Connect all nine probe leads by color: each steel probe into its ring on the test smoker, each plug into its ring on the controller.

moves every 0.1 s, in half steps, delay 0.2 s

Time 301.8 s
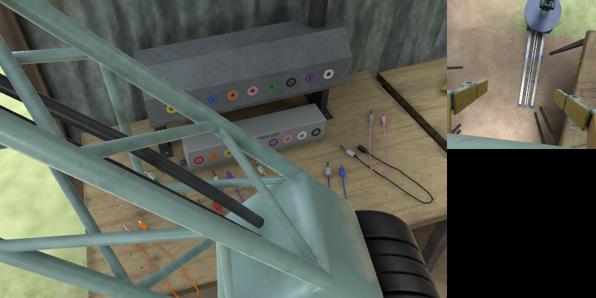C544 R521648283500600500473500596176e430489279

hold
B502500502
B507500507
B515500515
B523500523
B531499531
B539498538
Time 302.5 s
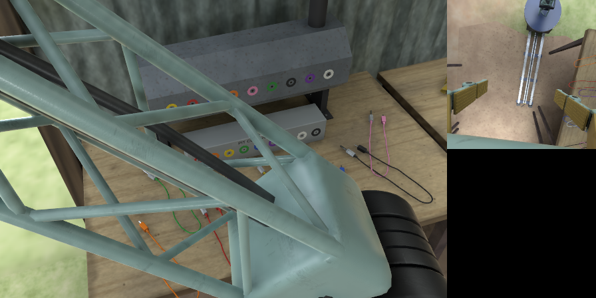C544 R526648292500600500470500595176e434489285

B546497545
B552496551
B557493556
B562490560
B567487564
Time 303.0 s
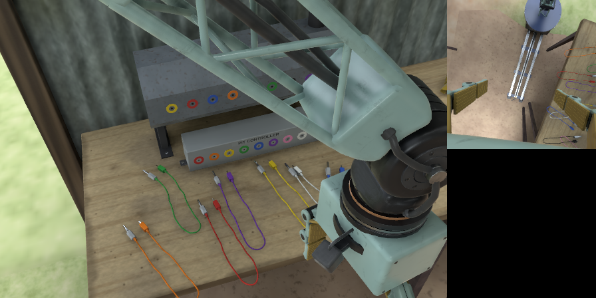C544 R543648330500600500455500589176e454489309

B570483567
B571478569
B571475570
B570472570
B568468570
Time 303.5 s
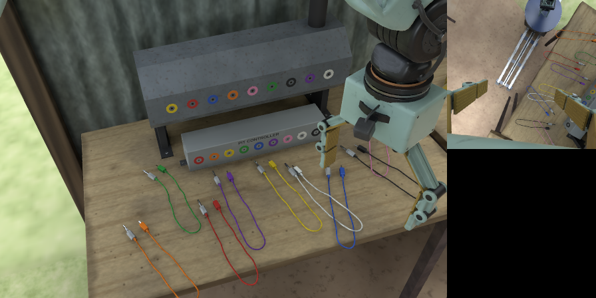C544 R562648385500600499435501576176e480489343

B564466568
B560465565
B554464562
B548464558
B542466553
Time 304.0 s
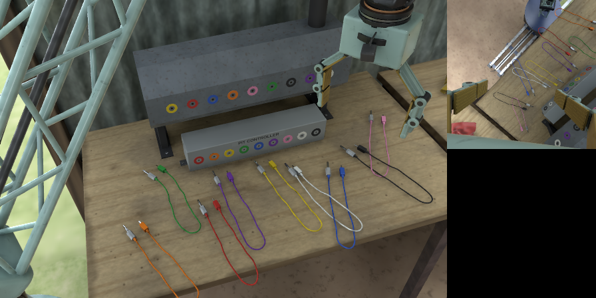C544 R569648434500600499419501558176e500489374

B536469547
B530472541
B524476533
B518481527
B512486519
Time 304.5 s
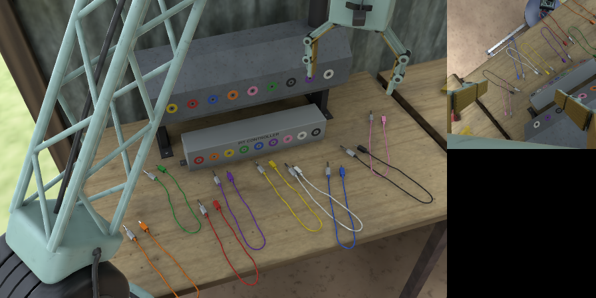C544 R569648463500600499410501545176e510489393

B507492511
hold
hold
hold
hold
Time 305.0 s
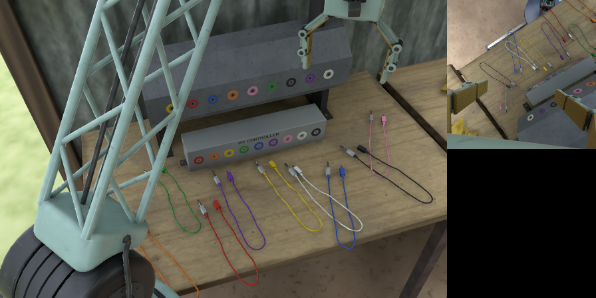C544 R568648469500600500409500541176e512489396

hold
hold
R491502496500492500460
R480506494500482500460
R470508493500472500460
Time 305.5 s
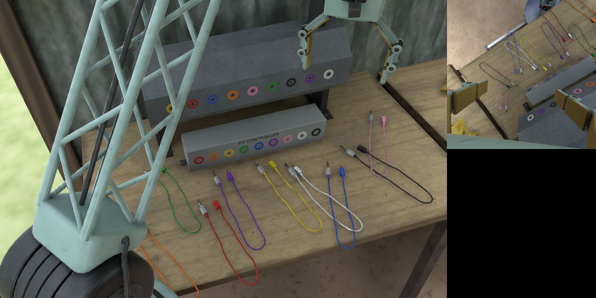C544 R567648469500600500408500540176e512489396

R467508492500466500460
R467508492500462500460
R469506491500462500460
R470506490498462501460
R471508492498462501460
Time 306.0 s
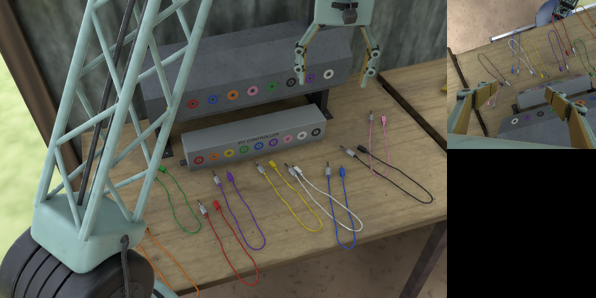C544 R559650466501600500401500511121e508487395

R472508494500462500460
R470508493501462502460
R469506491499462503460
R469508491498462501465
R464510492500464500500
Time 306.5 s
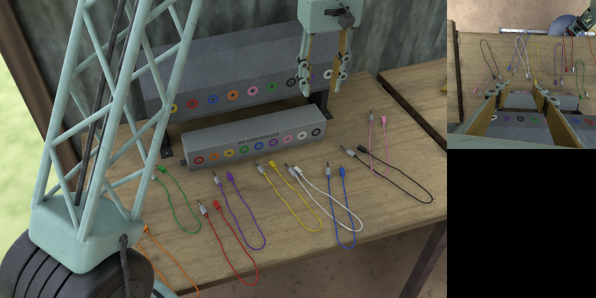C544 R552652464500600500403500476049e504485395

R460510489500468500500
R469508491500480500500
R480504494
R491502496
R494502499499502503500
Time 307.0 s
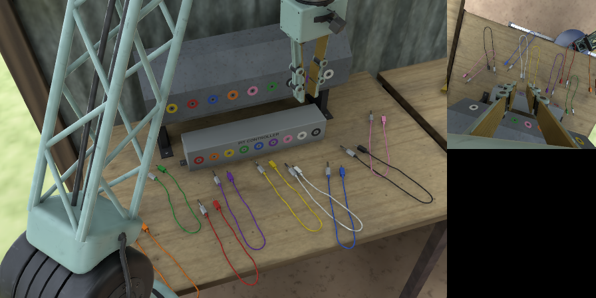C544 R544654462501600500411501455028e500483395

R498502501
hold
hold
hold
R500502500
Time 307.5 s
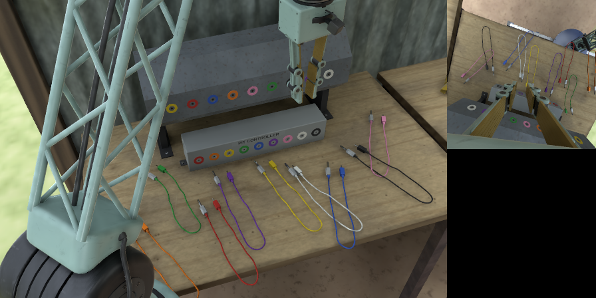C544 R543655462500600500410500456028e500483395

R500508500e500508500
R500520500e499520498
R500532500e499532498
R500540500e499540498
R500546500e500544500
R500554500e503548505
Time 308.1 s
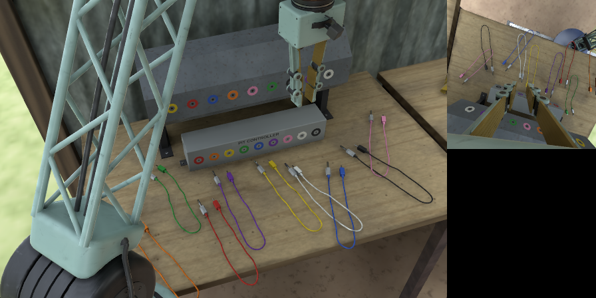C544 R543660462500600500410500456028e500489395

R500554500e503546505
R500548500e501544502
R500544500e499542498
R500540500e498542497
R500542500e498542497
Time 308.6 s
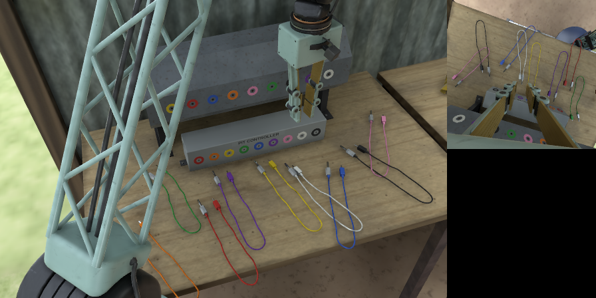C544 R543673462500600500410500456028e501501396

R500542500e499544498
R500546500e500544500
R500544500e500544500
R500544500e500544500
R500542500e499542498
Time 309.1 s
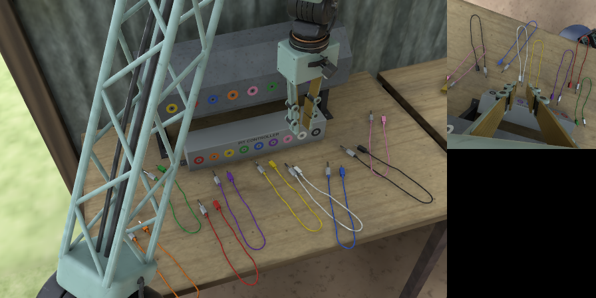C544 R543684462500600500410500456028e501512396

R500544500e500544500
R500544500e500544500
R500544500e500544500
R500542500e499542498
R500544500e499544498
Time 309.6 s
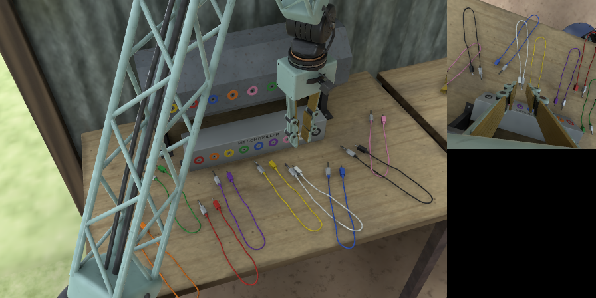C544 R543695462500600500410500456028e501524396

R500546500e500546500
R500546500e500546500
R500542500e499544498
R500540500e498542497
R500536500e497540495
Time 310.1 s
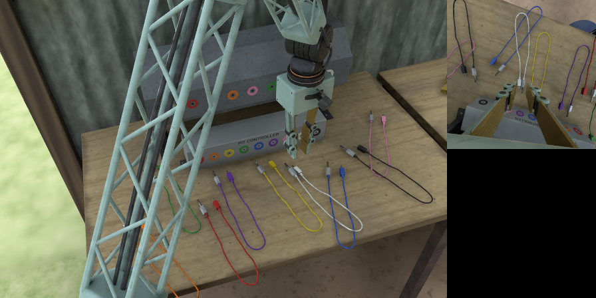C544 R543706462500600500410500456028e501535396

R500526500e497532495
R500514500e498518497
hold
hold
hold
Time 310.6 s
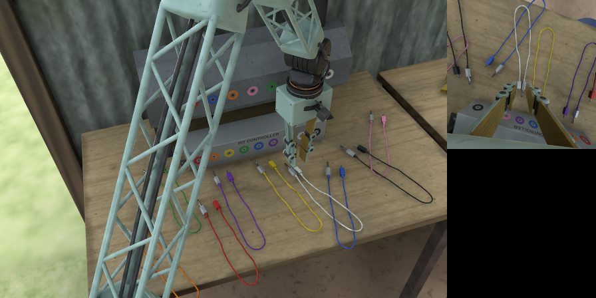C544 R543713462500600500410500456028e500542395

hold
hold
R502504492500498500488
R504508481
R511514460
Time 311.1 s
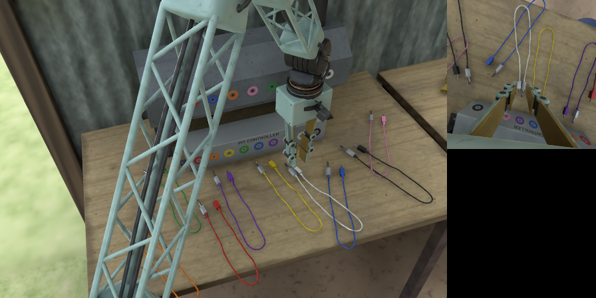C544 R543713462500600500410500456028e500542395

R516518446
R519524436
R520528438
R519532448
R514532463
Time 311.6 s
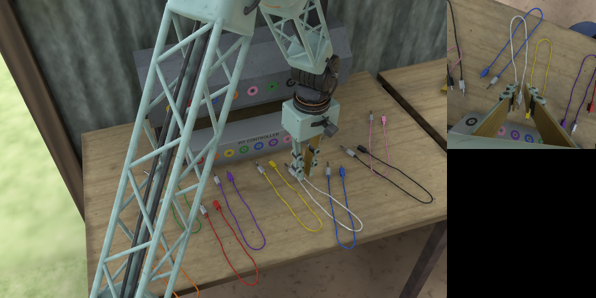C544 R547718449500600501411500455016e504540390

R508532479
R503528489
R501522497
R498516504
R496508512
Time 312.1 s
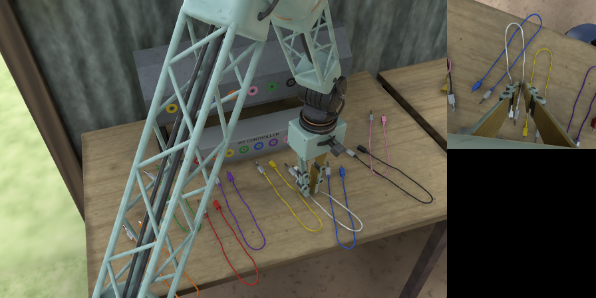C544 R549726443500600500411500455016e509543391

R493504519500498500512
R494500525
R497500530
R500500533
R498502532
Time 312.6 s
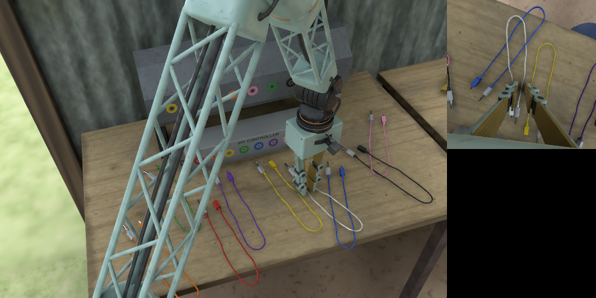C544 R548727448500600500411500454028e508545395

R495502526
R490500522
R485500517
R482500516
R481500519
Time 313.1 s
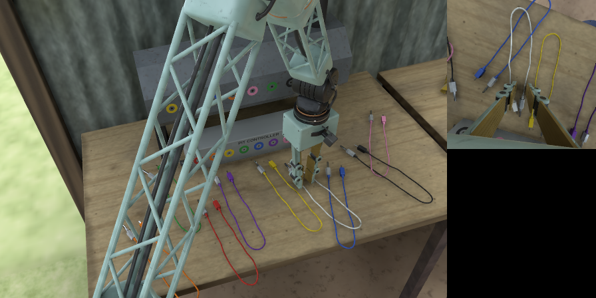C544 R546727455500600500411500454028e507547398

R482500523
R483502525
R486502523
R492502517
R496502509
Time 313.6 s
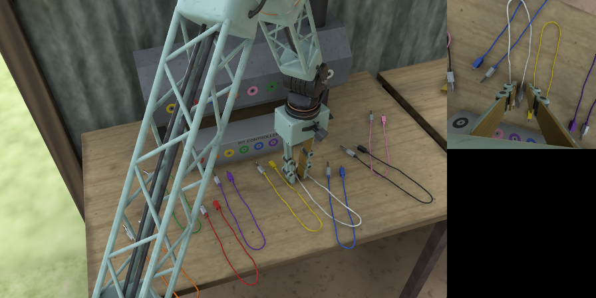C544 R542727460500600500411500455028e504547401

R498502504
hold
hold
hold
R498502501500500500500
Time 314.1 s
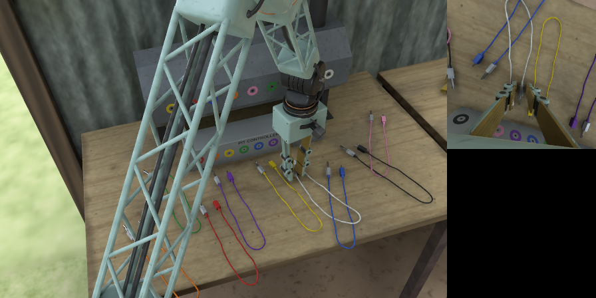C544 R541727461500600500411500455028e504548402

R498504501500500500490
R498504501500500500490
R500504500500500500472
hold
hold
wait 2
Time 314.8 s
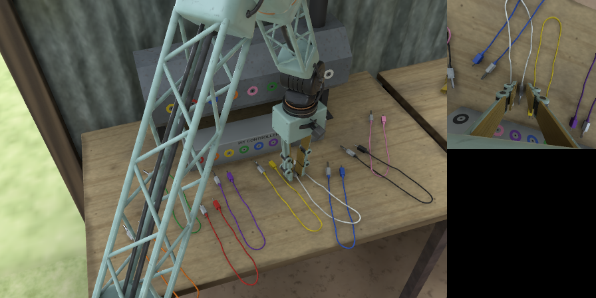C544 R541727462500600500411500455017e504548402

hold
hold
hold
R500492500
R503480501
R509458504
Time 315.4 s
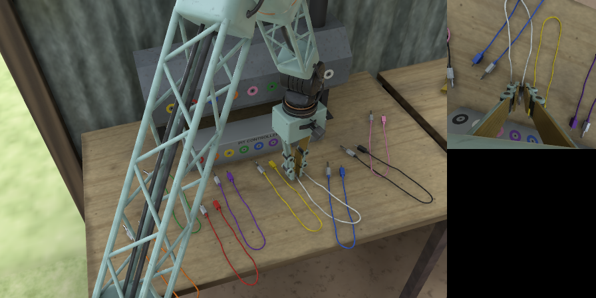C544 R541727462500600500411500455013e504547402

R521440511
R531424523500504500500
R543418539500508500500
R552420550498510501500
R558424556500510500500
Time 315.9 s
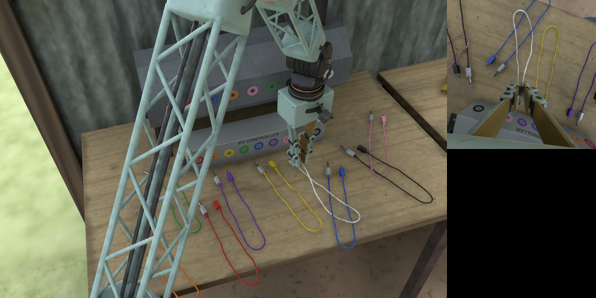C544 R547711466500600501410500457013e502543396

R559428557500510500500
R558428558502512499500
R559428560501512497500
R558430558501512497500
R555434558502510499500
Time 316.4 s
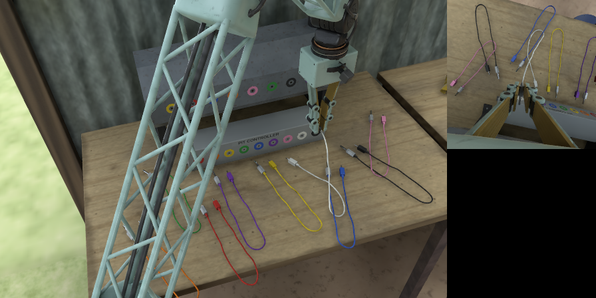C544 R561692480499600500406499466013e505545397

R553438554502510499500
R544448548502508499500
R535460542
R523472533501504497500
R512484528
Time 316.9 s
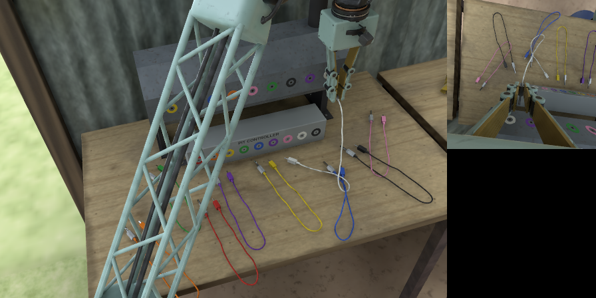C544 R573677493499600499404499472013e511551403

R504496521
R499500517502500499500
R497502514
R496502512
R498502508
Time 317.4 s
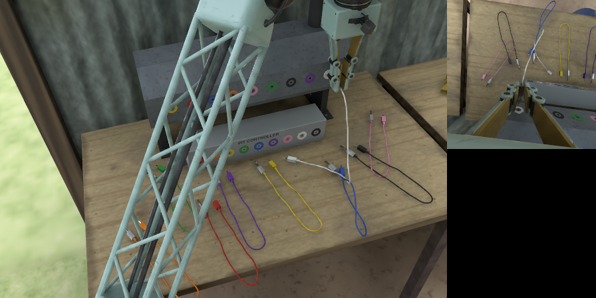C544 R575675498500600500404500474013e511554406

hold
hold
hold
hold
hold
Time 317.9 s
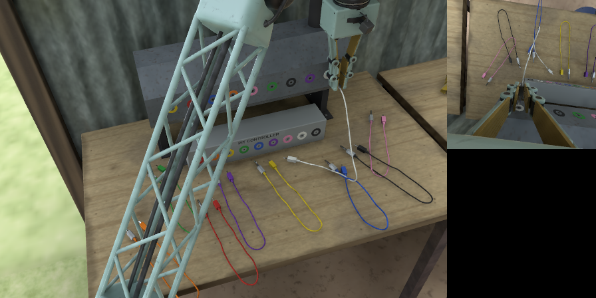C544 R574675499500600500404500474013e511554406

hold
hold
hold
hold
hold
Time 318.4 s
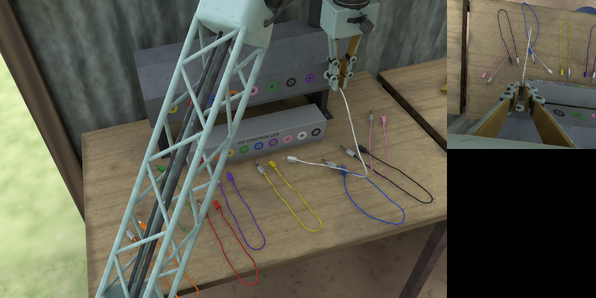C544 R574675499500600500404500474013e511554406

hold
R498500504
R496500509
R496500512
R497500511
R497500511
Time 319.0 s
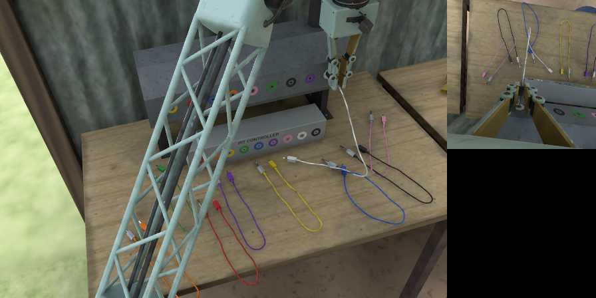C544 R574675501500600500404500474013e511555407

R496500512
R496500512
R497500514
R497500514
R496500512
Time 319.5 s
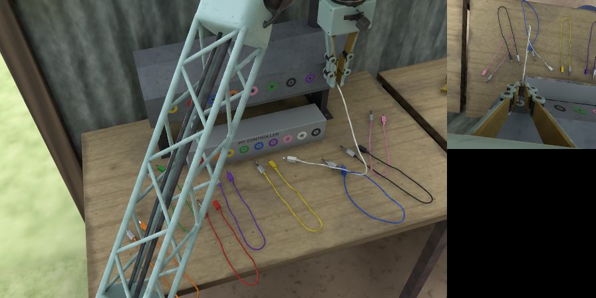C544 R573675504501600500403500474013e511556409

R496500512
R496500512
R497500514
R497500514
R496500517
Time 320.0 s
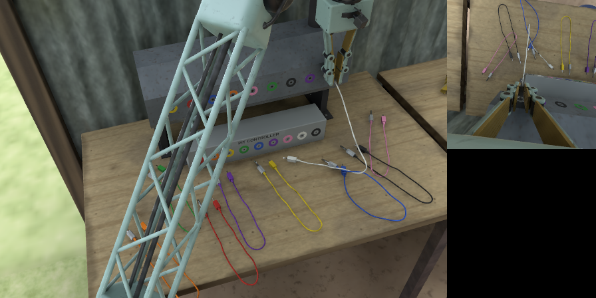C544 R572675506500600499403500474013e511558411

R496502519
R496502519
R494500518
R494500518
R494500520
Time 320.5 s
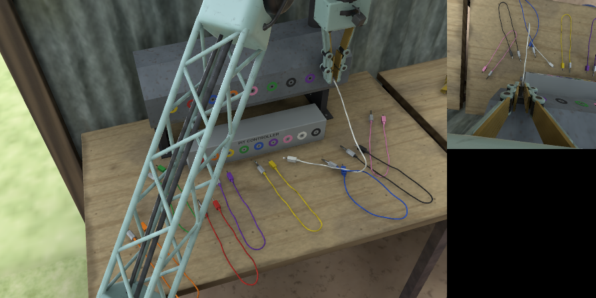C544 R572675509500600499404500474013e511559413

R494500525
R499502503500500500500
R500502500504500500500
hold
hold
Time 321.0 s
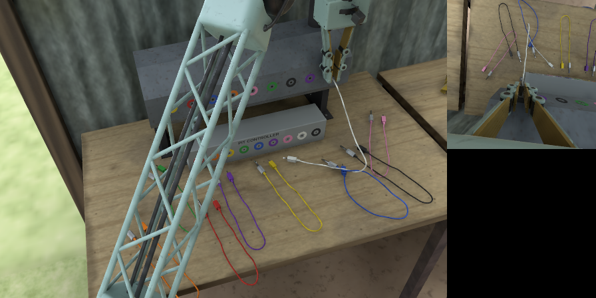C544 R572675509501600499404500474013e511560413

hold
hold
R497500502503500501500
R497500499
hold
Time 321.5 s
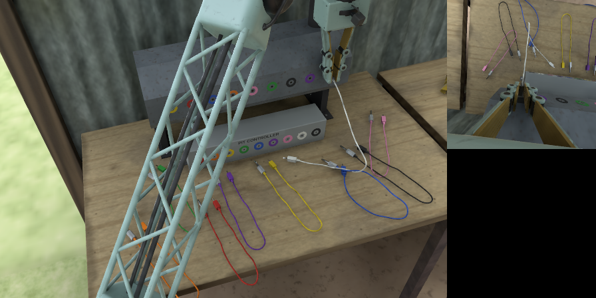C544 R572675509501600499404500474013e511559413

hold
R500500500500500500500
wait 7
R500500500500500500514
hold
hold
hold
hold
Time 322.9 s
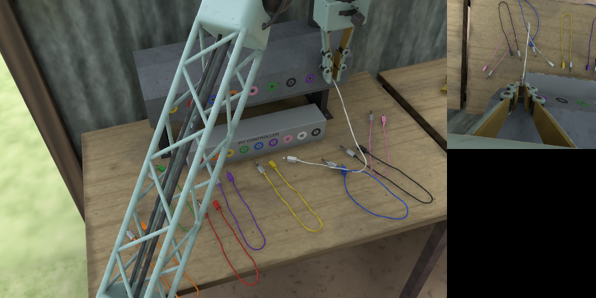C544 R572675509501600499403501474018e511559413

hold
R500498500
R501488497501500502500
R502478492
R506468480501500502500
R507466470
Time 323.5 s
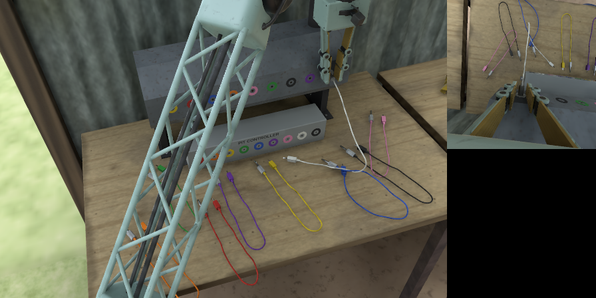C544 R572674508500600500403500474028e511558412

R508476464500498500500
R507488462500496500500
R505498452498488501500
R504496439498482501500
R500494439500480500500
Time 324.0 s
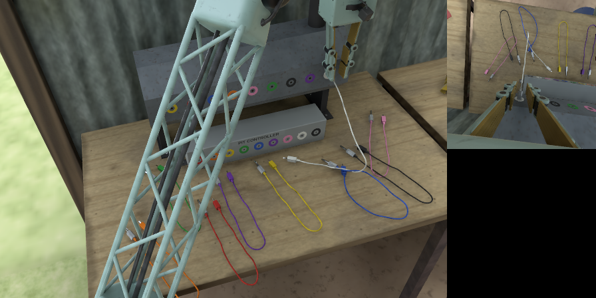C544 R574668500500600501404500472028e510552404

R498498447500482500500
R497504457498482501500
R492510458498480501500
R482524457498474501500
R470542455497468499500
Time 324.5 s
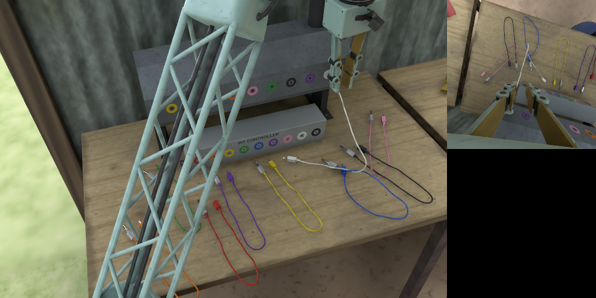C544 R573668487500600501410500456028e507544395

R464556466497464499500
R462560477498462501500
R461564487498462501500
R460568492500462500500
R457568496500462500500
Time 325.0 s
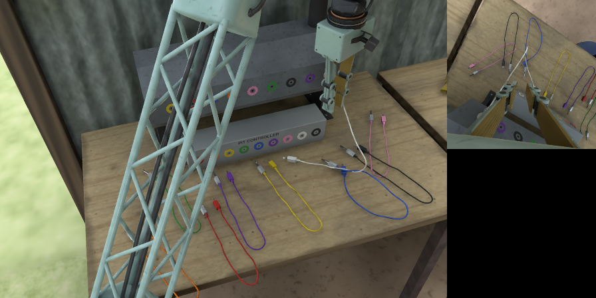C544 R565681478500600501428500431028e504542393

R457568496500462500500
R457574499501462502500
R453578496501462502500
R453580496500468500500
R453576496500474500500
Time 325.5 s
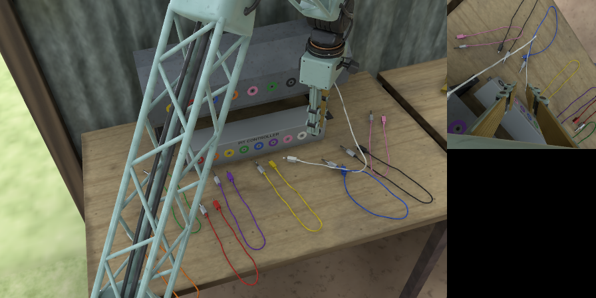C544 R554699477499600500455500411028e503544398

R460566497
R469550496501496502500
R480532498
R488520500
hold
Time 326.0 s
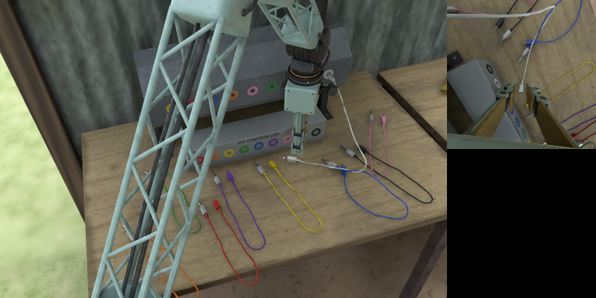C544 R544716476500600500470500405028e502548404

R497504499
hold
R500500500
hold
hold
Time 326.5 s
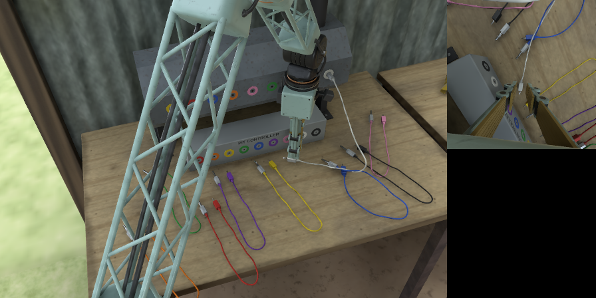C544 R543718476499600500469500405028e502549405

R500508500
R500518500
R500530500
R500532500
R500530500
R500524500
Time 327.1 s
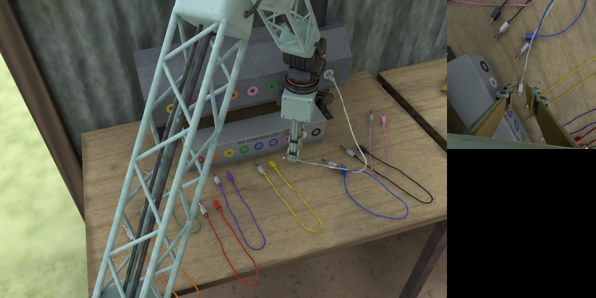C544 R543722476499600500469500405028e503551407

R500516500
R500510500
hold
hold
R499500498499500498472
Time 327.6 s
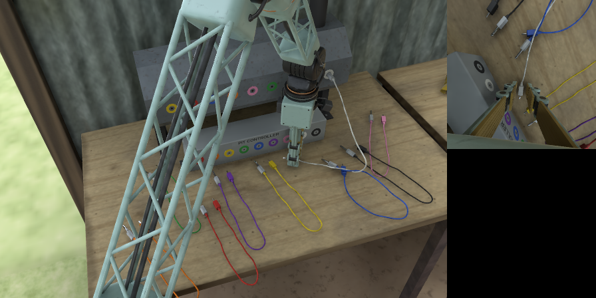C544 R543727476499600500469500405028e505553409

hold
R498500501500500500500
hold
hold
hold
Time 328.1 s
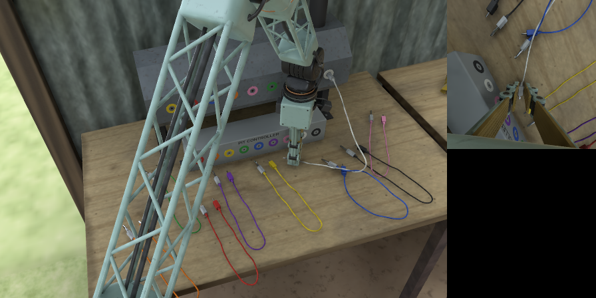C544 R543727476499600500469500405013e504553409

hold
hold
R502490499
R504478500
R510464496500502500500
R512460497500508500500
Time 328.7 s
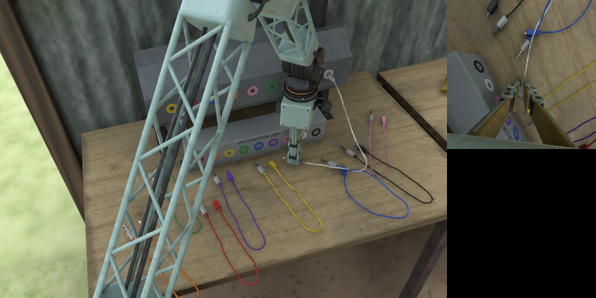C544 R543726476499600500469500405012e504552408

R515464498500520500500
R514472500498532501500
R514480500498536501500
R513484499500538500500
R515486498502538499500
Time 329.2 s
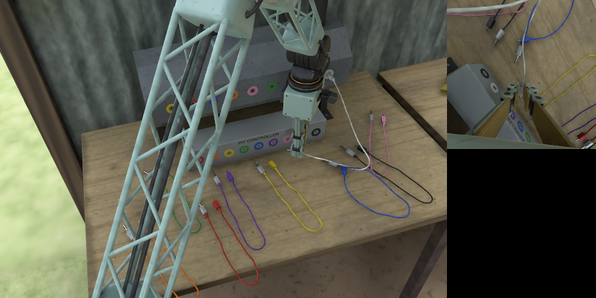C544 R546717476499600500454500411012e504549404

R515488498500538500500
R516490499500538500500
R516492499500538500500
R516490499500538500500
R517492501500536500500
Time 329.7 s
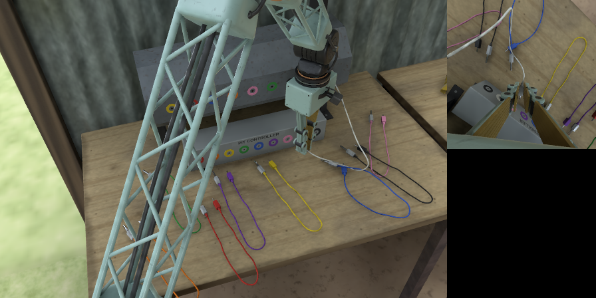C544 R550714475499600501427500432012e505548402

R519494504499538498500
R519498507499538498500
R513504513500538500500
R506512520502534499500
R499520524502522499500
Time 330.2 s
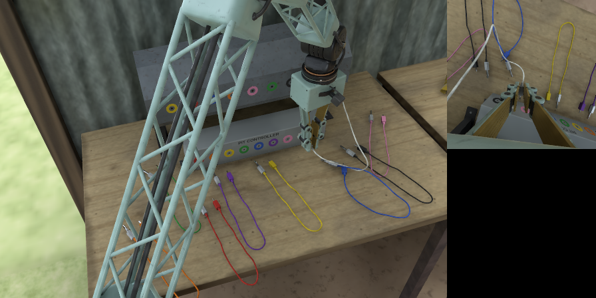C544 R555712476499600501408500460012e507549402

R494522525
R494518520
R496512517
R497508514
R497508511
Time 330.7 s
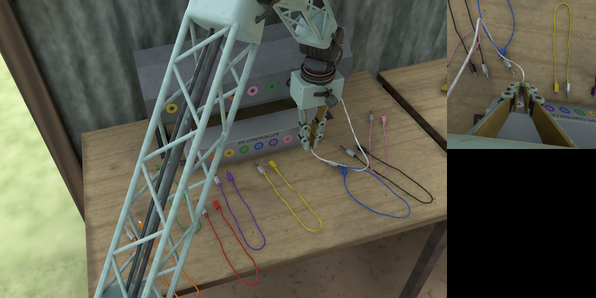C544 R554717482500600501404500473012e507553407

hold
hold
hold
hold
R498500504498502501500
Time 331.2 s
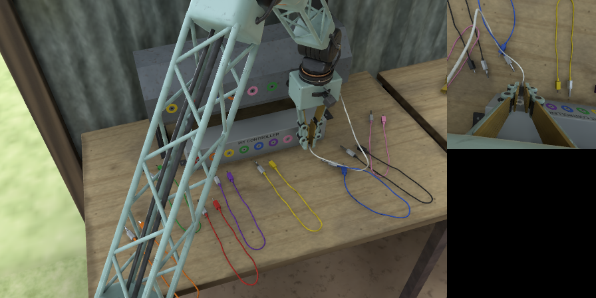C544 R554718483500600501404500473012e508554408

R496500509
R496502512
R496500512
R497500511
R497500511
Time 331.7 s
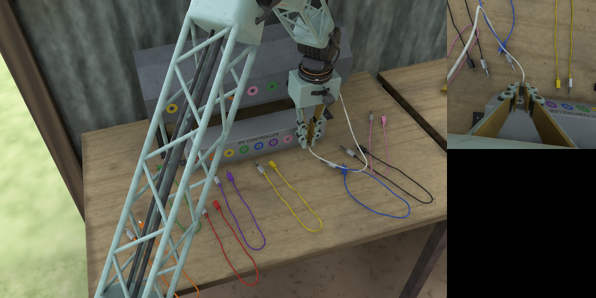C544 R553718485499600500404500474012e507555410

R497500514
R495500515
R495500515
R495500515
R494500518
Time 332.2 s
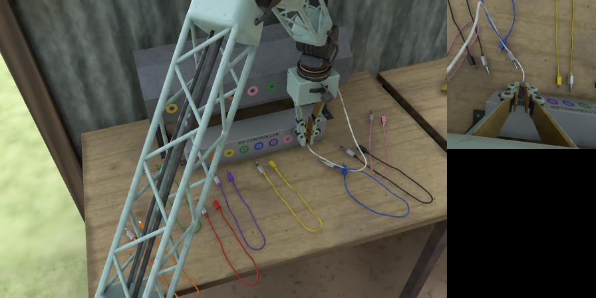C544 R553718488500600500403500474012e507556411

R494500520
R493500523
R493500523
R493500526
R498502501502500499500
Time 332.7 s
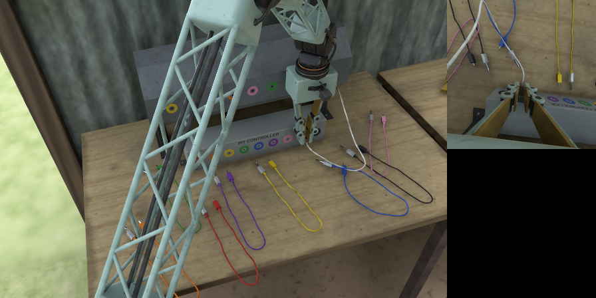C544 R552718489500600499404500473012e507557413

hold
R498500501503500501500
hold
hold
hold
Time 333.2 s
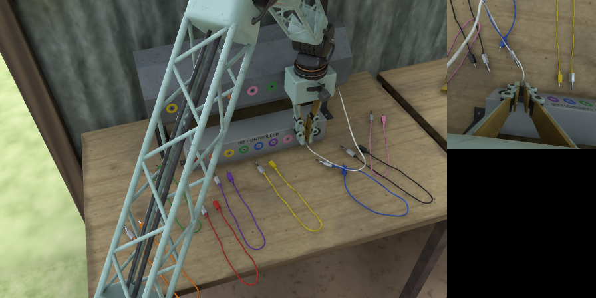C544 R552718489500600500404500474012e507556412

R496500500503500501500
hold
hold
hold
R500500500500500500500
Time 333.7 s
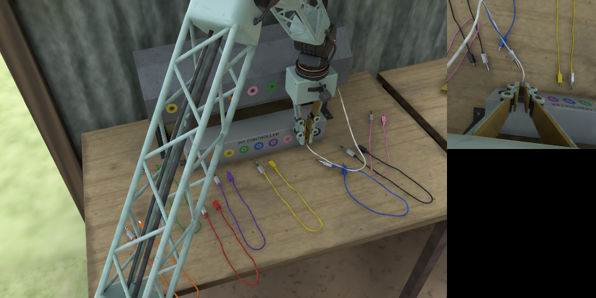C544 R552718489500600501403500474012e507556412

hold
hold
hold
hold
R500500500
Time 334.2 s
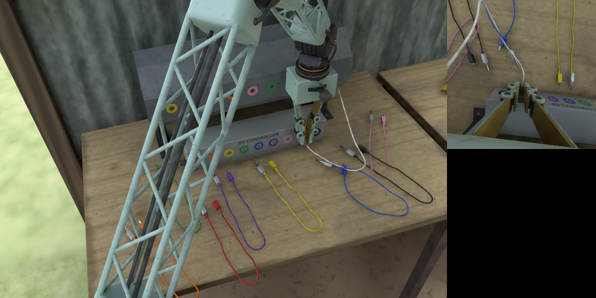C544 R552718489500600501403500474012e507556412

hold
hold
R500500500500500500516
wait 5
R500498500
R501488497
R497472495
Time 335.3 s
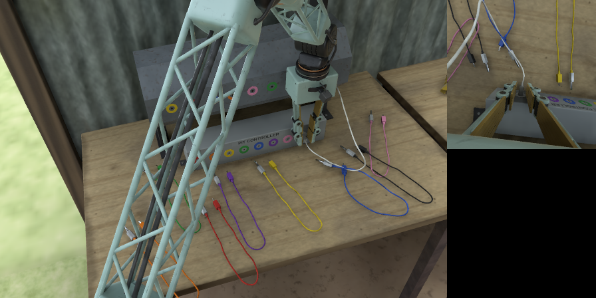C544 R552718489500600501403500474028e507556412

R487452487
R471442480500498500500
R444450467
R420468458498496501500
R402490453498494501500
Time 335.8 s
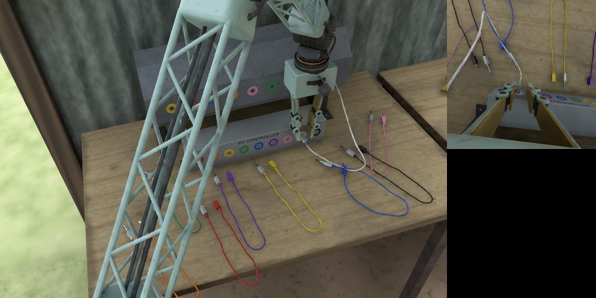C544 R549708486500600501404500473028e501548404

R397506451498492501500
R393516449497492502500
R393516449497492502500
R396516450498494504500
R396518450498494504500
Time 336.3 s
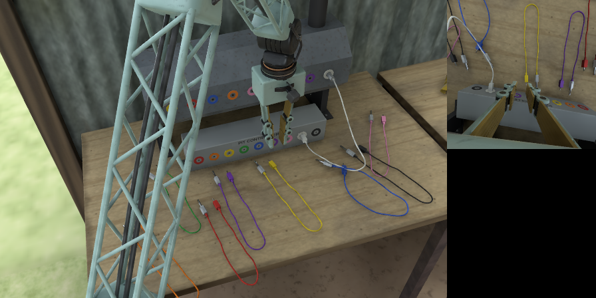C544 R523708474501600501405501468028e486538397

R402522453498494504500
R411524459498494504500
R430526468498496504500
R450528477498496504500
R473526486
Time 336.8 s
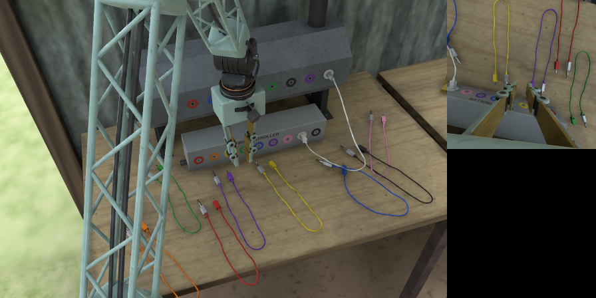C544 R499713462501600501407502463028e475534393

R488520496
R497512499
hold
hold
R500502500
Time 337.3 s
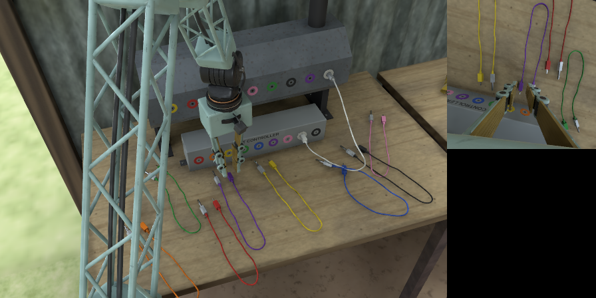C544 R493718460500600500408500462028e474535396

R502510499500502500500
R501518497500504500500
R501528497
R499532498500504500500
R500530500
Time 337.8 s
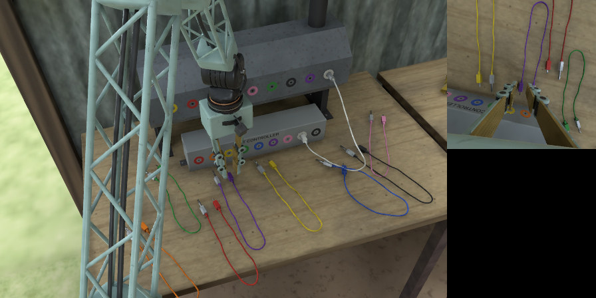C544 R494720459500600500407500464028e475537398

R500522500
R500516500
R500512500
hold
hold
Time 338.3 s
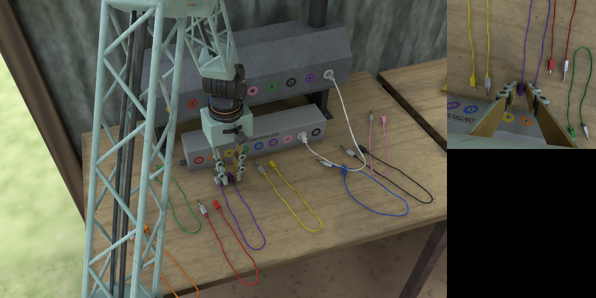C544 R494726459500600500406500465028e476540403

R500498500500500500472
hold
hold
hold
hold
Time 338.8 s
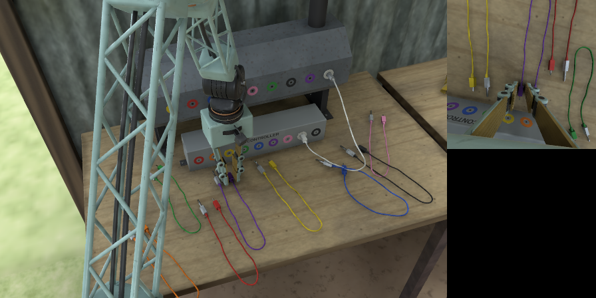C544 R494727459500600500406500465013e476540403

hold
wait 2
R502490499
R506478499
R522460501
R543450504
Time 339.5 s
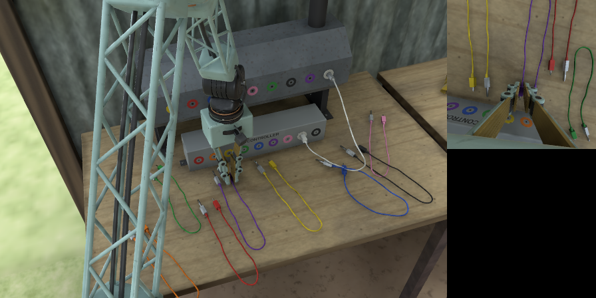C544 R494725459500600500406500465012e476538401

R571450512498504501500
R593460520498506501500
R605474529499508498500
R606482530501508497500
R598488533500508496500
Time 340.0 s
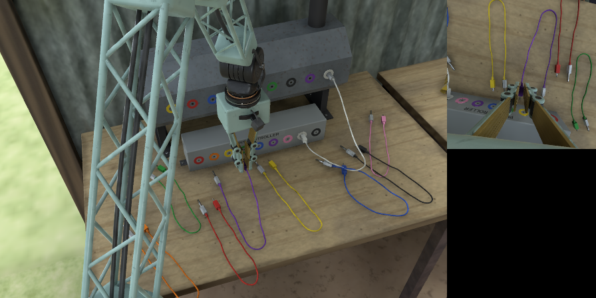C544 R509714462498600500406498467012e484537395

R586496531500506496500
R563506534500506496500
R540514534
R516520533
R501524528502500496500
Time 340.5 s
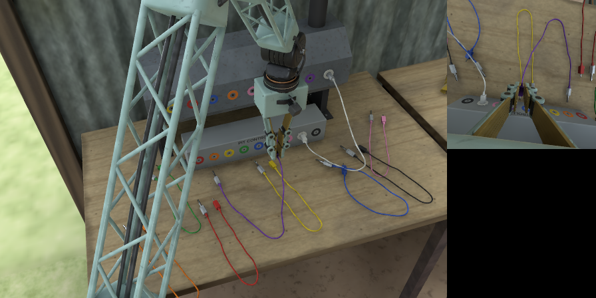C544 R530712470498600499404498473012e494543400

R495520522
R496514517
R496510512
R496506509
R497504507
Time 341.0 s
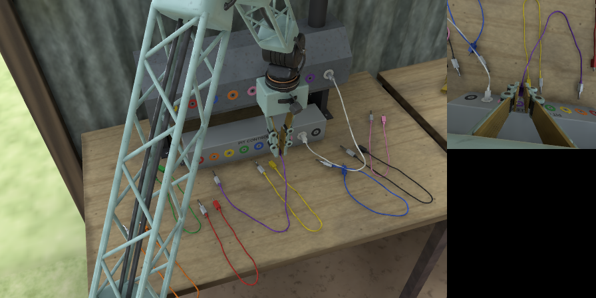C544 R531717476500600500404500473012e495546405

hold
hold
hold
hold
R498500504
R498500508
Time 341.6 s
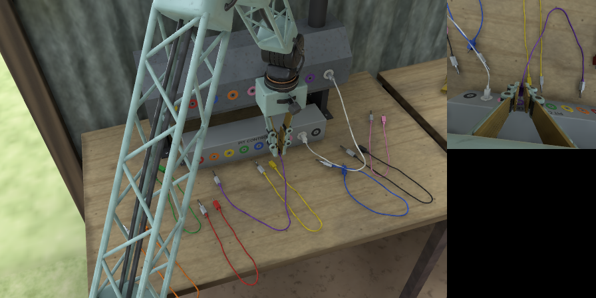C544 R530718477500600500404500473012e495546405

R497500511
R497500511
R496500512
R497500514
R495500515
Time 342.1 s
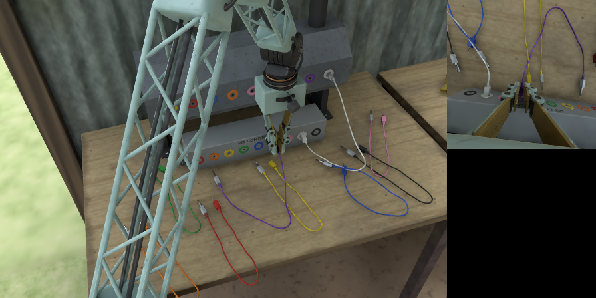C544 R530718479500600499404500474012e494547407

R495500515
R495500515
R494500518
R496500519
R495500522
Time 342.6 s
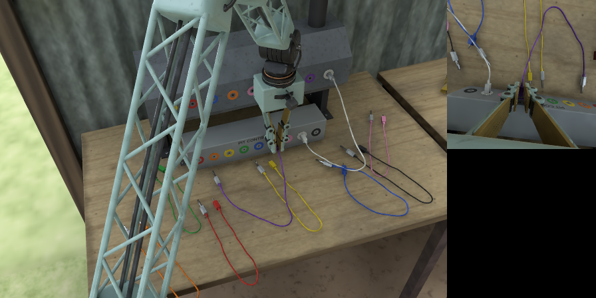C544 R529718481500600499404500474012e494548408

R494500520
R500500500500500500500
R500500500503500501500
hold
hold
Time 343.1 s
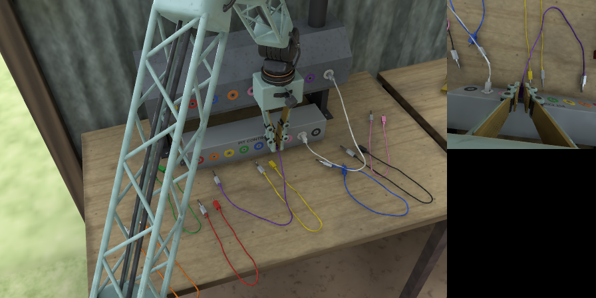C544 R529718482501600498404500474012e493548409

hold
hold
R497500499504498502500
hold
hold
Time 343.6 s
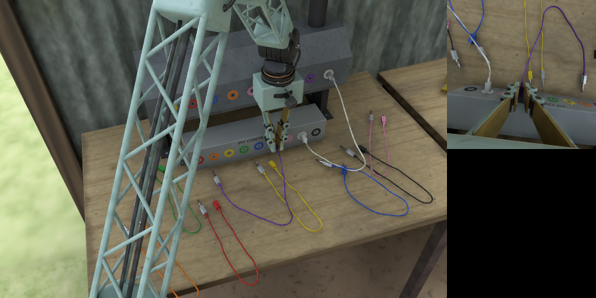C544 R529718482500600500404500474012e494548408

hold
R500500500500500500500
hold
hold
hold
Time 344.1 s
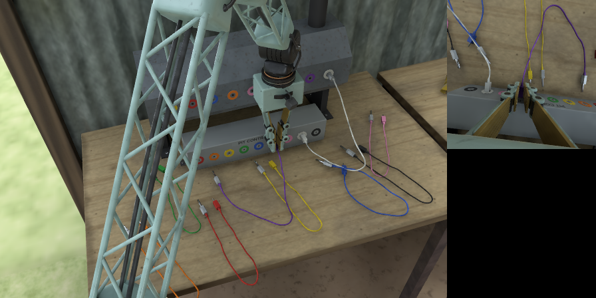C544 R529718482500600501404500474012e494548408

R498500501500500500516
hold
hold
hold
hold
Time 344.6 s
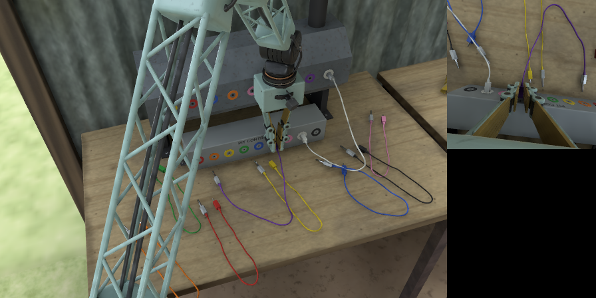C544 R529718482499600501404500474022e494548408

hold
R502496499
R501486497499500498500
R496470493
R486452485
R470444474500498500500
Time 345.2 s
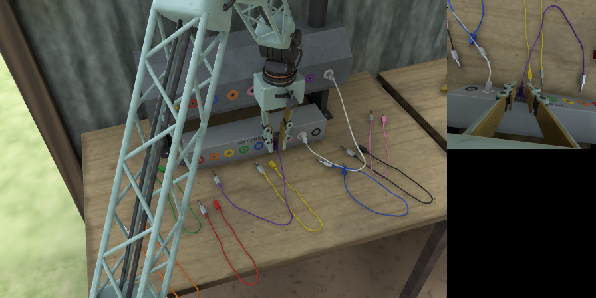C544 R529715482500600500404500474028e493546406

R443454462500496500500
R422474454500494500500
R406498448497492499500
R400512445496492500500
R398520446497492502500
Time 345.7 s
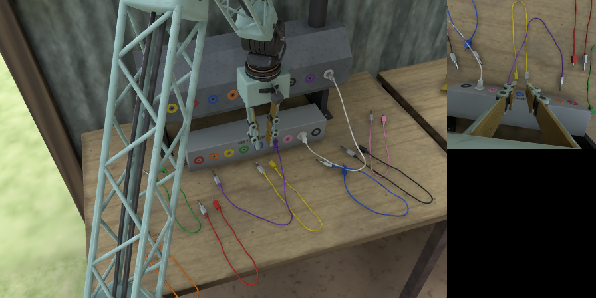C544 R514706472501600501405502470028e482536395

R402522445498492504500
R409524448498492504500
R421528457497494502500
R438532468498494504500
R458530479498496504500
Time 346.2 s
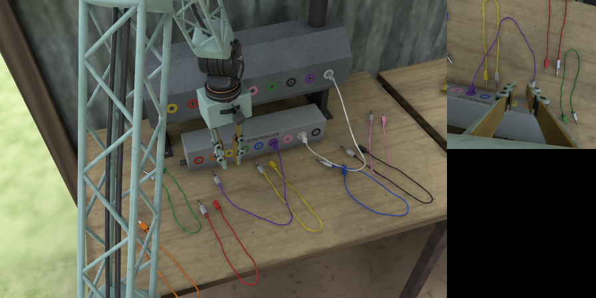C544 R490712459502600500407502464028e470532392

R479526489
R491516496
R499510498
hold
hold
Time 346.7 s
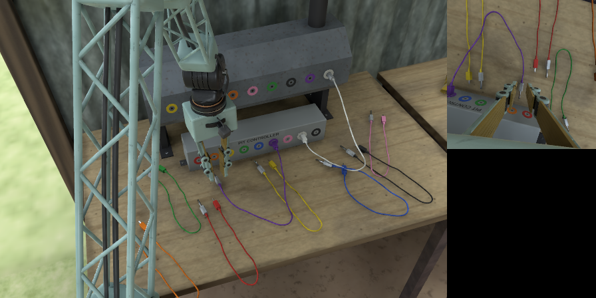C544 R484718456501600500408501462028e468533394

hold
R500510500
R500520500500502500500
R501530502
R501532502501502502500
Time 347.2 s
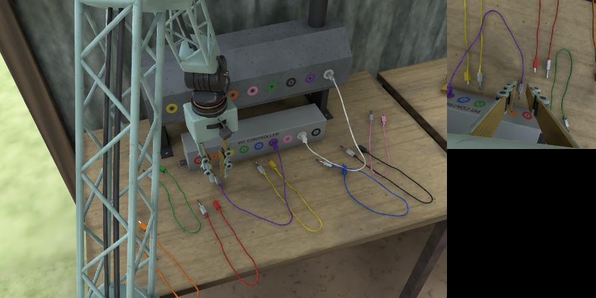C544 R484720456501600499407500462028e469534396

R500530500
R499526498
R500516500
R500510500
hold
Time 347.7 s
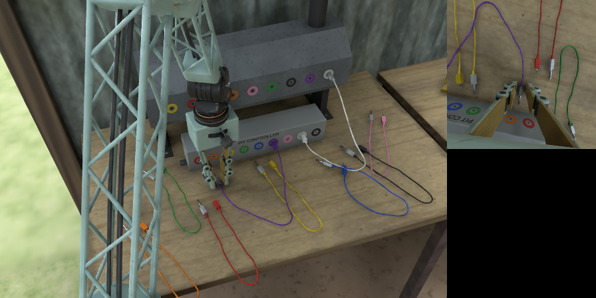C544 R484727456500600500407500463028e471538402

hold
R500502500
R500502500500500500472
hold
hold
hold
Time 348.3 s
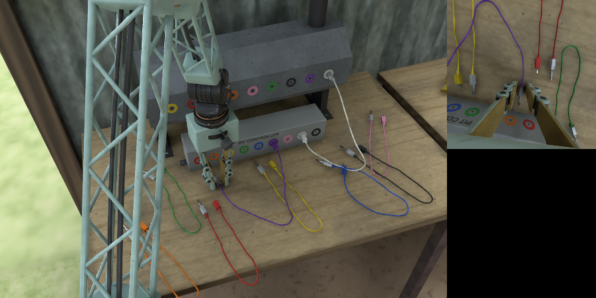C544 R484727456500600500407500463027e471538402

hold
hold
hold
hold
R502490499
R504476500
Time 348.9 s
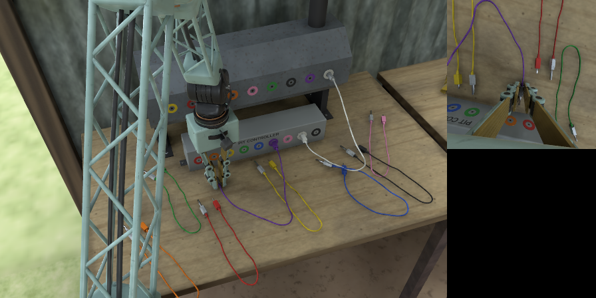C544 R484727456500600500407500463013e471538402

R517454501
R533440508
R555432520499502498500
R575434533499504498500
R586440540
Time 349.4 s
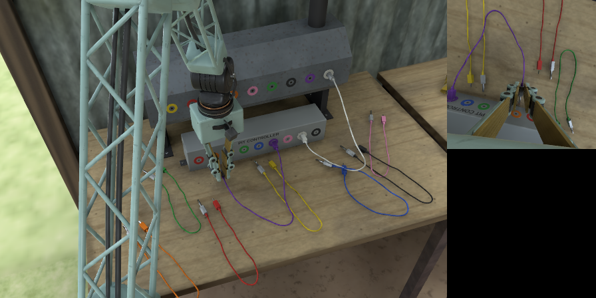C544 R491715457500600501407500464013e472533393

R593446543499504498500
R594448545499504498500
R595448547501504497500
R595450547501504497500
R595450547501504497500
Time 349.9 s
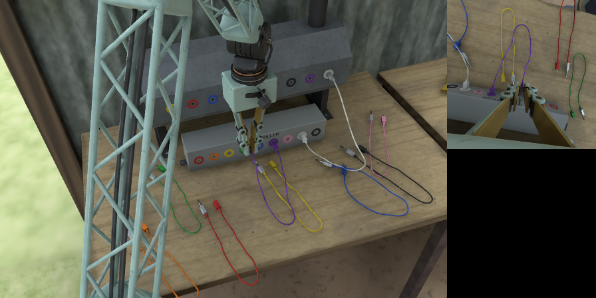C544 R513701468499600499406498467013e481534391

R594450545501504497500
R592450546502504496500
R594450545501506494500
R594452545
R591452544501504497500
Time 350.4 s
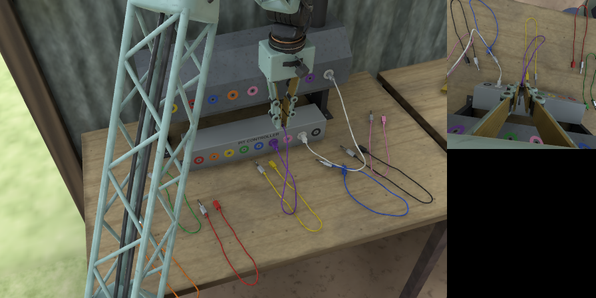C544 R537687479499600499405499470013e491537393

R586454543
R577460539501504497500
R562468535
R543480532
R526488526
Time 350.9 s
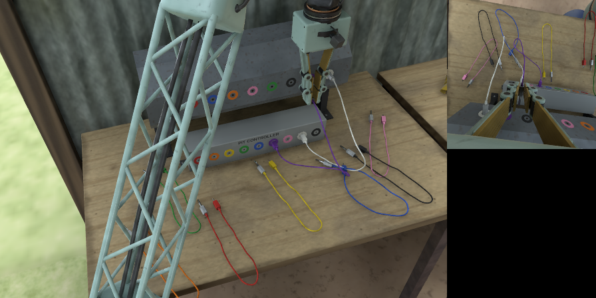C544 R557676489499600499404499473013e501544398

R511498521
R500502519
R496502517
R497502514502500499500
hold
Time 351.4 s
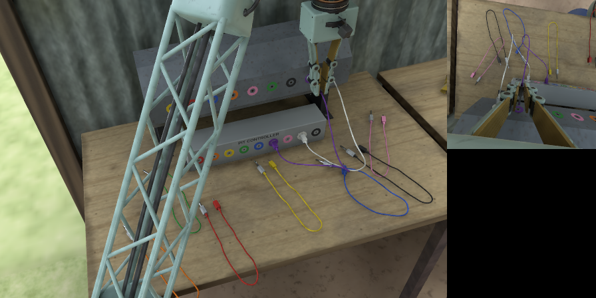C544 R560675495500600499404500473013e502547402

R499500503
hold
hold
hold
hold
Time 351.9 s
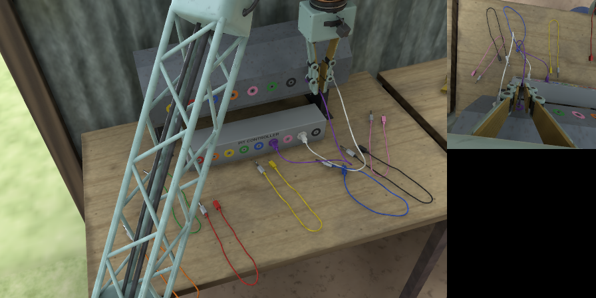C544 R560675496500600500404500473013e502547402

hold
hold
R499500503
R498500508
R496500512
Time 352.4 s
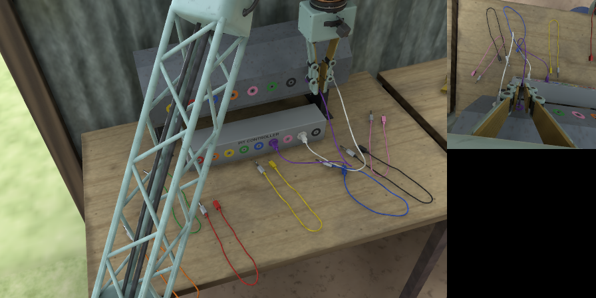C544 R560675496500600500404500473013e502547402

R497502514
R497502511
R497502511
R496500512
R496500512
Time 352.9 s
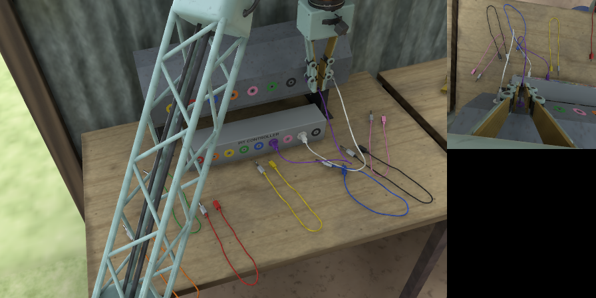C544 R559675499500600499404500473013e502548404

R496500512
R495500515
R496500517
R495500515
R495500515503500501500
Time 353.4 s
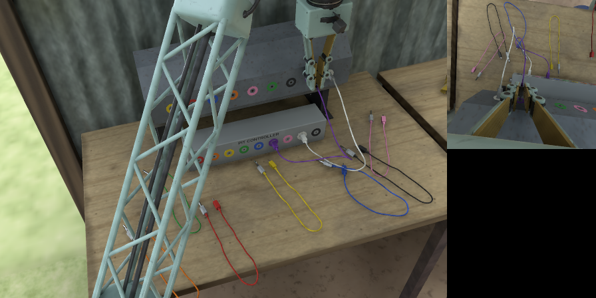C544 R558675501500600499404500473013e502550406

R494500518
R495500522
R493500526
R493500526
R493500523
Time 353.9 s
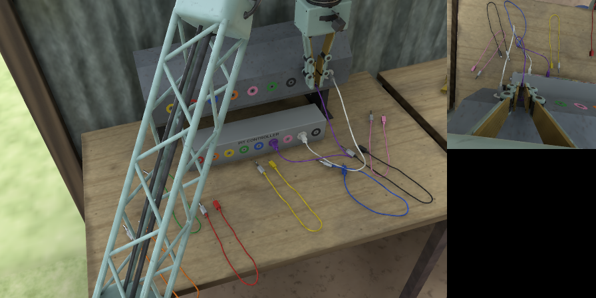C544 R558675504500600499404500473013e502551408

R494500520
R492500524
R499500503502500499500
R500500500503500501500
R500500500
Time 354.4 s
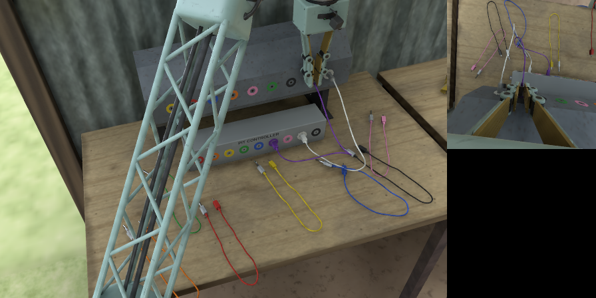C544 R557675505501600498404500473013e502552409

hold
hold
hold
R497500499503500501500
hold
hold
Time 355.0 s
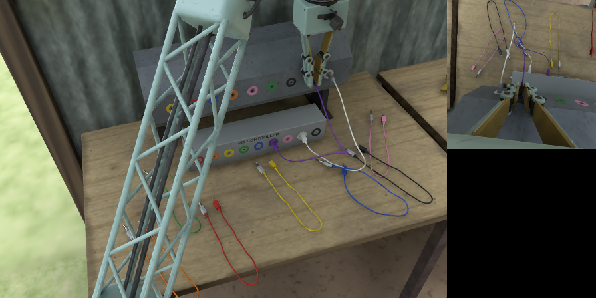C544 R557675505500600499404500473013e502552409

hold
R499498498501500502514
hold
hold
hold
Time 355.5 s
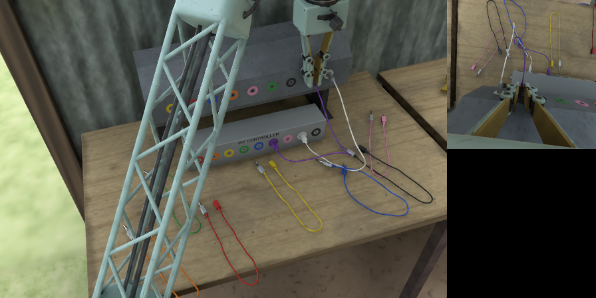C544 R557675505500600499404500474013e502551408

hold
R500502500
R500500500
R501490497
R501476494
R506466482
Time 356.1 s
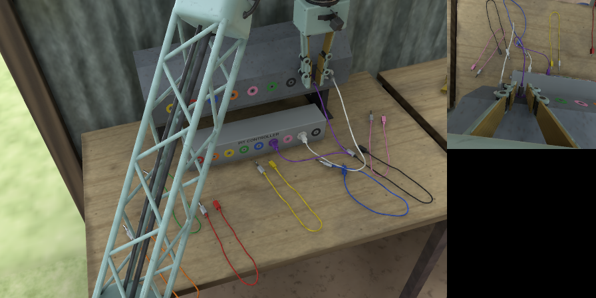C544 R557675504500600500404500474028e502551408

R505466471
R503476463500498500500
R492490465
R467506462501496502500
R437512459503494501500
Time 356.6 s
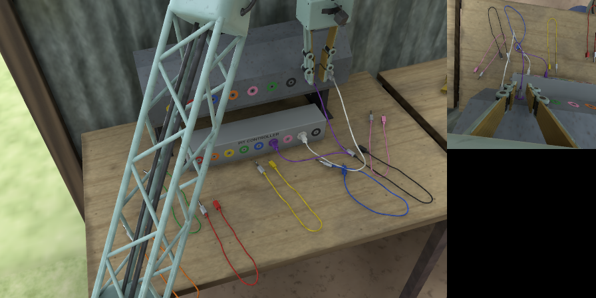C544 R558668498500600500404500473028e500545401

R411514459506490501500
R395518464507488503500
R389520466507486503500
R384522466506486506500
R386522468506484506500
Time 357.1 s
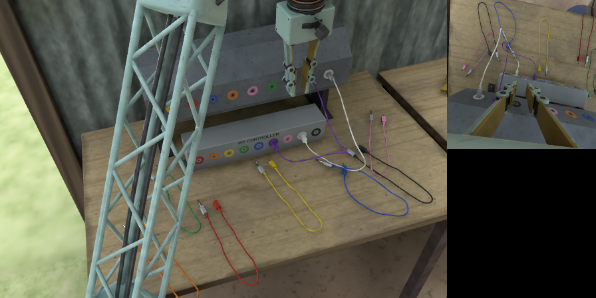C544 R539672488499600505406501466028e488534389

R390522467507482507500
R387520467508482509500
R387522467508482509500
R387522467508482509500
R388522468508482509500
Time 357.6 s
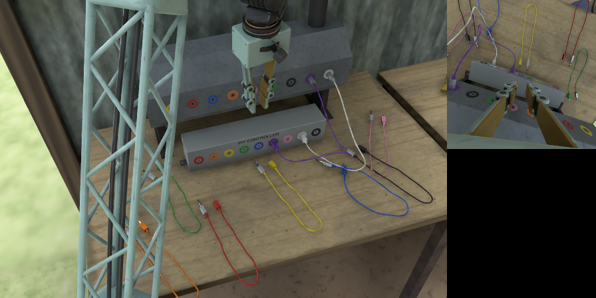C544 R509678480495599512412502453028e475526379

R388522468507482512500
R387522469507482512500
R388522468507482512500
R387522469506482510500
R389530470506482510500
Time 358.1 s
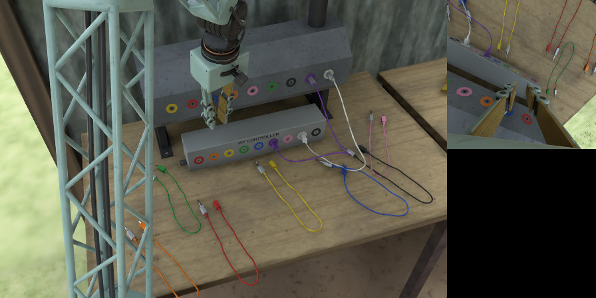C544 R481684472488598519420502440028e465522371

R393540475506482510500
R404558482506484510500
R416578494505486511500
R438590503505488511500
R457592510504488510500
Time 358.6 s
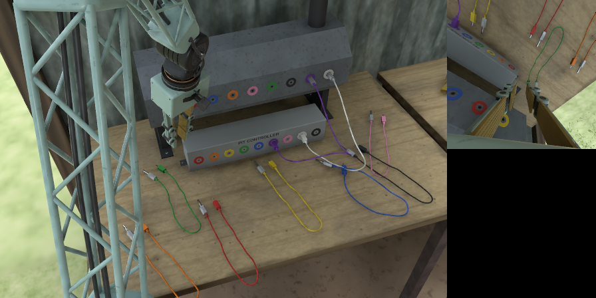C544 R454695465480596522430502429028e458523375

R473580514503492508500
R485566514501494506500
R492542510
R496524509
R499510506
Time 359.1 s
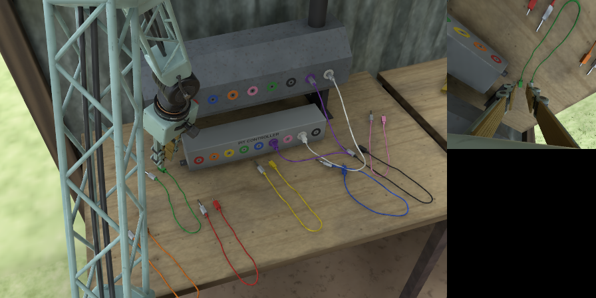C544 R445715467474594522435500424028e460532394

R499504503
hold
hold
hold
R499510503
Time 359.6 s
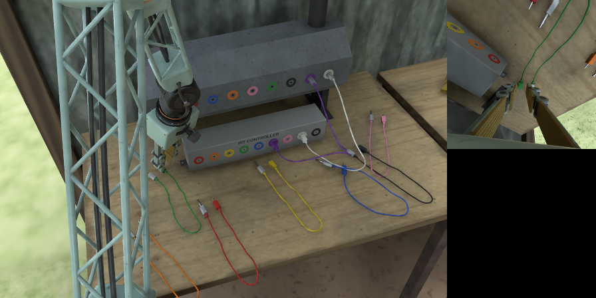C544 R445717468473594522435500424028e460533395

R496518505500502500500
R493528507
R493530507
R493528507
R494524506
R495514503
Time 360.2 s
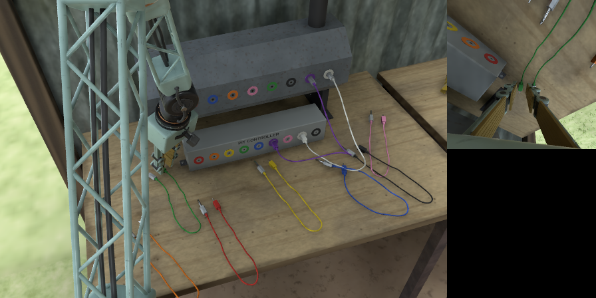C544 R443723469473594522435500424028e460537402

R498510504
hold
hold
hold
R500500500500500500472
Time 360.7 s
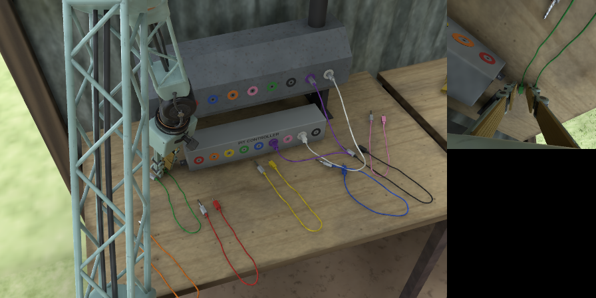C544 R443726470474594523435500424028e460538404

hold
hold
hold
hold
hold
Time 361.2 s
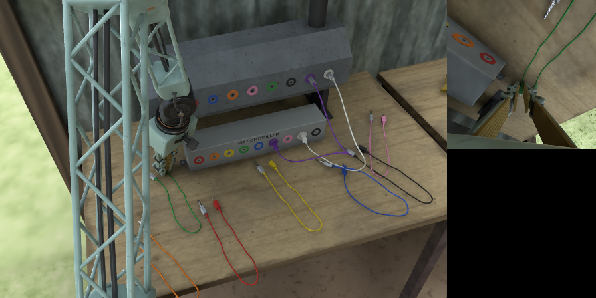C544 R443726470474594523435500424012e460538404

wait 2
R502490499
R502476496
R508452490
R516434488
R527422479
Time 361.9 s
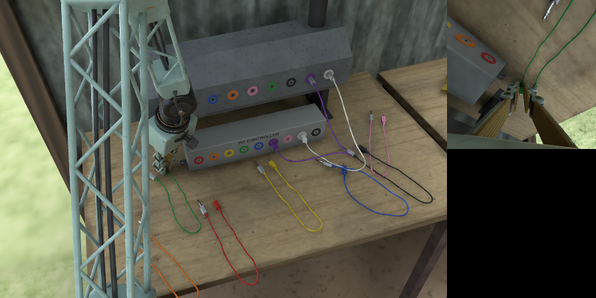C544 R443723470474594523435500424012e459535399

R539422476500504500500
R561432474500512500500
R583448474498520501500
R600470480497528499500
R610486483497534499500
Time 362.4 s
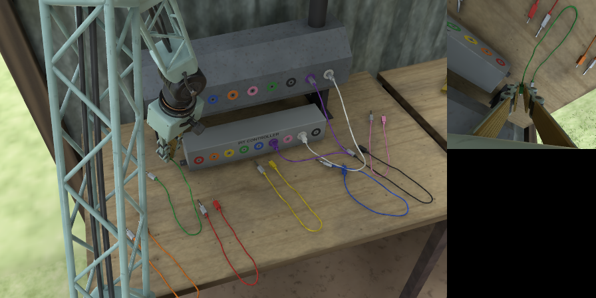C544 R453704464475593526431501428012e463525379

R614498486498536497500
R616504486498538497500
R616508489500538496500
R613516493500538496500
R606530504500534496500
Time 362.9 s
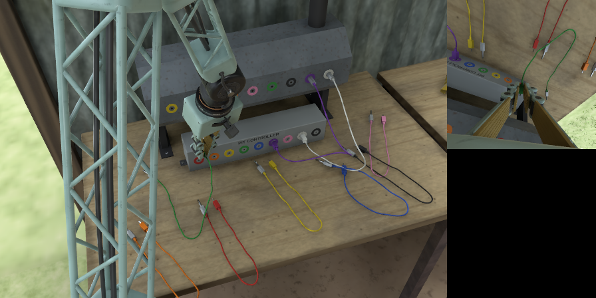C544 R481701460481593531413498451012e474524373

R595542516497528495500
R572552528497518495500
R548554531500510496500
R528546530
R519532523
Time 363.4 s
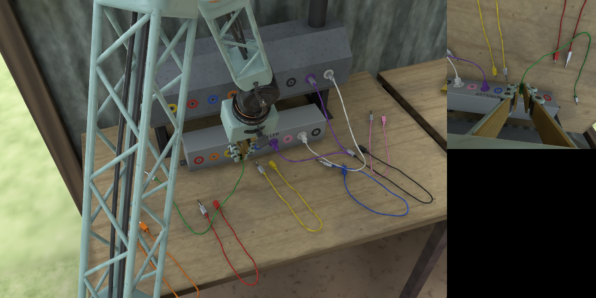C544 R504709463489594533404498472012e485530382

R511522517
R506516513
R502512511
R499508510
R500504507
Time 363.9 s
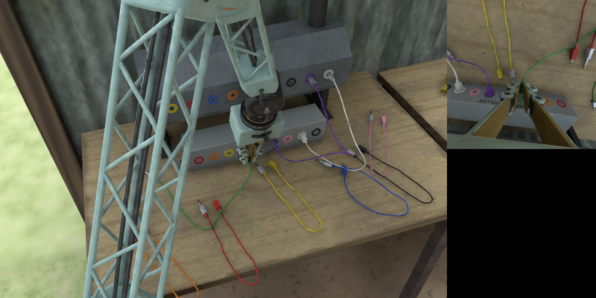C544 R508716468490594534404500473012e489534389

hold
hold
hold
hold
R499500506
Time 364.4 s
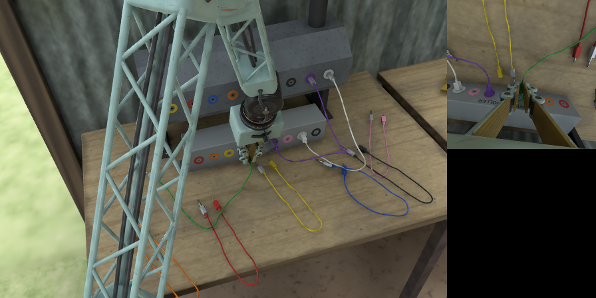C544 R508717469491593534404500473012e489535390

R496500509
R496500512
R497500511
R499500513500502500500
R497500511
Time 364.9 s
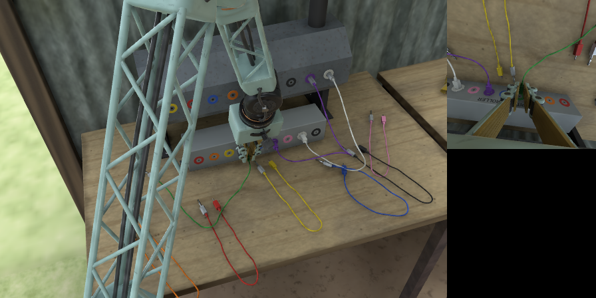C544 R507717471491594534404500473012e488535391

R496500512
R496500512
R495500515
R495500515
R494500518
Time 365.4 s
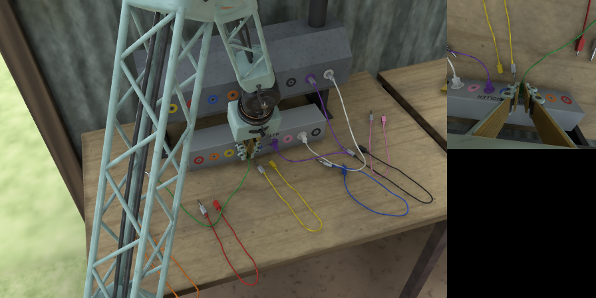C544 R507717474491594534403500474012e488536392

R494500518
R496500519
R494500525
R500500500500500500500
R500502500503500501500
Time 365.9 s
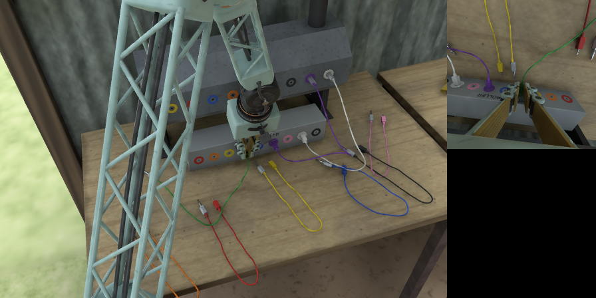C544 R506717475491594532404500474012e487536393

R498502501
hold
hold
hold
R498500501503500501500
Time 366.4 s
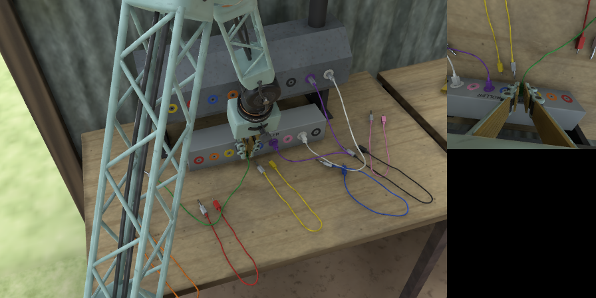C544 R506717475492594533404501474012e487536393

R500500500
hold
hold
hold
R497500499501500502512
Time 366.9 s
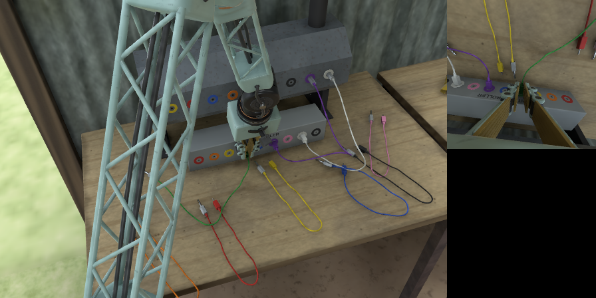C544 R506717474491594533404500474012e487536392

hold
hold
hold
hold
hold
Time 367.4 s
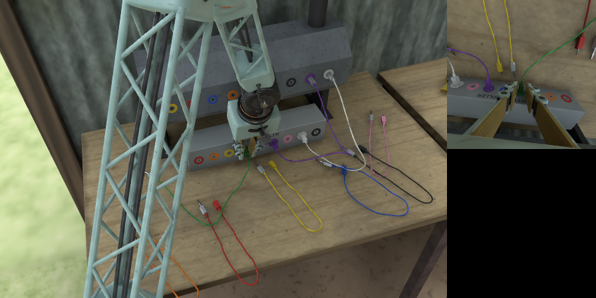C544 R506717474491594534403500474024e488536392

R502490499500498500504
R502478496
R504460488
R506452480
R507456474
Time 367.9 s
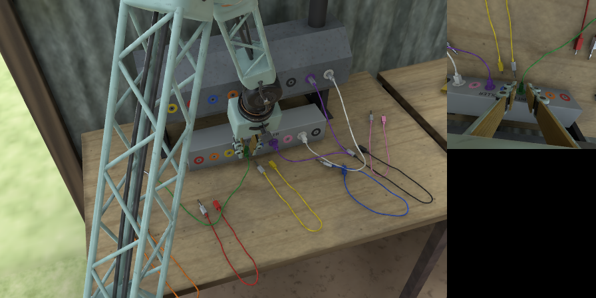C544 R507713473490594534404500473028e487534389

R505468474498500501500
R492478472498498501500
R475482468498494501500
R447490467497488499500
R421502467494482499500
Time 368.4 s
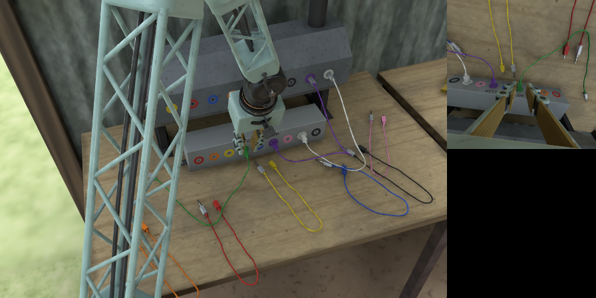C544 R506704466489594534404499471028e483528379

R401508470492478498500
R394514474492474498500
R389518477492470498500
R389518477492468498500
R389518477490468499500
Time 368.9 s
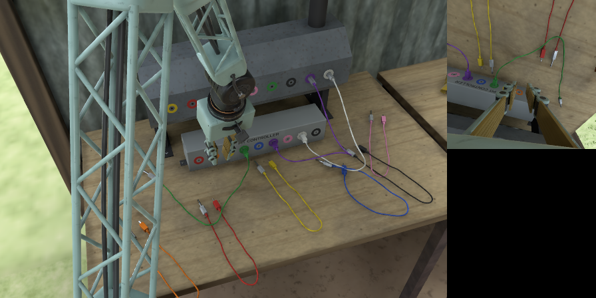C544 R481707459487596526412501453028e472525378

R390518479491470501500
R391520488493470500500
R392522497494472499500
R400526510494476499500
R412526522496480500500
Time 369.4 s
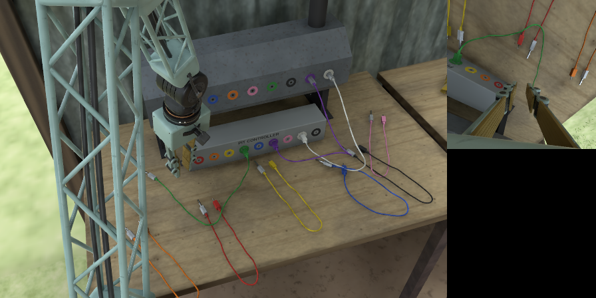C544 R454711455486598517427501432028e458526383

R433522528497484502500
R449518527498490504500
R469512522
R482506516
R494504509
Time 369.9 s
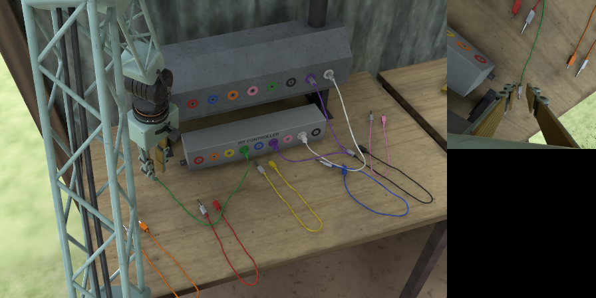C544 R437717461485598512435499424028e450531393

R498502504501500502500
R499500503
hold
hold
R500500500
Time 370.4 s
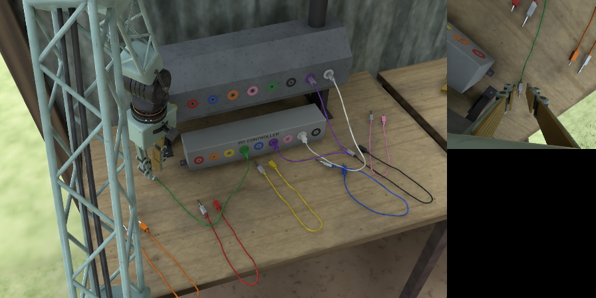C544 R436717462484598512435499424028e449531394

R500502500
R498510501
R498518504
R496528505502498499500
R494534506
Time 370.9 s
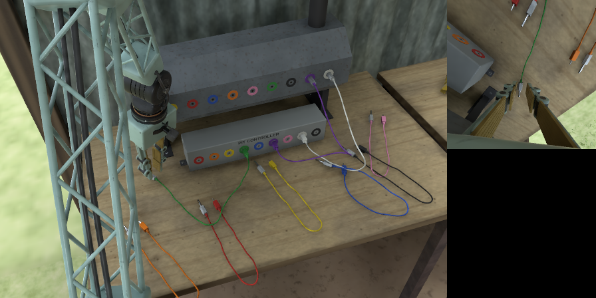C544 R436719462484598512435499424028e449533396

R494534506
R496526505
R498516501
R498510501
R498504501
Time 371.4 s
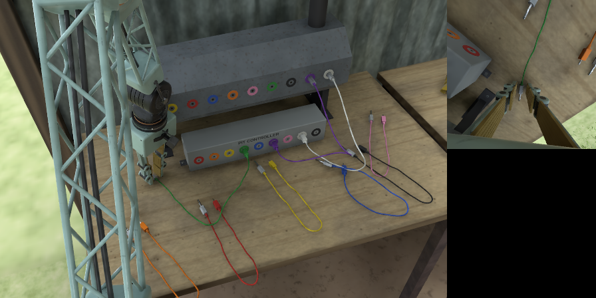C544 R435726463485598513436500424028e449537402

R498504501501500502472
hold
hold
hold
hold
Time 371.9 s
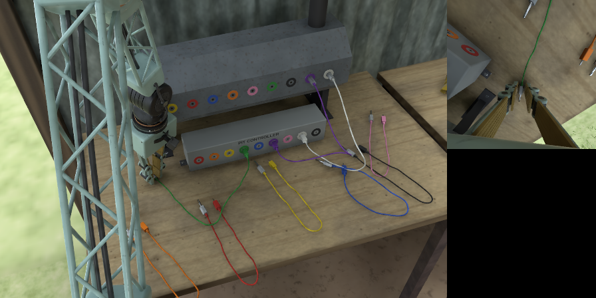C544 R435727463484598513436500424015e449537402

hold
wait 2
R501492497
R502480496
R511462491
R516452488
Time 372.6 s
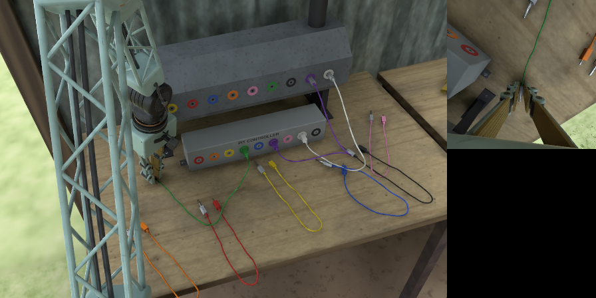C544 R435725463484598513436500423014e449536401

R520454483
R521464485
R528470488497502499500
R539468490497504499500
R559460496499508498500
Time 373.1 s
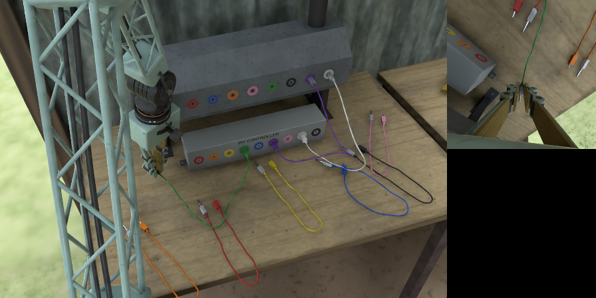C544 R440715459484598513435500424014e452529389

R579456502499512498500
R593452510499516498500
R599452516499520498500
R602452519499522498500
R603454521500522496500
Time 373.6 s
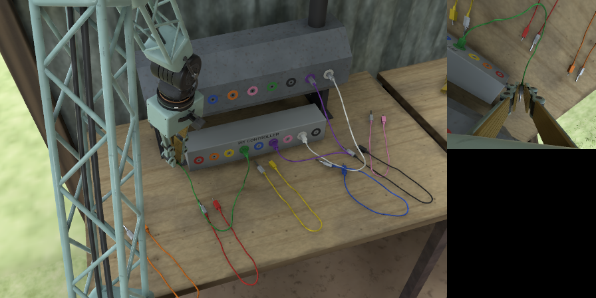C544 R460703460484598515427499432014e461525379

R602456524500522496500
R601456522500524496500
R601454522500524496500
R603454521500524496500
R601454522500524496500
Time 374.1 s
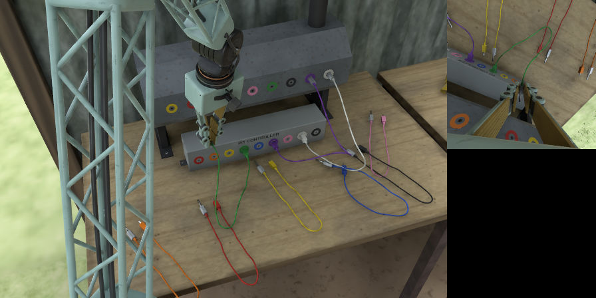C544 R486691466487598517415498447014e470523373

R602454524500524496500
R602454524500522496500
R601458526501520497500
R597462531501518497500
R591468540501516497500
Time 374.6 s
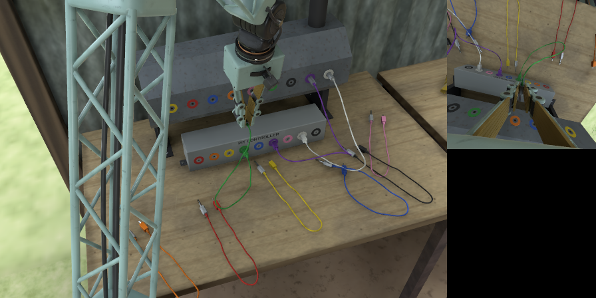C544 R512679471491598519407498464014e477524372

R574480546500512496500
R556490548501508497500
R538500542
R526502534
R513502525
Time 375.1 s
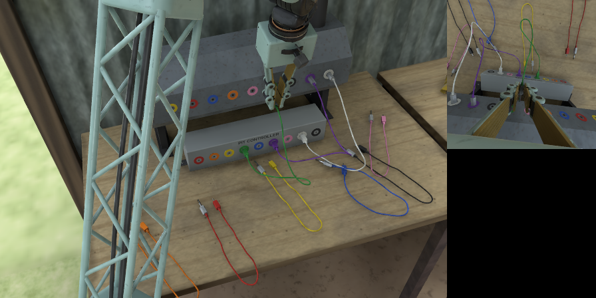C544 R529674481493598518404498473014e486529379

R504500518
R500502514
R499502513
R500502507
hold
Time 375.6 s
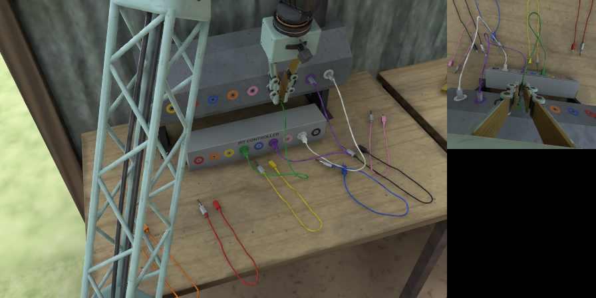C544 R531674486494598519404499473014e487530382

hold
hold
hold
hold
hold
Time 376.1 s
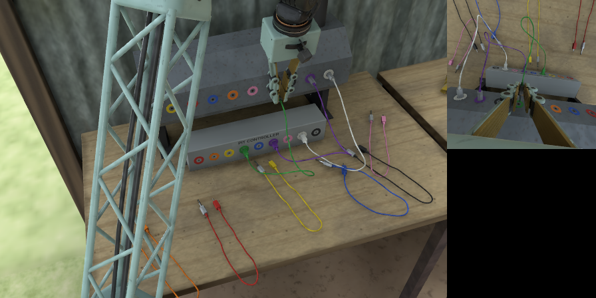C544 R531674486494598520404499473014e487530382

R502500499
hold
hold
hold
hold
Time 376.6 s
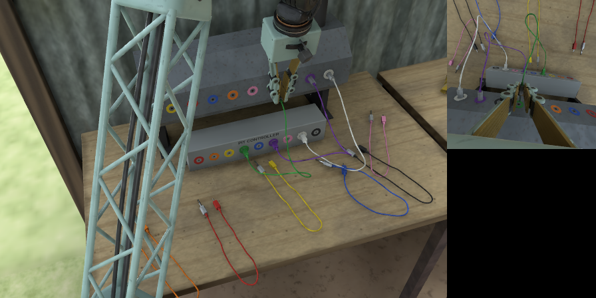C544 R531674486494598520404499473014e487530382

hold
hold
hold
hold
hold
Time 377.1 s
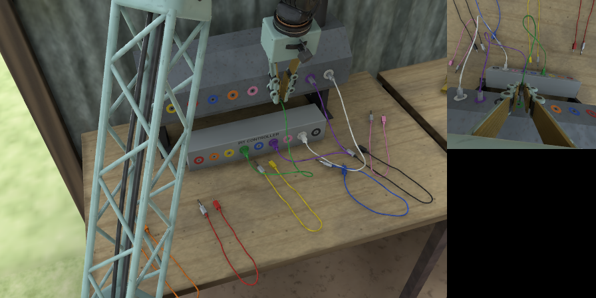C544 R531674486494598519404499473014e487530382

hold
R499500503
R498500508501500497500
R496500512
R496500512
R499500513
R497500514
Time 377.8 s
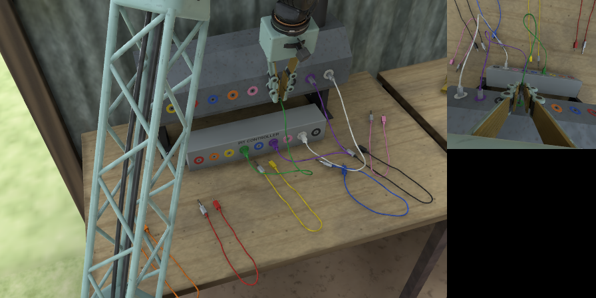C544 R530674488495598519404500473014e486531383

R496500512
R496500512
R496500512
R496500512
R496500512501500502500
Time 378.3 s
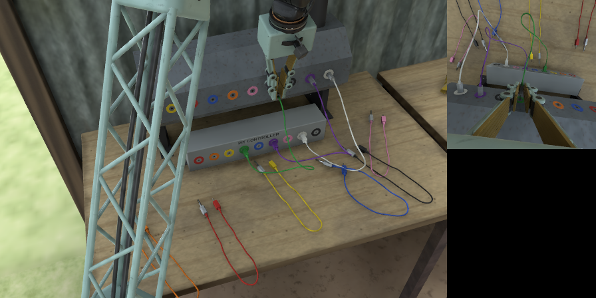C544 R530675491495598520404500473014e486532385

R496500512
R497500514
R496500512
R495500515
R496500517
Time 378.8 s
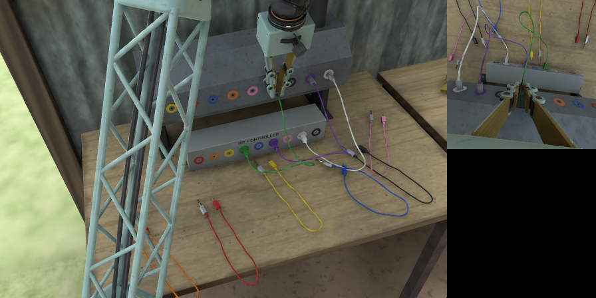C544 R529675494495598519404500473014e487533387

R496500519
R494500518
R494500518
R494500518
R494500520
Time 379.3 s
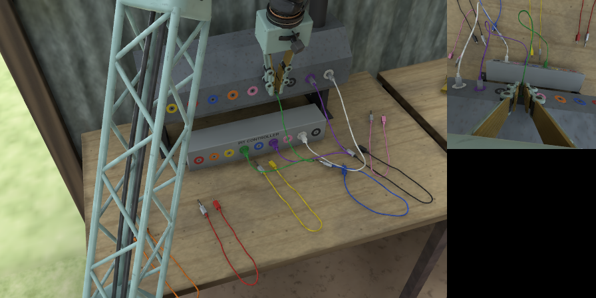C544 R528674496495598519404500474014e486534389

R493500526
R499502503503500501500
R501502497
hold
hold
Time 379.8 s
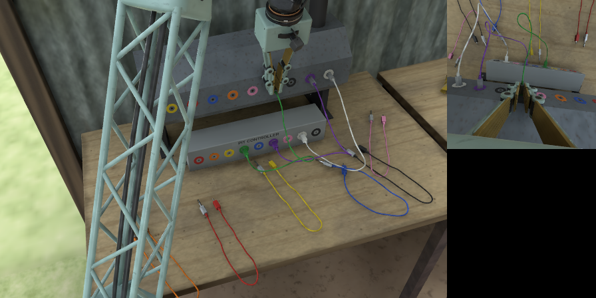C544 R528674497495598518404500474012e486534389

hold
hold
R499500498503498501500
R500500496
hold
hold
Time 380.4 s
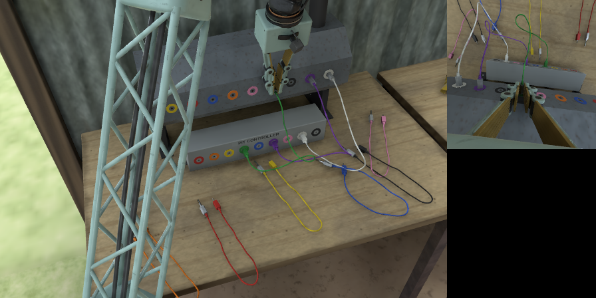C544 R528674497495598519404500474012e486534389

hold
R500500500500500500500
hold
hold
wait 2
R500500500
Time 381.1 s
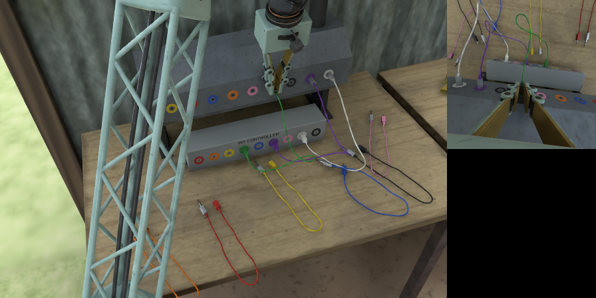C544 R528674497495598519403500474012e486534389

hold
hold
R500500500500500500516
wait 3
R500498500
R501488494
R504478488501498502500
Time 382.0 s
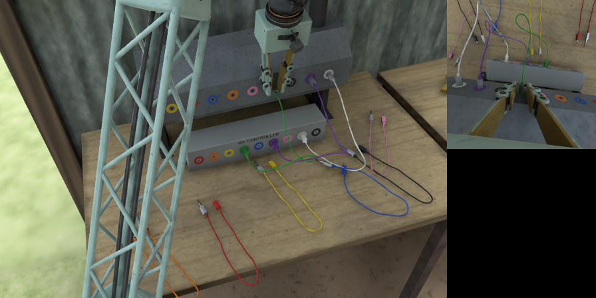C544 R528674497495598519403500474028e486534389

R507468477
R508468471501500502500
R505476466
R500494462
R485516453497498499500
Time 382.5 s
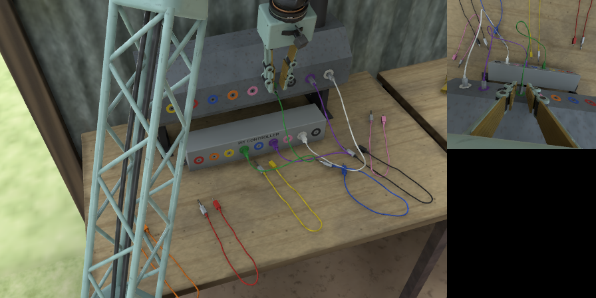C544 R530668491494598520404500473028e485530382

R468528442496496498500
R450540432494496499500
R439550425492494498500
R432554425492494498500
R430556426490492499500
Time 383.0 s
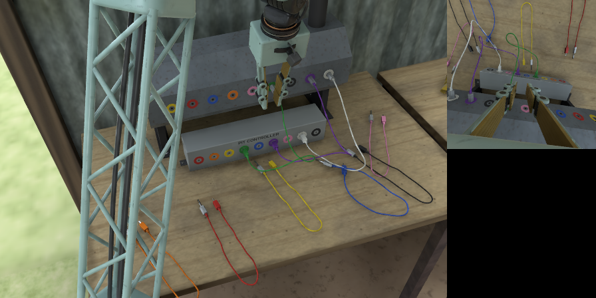C544 R521676476495598518404500471028e480526375

R431554427490492499500
R429556429490492499500
R429554429490492499500
R429556429490492499500
R431556427490492499500
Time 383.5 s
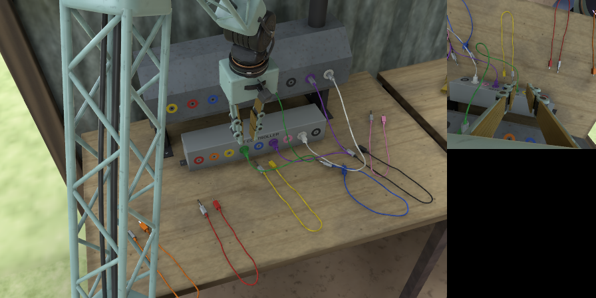C544 R503690457497599511407501464028e473523370

R430556426490492499500
R431556427490492499500
R432556429490494499500
R438556435491494501500
R446554444493494500500
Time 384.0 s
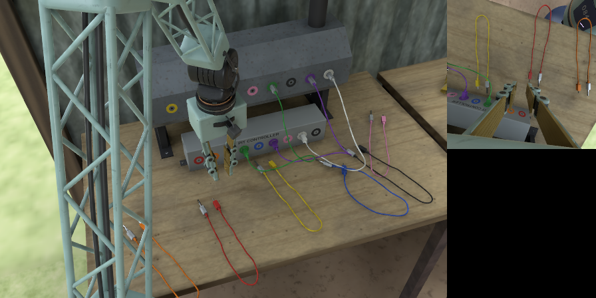C544 R485705439499600505409501458028e466522371

R459550457
R470542471497498502500
R486530485
R494520494497500502500
R499510498
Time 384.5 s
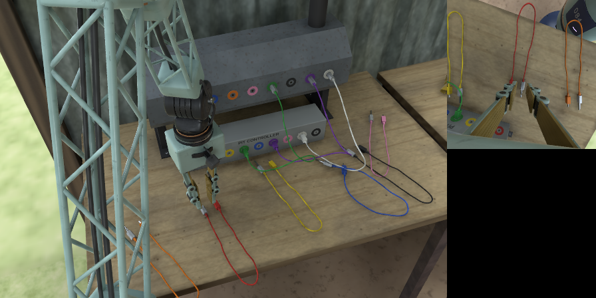C544 R475716429500600502410501456028e464525379

R500504500
hold
hold
hold
hold
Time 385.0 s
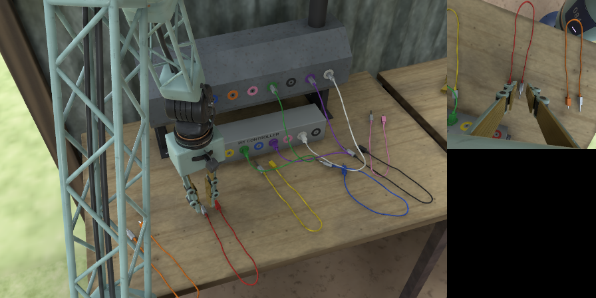C544 R475718429499600501410500456028e465526380

hold
R498500501
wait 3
R500510500
R498520501
R498530501
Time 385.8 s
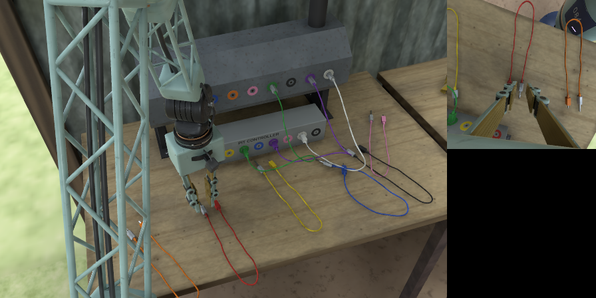C544 R475718429499600501410500456028e465526381

R498532501
R500530500
R500526500
R500516500
R500510500
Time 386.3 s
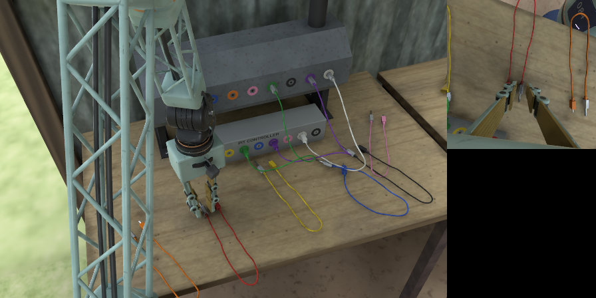C544 R475725429499600500410499456028e466530389

R500504500
hold
hold
R500502500500500500490
R500502500500500500490
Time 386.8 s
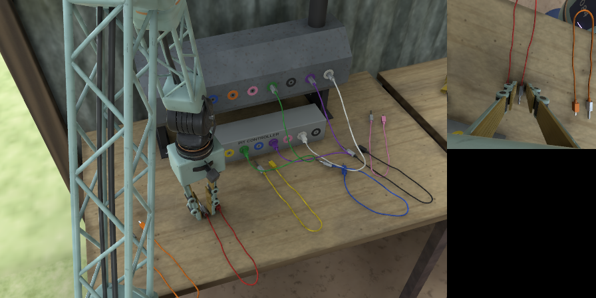C544 R475727429499600501410500456028e466531391

R500502500500500500490
R500502500500500500477
hold
hold
hold
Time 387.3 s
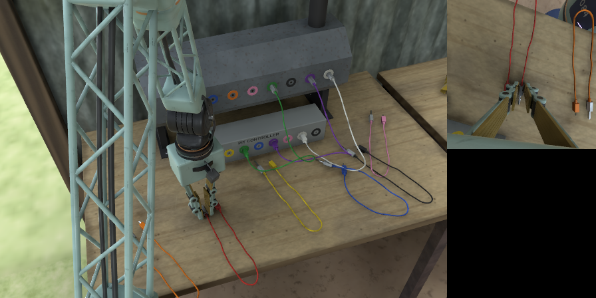C544 R475727429500600500410500456014e466531391

hold
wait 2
R500490500
R502476499
R501452506
R503434520500502500500
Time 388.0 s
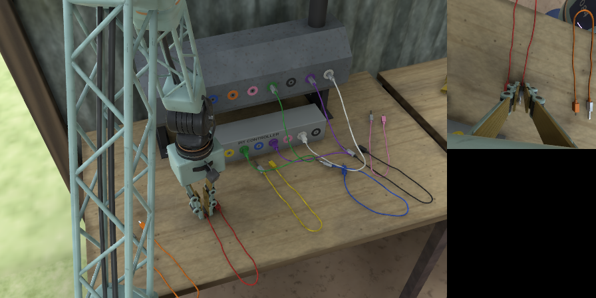C544 R475726429500600501410500456013e466530388

R503418538498506501500
R503412554498508501500
R502412567498510501500
R502416574500512500500
R500420580503512501500
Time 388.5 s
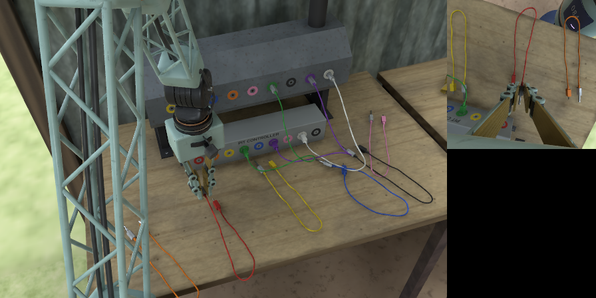C544 R475707437499600500409500460013e462523374

R499420581503512501500
R498422579503512501500
R497426575500512500500
R495436567501508502500
R493450556503506501500
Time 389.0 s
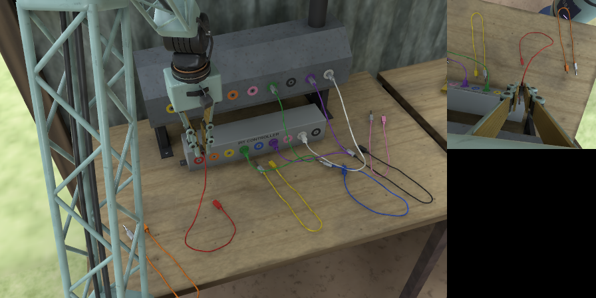C544 R475686457500600501405500470013e460522371

R490466541
R491476531
R495486522
R496492517
R496498512
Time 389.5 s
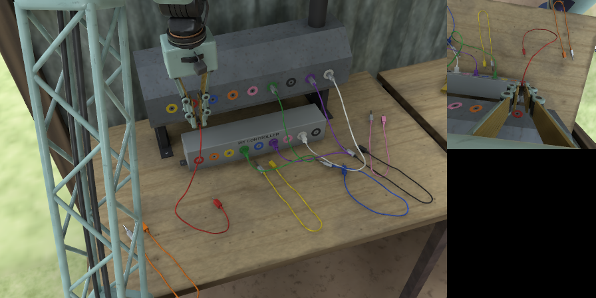C544 R474676469500600501404500473013e459522373

R496500512
hold
hold
hold
hold
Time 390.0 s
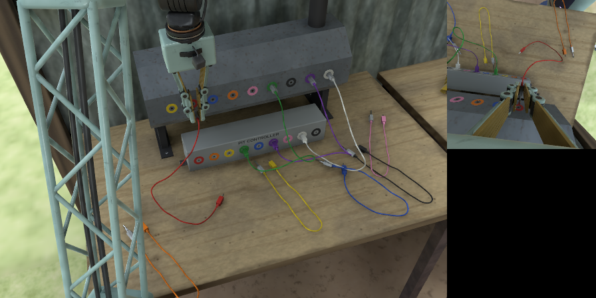C544 R473675471499600501404500473013e459523375

hold
hold
hold
hold
hold
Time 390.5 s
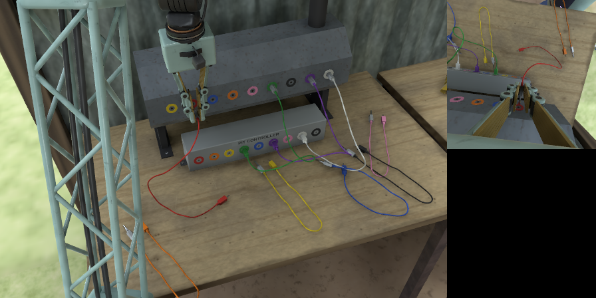C544 R473675471499600502404500473013e459523374

hold
hold
hold
hold
hold
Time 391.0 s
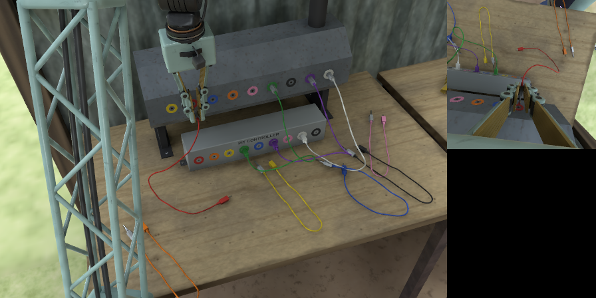C544 R473675471499600502404500473013e459523374

hold
hold
hold
hold
hold
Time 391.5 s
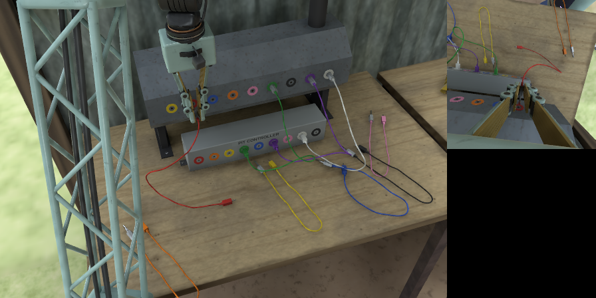C544 R473675471499600502404500473013e459523374

hold
hold
hold
hold
hold
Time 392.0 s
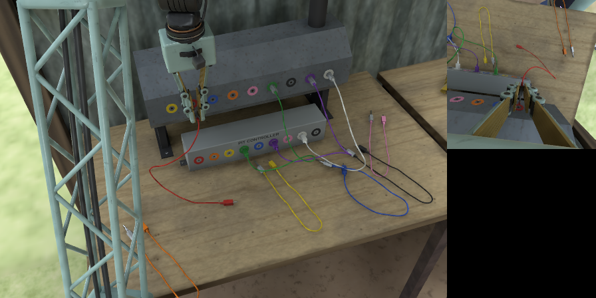C544 R473675471499600502404500473013e459523374

hold
hold
R499500503
R498500508
R496500512
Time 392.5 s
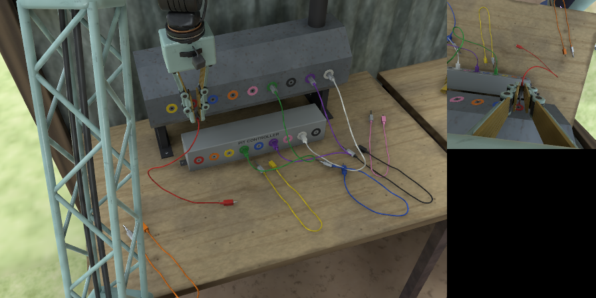C544 R473675471499600502404500473013e459523374

R497500514
R497500511
R497500511500500500500
R496500512
R495500515
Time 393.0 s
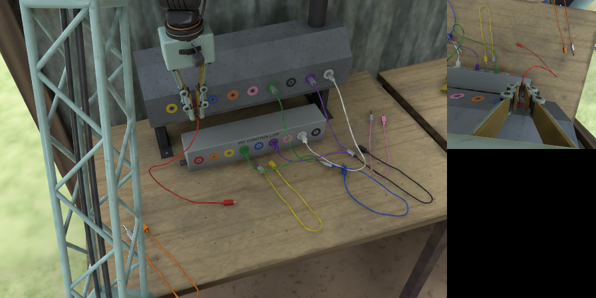C544 R472675474499600501404500473013e458524377

R496500512
R496500512
R496500512
R495500515
R496500512
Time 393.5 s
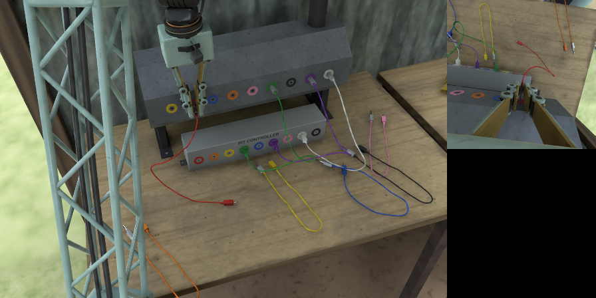C544 R472675477500600501404500473013e458525379

R495500515
R494500518
R494500520
R494500520
R494500518
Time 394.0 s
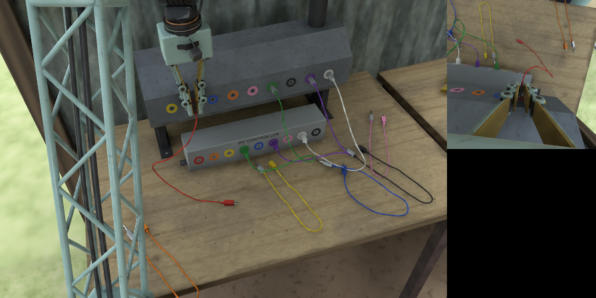C544 R471675479500600500404500473013e458526382

R493500519
R494500520
R493500523
R498500501500500500500
R498500501504500500500
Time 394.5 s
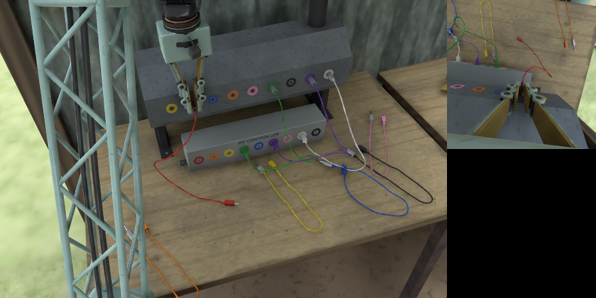C544 R470675481500600499404500473013e458527384

hold
hold
R498500501499498503500
hold
hold
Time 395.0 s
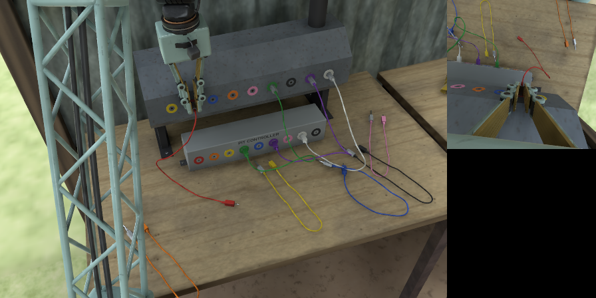C544 R470675481500600500404501474013e458526383

R497498499
R498498497
hold
hold
R500500500500500500500
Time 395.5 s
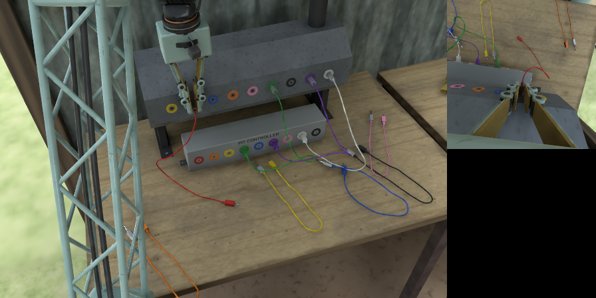C544 R470675481500600500404500473013e458526382

hold
hold
hold
R500500500500500500514
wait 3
R499498498
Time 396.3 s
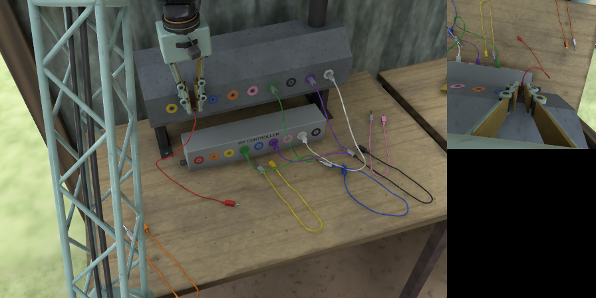C544 R470675481500600500404500473028e458526382

R500488496501500502500
R501476490
R504462476501504502500
R506456461501510502500
R507462446501522502500
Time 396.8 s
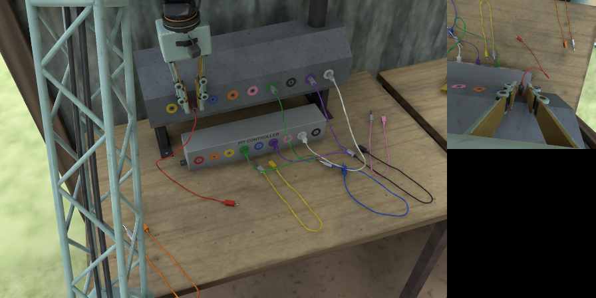C544 R471672480500600501404500474028e458524378

R506478442500532500500
R504492443500538500500
R506496445500538500500
R505500452500536500500
R505502459500532500500
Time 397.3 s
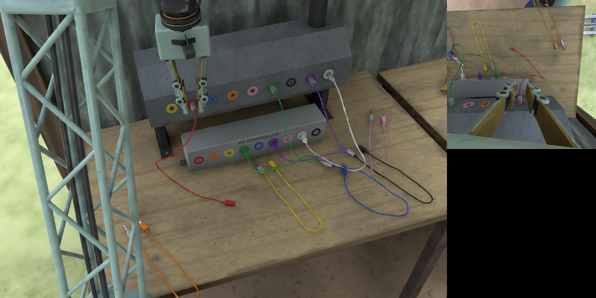C544 R472666466499600503400499498028e457519363

R504504462499532498500
R505504459499534498500
R505510459500536500500
R507512458502538499500
R506516461502538499500
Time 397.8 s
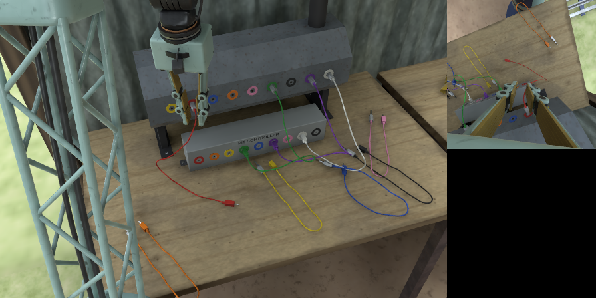C544 R473666455501600505404500528028e456516354

R506518464500538500500
R510522468500538500500
R511526469499538498500
R510528475501540497500
R510530478501540497500
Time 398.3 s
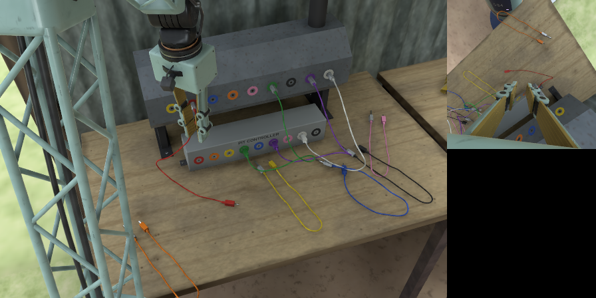C544 R475671446503600506419499559028e456515349

R511534479501538497500
R511536484501538497500
R511538488501538497500
R513538490501538497500
R512538493501538497500
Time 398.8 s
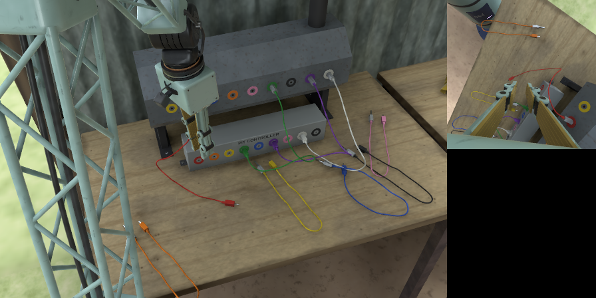C544 R478680440507600505445499583028e456516352

R513540494501538497500
R512542497501538497500
R514542496501538497500
R513544494501538497500
R514546496501538497500
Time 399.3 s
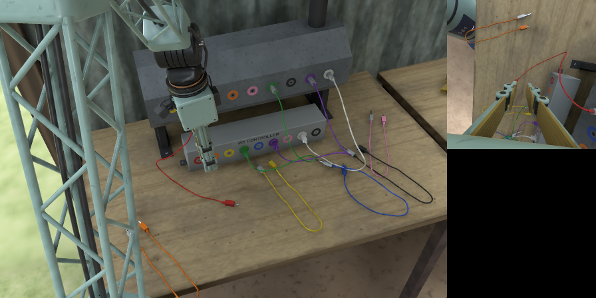C544 R481690439510599503476500597028e458518361

R514550496501538497500
R515552498501538497500
R517558497501538497500
R518562496501536497500
R517562494499524498500
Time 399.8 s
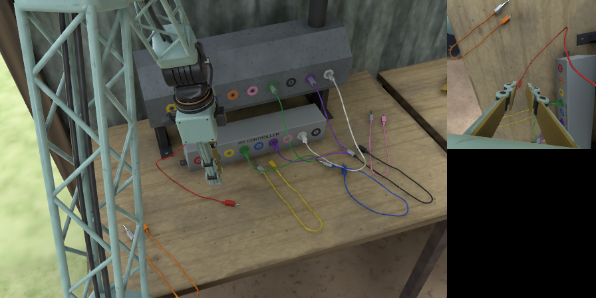C544 R485703438512599499511500599028e462523374

R516554495
R512538497
R506522499
R502510499
hold
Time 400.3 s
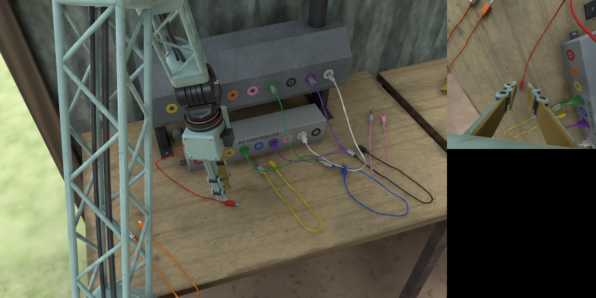C544 R489716437512599497525500597028e466528386

R502502499
hold
hold
hold
R502508499500498500500
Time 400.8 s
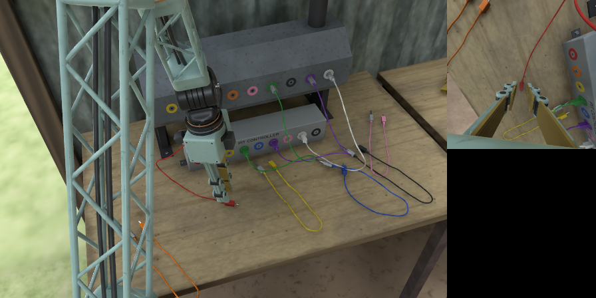C544 R489717437512599497524500597028e466529386

R504518500
R504528500500496500500
R504530500
R504528500
R504524500
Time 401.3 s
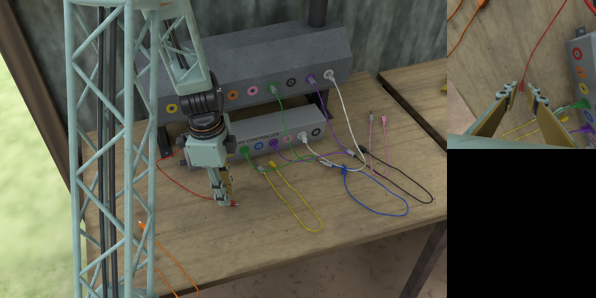C544 R490722436512599497522500597028e468531391

R502516499
R500510500
hold
hold
R500500500
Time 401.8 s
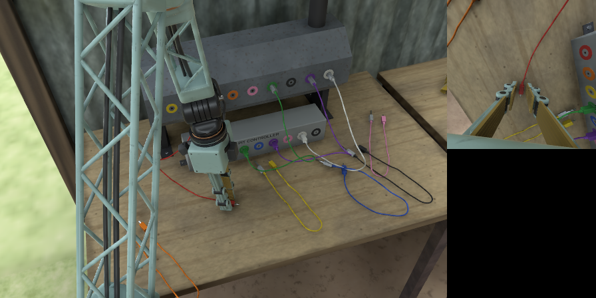C544 R490726437512599497522500597028e469533395

R500500500500500500472
hold
hold
hold
hold
hold
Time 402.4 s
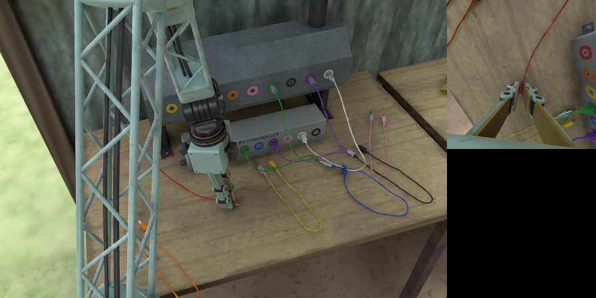C544 R490726436512599497522500597013e469533395

hold
hold
R498490501
R497478502
R492466505500498500500
R488464507500494500500
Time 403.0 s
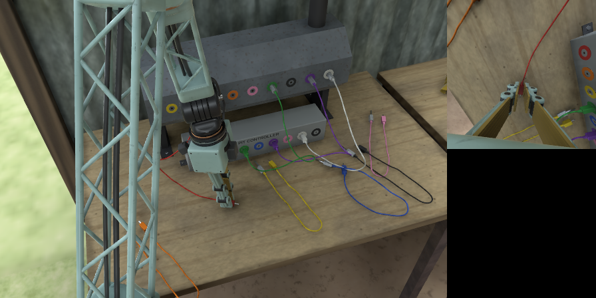C544 R490724437512599497522500597012e468532393

R487468510500484500500
R489478509500472500500
R490484511500464500500
R489488509500462500500
R489490509500462500500
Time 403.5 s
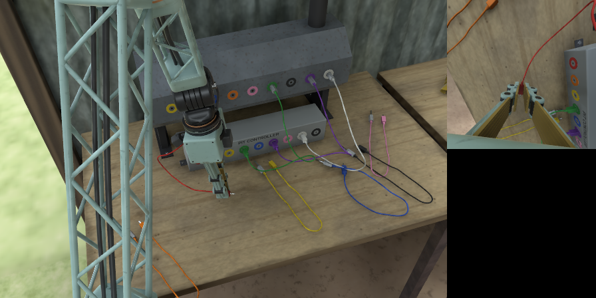C544 R487717439513599500505500600012e465528386

R491490508501462502500
R492490510501462502500
R492492510501462502500
R490494511500462500500
R490494511500462500500
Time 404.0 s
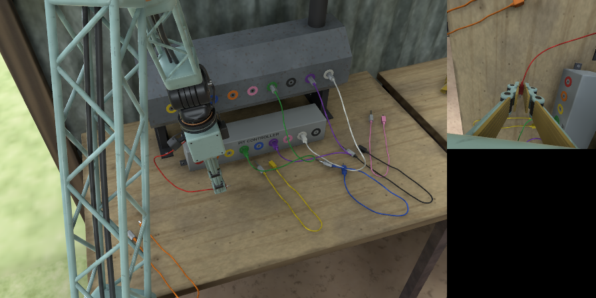C544 R485715441512599504470499596012e463527383

R490494511500462500500
R492494510500462500500
R492494510501462502500
R492496510501462502500
R490498511501462502500
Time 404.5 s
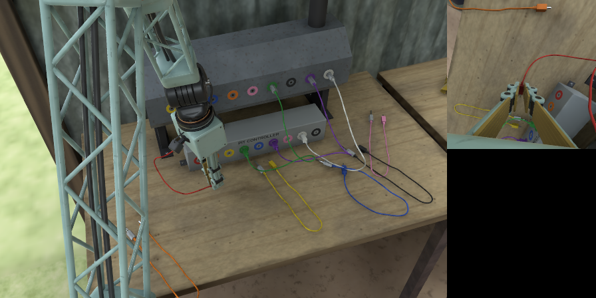C544 R482713444510599508440500580012e463526381

R490496511500462500500
R490496511500462500500
R489496509500462500500
R491498508501462502500
R492496510501462502500
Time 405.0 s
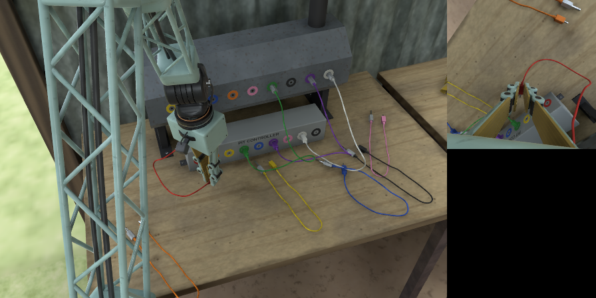C544 R480712447507599511416500555012e463526380

R491496513501462502500
R490498514500462500500
R490498511500462500500
R490500511500462500500
R489500512501462502500
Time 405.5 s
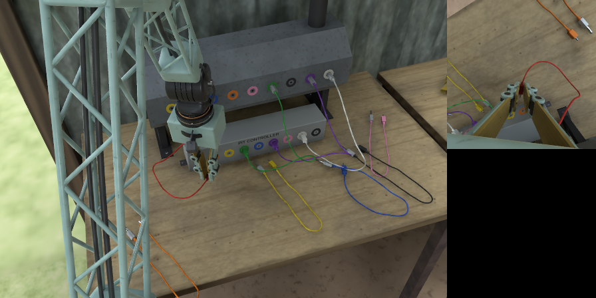C544 R478711450503599513403500524012e463526381

R490502514501462502500
R491502515501462502500
R492502517502462499500
R490506518502462499500
R490510518500466500500
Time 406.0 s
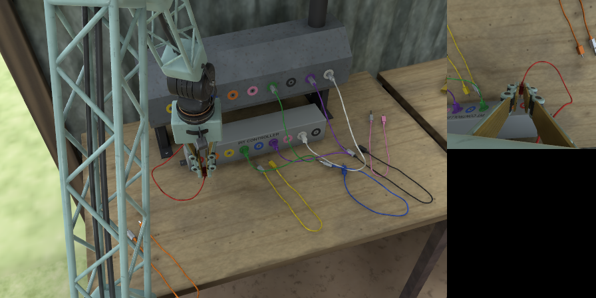C544 R475712453498599513401499490012e464527383

R492518521501478502500
R494520525
R494518520
R495512515
R496508512
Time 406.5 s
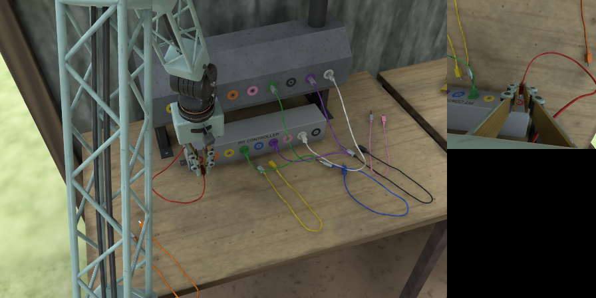C544 R473716459496599512404499473012e465530389

R497506511
R499504506
hold
R500500500
hold
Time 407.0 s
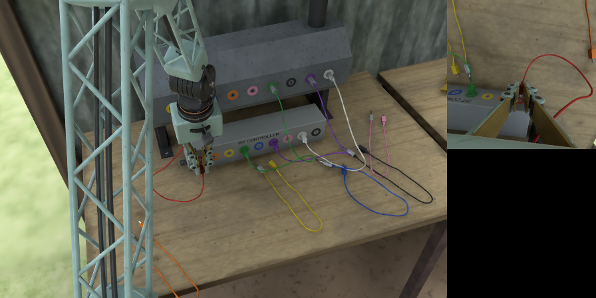C544 R473717460496599513404499473012e465531392

hold
hold
hold
hold
R500500500499500498500
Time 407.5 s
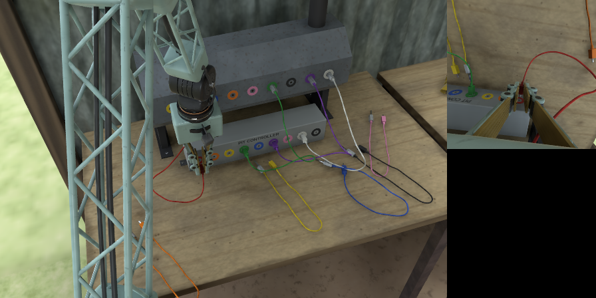C544 R473717460496599513404499474012e465531391

hold
hold
hold
hold
R501500502
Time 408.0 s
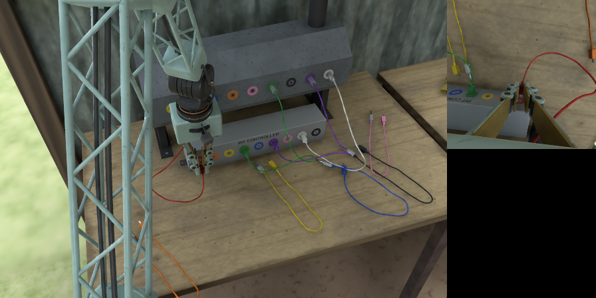C544 R473717461496599513404500474012e464531392

R500500507
R497500511
R496500512
R497500511
R497500511
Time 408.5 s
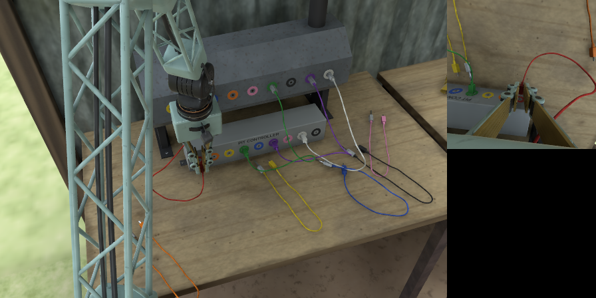C544 R472717462496599512404500474012e464532393

R496500512
R496500512
R496500512
R495500515
R495500515
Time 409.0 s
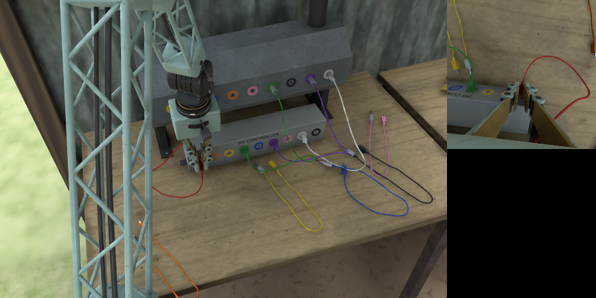C544 R472717465497599512404500474012e464533394

R494500518
R494500518
R494500520
R493500523
R498500501500500500500
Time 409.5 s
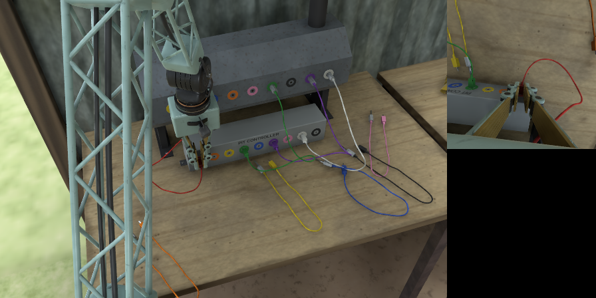C544 R471717466497599511404500474012e463533396

R498500501504500502500
hold
R498500501
hold
hold
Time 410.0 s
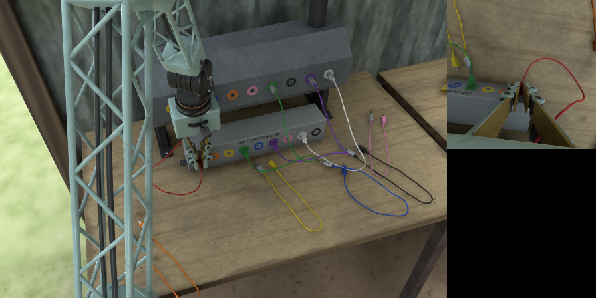C544 R471717466496599512403500474012e464533395

R497500499504498502500
hold
hold
hold
hold
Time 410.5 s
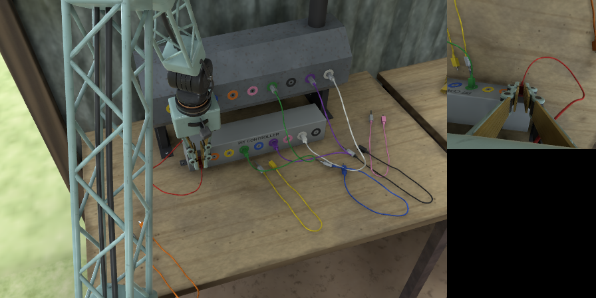C544 R471717466497599512404501473012e463533395

hold
hold
hold
hold
R499500498
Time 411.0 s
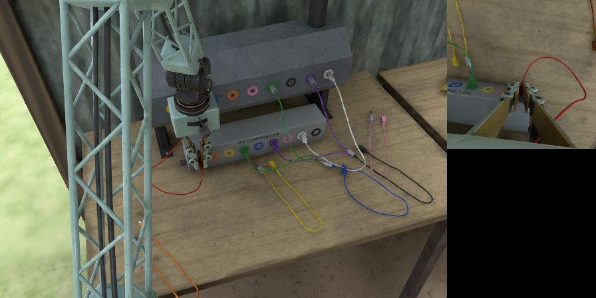C544 R471717466497599512404501473012e463533395

hold
hold
hold
hold
hold
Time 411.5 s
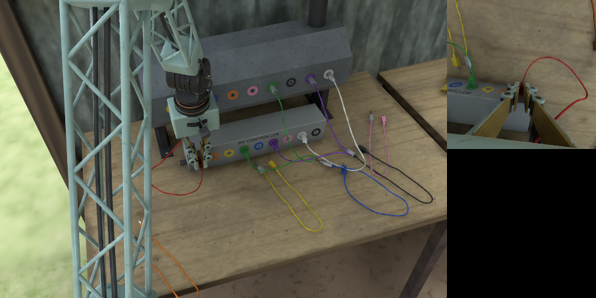C544 R471717466496599513404500473012e464533395

hold
hold
hold
hold
hold
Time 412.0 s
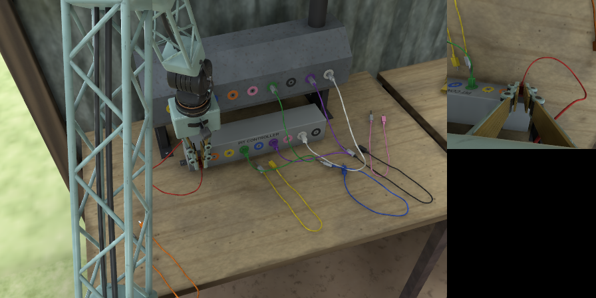C544 R471717466496599513404500473012e464533395

hold
hold
hold
hold
hold
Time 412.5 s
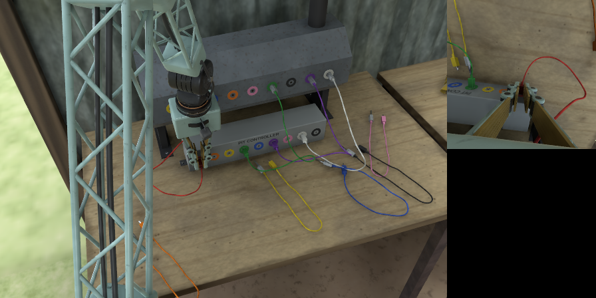C544 R471717466497599512404500473012e463533395

hold
hold
hold
hold
hold
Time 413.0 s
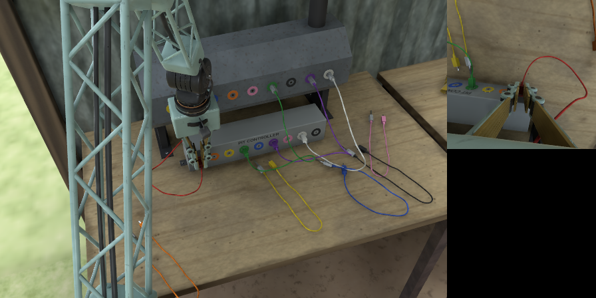C544 R471717466497599512404501473012e463533395

hold
hold
hold
hold
hold
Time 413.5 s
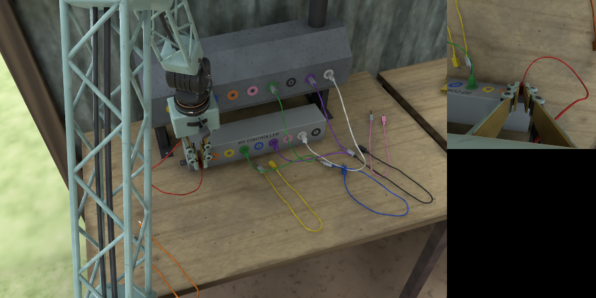C544 R471717466496599513404500473012e464533395

hold
hold
hold
hold
hold
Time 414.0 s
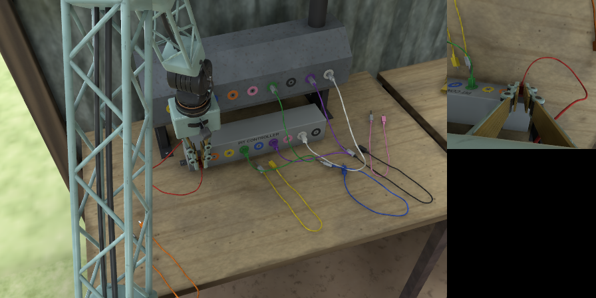C544 R471717466496599514404500473012e464533395

hold
hold
hold
hold
hold
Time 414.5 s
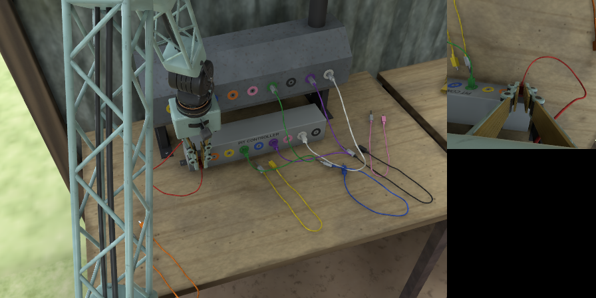C544 R471717466497599513404500473012e463533395

R500500500500500500500
hold
hold
hold
hold
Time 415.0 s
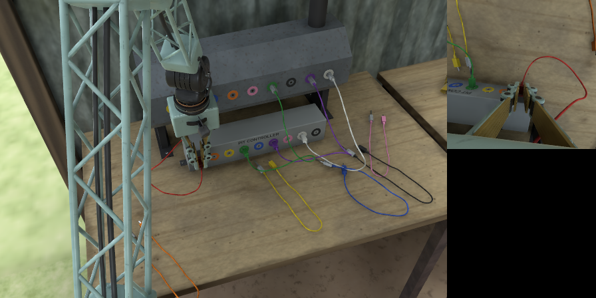C544 R471717466498599511404501473012e463533395

hold
hold
R500500500503500501512
hold
hold
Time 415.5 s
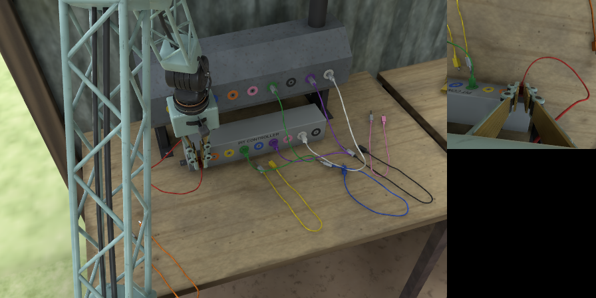C544 R471717466498599512404501473014e463533395

hold
hold
hold
hold
hold
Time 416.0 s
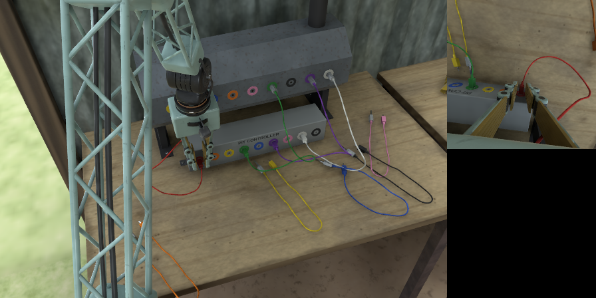C544 R471717466497599512404500473024e463533395

hold
hold
R501490497500500500504
R504476495
R519456493500498500500
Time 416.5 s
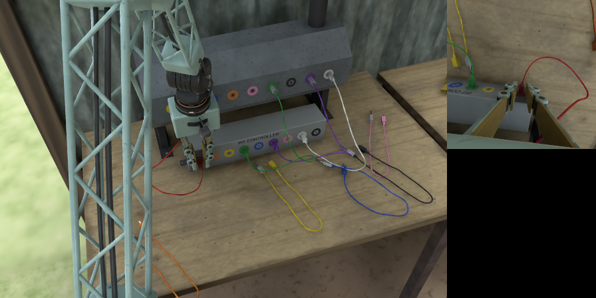C544 R471717466497599512404500473024e463533394

R536448497500496500500
R546456497497496499500
R549470503497496499500
R545484505496496498500
R547488504496496498500
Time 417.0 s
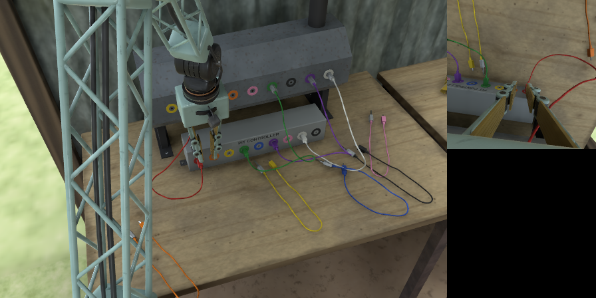C544 R480706465496599512404500471028e466528386

R560496505493494497500
R578502503493492497500
R579508505493490497500
R569512502495492496500
R553516502497494495500
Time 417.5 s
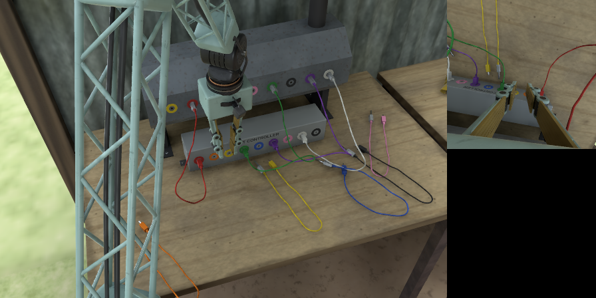C544 R496705466496600507406499465028e474531388

R542518500497494495500
R546522502497494495500
R559530503495492496500
R574540508495492496500
R580546511495492496500
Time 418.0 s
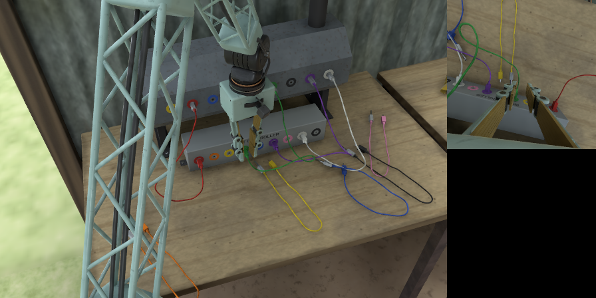C544 R510711467498600503409499459028e482536394

R570548513497492495500
R554540511497494495500
R534526509
R520514506
R508506502
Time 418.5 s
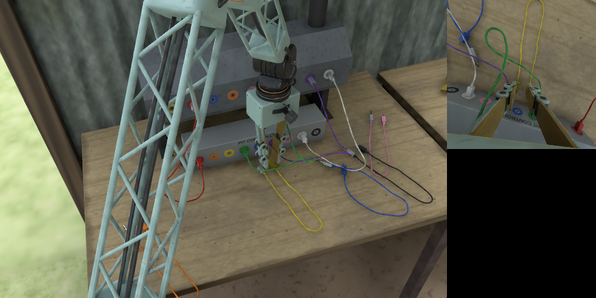C544 R525721469499600499411499454028e493544403

R503504501
hold
hold
hold
hold
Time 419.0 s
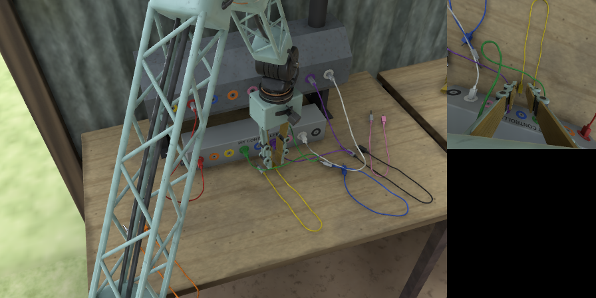C544 R527722470500600500411500454028e493545404

hold
hold
hold
R501506502
R501514502
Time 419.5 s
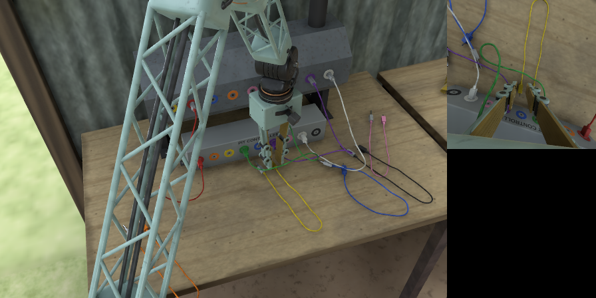C544 R526722470500600500411500454028e493545404

R501520502
R501520502
R501516502
R500512500
hold
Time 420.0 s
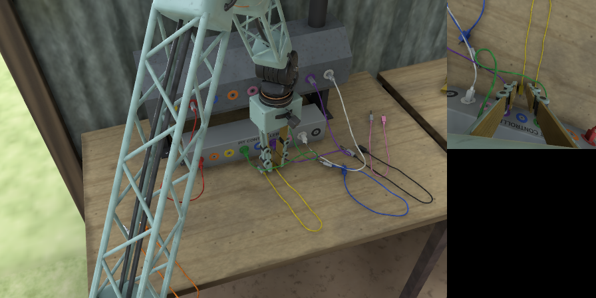C544 R527726470500600500411500454028e495547406

hold
hold
R500500500500498500500
hold
R500502500500500500472
hold
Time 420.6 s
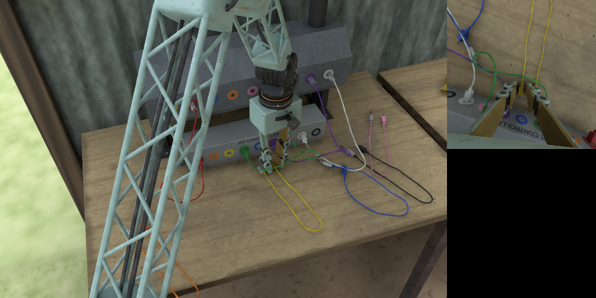C544 R527726470500600500412500453028e495547407

hold
hold
hold
hold
hold
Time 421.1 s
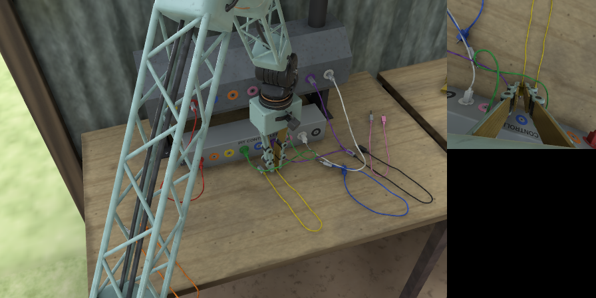C544 R527727470500600500411500454012e495547407

hold
hold
hold
R500490500
R501478497
R499456494
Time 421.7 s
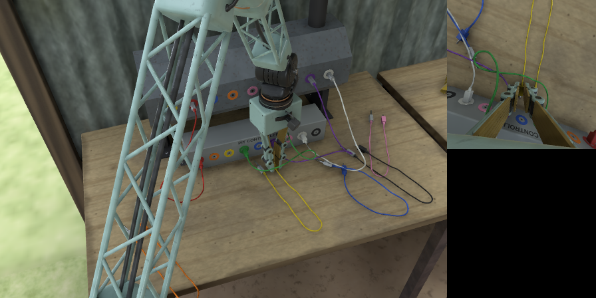C544 R527726470500600500411500454012e495547406

R493442488
R477438479500504500500
R465452475498510501500
R461472475498512501500
R463488478498512501500
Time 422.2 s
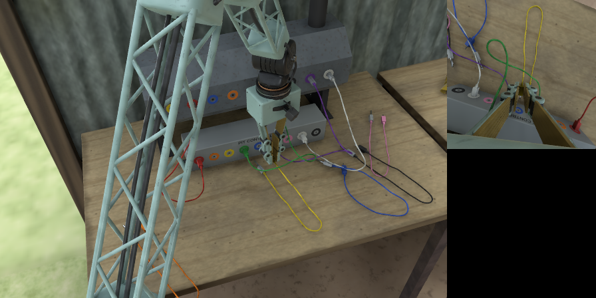C544 R523713466501600501410501456012e489539397

R464500480498510501500
R461502482498510501500
R446508484498514501500
R433512490499516503500
R428516505499514503500
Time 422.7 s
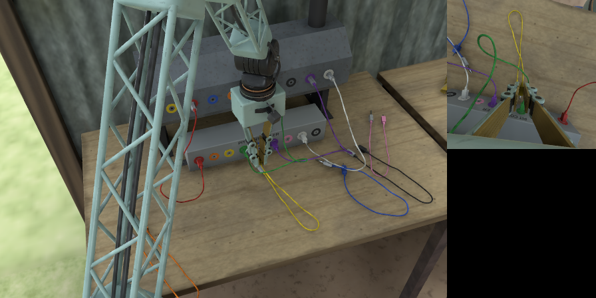C544 R512713461501600500406501466012e482535394

R439516519499508503500
R455514526499504503500
R467510523499502503500
R479508515
R487508513
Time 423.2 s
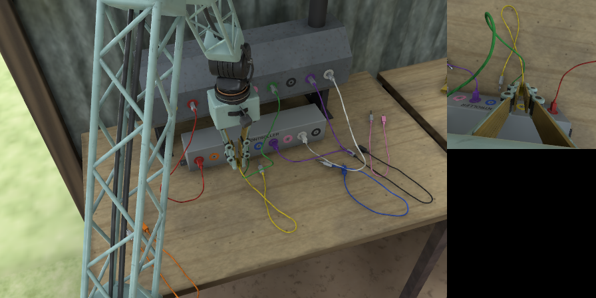C544 R498716465501600499404501473012e476537398

R493506511
R496504509
R499504506
hold
hold
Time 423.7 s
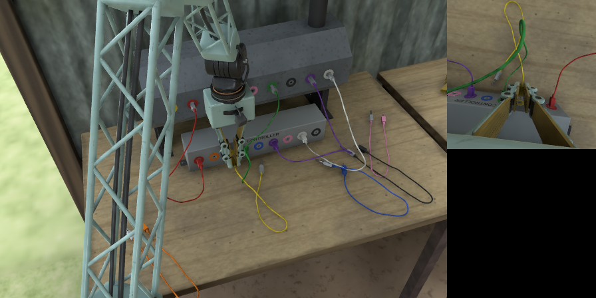C544 R496718467500600499404500473012e475538401

hold
hold
hold
hold
hold
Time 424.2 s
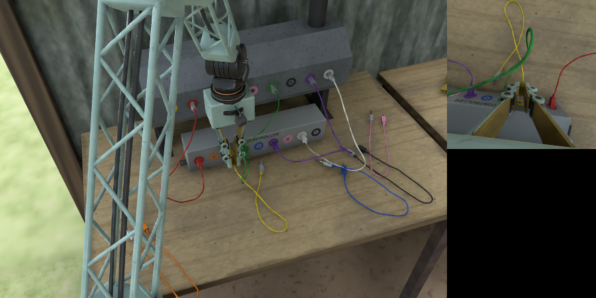C544 R496718467500600500404500473012e475538401

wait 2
R499500503
R497500507
R497500511
R496500512
R496500512
R496500512
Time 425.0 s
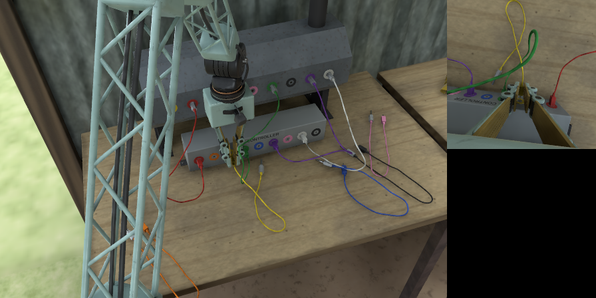C544 R496718469500600499404500473012e475539402

R497500511
R496500512
R495498515
R495500515
R496500517
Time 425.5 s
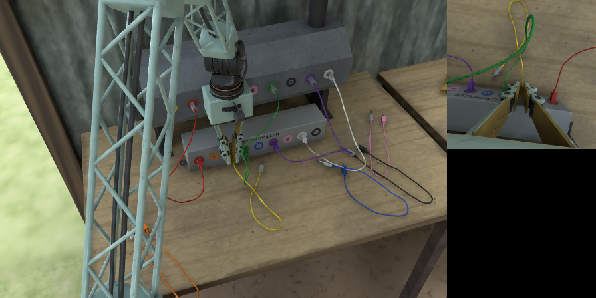C544 R495718472500600499404500474012e474540403

R496500519
R494500520
R494500520
R493500526
R498500501503500501500
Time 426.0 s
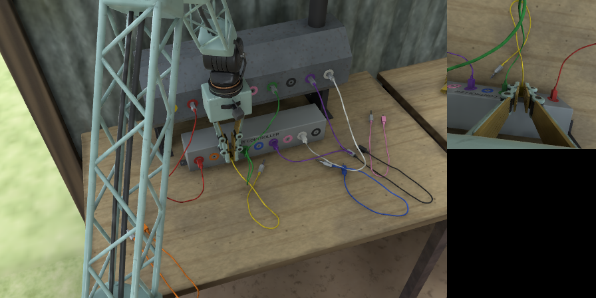C544 R494718473501600498404500473012e474540405

hold
hold
hold
hold
hold
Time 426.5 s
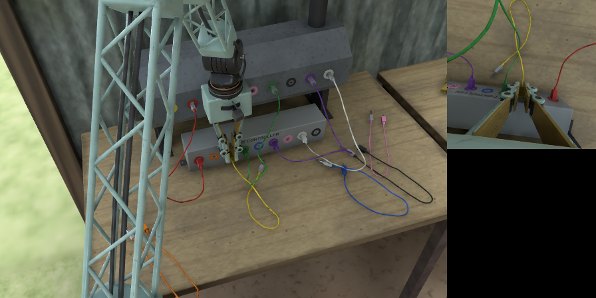C544 R494718473501600499403501474012e474540404

R498500501503498501500
R499498498
hold
hold
hold
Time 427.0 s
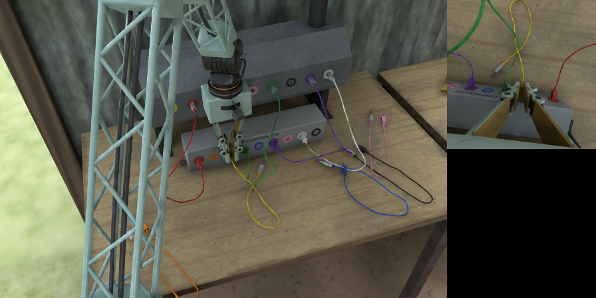C544 R494718473501600500404501473012e474540404

R497498499501500502516
hold
hold
hold
hold
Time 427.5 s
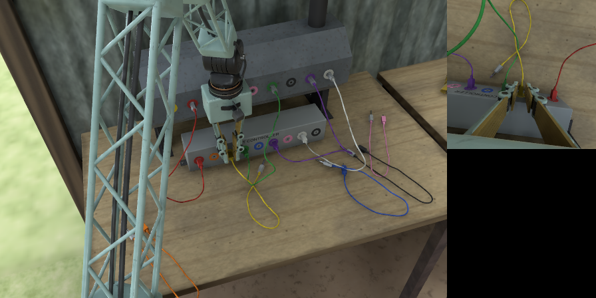C544 R494718473500600500404500473028e474539403

hold
R501496497
R501484497498500501500
R501470494
R501458494
R505458490
R510466489500504500500
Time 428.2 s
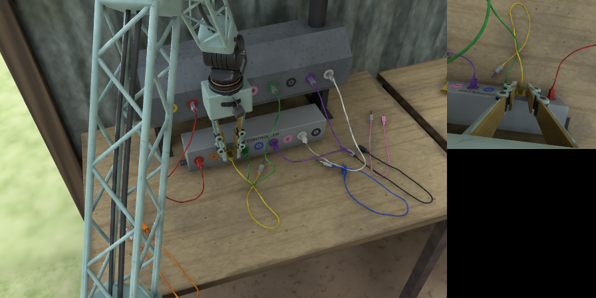C544 R494712472500600500404500473028e474537399

R522484491498512501500
R540500492498524501500
R550510493500530500500
R548514494500532500500
R543516494500532500500
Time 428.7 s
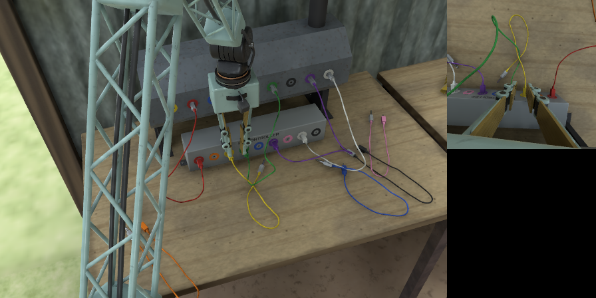C544 R502709469499600500401499487028e477535396

R540516496499532498500
R542518495501532497500
R541524493501534497500
R539534490501536497500
R530542488500534500500
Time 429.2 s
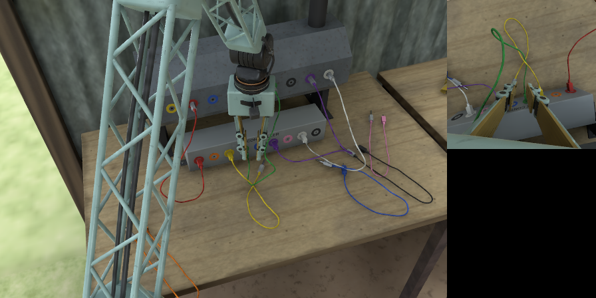C544 R512713468499600500401499516028e484538398

R517540489500524500500
R509528492501512497500
R500516496501504497500
hold
R500504500
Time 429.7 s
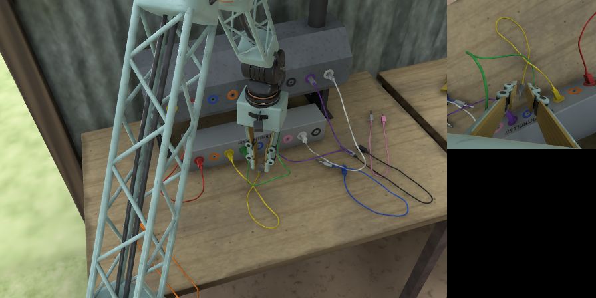C544 R517721466499600500406499534028e488542402

hold
hold
hold
R500508500
R500516500
R500522500
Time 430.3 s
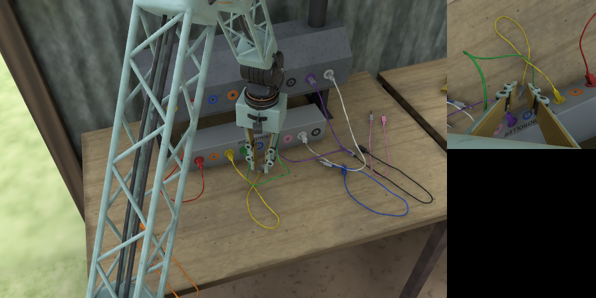C544 R517722466499600500406499534028e489542402

R500520500
R500516500
R501510502
R500504500
hold
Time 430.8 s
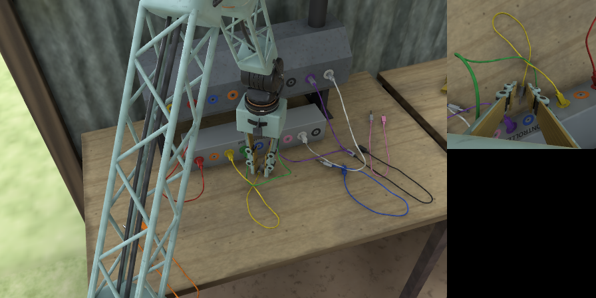C544 R517727466499600500406499534028e490545405

R500500500499500498490
R500500500499500498490
R498500501500500500490
R500500500500502500490
R500500500500502500482
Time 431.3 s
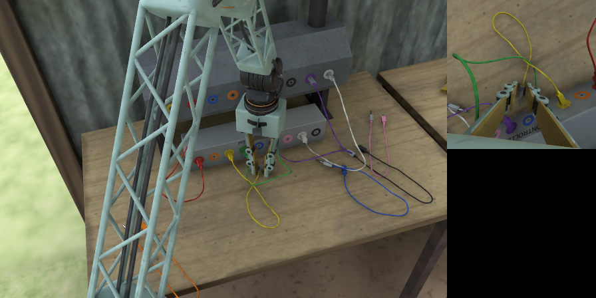C544 R517727466500600500406500534018e490545405

R500500500500500500500
hold
hold
hold
hold
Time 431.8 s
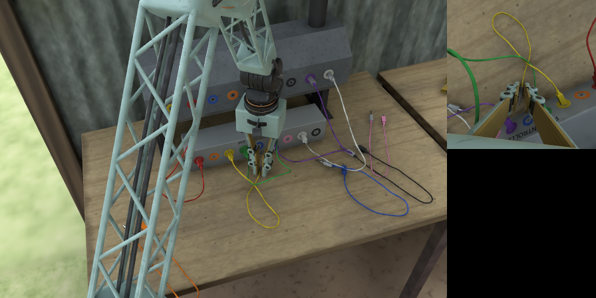C544 R517727466500600500406500534013e490545405

hold
R499490498
R499476498
R496452498500498500500
R491434496500496500500
R478418490498490501500
R460416485498482501500
R437424478498476501500
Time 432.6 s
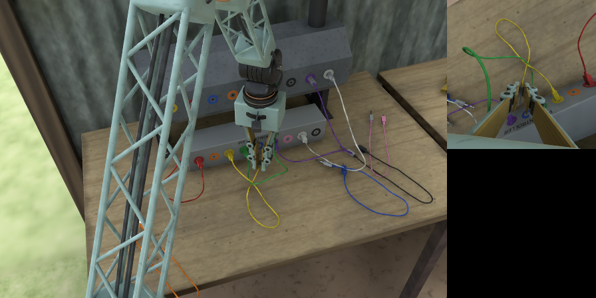C544 R515716465500600501405500533013e485537396

R420432474498472501500
R416434475498470501500
R423430475498468504500
R437434483498470504500
R452440487498476504500
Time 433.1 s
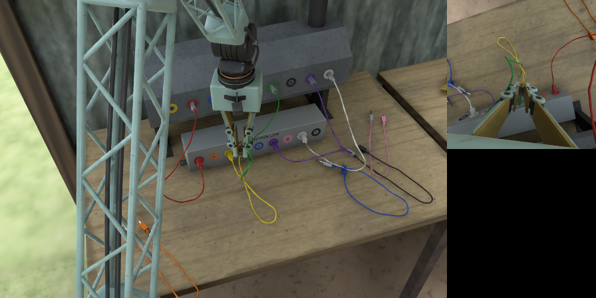C544 R498697460502600501401501510013e470526380

R467454492498482504500
R477464493498486504500
R478466495498488504500
R470460497498486501500
R452450502500482500500
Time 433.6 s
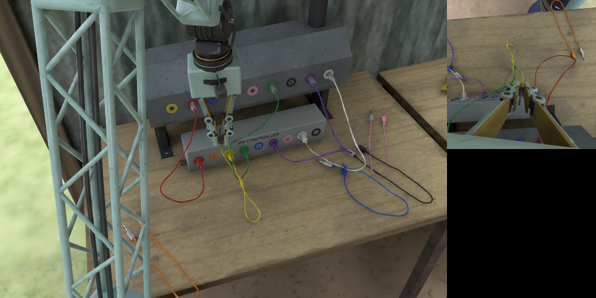C544 R488684457500600501400500492013e464521370

R433448506500478500500
R419462518498480501500
R416484529498484504500
R424502533498490504500
R438508529
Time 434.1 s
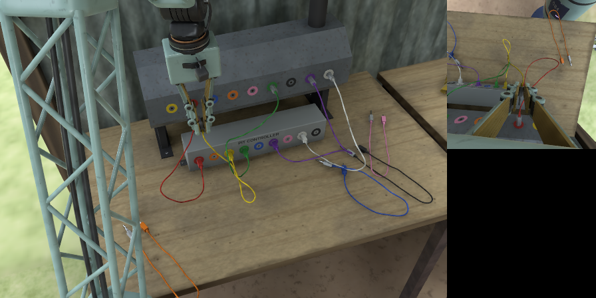C544 R473673459501600500403501476013e456519365

R455506523
R471506518
R480506513
R487504513
R493502511
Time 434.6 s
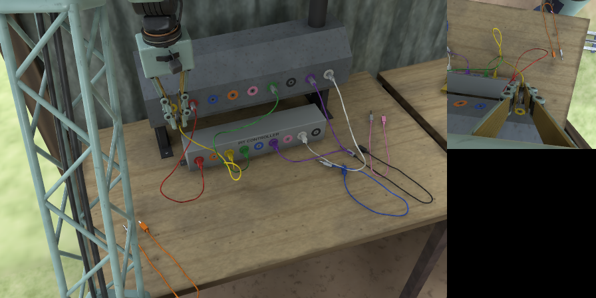C544 R460674465500600499404500473013e453521370

R495502510
R497502507
hold
hold
hold
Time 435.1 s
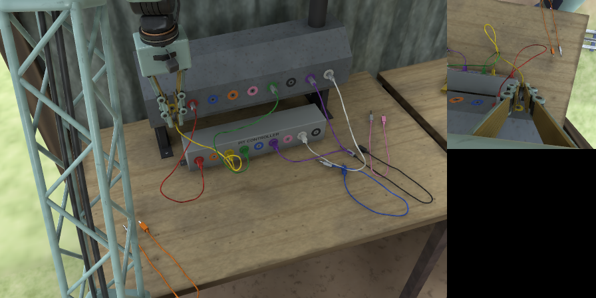C544 R458675467500600499404500473013e453521372

R499498506
R497498511502500499500
R496500512
R497502511
R497502511
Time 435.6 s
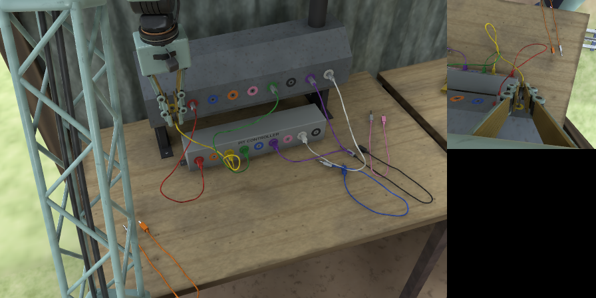C544 R458675469500600500404500473013e453522372

R496500512501500502500
R496500512
R496500512
R496498512
R494498513
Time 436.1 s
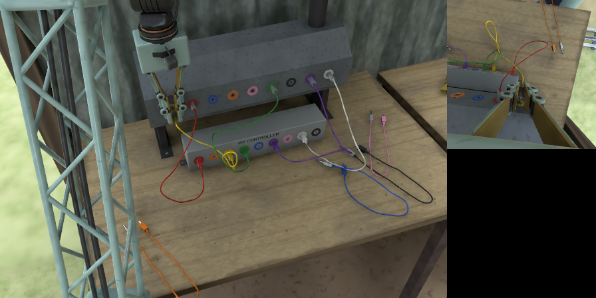C544 R457675471500600500404500473013e453523375

R495500515
R494500513
R494500513
R493500516
R493500519
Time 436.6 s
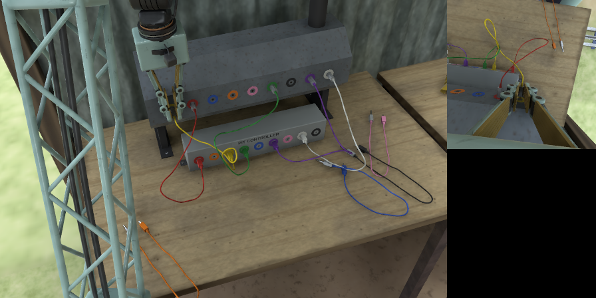C544 R457675474500600500404500474013e452524377

R494500520
R494500520
R492500521
R492500521
R492500524
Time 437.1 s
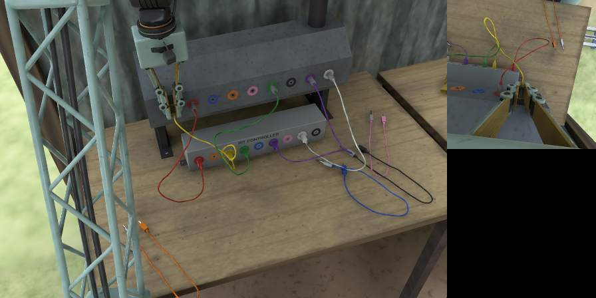C544 R456675476500600499404500474013e452525380

R498500501501500502500
R500500500503500501500
hold
hold
hold
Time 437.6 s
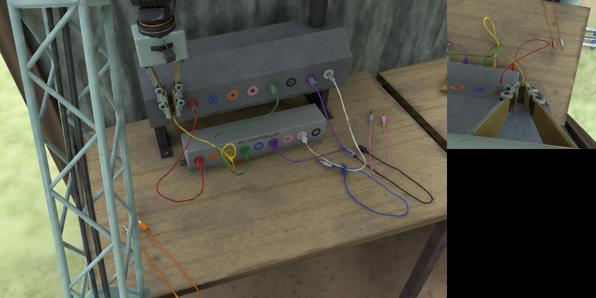C544 R456675477500600499403500474013e452524379

hold
R499498498504500502500
R500498496
hold
hold
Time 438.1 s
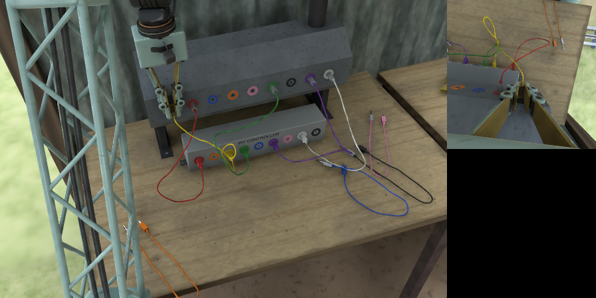C544 R456675477500600501403500474013e452524378

R500500500
hold
hold
hold
R500500500500500500514
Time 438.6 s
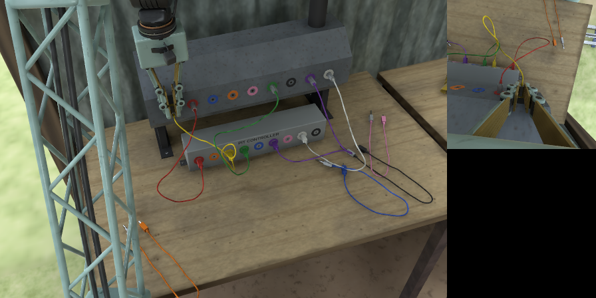C544 R456675477499600501403500474013e452524378

hold
hold
hold
R499496498
R501484494
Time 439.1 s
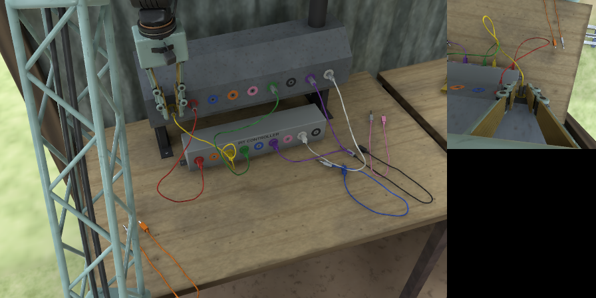C544 R456675477499600501403500474028e452524378

R503470489
R506458480
R507458474
R510468470
R516484473
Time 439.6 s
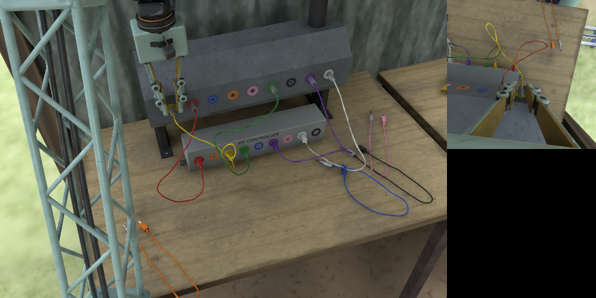C544 R457667473499600501403500474028e452521371

R536494471497498499500
R562504471497496499500
R587514474499494498500
R602522479499492498500
R610526481499492498500
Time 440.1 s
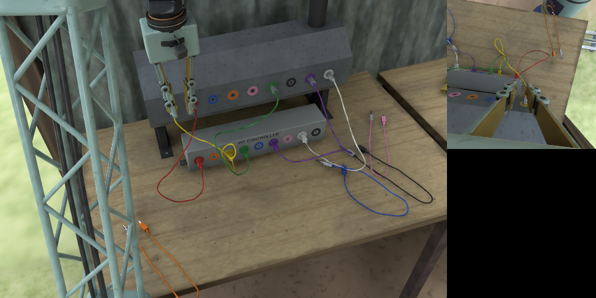C544 R469667466499600501404499471028e456519366

R612530482499492498500
R612530482500490496500
R611530485500490496500
R611530485500490496500
R614530486500490496500
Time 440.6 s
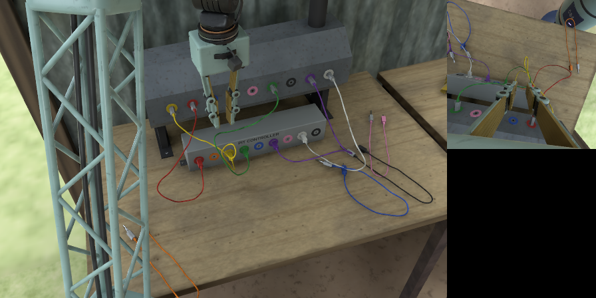C544 R497674461498600501407498463028e467521369

R614530486499488494500
R612530487499488494500
R611530485500488496500
R613530484500488496500
R613532484500488496500
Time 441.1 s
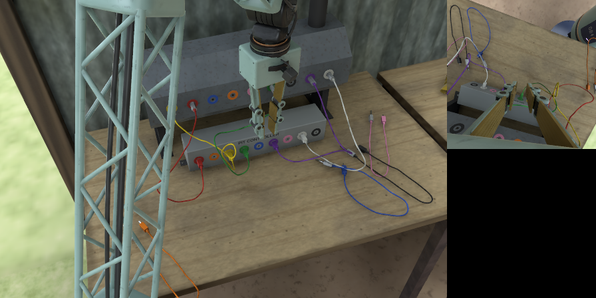C544 R525681457498600500411498454028e482526374

R612532487500488496500
R612530487500488496500
R612530487499488494500
R611530485500490493500
R614530486501490494500
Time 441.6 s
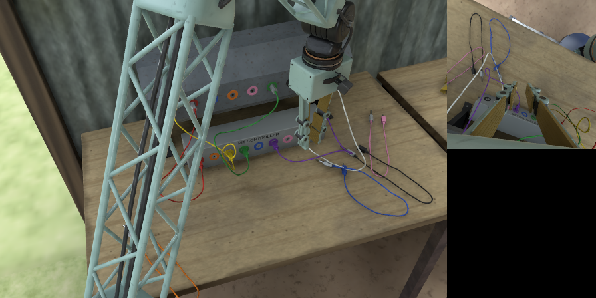C544 R554689453498600500417498445028e498532379

R613530484500490496500
R612534487500490496500
R607540487500490496500
R602550486500492496500
R584560490501492494500
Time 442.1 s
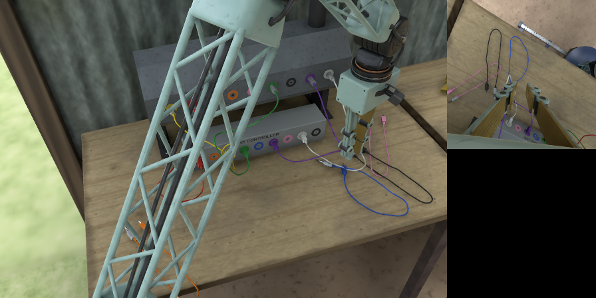C544 R582697449498600500422498438028e516542382

R561568492501494494500
R536564497
R518554498500498496500
R506536501
R501522502
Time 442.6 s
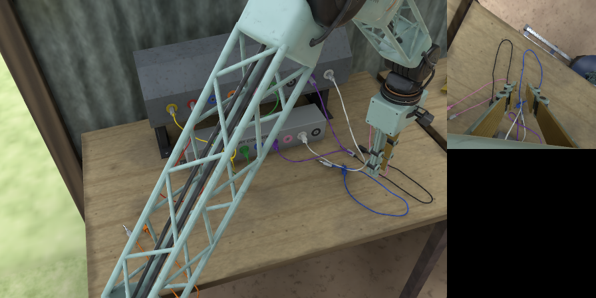C544 R596712447498600500425499434028e529552387

hold
R498502501
hold
hold
hold
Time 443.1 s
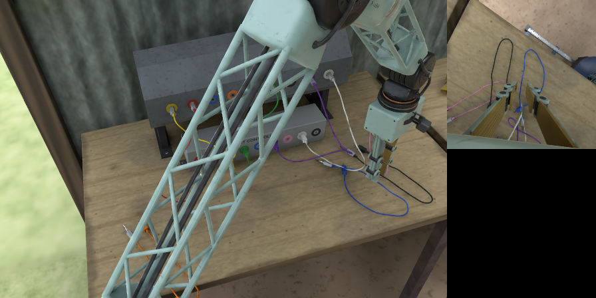C544 R596715447500600500425500434028e530553388

R500506500
R500514500
R500526500
R500534500
R500534500
R500528500
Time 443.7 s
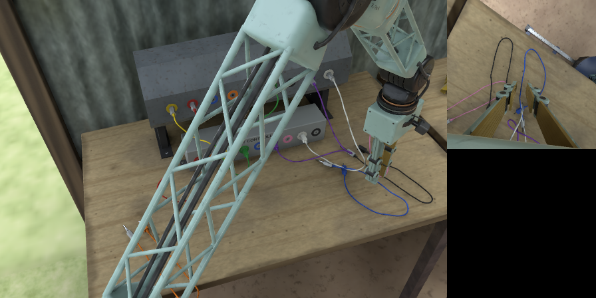C544 R596718447500600500425500434028e532555389

R500516500
R500510500
hold
R500502500
R500500500500500500472
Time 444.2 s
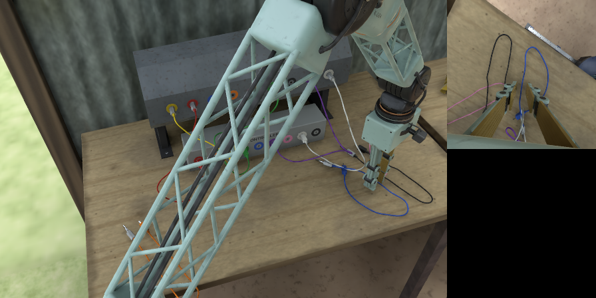C544 R596724447500600500425500434028e533557391

hold
hold
hold
hold
hold
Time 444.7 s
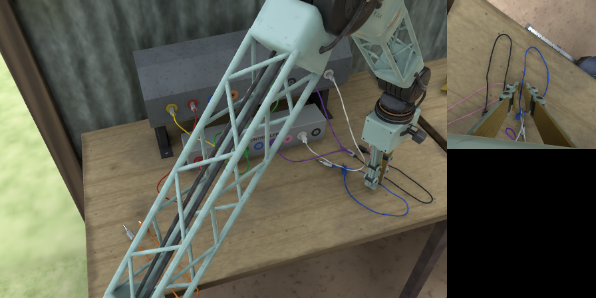C544 R596724447500600500425500434003e533557391

hold
hold
R504494495
R510488489
R518480479
R522476475
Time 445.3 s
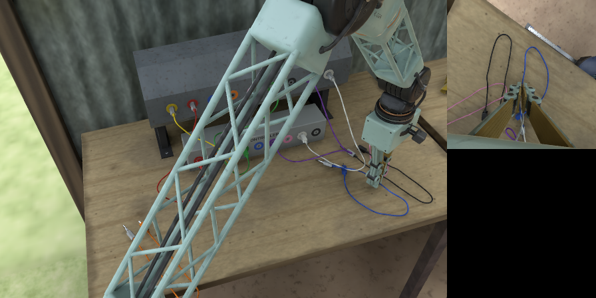C544 R596723447500600500425500434001e533556390

R524476471
R526480470
R528486469
R528486469
R528488469499500498500
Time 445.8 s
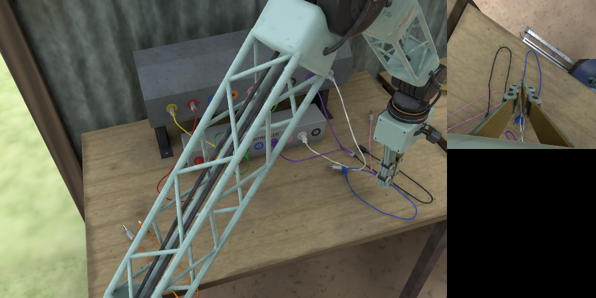C544 R602718440500600500425500434001e535554384

R527490471
R522494475
R515496483
hold
R502498499
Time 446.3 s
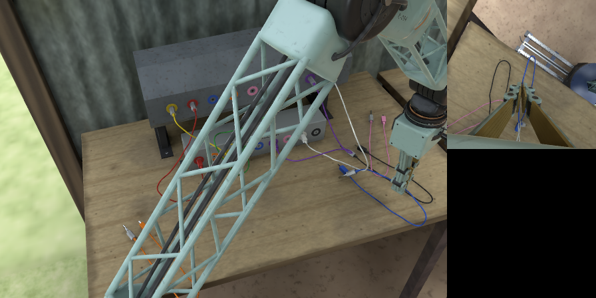C544 R608715432500600500425500434001e537553380

R500500500
hold
hold
hold
hold
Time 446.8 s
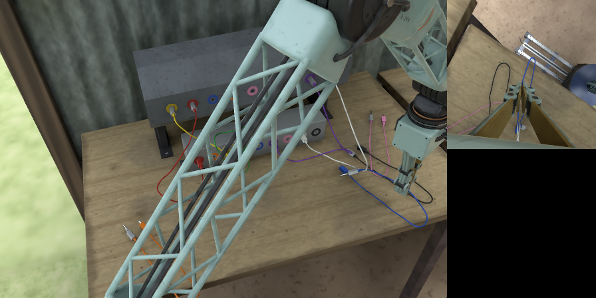C544 R609715432500600500425500434001e537553380

hold
hold
hold
hold
hold
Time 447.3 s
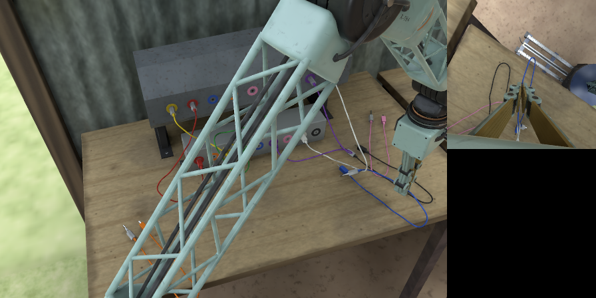C544 R609715432500600500425500434001e537553380

hold
hold
R506494501500496500500
R509486504500492500500
R515478505500486500500
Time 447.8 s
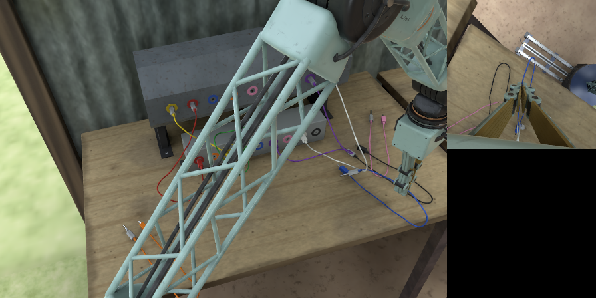C544 R609715432500600500425500434001e537553380

R519472504500482500500
R524470504500478500500
R527472502500476500500
R528476499500478500500
R529480498500482500500
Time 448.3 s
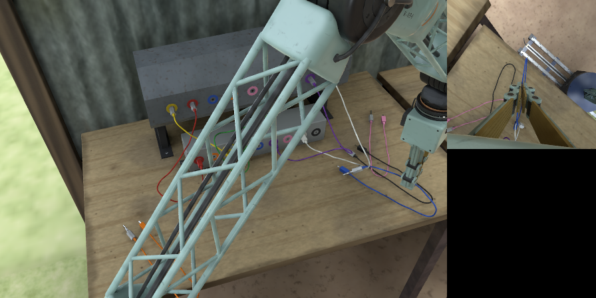C544 R614709433500600500436500423001e537553378

R521484496500486500500
R515492498500492500500
R506496499
hold
hold
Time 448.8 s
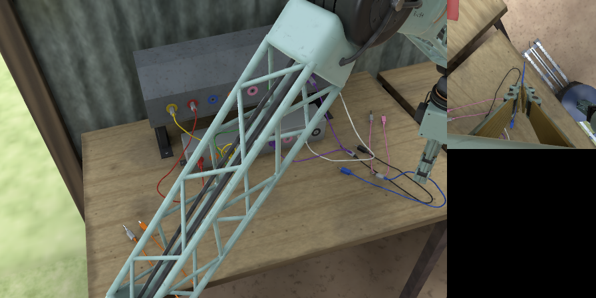C544 R619705433500600500446500416001e539553377

hold
hold
hold
hold
hold
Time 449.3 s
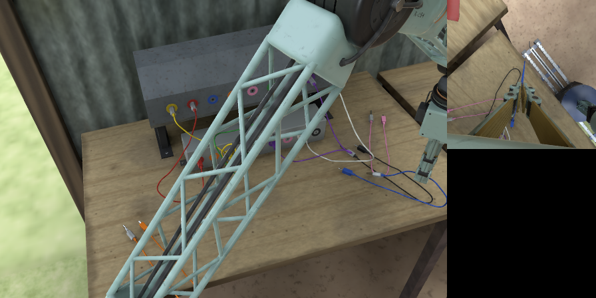C544 R619705433500600500446500416001e539553377

hold
hold
hold
hold
hold
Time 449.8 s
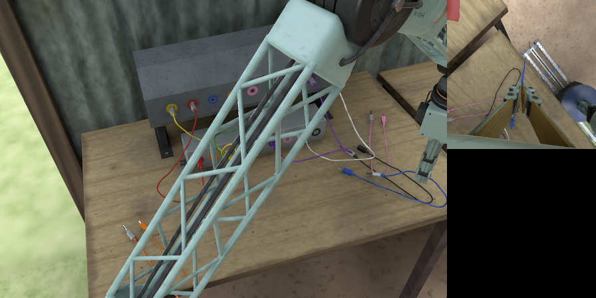C544 R619705433500600500446500416001e539553377

hold
hold
R496492498
R490480492
R478460483500506500500
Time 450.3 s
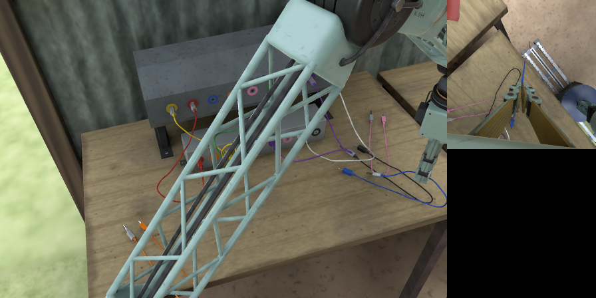C544 R619705433500600500446500416001e539553377

R465448477500514500500
R444452474500522500500
R426466473500528500500
R414484476498532501500
R411494478499536503500
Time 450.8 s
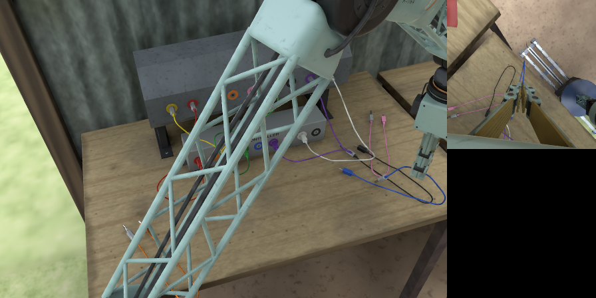C544 R610695428501600500437501422001e528542371

R408502482499538503500
R409502486499538503500
R408504496498538504500
R409510502498536504500
R410514514499534503500
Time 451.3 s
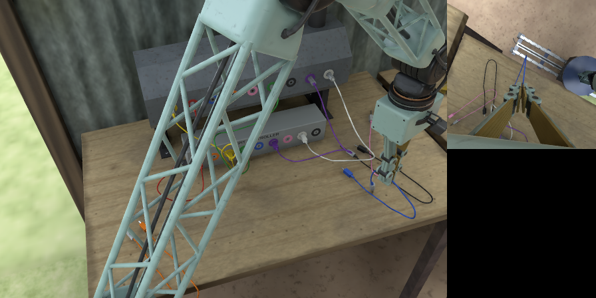C544 R587694423502600500415502447001e513533366

R415516522500530504500
R428516524500524504500
R438520522500516504500
R453524515499508503500
R467530507
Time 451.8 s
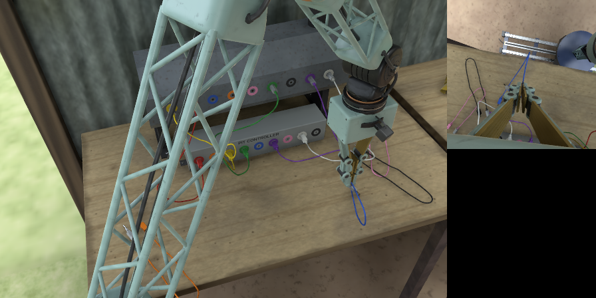C544 R566697427502600500404502471001e504530369

R483532499
R493532493
R500534486
R503536479501500502500
R506540472
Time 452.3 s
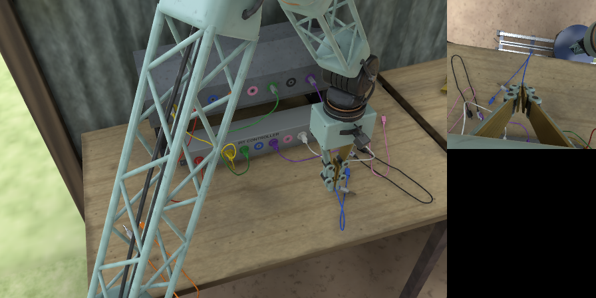C544 R560705428501600499404501473001e505532372

R508540471
R510540468
R508540464
R510540463
R510540463
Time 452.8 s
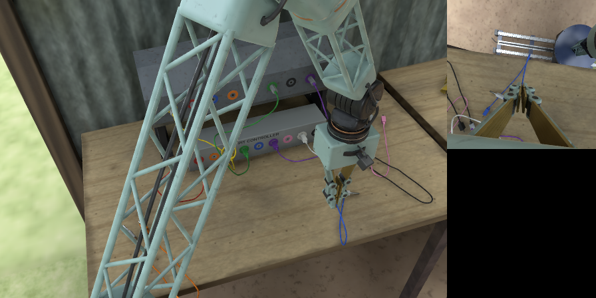C544 R562715420500600500404500473001e512535373

R510536468
R507530474
R503520479
R503512486499500498527
hold
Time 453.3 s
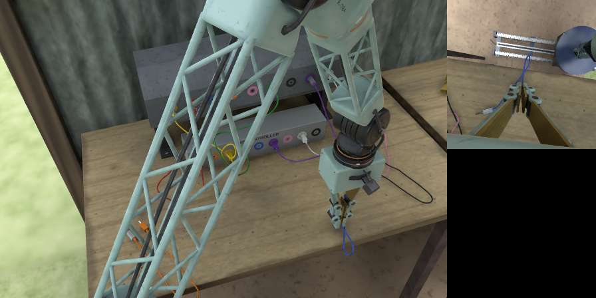C544 R564724412500600500404500473001e518538373

hold
hold
hold
R500502500
hold
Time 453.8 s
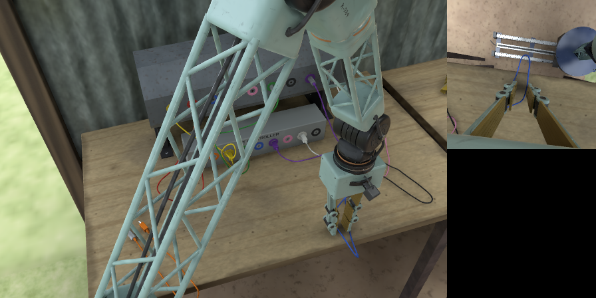C544 R564725411500600500404500473028e518539373

hold
hold
R502490499
R502478499
R508460505501504502500
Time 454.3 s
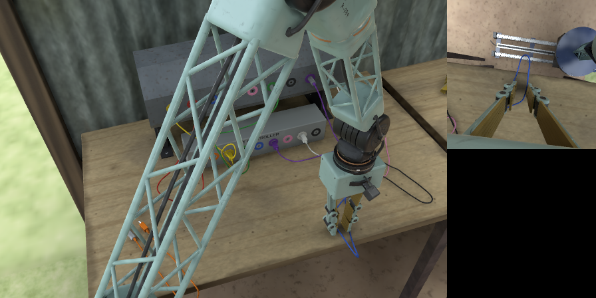C544 R564725411500600499404500473028e518538373

R513450518503506501500
R520454528503510501500
R518470533503512501500
R519486535503514501500
R517490534504514502500
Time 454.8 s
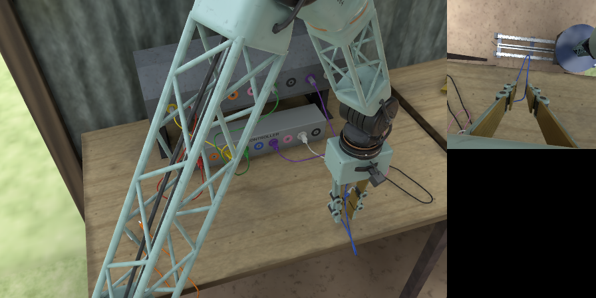C544 R568715416500600501402500479028e514535370

R519494549506520501500
R522496566507526500500
R523502582509530499500
R526506587512534500500
R523512589511532498500
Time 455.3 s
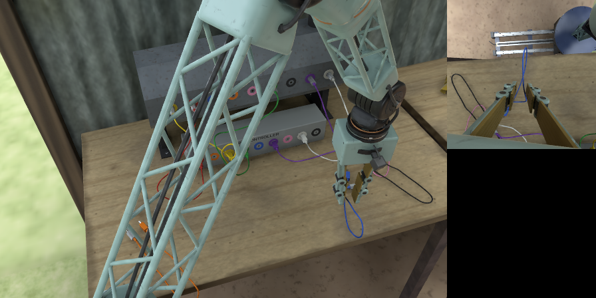C544 R573713430500600505400500499028e516538375

R519514583511526498500
R514512571508518497500
R512512554506510499500
R507508538
R504506521
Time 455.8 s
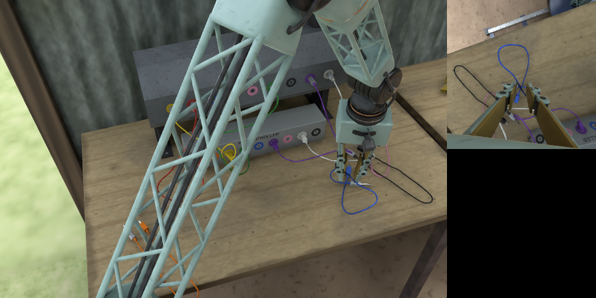C544 R577716449502600510402500519028e520545385

R502502511
hold
hold
R499492494502502499500
R497484488
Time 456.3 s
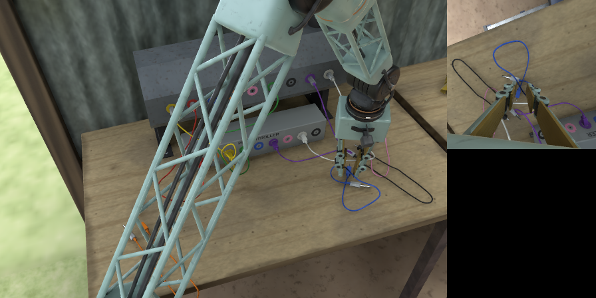C544 R578717452502599511402500519028e520546386

R495470477
R494460468
R493448467
R494442471
R493448478
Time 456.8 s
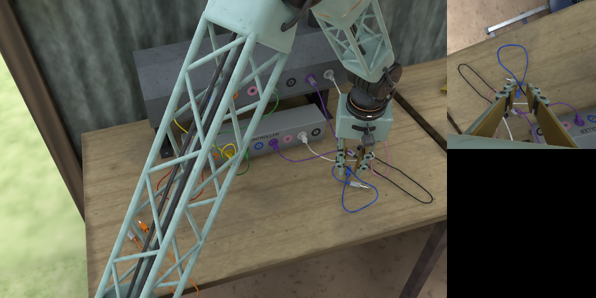C544 R577709446503599512402501520028e515540379

R495454484
R495468492
R498482497
R499494498
R500496500
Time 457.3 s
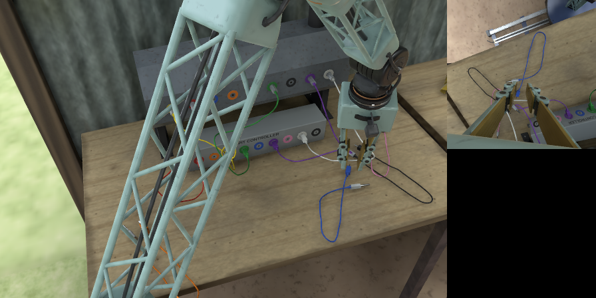C544 R575699443503599512402500520028e510535373

hold
hold
hold
R501506509
R502514518502502499500
R502530537500508500500
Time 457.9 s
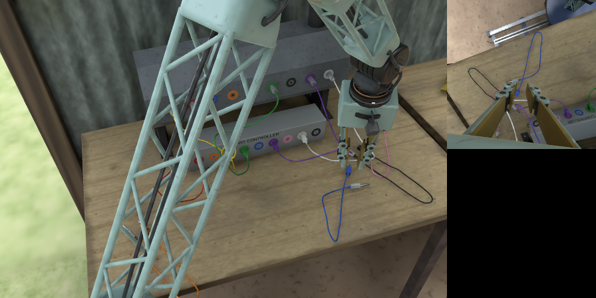C544 R575698443503599512402500520028e510535373

R502542553500512500500
R507556564500514500500
R511558559502514499500
R516554544502514499500
R518548529502510499500
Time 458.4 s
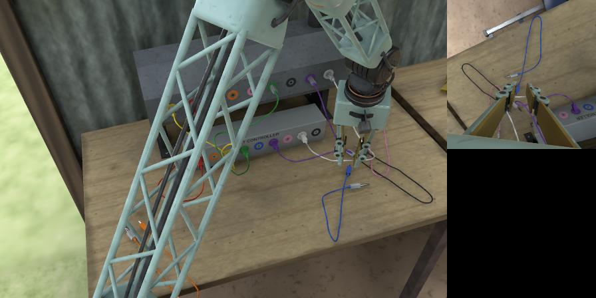C544 R577708454503599511404500528028e516543385

R516532511
R514518503503502498500
R508506497
hold
hold
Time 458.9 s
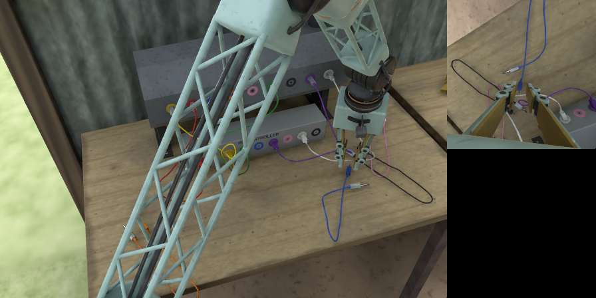C544 R580717459504599511406500534028e520548390

R500500500
hold
hold
R502510499
R503520501500502500500
R502530503
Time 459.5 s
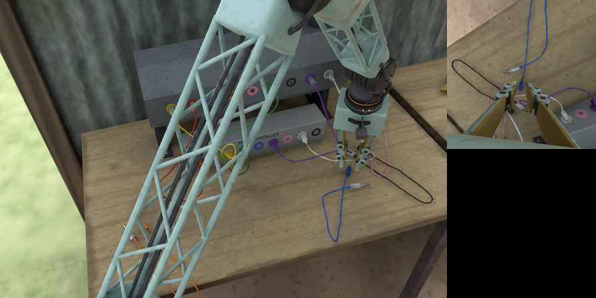C544 R581717459505599512406500534028e520548390

R501532506
R502530503
R502526503
R501516502
R501510502
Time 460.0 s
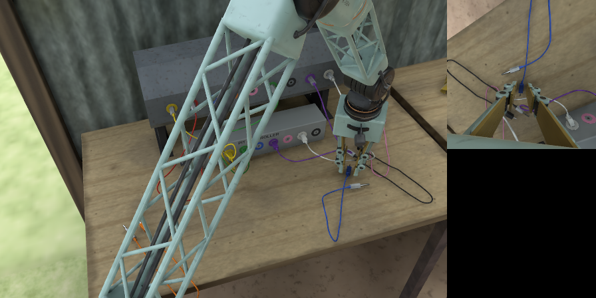C544 R581725460505599511406500535028e524553394

R500504500
hold
hold
R500500500500500500472
hold
hold
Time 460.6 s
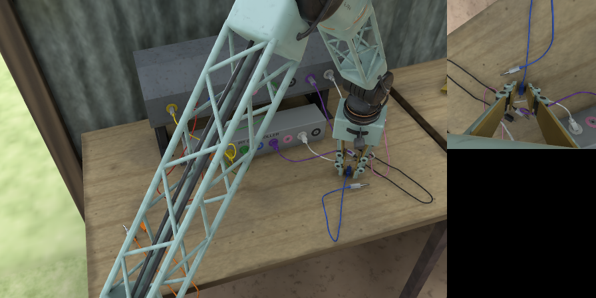C544 R581726460505599511406500535028e524553394

hold
hold
hold
hold
hold
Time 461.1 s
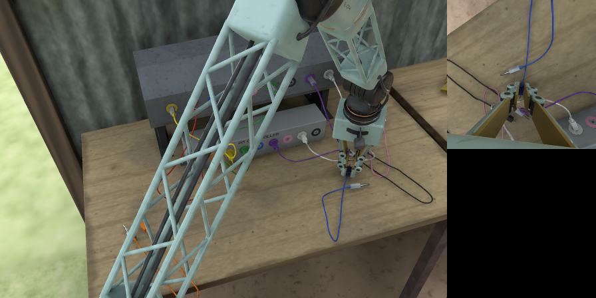C544 R581726460505599511406500535012e524553394

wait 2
R496494493
R490486487
R475472478500496500500
R461464475501490502500
R439464482499482503500
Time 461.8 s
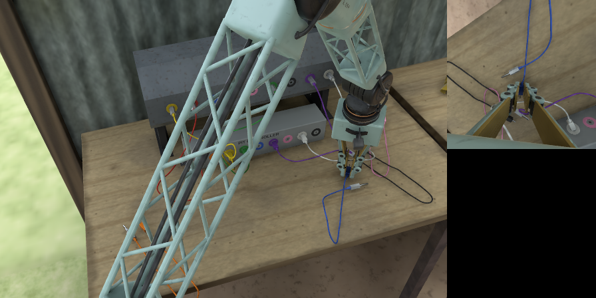C544 R579724458505599512406501534012e522550392

R423468494498476501500
R409478505497468502500
R403484507497464502500
R403492511499464503500
R403496511499464503500
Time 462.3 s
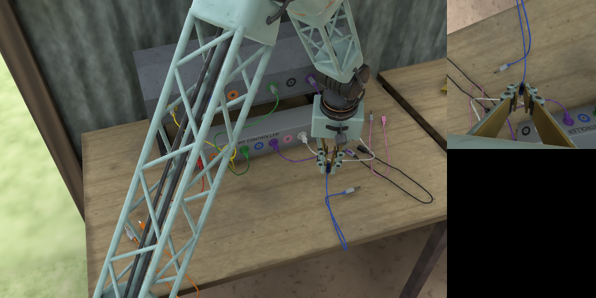C544 R559717456503599512401501512012e509541388

R402500516500464504500
R399500523500464504500
R405502533500466504500
R413502542499472503500
R427504546500482504500
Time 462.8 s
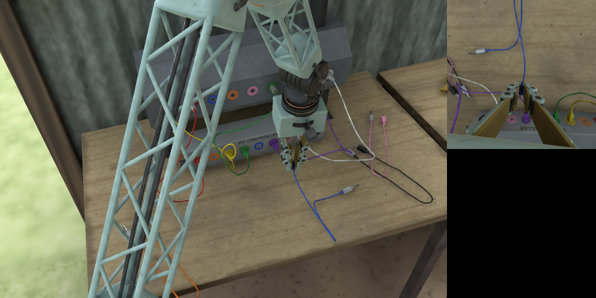C544 R534716461499599512402502481012e497538391

R442504543
R462502533
R472502527
R483502518501500502500
R490504514
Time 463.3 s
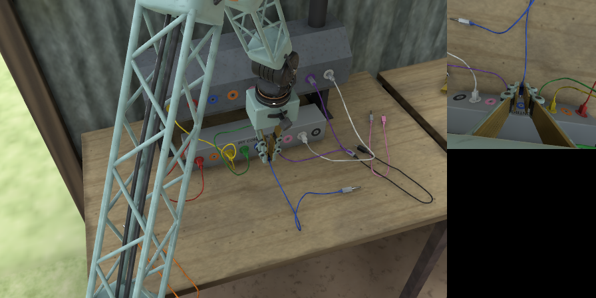C544 R521717471497599512404500473012e491539396

R493504511
R495504510
R497504507
hold
hold
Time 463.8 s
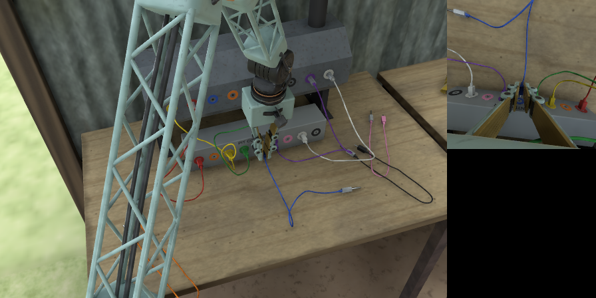C544 R519718473497599512404500473012e490540399

hold
R499500506
R498500508
R496500512
R497500511
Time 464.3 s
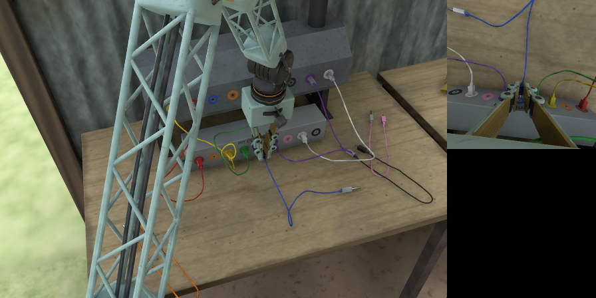C544 R519718474497599512404500474012e490541399

R497500514
R499500513
R496500512
R496500512
R495500515
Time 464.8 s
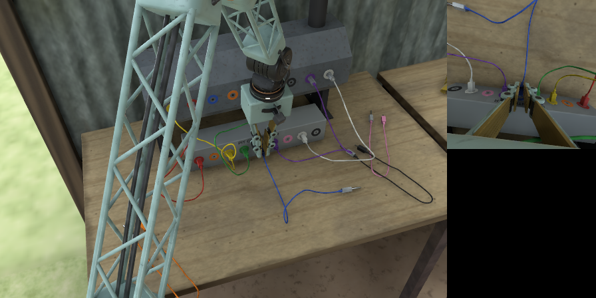C544 R518718477497599512404500473012e490541401

R495500515
R494500518
R494500520
R494500520
R493500523
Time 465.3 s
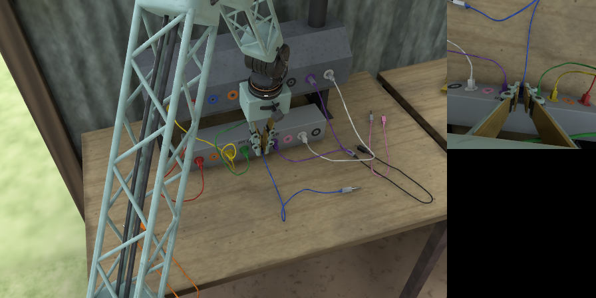C544 R518718479497599511404500474012e489542402

R499502503500500500500
R500500500503500501500
hold
hold
hold
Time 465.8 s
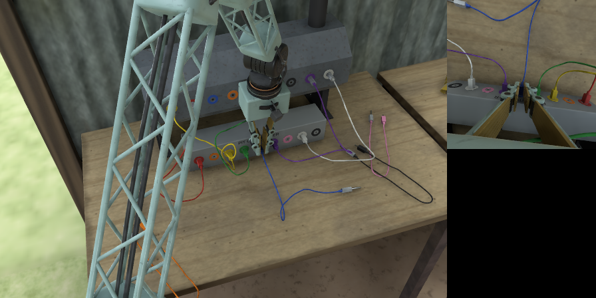C544 R518718479497599512404500474012e489542401

hold
hold
hold
R497500499500500500500
hold
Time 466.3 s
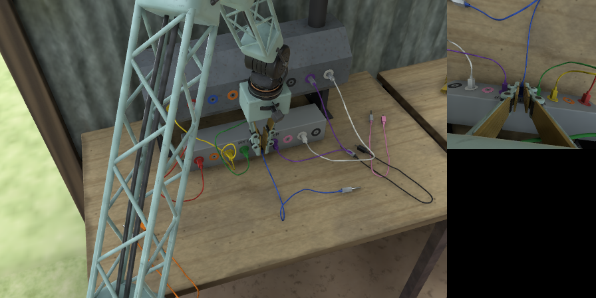C544 R518718479497599512404500474012e489542402

hold
hold
hold
R499500498500498500516
hold
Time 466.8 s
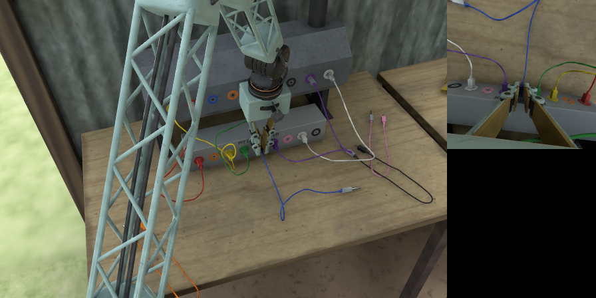C544 R518718479497599512403501474012e489542401

hold
hold
hold
hold
R500498496
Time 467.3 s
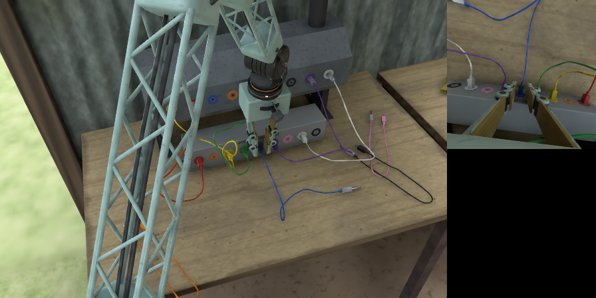C544 R517718479497599512404500473028e489542401

R503496486501500502500
R506484475
R509466466
R508440467498500501500
R504414481
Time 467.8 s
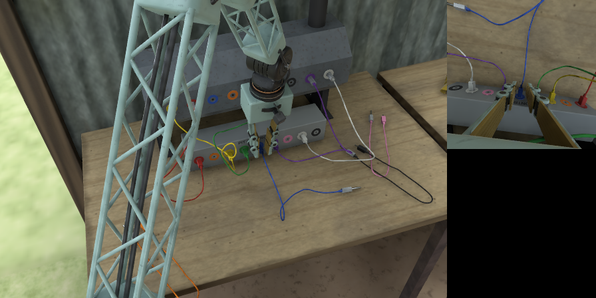C544 R518715474496599513404500473028e489539397

R500396496498504501500
R497386499497508499500
R499388498497516499500
R499398498496528500500
R501410497496536500500
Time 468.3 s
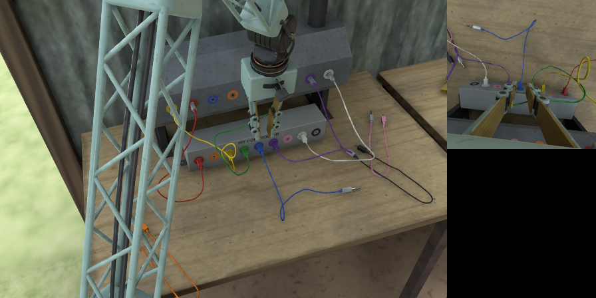C544 R519689472497599513402500479028e482528380

R502422499496536500500
R503438498496532500500
R505452497497526502500
R512468493498522501500
R527482486498524501500
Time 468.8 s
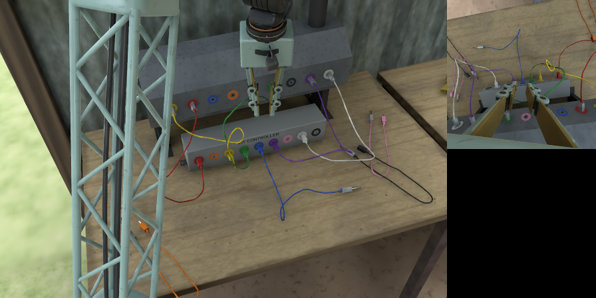C544 R519670471500599510400499507028e476524371

R539498480497530499500
R547518478496534500500
R547534478496538500500
R547542478496540500500
R543542478497540499500
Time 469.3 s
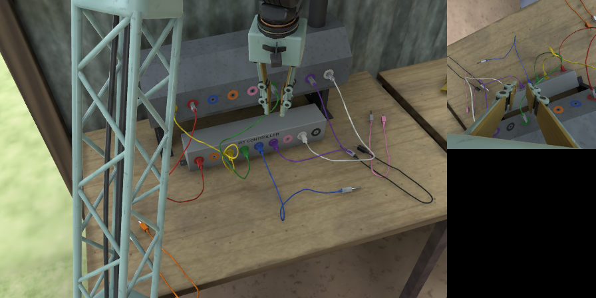C544 R529671466501600508406499534028e480524371

R541542479497538499500
R541540479497538499500
R542542481497538499500
R544544480497538499500
R544544480498538501500
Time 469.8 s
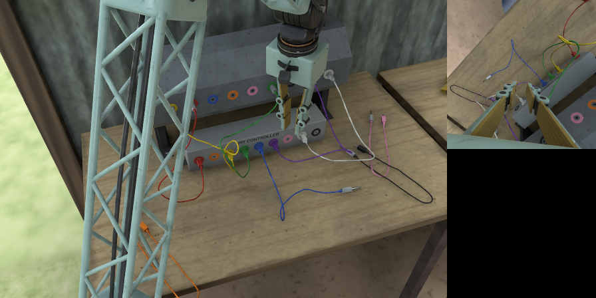C544 R540682460502600505423499564028e487528376

R544546480498540501500
R545544477498540501500
R545546477497538499500
R549550476497538499500
R552552477498538501500
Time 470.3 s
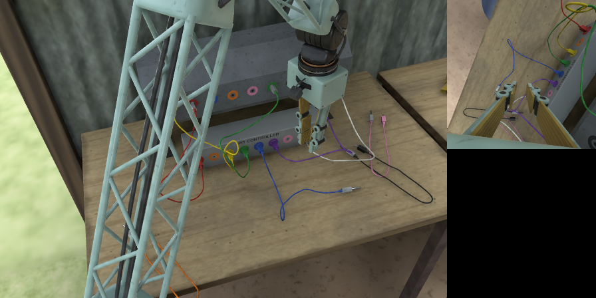C544 R551694455501600503450498587028e497533380

R557558474498538501500
R559560470500534500500
R561564469500528500500
R559558470499518498500
R550550478499508498500
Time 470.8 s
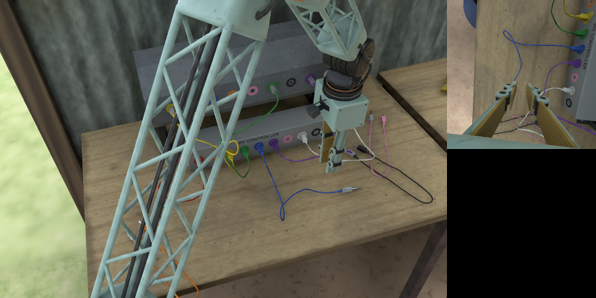C544 R566709448499600501479499598028e511540385

R537538484
R524524490
R512512493
R505504497
hold
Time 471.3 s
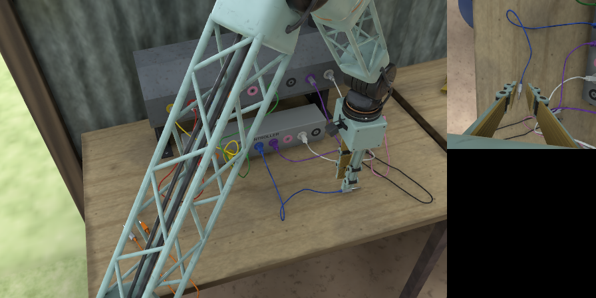C544 R574718444499600501483499599028e519545386

hold
hold
R502508499
R504518500
R504530500
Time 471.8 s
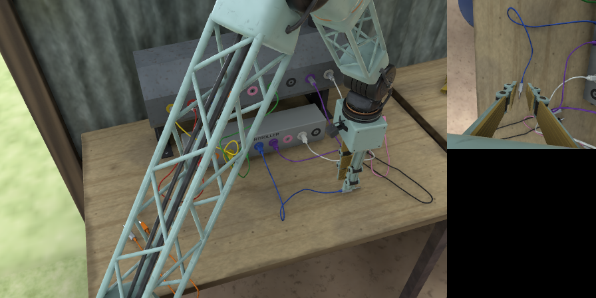C544 R575718444500600501483499598028e519546387

R502534499
R500532500
R500526500
R500516500
R500510500
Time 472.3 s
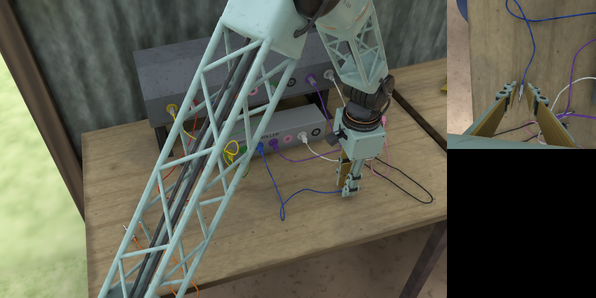C544 R575726444500600501483499598028e523550390

hold
hold
R500502500500500500472
hold
hold
hold
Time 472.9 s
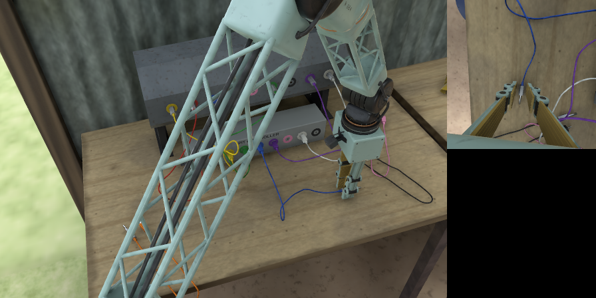C544 R575727443500600501483499598019e523550390

hold
hold
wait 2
R497488499
R493474500500498500500
R484448501500490500500
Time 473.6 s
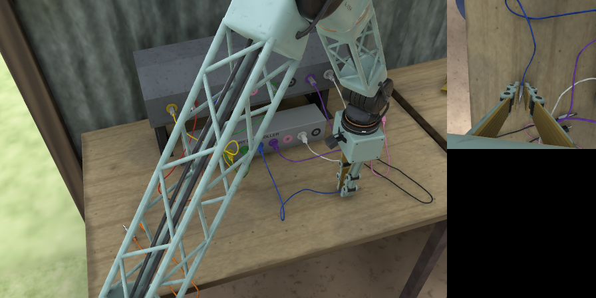C544 R575727444500600501483499598013e523550390

R473432503500480500500
R455426504498470501500
R441432508498462501500
R433442509498460501500
R431448510498460501500
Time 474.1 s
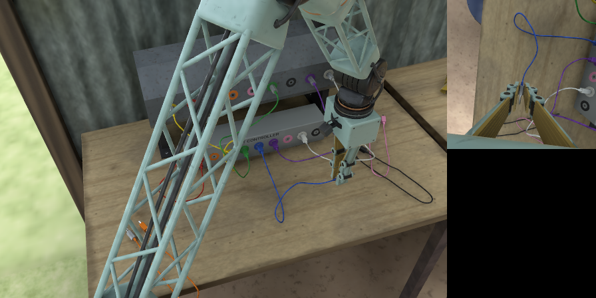C544 R566711444501600501463499593013e511540384

R433454509499460503500
R437456509499460503500
R440456509499460503500
R443458510499462503500
R443460510498462504500
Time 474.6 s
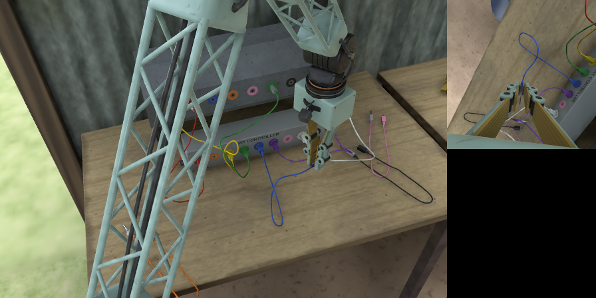C544 R550698447502600501433500574013e497532378

R441460508499460503500
R441462511499460503500
R441462511499460503500
R440464514499460503500
R439464512499460503500
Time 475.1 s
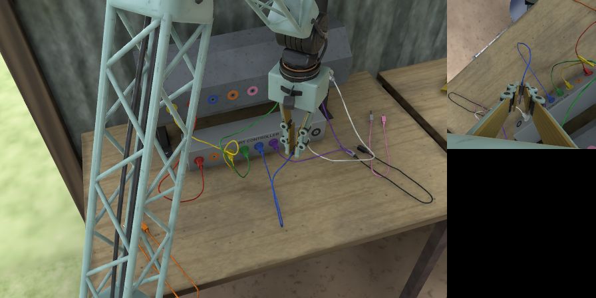C544 R535688450501600501412501547013e486526373

R439466515499460503500
R437468516500462504500
R433470518500462504500
R428472521499460503500
R424476526499460503500
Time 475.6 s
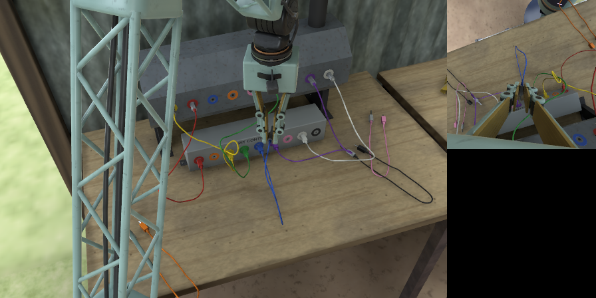C544 R518679453501600501401501513013e476523369

R420480531499462503500
R417484540500462504500
R414486547500464504500
R425494554500476504500
R442500555502488503500
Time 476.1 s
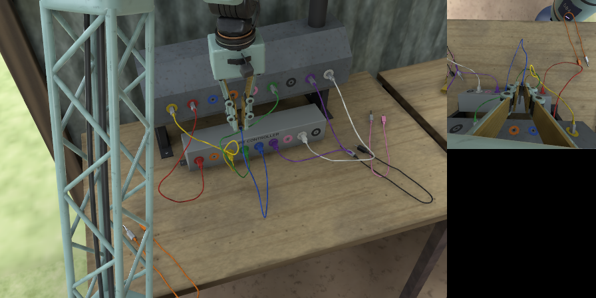C544 R498674462501600500402501478013e467522370

R463506547
R477506535
R488504526
R491504520
R493502516
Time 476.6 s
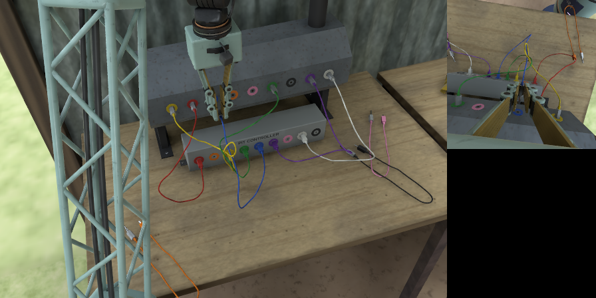C544 R488675473499600500404500473013e465524377

R496502512500500500500
R498502508
hold
hold
hold
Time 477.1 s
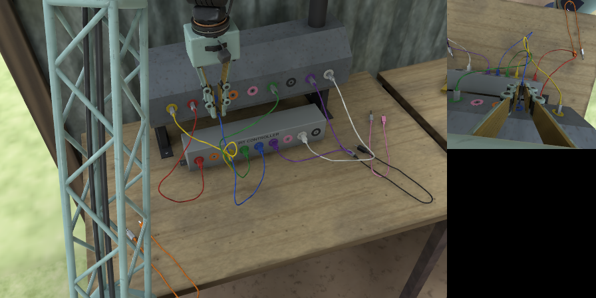C544 R487675475499600500404499473013e465525379

hold
hold
R502498499
hold
hold
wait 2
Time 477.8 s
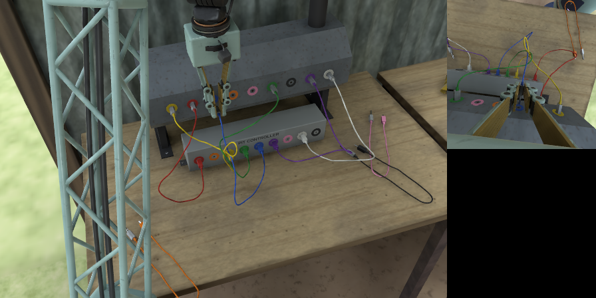C544 R487675475499600500404499473013e465525379

R499500506
R499500510
R499502513
R497502511
R496502512
R496500512502500499500
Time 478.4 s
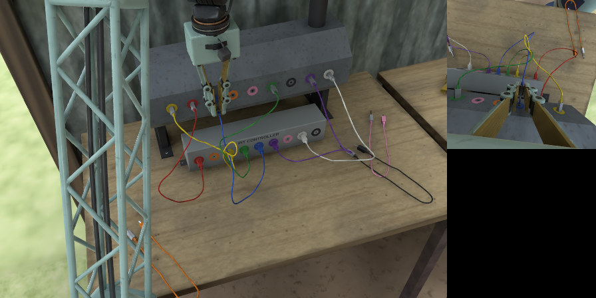C544 R487675477499600500404499473013e465526381

R497500511
R497500511
R496500512
R496500512
R496500512
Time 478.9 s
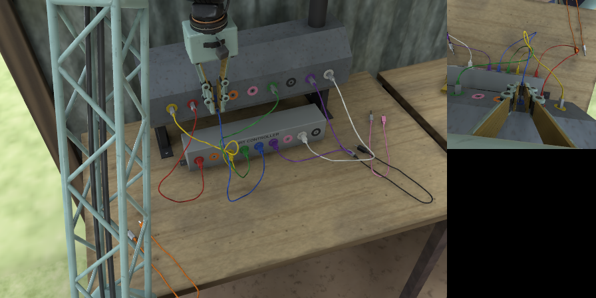C544 R486675480500600501404500473013e465527383

R497500514
R497500514
R495500515
R495500515
R494500518
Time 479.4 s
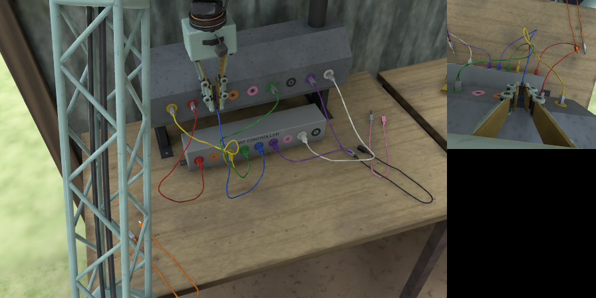C544 R486675482500600500404500473013e465528385

R495500522
R493500523
R495500522
R494500520
R495500522
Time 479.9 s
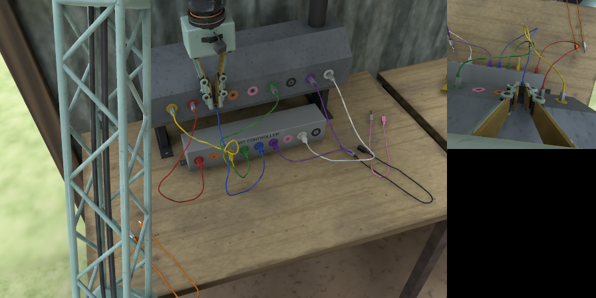C544 R485675485500600499404500473013e464529387

R493500526
R501500502503500501500
hold
hold
hold
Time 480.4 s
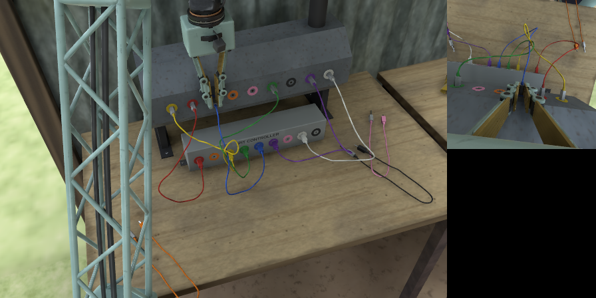C544 R485675485500600500404500473013e464529387

hold
hold
hold
R501500497
hold
hold
R500500500
hold
hold
hold
R500500500500500500514
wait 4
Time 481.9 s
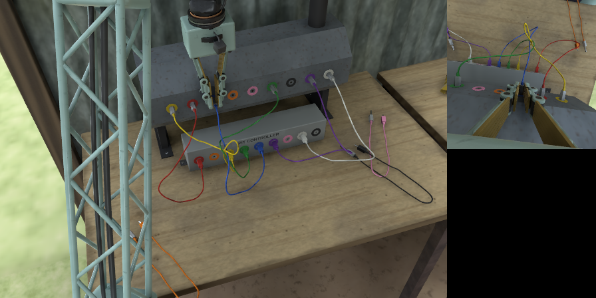C544 R485675485500600500404500473013e464529387

hold
hold
hold
R502496499
R502486496
R505472490
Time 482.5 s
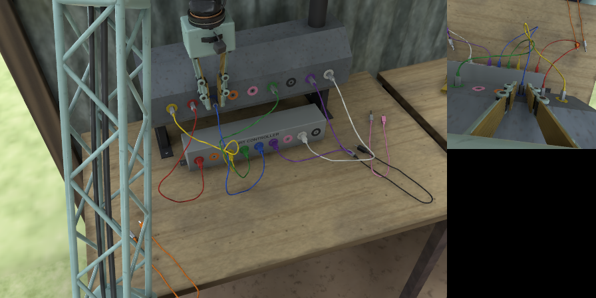C544 R485675485500600500404500473028e464529387

R506460480
R507458474
R508466471
R517480475500500500500
R538488478
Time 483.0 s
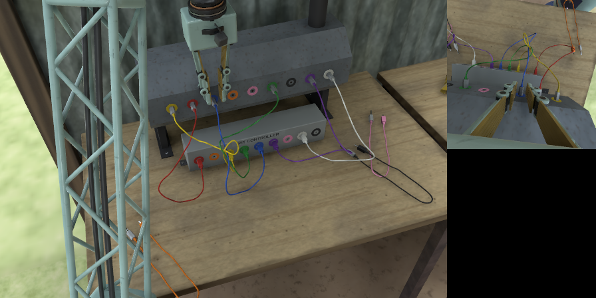C544 R486666481500600501404500473028e464525379

R561492485500498500500
R588496497500494500500
R603500506500492500500
R612504513502492499500
R614504516502492499500
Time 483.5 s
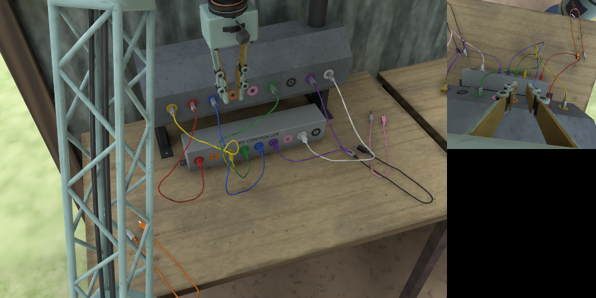C544 R504664478499600502405499470028e471525377

R614504516503492498500
R615506518503490498500
R612504517503490498500
R613504519502490496500
R613504519504490495500
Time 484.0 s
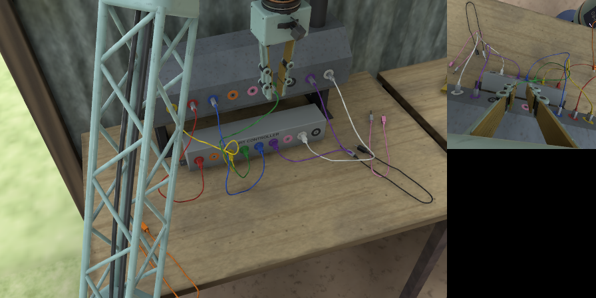C544 R532665482496600503408498462028e486531384

R612504517505488497500
R612504517505488497500
R613506519503490498500
R610506518503490498500
R612510517504490500500
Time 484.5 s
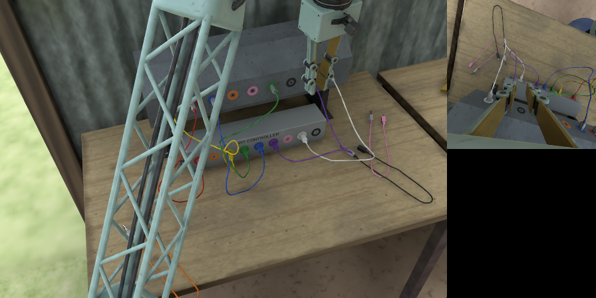C544 R561666486495600505412499453028e502540391

R609520517506490499500
R602540516505490497500
R582564515503490498500
R560588512503490498500
R535604507505490497500
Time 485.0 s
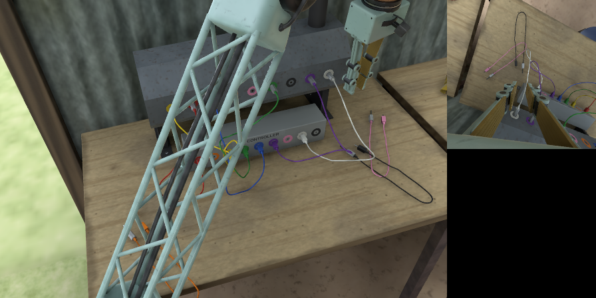C544 R587674490493599507417498445028e520553398

R514612503505492497500
R501612502503492498500
R499612503503494498500
R498604501503494498500
R500590500503496498500
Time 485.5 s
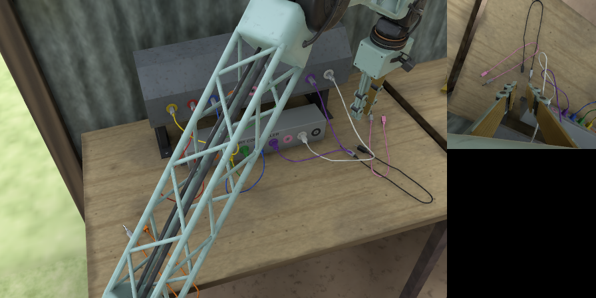C544 R592702491492599509421499438028e529564405

R499574498502498499500
R500554500
R498534501
R498518501
R500506500
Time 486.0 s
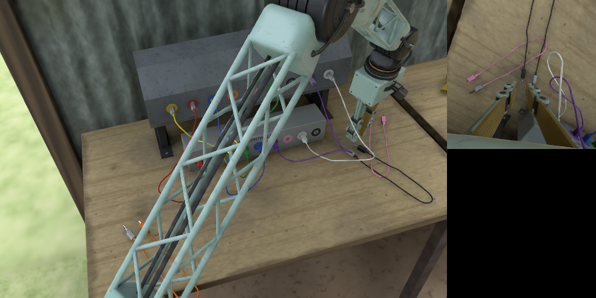C544 R592719491492599509423500437028e533571409

R500502500
hold
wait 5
R498500501
hold
hold
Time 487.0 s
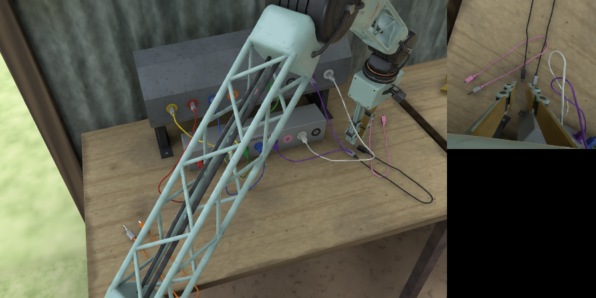C544 R592720491492599510423500437028e533571409

hold
R499510498
R501520497500498500500
R506528491
R513528483500498500500
R519520474
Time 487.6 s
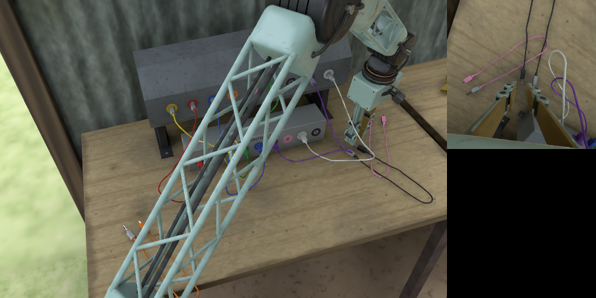C544 R592723491492599510423500436028e534572410

R522512472
R520502476
R516502481
R512502485
R508502490
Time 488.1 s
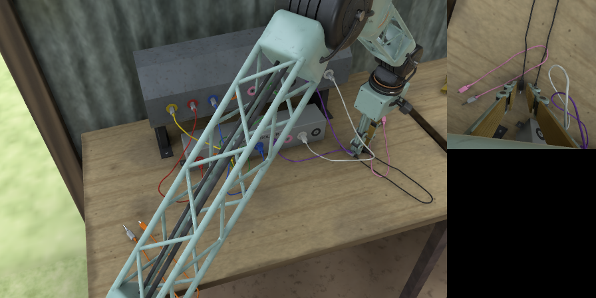C544 R597726485492599510423500436028e538573407

hold
hold
R500500500500500500472
hold
hold
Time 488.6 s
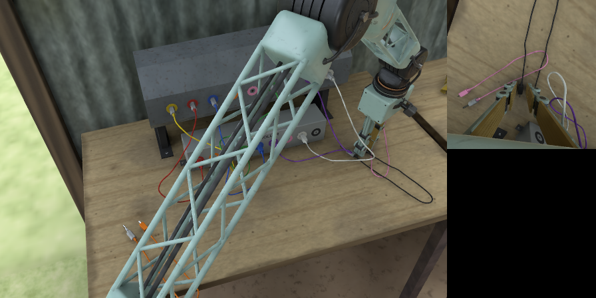C544 R598726483492599510424500436028e538572406

hold
hold
hold
hold
hold
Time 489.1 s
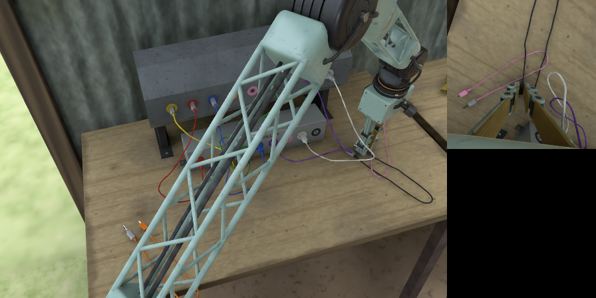C544 R598726483492599510424500436012e538573406

R502490499
R504476495
R504452483500502500500
R504432469500504500500
R503416448498508501500
R503412432498514501500
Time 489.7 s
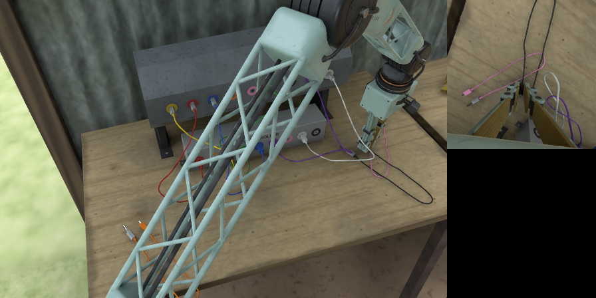C544 R599718480493599510423501437012e536567402

R491416425499518503500
R475422426499520503500
R454442437497520502500
R438462449495520503500
R434482466495516503500
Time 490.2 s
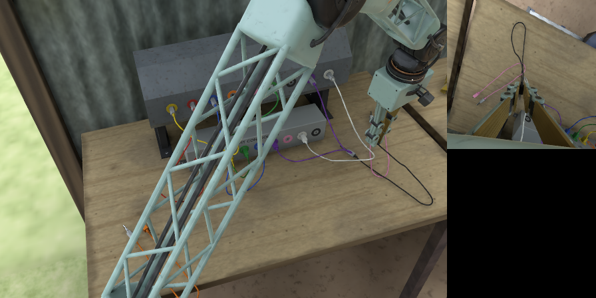C544 R594698463494599513414502449012e526549385

R441496478497512502500
R450504489497510502500
R456506494498508504500
R444510502499510503500
R432520507499514503500
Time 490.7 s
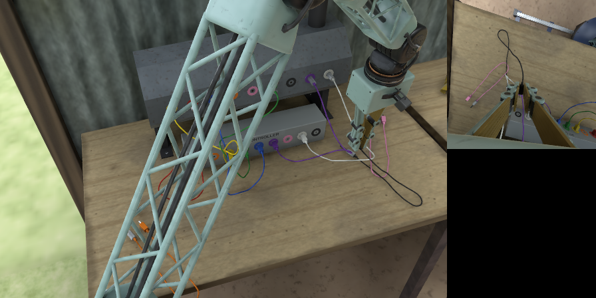C544 R580696457496599512408501460012e516541381

R430532527500516500500
R443544552500514500500
R467554575499512503500
R486556587501508502500
R497554582
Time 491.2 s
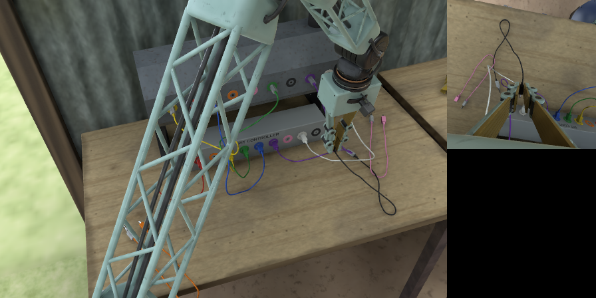C544 R566705467497599512404500471012e511543389

R500544571504502500500
R503532554
R504524540
R501516525
R501510516
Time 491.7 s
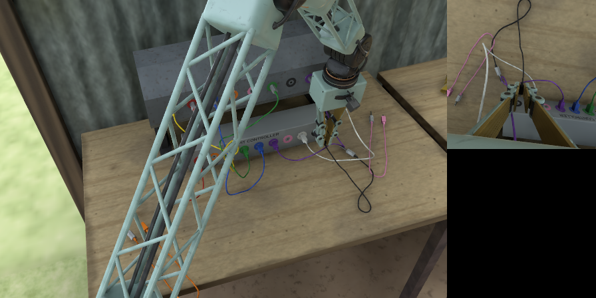C544 R566715483496599512404500474012e515553402

R499506513
R499506510
R499504506
hold
hold
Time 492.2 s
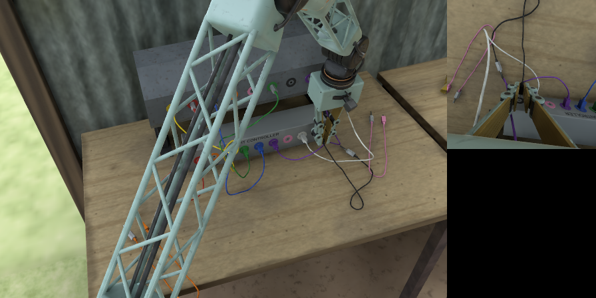C544 R565717486497599513404500474012e515555404

hold
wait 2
R501500502
R499500506
R499500510
R497500511
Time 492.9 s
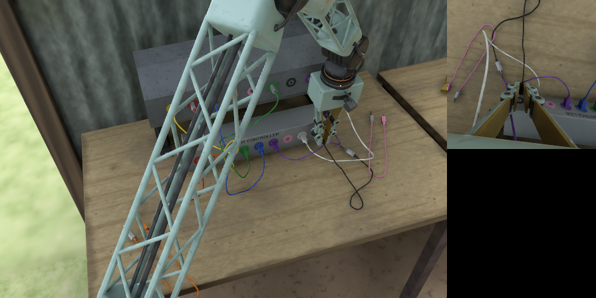C544 R565717487497599513404500474012e515555405

R497500511
R496500512
R496500512
R496500512
R496500512
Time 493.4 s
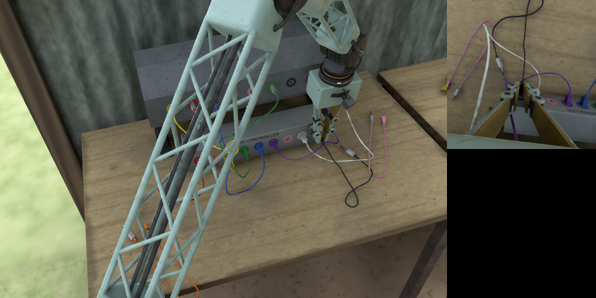C544 R565717489497599513404500474012e515556406

R495500515
R495500515
R494500518
R496500519
R495500522
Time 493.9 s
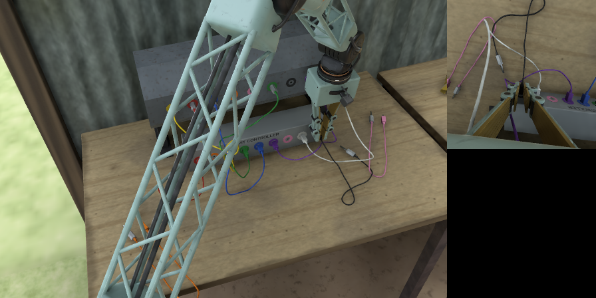C544 R564717491497599512404500474012e515557408

R493500523
R500502500500500500500 B500500500
R500500500503500501500
hold
hold
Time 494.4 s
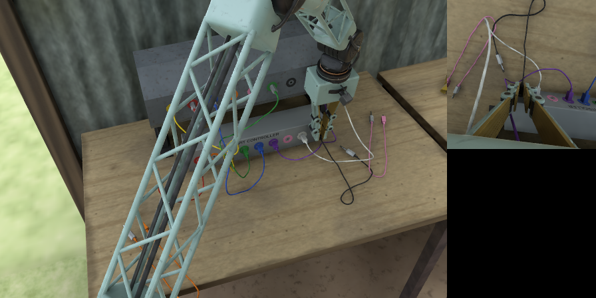C544 R564717492497599512404500474012e515557408

hold
hold
R498500501503498501500
R499500498
hold
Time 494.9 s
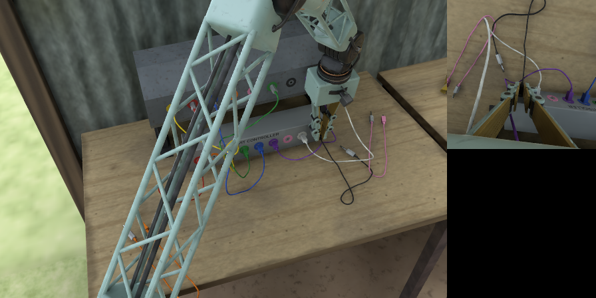C544 R564717492496599513404500474012e515557407

hold
R499500498498500501516
hold
hold
hold
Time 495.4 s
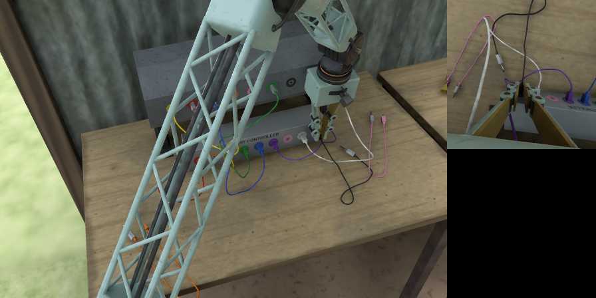C544 R564717491497599513404500474025e515557407

R501498494
R505496485
R507482474
R509462466
R506434468
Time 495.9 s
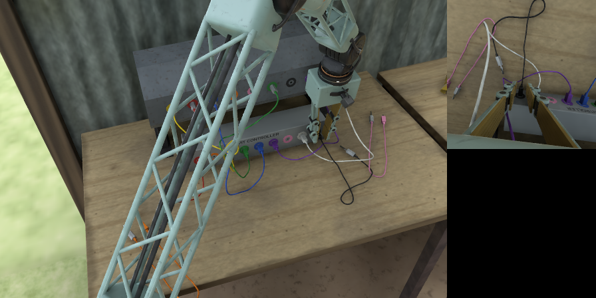C544 R565716489497599513404500473028e515555405

R501412478498500501500
R495394492
R493386497
R499386498498498501500
R507392500496492500500
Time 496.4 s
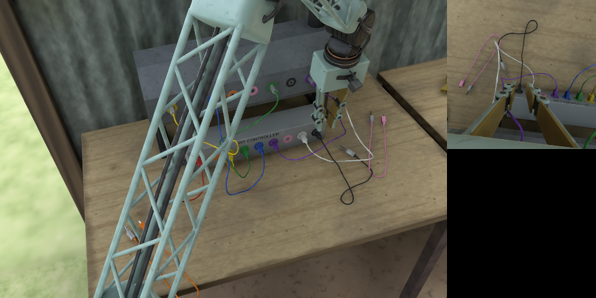C544 R565694484497599513404500474028e508544394

R524412504496490500500
R541440510496488500500
R567476513496486500500
R585512520493484500500
R599538523492482498500
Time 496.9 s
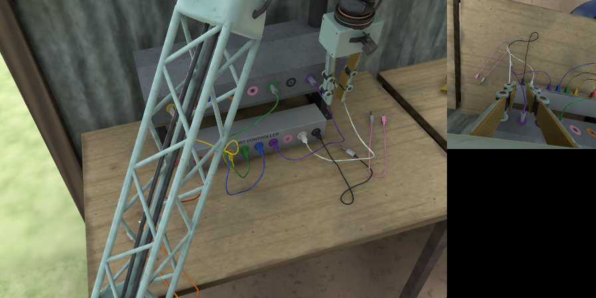C544 R572674485496599510406500465028e509543391

R605554524493480497500
R594566519495478496500
R579580510496478493500
R549592495496480493500
R515600483497482492500
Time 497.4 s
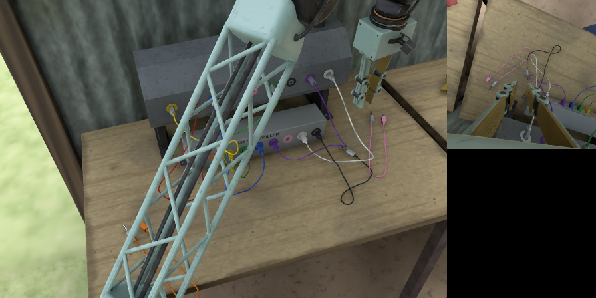C544 R596687489495600503414498449028e527561403

R488602472497482492500
R464592466497484492500
R460576466499490494500
R464558473498494497500
R476542480
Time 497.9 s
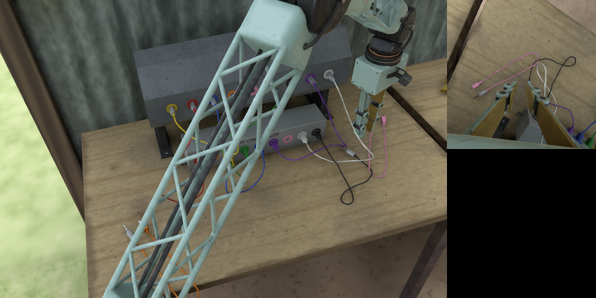C544 R593711483499600500422500438028e528564406

R484528489
R491514494
R496506498
hold
hold
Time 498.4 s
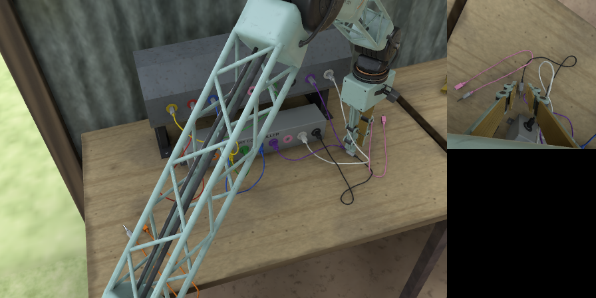C544 R589718480500600499423500437028e527564407

hold
hold
R500508500
R501520497502500499500
R501530497
R499534498
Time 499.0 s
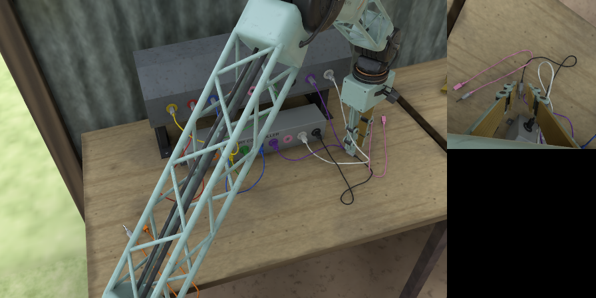C544 R589719480500600500423500437028e527565407

R500532500
R500526500
R500516500
R500510500
hold
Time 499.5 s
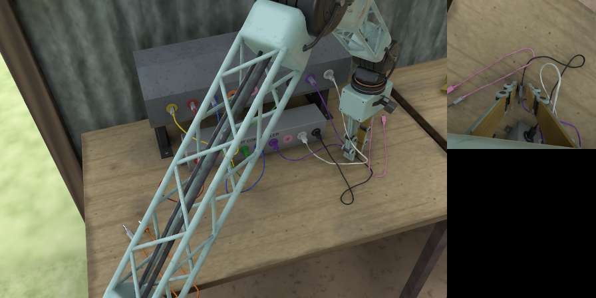C544 R589727479500600500423500437028e529568409

hold
R500500500500500500472
hold
hold
hold
hold
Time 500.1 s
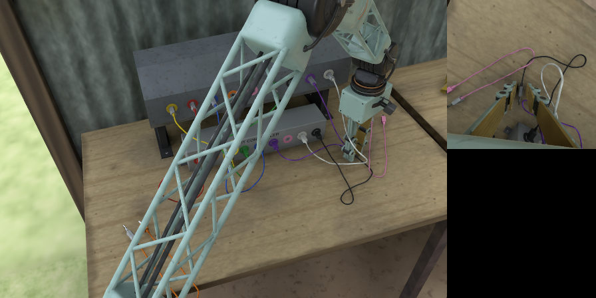C544 R589727479500600500423500437022e529568409

hold
hold
hold
R506494494
R511484488
R520462478500502500500
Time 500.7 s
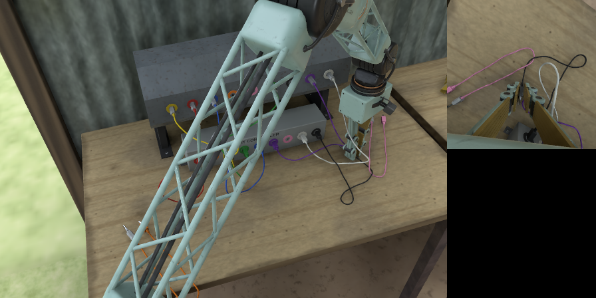C544 R589727479500600500423500437013e529568409

R526442474
R525416472498508501500
R518400477498512501500
R508390479498516501500
R497390480498516501500
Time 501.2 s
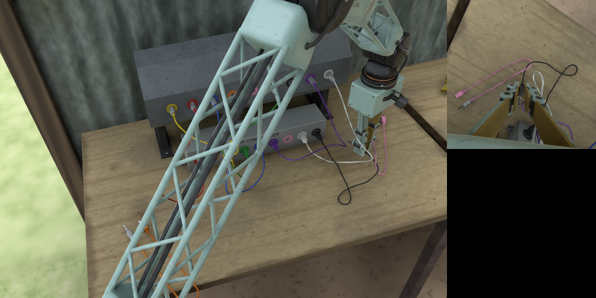C544 R594713473500600500420500440013e528560400

R474396481498518501500
R447406483498520501500
R423422487497520499500
R408436492496520500500
R399450497497520502500
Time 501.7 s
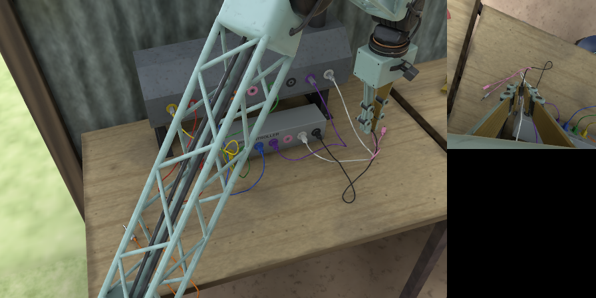C544 R588687469501600501412501453013e515545389

R394458505498518504500
R395466521498516504500
R399474539498516504500
R415488560498512504500
R431498571499508506500
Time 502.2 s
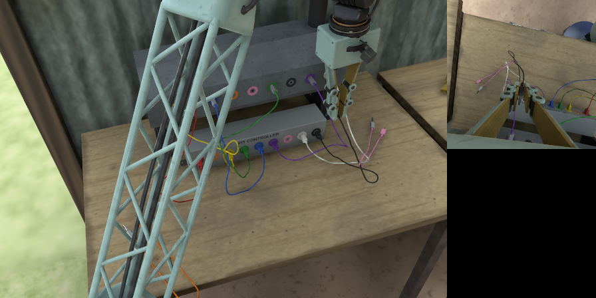C544 R562675470502600500405502468013e498536386

R449506570
R462508559
R473504540
R483504529
R490502518
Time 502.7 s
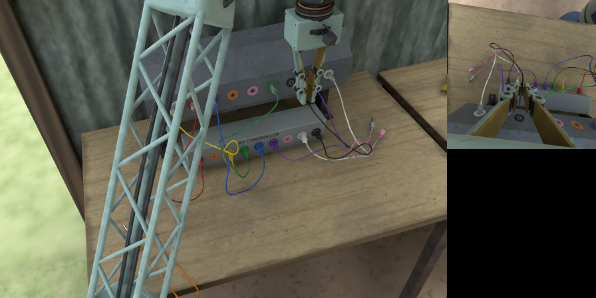C544 R548674486500600498404500473013e495540395

R493502516
R495502515
R496502512502500499500
R497502507
hold
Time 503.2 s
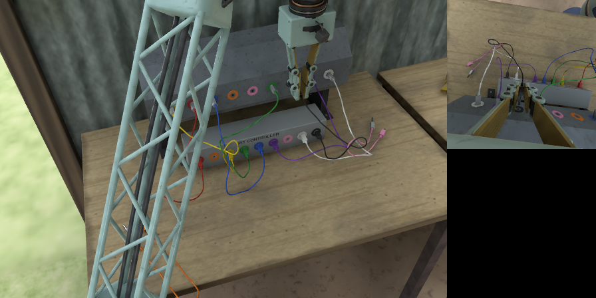C544 R546675491500600499404499473013e494541397

hold
hold
R499500503
R498500508
R497500511
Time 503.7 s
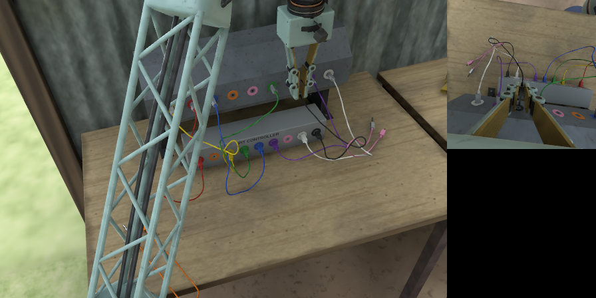C544 R545675491500600500404500473013e494541397

R497500514
R496500512
R496500512
R497500511
R496500512
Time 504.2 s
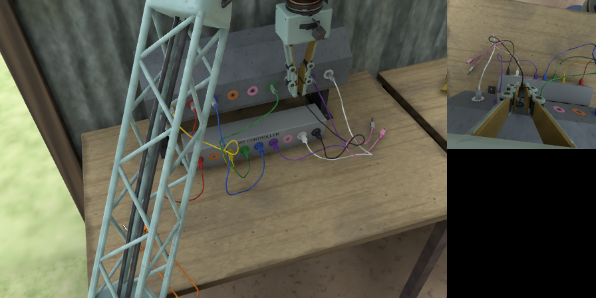C544 R544675494501600499404500474013e494542399

R497500511
R497500511
R496500512
R495500515
R495500515
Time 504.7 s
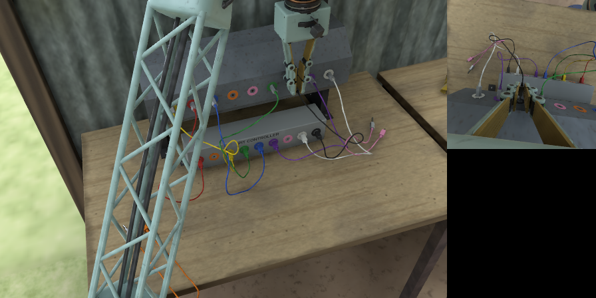C544 R544675497500600499404500473013e494543401

R495500515
R494500518
R494500520
R493500523
R494500520
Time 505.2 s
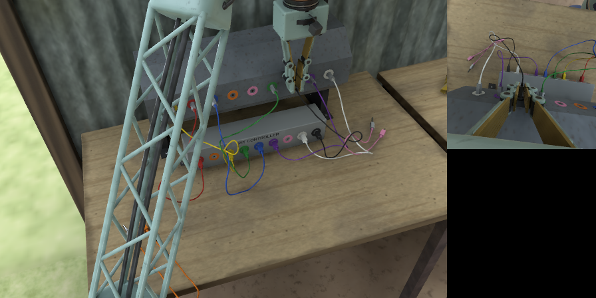C544 R543675499500600499404500473013e494545403

R494500520
R492500521
R493500523
R499502503500500500500
R500500500503500501500
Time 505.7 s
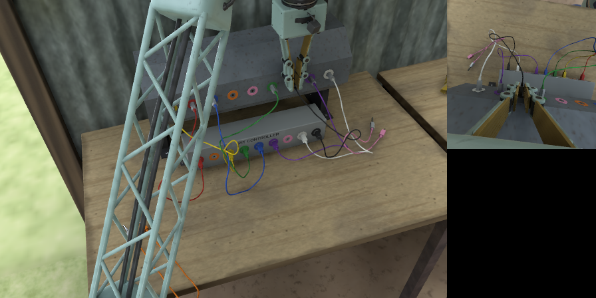C544 R543675501500600498404500474014e494546405

hold
R497500502
hold
hold
R497500499503498501500
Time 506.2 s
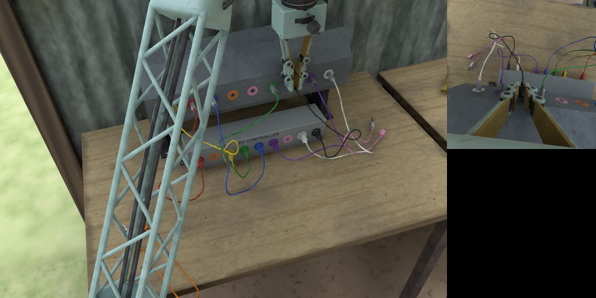C544 R543675501500600499404500474013e494545404

hold
hold
R500500500500500500500
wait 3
R500500500500500500514
hold
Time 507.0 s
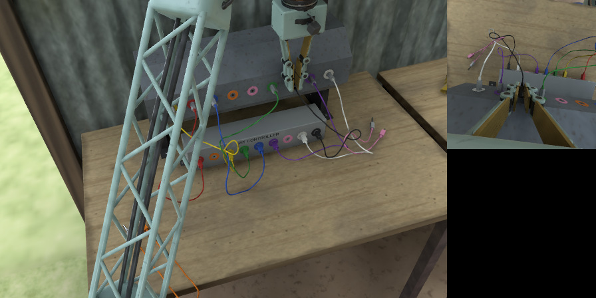C544 R543675501500600500404500473013e494545404

hold
hold
hold
R502498492
R503494479
R508486467
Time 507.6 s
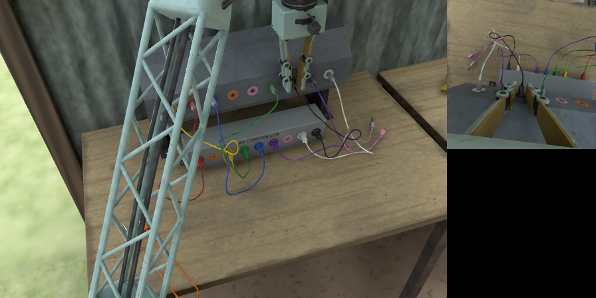C544 R543675501500600500404500473028e494545403

R511478460
R514474465
R516474476498502501500
R534480490498506501500
R558484495501510502500
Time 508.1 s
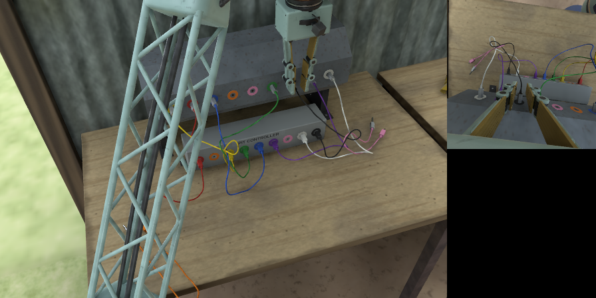C544 R545671492501600500404501473028e493540396

R587490495501516502500
R603496499503522501500
R613500503503526501500
R614500502504528500500
R615506503506530499500
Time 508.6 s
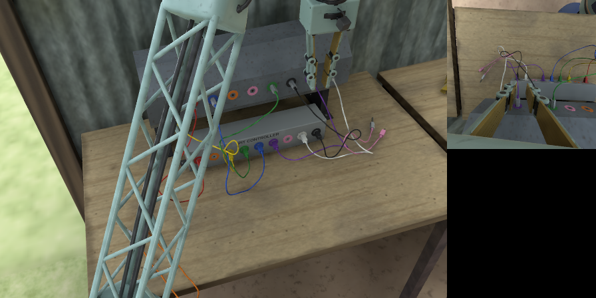C544 R564667491499600501401499487028e505545397

R612514506505532497500
R608532510505532497500
R599548516507532496500
R588570520506532494500
R574582524506532494500
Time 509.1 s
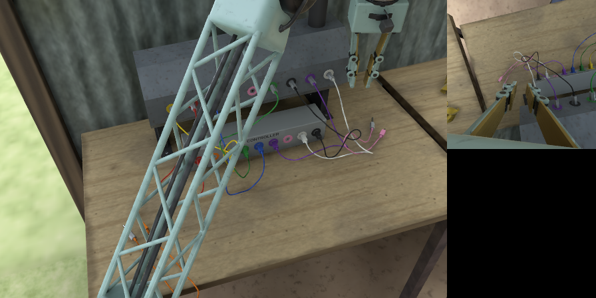C544 R592671493499600505401498514028e522557401

R558596530506532494500
R549600529506530494500
R542602530506528494500
R542602530506526494500
R540596529506522494500
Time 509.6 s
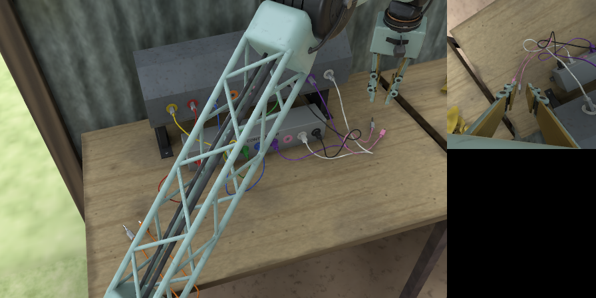C544 R609693499502600508408499540028e534572410

R538588526506516494500
R531574523504510495500
R523558518
R516540514
R509526506
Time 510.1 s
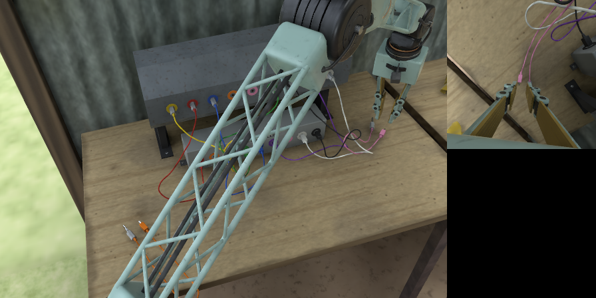C544 R619715505505599509415499553028e541587417

R505512504
hold
hold
hold
R500510500
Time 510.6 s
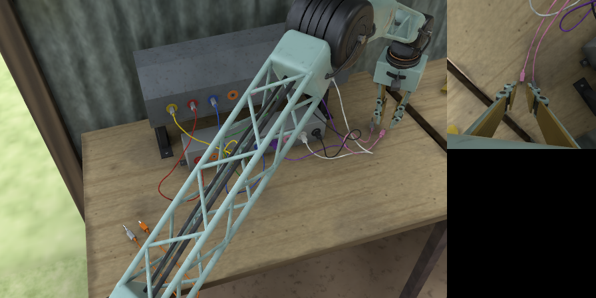C544 R620720507506599510415500553028e542589418

R501520497
R496528490500502500500
R491528482
R484520475
R481510469
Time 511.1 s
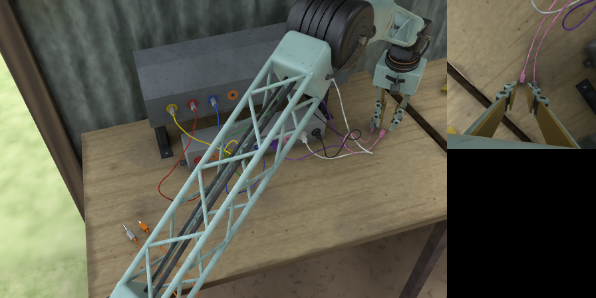C544 R620724506506599510416500554028e543589418

R482500471
R486500478
R490502485
R495502492
R498498497
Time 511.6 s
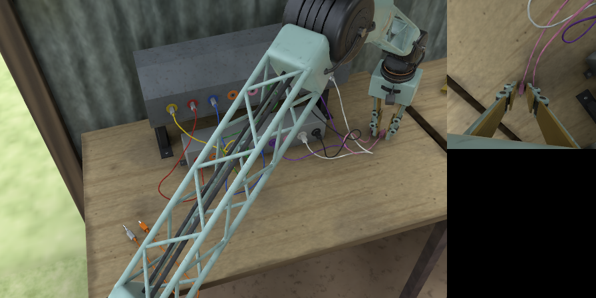C544 R616726499507599511416500554028e541583415

hold
R500500500500500500472
hold
hold
hold
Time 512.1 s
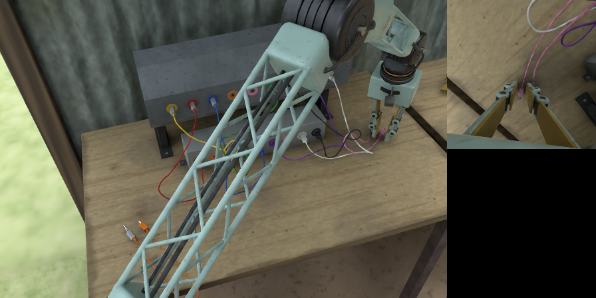C544 R616726498507599511416500554021e541583414

hold
hold
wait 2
R498490497
R499478491
R502468473
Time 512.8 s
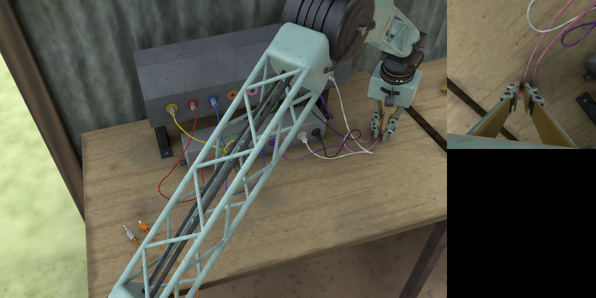C544 R616726498507599511416500554012e541582414

R504468453
R507476428
R507484406
R510494392
R507492387
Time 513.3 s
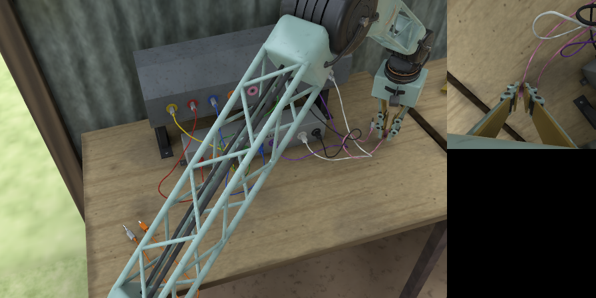C544 R616720487508599511416500554012e539572404

R498484388
R484478392
R464466405497492502500
R445456416495482503500
R428444437494472501500
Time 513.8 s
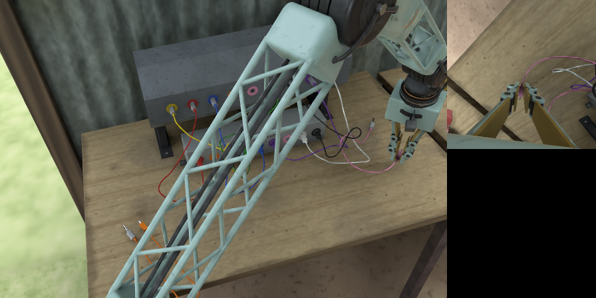C544 R615716459508599513416500554012e537557387

R415440451494468501500
R411438463495466503500
R412440468496464505500
R409442472496462505500
R405444477498460504500
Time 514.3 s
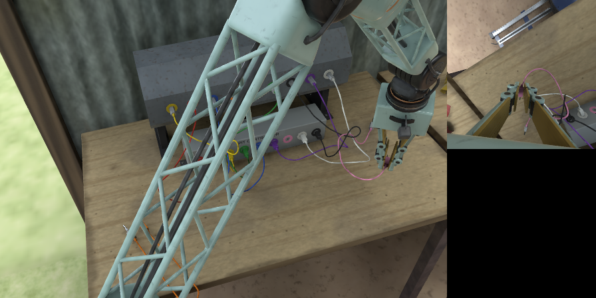C544 R596702445506599513405502531012e520540375

R400452487498460504500
R397462501498462504500
R395482525496462505500
R398500545498464504500
R406522561499468506500
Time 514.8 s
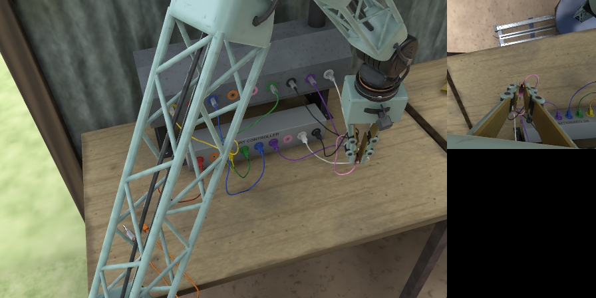C544 R571690441502599513400502498012e503530368

R416534569500472504500
R431548578500480504500
R442558581502488503500
R459568582
R469570576
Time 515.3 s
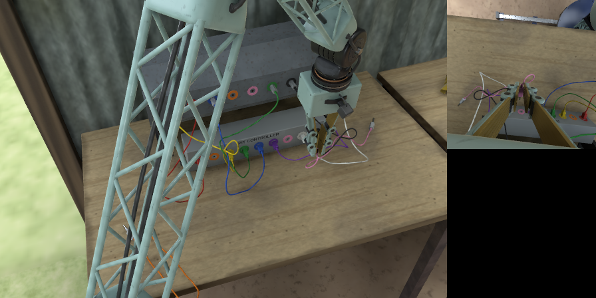C544 R550697457498599511403501475012e499534381

R479564568
R484554557
R489540542
R491530531
R493518523
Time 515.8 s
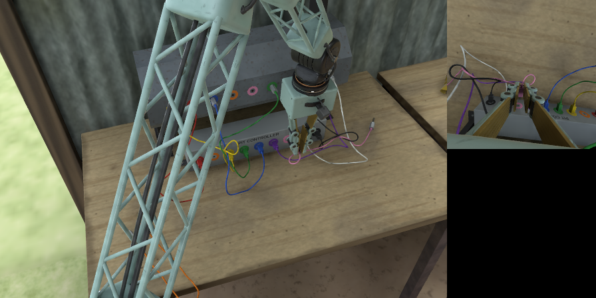C544 R544713473497599511404500473012e503544397

R494512518
R497510514
R497506511
hold
hold
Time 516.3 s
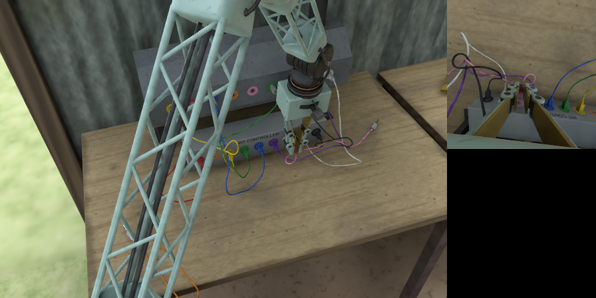C544 R543717478497599512404500474012e503546400

R500500500
hold
hold
R499500506
R496500509
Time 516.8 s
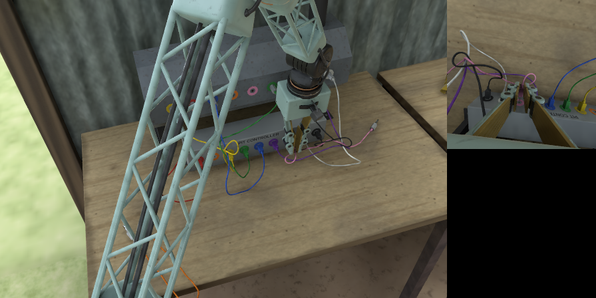C544 R543717478497599512404500473012e503546400

R496500512
R496500512
R497500511
R497502511
R497500514
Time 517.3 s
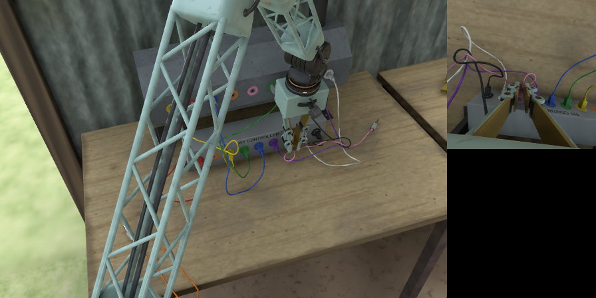C544 R542717481497599512404500474012e502547402

R495500515
R495500515
R495500515
R496500517
R494500518
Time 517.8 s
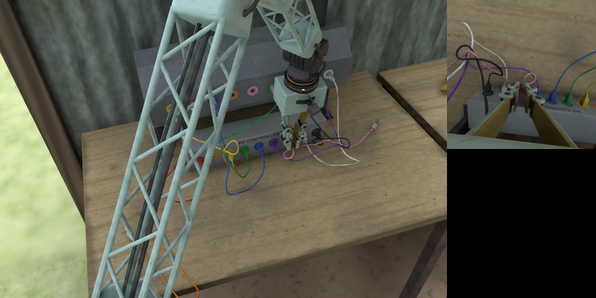C544 R541717483497599511404500474012e502548404

R494500518
R493500523
R500500500500500500500 B500500500
R498502501503500501500
hold
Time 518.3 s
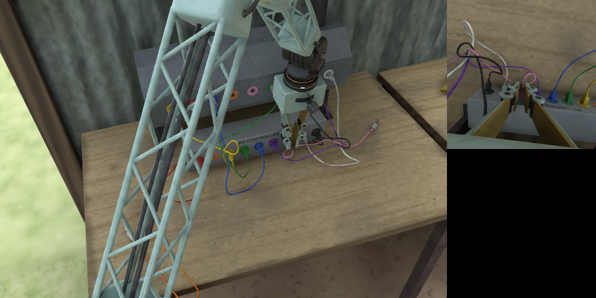C544 R541717484497599510404500473012e502549404

hold
hold
hold
R497500499504500502500
R499500498
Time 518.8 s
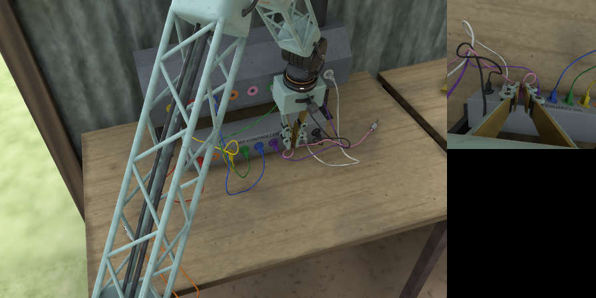C544 R541717484497599511404500474012e502548404

hold
hold
R499500498500498500516
hold
hold
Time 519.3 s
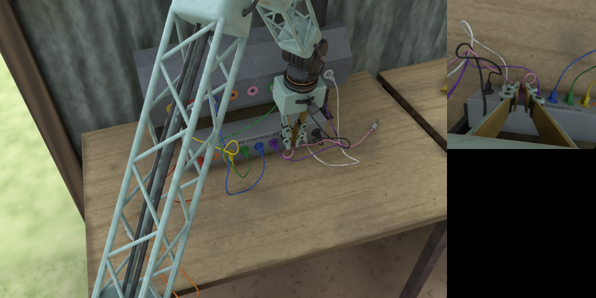C544 R541718484497599512404500474013e502548404

hold
R501498494
R504494483498500501500
R508480471
R511460460
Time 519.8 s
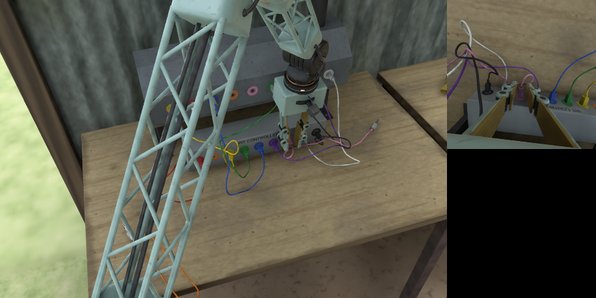C544 R541717482497599512404500473028e502547402

R509432457
R504406462
R505392471498502501500
R510386475498506501500
R529392482496512500500
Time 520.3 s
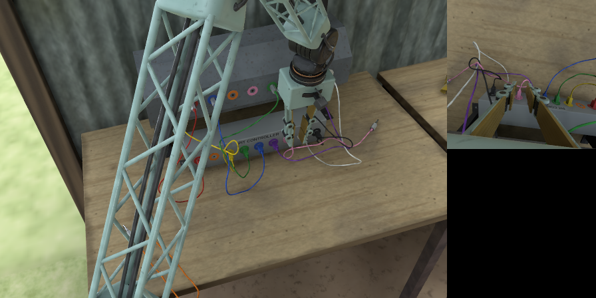C544 R543699473497599513403500474028e497537388

R551404492496518500500
R579428505493524500500
R599454516493528500500
R613476526493530500500
R618490527493534500500
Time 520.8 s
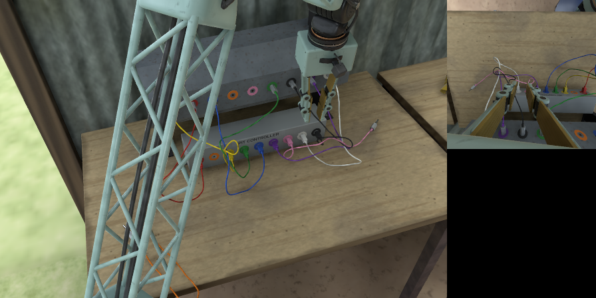C544 R558677471499599510400500490028e498533381

R614502532494536499500
R613516541496536498500
R603534549496536498500
R593554555496536498500
R578572560495536496500
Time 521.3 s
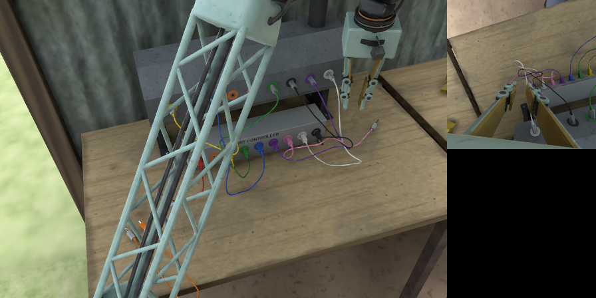C544 R586678480499600505402498521028e516548393

R561586563496534498500
R549592566496532498500
R547596565498528497500
R544592562499526498500
R540588557501522497500
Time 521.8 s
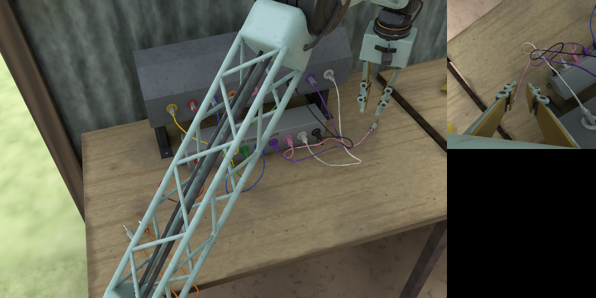C544 R602698495498600500412499548028e532572412

R536576553501516497500
R529564543
R522546531
R513530520
R506516513
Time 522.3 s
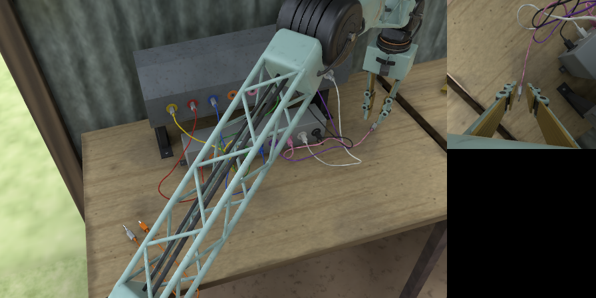C544 R610716507498600498418500557028e540593423

R503508505503500498500
hold
hold
hold
R501510502
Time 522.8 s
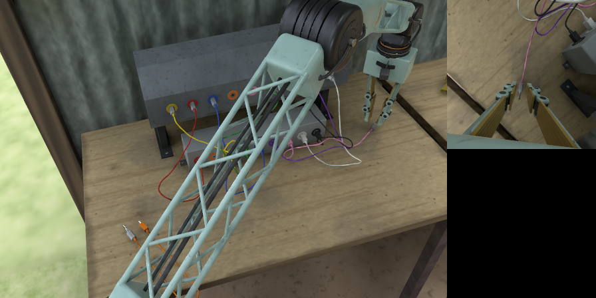C544 R611718508499600499418500557028e540594424

R503520501
R503530501
R503534501
R501532502
R500526500
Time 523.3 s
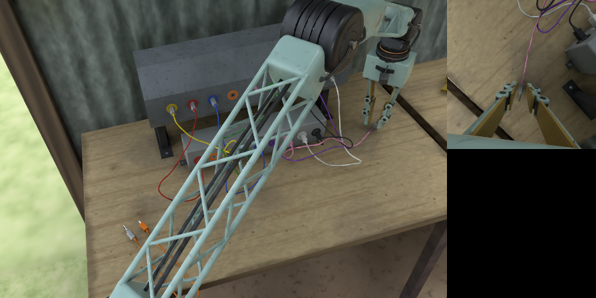C544 R612723509499600499418500557028e541596425

R500514500
R500510500
hold
hold
hold
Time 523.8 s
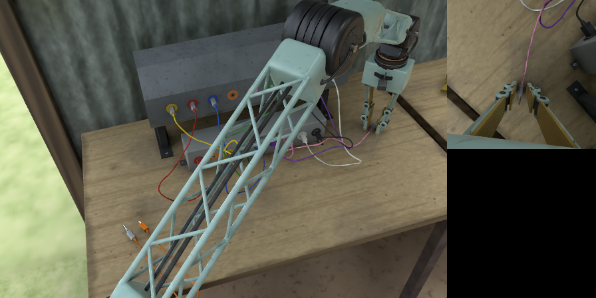C544 R612727509499600500418500557028e542598425

R500502500500500500472
hold
hold
R500500500
hold
hold
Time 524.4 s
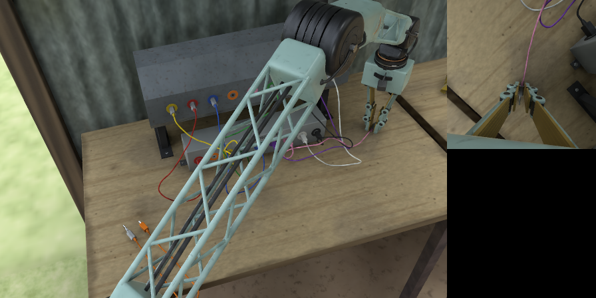C544 R612727509499600500418500557014e542598425

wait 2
R499488498
R497474495
R496450486500498500500
R493430478500496500500
R492408468500490500500
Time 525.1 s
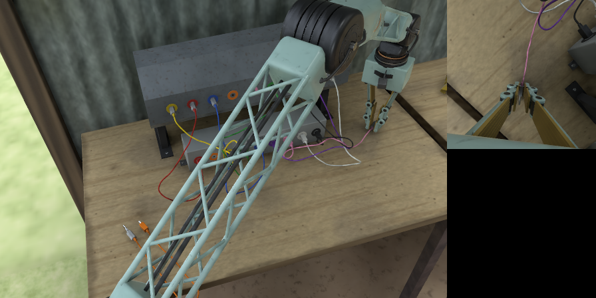C544 R611723507500600500418500557013e541594424

R490396461498486501500
R490392457498482501500
R489392460497478502500
R486394459497476502500
R482394457497476502500
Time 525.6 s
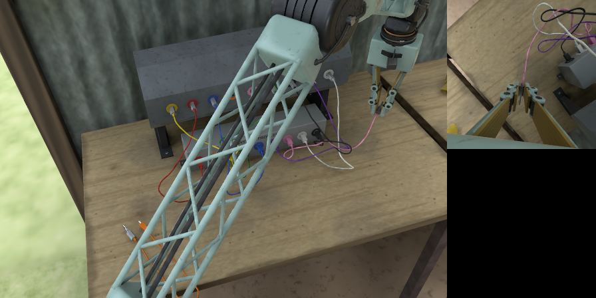C544 R609697498501600501411500546013e534575413

R469400454497474502500
R453408454497472502500
R429424455497472502500
R411442456497472502500
R397464460497472502500
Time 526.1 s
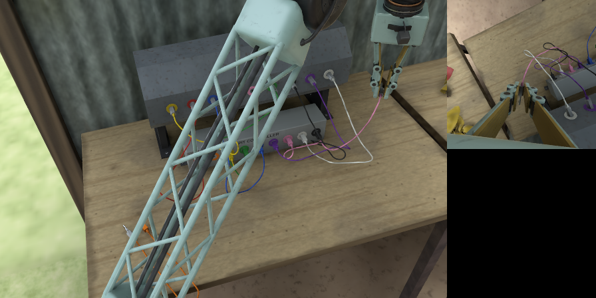C544 R599673486501600501403500524013e524557400

R391480465497472502500
R389490466495472503500
R387492467496472505500
R387494467498472504500
R387494469498474504500
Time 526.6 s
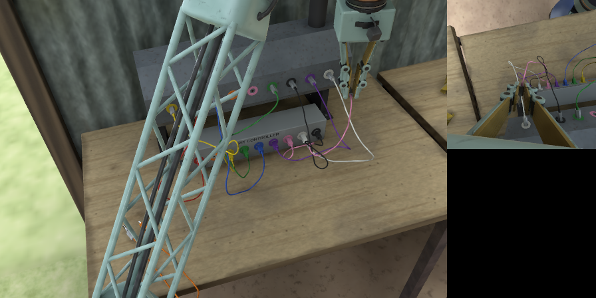C544 R572667477501600500400501499013e505540389

R386496472498476504500
R385498475498478504500
R384504485498480504500
R384510499498482504500
R396522522498488504500
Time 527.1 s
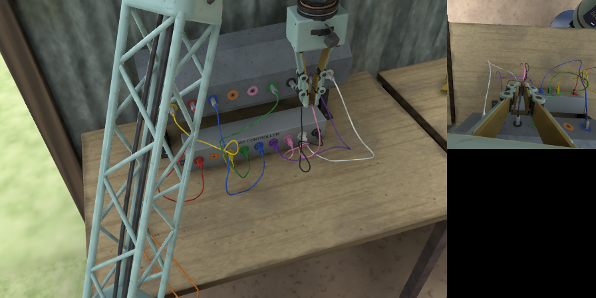C544 R543666470502600500402502479013e487529379

R407528537498494504500
R426532544
R441528542
R459520533
R470514524
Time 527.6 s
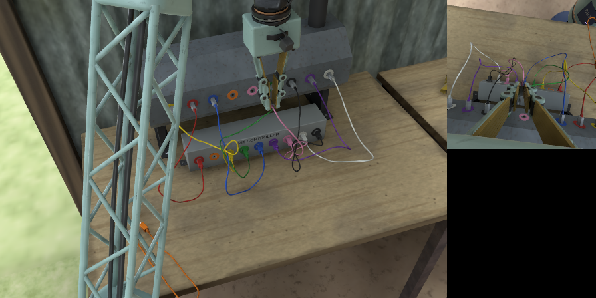C544 R521672478502600498404501473013e479530385

R480510517
R488508515
R494504513
R496502512
hold
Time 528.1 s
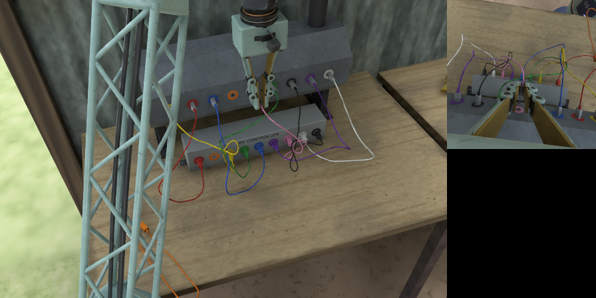C544 R517675482500600499404500473013e478532388

hold
R498500501
hold
hold
R500500504
R498500508
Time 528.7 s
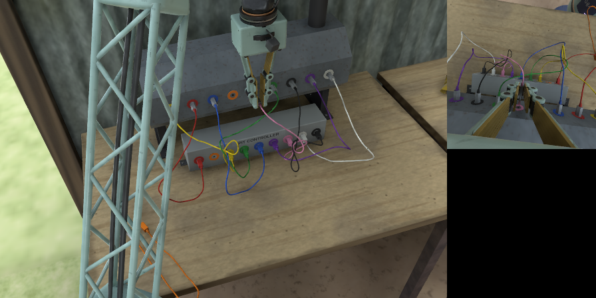C544 R516675483500600499404500473013e478532389

R496500512
R496500512
R496500512
R497502511
R497500514
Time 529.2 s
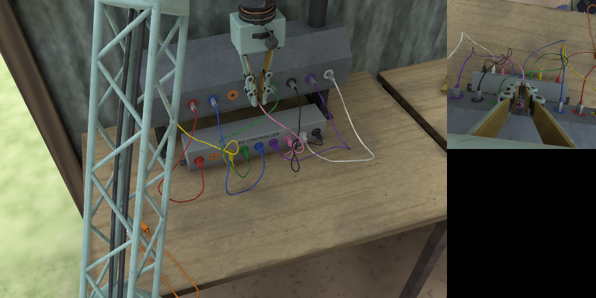C544 R515675486500600499404500473013e478533391

R497500514
R496500512
R496500512
R494500513
R495500515
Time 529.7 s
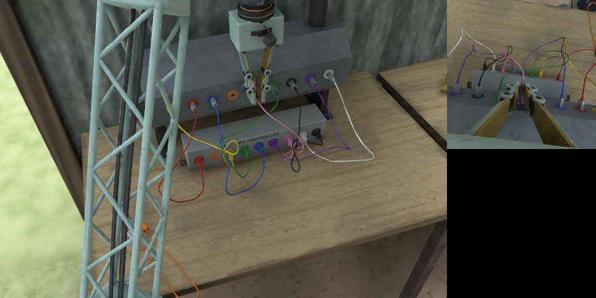C544 R515675488500600498404500473013e478534393

R496500512
R495500515
R494500518
R494502520
R494500520
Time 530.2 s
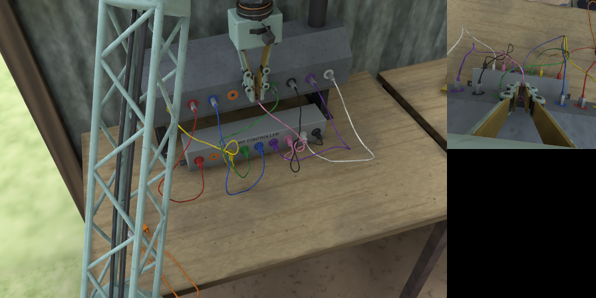C544 R514675491500600498404500473013e478535395

R493500519
R494500520
R492500521
R493500526
R498502501503500501500
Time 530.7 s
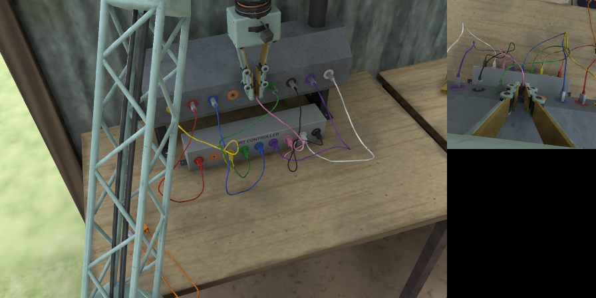C544 R514675493501600497404500474013e478536397

hold
R499500498
hold
hold
hold
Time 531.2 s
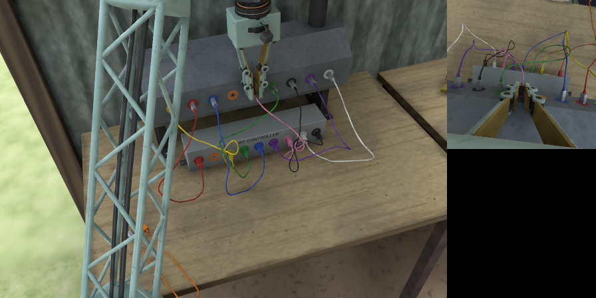C544 R514675493501600498403500474013e478536396

R496500498503498501500
R498500497
hold
hold
R500500500500500500500
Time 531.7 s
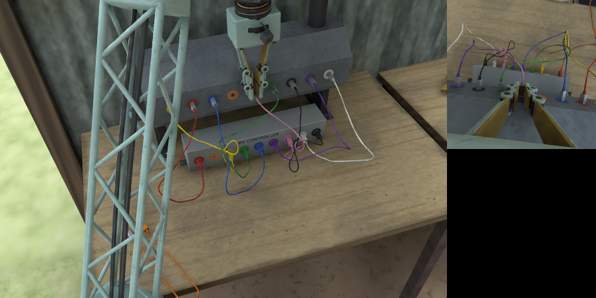C544 R514675493501600499404501473013e478535395

hold
hold
hold
R500500500500500500514
hold
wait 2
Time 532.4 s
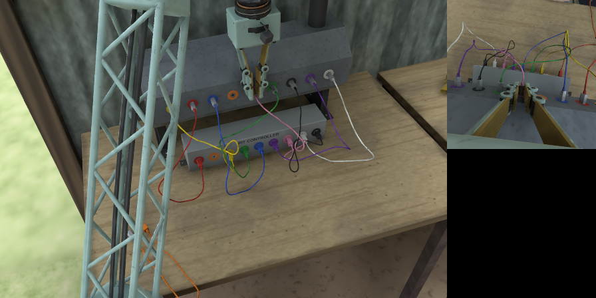C544 R514675493501600499404501473027e478535396

R501500494
R504496483501500502500
R506488468499500503500
R510476449
R514466435
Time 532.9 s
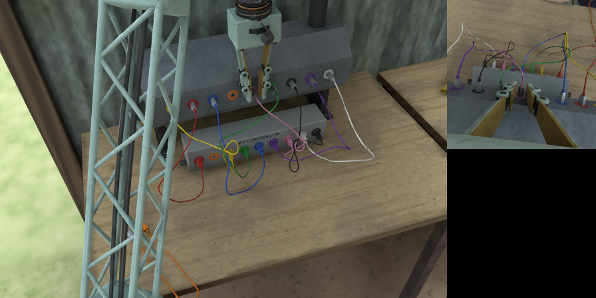C544 R514674490500600499404500473028e478534393

R512454424
R509448431500500500500
R508452441
R506464456498500501500
R502478473
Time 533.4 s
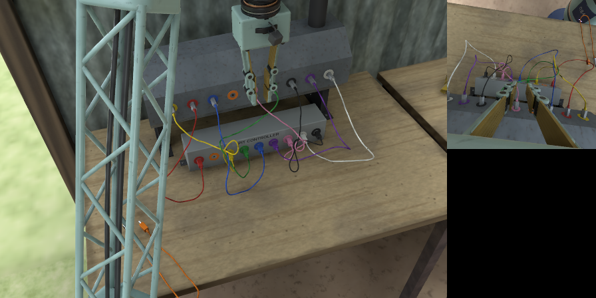C544 R517663473500600501404500473028e476525376

R502488485
R503496493
R502498499
hold
hold
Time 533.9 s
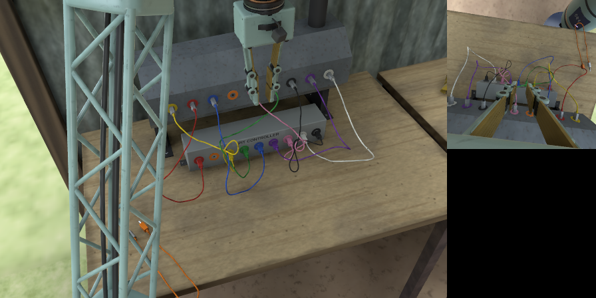C544 R518660469499600500404499473028e475524372

hold
B499501500
B494507500
R499500498 B486516500
B477527500
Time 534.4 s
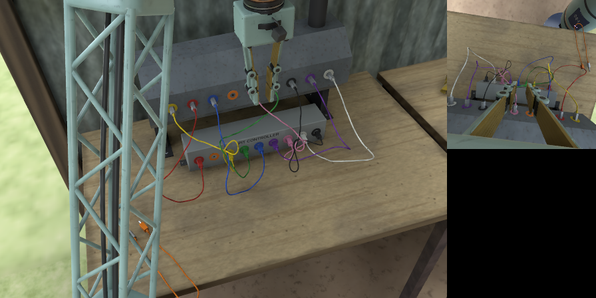C544 R517660469499600500404499473028e474524372

B470536500
B465543500
B460548500
B457551500
B455553500
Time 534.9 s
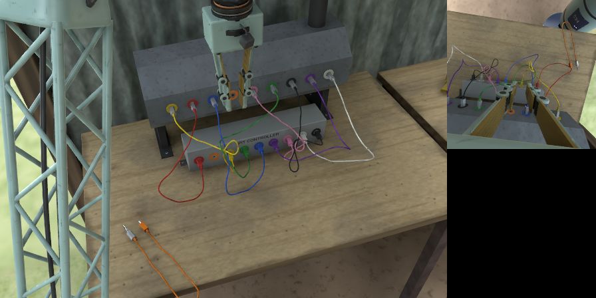C544 R493660462499600499404499473028e451524366

B456552500
B459548500
B464543500
B470537500
B476529500
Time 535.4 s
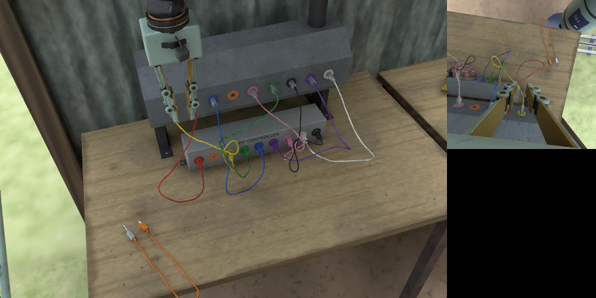C544 R461660453500600500404500473028e419524357

B483519500
B492509500
hold
hold
hold
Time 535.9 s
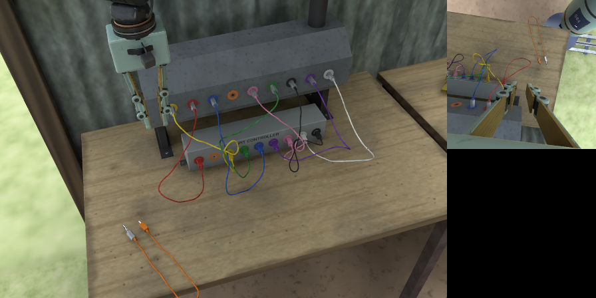C544 R450660450500600500404500473028e407524353

hold
hold
R497508495
R494516487502498499500
R488532472502494499500
R483546458504490500500
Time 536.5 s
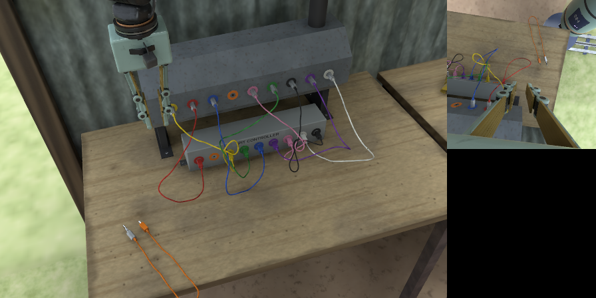C544 R450661450499600500404499473028e407524353

R479564447506486501500
R475572438506482501500
R471578435504478502500
R470580434505478504500
R470580434505478504500
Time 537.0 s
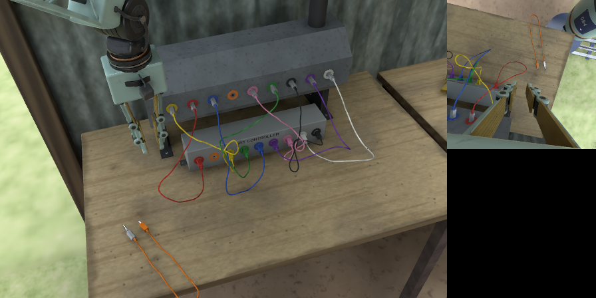C544 R445676437499600503408500462028e406521348

R473580434505478504500
R475584440505478504500
R479586447505478504500
R482586459504482502500
R487580468501486502500
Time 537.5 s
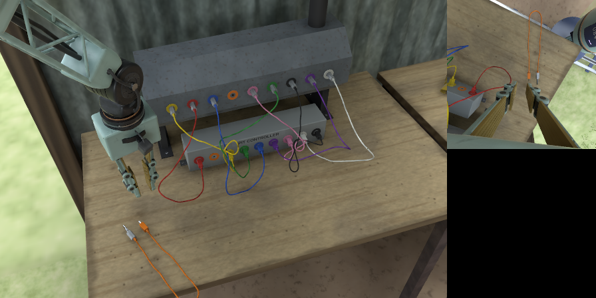C544 R438698421495600508417500444028e409522349

R493568481501490502500
R496554490499494503500
R499536498
R498522501
R499508498
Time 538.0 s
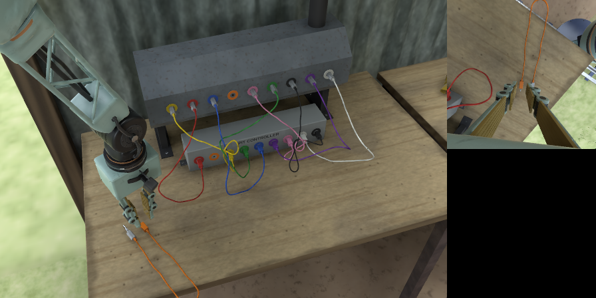C544 R435715416492599509423500436028e416528359

R500504500
hold
hold
hold
hold
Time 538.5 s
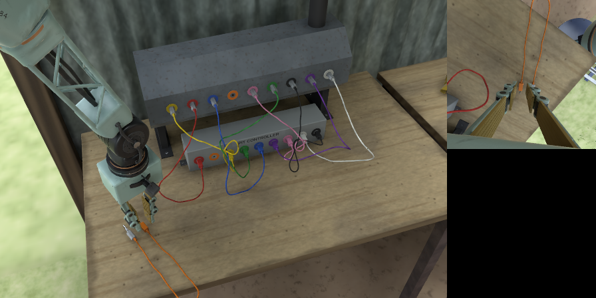C544 R435718416492599509423500436028e417528360

hold
R498508501502498499500
R498518501
R497528502
R498532504
R498530504
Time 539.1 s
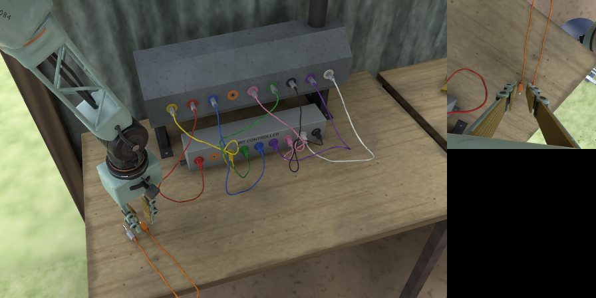C544 R435721416492599510424500436028e418530363

R498524501
R498514501
R498508501
hold
hold
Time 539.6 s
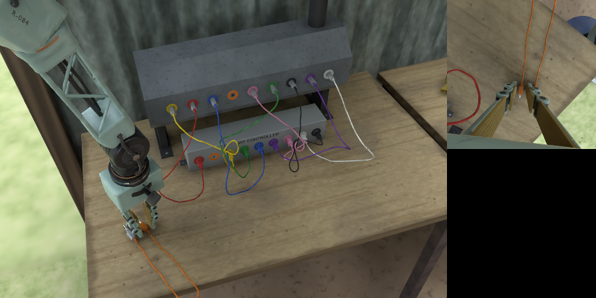C544 R435726417492599510424500436028e420533368

R500500500500500500472
hold
hold
hold
hold
hold
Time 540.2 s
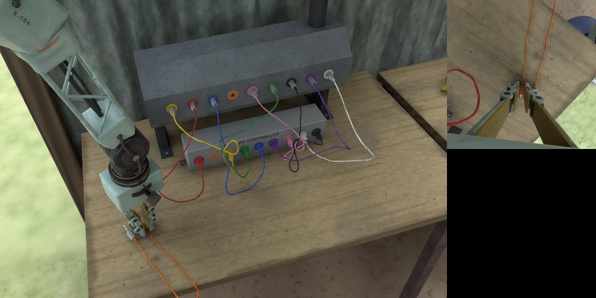C544 R434726417492599510424500436013e420533369

hold
hold
R501490497
R504478495
R507454493
R514438492
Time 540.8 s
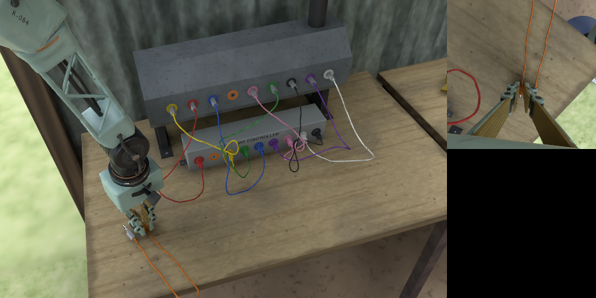C544 R435724416492599510424500436012e419532367

R531422485498504501500
R553420483498508501500
R577428480498514501500
R589444484499520498500
R591462502499522498500
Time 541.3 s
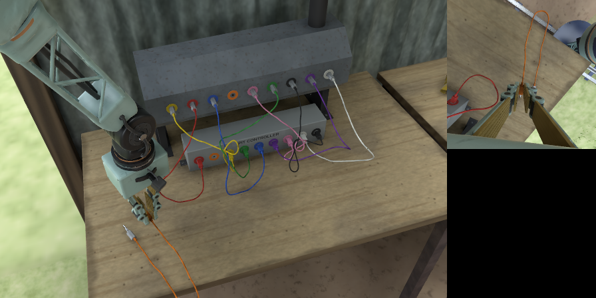C544 R445706412492599511420500440012e416524349

R584476525498522497500
R577494556498524497500
R566508579498524497500
R553522596500524496500
R540528602502524496500
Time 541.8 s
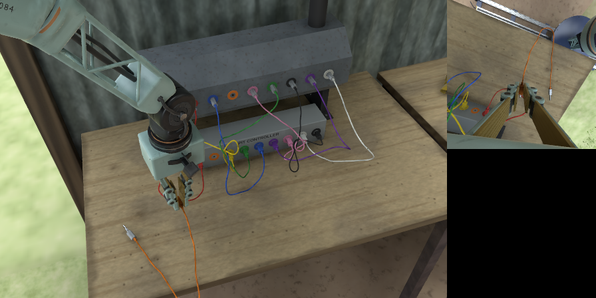C544 R465701421493599511410499457012e424527351

R536530603503522498500
R536530603505518497500
R537532602505512497500
R536532595
R536534581
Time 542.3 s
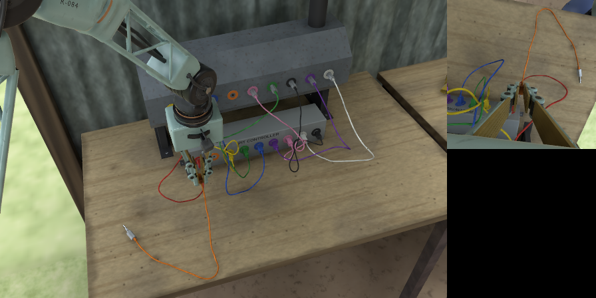C544 R475708446496599510404499473012e433538370

R535534563504500500500
R530530545
R523524533
R515516524
R508512516
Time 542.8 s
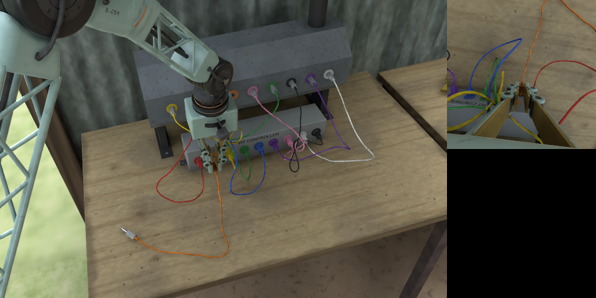C544 R483715461496599511404499473012e440548382

R501510513
R499506510502500499500
R499504506
hold
hold
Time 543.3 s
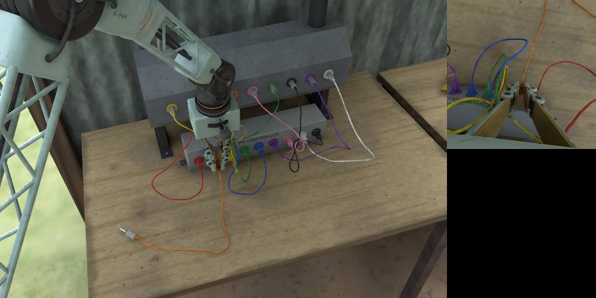C544 R484717464497599512404500473012e440550384

hold
hold
R503500501
hold
hold
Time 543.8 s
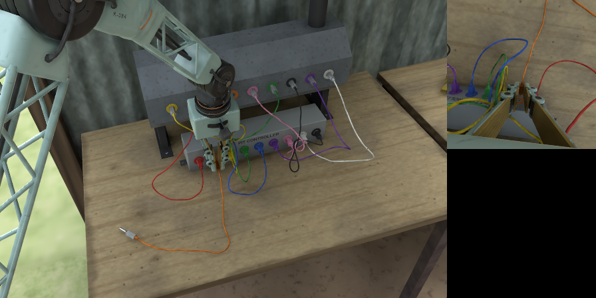C544 R484717464497599512404500473012e441550384

hold
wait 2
R499500506
R496500509
R496502512
R496502512
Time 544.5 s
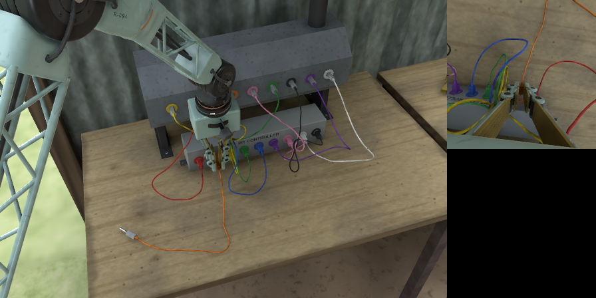C544 R484717465497599512404500473012e440550385

R497500511
R497500511
R496500512
R497500514
R495500515
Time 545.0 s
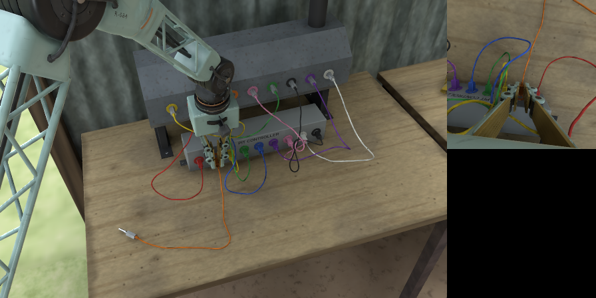C544 R484718467497599512404500473012e440551386

R495500515
R494500518
R495500522
R494500525
R493500523
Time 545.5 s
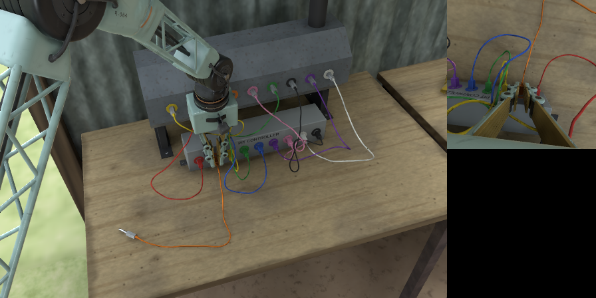C544 R483717469497599511404500474012e440552388

R493500526
R501500502503500501500
hold
hold
hold
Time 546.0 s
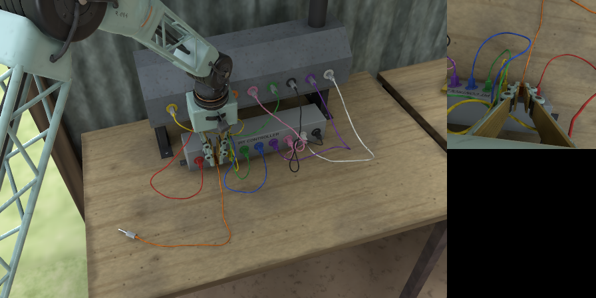C544 R483717470497599511404500473012e440552388

R498500504
hold
hold
R498500501502500499500
hold
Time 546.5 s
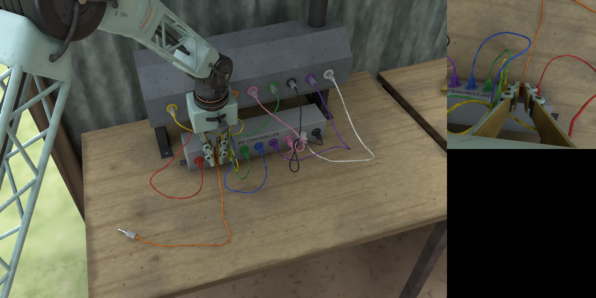C544 R483717470497599511404500473012e440552388

R500500500
hold
hold
hold
hold
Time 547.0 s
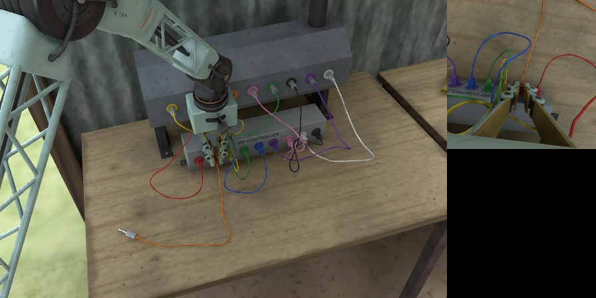C544 R483718469497599512404500473012e440552387

hold
R500500500500500500516
hold
hold
hold
hold
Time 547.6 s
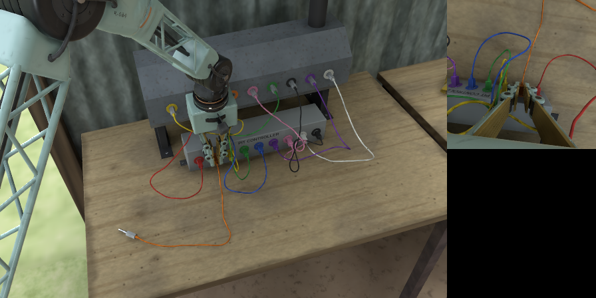C544 R483718469497599512404501474020e440552387

R500498493
R504494483499500503500
R504484465
R502476442
R489464422
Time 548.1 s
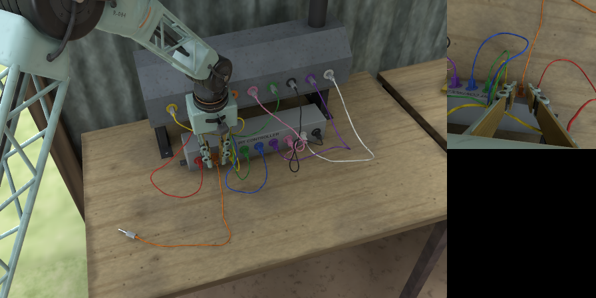C544 R483717467497599512404500474028e440550385

R475454412
R463448407
R460446402
R459448403
R457448404
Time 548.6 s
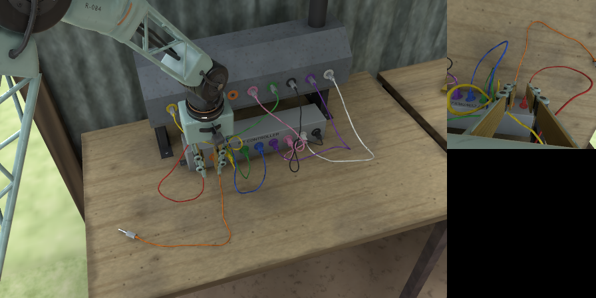C544 R478706447497599514404501474028e432536366

R448454410494490501500
R437460414491478501500
R429474429491468501500
R425486441491462501500
R423498456490460499500
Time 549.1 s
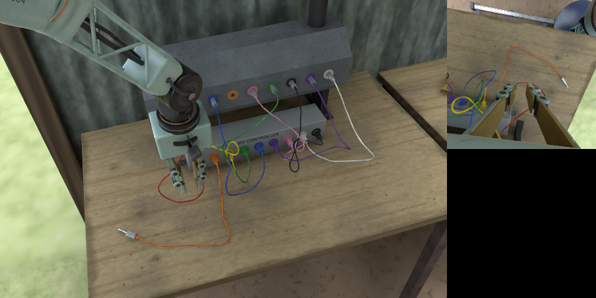C544 R465695424497599512406501465028e419524347

R420506470490460499500
R421512476490462499500
R422516480493462500500
R425526486493460500500
R428540486494460499500
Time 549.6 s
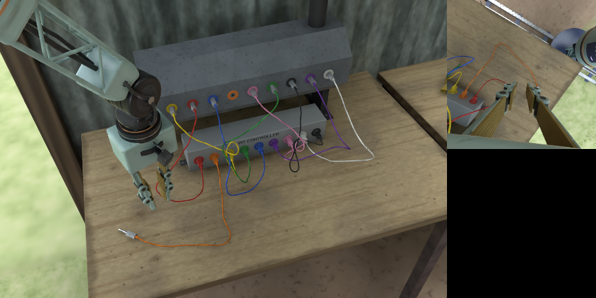C544 R445695414497600505424501436028e409520343

R440556490494462499500
R450570491496464498500
R464572499497470499500
R477566500498480501500
R488548500500488500500
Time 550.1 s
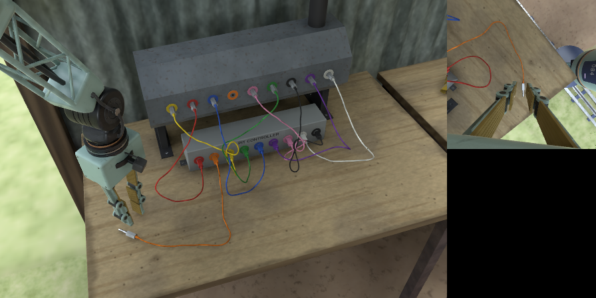C544 R430708411500600500449500414028e406524355

R496530500
R497514499501500502500
R500506500
hold
hold
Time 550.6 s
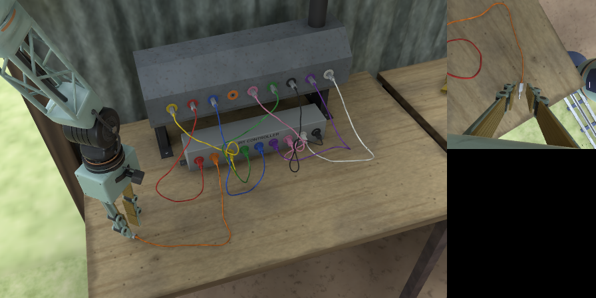C544 R427718411500600499455499411028e408527362

R500502500
R498510501
R498518501
R498526501500502500500
R500532500
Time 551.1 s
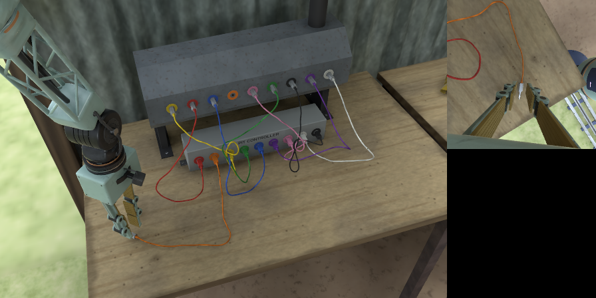C544 R427719411500600499455499411028e409528364

R500530500
R500524500
R500516500
R500510500
hold
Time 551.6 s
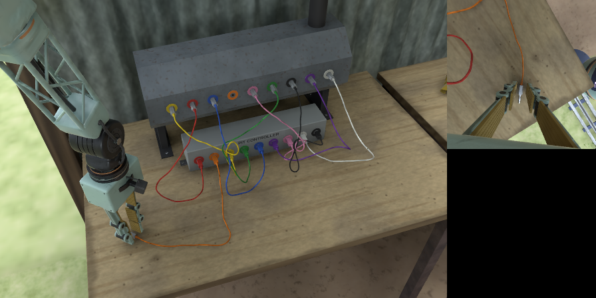C544 R427726411500600499455499411028e411532371

hold
R501500502
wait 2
R500502500
R500502500500500500472
hold
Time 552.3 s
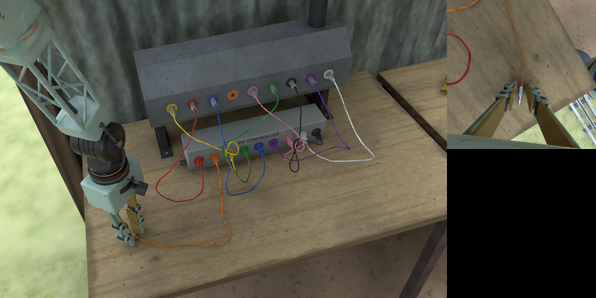C544 R427727412500600500455499411028e411532371

hold
R500502500
hold
hold
hold
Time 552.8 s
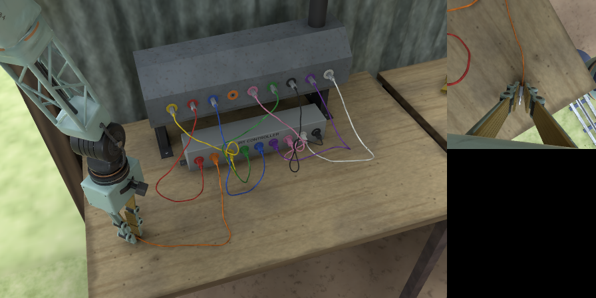C544 R427727412500600500455499411014e411533371

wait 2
R502490499
R503476498
R505450497
R511430498
R523412502500502500500
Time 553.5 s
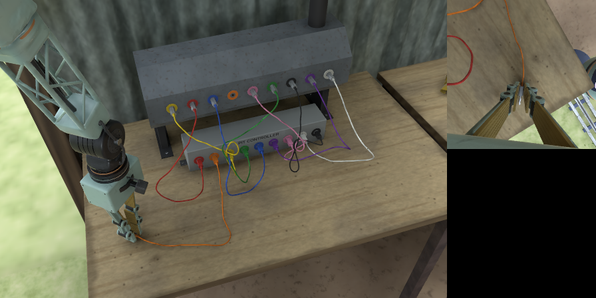C544 R428722411500600500455500411013e410530366

R538404507500506500500
R556406517498512501500
R570414525497518499500
R578422531497524499500
R581426532499528498500
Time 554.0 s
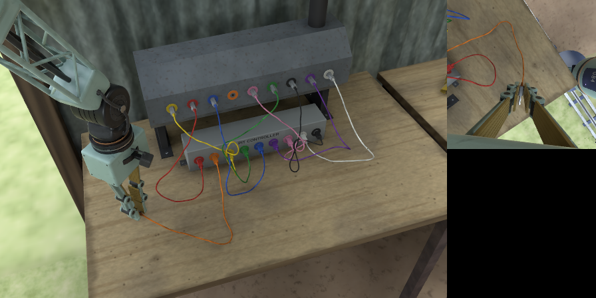C544 R438699414499600501448500415013e407522348

R583428535501530497500
R584430540498530497500
R585436546498530497500
R585444553498532497500
R586452559501534497500
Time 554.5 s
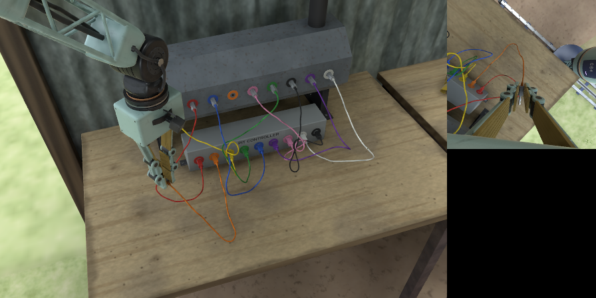C544 R459680423498600500428499430013e412522345

R585458565501532497500
R586466569501532497500
R584472575501530497500
R583478580502530496500
R582482583502528496500
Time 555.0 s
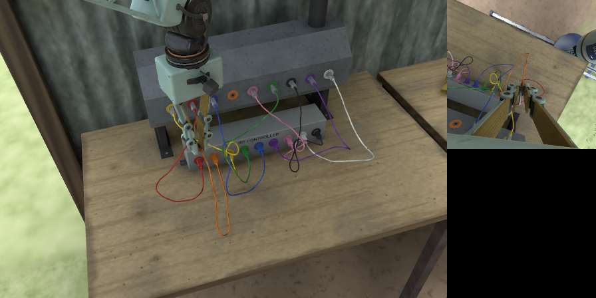C544 R480669440498600499412498453013e423528355

R579490585502524496500
R572498589502522496500
R558514593502514496500
R540526591502508496500
R524536580
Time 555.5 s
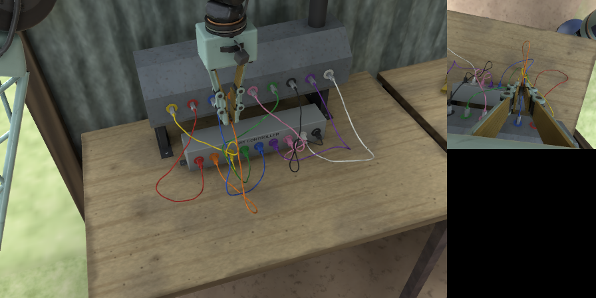C544 R499667461498600498404498472013e436541372

R511534564
R507528545
R503520531
R499514522
R497510518
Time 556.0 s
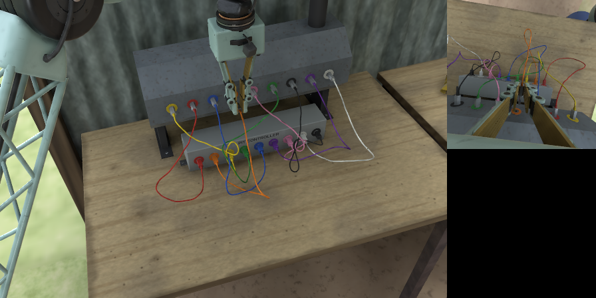C544 R502673476500600499404499473013e441550384

R498506515
R499504513
hold
hold
hold
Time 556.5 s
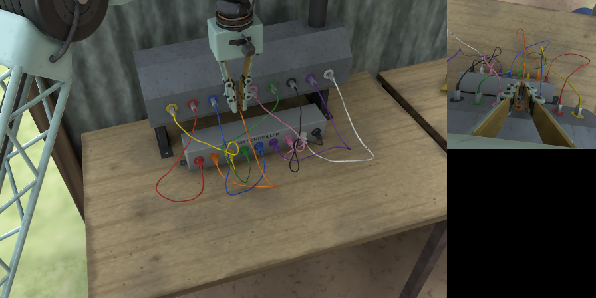C544 R502675479500600499404500473013e441552386

hold
hold
R499500503
R498500508
R497502511
R499502513
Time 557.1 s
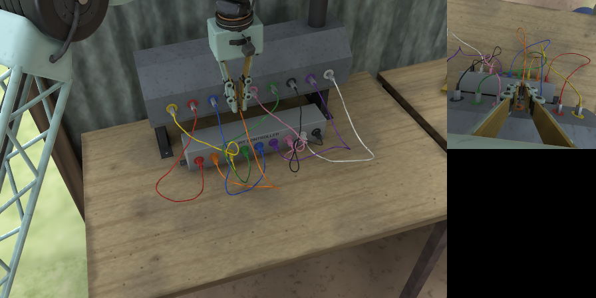C544 R502675480500600500404500473013e441552387

R499500513
R496498512
R495500510502500499500
R496500512
R496500512
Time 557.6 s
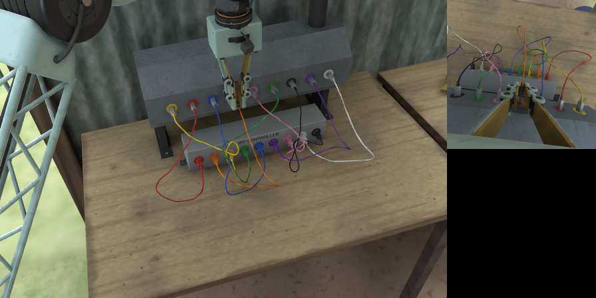C544 R501675483500600500404500473013e441553389

R496500512
R496500512
R495500515
R495500515
R495500515
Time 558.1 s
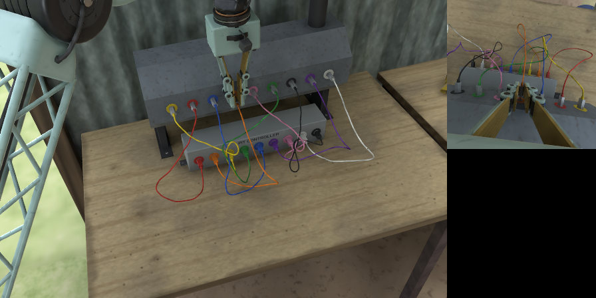C544 R500675486500600500404500473013e440554390

R494500518
R494500520
R494500520
R494500518
R494500518
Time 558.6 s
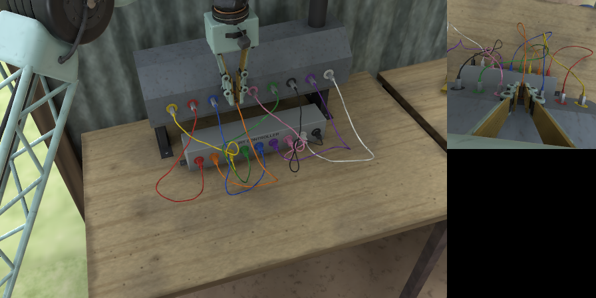C544 R500675488500600499404500473013e440556392

R494500520
R493500523
R499502503500500500500
R500502500504500500500
hold
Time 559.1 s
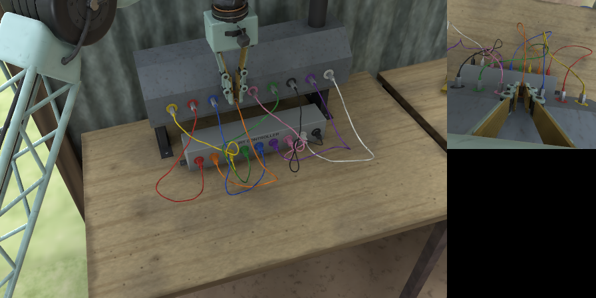C544 R499675489500600498404500473013e441557394

R498500504
hold
hold
R498500501503500501500
hold
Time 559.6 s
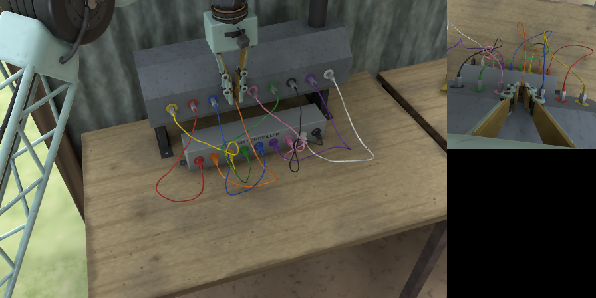C544 R499675489501600499404500473013e440556393

hold
R497498499501498502500
R500500500500500500500
hold
hold
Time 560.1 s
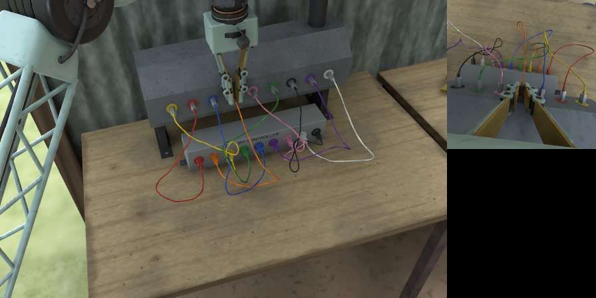C544 R499675489500600500404500474013e440556392

hold
R500500500500500500514
hold
hold
hold
hold
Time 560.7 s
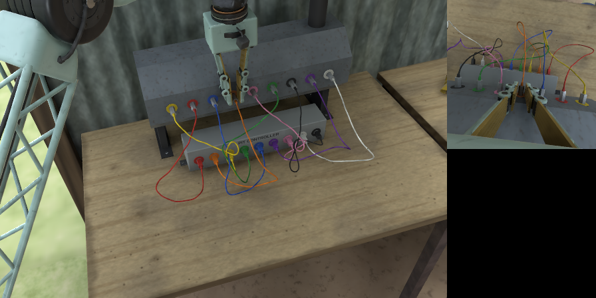C544 R499675489501600500403501474028e440556392

R501492497501500502500
R501480494499498503500
R505464485
R505456478
R508462471
R508474471501500502540
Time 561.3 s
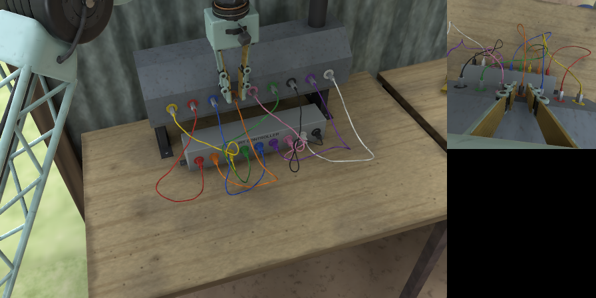C544 R500670487500600500404500473028e440554389

R510478463500500500540
R513468452500500500540
R517458440498500501540
R520454433498500501532
R517454437
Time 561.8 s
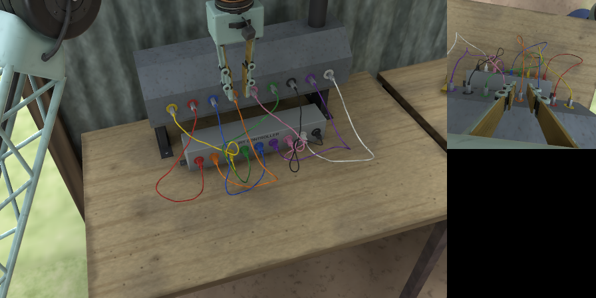C544 R503662477500600501404500473045e439547380

R514460447
R509474466
R506486480
R504492491
R502496496
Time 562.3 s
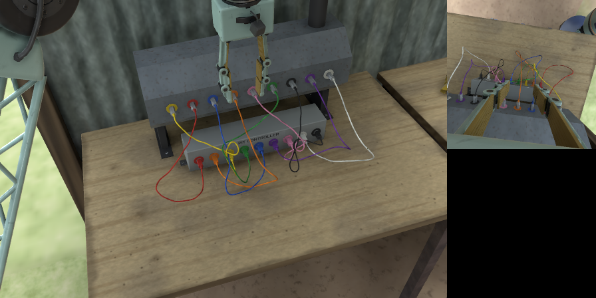C544 R506652464499600501404500473070e438540371

hold
hold
hold
hold
hold
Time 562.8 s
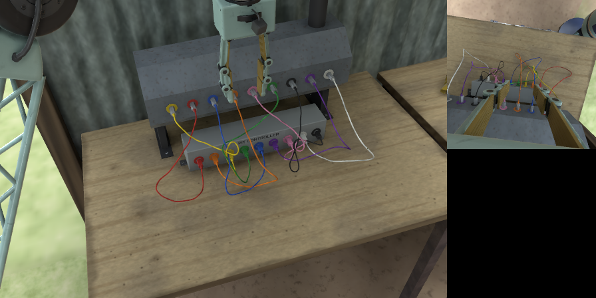C544 R507652463499600500404499473070e438541371

R497502499
hold
R498500501
hold
hold
hold
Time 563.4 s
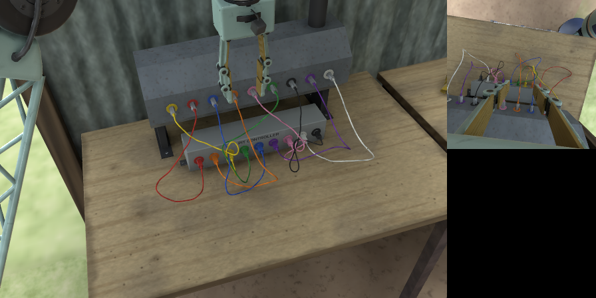C544 R506652463499600500404499473070e438540371

hold
hold
hold
hold
hold
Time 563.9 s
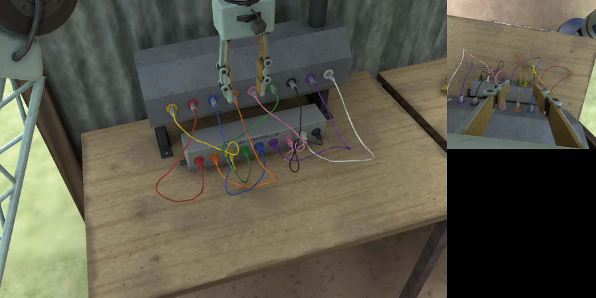C544 R506652463499600500404499473070e438540371

hold
hold
hold
hold
hold
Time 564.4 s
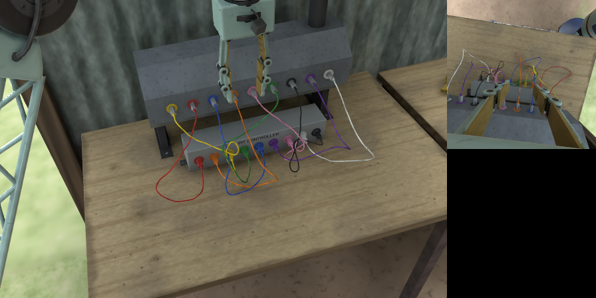C544 R506652463499600500404499473070e438540371

done
